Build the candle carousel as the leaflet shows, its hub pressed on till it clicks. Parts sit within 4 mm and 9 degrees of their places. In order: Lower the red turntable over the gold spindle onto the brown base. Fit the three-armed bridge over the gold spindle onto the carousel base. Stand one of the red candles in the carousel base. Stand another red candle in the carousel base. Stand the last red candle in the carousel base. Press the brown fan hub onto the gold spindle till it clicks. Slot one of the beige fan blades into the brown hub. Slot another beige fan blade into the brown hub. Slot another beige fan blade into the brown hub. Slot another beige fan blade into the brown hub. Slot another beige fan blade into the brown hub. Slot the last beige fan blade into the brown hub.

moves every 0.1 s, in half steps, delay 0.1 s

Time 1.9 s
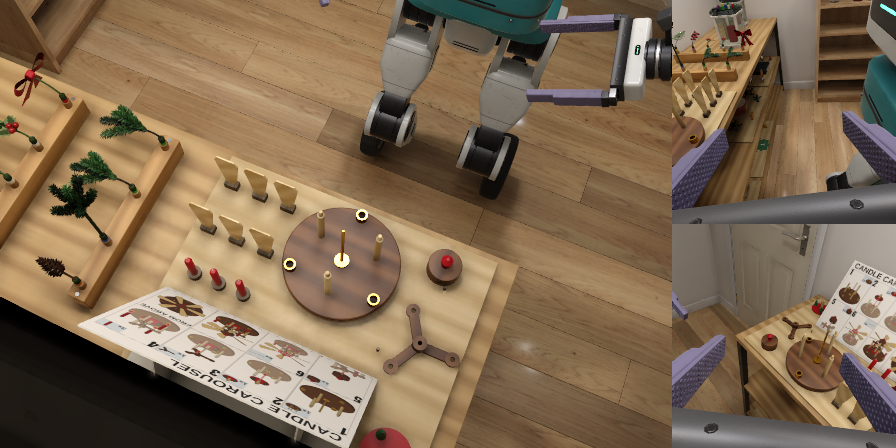C567 R516713434529549418405502468128e446728519 L588746426412539526526495596128e686773444

hold
B504500499
B516500496
B530500492
B543500489
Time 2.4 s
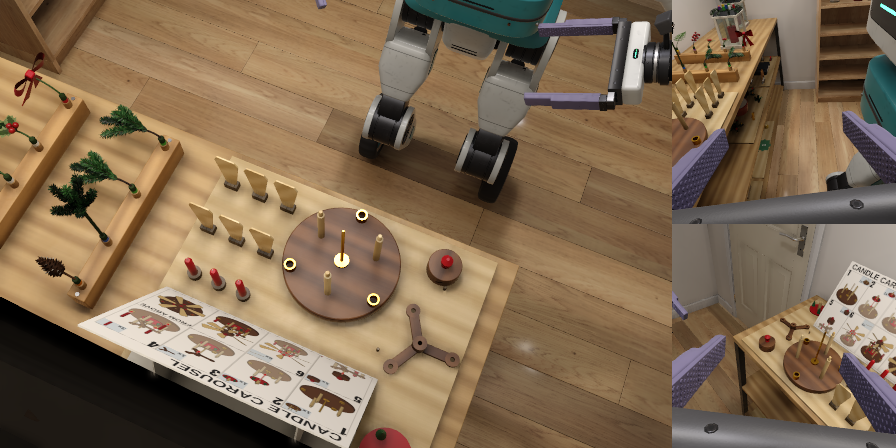C567 R511713427528549417405502469128e443728515 L583746418412539528528495596128e682773437

B553499487
B557499485
B557499485
B552499487
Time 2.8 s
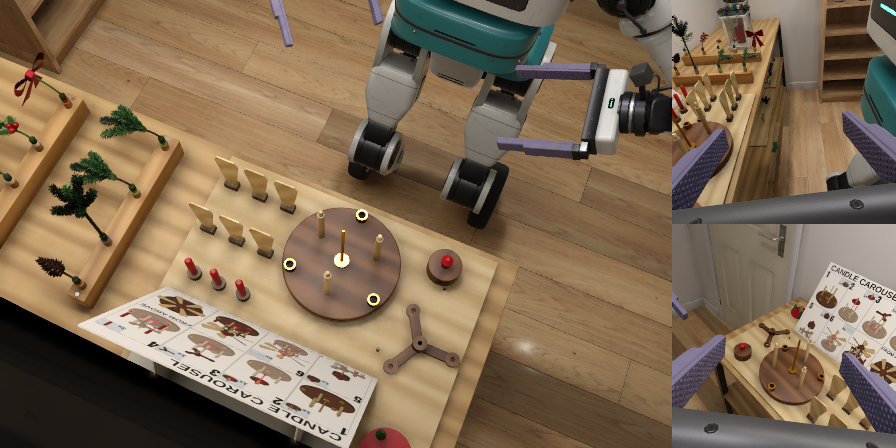C567 R499713410524549416404502473128e434728499 L570746398414539531532495595128e669773410

B543500489
B530500492
B516500496
hold
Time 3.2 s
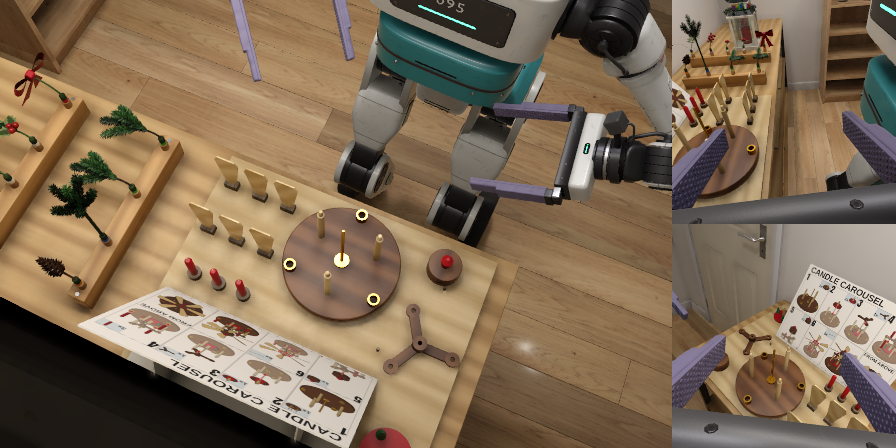C567 R491714398523549416403502475128e428728489 L562746384415539534534495594128e661773394

hold
hold
hold
hold
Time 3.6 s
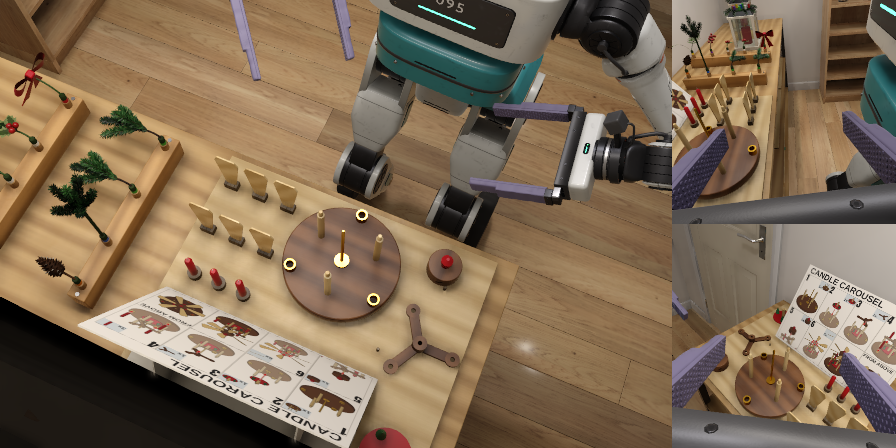C567 R491713399523549416403502475128e428728489 L562746385414539533534495594128e662773395

hold
L491510475500490496460
L479522445502480492460
L469532418503472490460
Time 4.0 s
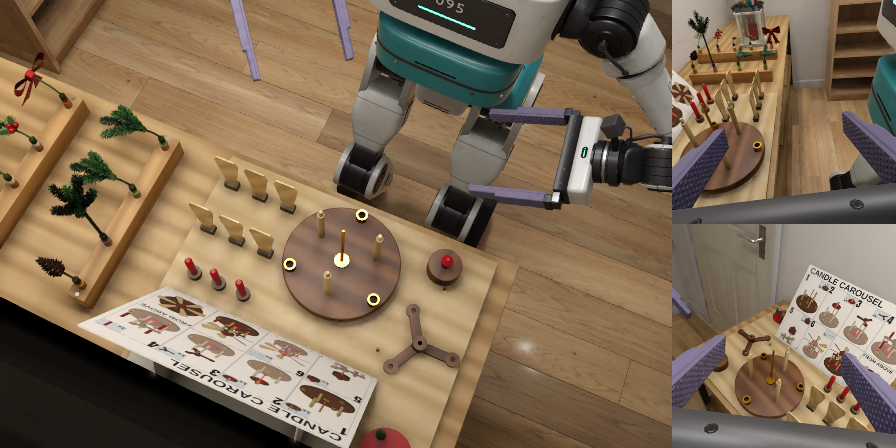C567 R491713399522549416403502475128e428728489 L560748379413542527527493596128e662772394

L464540400503464488500
L462544392503458486460
L461546387503458486460e488486467
L461546387503458486460e476490461
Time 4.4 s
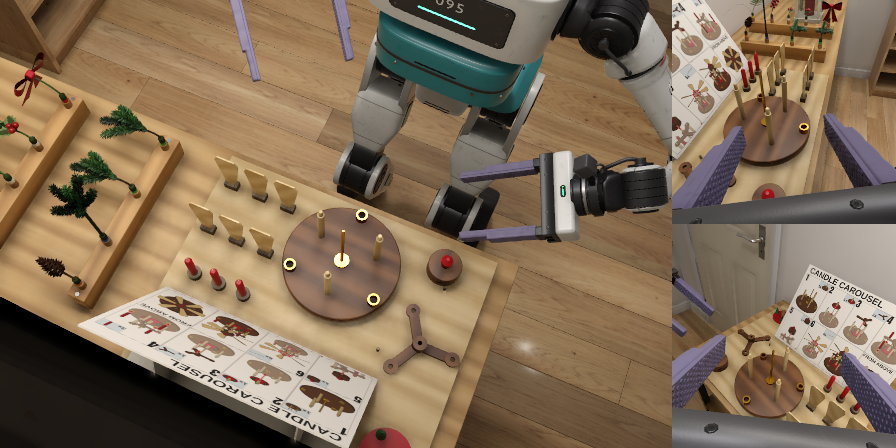C567 R491713399522549416403502475128e428728489 L551758356414550504498489599087e661768387

L463544388503456486460e466494458
L465544388503456486463e454500457
L465544388503458486500e440506456
L465544388503458486500e431508456
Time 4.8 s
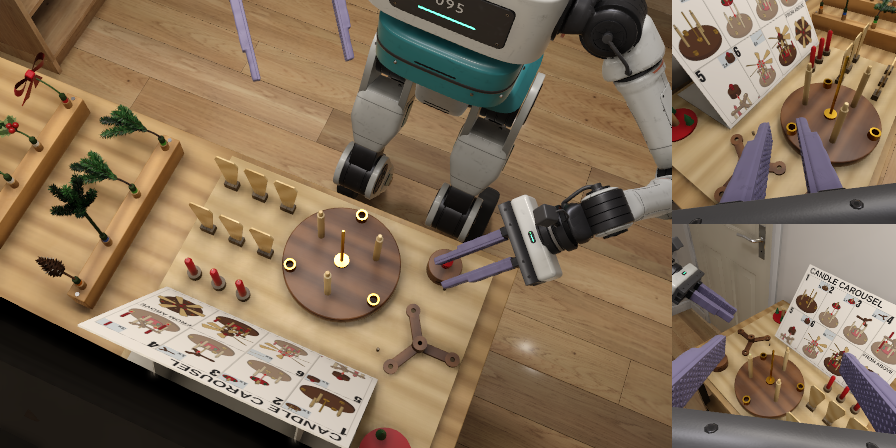C567 R491713399522549416403502475128e428728489 L543768332422559480467488594028e651768377

L467544388503456486500e424508457
L467546390503456484500e416506461
L466544392503458486500e410502465
L466544392503458486500
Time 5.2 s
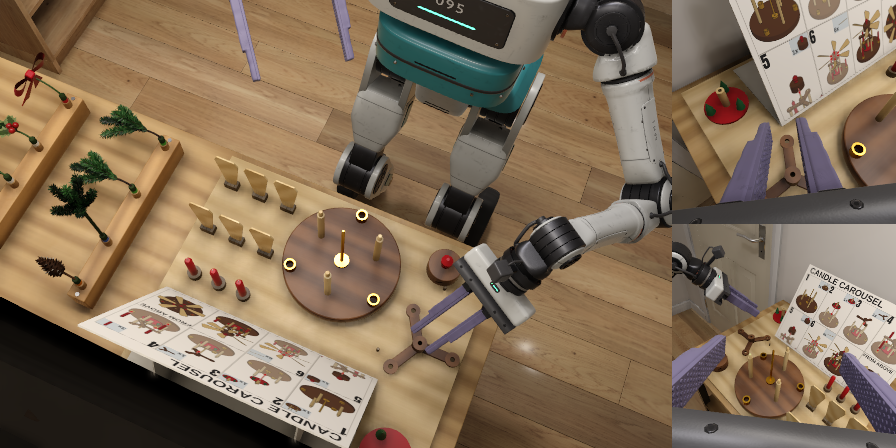C567 R491713399522549416403502475128e428728489 L535779304442569458435491576028e633769369

L468544392503458486500
L468542394503458486500
L470542402503460486500
L476532424501468488500e425458474
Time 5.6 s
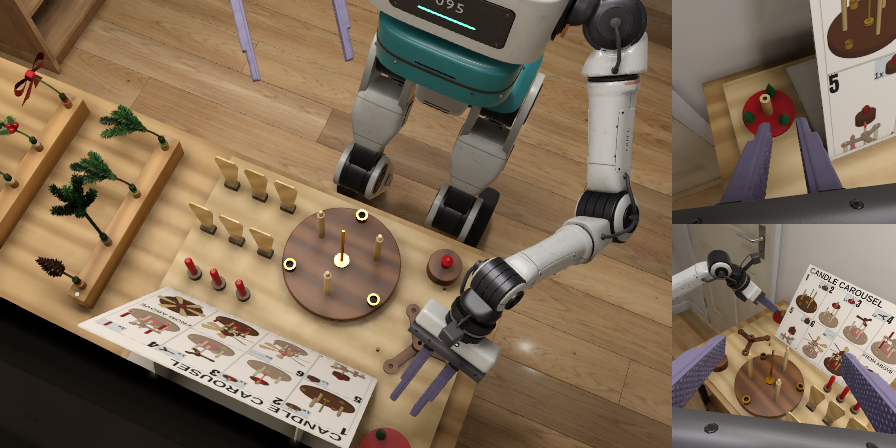C567 R491713399522549416403502476128e428728489 L529788284461575447417497555028e611764362

L483520447500476492500e453456477
L492508471
L496504492
hold
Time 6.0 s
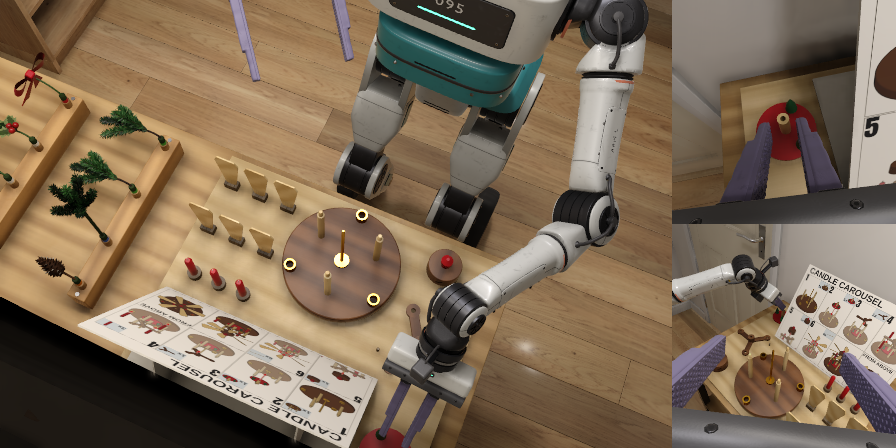C567 R491713399522549416403502475128e428728489 L527790277470577443411500546028e604758359

hold
hold
L495514490500498500500e496492496
L489530477e488484493
L487534475e484488497
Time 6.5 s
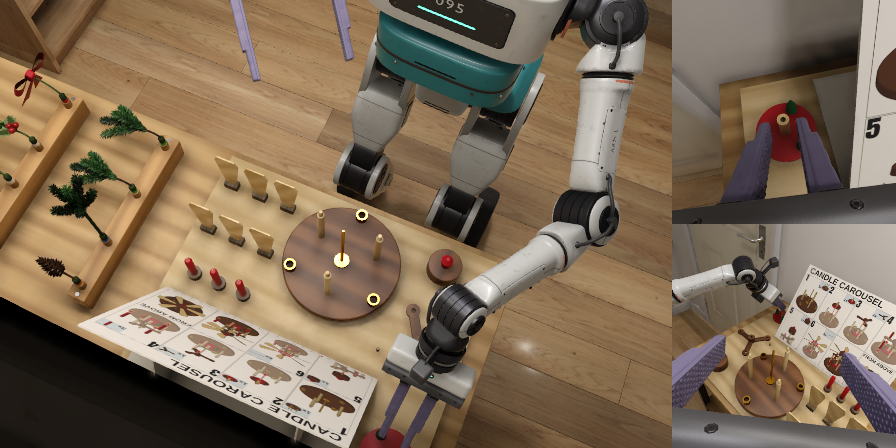C567 R491713399522549416403502475128e428728489 L526793275471577443411500546028e603757358

L489528477e484488497
L491526481e486486495
L491520483e486488497
L494512492
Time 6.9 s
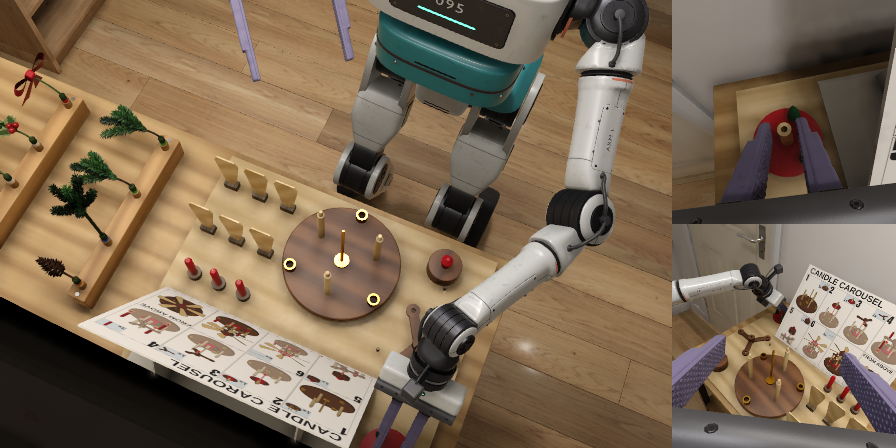C567 R491713399522549416403502475128e428728489 L523800270471577443411500546028e600754358

L498504498
hold
hold
L500500500500500500481
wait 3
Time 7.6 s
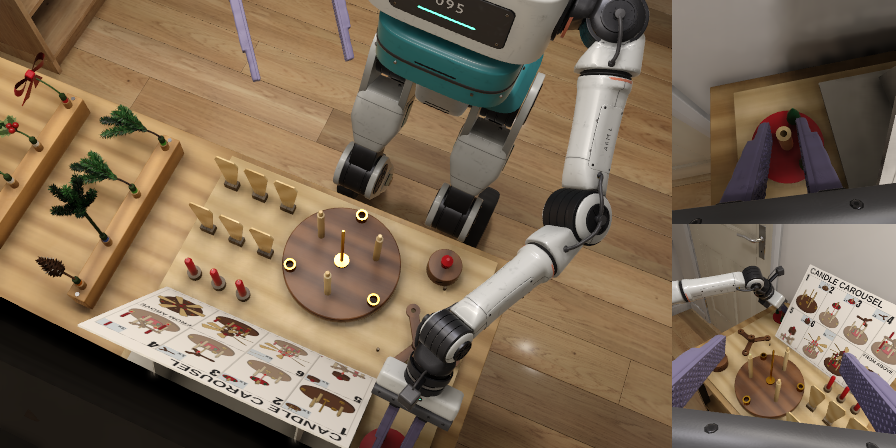C567 R491713399522549416403502475128e428728489 L523800270470577443411500546028e599754358

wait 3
L500500500500500500494
hold
hold
L500496500
L500484500
L500468500
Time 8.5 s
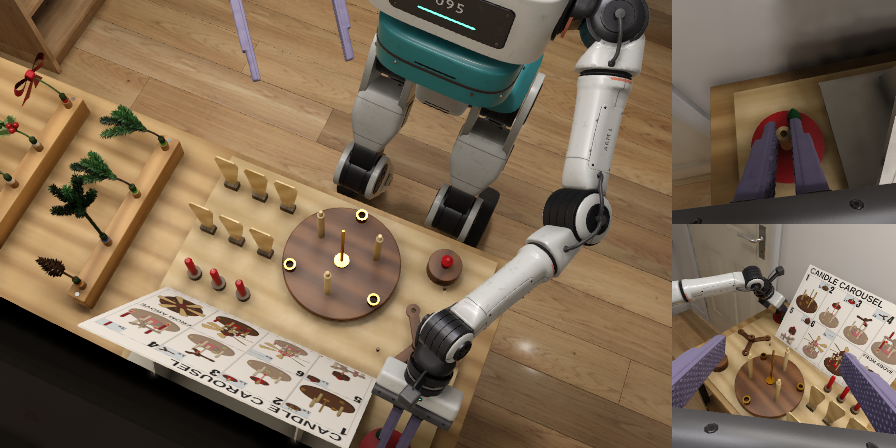C567 R491713399523549416403502475128e428728489 L523800270471577443411500546015e599753358

L506448508500502500500
L513432519500506500500
L524418533500512500500
L531412548500516500500
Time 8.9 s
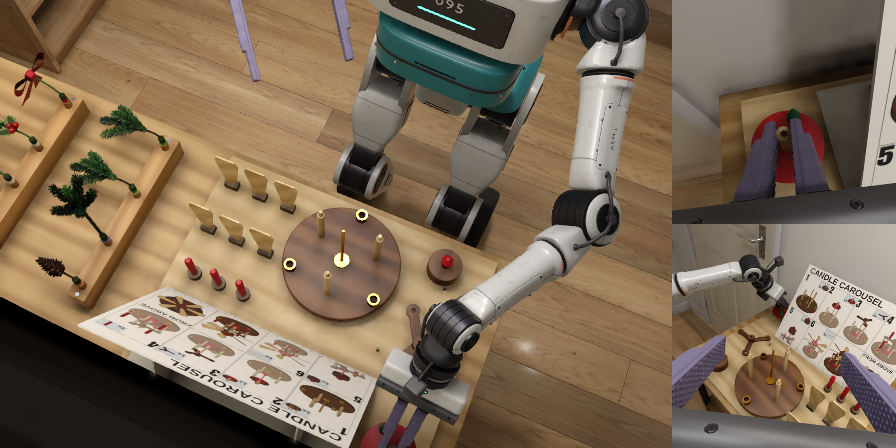C567 R491713399523549416403502475128e428728489 L526784274468576444413500550015e606751355

L537410556500518500500
L537410558502518500500
L534410560502520498500
L530410564502522498500
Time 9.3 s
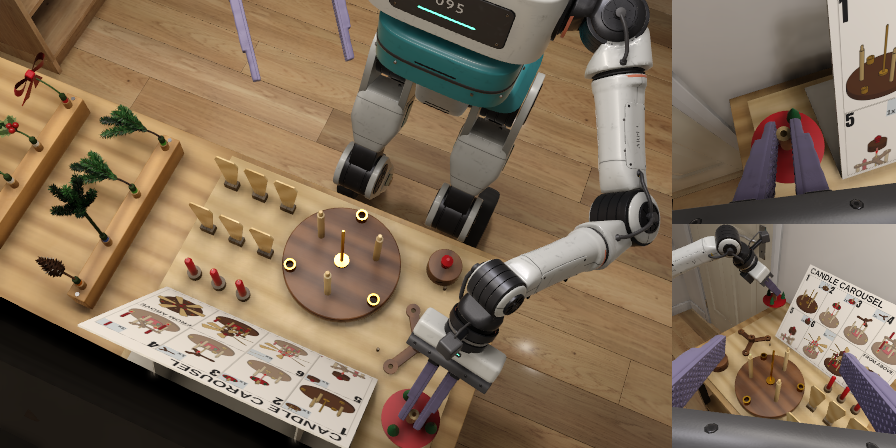C567 R491713399523549416403502475128e428728489 L534764287460576449421500561015e620746354

L520418575502526500500
L505426586502532500500
L486442595502536498500
L470456602500540500500
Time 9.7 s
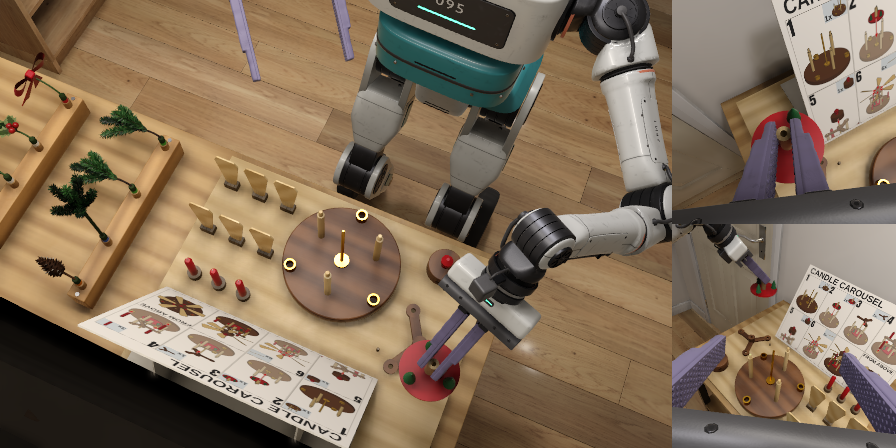C567 R491713399523549416403502475128e428728489 L536748305450576459437500577015e626741353

L454474607500542500500
L444488605502542500500
L434502602502542500500e460512498
L432510600502542500500e454516499
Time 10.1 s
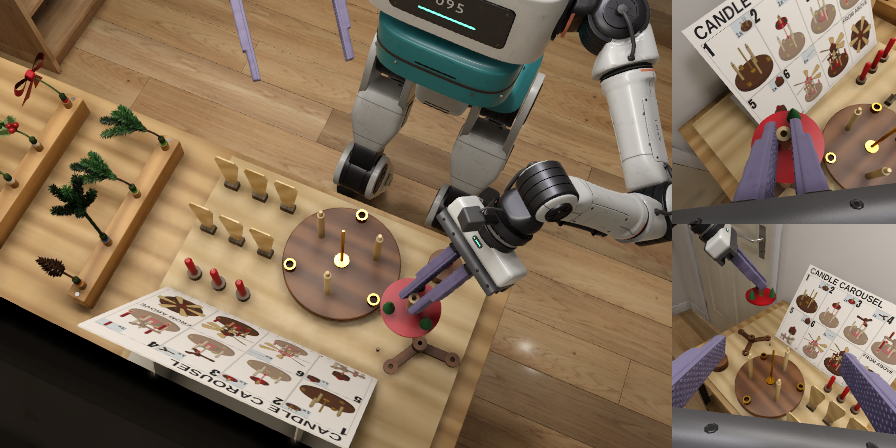C567 R491713399522549416403502475128e428728489 L526745325441576474460501592015e621742353

L432512600502542500500
L432514596500540500500
L437516590500536500500
L445520581502532500500
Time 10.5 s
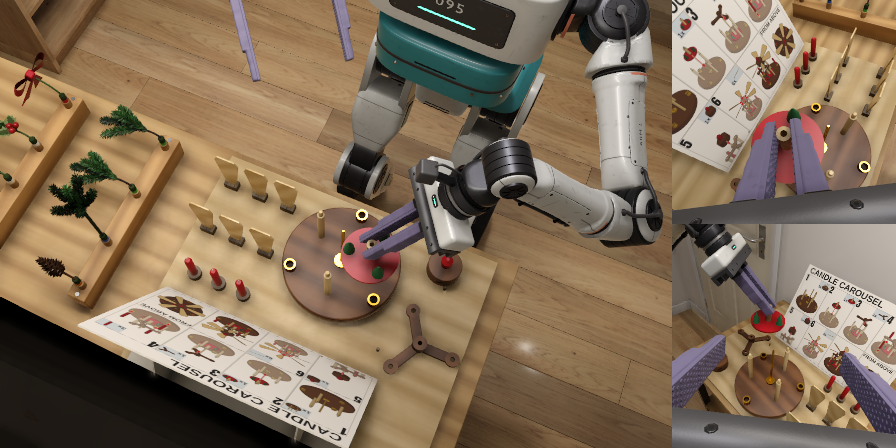C567 R491713399522549416403502475128e428728489 L509748349436577495493500600015e610744353

L465530552502522502500
L485534523500510502500
L498522506
hold
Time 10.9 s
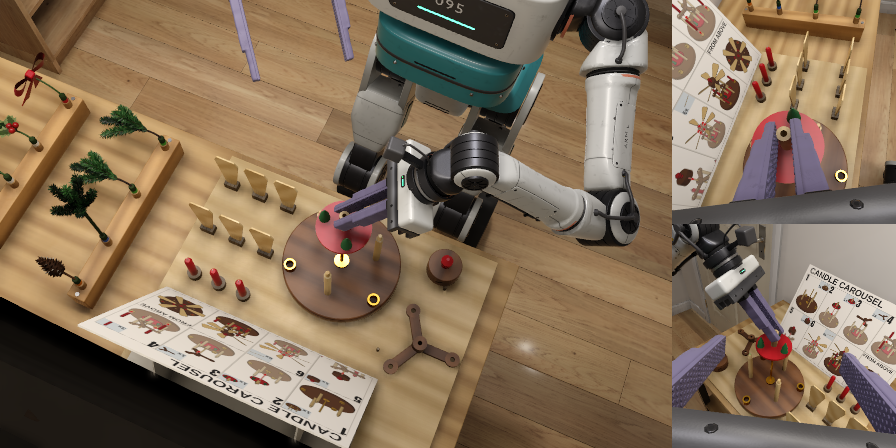C567 R491713399523549416403502475128e428728489 L504754357436576502504500600015e608748354

hold
L500500498
hold
L500504498
L500506498
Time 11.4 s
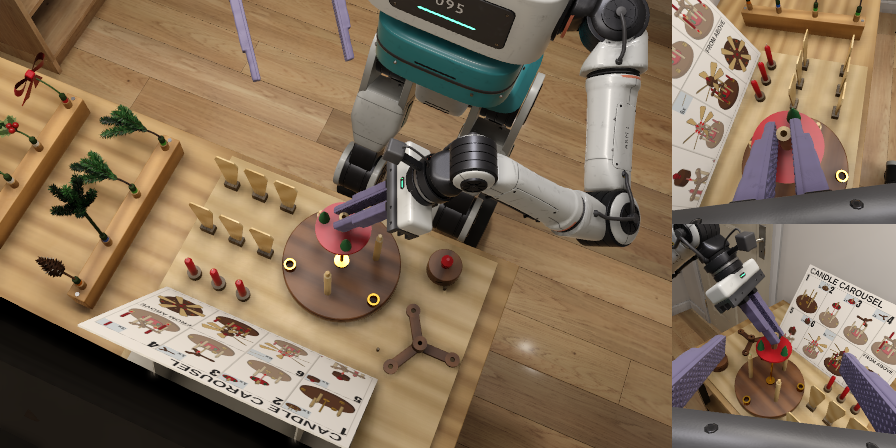C567 R491713399523549416403502475128e428728489 L504754357436576502504500600015e608748354

L502510498
L502510498
L500510500
L498512500
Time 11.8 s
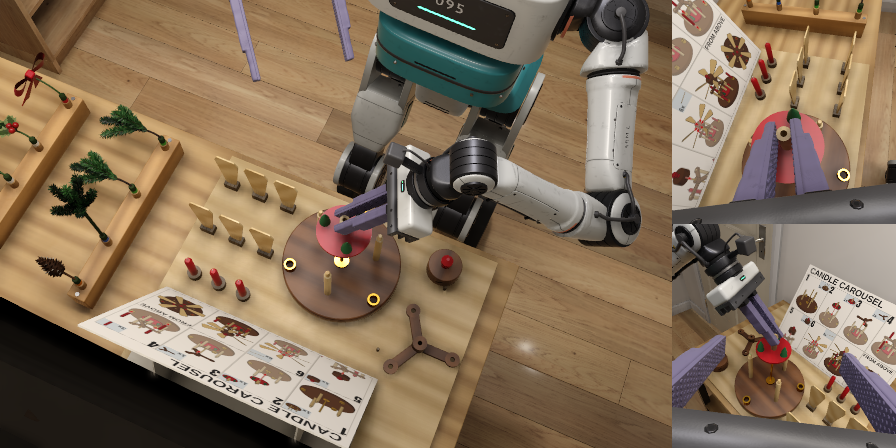C567 R491713399522549416403502475128e428728489 L505756356436576502504500600015e609749355

L500512500
L500512500
L500510500
hold
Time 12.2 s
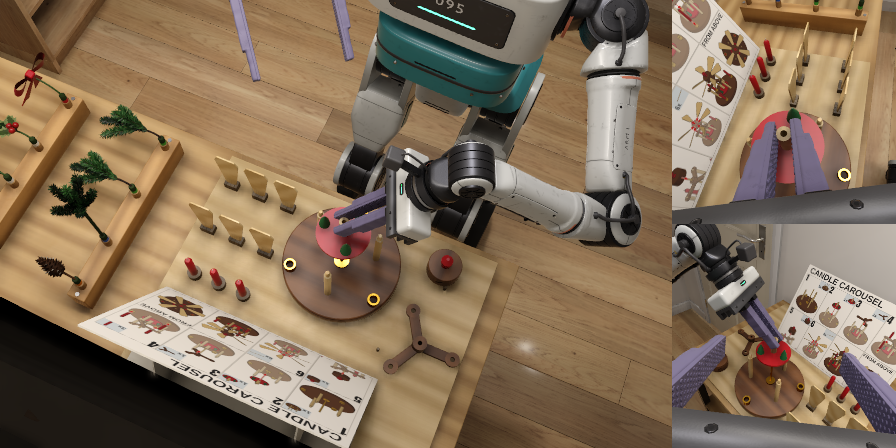C567 R491713399522549416403502475128e428728489 L505759356436576502504500600015e610751355

hold
L500522500
L500542500
L500554498502500500500
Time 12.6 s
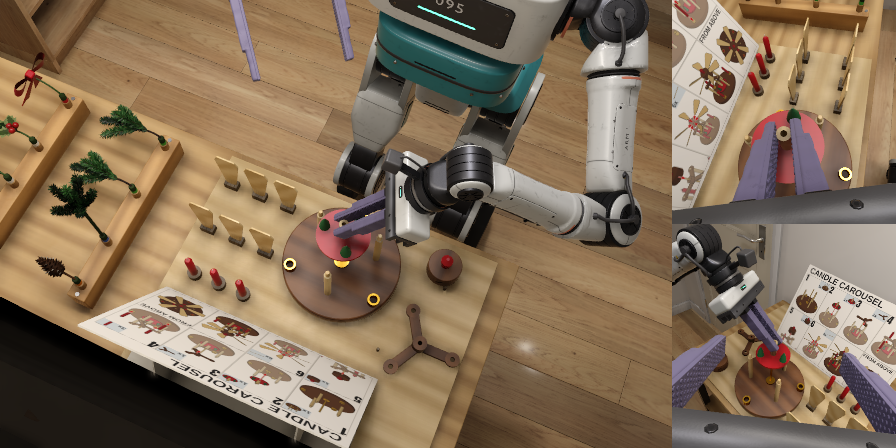C567 R491713399523549416403502475128e428728489 L504765356436576502504500600015e611753356

L500558500
L500560500e513534517
L500558500e513534519
L500558500
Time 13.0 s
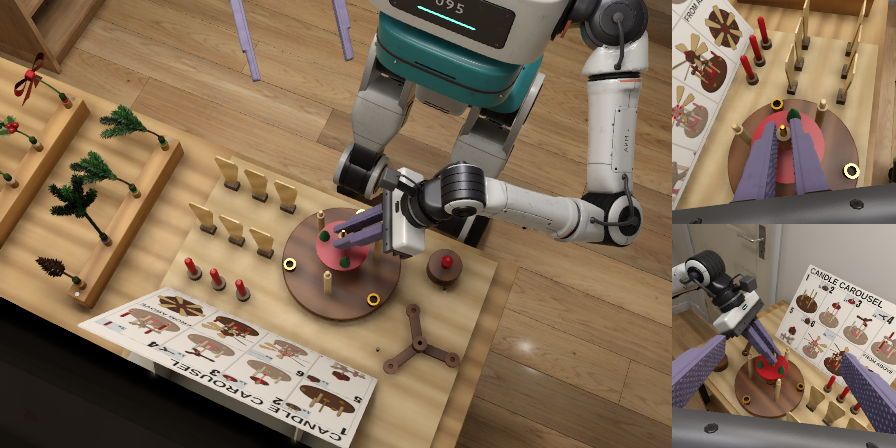C567 R491713399523549416403502475128e428728489 L505777356436577503504499600015e614760360

L500558500
L500556500
L500550500
L500538500
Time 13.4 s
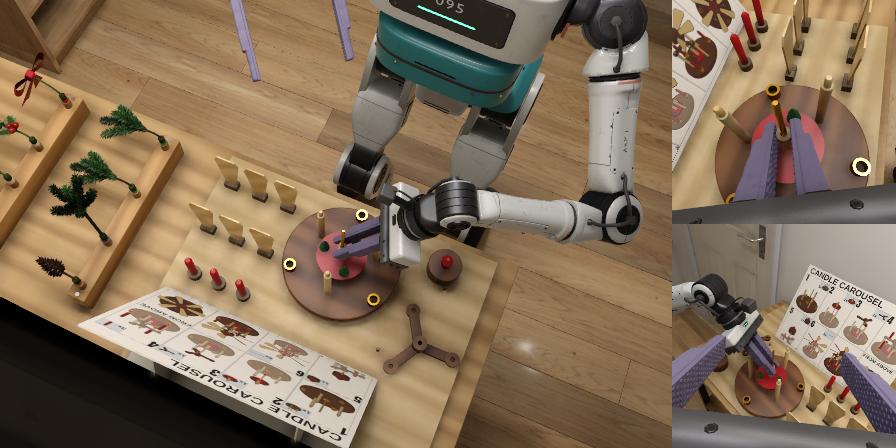C567 R491713399523549416403502475128e428728489 L504790356436576503504499600015e617765363

L500524500
hold
L502506498
hold
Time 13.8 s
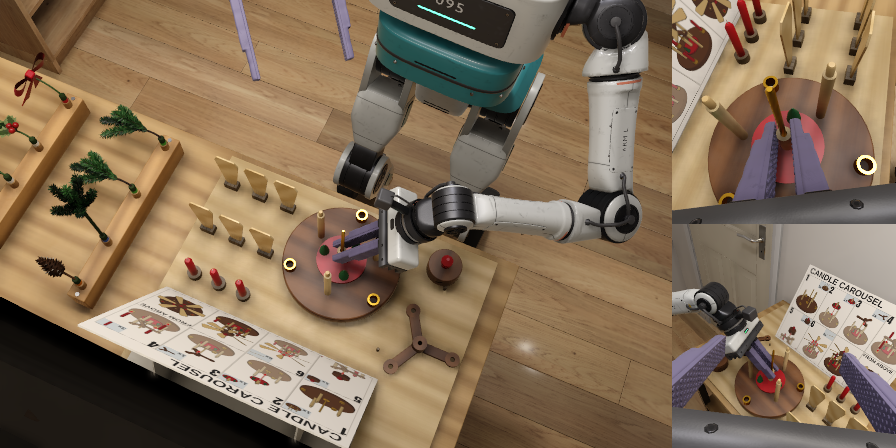C567 R491713399522549416403502475128e428728489 L504792357436577502503499600015e617766364

hold
L500500500500500500500
hold
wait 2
R485522487504506500460 L500500500500500500521
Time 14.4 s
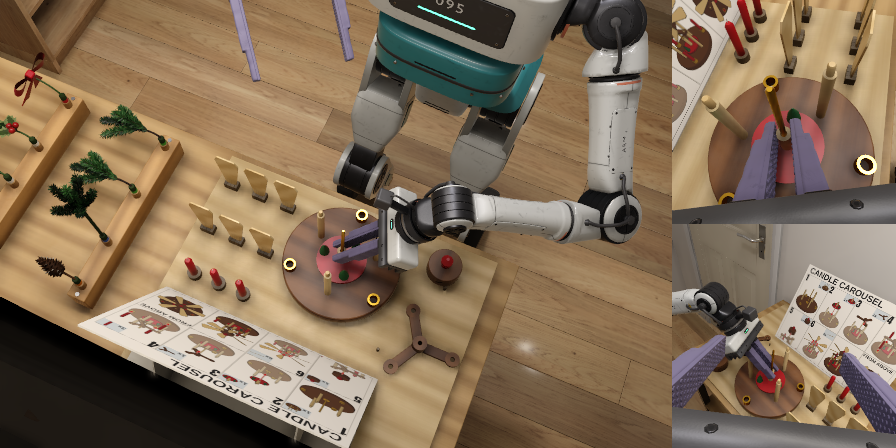C567 R491713399522549416403502475128e428728489 L504792357436577502503500600015e617766364

R468548472508514498460 L504496500
R452572459514520499460 L518480499500502502500
R441586450516524499500 L534462494500500502500
R435592446518526499460 L536446474500496500500
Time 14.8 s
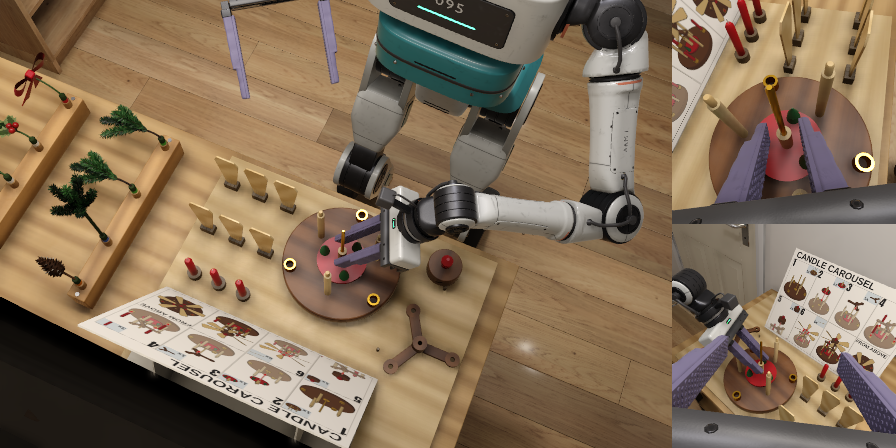C567 R483725392514555418401504487101e429732489 L507789356436577502504500600036e620764363

R433596446518526499460 L529436452500492498500
R433596446518528499460 L525446423502484496500
R433596446518528501460 L524462401502478494500
R435594446516528501476 L542478396500474494500
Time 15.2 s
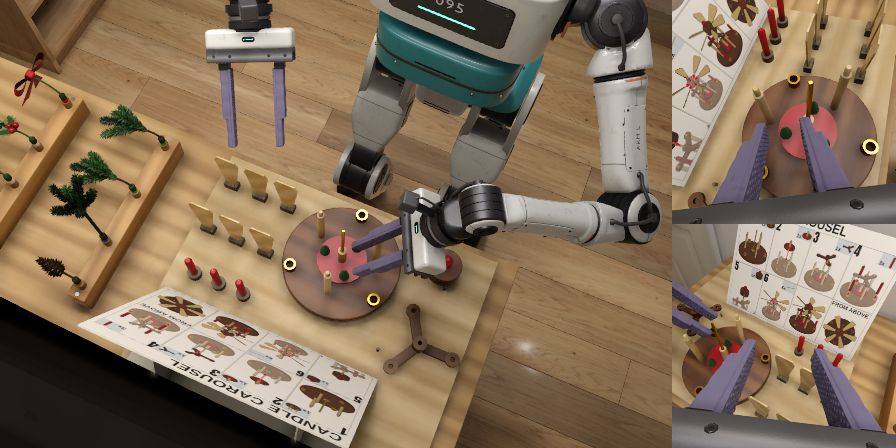C567 R467749378497567426401506510034e430740481 L514776340438579496492499600036e621757358

R433594448516528499500 L566496404500472494500
R435592448518528499500 L585522421500472494500
R435594446518528499500 L590546441500476494500
R437594446516526499500 L586566465500480494500
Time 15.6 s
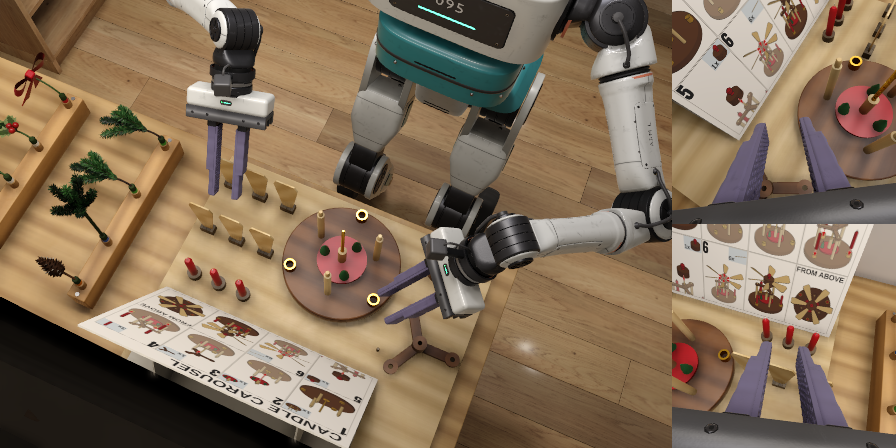C567 R454767368485576437404504528028e433747471 L529779324443581485474499597036e633755360

R439588452516526501500 L577576485500482496500
R452570461514522501500 L558566497500486496500
R466548472508514500500 L540548502500492496500
R481524485504508500500 L520526501
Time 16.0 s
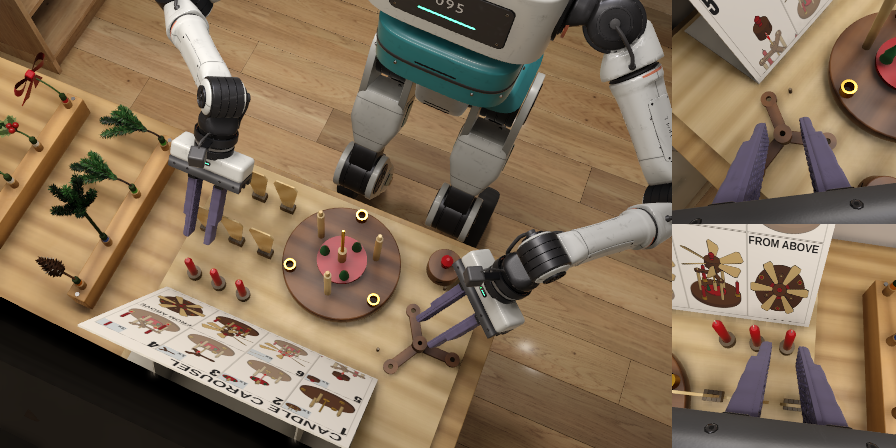C567 R442785359475583449410500544028e437752461 L544793320448583479463500593036e645757366

hold
L500500500500500500500
hold
R498502498 L498502500500500500506
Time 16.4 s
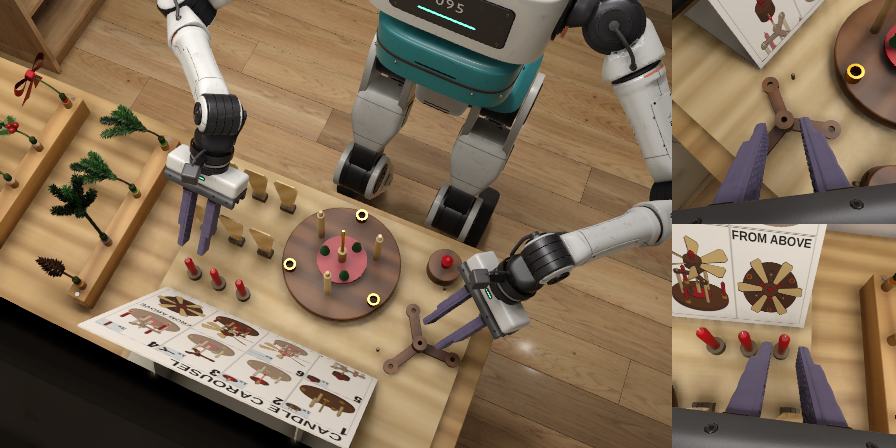C567 R441787357474583451411500546028e437752460 L546795321448583479462500592036e646758367

R495516490 L490516497
R491530481498500500500 L480530493500498500500
R489534477 L477536491
R489532479 L479532491
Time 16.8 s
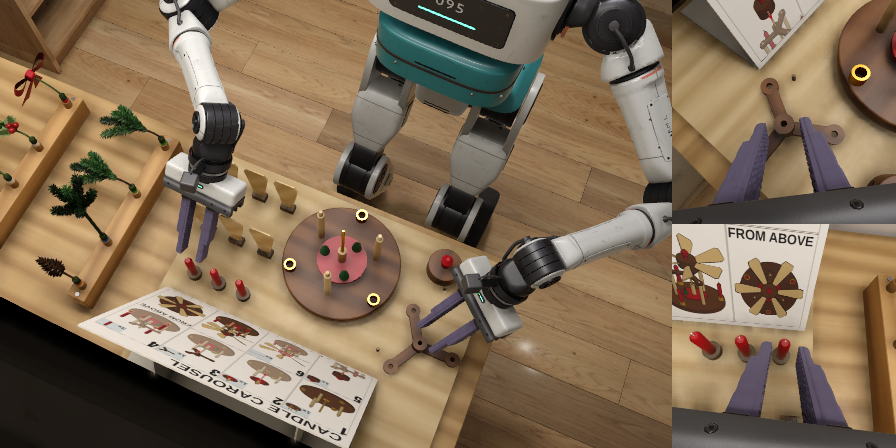C567 R439792354474583450411500546028e439754459 L542800319448583478461500592042e642760367

R491528481 L482528493
R495524486 L484524495
R496514492 L490514495
hold
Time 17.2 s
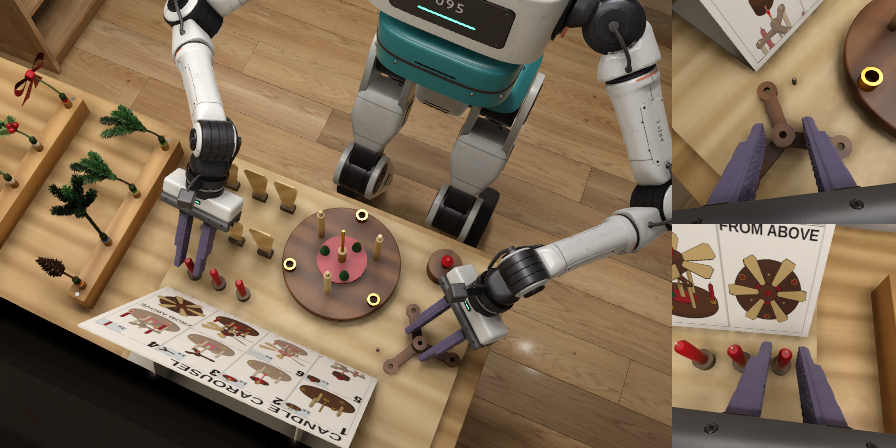C567 R438797351474583450411500546028e440756457 L539806318449583478461500592042e639763367

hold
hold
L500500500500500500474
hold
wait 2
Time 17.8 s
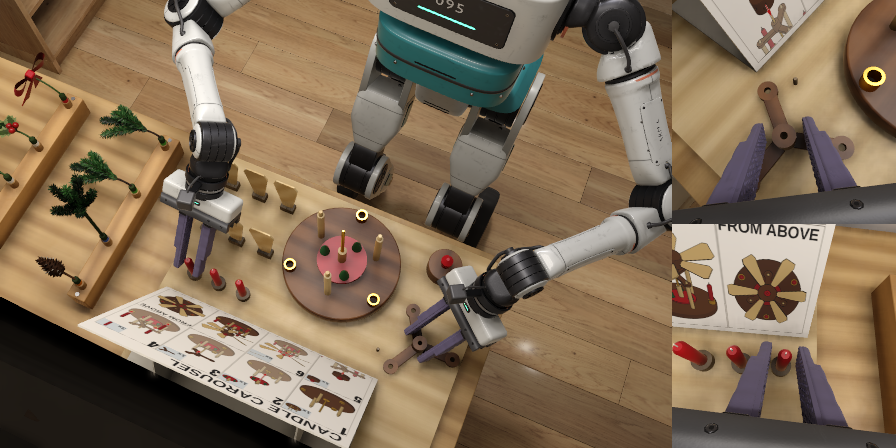C567 R438797351474583450411500546028e440756457 L539806318448583478461500592025e639763367

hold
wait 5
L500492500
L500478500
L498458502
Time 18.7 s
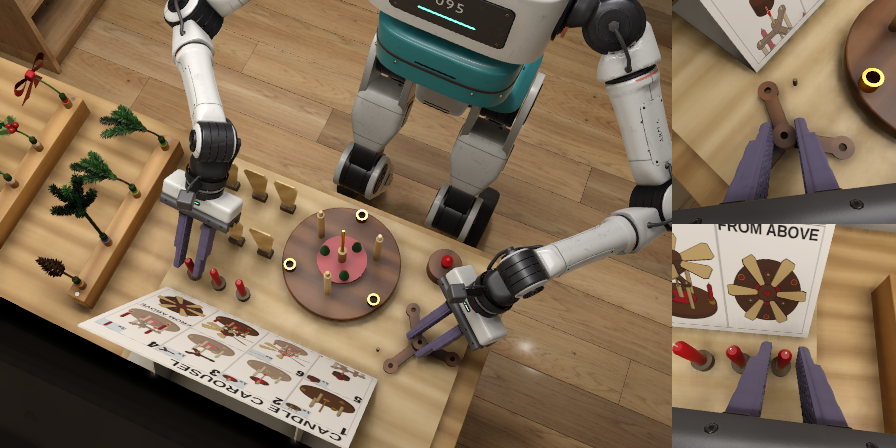C567 R438797351474583450411500546028e440756457 L539803318448583478461500592025e639762366

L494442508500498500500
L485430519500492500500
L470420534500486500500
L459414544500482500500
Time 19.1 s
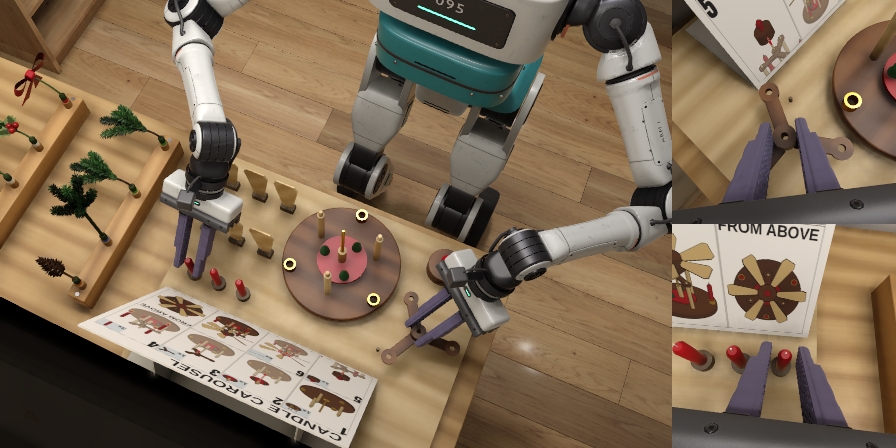C567 R438797351474583450411500546028e440756457 L534786324450583474454500589016e636758363

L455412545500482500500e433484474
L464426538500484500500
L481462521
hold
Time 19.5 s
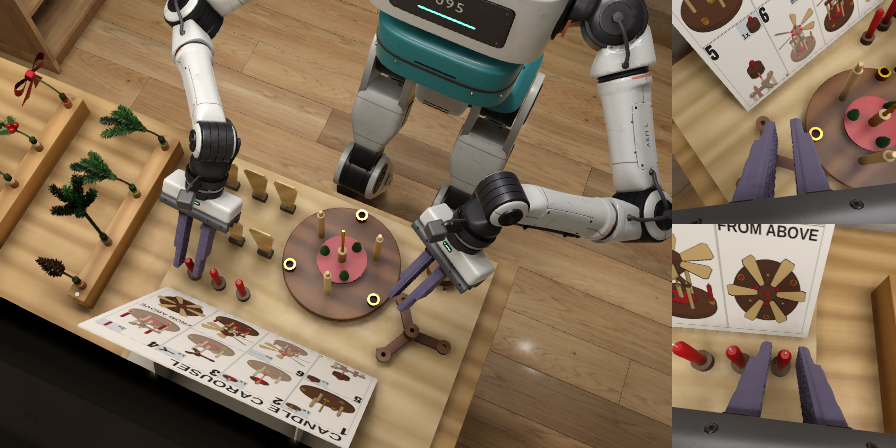C567 R438797351474583450411500546028e440755457 L528773330453583469446500584016e625755358

hold
L510514499498504502526
L522530495496508504500
L535548490496512506500
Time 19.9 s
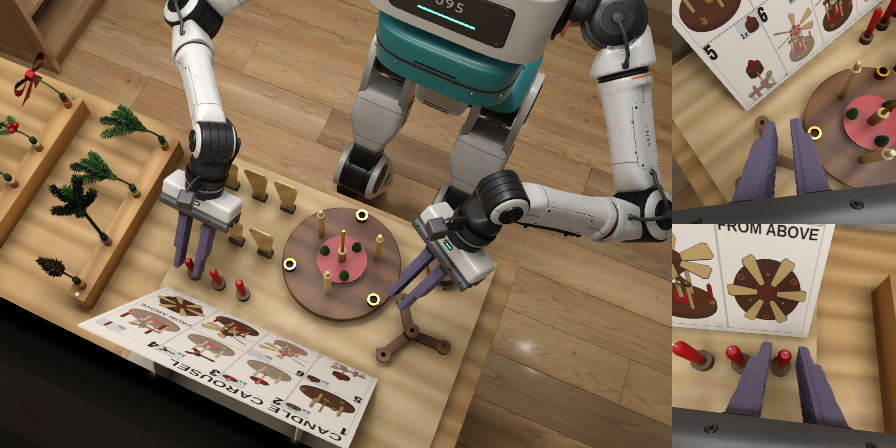C567 R438797351474583450411500546028e440755457 L531778329450581470450501586016e629757360

L543560489496516506500
L545564491494516508500
L543560491494514508500
L535548492496512506500
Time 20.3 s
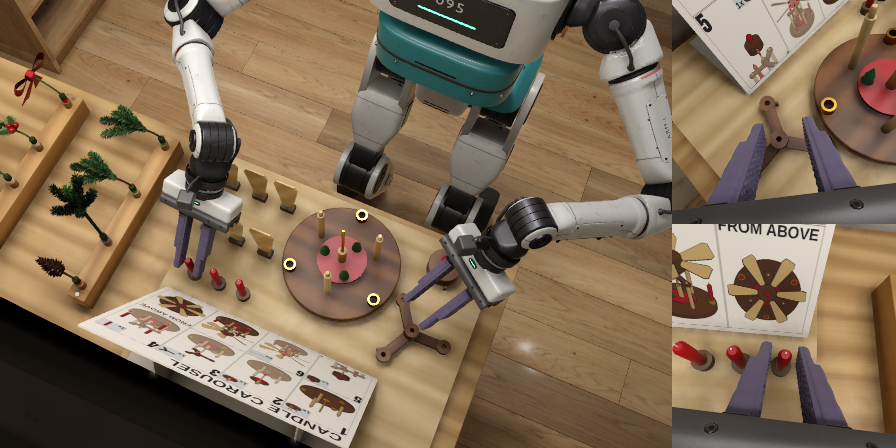C567 R438797351474583450411500546028e440755457 L540790327443578472459502591042e646760368

L524532493496508504500
L512518497498504500500
L504504500500502500500
L500500500
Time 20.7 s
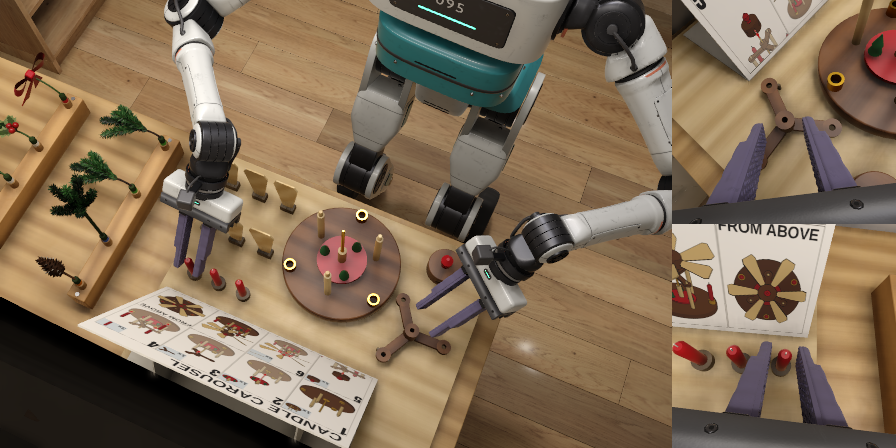C567 R438797351474583450411500546028e440755457 L543794326441576473463503593042e651759371

hold
L496502500
L486514495
L479528491
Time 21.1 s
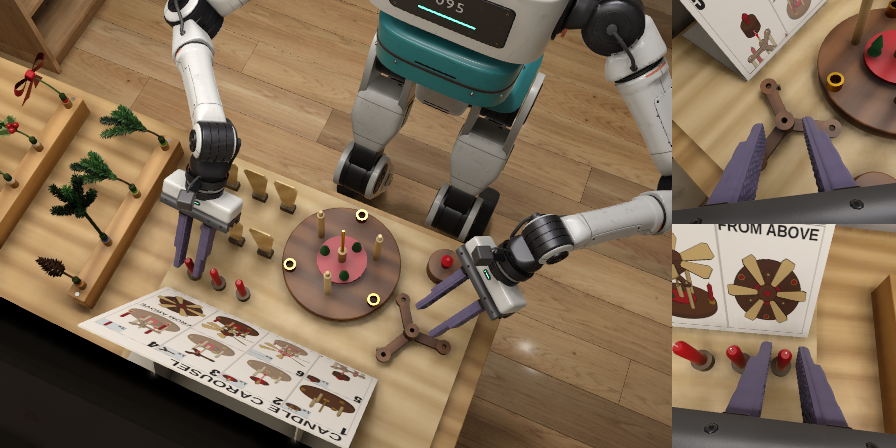C567 R438797351474583450411500546028e440755457 L541797326441576474463503593042e650760371

L475534490
L477530491
L481526491500498498500
L483522491
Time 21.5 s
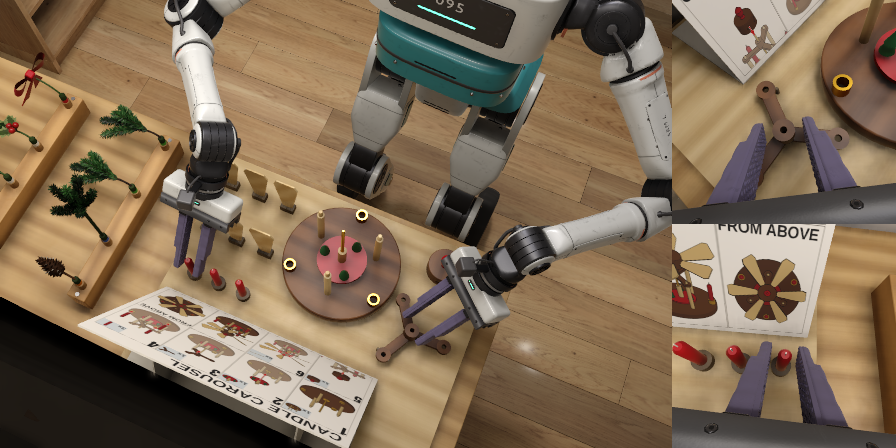C567 R438797351474583450411500546028e440755457 L536803324441577474462503592042e644764371

L490512495500500500500
L498504498
hold
hold
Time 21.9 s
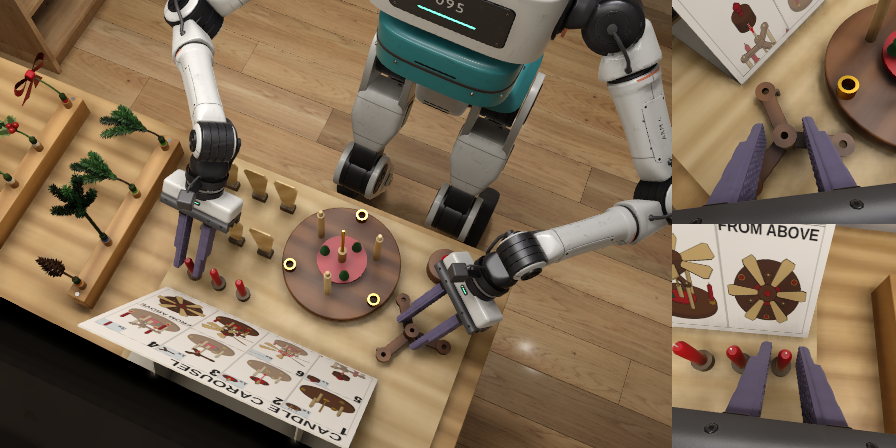C567 R438797351474583450411500546028e440755457 L535804323441577474462503593042e643765370

L500500502500500500474
hold
L500500500
hold
hold
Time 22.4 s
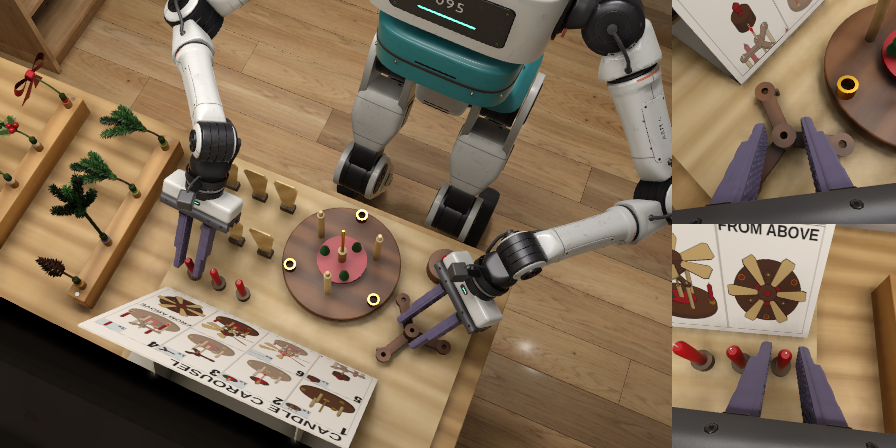C567 R438797351474583450411500546028e440755457 L535804323441577474462503593025e643765370

hold
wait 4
L500496500
L500484500
L500466500
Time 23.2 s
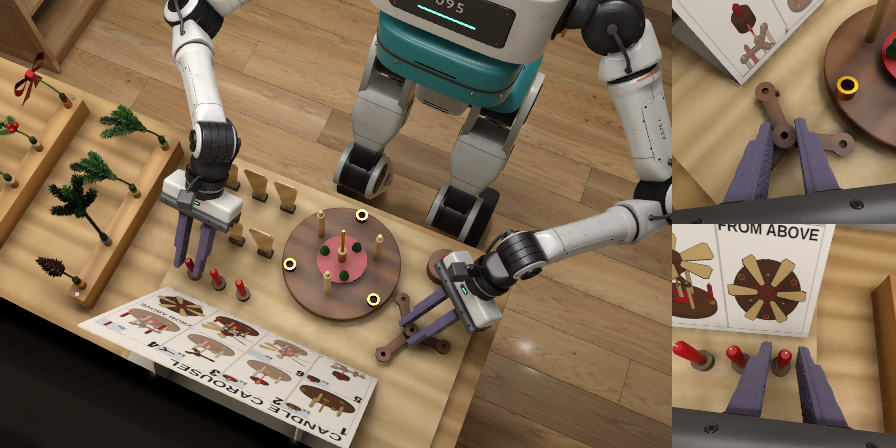C567 R438797351474583450411500546028e440755457 L535803323441577474462503593025e643765370

L496442506500498500500
L487420511502494500500
L477404523502490498500
L468394532502486496500
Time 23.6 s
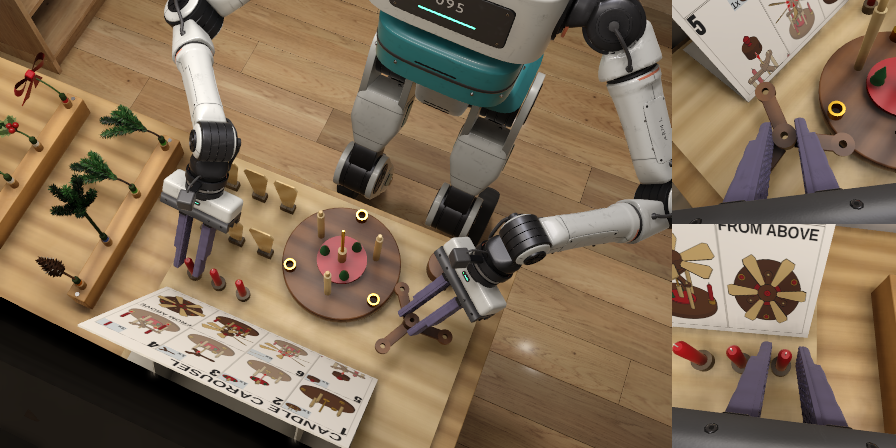C567 R438797351474583450411500546028e440755457 L533786326443577472458502591025e638761365

L466392536504484496500
L464392538504484498500
L459396542504482498500
L455404547504480496500
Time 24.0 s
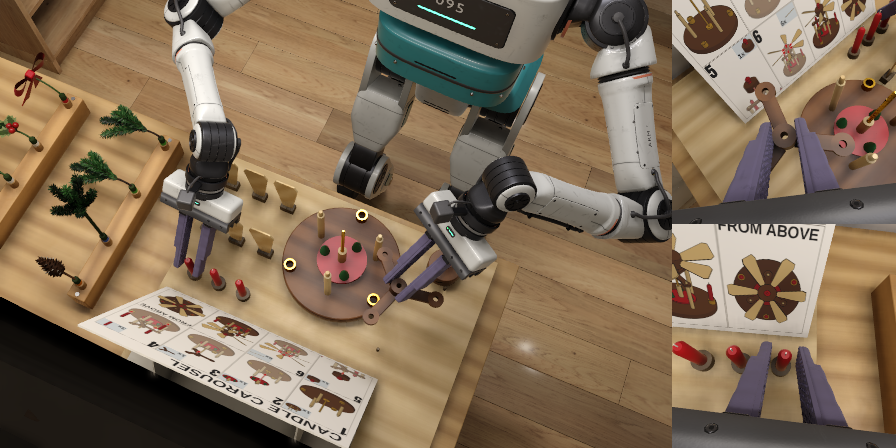C567 R438797351474583450411500546028e440755457 L523760336449579466445501583025e621752356

L444424559504476496500e400420470
L434452570504470496500e407400476
L432492572506468496500e412410491
L438526566506472496500e422434503
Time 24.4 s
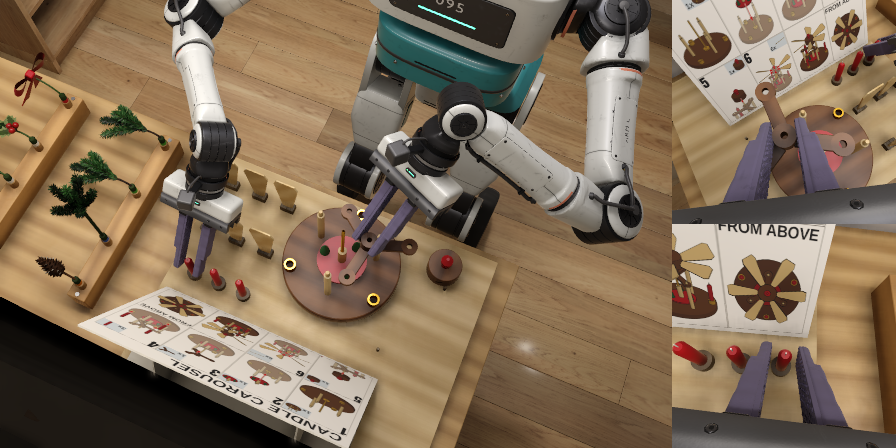C567 R438797351474583450411500546028e440755457 L511752349460582459430501571025e599733352

L459544544504482498500e456466505
L483542519504492500500e486494503
L496526504
L500510500502500502500
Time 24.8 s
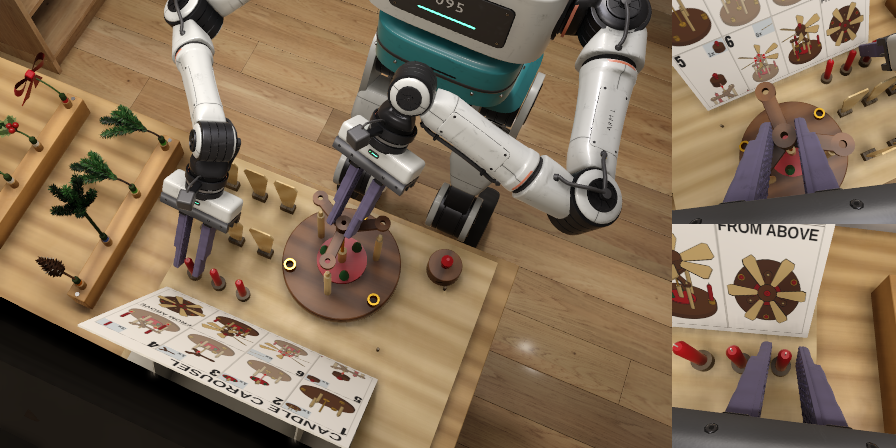C567 R438797351474583450411500546028e440756457 L505760355464583458424500565025e593729353

hold
hold
hold
L500502500498500498500
L500504500
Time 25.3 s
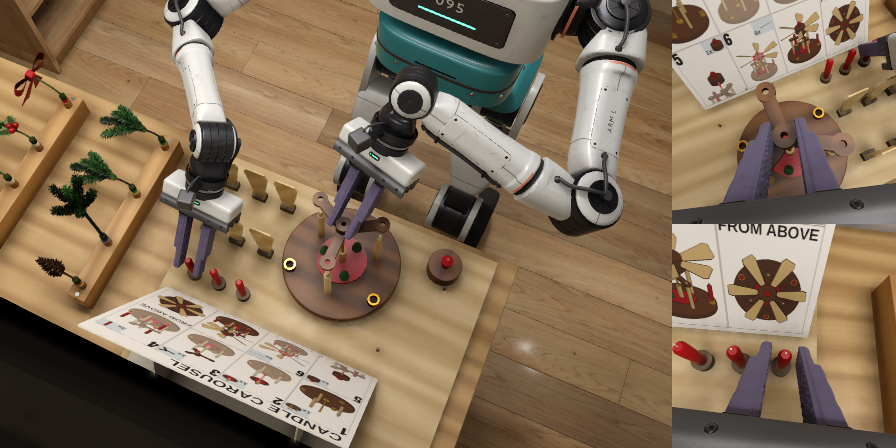C567 R438797351474583450411500546028e440756457 L505760355464583458424499565025e593729353

L500506500
L500510500
L500512500
L500512500
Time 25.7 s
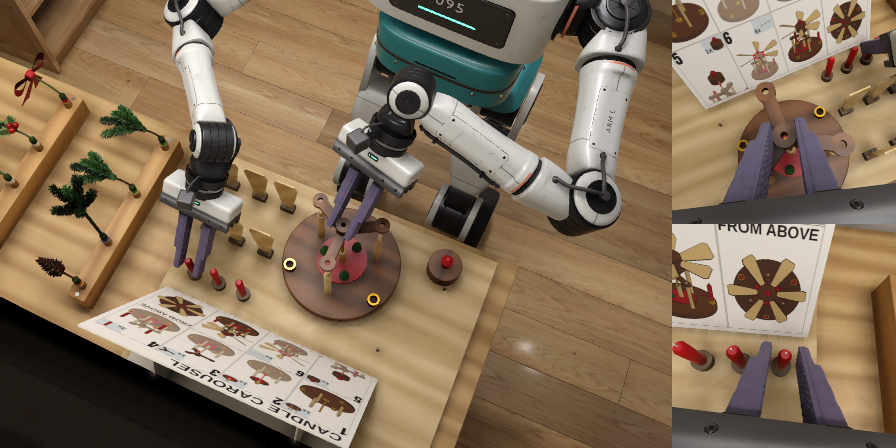C567 R438797351474583450411500546028e440756457 L505762355464583457424500565025e593730353

L500510500
L500510500
L500512502
L500512502
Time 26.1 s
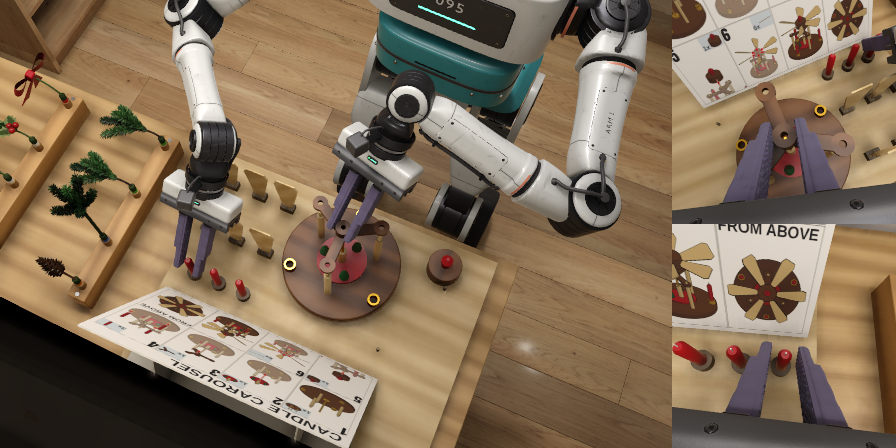C567 R438797351474583450411500546028e440756457 L505764355465583457424501565025e593732353

L500510500
L500510500
L500512500
L500512500
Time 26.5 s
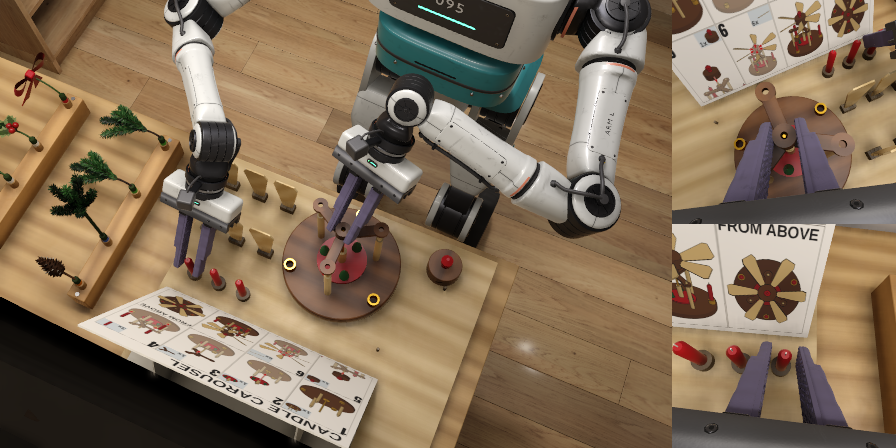C567 R438797351474583450411500546028e440756457 L505767355464583457424500565025e594733353

L500510500
L500510500
L500512500
L500512500
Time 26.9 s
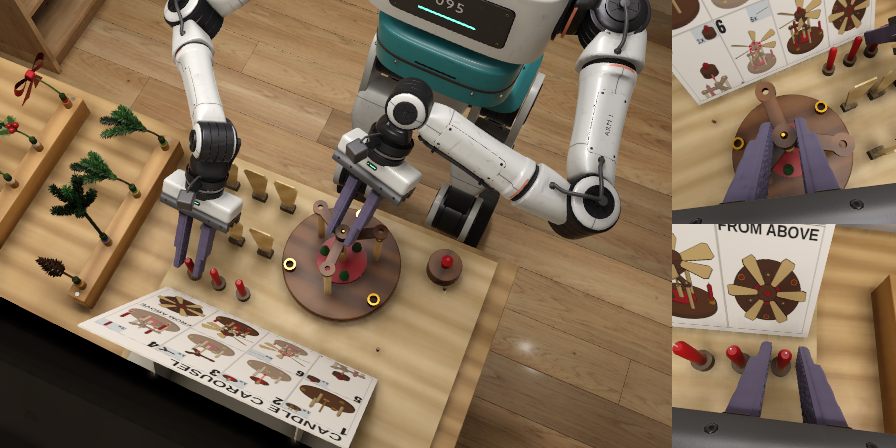C567 R438797351474583450411500546028e440756457 L505769355465583457424501565025e594734353

L500510500
L500510500
L500512500
L500512500
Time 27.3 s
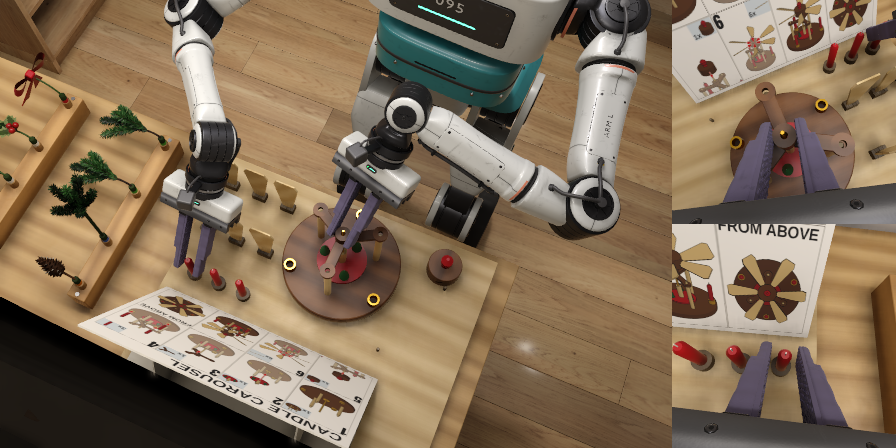C567 R438797351474583450411500546028e440756457 L505772355464583457424500565025e595736353

L500510500
L500510500
L500512500
L500512500
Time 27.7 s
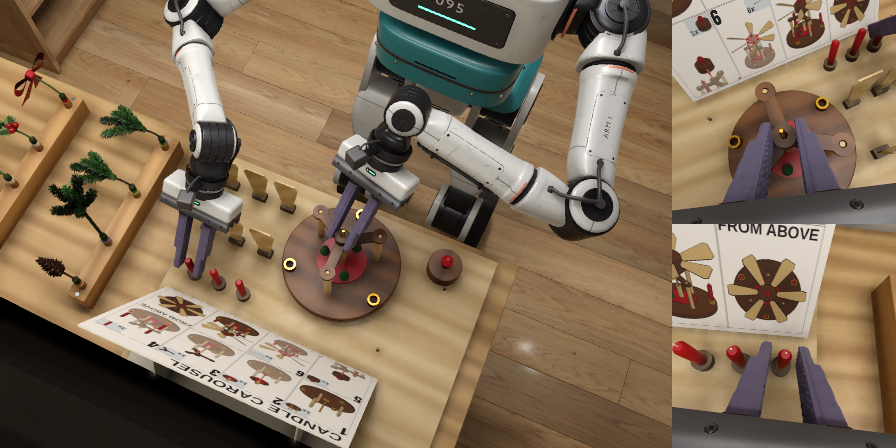C567 R438797351474583450411500546028e440756457 L505775355465583457424501565025e595737353

L500508500
hold
hold
L500500500500500500500
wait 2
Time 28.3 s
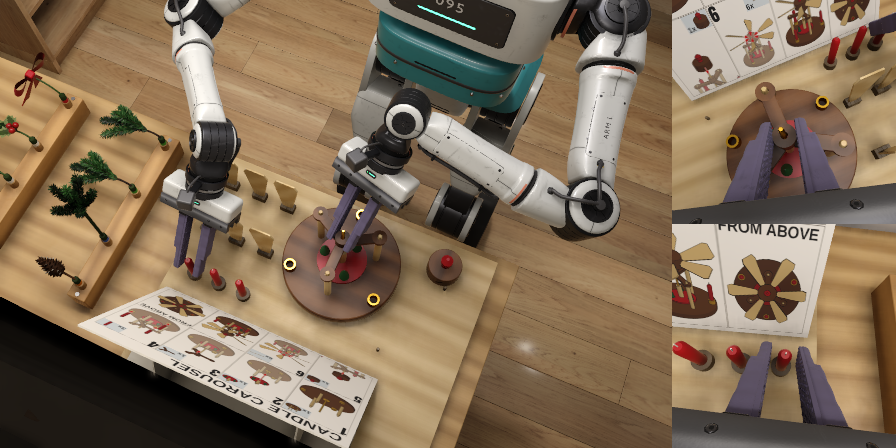C567 R438797351474583450411500546028e440756457 L505775355464583457424500565025e595738353

hold
R500500500500500500481 L500500500500500500517
hold
hold
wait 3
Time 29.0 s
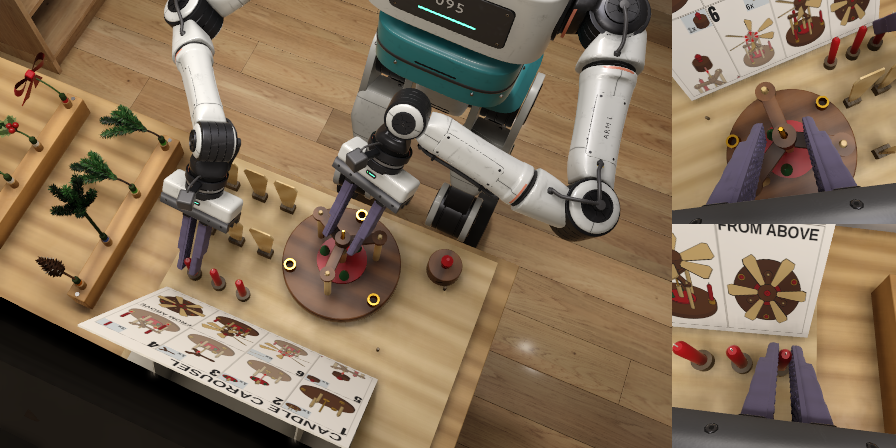C567 R438797351474583450411500546013e440756457 L505775355464583457424500565042e595738353

R500500500500500500496 L504492504
L511476513
R500494500500500500504 L525460516500502500500
R500480500 L546456505500506498500
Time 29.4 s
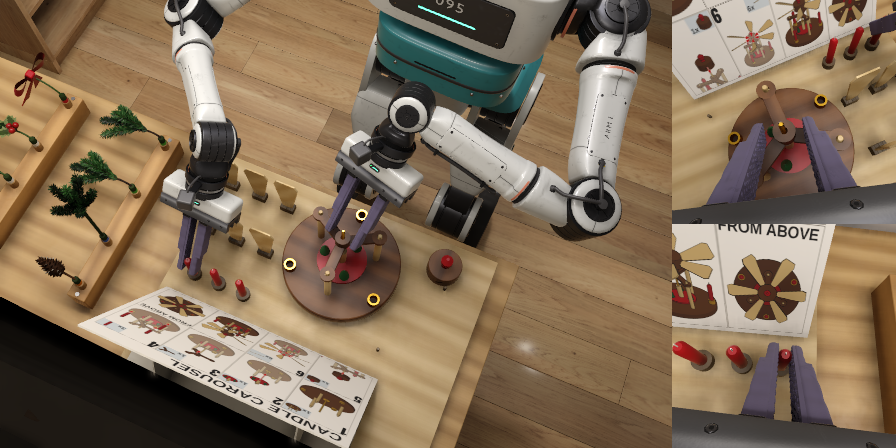C567 R438796351474583450411500546013e440755457 L509769358463583458425500566042e596735353

R500460496 L561468484500510500500
R499442488 L571496454500516500500
R502432474 L576518434500522500500
R511426453 L579524427500522500500
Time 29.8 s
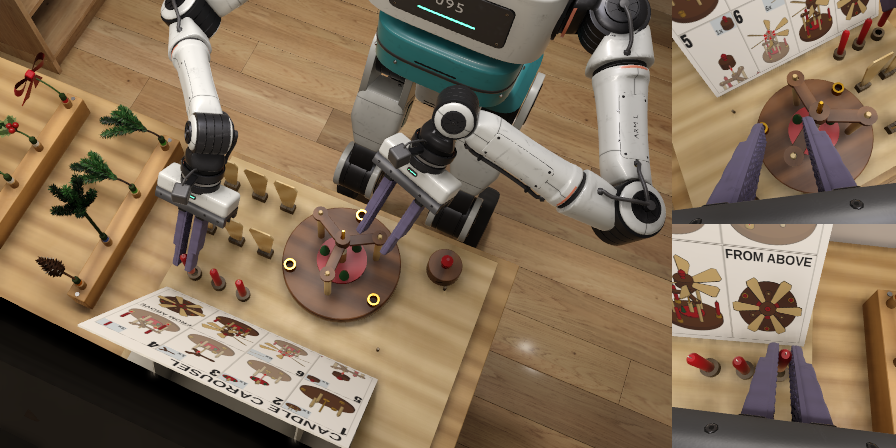C567 R438785348474583450411501546013e440751452 L523768349459583462432500574042e618736351

R534430440 L579524427500522502500
R569452446 L579522427500522502500
R599474458 L581522427498522500500
R610486467 L576522428498520500500
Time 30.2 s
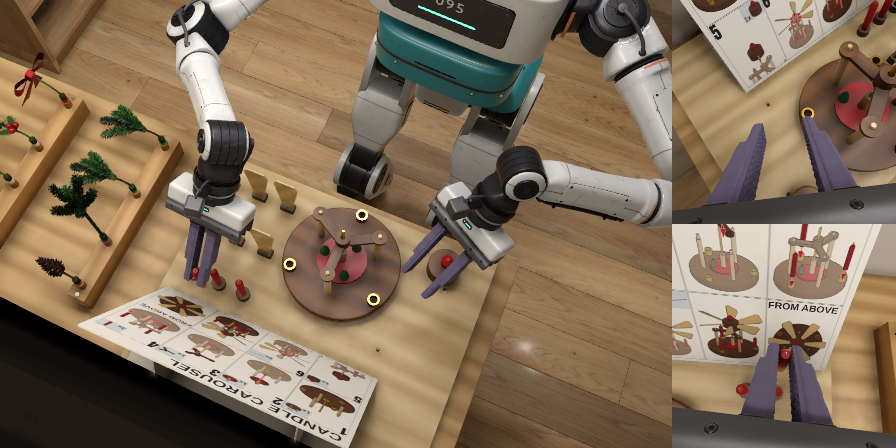C567 R452774337474583450411500546013e447746437 L541773332452582469446500584042e645737358

R612490473 L568520436498518500500
R614496477 L553514451500514500500
R616498477e553488447 L536510468500510500500
R615500479e553478449
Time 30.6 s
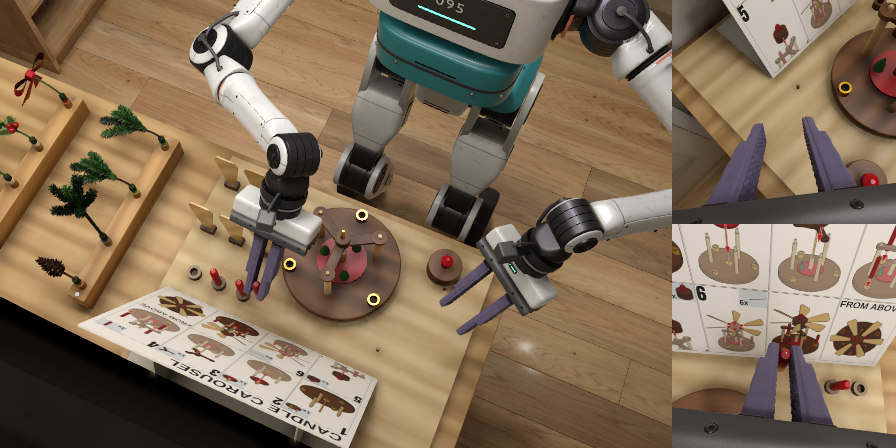C567 R480773330474583450411500546013e458744425 L553777321448582475456500590042e656735365

R615502481e555472451 L502502496
R613504485e559472453
R615504489e561472458
R617508495e564474462
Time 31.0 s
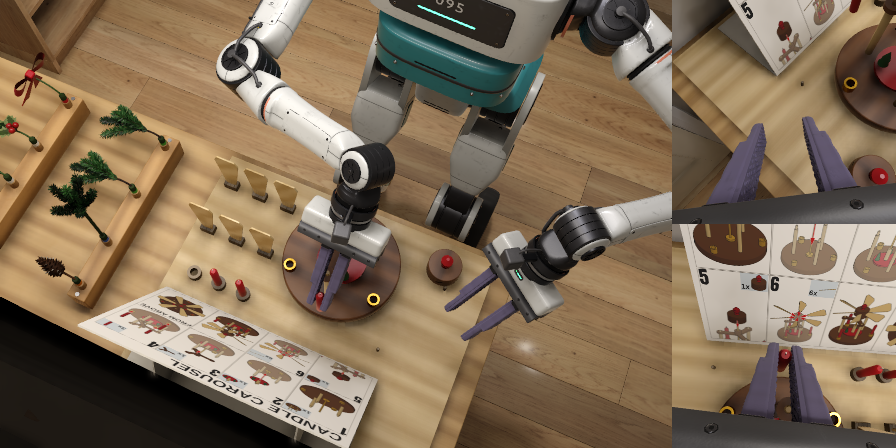C567 R503773327474583450412500547013e471738414 L553777321449582475456500590042e656735365

R602520510e556490473
R570536538e518502493
R539548550e492512506
R514550535
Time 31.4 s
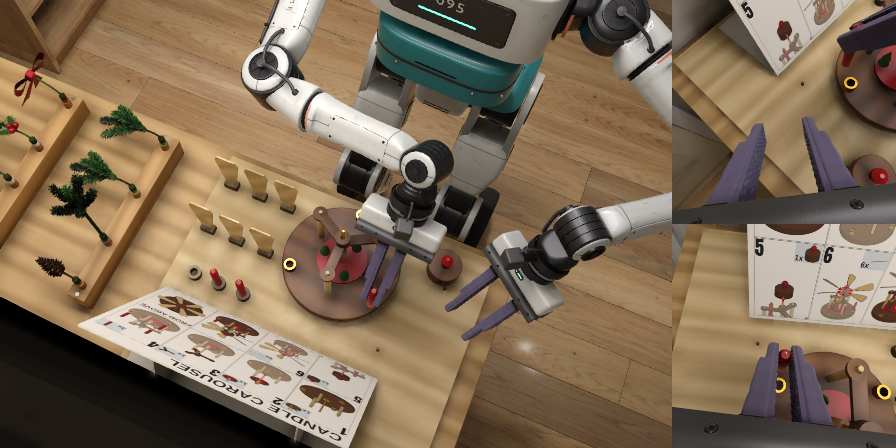C567 R519780334474582449411500546013e477737412 L553777321449582475456500590042e656735365

R505540514
R500520504502500500500
hold
hold
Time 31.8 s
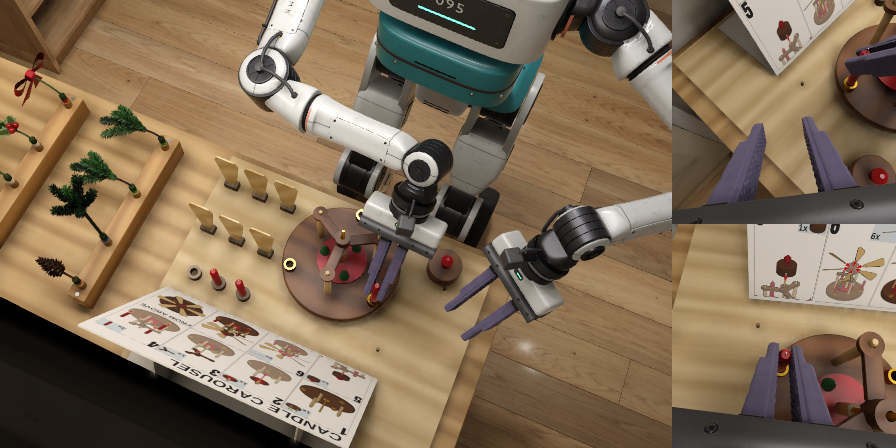C567 R520786336474583450411500546013e477740412 L553777321449582475456500590042e656735365

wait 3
R500502502
R500506502
R498510500
R498512498
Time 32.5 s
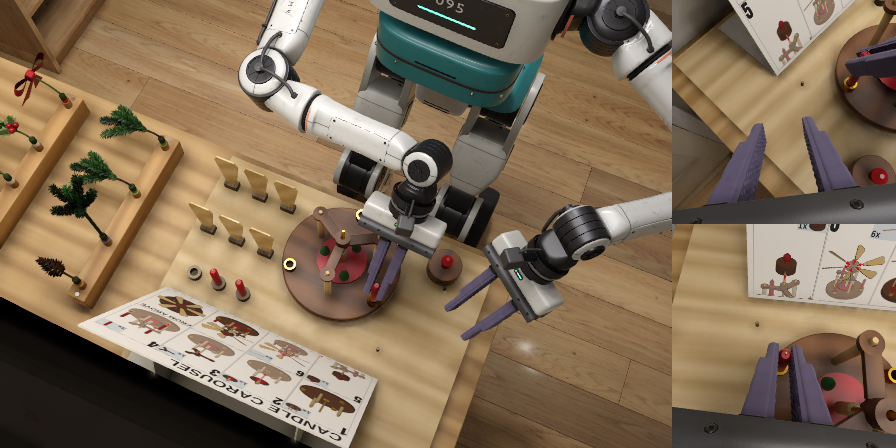C567 R519787336474583450411500546013e476741413 L553777321449582475456500590042e656735365

R500512500
R500510500
R500510500
R500512500
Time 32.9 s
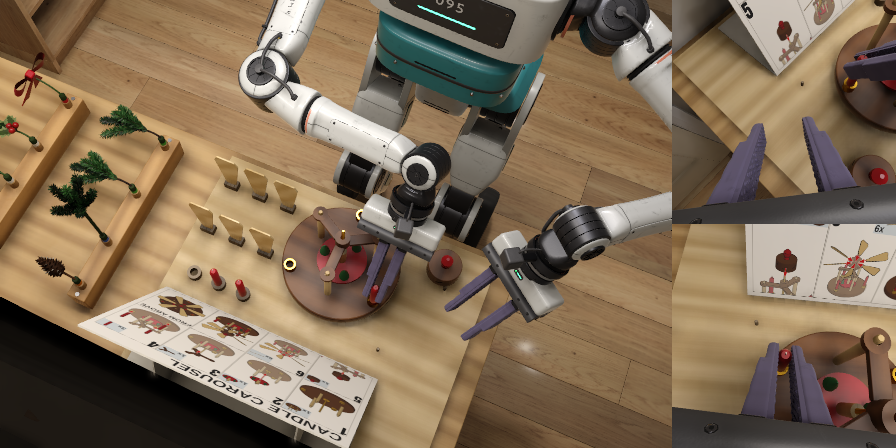C567 R519789336474583450411500546013e476742413 L553777321449582475456500590042e656735365

R500512500
R500510500
R500506500
R500504500
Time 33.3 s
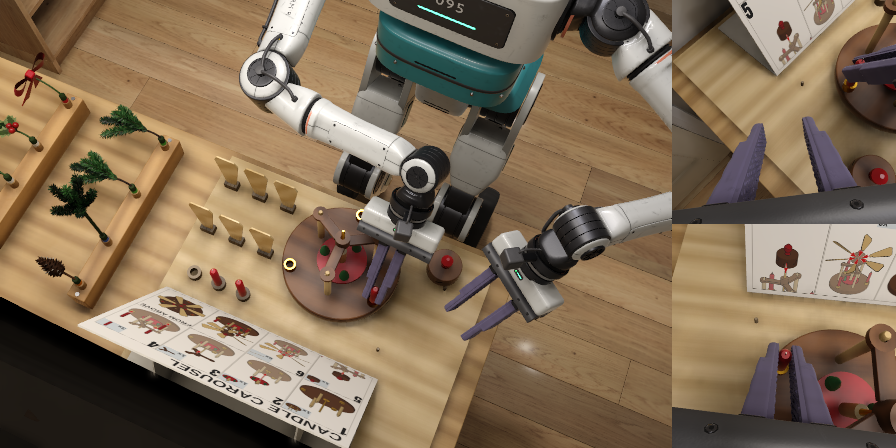C567 R519791336474582450411500546013e477743413 L553777321449582475456500590042e656735365

L500500500
hold
R500500500
hold
hold
hold
R500500500500500500515
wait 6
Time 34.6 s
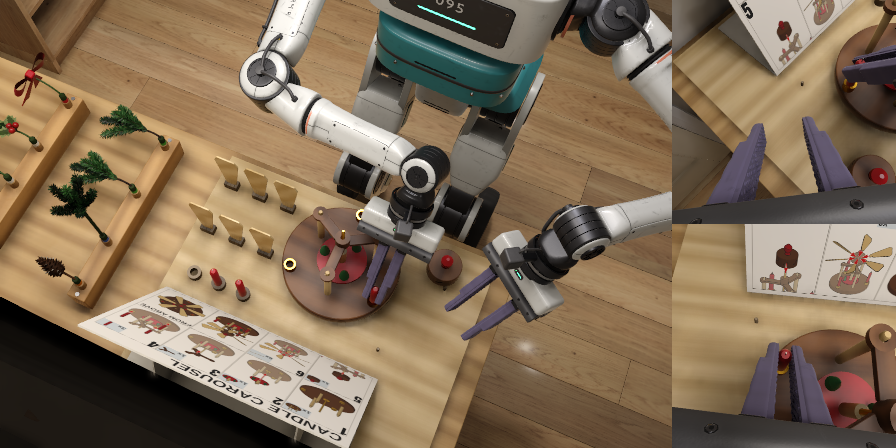C567 R519791336474583450411500546013e476743413 L553777321449582475456500590042e656735365

hold
hold
R506486508
R511466523e496480496
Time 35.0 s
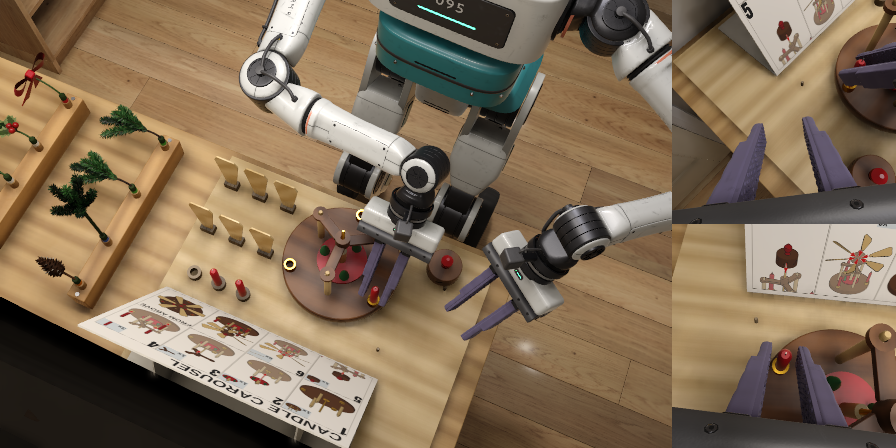C567 R520791336474583450411500546028e476742413 L553777321449582475456500590042e656735365

R506442526e484452495
R491424521e478442497
R466416504500498500500e468450506
R439418482502496500500e463458512
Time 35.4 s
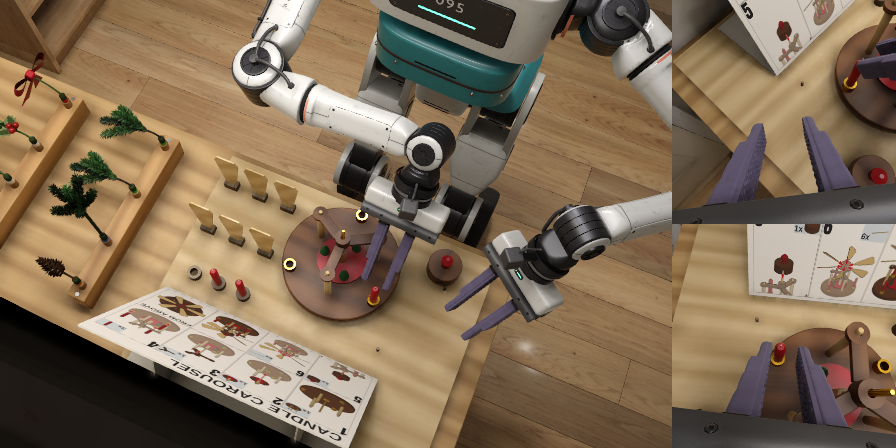C567 R517774340474582449411500546028e472732413 L553777321449582475456500590042e656735365

R417434479502494500500 L500500500
R403456488500492500500
R396484502500492500500
R393510514500492500500
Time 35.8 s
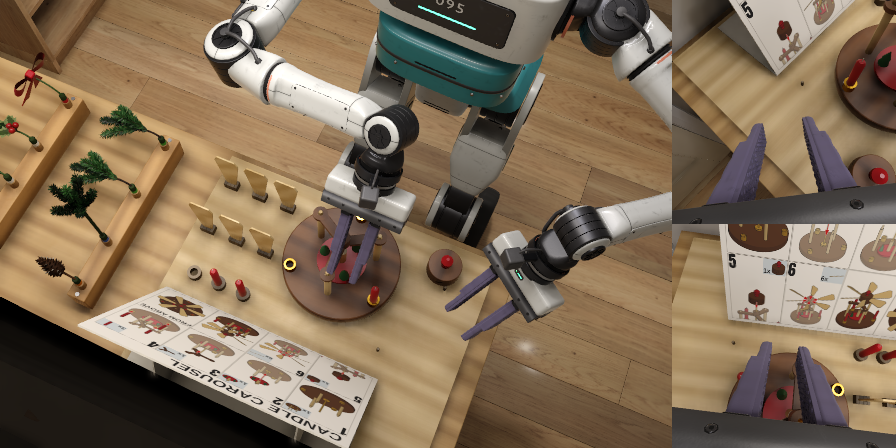C567 R500764337477583449409500541028e458727421 L553777321449582475456500590042e657735365

R394532524500494500500
R398542530500494500500
R402548532500492500500
R404552532500492500500
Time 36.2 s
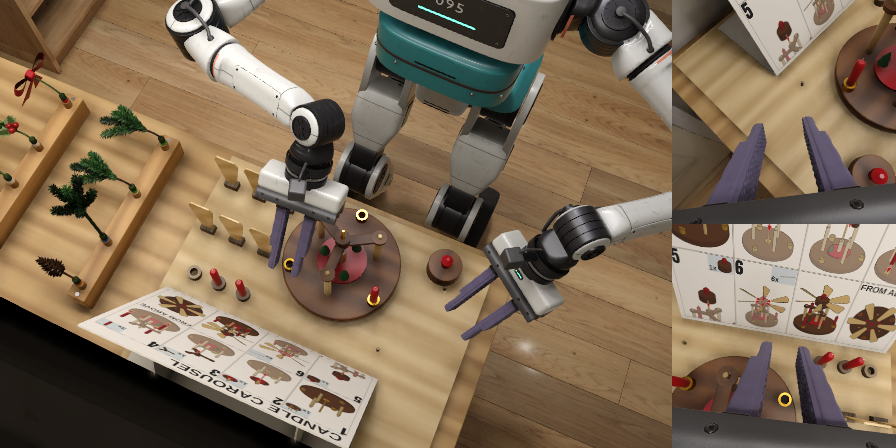C567 R477771343480583447407500536028e443733438 L553777321449582475456500590042e657735365

R408554535500494500500e459532578
R412554535500496500500
R428548528500496500500
R447534521500496500500
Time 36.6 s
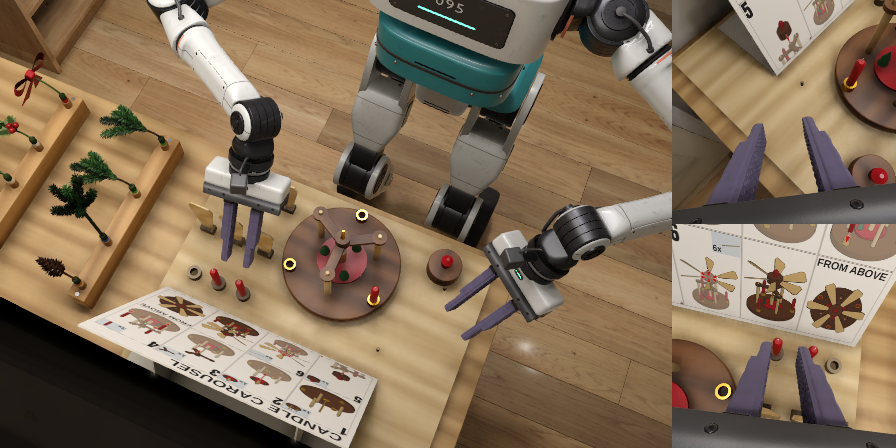C567 R455784351483583446405501531028e435739454 L553777321449582475456500590042e657735365

R469520512
hold
hold
hold
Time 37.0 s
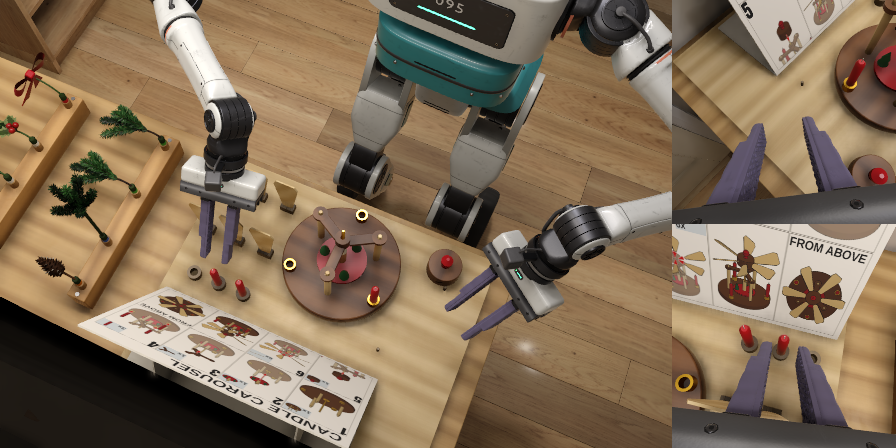C567 R451787353483583446405501530028e434739458 L553777321449582475456500590042e656735365

hold
R497516490502500500500
R495530478
R493536476
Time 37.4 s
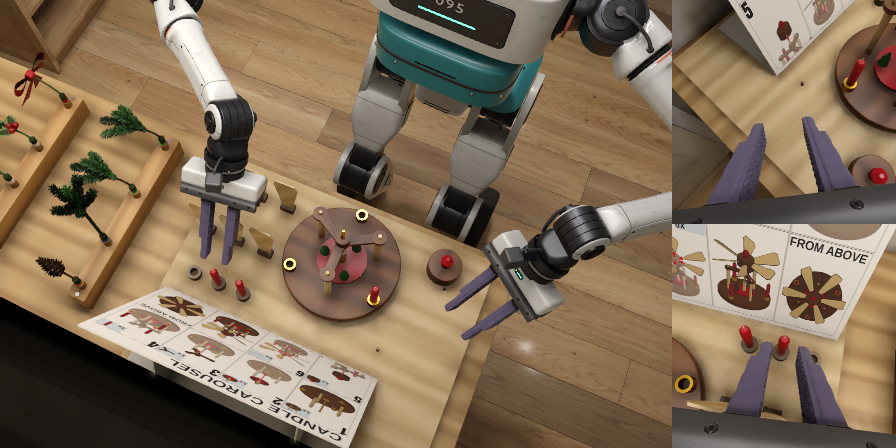C567 R451789351483583447405500530028e435741456 L553777321449582475456500590042e656735365

R493532480
R493528482
R497524484
R498514492
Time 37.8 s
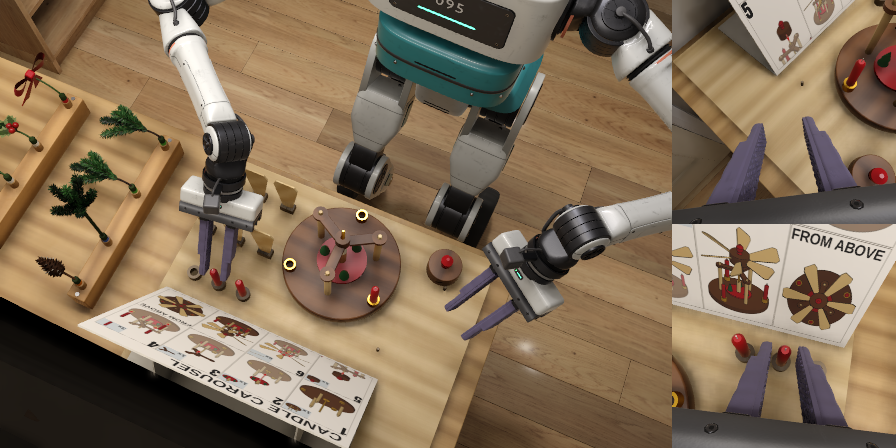C567 R450796346483583447405500530028e437743453 L553777321449582475456500590042e656735365

hold
hold
R500500500500498502481
hold
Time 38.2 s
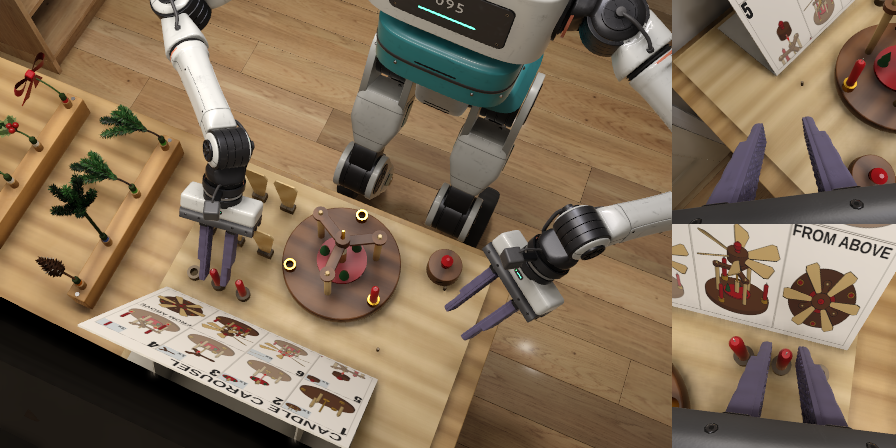C567 R449797346483583447405500530028e437744453 L553777321449582475456500590042e656735365

R500498500500500500500
hold
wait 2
R500498500500500500496
R500486500500500500504
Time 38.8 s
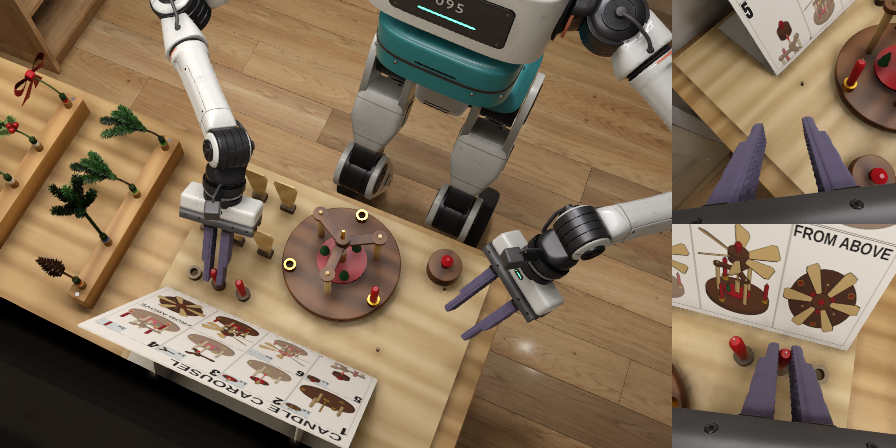C567 R449797346483583447405500530013e437743453 L553777321449582475456500590042e656735365

R500470500
R504456500
R514446503
R544442509
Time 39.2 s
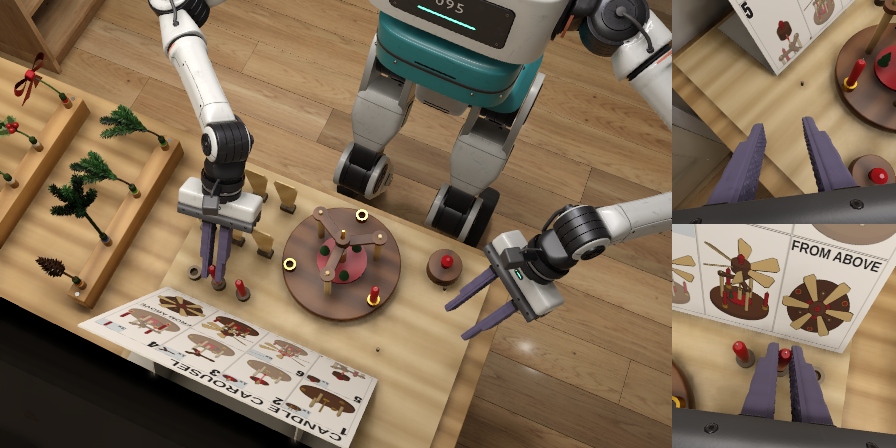C567 R450789346483583447405500530013e436740452 L553777321449582475456500590042e656735365

R573448514
R593468518
R599488520e518498465
R597504520e520502465
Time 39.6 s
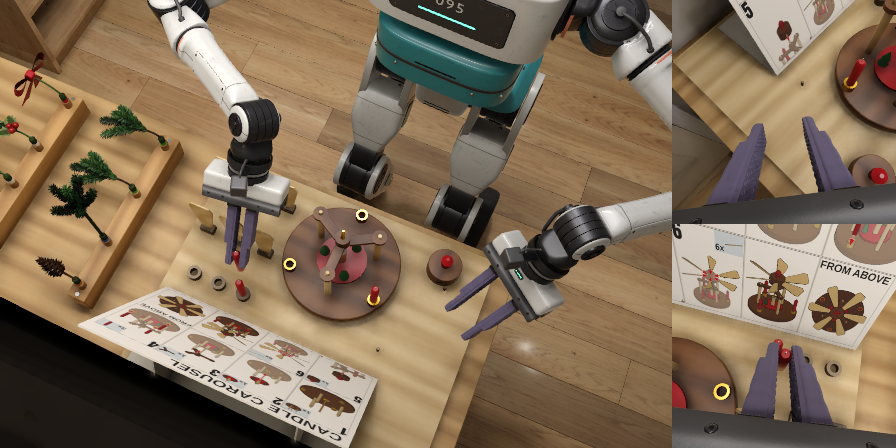C567 R470780350483583447405499530013e439738446 L553777321449582475456500590042e656735365

R585512517
R553524511
R522532503500500498500
R504524500
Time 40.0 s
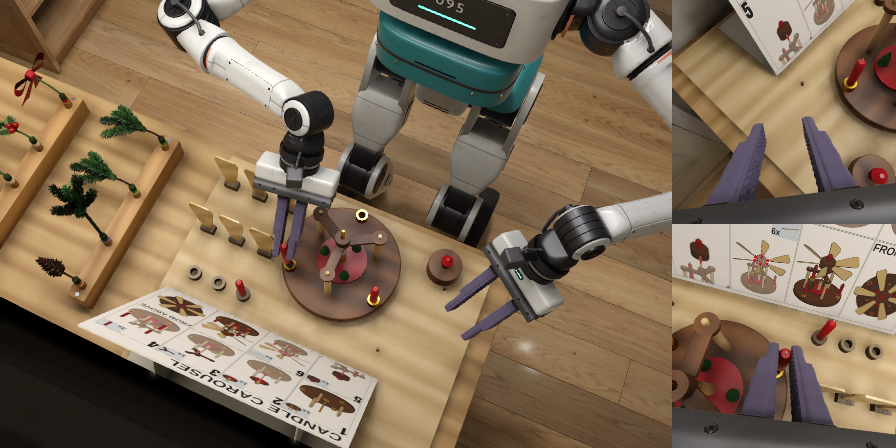C567 R482784352483583447405499530013e442741441 L553777321449582475456500590042e656735365

R500508500
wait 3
R500500500
R500502500
R500506500
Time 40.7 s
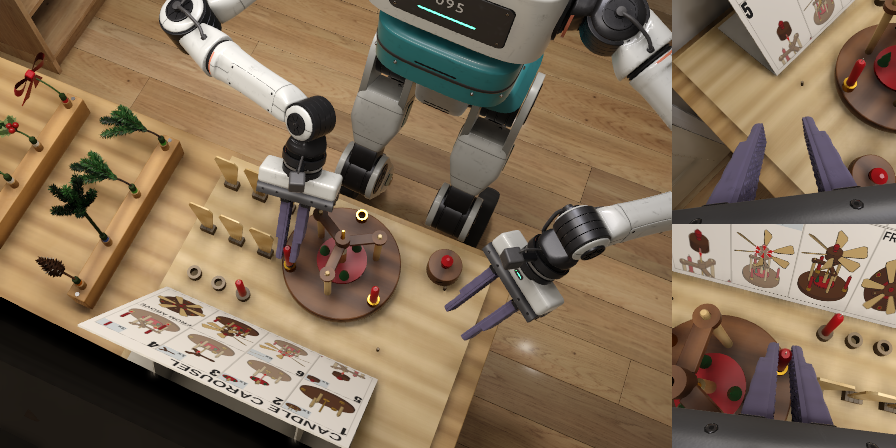C567 R482786352483583447405500530013e442742442 L553777321449582475456500590042e656735365

R500510500
R500510500
R500510502
R500512502
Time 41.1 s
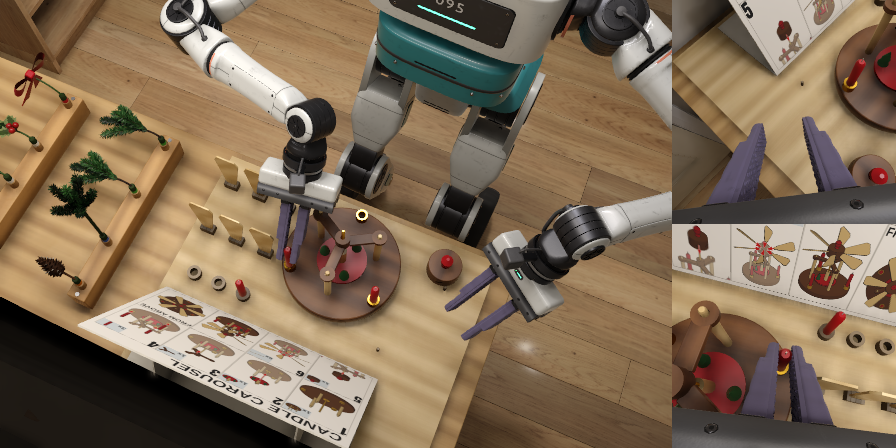C567 R482788352483583447405500530013e442743442 L553777321449582475456500590042e656735365

R500512500
R500512500
R500512500
R500512500
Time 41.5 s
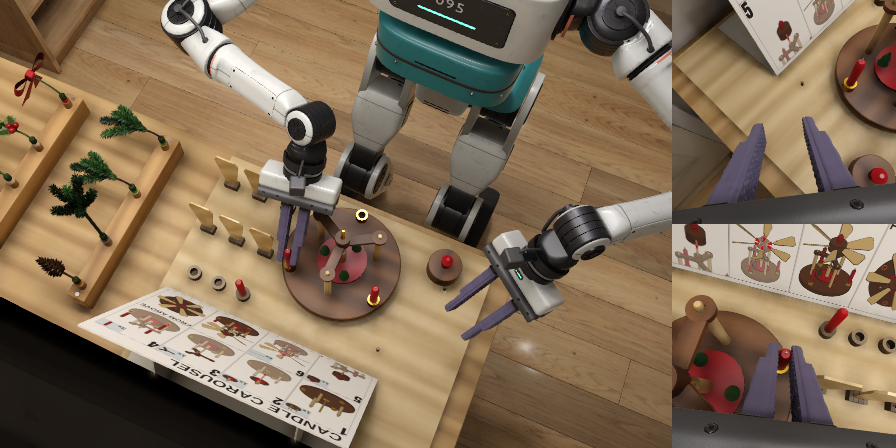C567 R482791352483583447405500530013e442744443 L553777321449582475456500590042e656735365

R500508500
hold
hold
R500500500
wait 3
R500500500500500500515 L505508524500508500496
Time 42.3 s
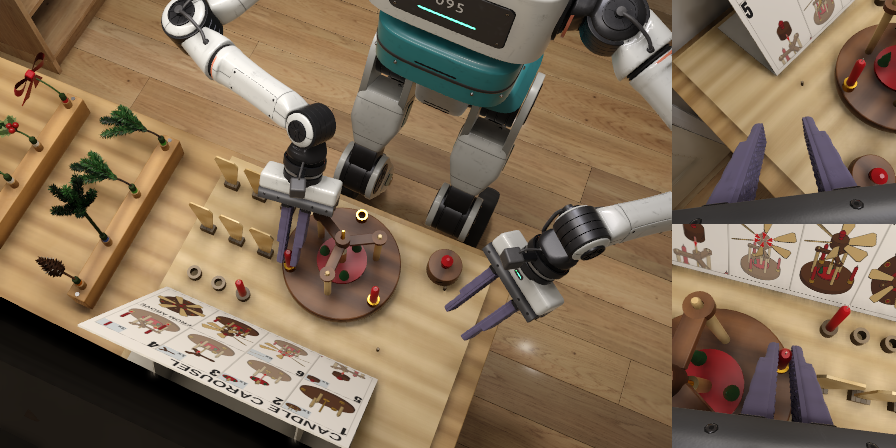C567 R482791352483583447405500530013e442744443 L553777321449582475456500590042e656735365

R500498502 L509518551500518500500
R503484512 L514528575500528500500
R507466520 L516534593500534498500
R505454510502500500500 L518536601502536498500
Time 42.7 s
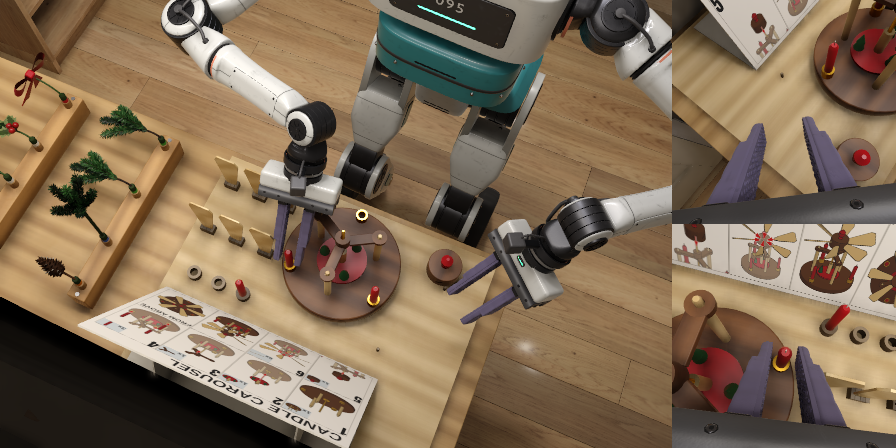C567 R483789354483583447405500530028e442743443 L555781334445582483470501596038e664735370

R498456492504500498500 L518534597502534498500
R478480461508500498500 L516528575502526498500
R454508439508500498500 L511520553500518500500
R433518454508500496500 L504512528502510500500
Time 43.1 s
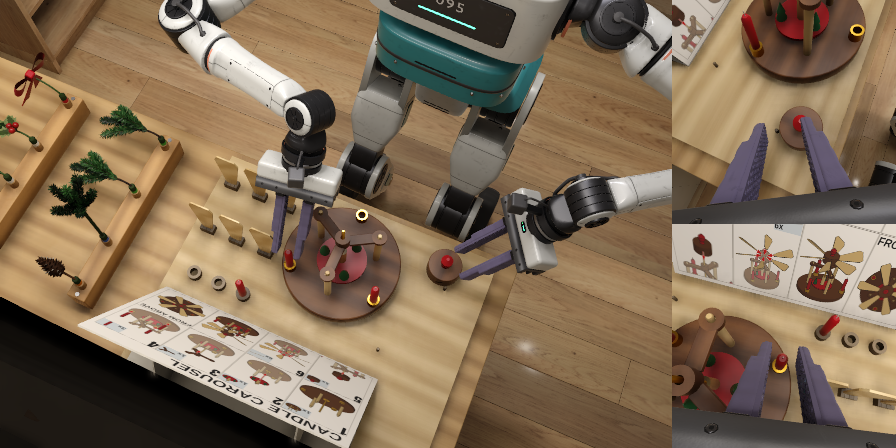C567 R478783348484586451405500530028e443739439 L559789353444583496494501600038e670733376

R419518485508500496500
R428514504504500498500
R449510509502500500500
R476504505502500500500
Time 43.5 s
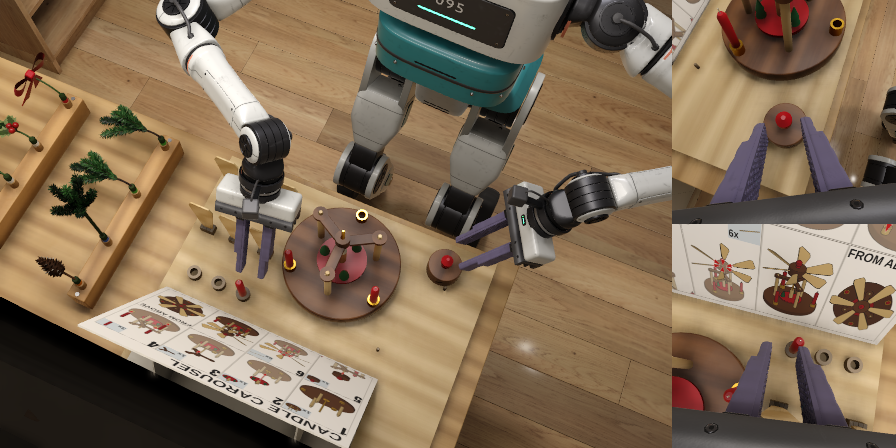C567 R463786347486588455405500530028e440739444 L559789355444583498495500600038e670733376

hold
hold
hold
R496516492 L490516499498502500500
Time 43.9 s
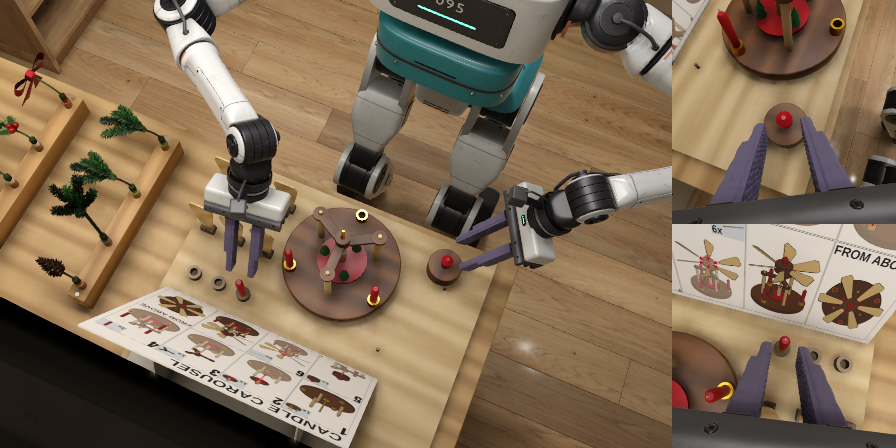C567 R463787346486588455405500530028e440739444 L559789354444583497495500600038e670733376

R493534484 L478532499
R493540482 L476536499
R495534482 L478532499
R497530484498500500500 L482528501
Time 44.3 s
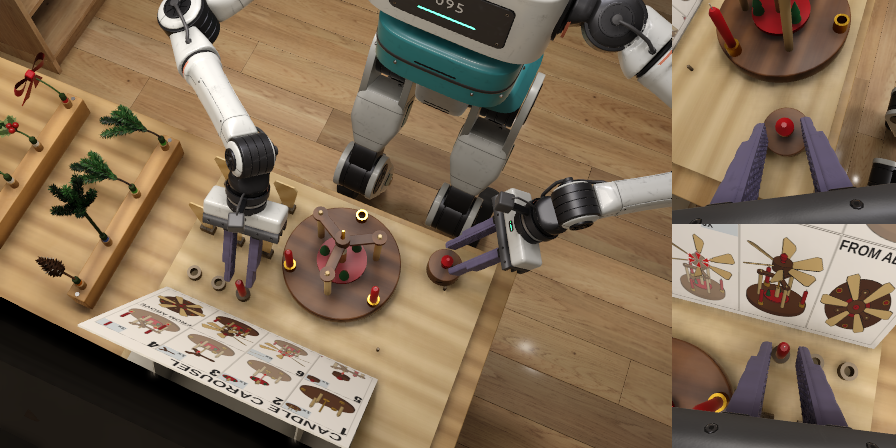C567 R461795342486588455405500530028e442742442 L554797355444583498496500600038e666738373

R497526488 L484524499
R498514494 L490514499
hold
hold
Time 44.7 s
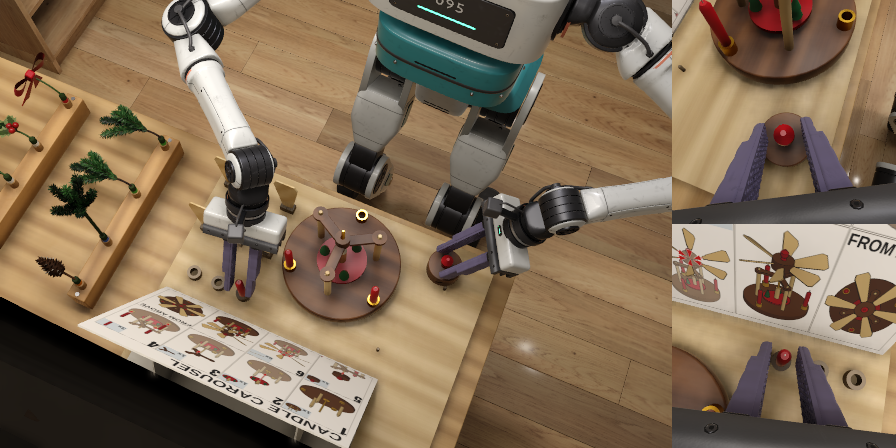C567 R461797341486588455405500530028e443743441 L552800354444583497496501600038e664740372

R500500500500500500481
hold
hold
hold
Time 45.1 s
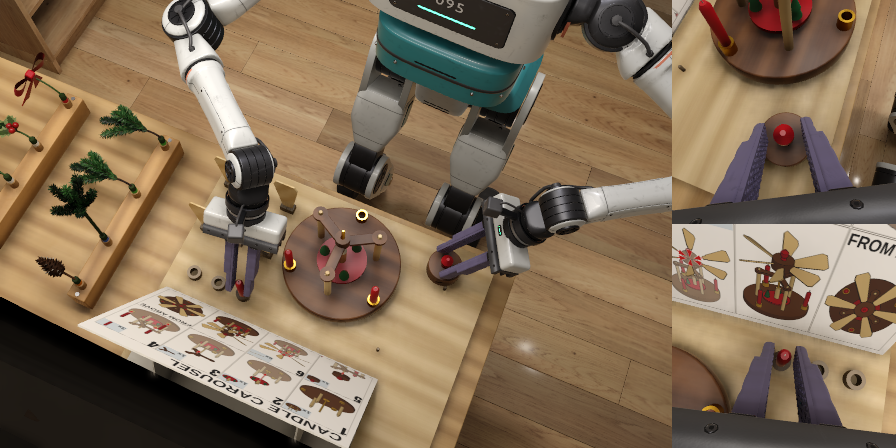C567 R461797341486588455405500530013e443743441 L552799354444583497496501600038e664740372

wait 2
R500500500500500500496
R500500500500500500504
R500496500
R500484500
R500466500
R504444502
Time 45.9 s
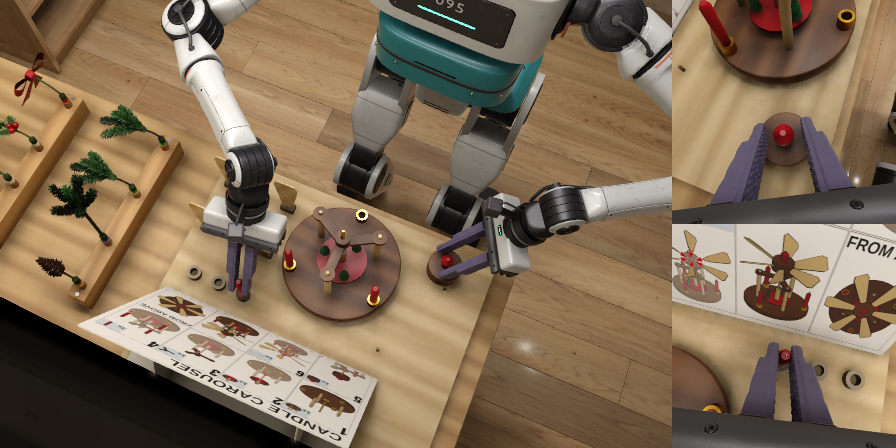C567 R461795341486588455405500530013e443742441 L552799354444583497496501600038e664740372

R510424507
R523406515
R535396522
R546396531
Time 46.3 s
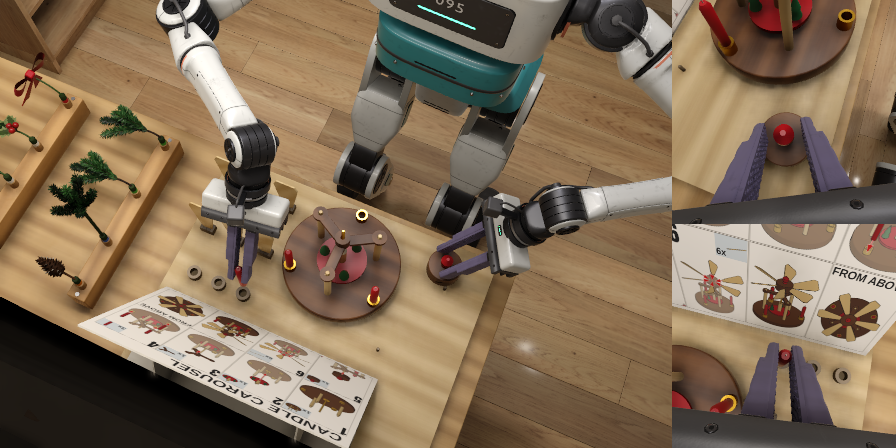C567 R464777344486588455405500530013e442734439 L552799354444583497496501600038e664740372

R558404538
R573426546
R587450555e513468479
R594474562e513476481
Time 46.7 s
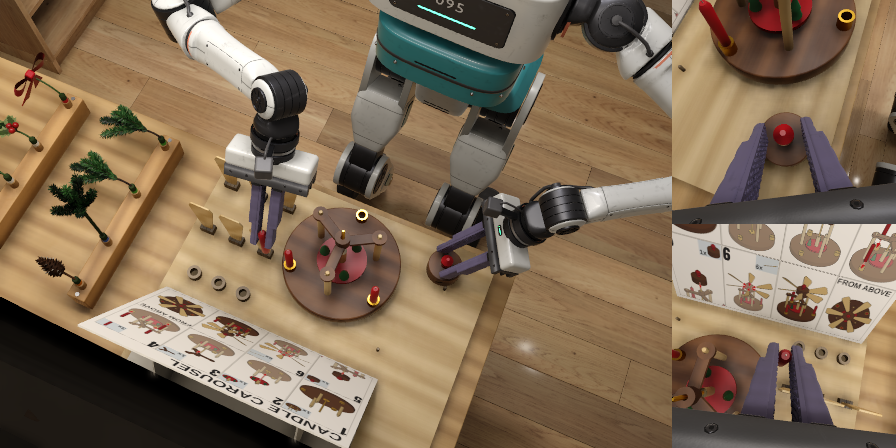C567 R481757354486588454405500530013e443725436 L552799354444583497496500600038e664740372

R598496564e515470479
R598518562e515460481
R594540562e522474475
R581564553
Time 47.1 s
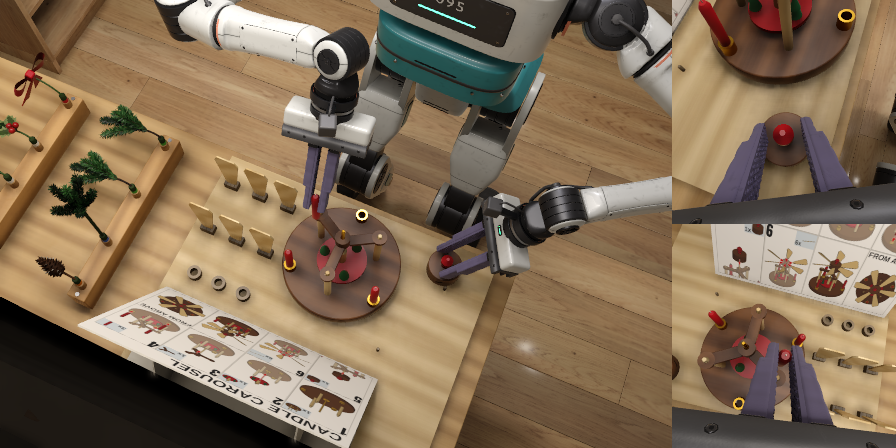C567 R503760368485588454405500530013e447719431 L552800354444583497496500600038e664740372

R566584542
R552592533
R540590526
R523574515
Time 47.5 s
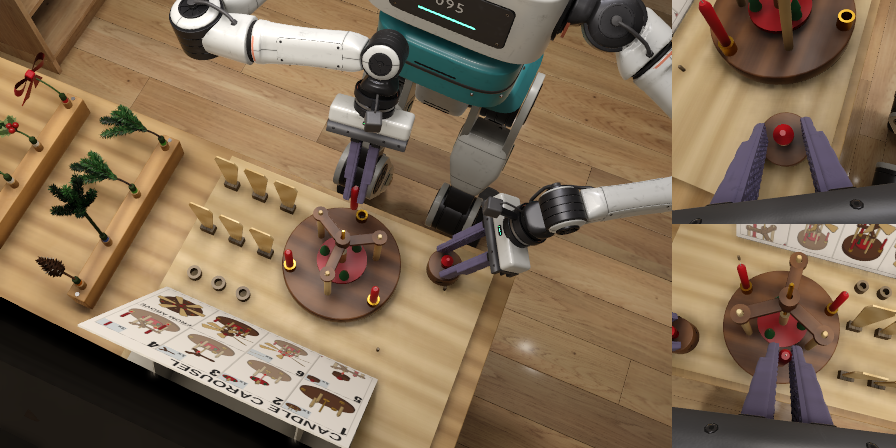C567 R514776375485588455405500530013e452728426 L552799354444583497496501600038e664740372

R510552507
R502526502
hold
R500500500
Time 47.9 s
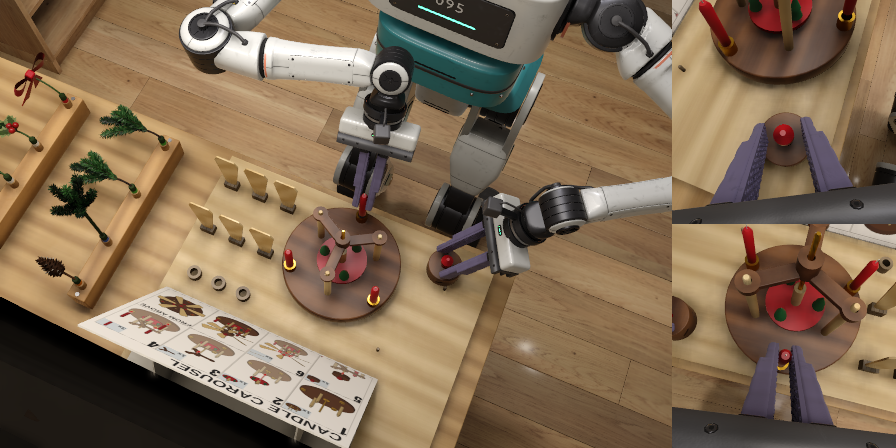C567 R516786377486588455405500530013e453732426 L552799354444583497496501600038e664740372

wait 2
R500502500
hold
R500506502
R500510502
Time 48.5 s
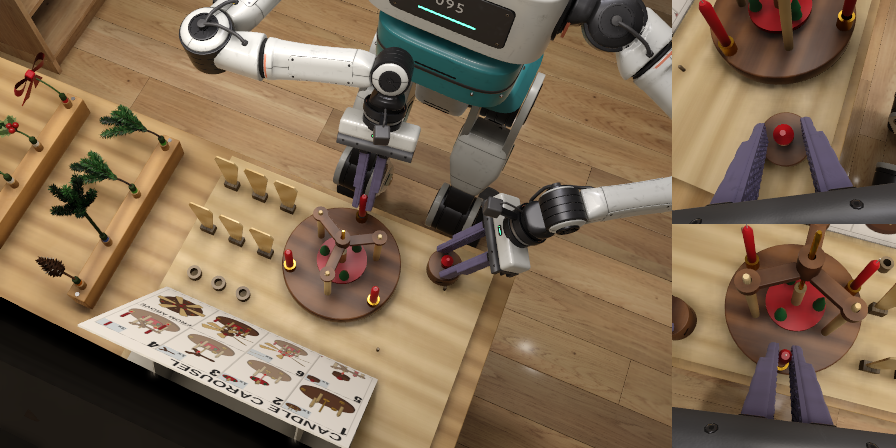C567 R516786377486588455405500530013e453733426 L552799354444583497496501600038e664740372

R500512500
R500512498
R500512500
R500510500
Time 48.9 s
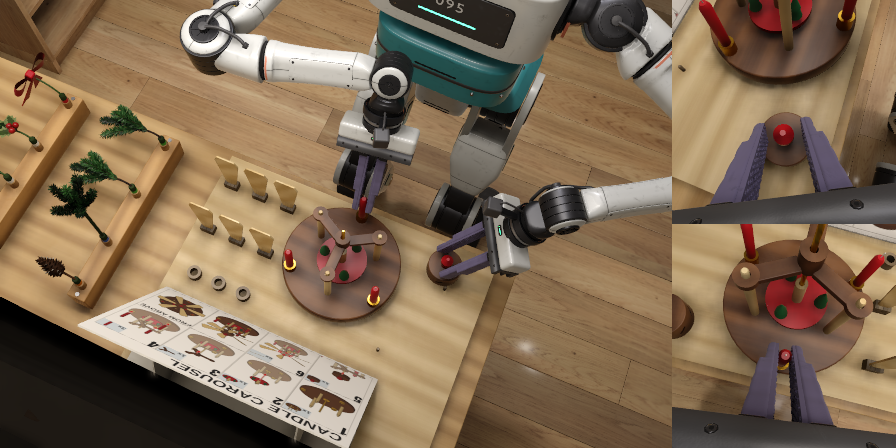C567 R516789377486588455405500530013e453734426 L552799354444583497496501600038e664740372

R500510500
R500510500
R500512500
hold
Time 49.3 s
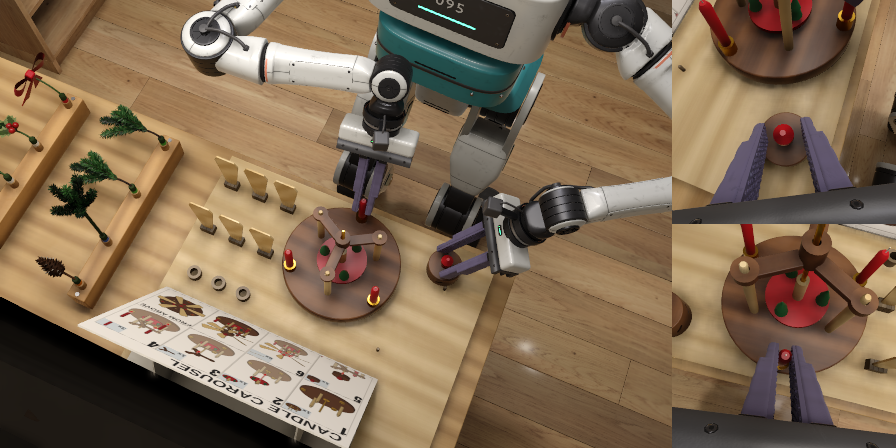C567 R516791377486588455405500530013e453736427 L552799354444583497496501600038e664740372

R500500500
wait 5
R500500500500500500515 L500500500500500500474
hold
hold
hold
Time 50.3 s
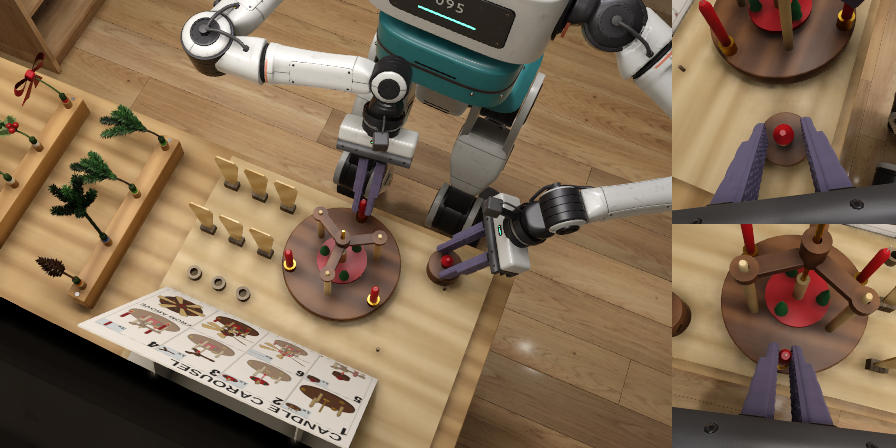C567 R516791377486588455405500530028e453736427 L552799354444583497496501600021e664740372

hold
hold
hold
R503482510
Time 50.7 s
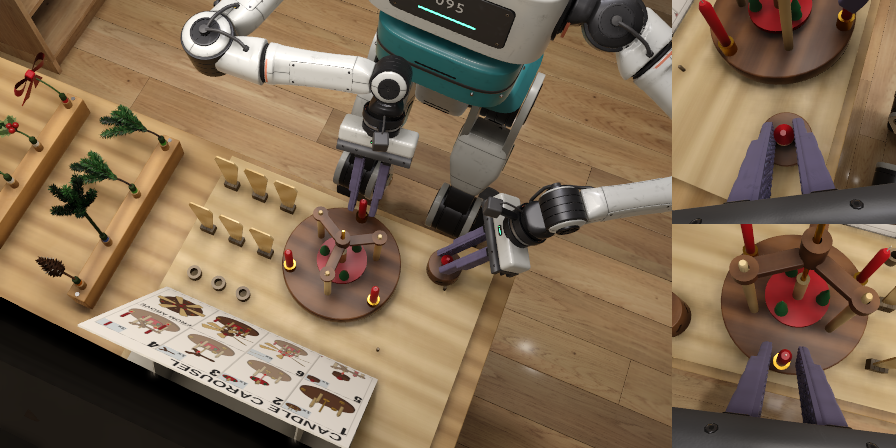C567 R516791377486588455405500530028e453736427 L552799354444583497496500600021e664740372

R507458522
R492442526502510496500
R469438524507524488500e475448517
R441452515509536481500e455452541 L500488500
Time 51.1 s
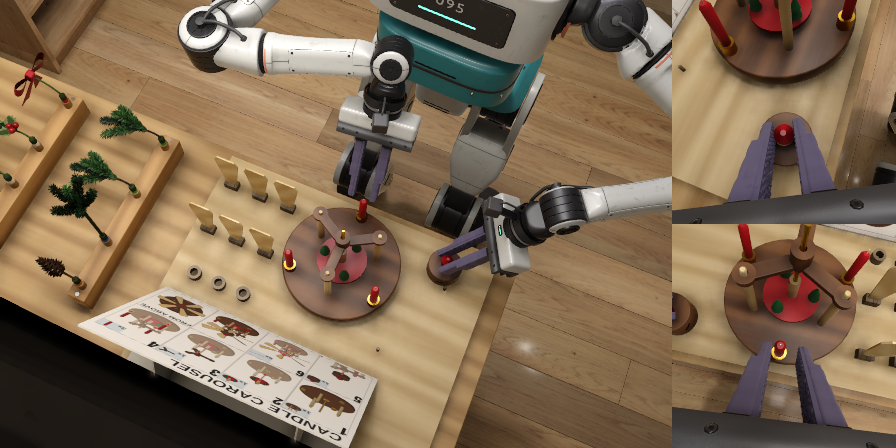C567 R513780382486590458408503538028e450729428 L552799354444583497496500600021e664740372

R422468503512546475500e448480559 L500472500
R412478497514550473500 L490448499500498500500
R410482495514550473500 L478428501500494500500
R412486493512550473500 L460412502500488500500
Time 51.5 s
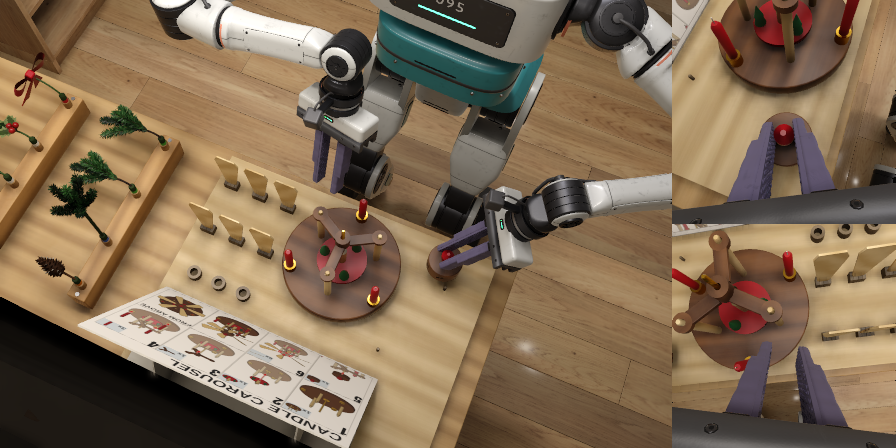C567 R495774382492595471430515569028e439726442 L550789354444583496494501600021e662738370

R414490493512552475500 L444404503500482500500
R414496493512552475500 L434400500500480500500
R414500493512550473500 L432400500500480500500
R414502493512550473500 L430400502500480502500
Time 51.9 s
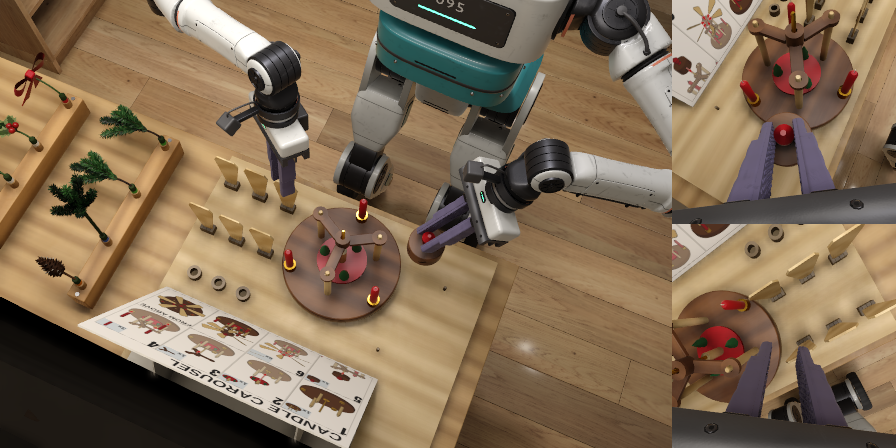C567 R476773380503598481466519592028e434728453 L537767355446583488480500598021e644736358

R414504493512550475500 L430404502500478502500
R416508491514550475500 L424410501500476502500e388444465
R416510491512550475500 L416420503500474502500
R416512491512550475500 L410458503500474502500
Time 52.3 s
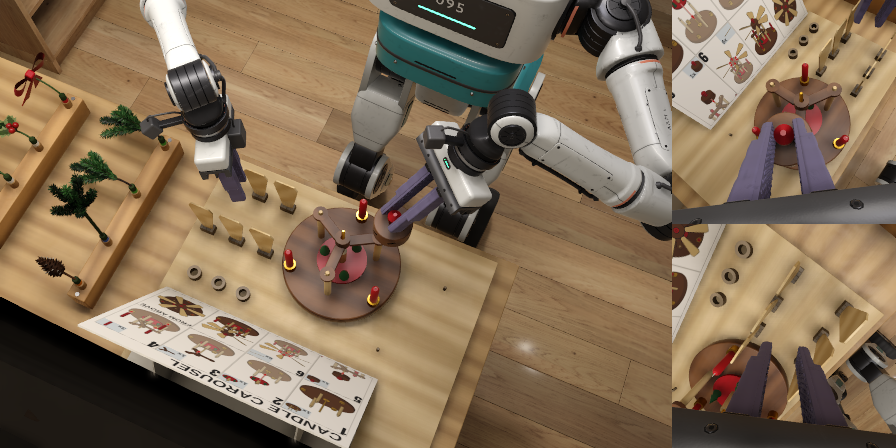C567 R457774379518598487507512599028e432730458 L520747355448583479462500593021e619725350

R416512491512550475500 L410506503500472502500
R430512492509540479500 L434536500500480502500
R450510493507530484500 L468544500500490502500
R474504494504518492500 L492532500
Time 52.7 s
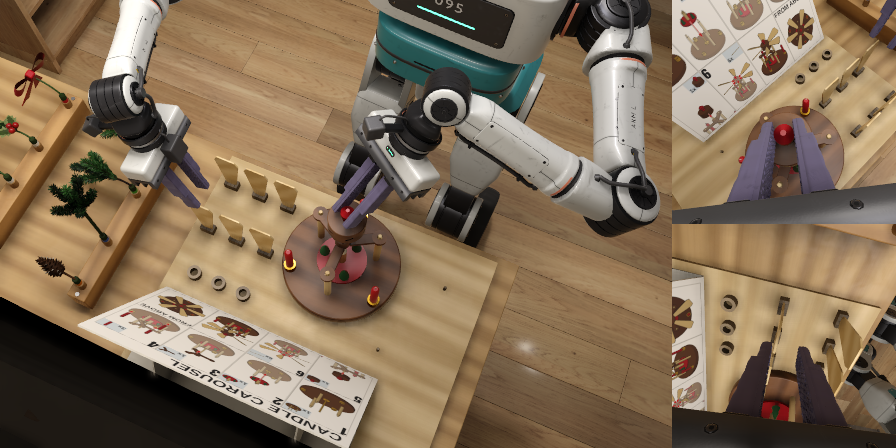C567 R442777377531594487538500592028e432731458 L505752356452583471449500586021e603724350

R490500497 L500514500
hold
hold
hold
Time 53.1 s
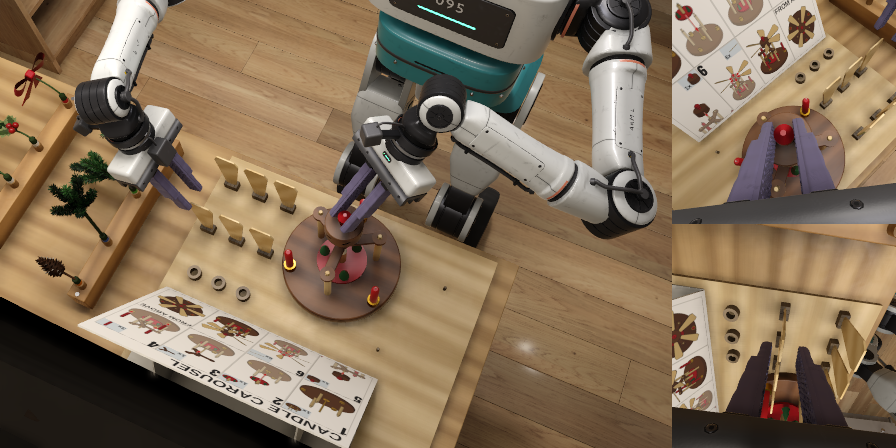C567 R441777377531594487541500591028e432730458 L505754356451582471449500586021e603726350

L500502500
L498506500498500498500
L498510500
L498510500
L500510500
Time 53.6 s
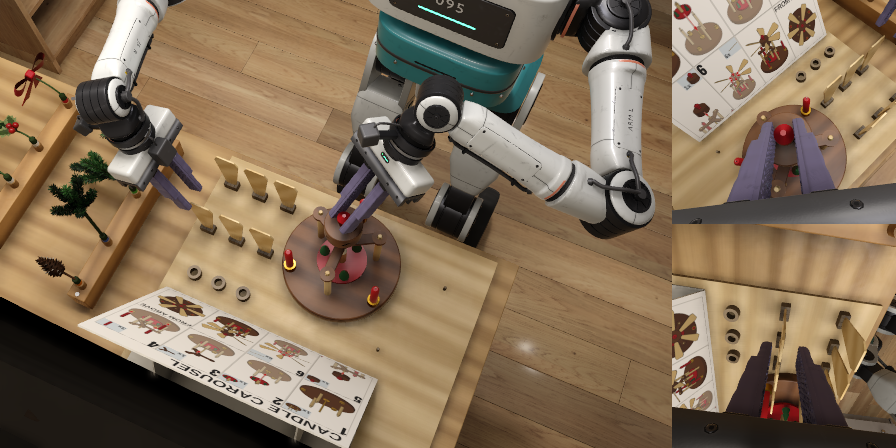C567 R441777377531594487541500591028e432730458 L505755356452583470449501586021e603726350

L502512500
L500512502
L500512502
L500510500
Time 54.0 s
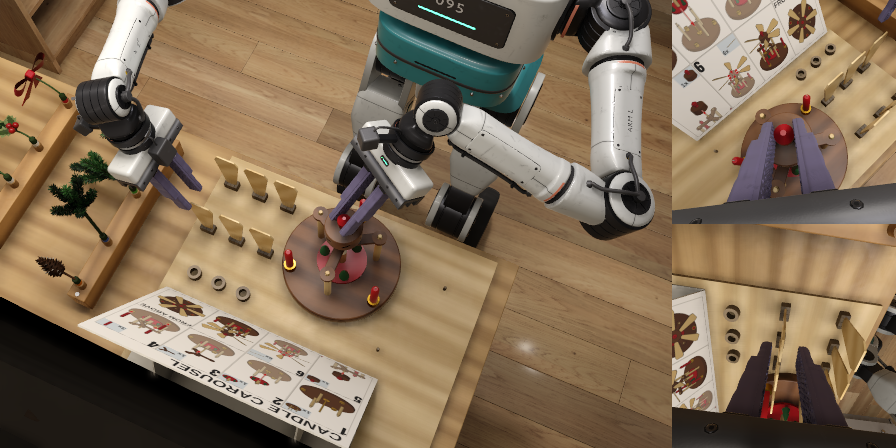C567 R441777377531594487541500591028e432730458 L505758356452583470448501586021e603728350

L500510500
L500510500
L500512500
L500516500
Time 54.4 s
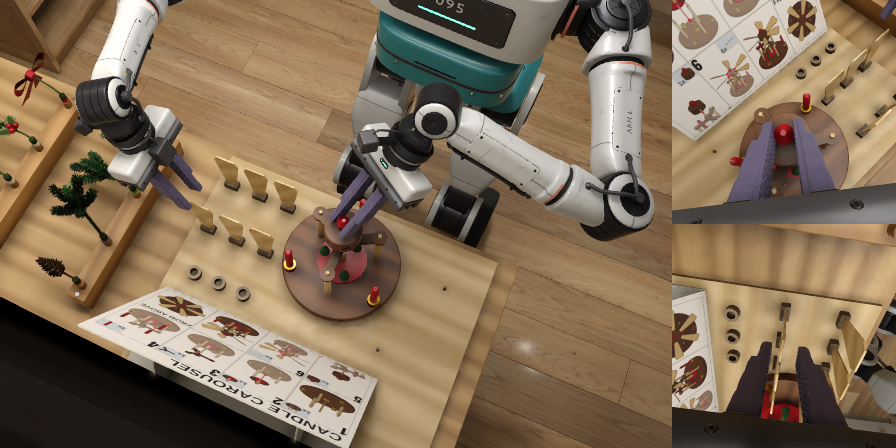C567 R441777377531594486541500591028e432730458 L505759356451582470449501586021e604729350

L500520500
L500526500
L500530500
L500530500
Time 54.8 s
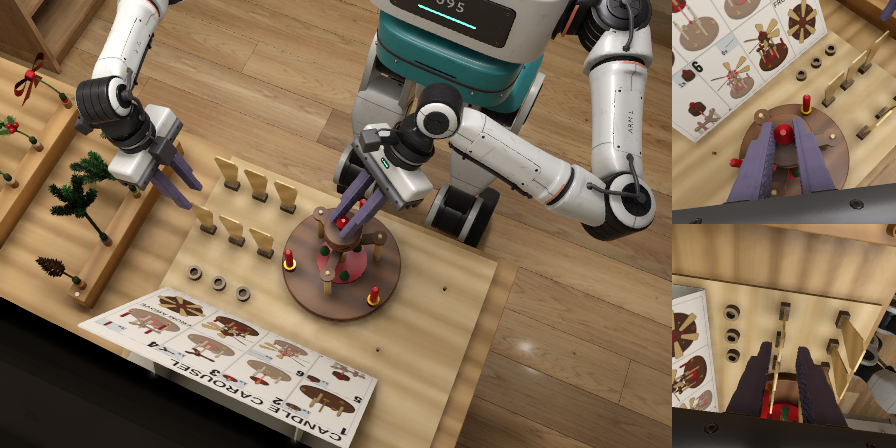C567 R441777377531594486541500591028e432730458 L505760356450581469448501586021e604730351

hold
hold
L500512502
L500502502
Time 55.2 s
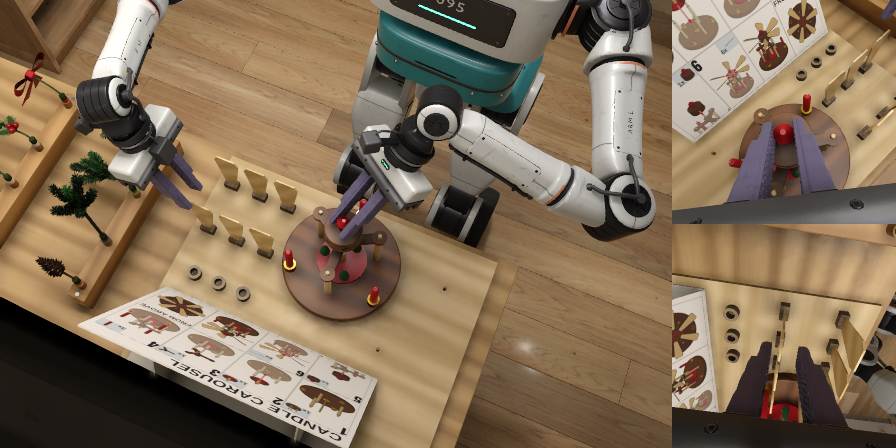C567 R441777377531594487541500591028e432730458 L505760356451582470448501586021e604730350

L500500502
L500498500
hold
hold
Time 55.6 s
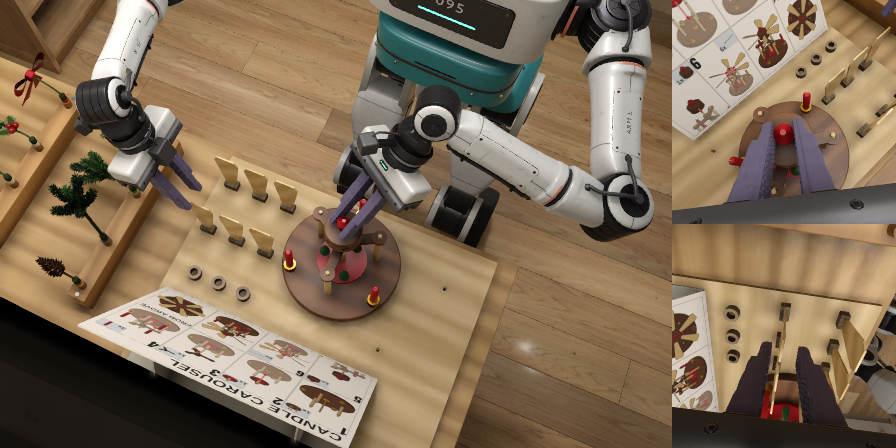C567 R441777377531594487541500591028e432730458 L505760356452583471449500586021e604729351

hold
R504520496498500500492
R510538493
R512542493
R512540493
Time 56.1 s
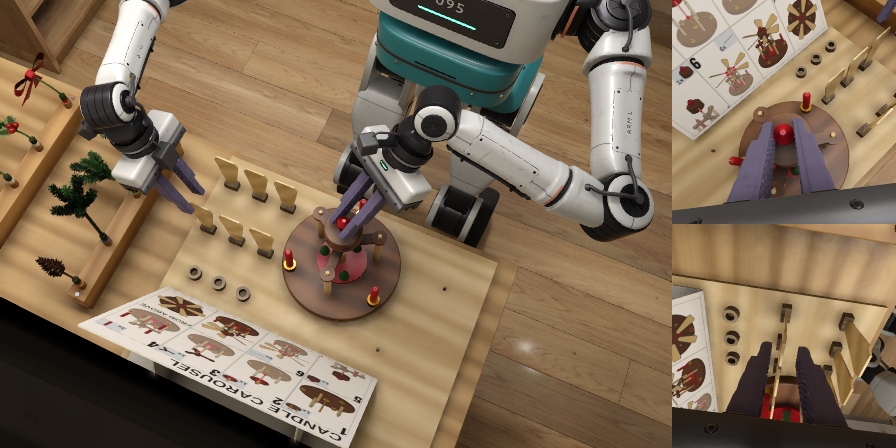C567 R442783375531594486541500591025e432733458 L505760356452583471449500586021e604729351

R510536495
R508528496
R506516496
R502506500
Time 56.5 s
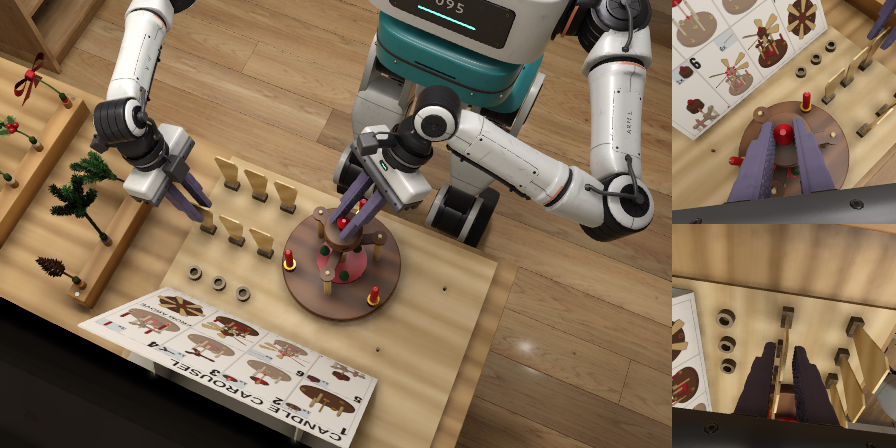C567 R444789374531594486541500591020e433736458 L505760356452583471449500586021e604729351

hold
hold
R500500500500500500480 L500498502500500500507
hold
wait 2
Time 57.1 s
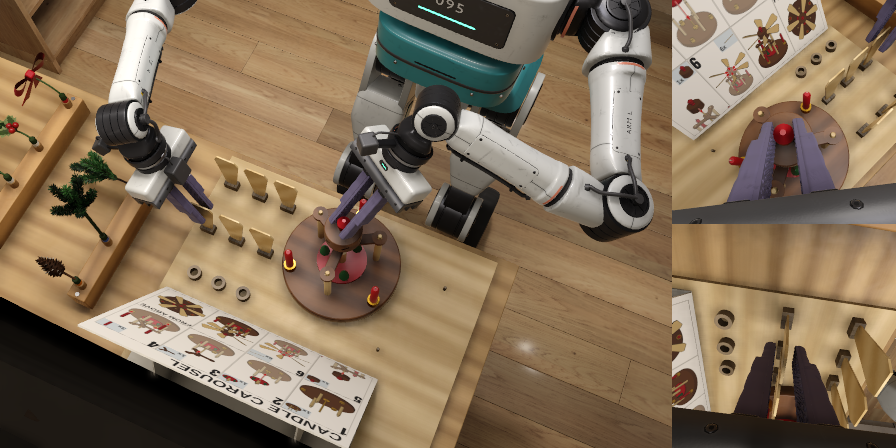C567 R444789374531594486541500591019e433736458 L505760356452583471448500586021e604729351

hold
hold
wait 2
R500496500
R500482500
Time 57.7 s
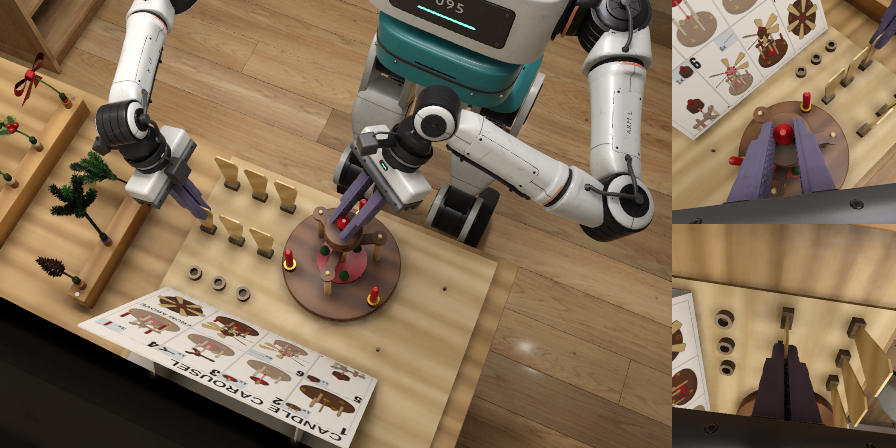C567 R444789374531594486541500591002e433736458 L505760356452583471448500586021e604729351

R502466498498500500500 L500498502500502500500
R508452492492494502500 L500498502500512500500
R519444485484488503500 L498500502500524500500
R531448476472478504500 L498500504500536500500
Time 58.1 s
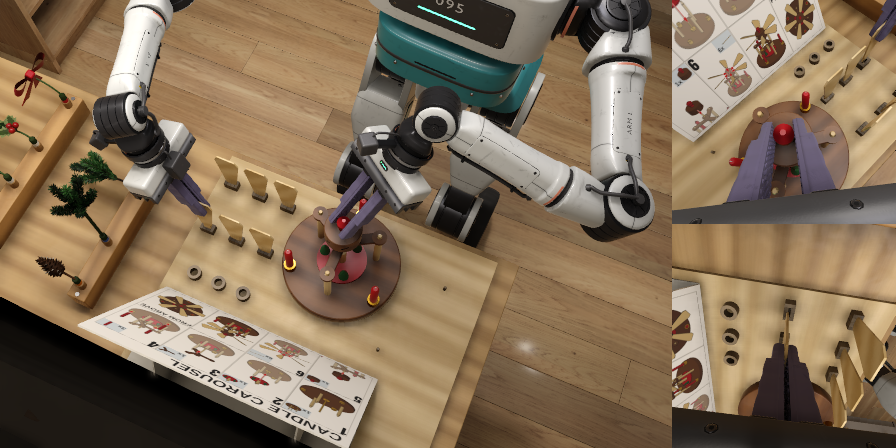C567 R446781373530594483538505592002e432733458 L505760356450583474454501589021e606730350

R544456467461470508500 L498500504500546500500
R550464471457466509500 L500500504500550500500
R549470479455466509500 L500500504498550502500
R549476489455466507500 L500500504498540502500
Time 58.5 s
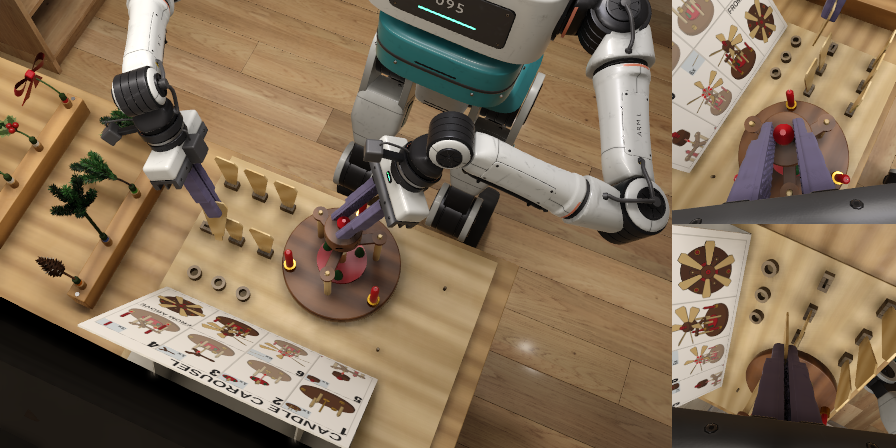C567 R455772367530588463515534593002e431734465 L505760356444583493487500599021e612732350

R550482497457466507500 L500500504500528500500
R552486503457466507500 L500500504500514500500
R552490507455466507500e497512558 L500500502
R551492513455466507500e498510562
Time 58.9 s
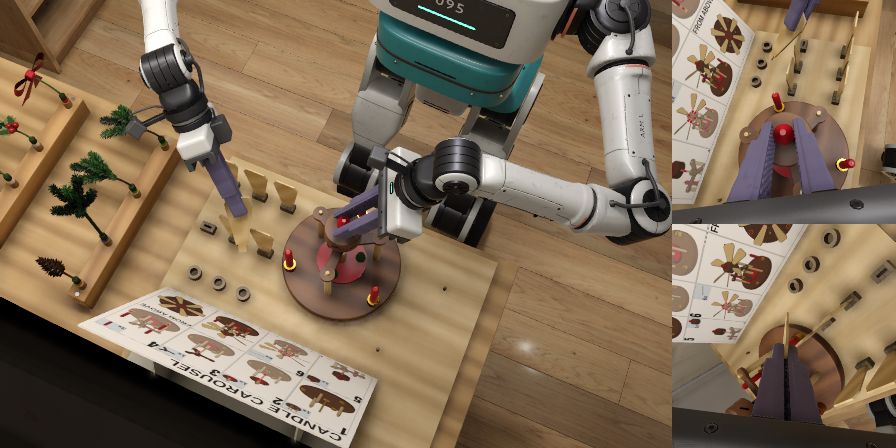C567 R468768367538572442486566574002e429737477 L505760357443582502505501600021e612733350

R549492517457466509500e501510558
R549492519457466509500e503510554
R547492523457466509500
R542494529455466509500
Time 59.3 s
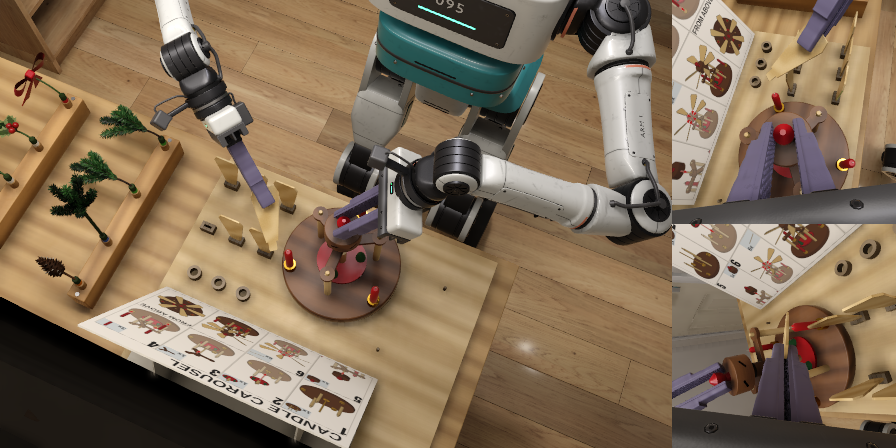C567 R478766370548557433467582547002e430739489 L505760357443582502505501600021e612733350

R540492534455466509500
R534492542457464509500
R527494548457464509500
R525494546459468508500
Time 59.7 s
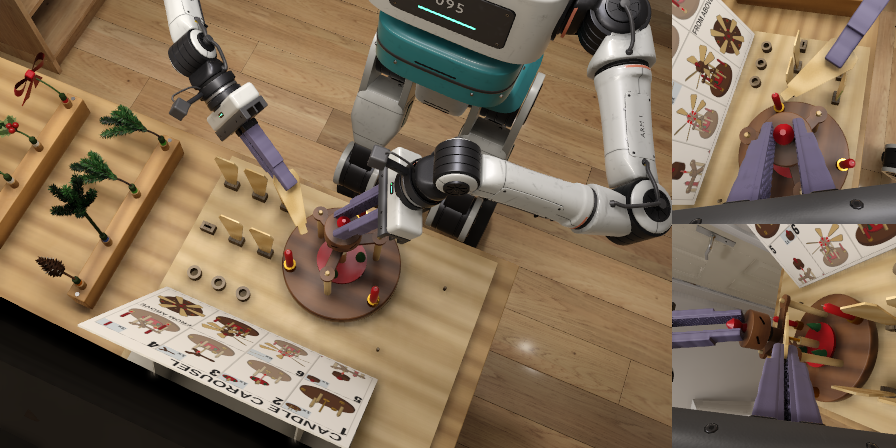C567 R486765378562539432454588508002e432741500 L505760357443582502505501600021e612733350

R524494537463472508500
R523498511476482507500
R521502487490490503500
R513502485
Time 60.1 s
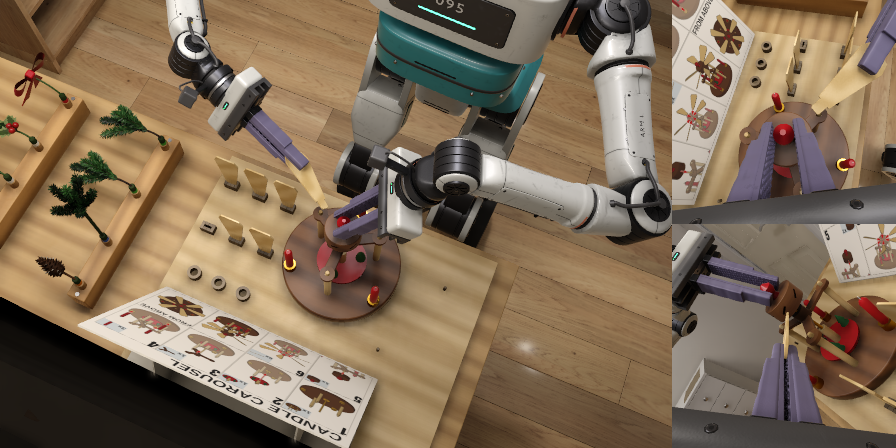C567 R491764383572527436451585480002e434745500 L505760357443582502505501600021e613733350

hold
hold
hold
hold
R500500500498500500500
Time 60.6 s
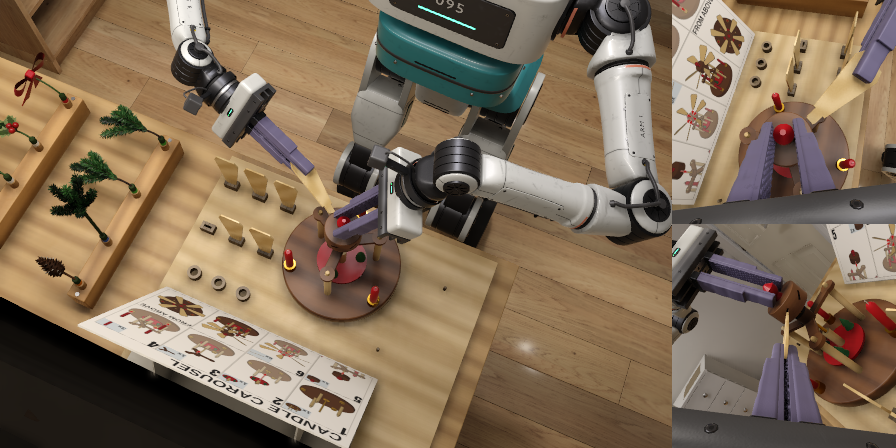C567 R492764382572527436450584479002e434746500 L505760357443582502505501600021e612733350

R500500498
R502500494498502500500
R504500492
R507500490
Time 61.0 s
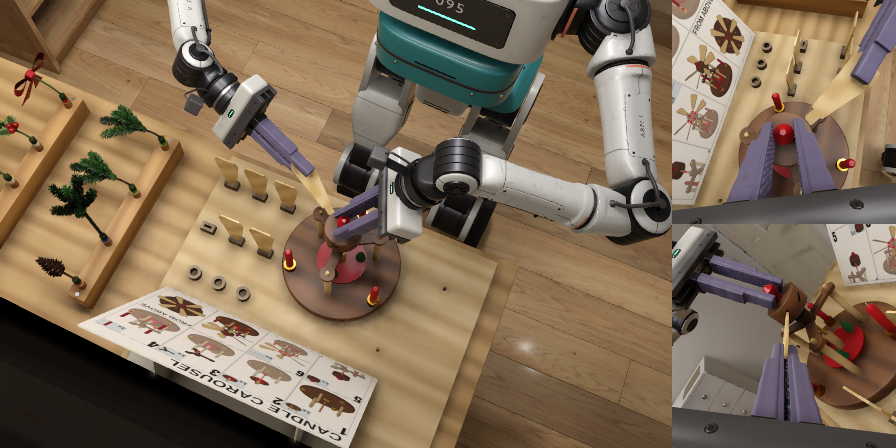C567 R493764381572526436450584479002e434747499 L505760357443582502505501600021e612733350

R507502490
R505502490
R504502492
R506500492
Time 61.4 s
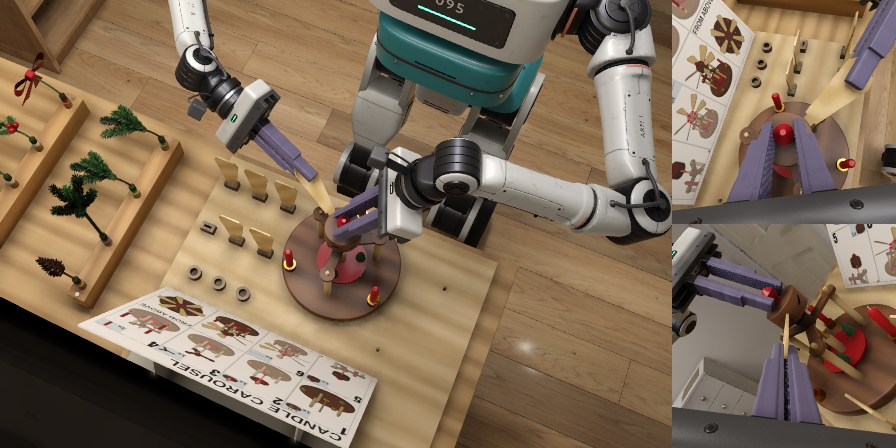C567 R494765379572526436450584479002e434748497 L505760357443582502505501600021e612733350

R507500490
hold
R500500498
hold
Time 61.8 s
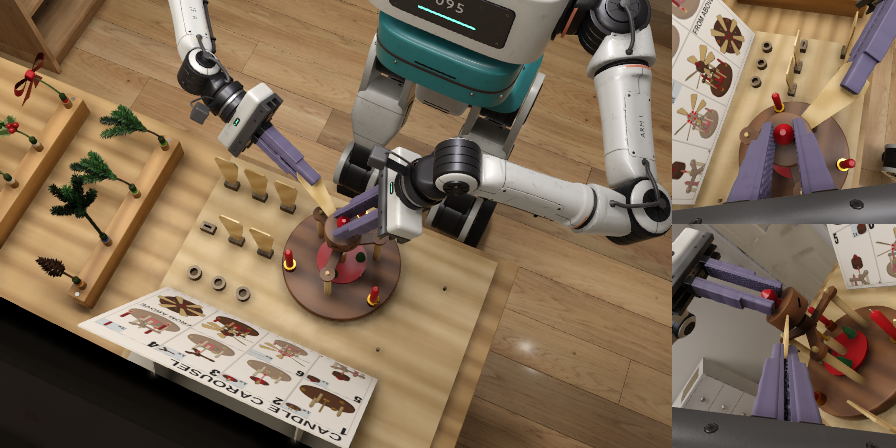C567 R495765377572526436450584479002e434749495 L505760357443582502505501600021e612733350

hold
R500500500500500500518 L500500502500502498514
hold
L500500502500500500500
hold
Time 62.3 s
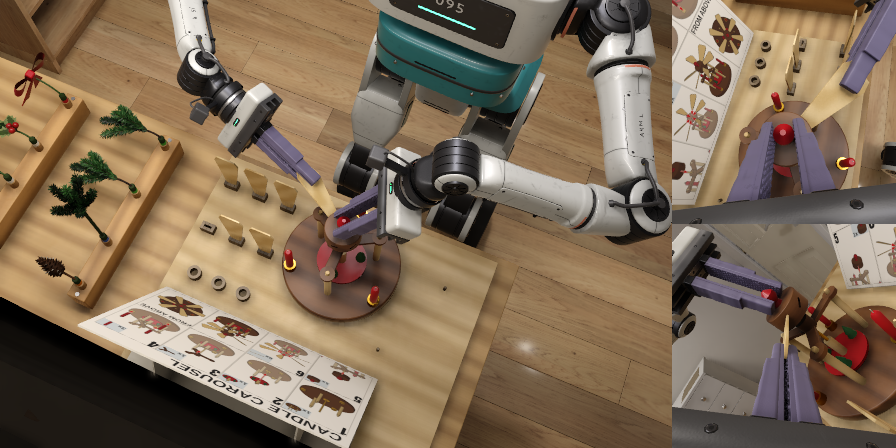C567 R495765377572526436450584479014e434749495 L504760357444583503506501600035e612732350

hold
hold
R496498506
R477492521
R458488532504502498500 L500500500500496500500
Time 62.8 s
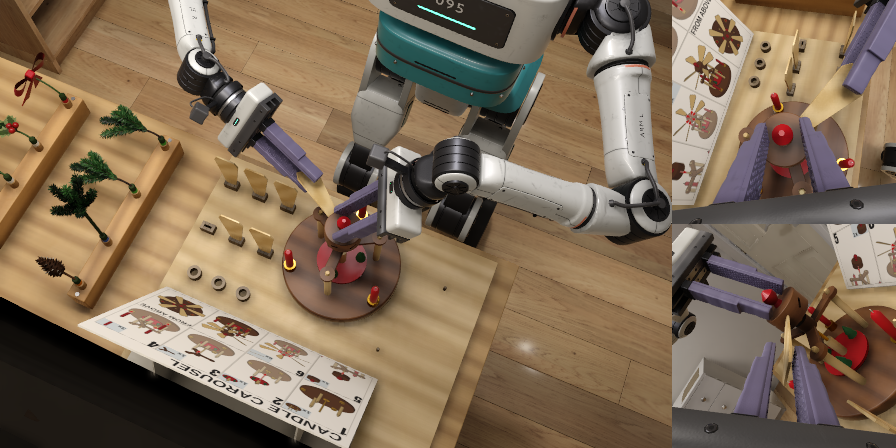C567 R494764379572526436450584479020e434748497 L505760357444583503506501600035e612732350

R444490533514510495500 L500500498500486500500
R441496522527516490500 L500500498500472500500
R450506503539522486500 L502498498500458500500
R461516486545526485500 L500498496500448502500
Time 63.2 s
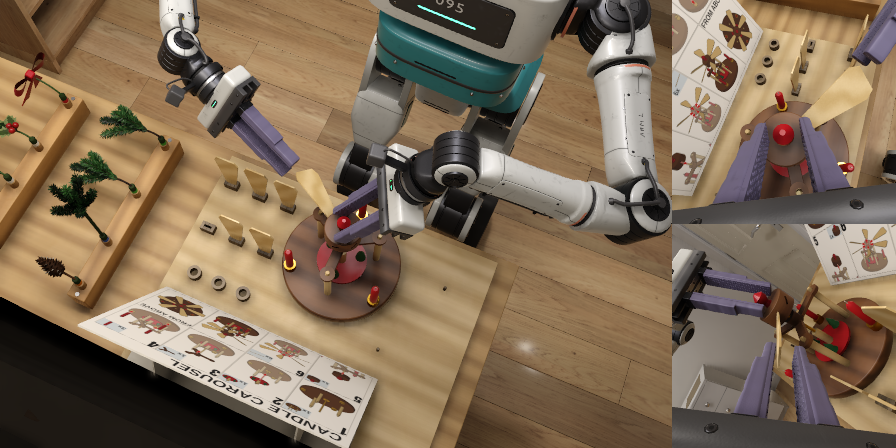C567 R482763384568532434454589496020e433738504 L505760357444583494490500599035e611731350

R467518482547528485500 L500498496500446502500
R467518482547530485500 L502496498500446502500
R465518482547530485500 L504496496500444500500
R467518484547528483500 L502498496500446500500
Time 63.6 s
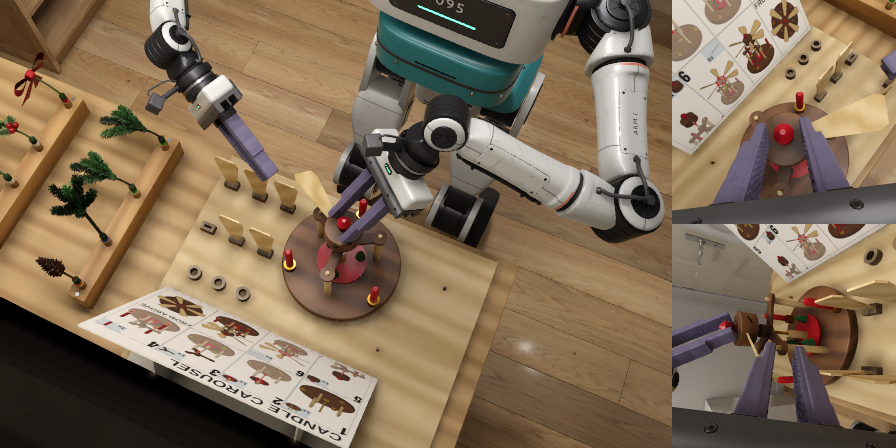C567 R474767380558548434468587537020e431737499 L505760356450582471451500587035e604728350

R467518484547530483500 L500498498500458502500
R467518486547530485500 L502498500500472502500
R469518486547528485500 L502500498500486500500
R469518486547528485500
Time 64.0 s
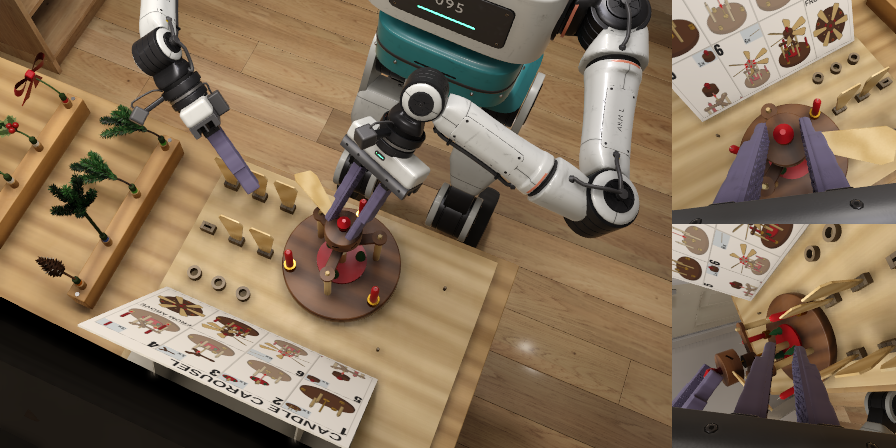C567 R466771377551566445493567574020e430738489 L505759356460581458428500570035e597727351

R469518486547530485500 L500500500
R469516488547530485500
R471516488545530485500
R471514488545528485500
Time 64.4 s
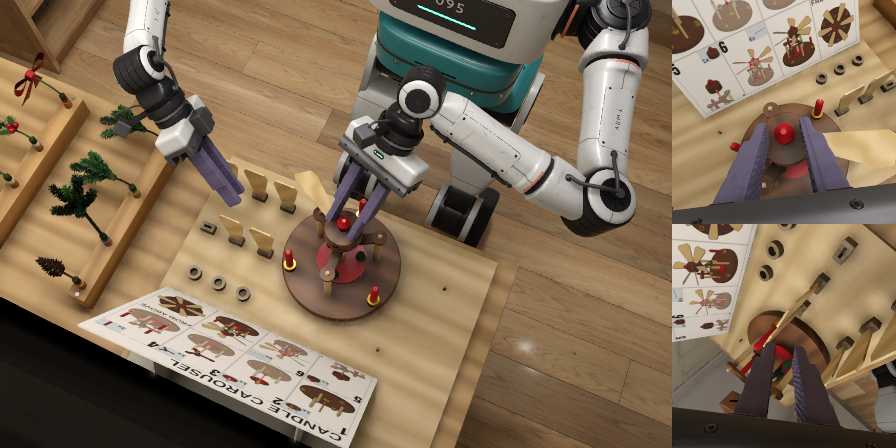C567 R459775374549577459519537591020e430738475 L505759355460582458428500570035e597727352

R471514488545528485500
R475512490543526487500
R480510493533520490500
R486506493520514493500
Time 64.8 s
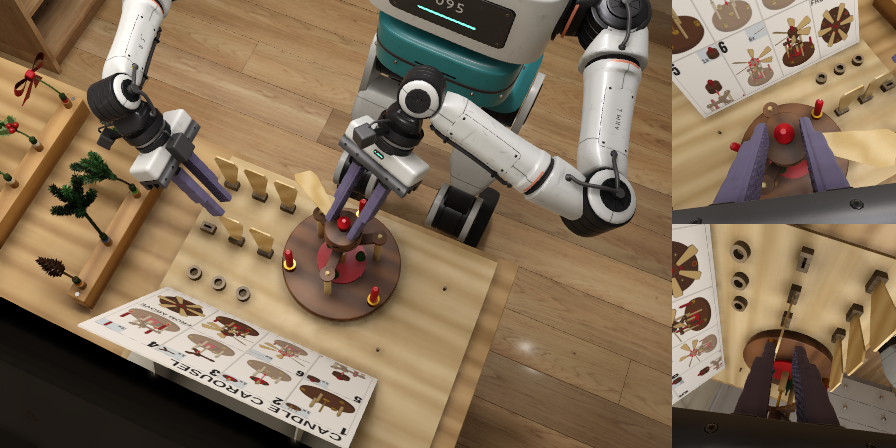C567 R454777372551582473537507593020e432736462 L505759355460582458428500570035e597727352

R494504498510506499500
hold
R500500500500500500500
hold
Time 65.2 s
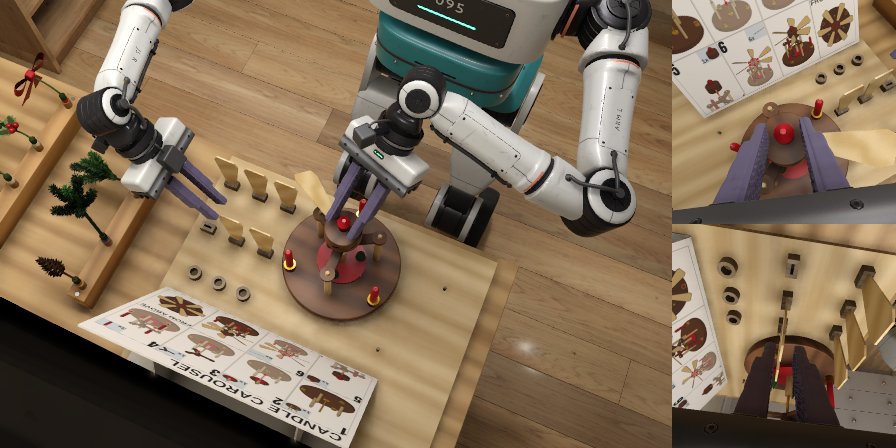C567 R452778372552582477541500591020e432736459 L505759356460582458428500570035e597727352

hold
R508516492 L500502498502500500500
R517534487498500500500 L498502498
R521538487 L498502498
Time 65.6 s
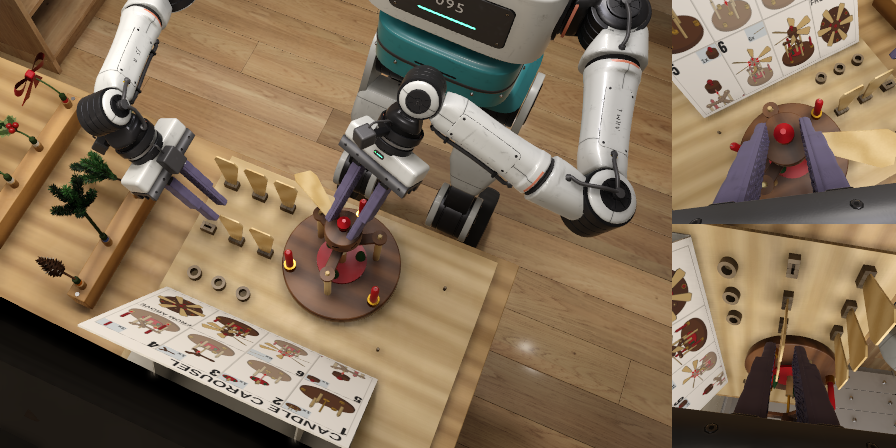C567 R454782370552582477541500591020e433737459 L505760355460582459428500570035e597727351

R521534491
R520530493
R516524493
R508514494
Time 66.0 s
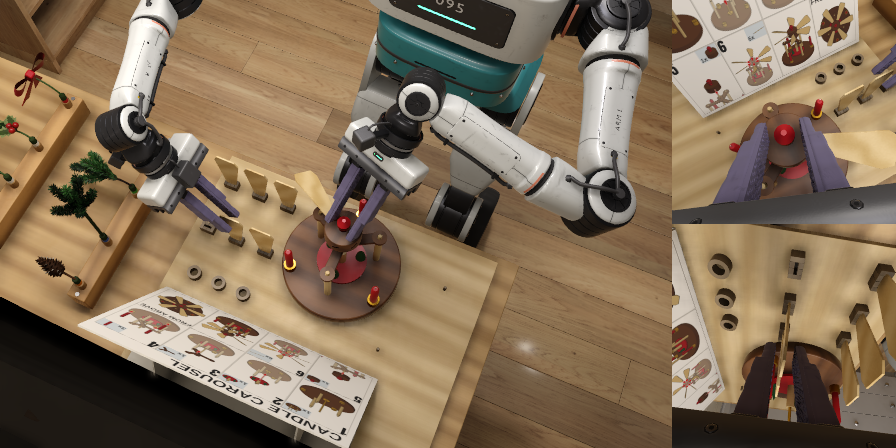C567 R458788368552582476541500591020e434740458 L505760355460582459428500570035e597727351

hold
hold
hold
R500498500500500500480 L500500500500500500483
hold
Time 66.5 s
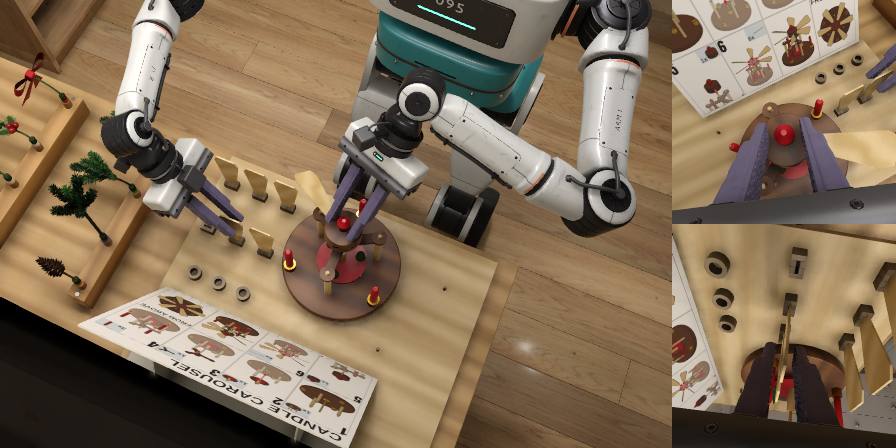C567 R459789368552582476541500591020e434741458 L505760355460582459428500570035e597727351

R500500500
hold
hold
hold
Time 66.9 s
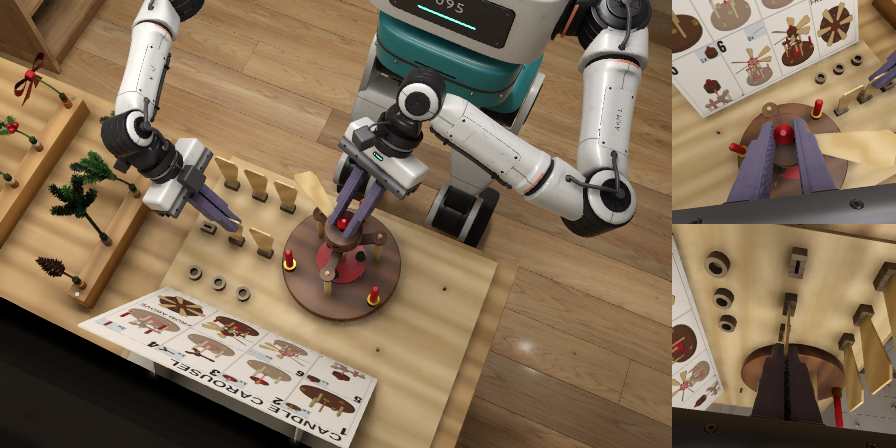C567 R459789368552582476541500591002e434741458 L505760355460582459428499570021e597727351

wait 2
R500490500
R500474500
R502460506494496502500 L500500500500504500500
R503454518486490505500 L500500500500516500500
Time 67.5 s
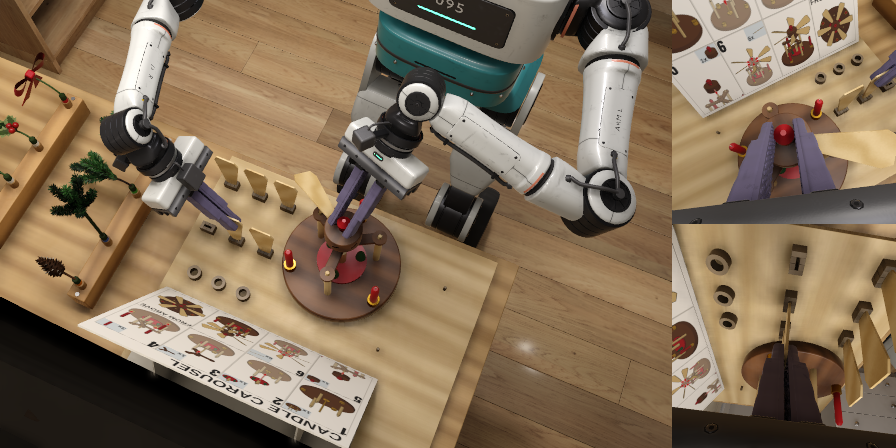C567 R459784369552582476540502592002e433739459 L505760355459582460429499571021e597727351

R506460532473482508500 L500500502500530500500
R509474545461472510500 L498500502500544500500
R515482549457468511500 L498500504500550500500
R523484543455466513500 L498500504498552500500
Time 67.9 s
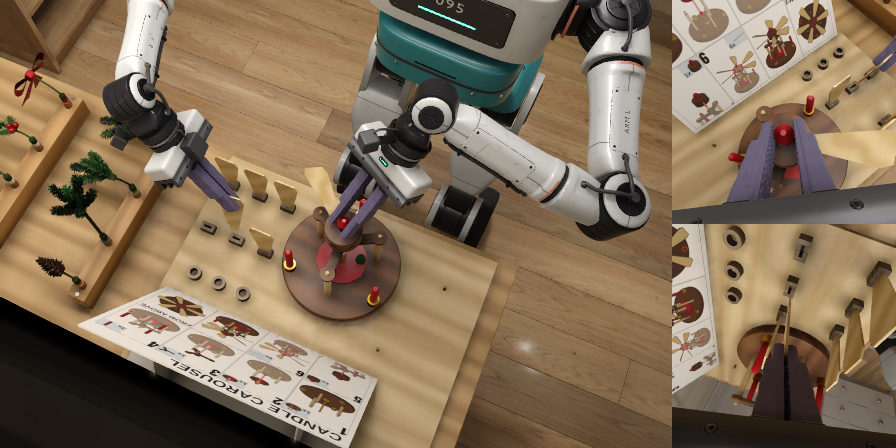C567 R461777377551578464521530593002e430738476 L505760356449582474454499589021e606729350

R530484534455466513500 L500500504498552498500
R535484526455466513500 L500500504498552498500
R539484520453466513500 L500500504498552500500
R543484517453466513500 L500500504500554500500
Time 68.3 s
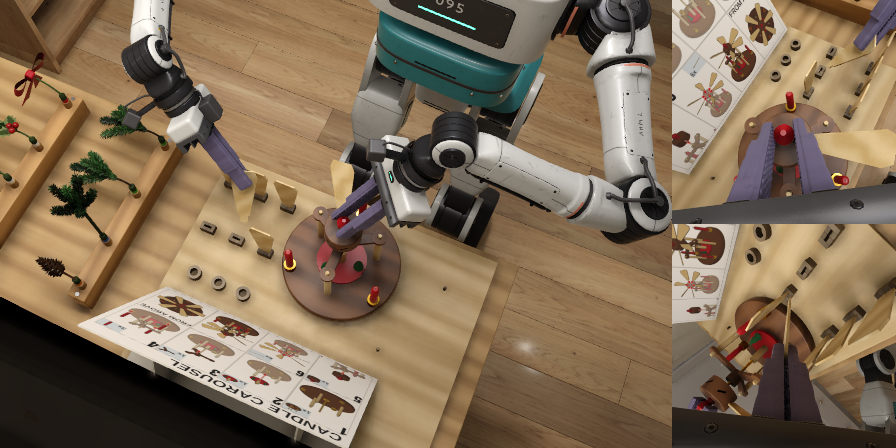C567 R467774383553570452496558581002e430737491 L505760356443582493488500599021e613732350

R545482515455466515500 L500500504500554500500
R547482513455468515500 L500500504498552500500
R549482511453468513500 L502502504498546500500
R551484511453466513500 L502502504498536500500
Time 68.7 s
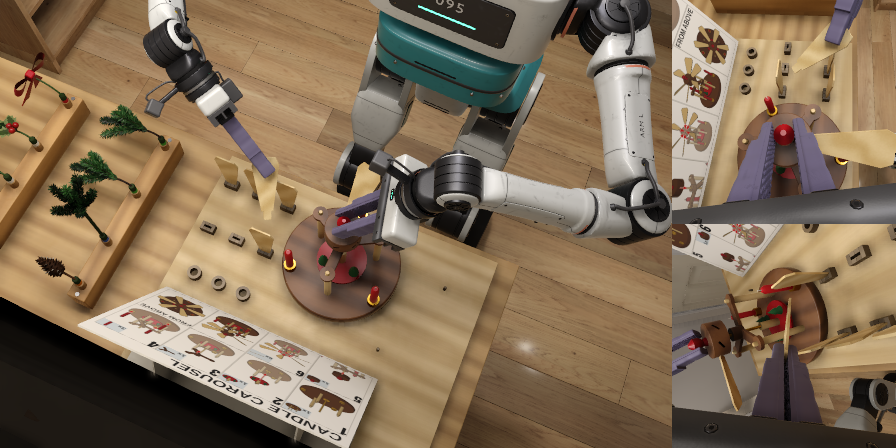C567 R478770386558558443471580553002e431736500 L505759357445582517528499596021e611733350

R552482509453466515500 L500500502498522500500
R551482511455466515500 L500500502498510500500
R550484509457468513500
R550484503459470512500
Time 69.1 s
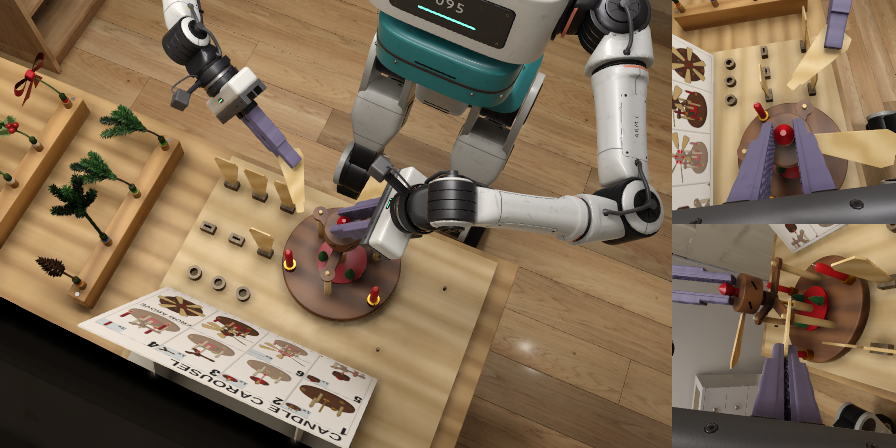C567 R490766389569543442452587508002e432737502 L505760357448582524541500591021e609733351

R543490493467476510500e499520480
R529496478482486505500e498524468
R516500475494496502500e500524472
Re501512488
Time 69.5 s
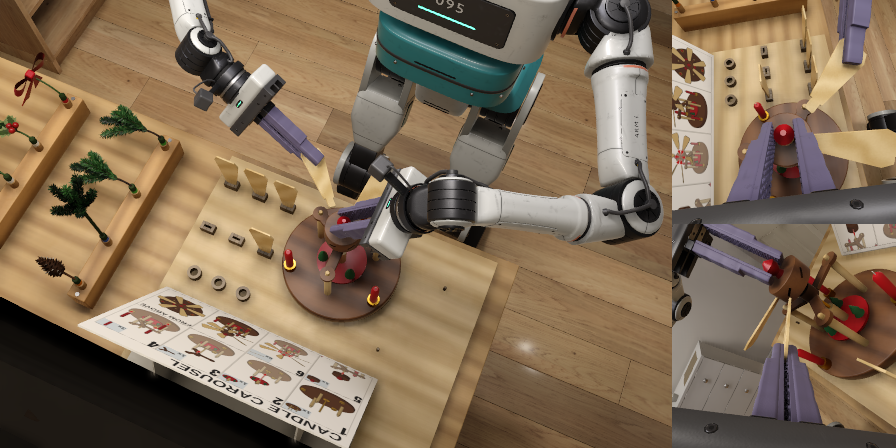C567 R497765385574537444448585488002e432743496 L505760357448582523541500591021e609733351

hold
hold
hold
R492500506500494502500
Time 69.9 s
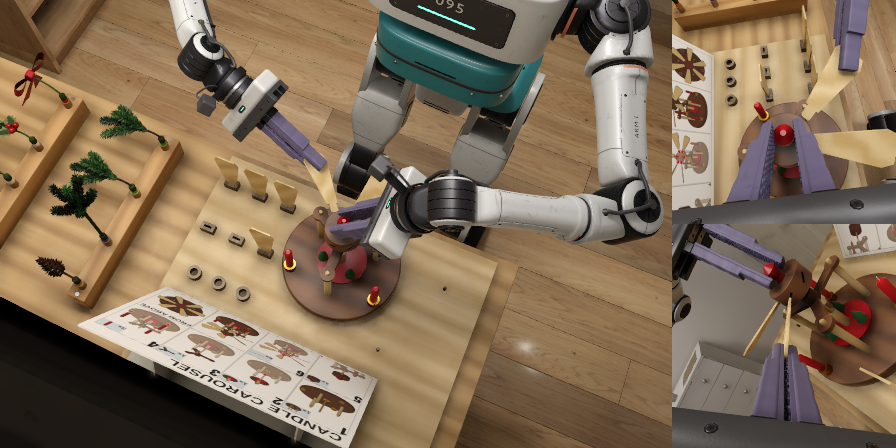C567 R497765385573538443448584489002e432743496 L505760357448582523541500591021e609733351

R483498509500488502500
R488498501500490500500
R499500490
hold
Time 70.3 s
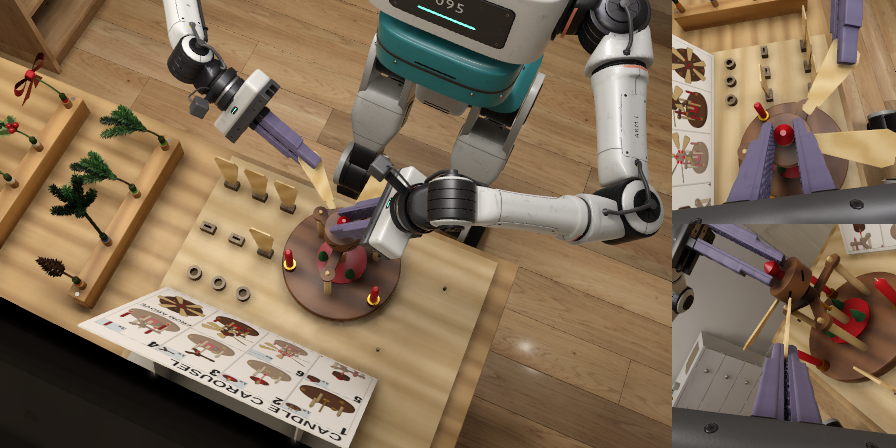C567 R495765385576538448448584485002e432744494 L505760357448582523541500591021e609733351

R502500498
hold
hold
hold
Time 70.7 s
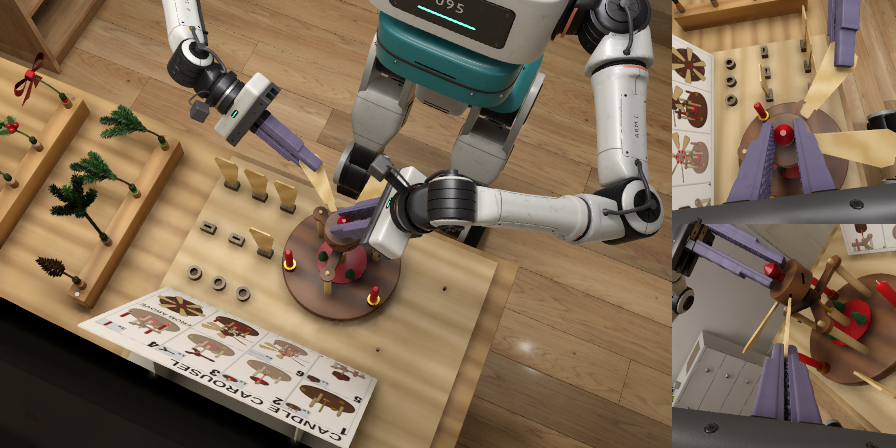C567 R496765384576538448448584485002e432745494 L505760357448582523541500591021e609733351

R500500500498500500500
R500502498
R502502494
R505500490
R505500490
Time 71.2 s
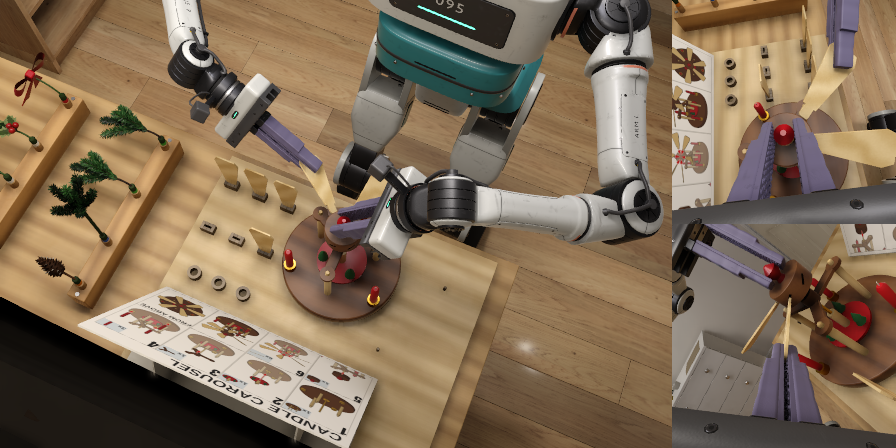C567 R496765383576538447448584485002e432746492 L505760357448582523541500591021e609733351

R505500490
R505500490
R505502490
R505502490
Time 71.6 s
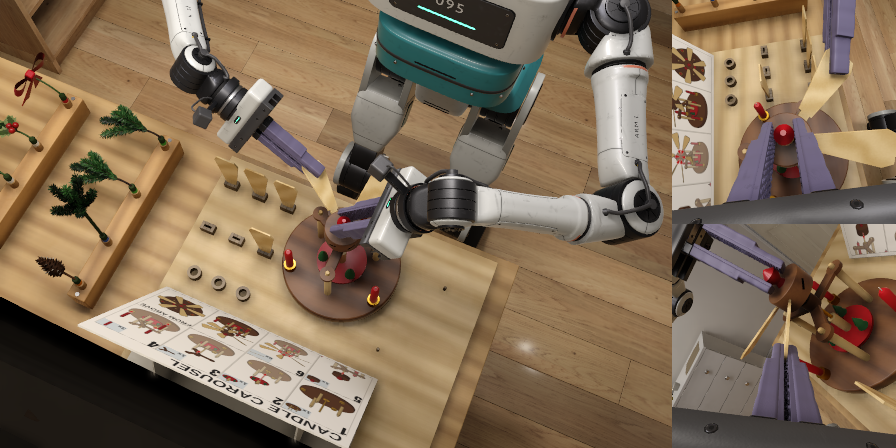C567 R497765381576538448448584485002e432747490 L505760357448582523541500591021e609733351

R505500490
R502500492
hold
hold
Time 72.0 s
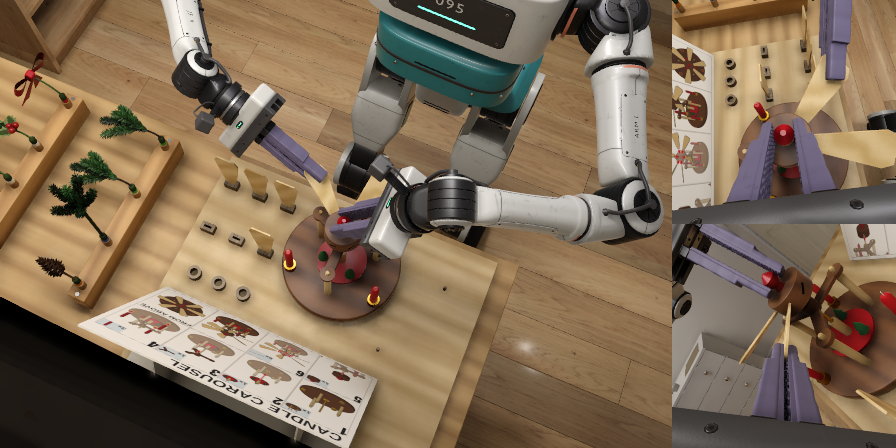C567 R498765379576538448448584484002e432748488 L505760357448582523541500591021e609733351

R500500498500500500518 L500500502500500500514
hold
hold
hold
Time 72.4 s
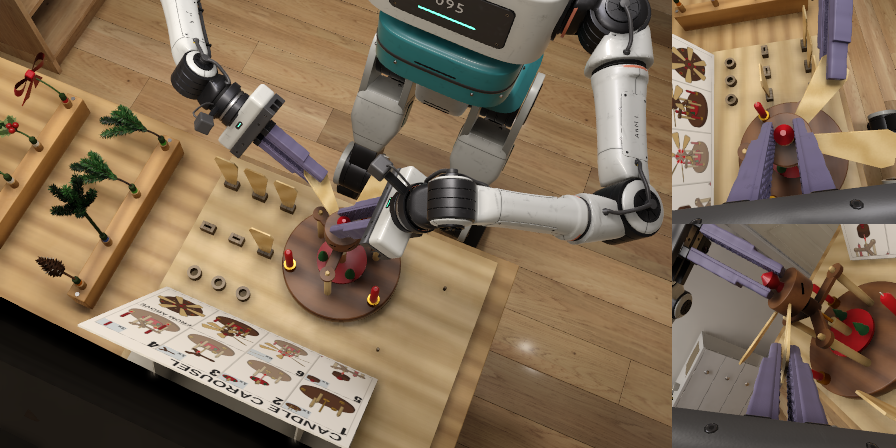C567 R498765379577538448448584484020e432748488 L505760357448582523541500591022e609733351

hold
hold
R490496507
R471486520
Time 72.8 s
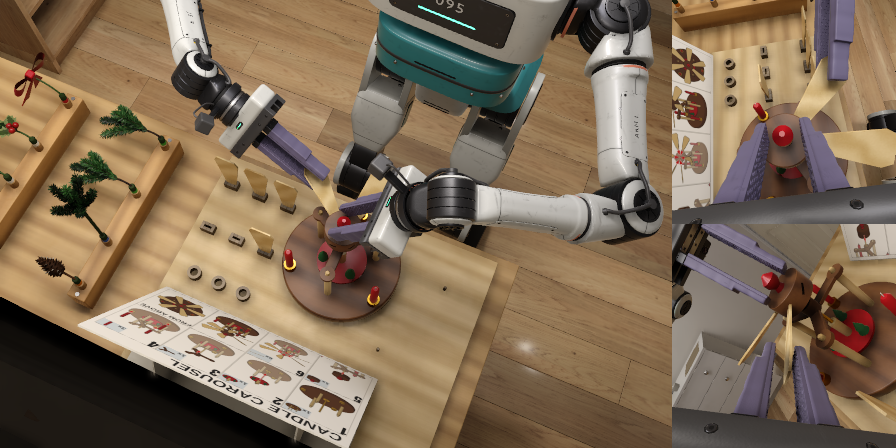C567 R497765380577538448448584484020e432747489 L505760358448582523541500591035e609733351

R452482527506504498500 L500500498500494500500
R443484523518512495500 L500500498500482500500
R449494507529522492500 L500500498500470500500
R465506490537528488500 L500500496500458500500
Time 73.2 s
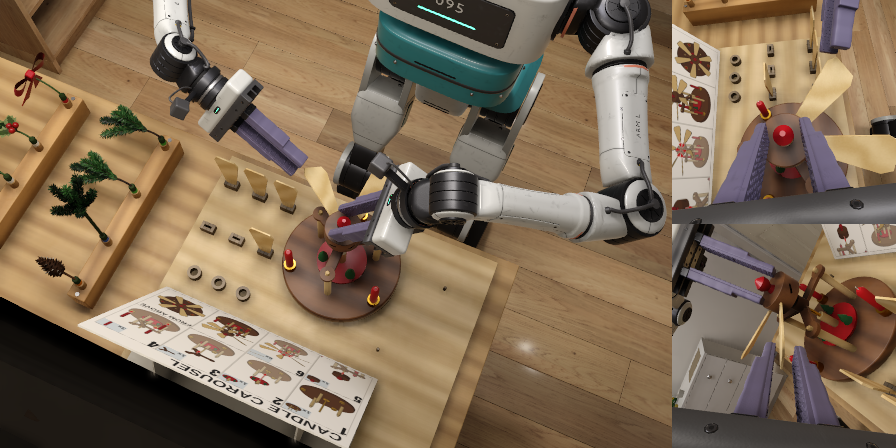C567 R485762384572543445452587505020e431741495 L505760357445582514525500597035e611733350

R475516478543532489500 L500500496500450502500
R477520475545532489500 L500500496500446502500
R477520477545532487500 L500498496502446500500
R477520479545534487500 L500498496502448500500
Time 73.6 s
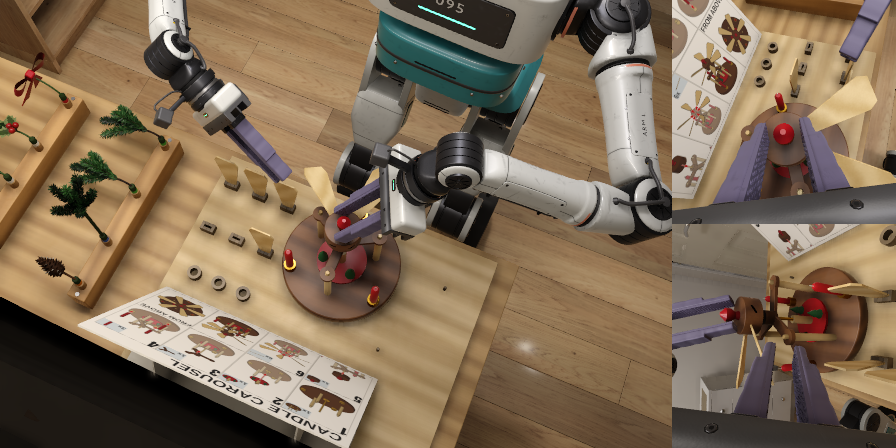C567 R480766379564553445464584540020e430739490 L505759356443582494489500599035e613731350

R477520479545534489500 L500500496500448500500
R477518479543532489500 L502500496500446500500
R477518479543532487500 L502500498500446500500
R479518479545534487500 L502500498500446500500
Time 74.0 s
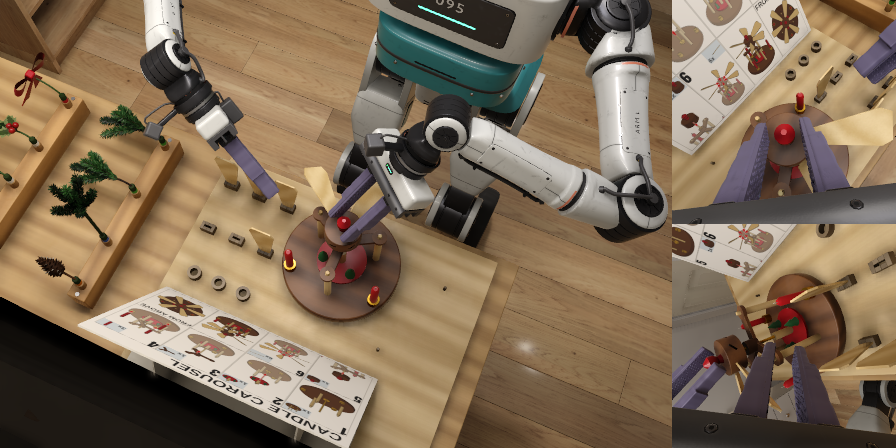C567 R475770374557565450485568572020e429739482 L505759356450582472451500587035e606728350

R479518479545534489500 L502500498500454500500
R479518481545532489500 L502500498500464500500
R481518481543532489500 L500500498500476500500
R481518481543534489500
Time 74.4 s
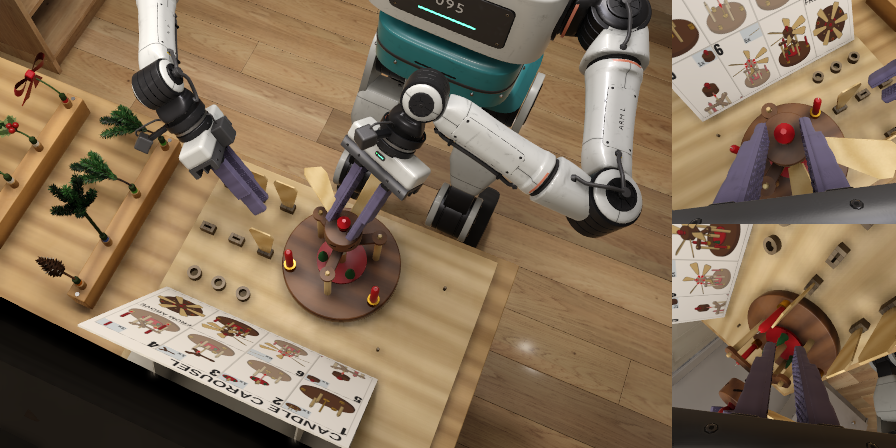C567 R471774370552576461511540591020e430737470 L505759355460582459429500570035e597726351

R481516483543532489500 L502500500
R481516483543532489500
R485514485537528490500
R489510487526520494500
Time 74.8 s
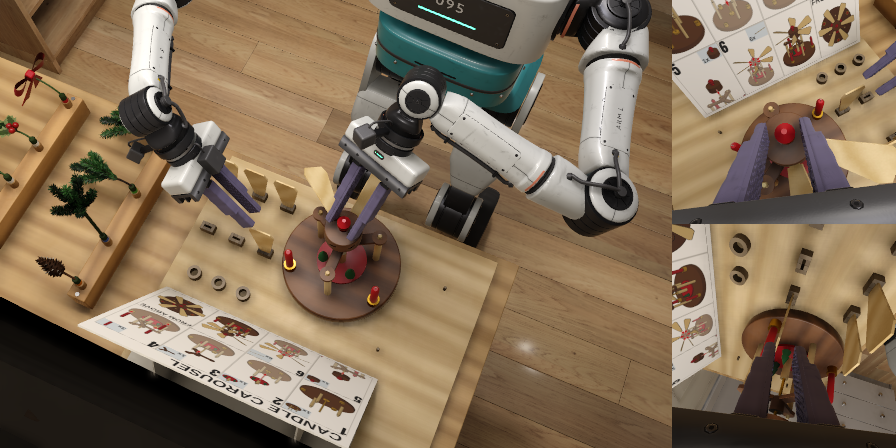C567 R467777366552581473536508593020e433736458 L506759355460582458428500570035e597726351

R492506494516512497500
R498502498508506498500
hold
R500500500
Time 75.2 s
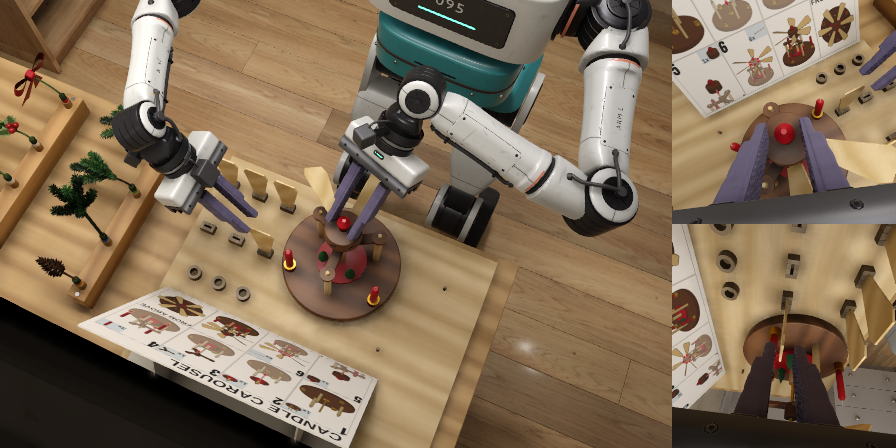C567 R466778365552582477541499591020e434735455 L506759355460582458428500570035e597726351

hold
R504510496498500500500 L498500500
R513526491 L498502500502500500500
R519534489498500500500 L498502500
R521536489
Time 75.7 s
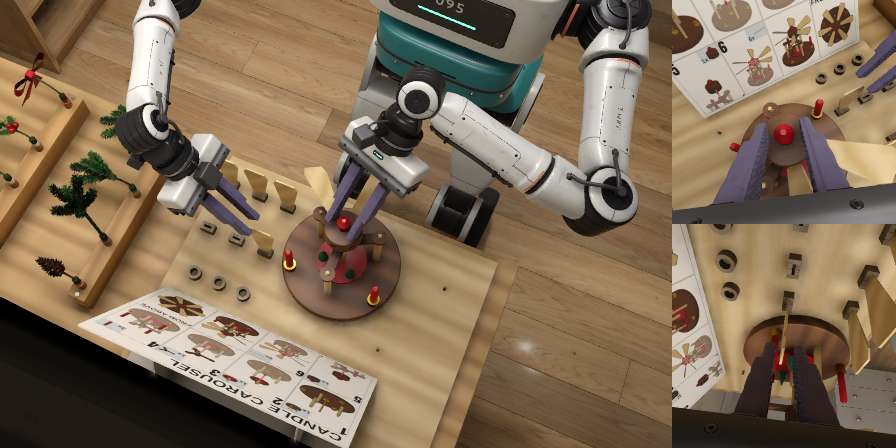C567 R468783364552582476541500591020e434737454 L505760355460582459428500570035e597726351

R521532491
R518528493
R512520495
R504508496
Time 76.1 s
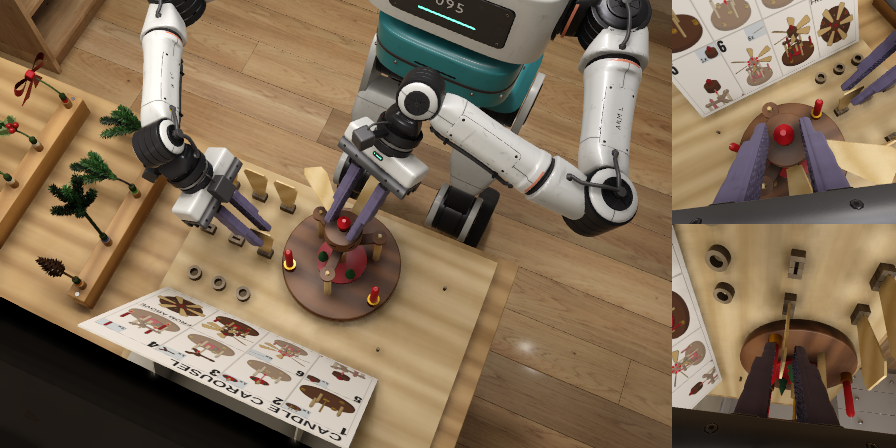C567 R472789362552582476541501591020e436740453 L505760355460582459428500570035e597726351

hold
hold
hold
R500498500500500500480 L500500500500500500483
hold
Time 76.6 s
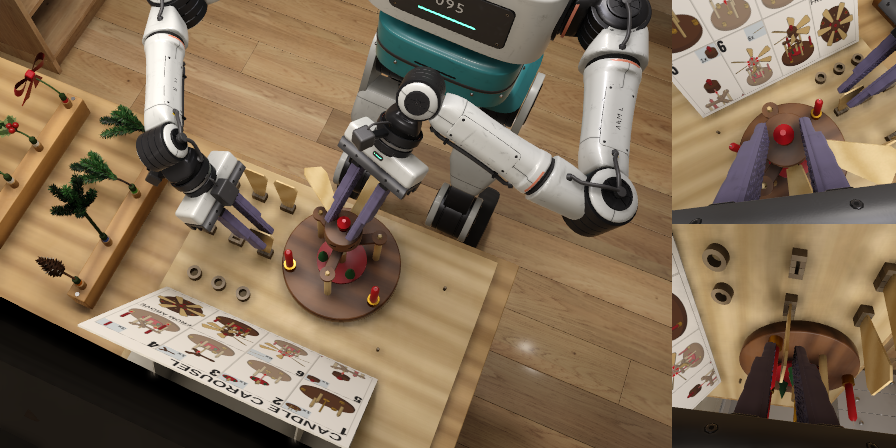C567 R472789362552582476541501591020e436740453 L505760355460582459428500570035e597726351

R500500500
hold
hold
hold
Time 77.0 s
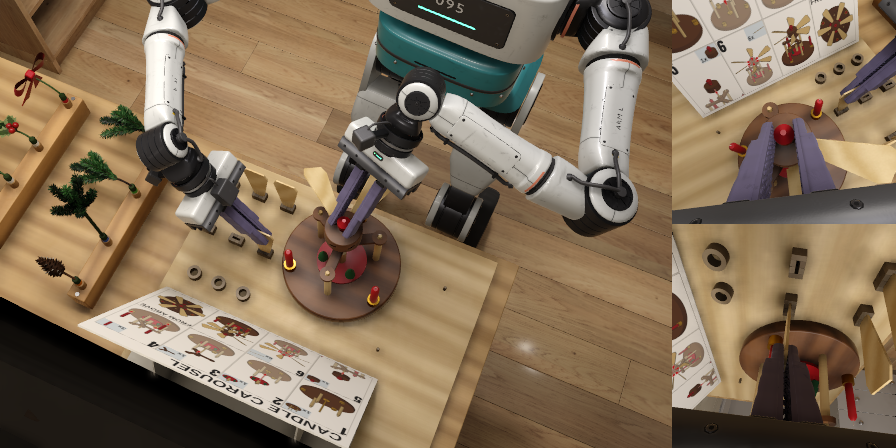C567 R472789362552582476541501591002e436740453 L505760355460582459428500570021e597726351

hold
hold
R500490500
R500474500
R502458502494496502500 L500500500500504500500
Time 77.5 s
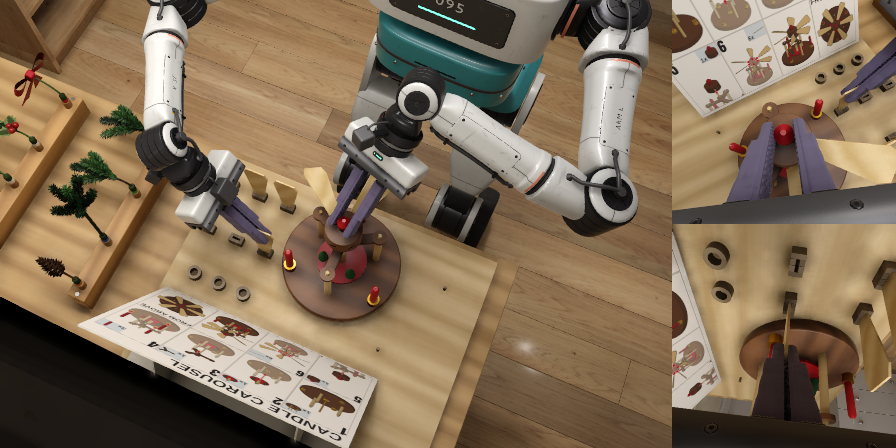C567 R472786362552582476541500591002e435739453 L505760355460582459428500570021e597726351

R506450508484490505500 L498500500500514500500
R513452517473480508500 L498500502500528500500
R519460521463472512500 L498500502500540500500
R523468525457468513500 L498500502500546500500
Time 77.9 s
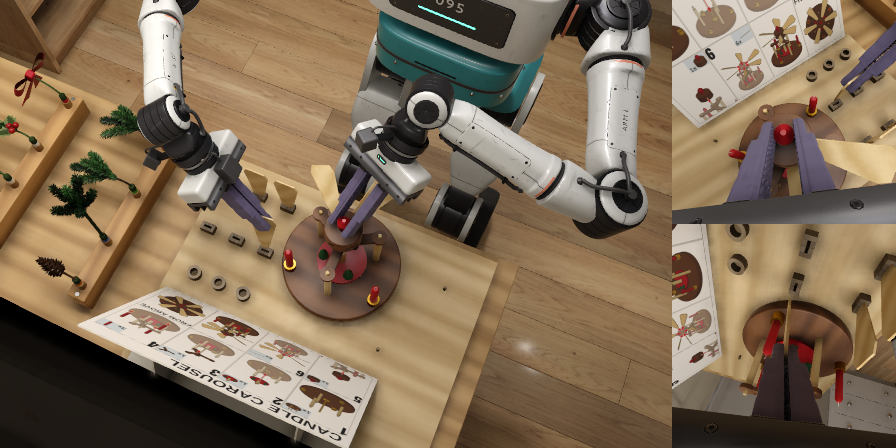C567 R475776365550580467527521594002e432737460 L505760356452582468444499583021e603727350

R522468527455466513500 L498500504500546500500
R522466527455466513500 L498500504500546500500
R524468529455466513500 L498500504500548500500
R524468529455466513500 L498500504498548500500
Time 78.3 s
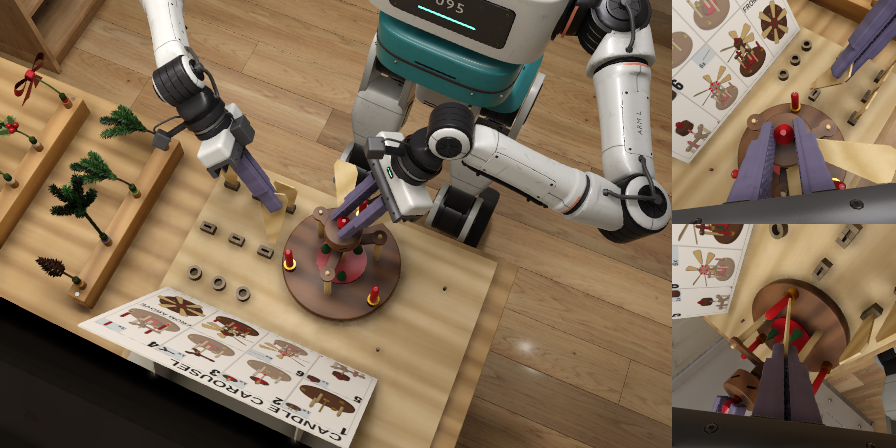C567 R480769371552572454499555584002e430737474 L505760356444582487477499597021e611730350

R524470528455466513500 L500500504498548500500
R524474529455466513500 L500500504500548500500
R524476529455468513500 L500500504498548500500
R526480532455468513500 L500500504498542500500
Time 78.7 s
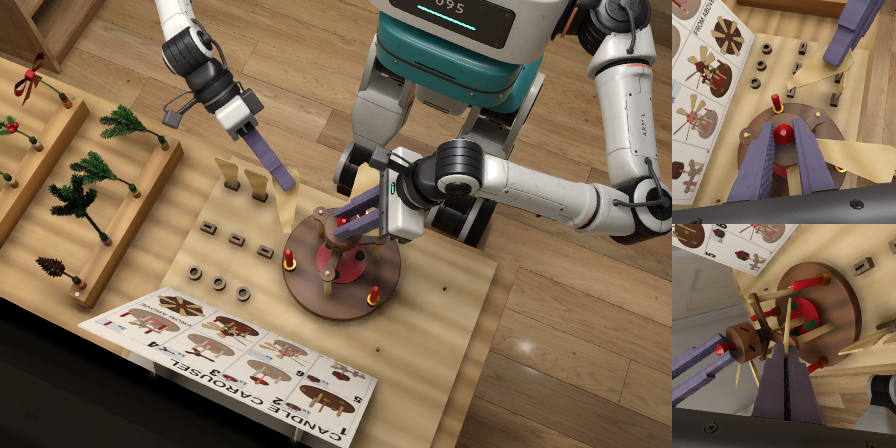C567 R485763378557560444474578557002e429737487 L505759357443582508514499599021e613732350

R526484532453466513500 L500500504498532500500
R526494532453466513500 L500500504498520500500
R526504532455466515500
R526512530457466515500
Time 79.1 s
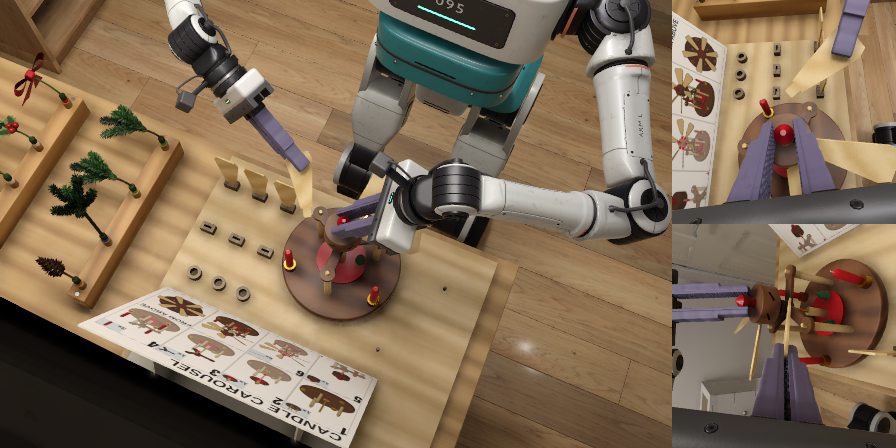C567 R491761385566547441455587518002e431737498 L505759357445582517530500596021e611732350

R525516524459470514500 L500500502500500500500
R523516509467476510500
R521512487482486505500
R513506477
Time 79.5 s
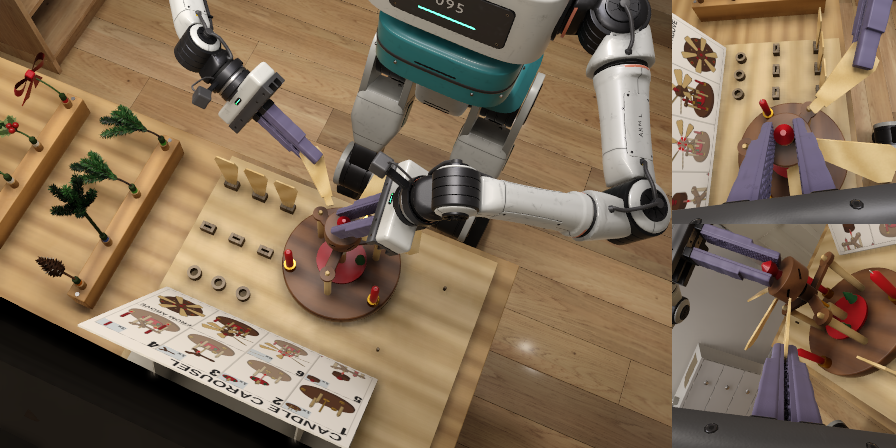C567 R497764386573538443448585489002e432742498 L505759357445582517530500595021e611732350

R507502486498500502500
hold
R500500502
hold
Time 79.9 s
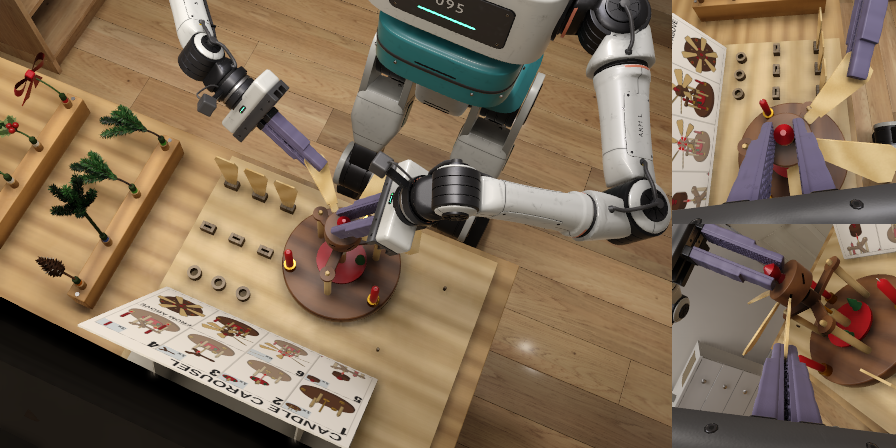C567 R497765385573538443447584488002e432743496 L505759357445582517530500596021e611732350

hold
R498500500500498500500
R496500498500496500500e498498492
R494498498500494500500
R496498496
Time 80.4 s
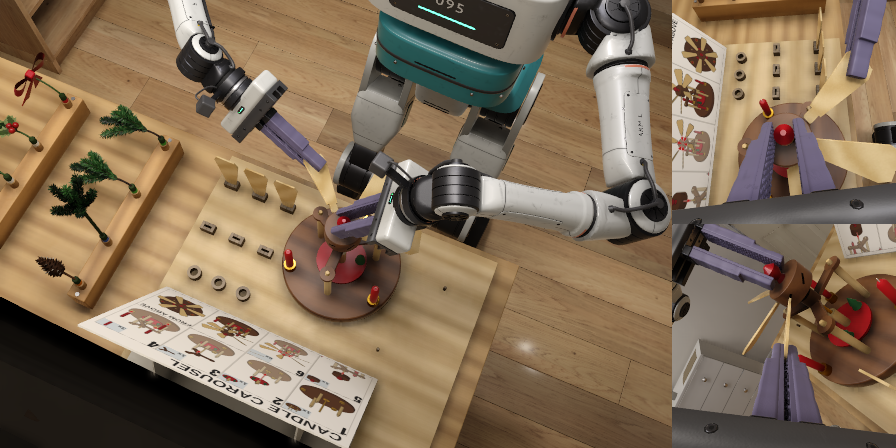C567 R497765384574538445448584487002e432743495 L505759357445582517530500596021e611732350

R500500492
R503502490
R505502490
R505500490
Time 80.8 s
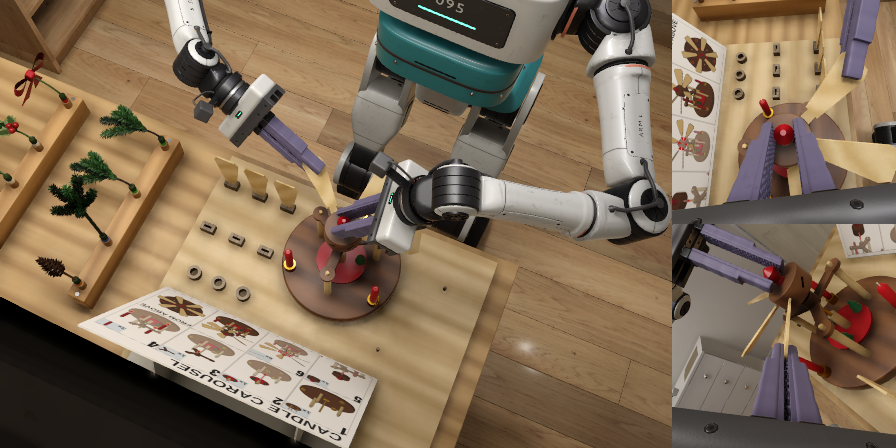C567 R497765382575538446448584487002e432744492 L505759357445582517530500596021e611732350

R505500490
R505500490
R505502490
R502502492
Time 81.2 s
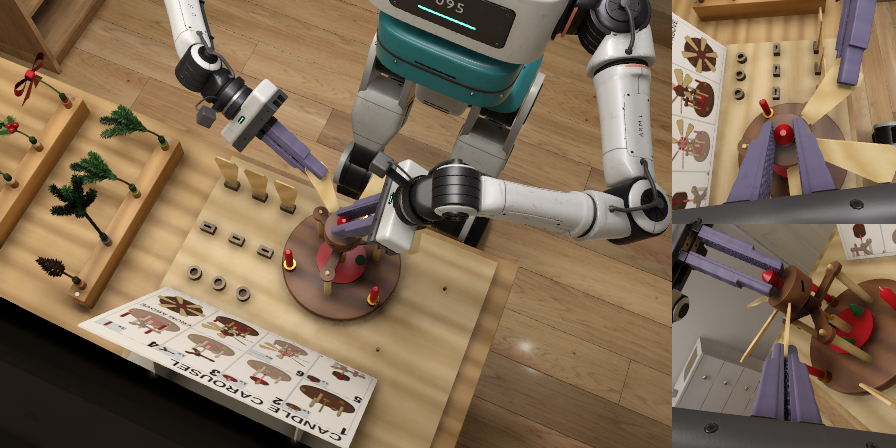C567 R498765380575538446448584487002e432746490 L505759357445582517530500596021e611732350

hold
hold
R500500498500500500518 L500500502500500500514
hold
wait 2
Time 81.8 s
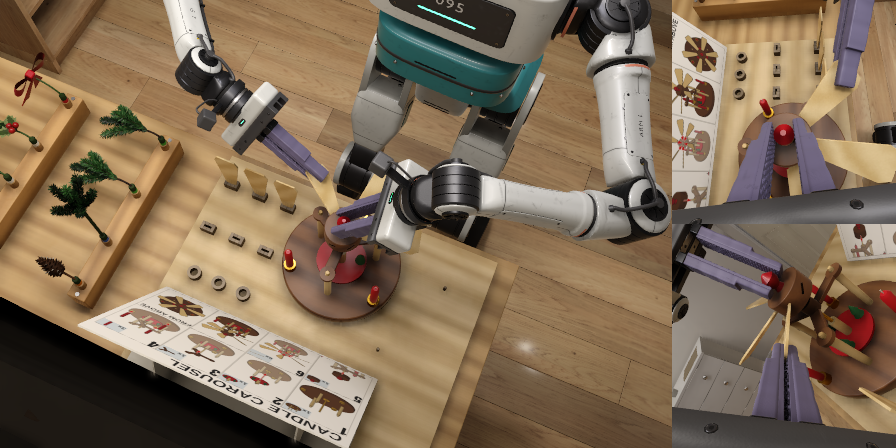C567 R498765379575538446448584487019e432746489 L505759357445582517529500596022e611732350

hold
hold
R496496506
R477488517
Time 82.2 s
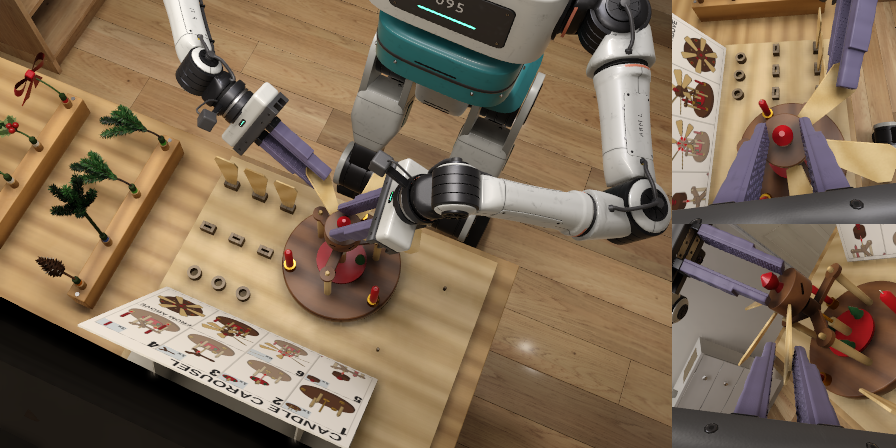C567 R498765380575538446448584487020e432746490 L505759357445582517530500596035e611732350

R456478527502502498500 L500502500500498500500
R436470524512508497500 L500500498500488500500
R431468512524516493500 L500500498500476500500
R438474492535524490500 L500500496500464500500
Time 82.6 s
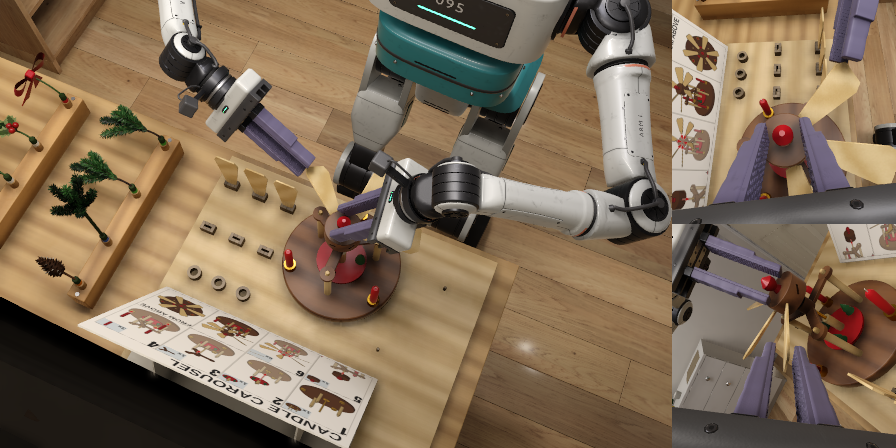C567 R487760384573540445449586495020e431739496 L505760357444582513523500597035e612732350

R447482481541530486500 L500500496500456500500
R451494485543532487500 L500498496500452502500
R454504495545532489500 L500498496500452502500
R458514505545532487500 L500498496500452500500
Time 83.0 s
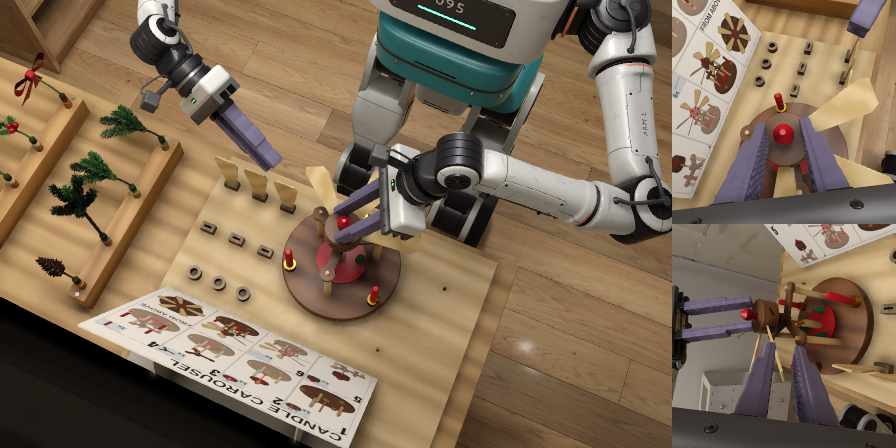C567 R474757382564553444462585537020e430735494 L505759356443581491485500599035e613730350

R459520512543534487500 L500500498500452500500
R461524518543534487500 L500500498500452500500
R463526522545532487500 L502500498500452500500
R463530522545532489500 L502500496502452500500e460480502
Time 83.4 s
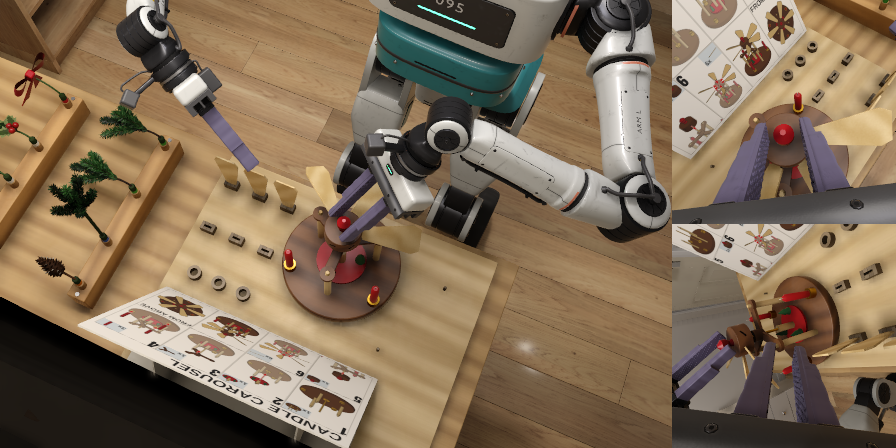C567 R467761385557563447482572567020e429732494 L505759356448582474455500589035e606727350

R465530524545532489500 L502500496502456500500
R466530528543532487500 L502500498500464500500
R466532530543532487500 L502500500500476500500
R466534530545532487500 L500500500500488500500
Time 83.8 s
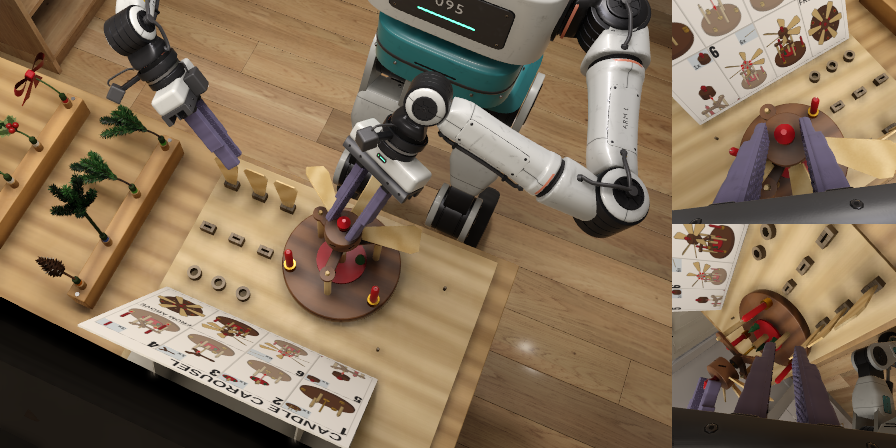C567 R458769392552575459511542590020e429732493 L505759355459582459429500571035e598724351

R468532530545530487500 L500500500
R468532532543530489500
R472530530539528490500
R479524523531522492500
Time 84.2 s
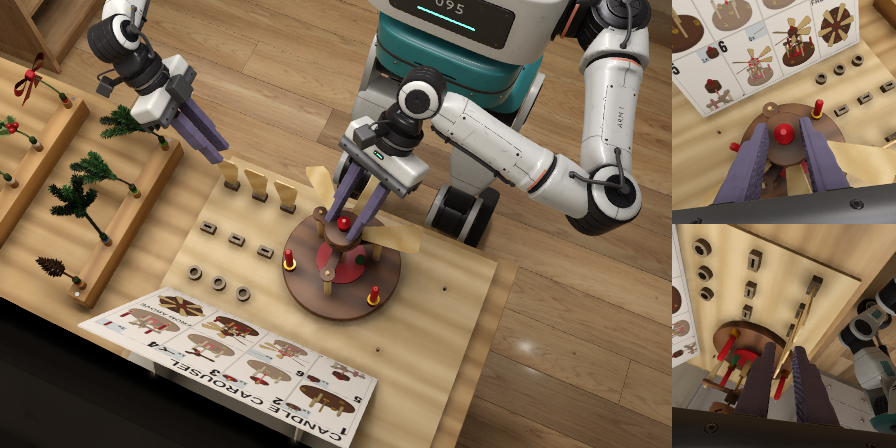C567 R451775398551581471532513594020e429732490 L505759355460582459428500569035e597724351

R485514515520514495500
R494506508510506497500
R500502502
hold
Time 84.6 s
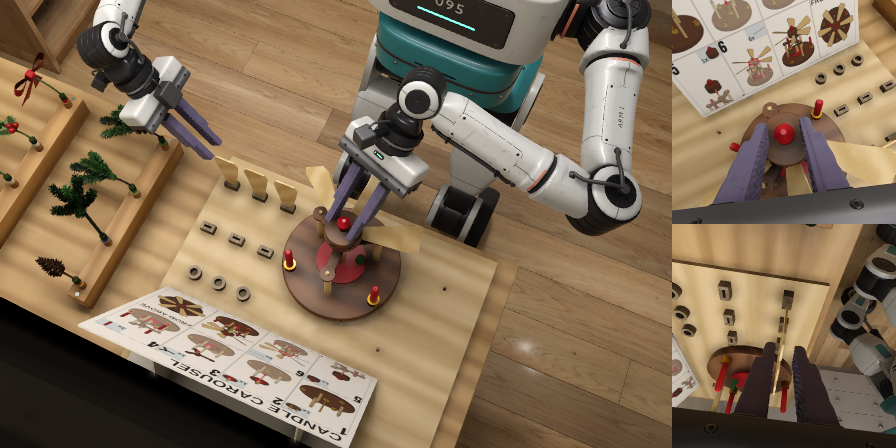C567 R449778400552582477541500591020e429733489 L505759355460582459428500570035e598724351

hold
R508518494
R519534489498500502500
R521538487
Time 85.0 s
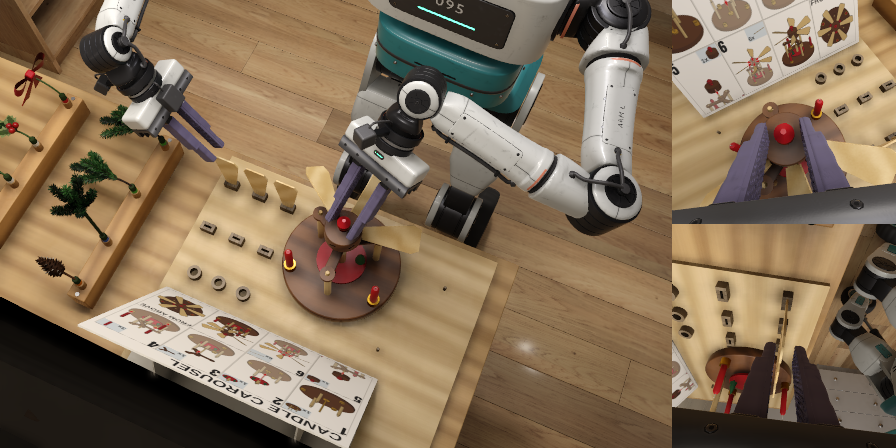C567 R451783399552582476541501591020e429734489 L505759355460582459428500570035e598724351

R519534489
R519530491
R514524493
R508514494
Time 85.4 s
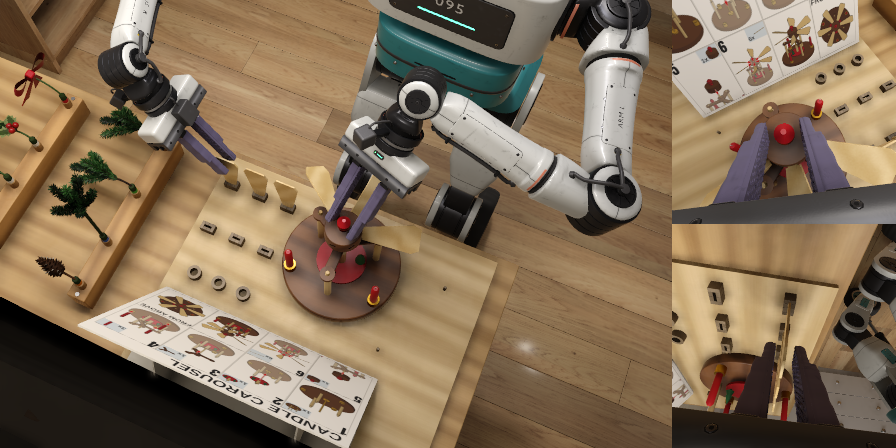C567 R455788397552582476541501591020e429736488 L505759355460582459428500570035e598724351

hold
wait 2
R500500500500500500480 L500500500500500500483
hold
hold
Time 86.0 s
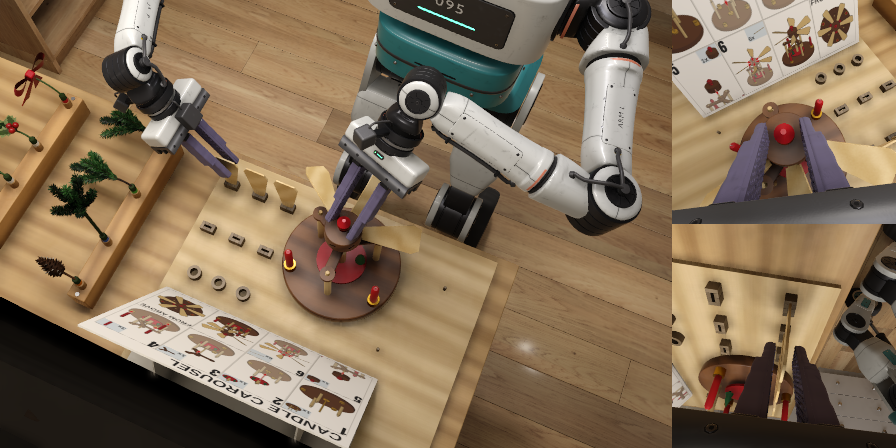C567 R455789397552582476541501591004e429736488 L505759355460582459428500570035e598724351

hold
hold
hold
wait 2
R500490500e500492502
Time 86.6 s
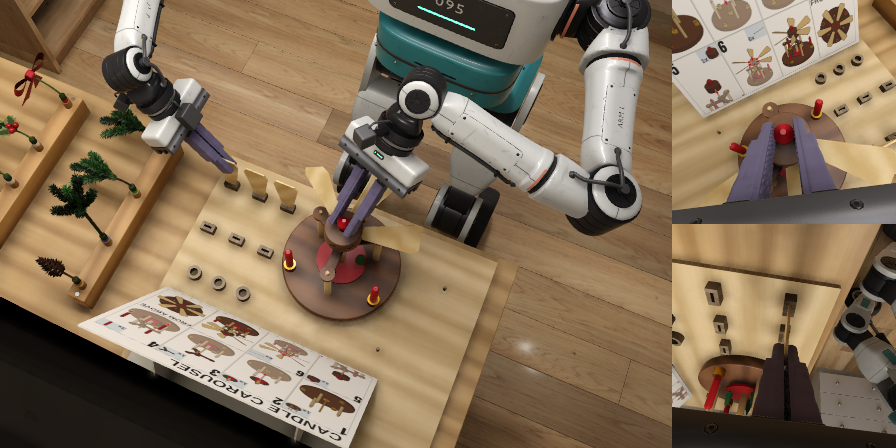C567 R455789397552582476541501591002e429736488 L505759356460582459428500570021e598724351

R500472500e498484502
R504458496494496502500 L500500500500506500500
R513450491486490503500 L500500500500518500500
R523452483475482509500 L500500500500532500500
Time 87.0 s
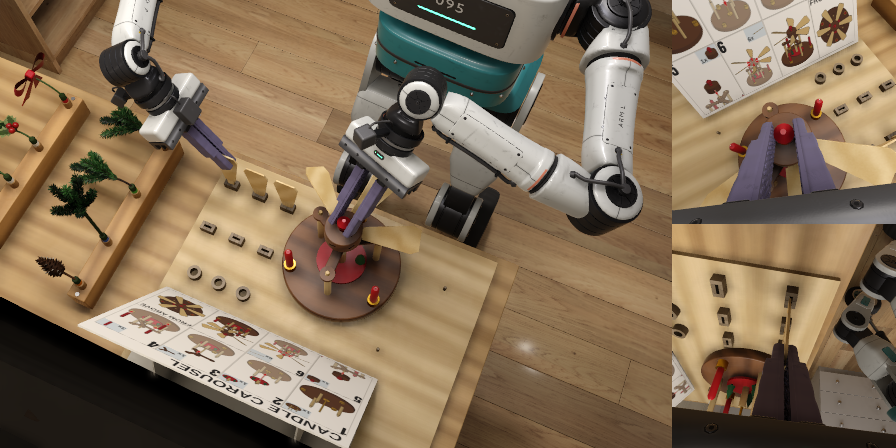C567 R456782396551582475539504592002e429733488 L505759356458582460431500572021e600724351

R531460476463474512500 L498500502500546500500
R538466472455468513500 L498500502500552500500
R540468470453466513500 L498500502498554500500
R538468472453466513500 L500502502498554500500
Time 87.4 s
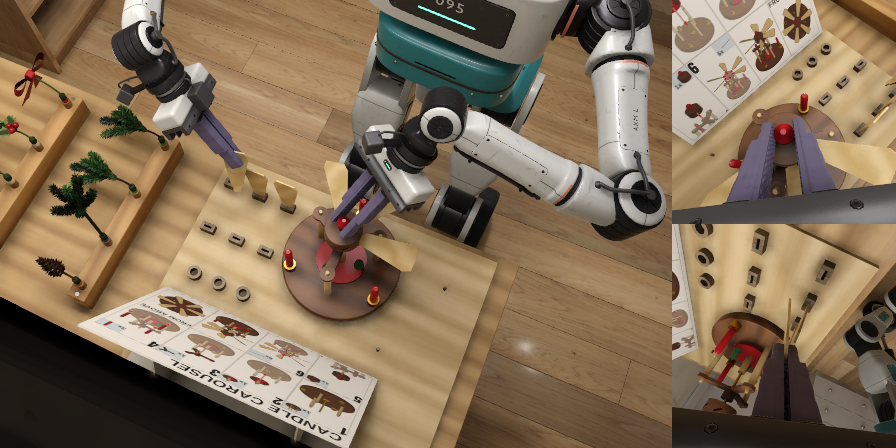C567 R464773390550577460514538591002e429733491 L505759356445582480465499594021e610728350

R538468472453468513500 L500502504498556500500
R540468474455468513500 L500502504498556498500
R541470476455468515500 L500502504498554498500
R541472480453466515500 L500502504498548500500
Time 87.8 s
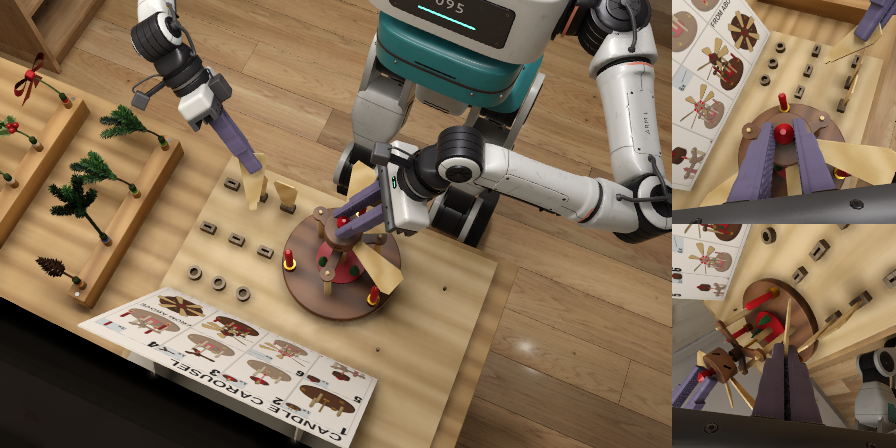C567 R472766385553568450490564576002e429733493 L505759357442582502502499600021e614730350

R543474485453466513500 L500502504498538500500
R545480491453468513500 L500502502498524500500
R544486499455468513500 L500500502498510500500
R544494509455466515500
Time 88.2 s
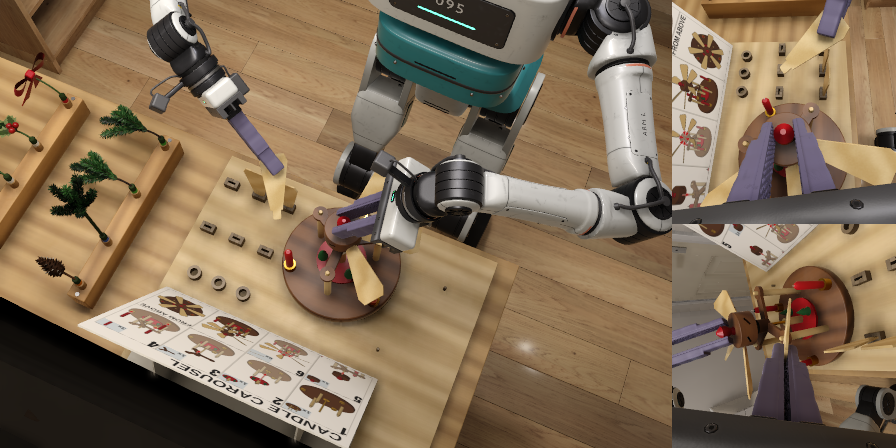C567 R483761382561553441463585539002e430736495 L505759357444581515527500596021e613731350

R547504521453466515500
R546512527455468513500
R546518527459470514500
R539516512467476510500
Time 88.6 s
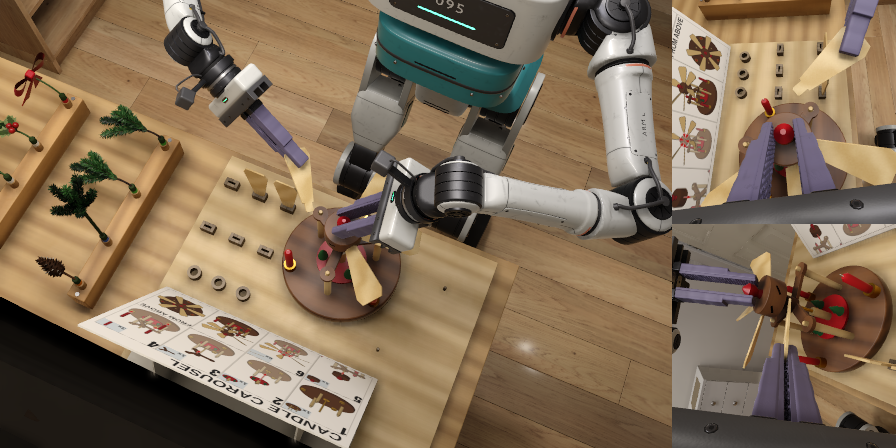C567 R492763386569542441450587503002e431738500 L505759357444582515527500596021e613731350

R529510488482486505500
R517506479
R507502488
hold
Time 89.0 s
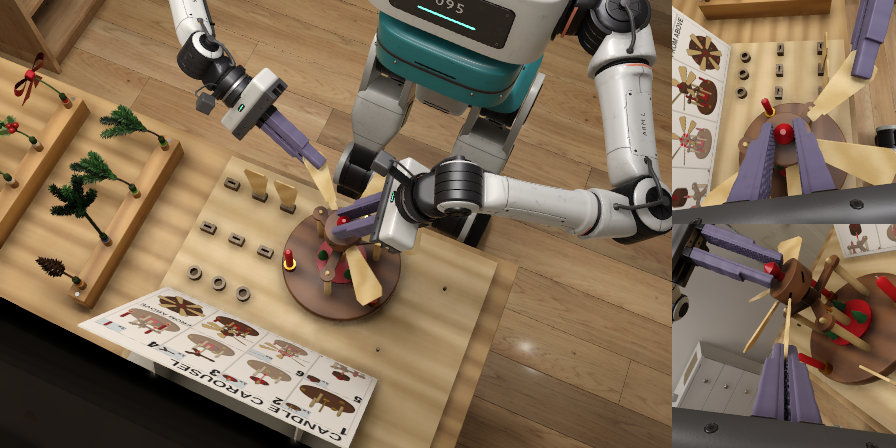C567 R497765385573537443448585488002e432742496 L505759357444582515527501596021e613731350

hold
hold
hold
R498500500498498502500
R496500498
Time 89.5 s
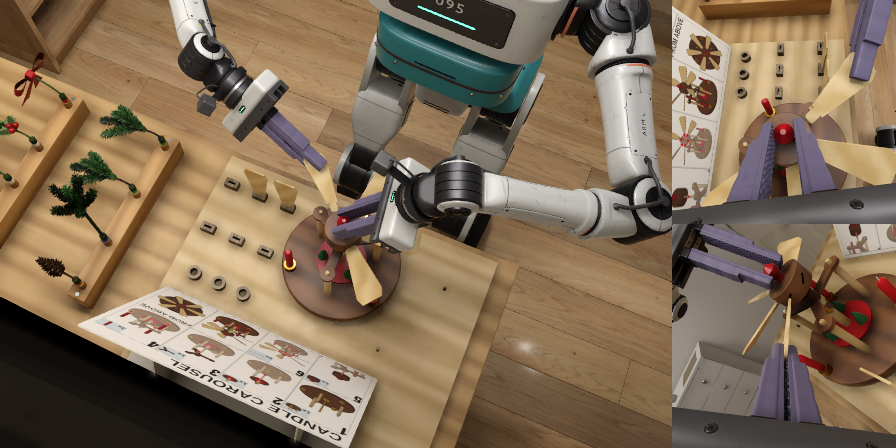C567 R497765385573538443447584487002e432742496 L505759357444582515526501596021e613731350

R498500494500498500500
R503500490
R505500488
R505500490
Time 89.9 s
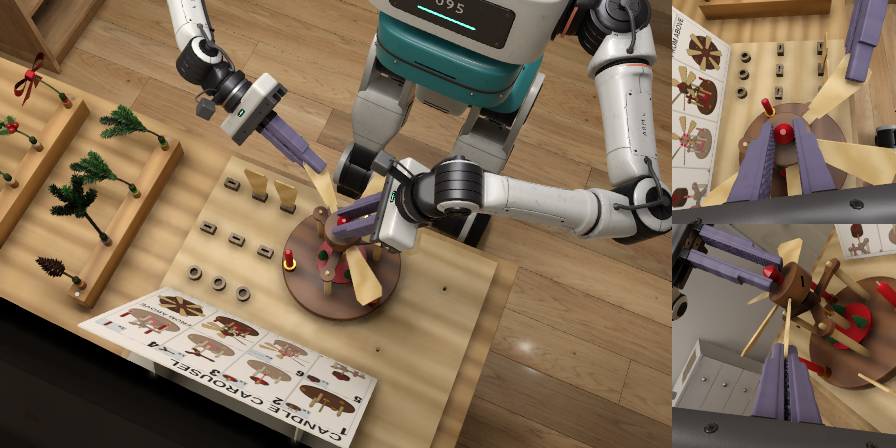C567 R498765382574538444447584487002e432744494 L505759357444582515526501596021e613731350

R505500490
R505500490
R503502490
R503502490
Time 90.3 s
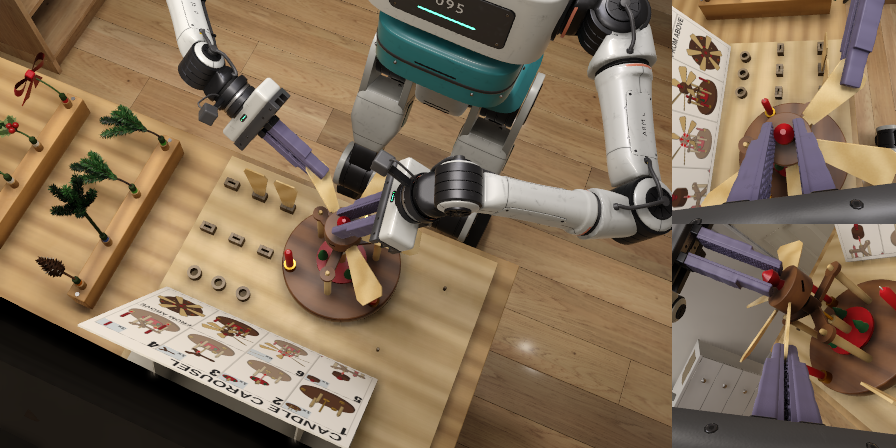C567 R498765380574538444447584487002e432745491 L505759357444582515526501596021e613731350

R502500492
R502500498
hold
hold
R500500498500500500518 L500500502500500500514
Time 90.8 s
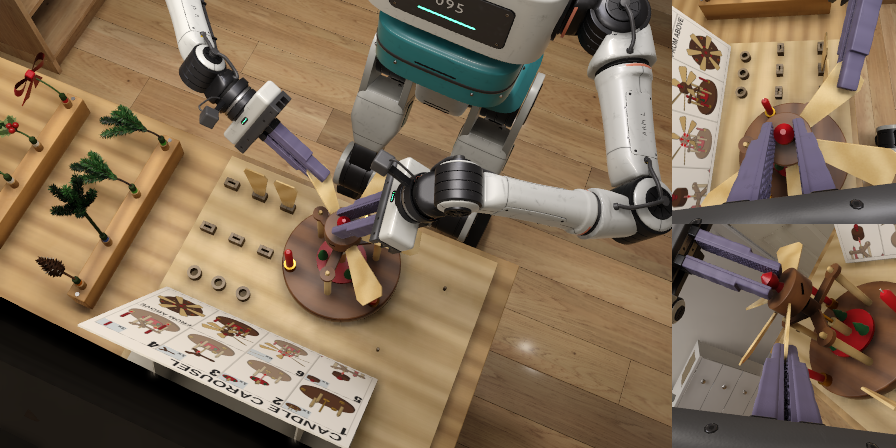C567 R499765380574538444447584487002e432746491 L505759357444582515526501596021e613731350

hold
hold
hold
hold
hold
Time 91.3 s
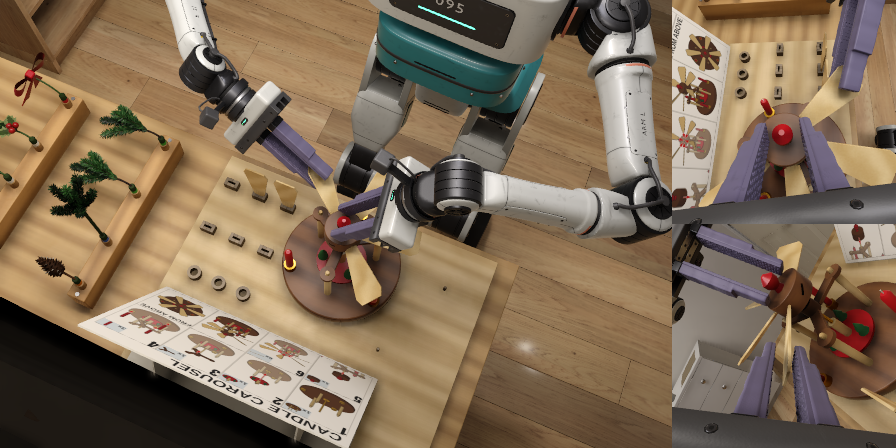C567 R499765379574538444447584487020e432746490 L505759357444582515526501596035e613731350

R496498506
R477488519
R458478528502502500500 L500500498500498500500
R445470523512510497500 L500500498500486500500
R441468509525518491500 L500500498500472500500
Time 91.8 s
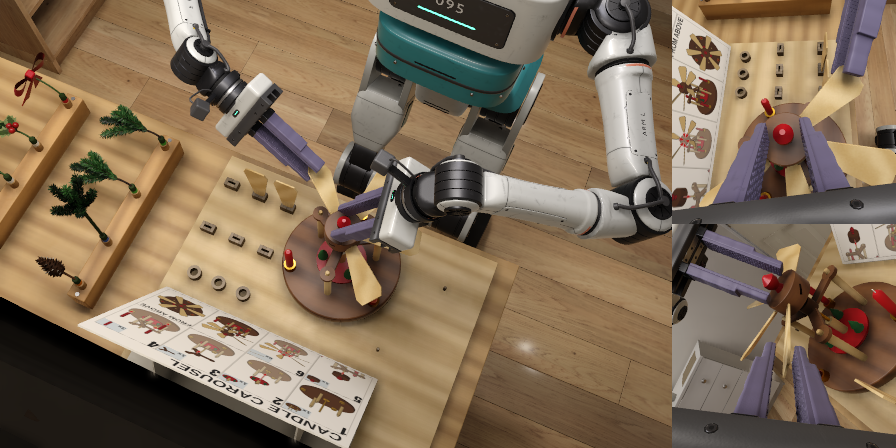C567 R491761384572539443448585493020e431740497 L505759357444582512522500598035e613731350

R451474487535524488500 L500500498500458500500
R462484474541528486500 L500500496500448500500
R467494478543532487500 L500500496500444500500
R469504490543532487500 L500500496502444500500
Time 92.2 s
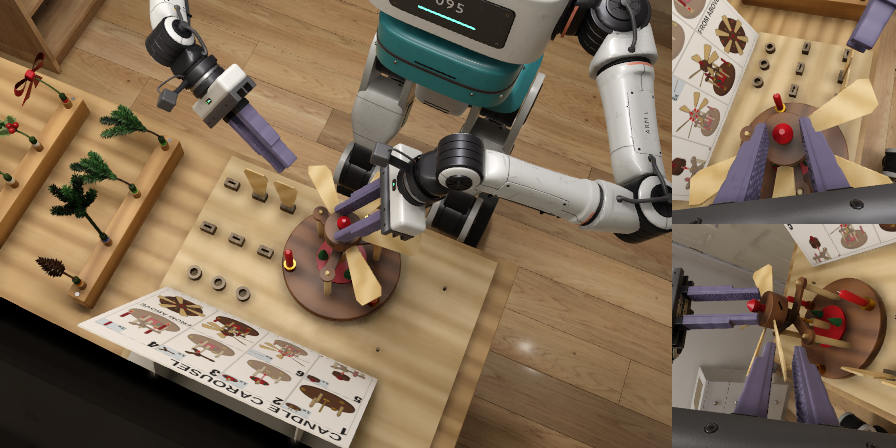C567 R482757381566548442457587523020e430737493 L505759356443582494491501600035e614728350

R472514500543532487500 L500500498502444500500
R474520504545532487500 L500500496500444500500
R473524510545532487500 L502500496500444500500
R473526514543532487500 L502500498500448500500
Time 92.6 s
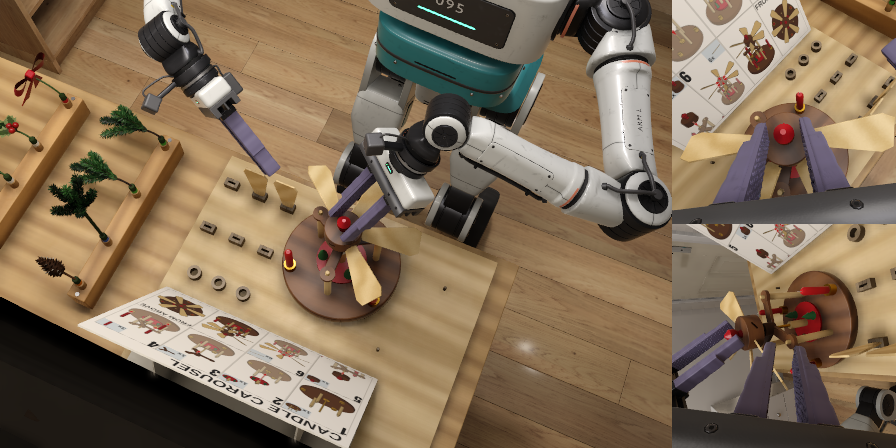C567 R475761381556563446478574563020e429734491 L505759356452582469446500584035e605725350

R475528519543532487500 L500500500500458500500
R477530521545532487500 L500500498500472502500
R477532521545532487500 L502500498500486500500
R479532521543532487500
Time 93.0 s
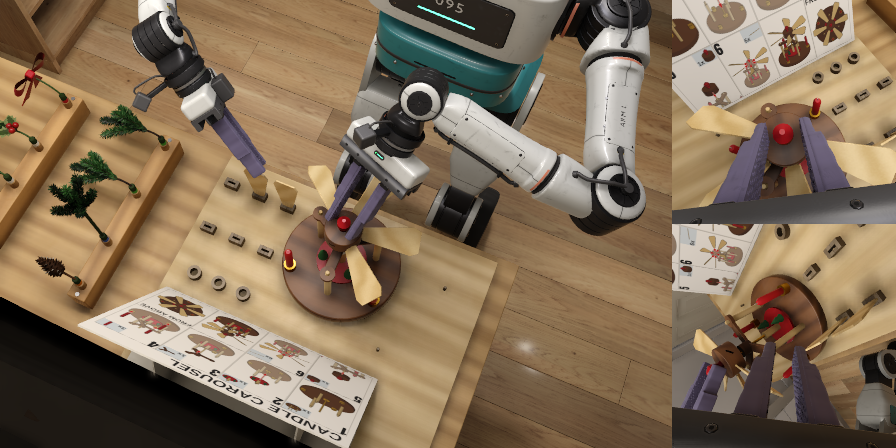C567 R470767385552572454501553585020e429733489 L505759355459581458429500570035e598723351

R478532525543530487500
R478532527543530487500
R478532525543530487500
R481530523539528488500
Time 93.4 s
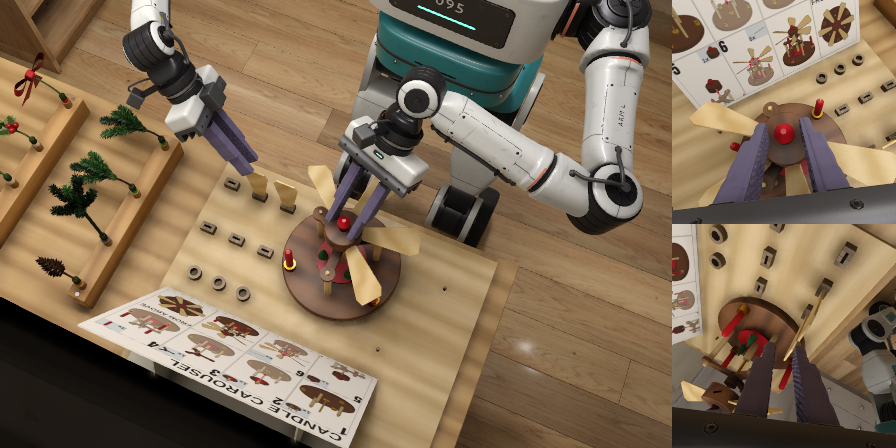C567 R465775391551580469529517594020e429733486 L505759355460582458428500569035e597723351

R487522519531522492500
R491514513520514495500
R496506506510506497500
hold
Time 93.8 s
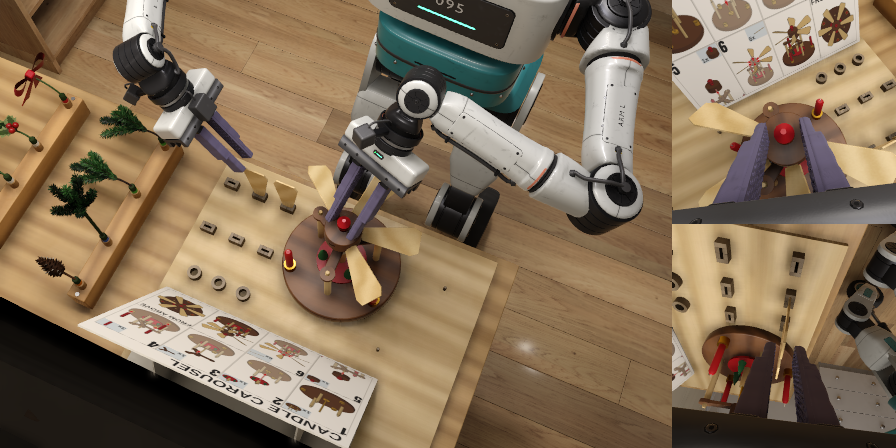C567 R462778394552582477541500591020e429734484 L505759355460582458428500570035e598723351

hold
R510518495
R521534489498500500500e500502496
R523538489e500504496
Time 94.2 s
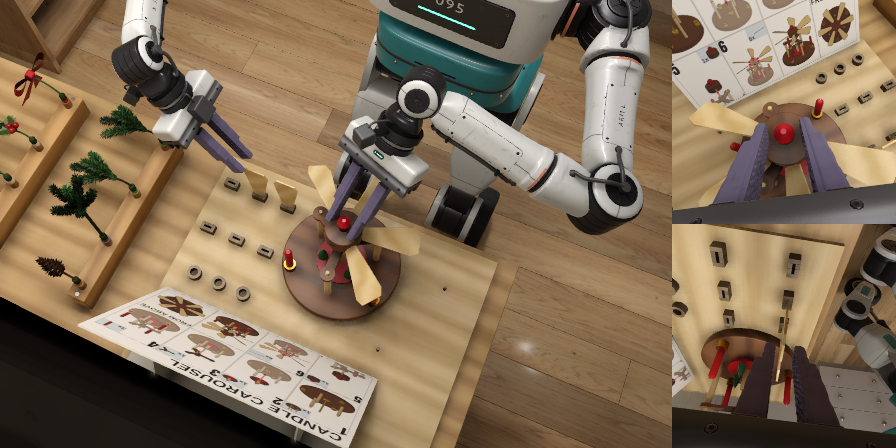C567 R465782393552582477541500591020e429734484 L505759355460582458428500570035e598723351

R519532491e502512496
R519530491e502512494
R515524491
R508514494
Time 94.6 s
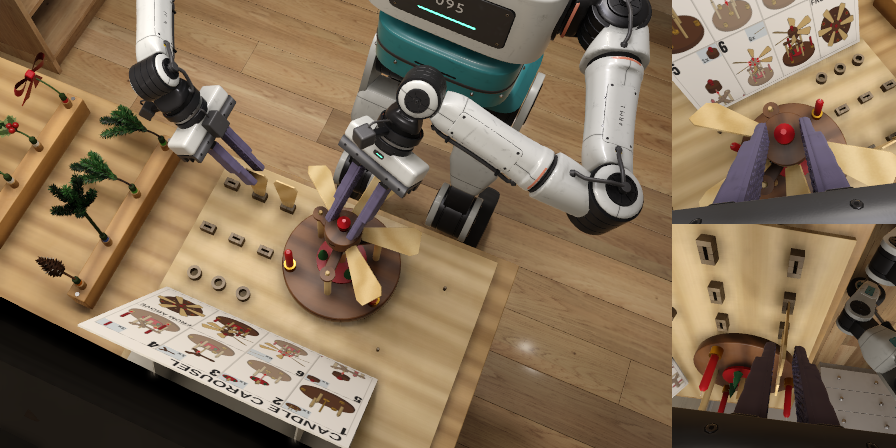C567 R469788391552582476541500591020e429736482 L505759355460582458428500570035e598723351

hold
hold
R500500502500500500480 L500500500500500500483
hold
R500500500
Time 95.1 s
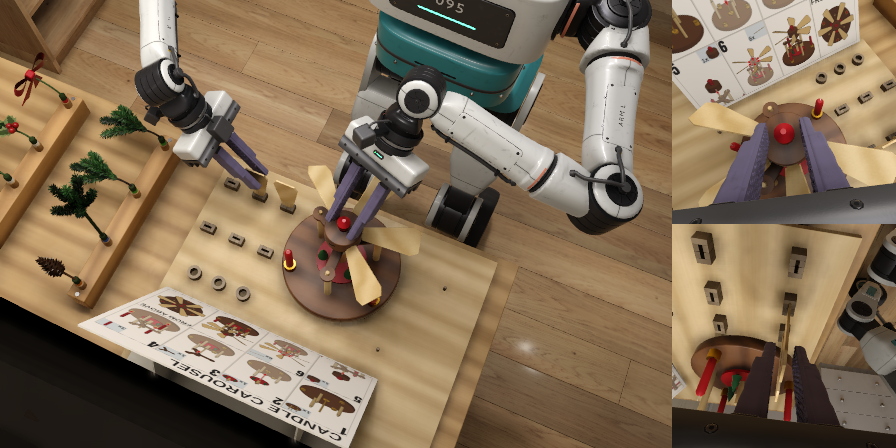C567 R469789391552582476541500591020e429737482 L505759355460582458428500570035e598723351

hold
hold
hold
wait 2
R500496500
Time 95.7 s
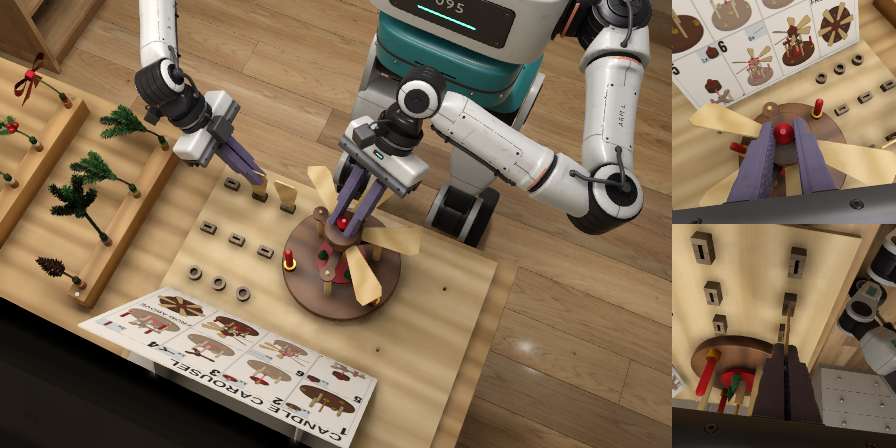C567 R469789391552582476541500591002e429737482 L505759356460582458428500570021e598723351

R500482500
R502464498498500502500 L500500500500502500500
R506454494490494503500 L500500500500512500500
R511450491480486507500 L500500500500524500500
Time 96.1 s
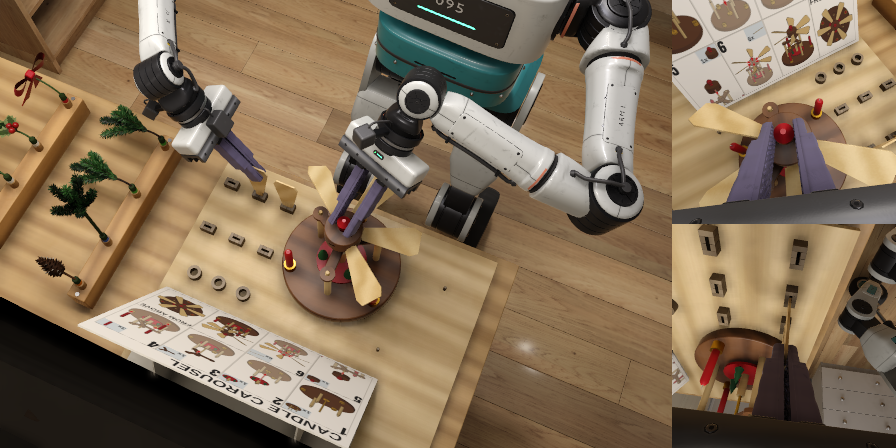C567 R470782390551582474539504592002e429735482 L505759356458582460431500572021e599723351

R519454485469476510500 L498500502500538500500
R525464479459470512500 L498500502500550500500
R528470476455466513500 L498500502500554500500
R527470478453466513500 L500500502500554500500
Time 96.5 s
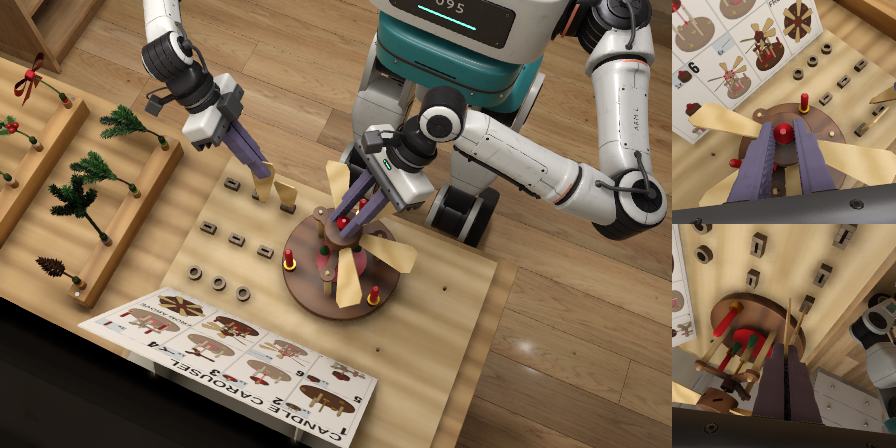C567 R475774386551578463517533593002e429734485 L505759356447582477460500592021e609726350

R527468478453468513500 L500500502498554500500
R529466480453468513500 L500500502498554500500
R529468482455468515500 L500500504498554500500
R529470484455466515500 L500500504498552500500
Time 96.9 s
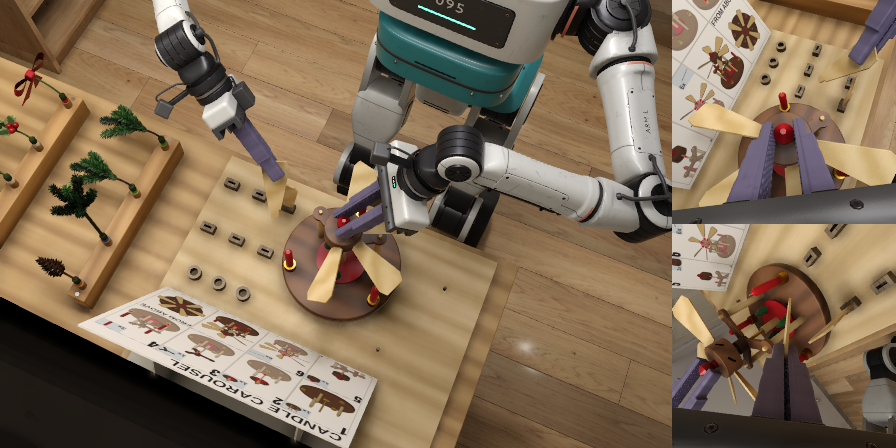C567 R481766382554568450490564576002e429735488 L505759357442582501501499600021e615729350

R529474490453466513500 L500500502498542500500
R530478496453468513500 L500500502498530500500
R530482502453468513500 L500500502498516500500
R528488508455466515500
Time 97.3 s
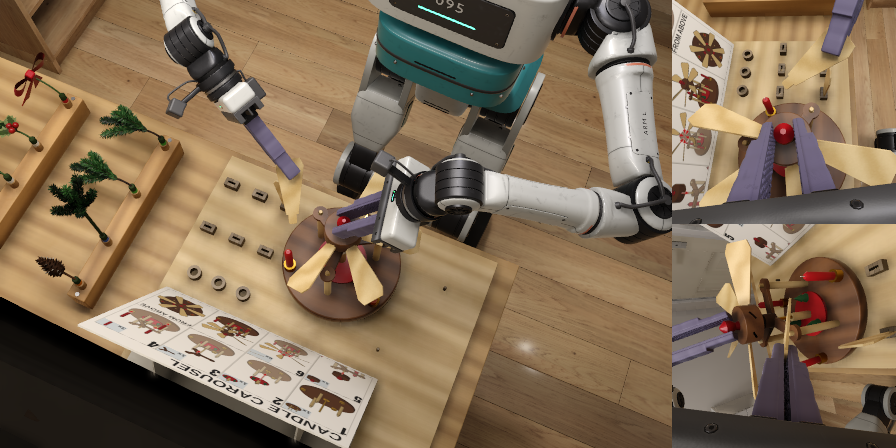C567 R488761380561555442466583543002e430737492 L505759357444582515525500597021e613730350

R527500520455466515500
R528510532455466513500
R526514534457468513500
R524516528461472512500
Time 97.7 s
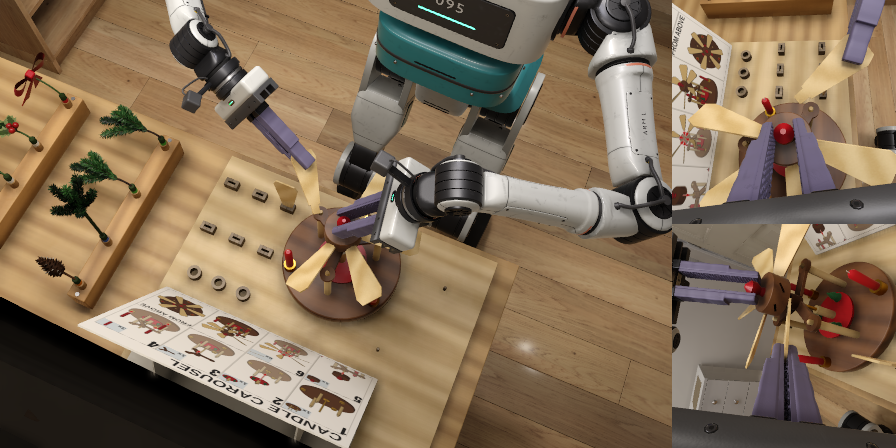C567 R494763386570542442450587504002e431738499 L505759357444582514525500597021e613730350

R522514503475482509500
R519510481488492503500
R511504483496496502500
hold
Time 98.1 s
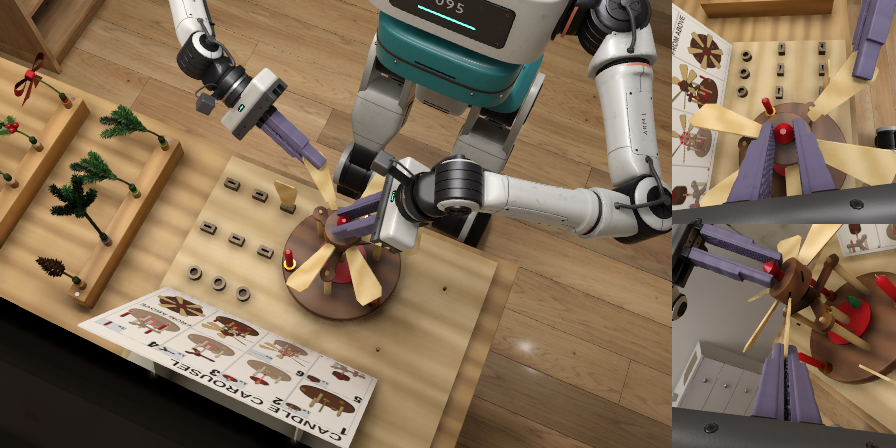C567 R497765385574538444448584488002e432743496 L505759357444582514525500597021e613730350

hold
hold
hold
R498500498
R498500496498500500500
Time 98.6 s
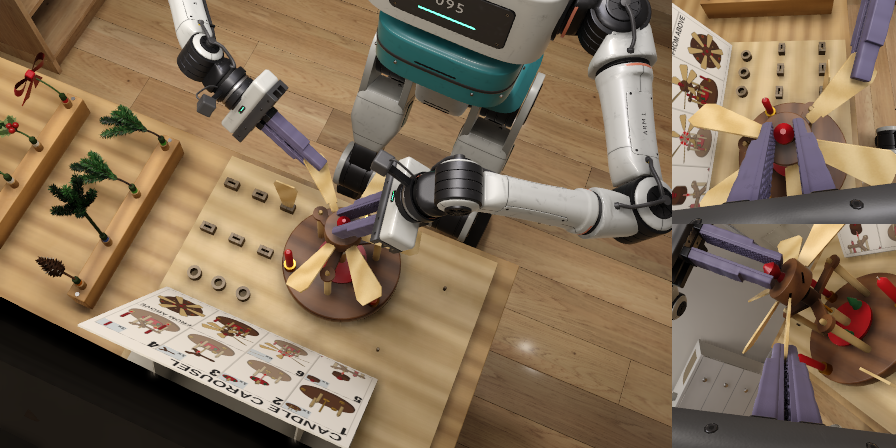C567 R497765384573538444448584488002e432743496 L505759357444582514525500597021e613730350

R500500494
R502500492
R505500490
R505500490
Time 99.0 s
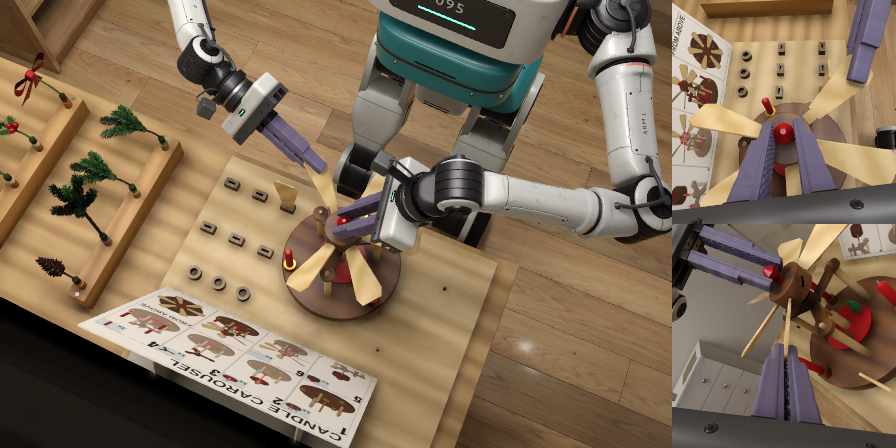C567 R498765383574537444448584488002e432744494 L505759357444582514525500597021e613730350

R505500490
R505502490
R503502490
R503500490
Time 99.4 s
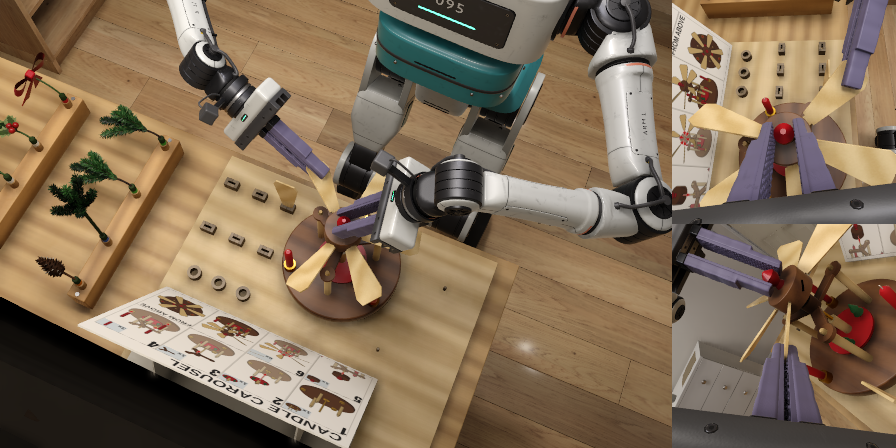C567 R499765381574537444448584488002e432745492 L505759357444582514525500597021e613730350

R502500492
hold
hold
R500500498500500502518 L500500502500502500514
hold
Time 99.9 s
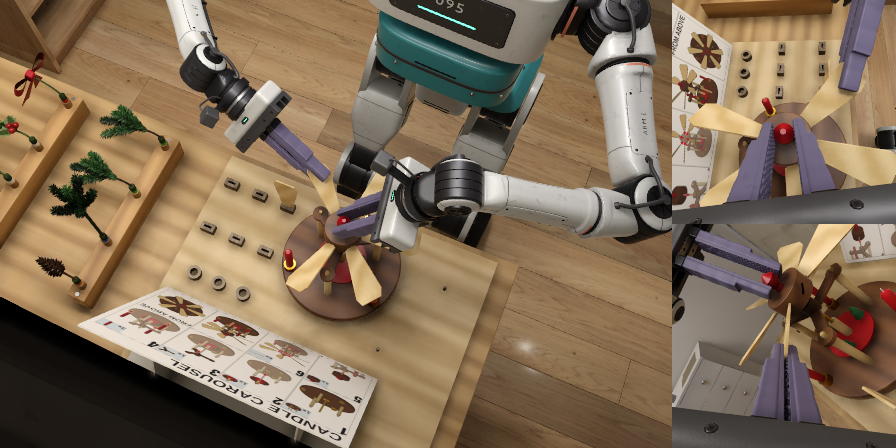C567 R499765380574538444447584487002e432746491 L505759357444582514525500597021e613730350

R500500498500500500500
hold
R502502500
hold
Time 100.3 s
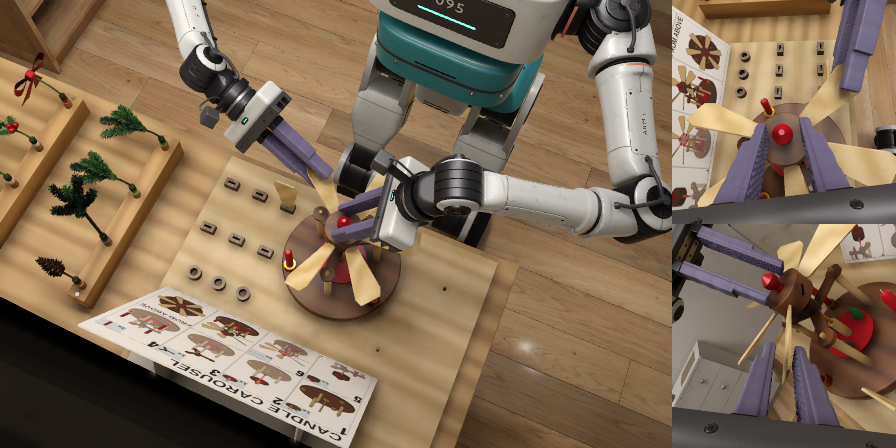C567 R499765379574538444447584487020e432746490 L505759357444582515526500597035e613730350

R494498506
R477488517
R460482528504502498500 L500500498500496500500
R450482533514510495500 L500500498500484500500
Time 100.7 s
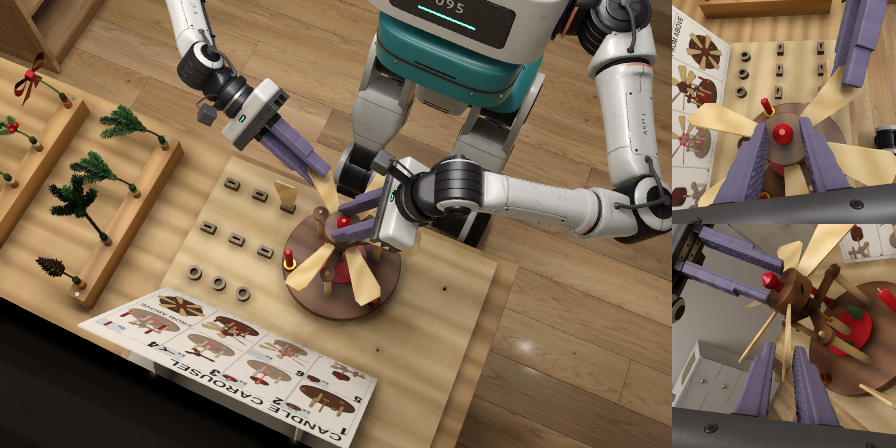C567 R496764382573538444447584488020e432743495 L505759357444582514526500597035e613730350

R450490529524518493500 L500500498500472500500
R467504516535524490500 L500500498500460500500
R482514503541528486500 L500500496500450500500
R486518497543532487500 L500500496500444500500
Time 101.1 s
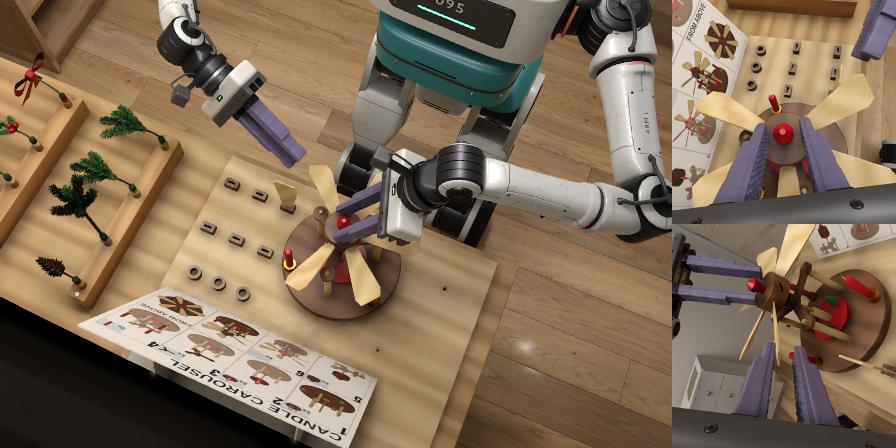C567 R486763387567547442455587519020e431735500 L505760357442582497496500600035e614728350

R486520497543532487500 L500500496500444500500
R484520499543532487500 L500500496500446500500
R486520499543532487500 L500500498502446500500
R488518499545532487500 L502500498502444500500
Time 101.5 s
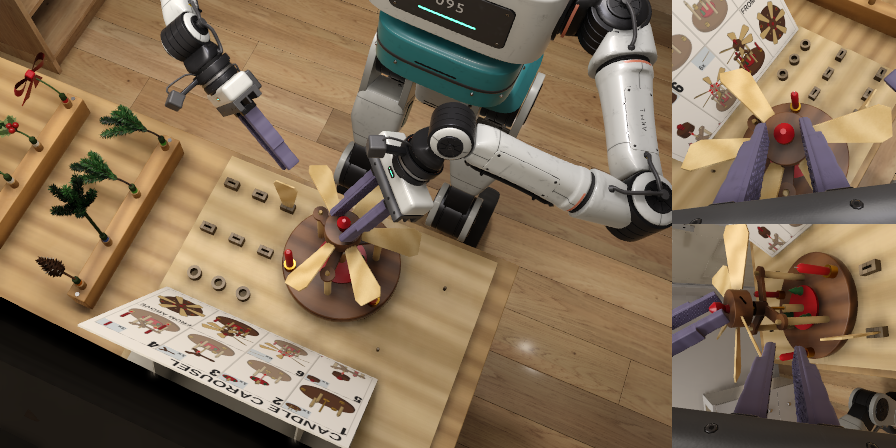C567 R483767387559558444470580552020e430734498 L505759356447582477460500592035e608725350

R486518501545532487500 L502500496500448500500
R486520501543532487500 L500500498500458502500
R488518501543532487500 L500500498500470500500
R490518501543532485500 L502500500500486500500
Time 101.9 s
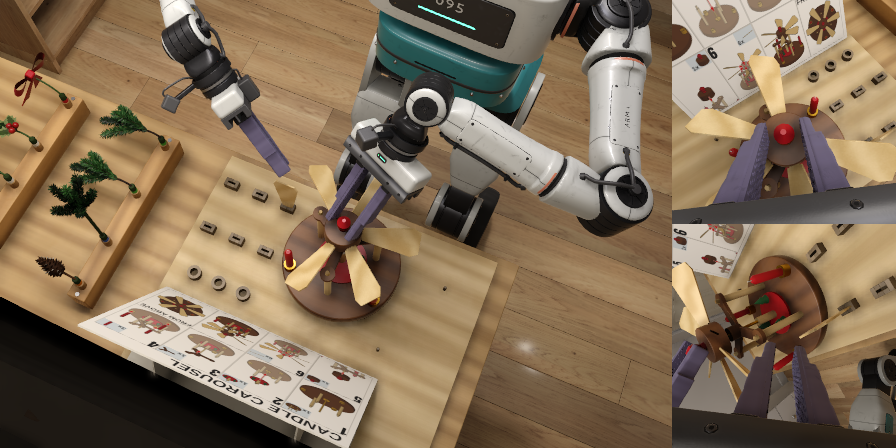C567 R481771387553570452494560580020e429735491 L505760356458582460431500572035e598723351

R488518501543532487500 L500500500
R488518503545530487500
R490516503543530487500 L500500500
R490516503543530487500e498494466
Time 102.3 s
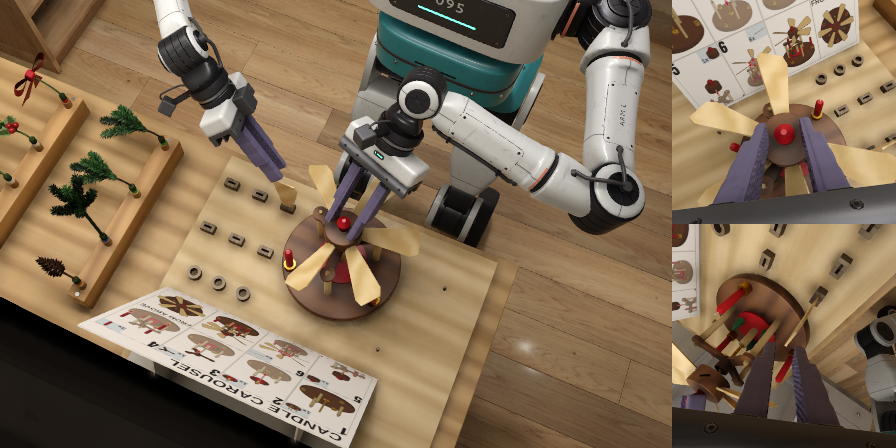C567 R478776387551579466523525594020e429736483 L505759355460582459428500570035e598723351

R490514503539528488500e500494466
R494510502531522492500
R498508502520514495500
R498504502508508496500
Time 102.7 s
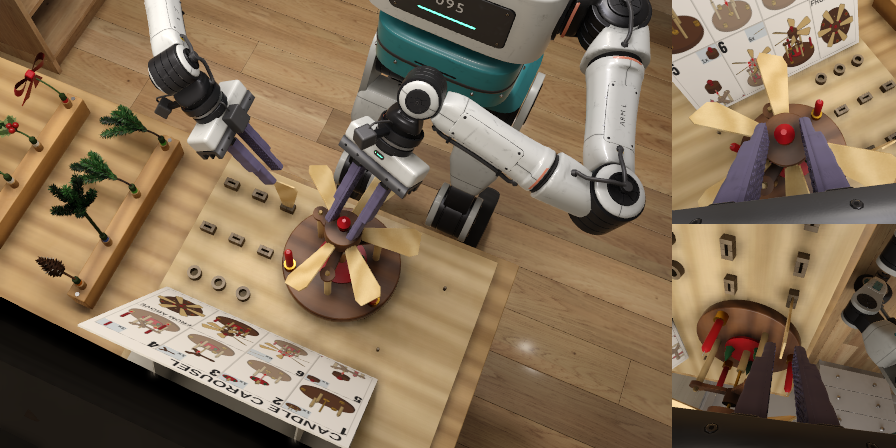C567 R476778388552582476539502592020e429736477 L505759355459582459428500570035e598723351

hold
R500500500500500500500
hold
hold
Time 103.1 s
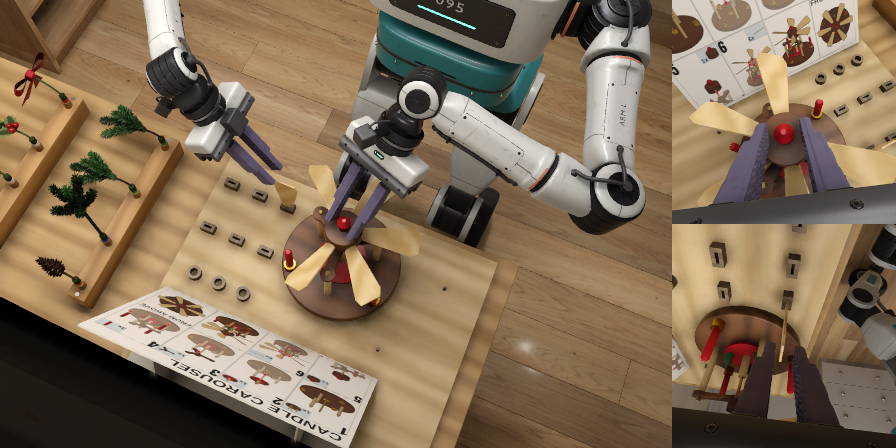C567 R476778388552582477541500591020e429736477 L505759355459582459428500570035e598723351

R508516494
R519532489
R523536489
R519532489498500500500
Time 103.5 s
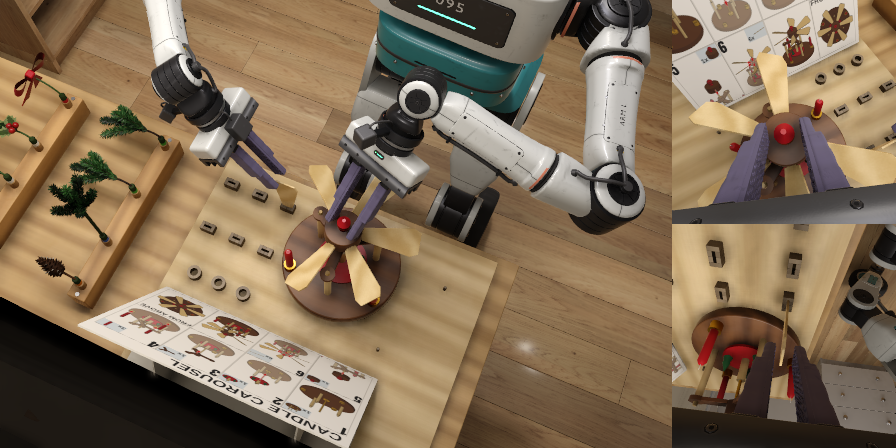C567 R479784386552582477541500591020e430738475 L505759355459582459428500570035e598723351

R519530491
R514524493
R508512496
hold
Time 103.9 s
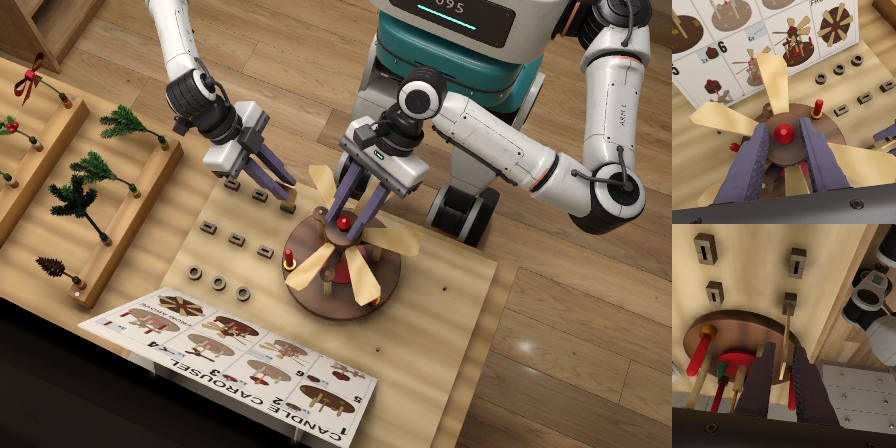C567 R482789385552582476541500591020e430740474 L505759355459582459428500570035e598723351

R500502500
hold
hold
hold
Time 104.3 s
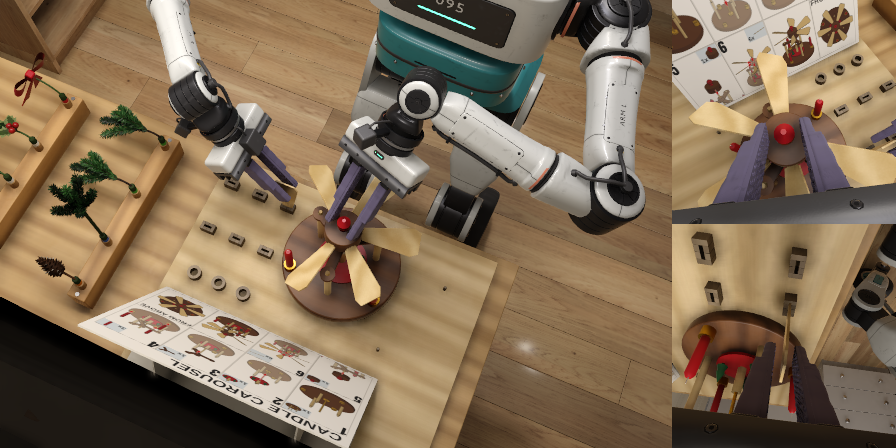C567 R483789385552582476541500591020e430740474 L505759355459582459428500570035e598723351

R500498500500500500480 L500500500500500500483
hold
hold
hold
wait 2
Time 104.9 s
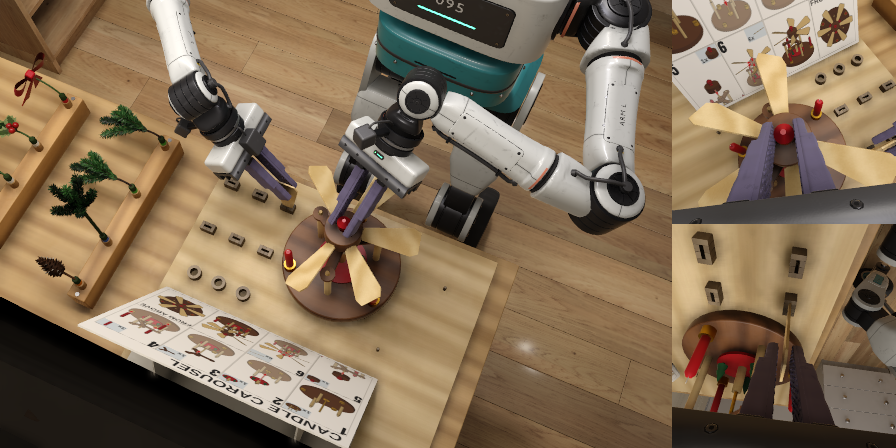C567 R483789385552582476541500591002e430740474 L505759355459582459428500570021e598723351

hold
hold
R500492500
R500474500
R502458500496496502500 L500500500500506500500
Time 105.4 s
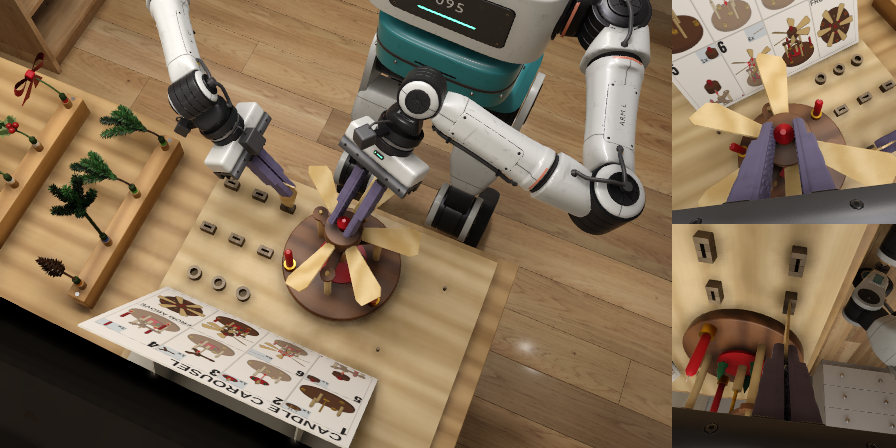C567 R482786385552582476541500591002e430740473 L505759355459582459428500570021e598723351

R504450500486490505500 L500500500500518500500
R506452502473480508500 L500500500500532500500
R510460503461472512500 L500500502500544500500
R512466501455468513500 L498500502500552500500
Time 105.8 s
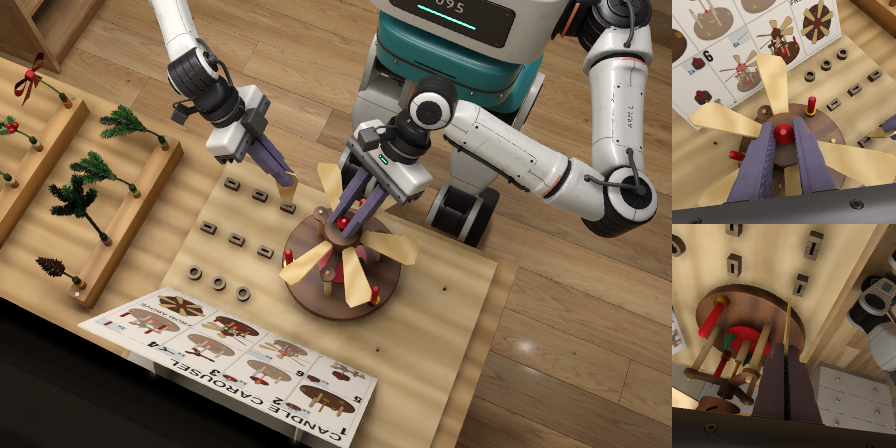C567 R484776385551580468527521594002e429737478 L505759356451582469446499584021e606725350

R512468503455468513500 L500502502498554498500
R512468503455466513500 L500502502498554500500
R512468505455466513500 L500502504500554500500
R514468505455468513500 L500502504498554498500
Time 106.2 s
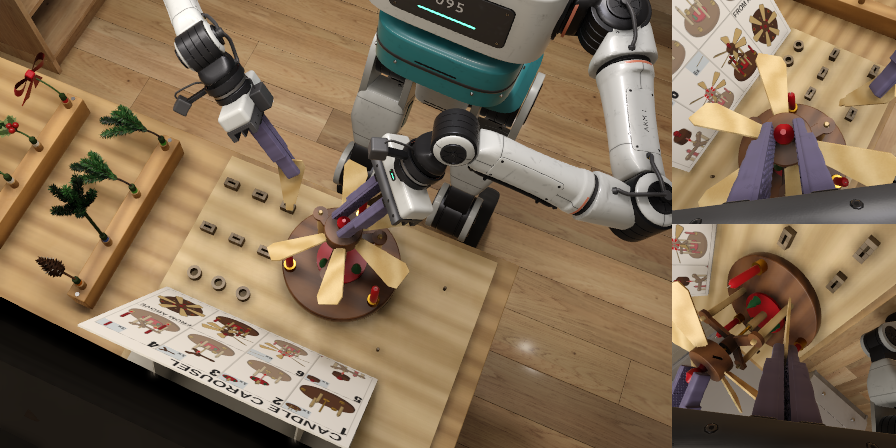C567 R487769386552572454500554584002e429736487 L505759356442581492485499599021e614728350

R514470505453468513500 L500502504498554498500
R514472505453466513500 L500502504498548500500
R516476505453466515500 L500500502498536500500
R516480505455466515500 L500500502498524500500
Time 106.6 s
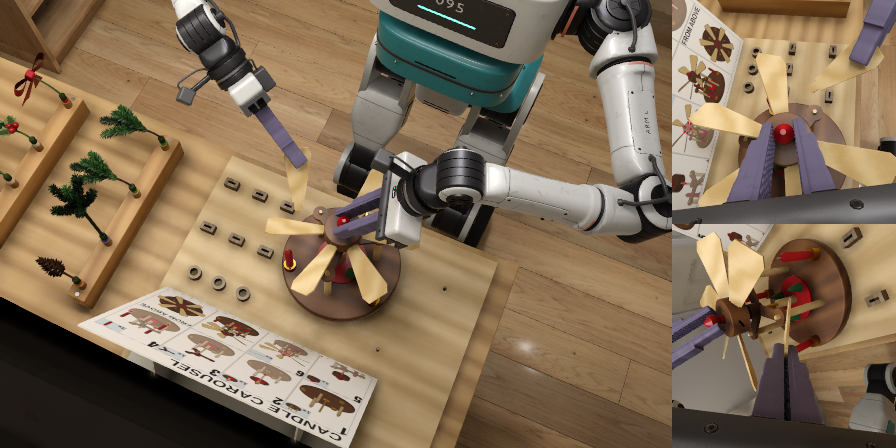C567 R490763387558560444474578557002e430734496 L505759357443582512521500598021e614729350

R514486507455466515500
R513494509453466513500
R515504509453466513500
R516514505455468515500
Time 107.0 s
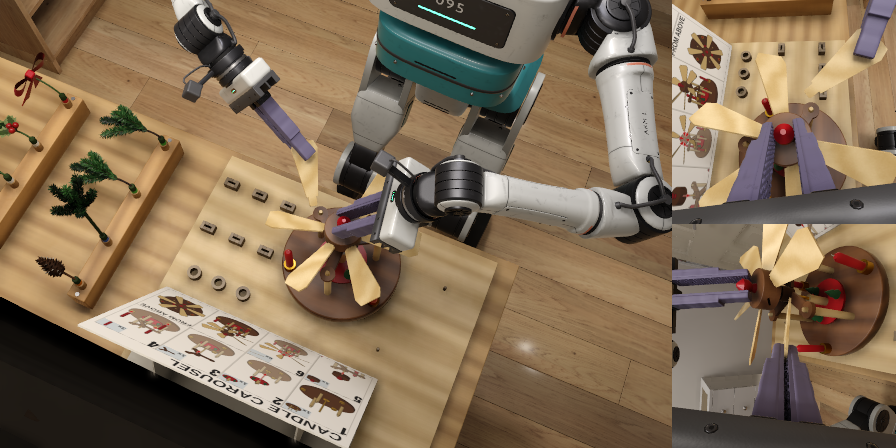C567 R493761389567546442455587518002e431735501 L505759357444582514525500597021e613730350

R516518501459470514500
R517514491467478510500
R515510477482488507500
R511506477
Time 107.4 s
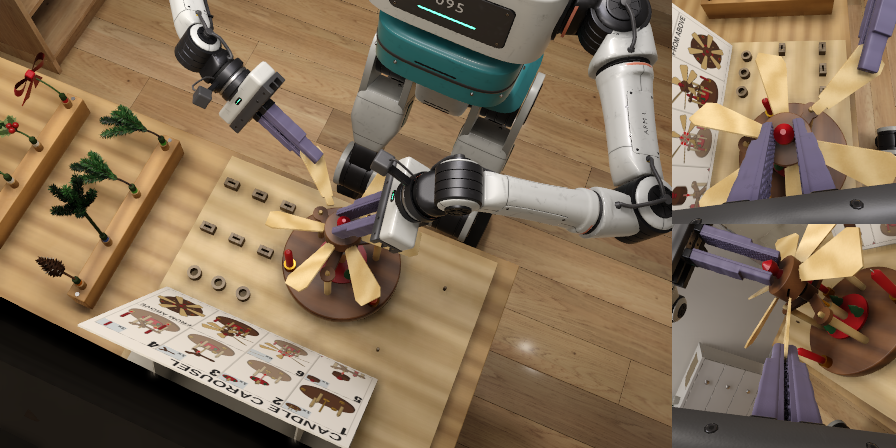C567 R497765385573538443447584489002e432741498 L505759357444582514525500597021e613730350

R507504488
R502500498
hold
hold
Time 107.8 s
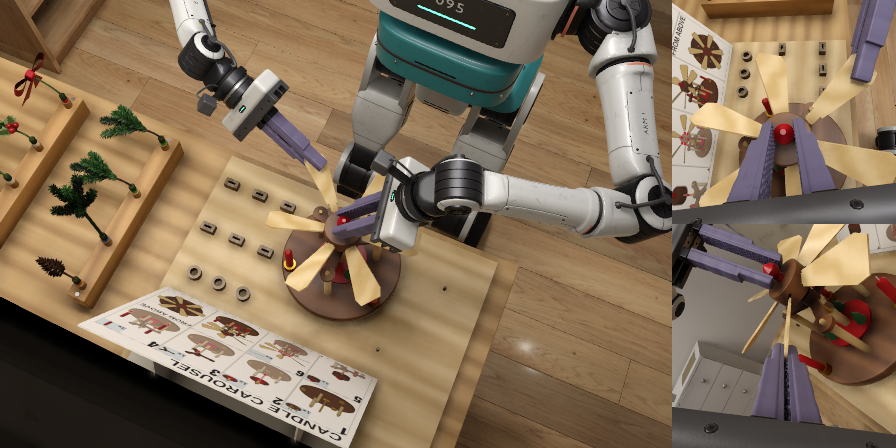C567 R497765385573538443447584489002e432743496 L505759357444582514525501597021e613730350

R500500500498500500500
hold
R500498498
R500498494e498498492
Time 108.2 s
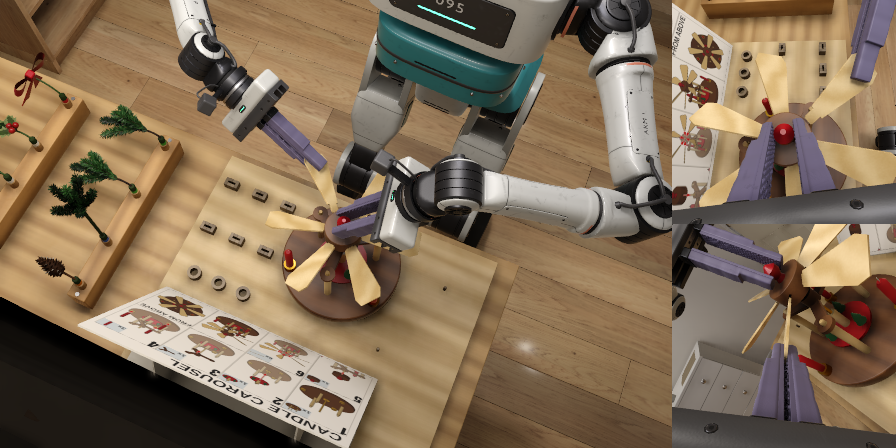C567 R497765385573538443447584488002e432743496 L505759357444582514525501597021e613730350

R503502490e499502488
R505502488e499506488
R505500490
R503500490
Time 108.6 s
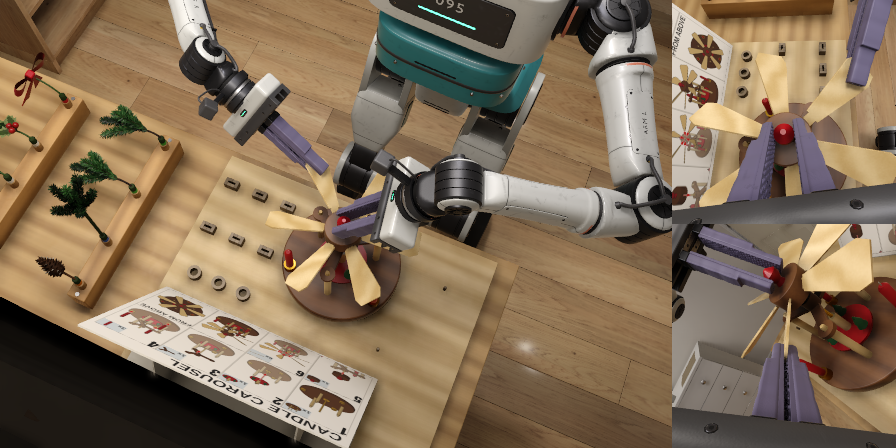C567 R498765382573538443447584488002e432743494 L505759357444582514525501597021e613730350

R505502490
R505502488
R503500490
hold
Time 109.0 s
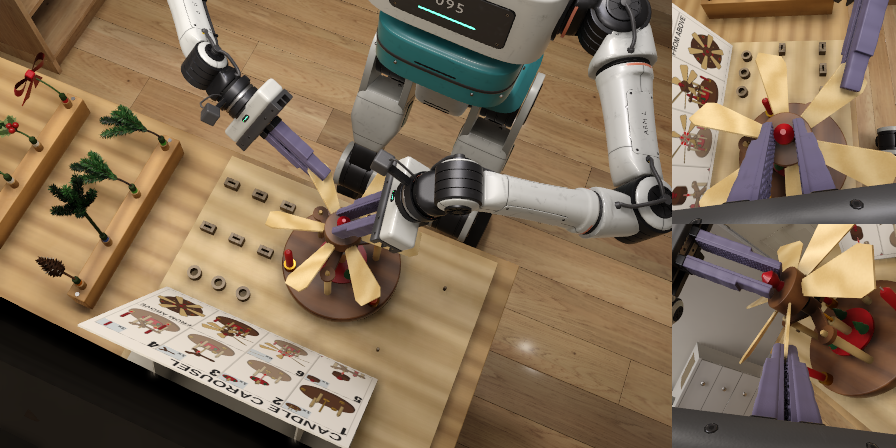C567 R499765380573538443447584488002e432745491 L505759357444582514525501597021e613730350

hold
R500500498498500500528
hold
hold
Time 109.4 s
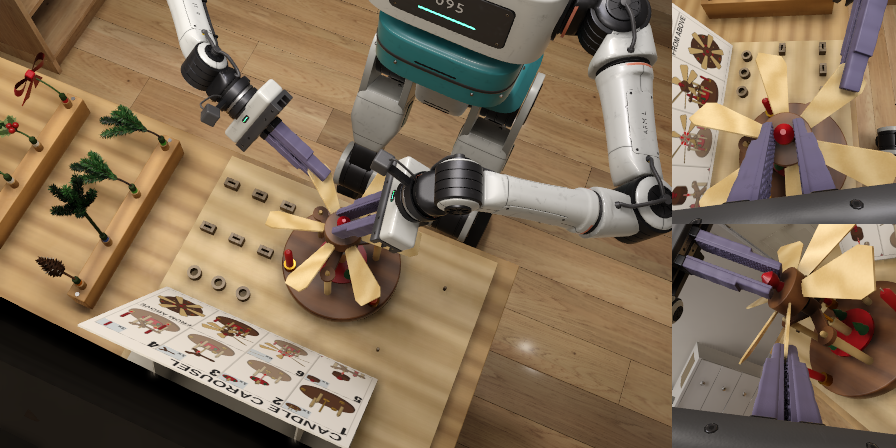C567 R499765380573537443447584488014e432745491 L505759357444582514525501597021e613730350

hold
hold
hold
R494496506
R475488521
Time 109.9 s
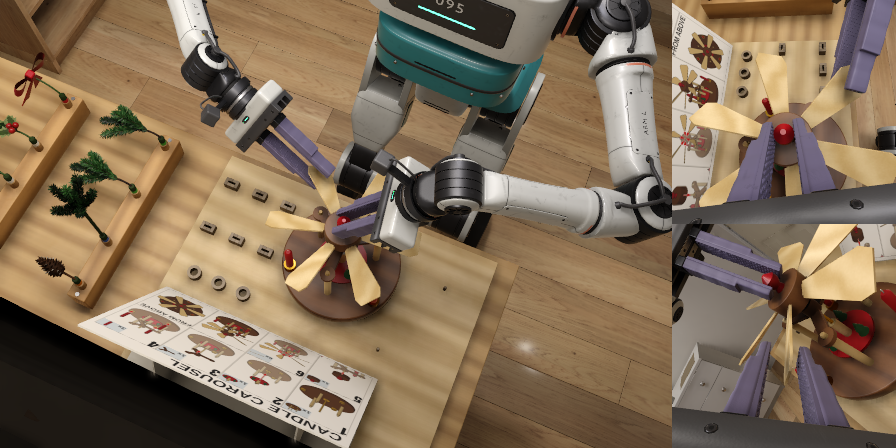C567 R499765380573537443447584488030e432745492 L505759357444582514525501597021e613730350

R464480534496498496500
R470474538487496485500
R486472531475496474500
R509478517468494466500
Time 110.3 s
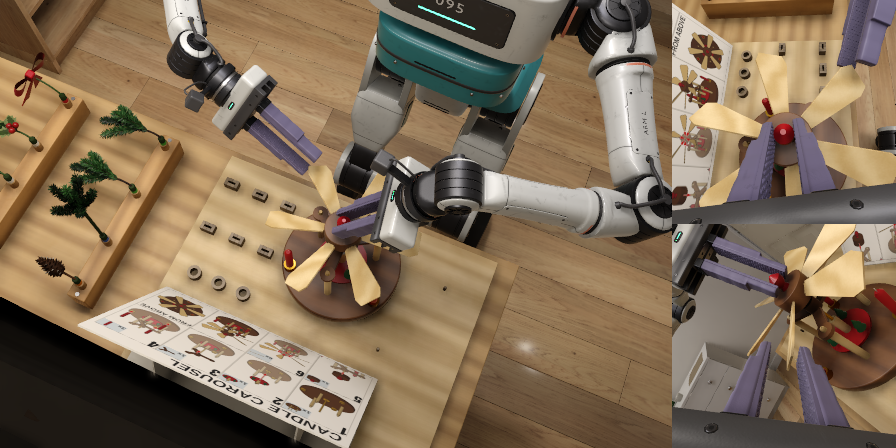C567 R493760387576528442454587481030e433741502 L505759357444582514525501597021e613730350

R526484508462492462500 L500500502500502500500
R530486504458494461500 L500500502500510500500
R515480509468496470500 L500500502500518500500
R485466519 L502500502500526500500
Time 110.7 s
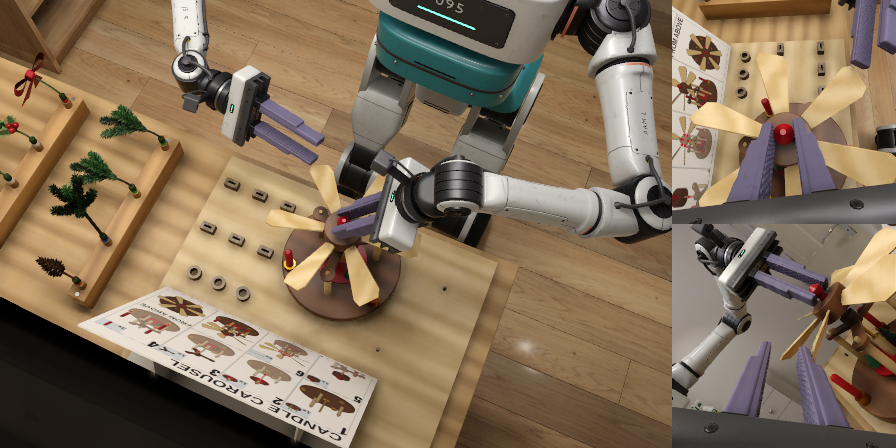C567 R497756389581489443480587455030e439758502 L505759357445582517530501595021e612730350

R457462523508500508500 L502500502500528500500
R443468523527504526500 L502500502500522500500
R439476516536506536500 L502500502500514500500
R441480515538506538500 L500500502500508500500
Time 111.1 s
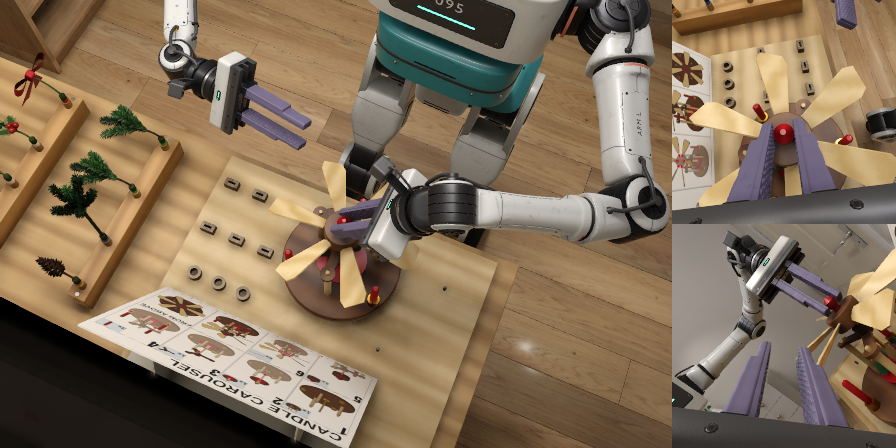C567 R487749394581503441471588464030e434737509 L505759357449582527547501588021e609730350

R445484515534506534500 L500500502500502500500
R457488511527504526500
R470494506517504517500
R486498503508502506500
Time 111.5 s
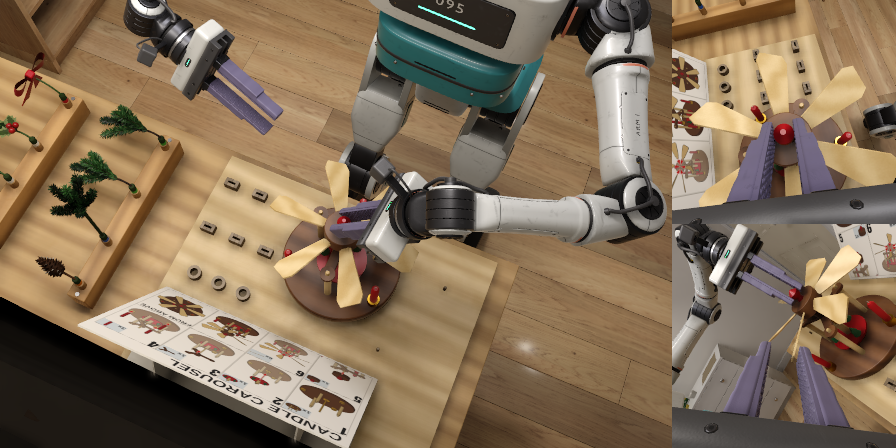C567 R476746396574535443449585486030e433728510 L505759357449582528548501588021e609730350

hold
R502500500500500500500
hold
hold
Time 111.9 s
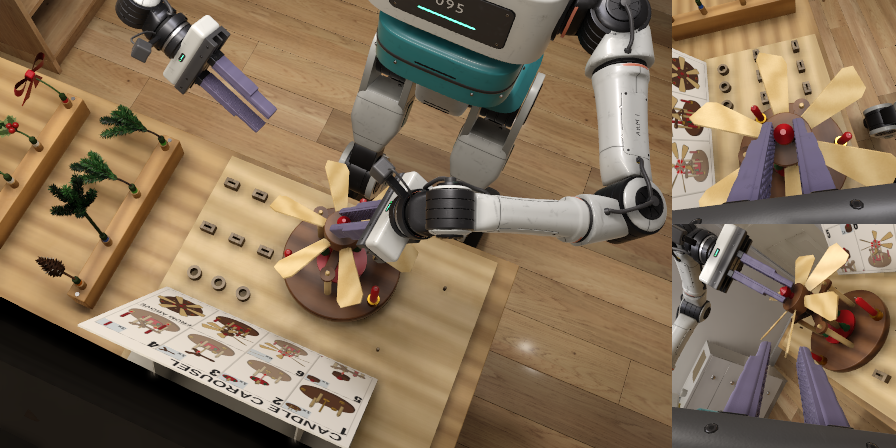C567 R476746396573537443447584488030e433728510 L505759357449582528548501588021e609730350

L500500502500500500521
hold
hold
hold
hold
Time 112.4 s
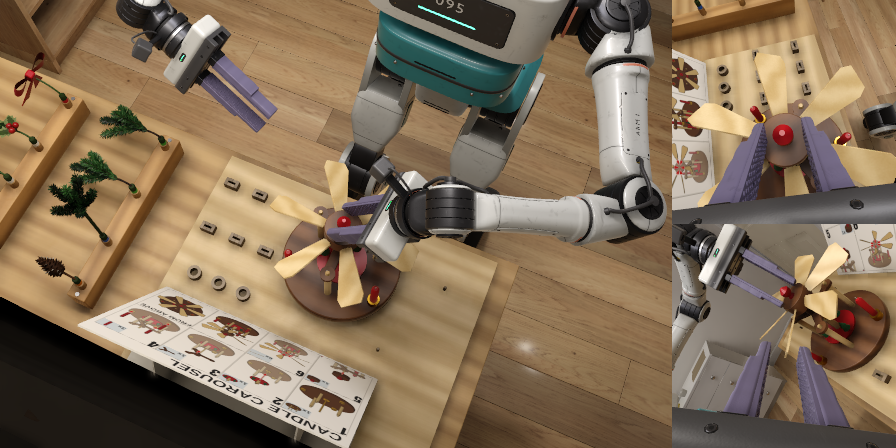C567 R476746397573537443447584488030e433728510 L505759358449582528549501587042e609730350

hold
L506494496
L517476491
L529454484
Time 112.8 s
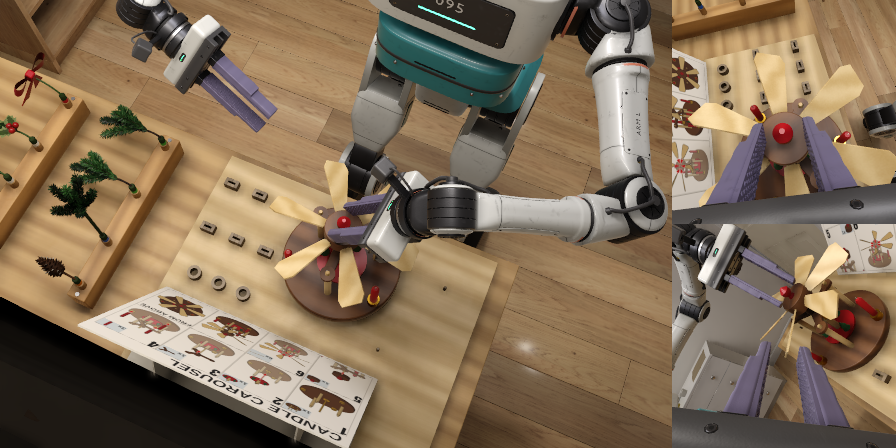C567 R476746397573537443447584488030e433728510 L507756356449582528548501588042e610729350

L539436476
L546426475
L548422475
L543430477
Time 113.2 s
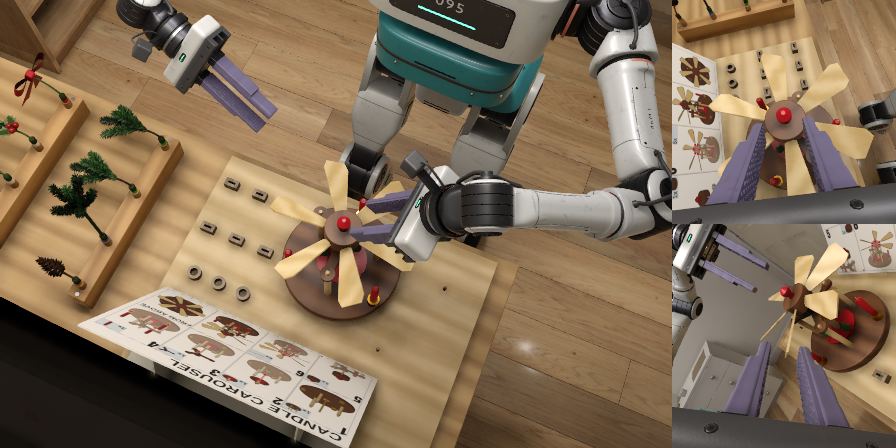C567 R476746397573537443447584488030e433728510 L517739351449581527548501588042e615722350

L535444482
L523464489
L508484494
L502498498
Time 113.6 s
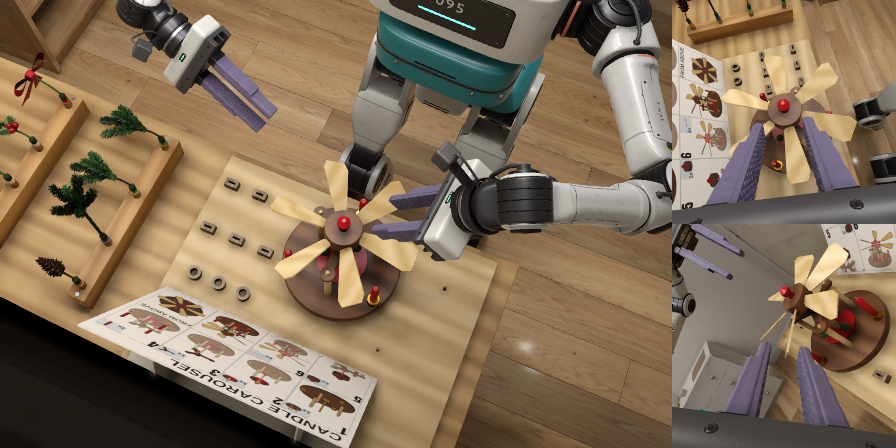C567 R476746397573537443447584488030e433728510 L522733349449581528548501588042e616718350

hold
L500500500
hold
hold
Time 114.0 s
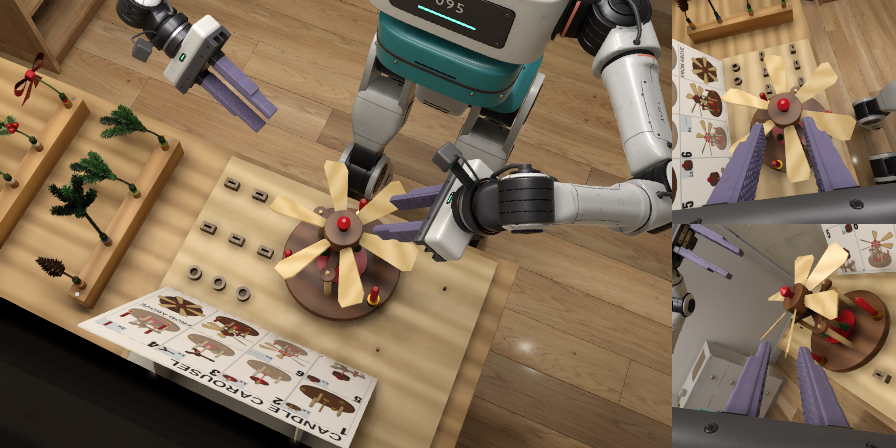C567 R476746397573537443447584488030e433728510 L522733349449582528548501588042e616718350

hold
hold
hold
hold
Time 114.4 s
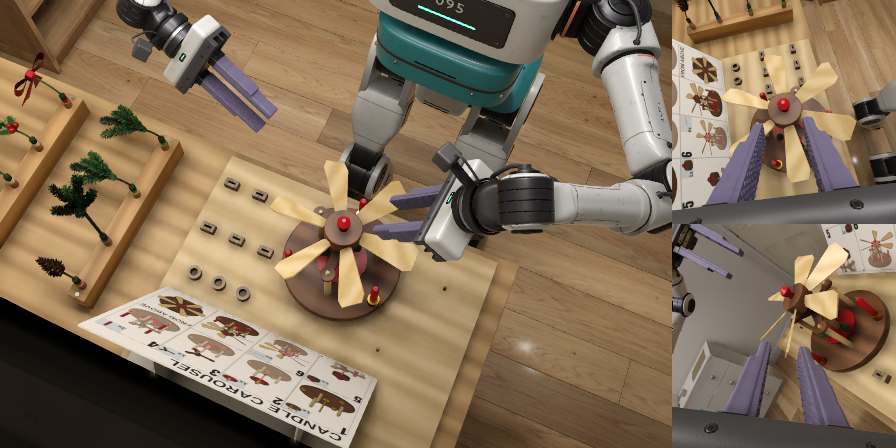C567 R476746397573537443447584488030e433728510 L522733349449582528548501588042e616718350

done
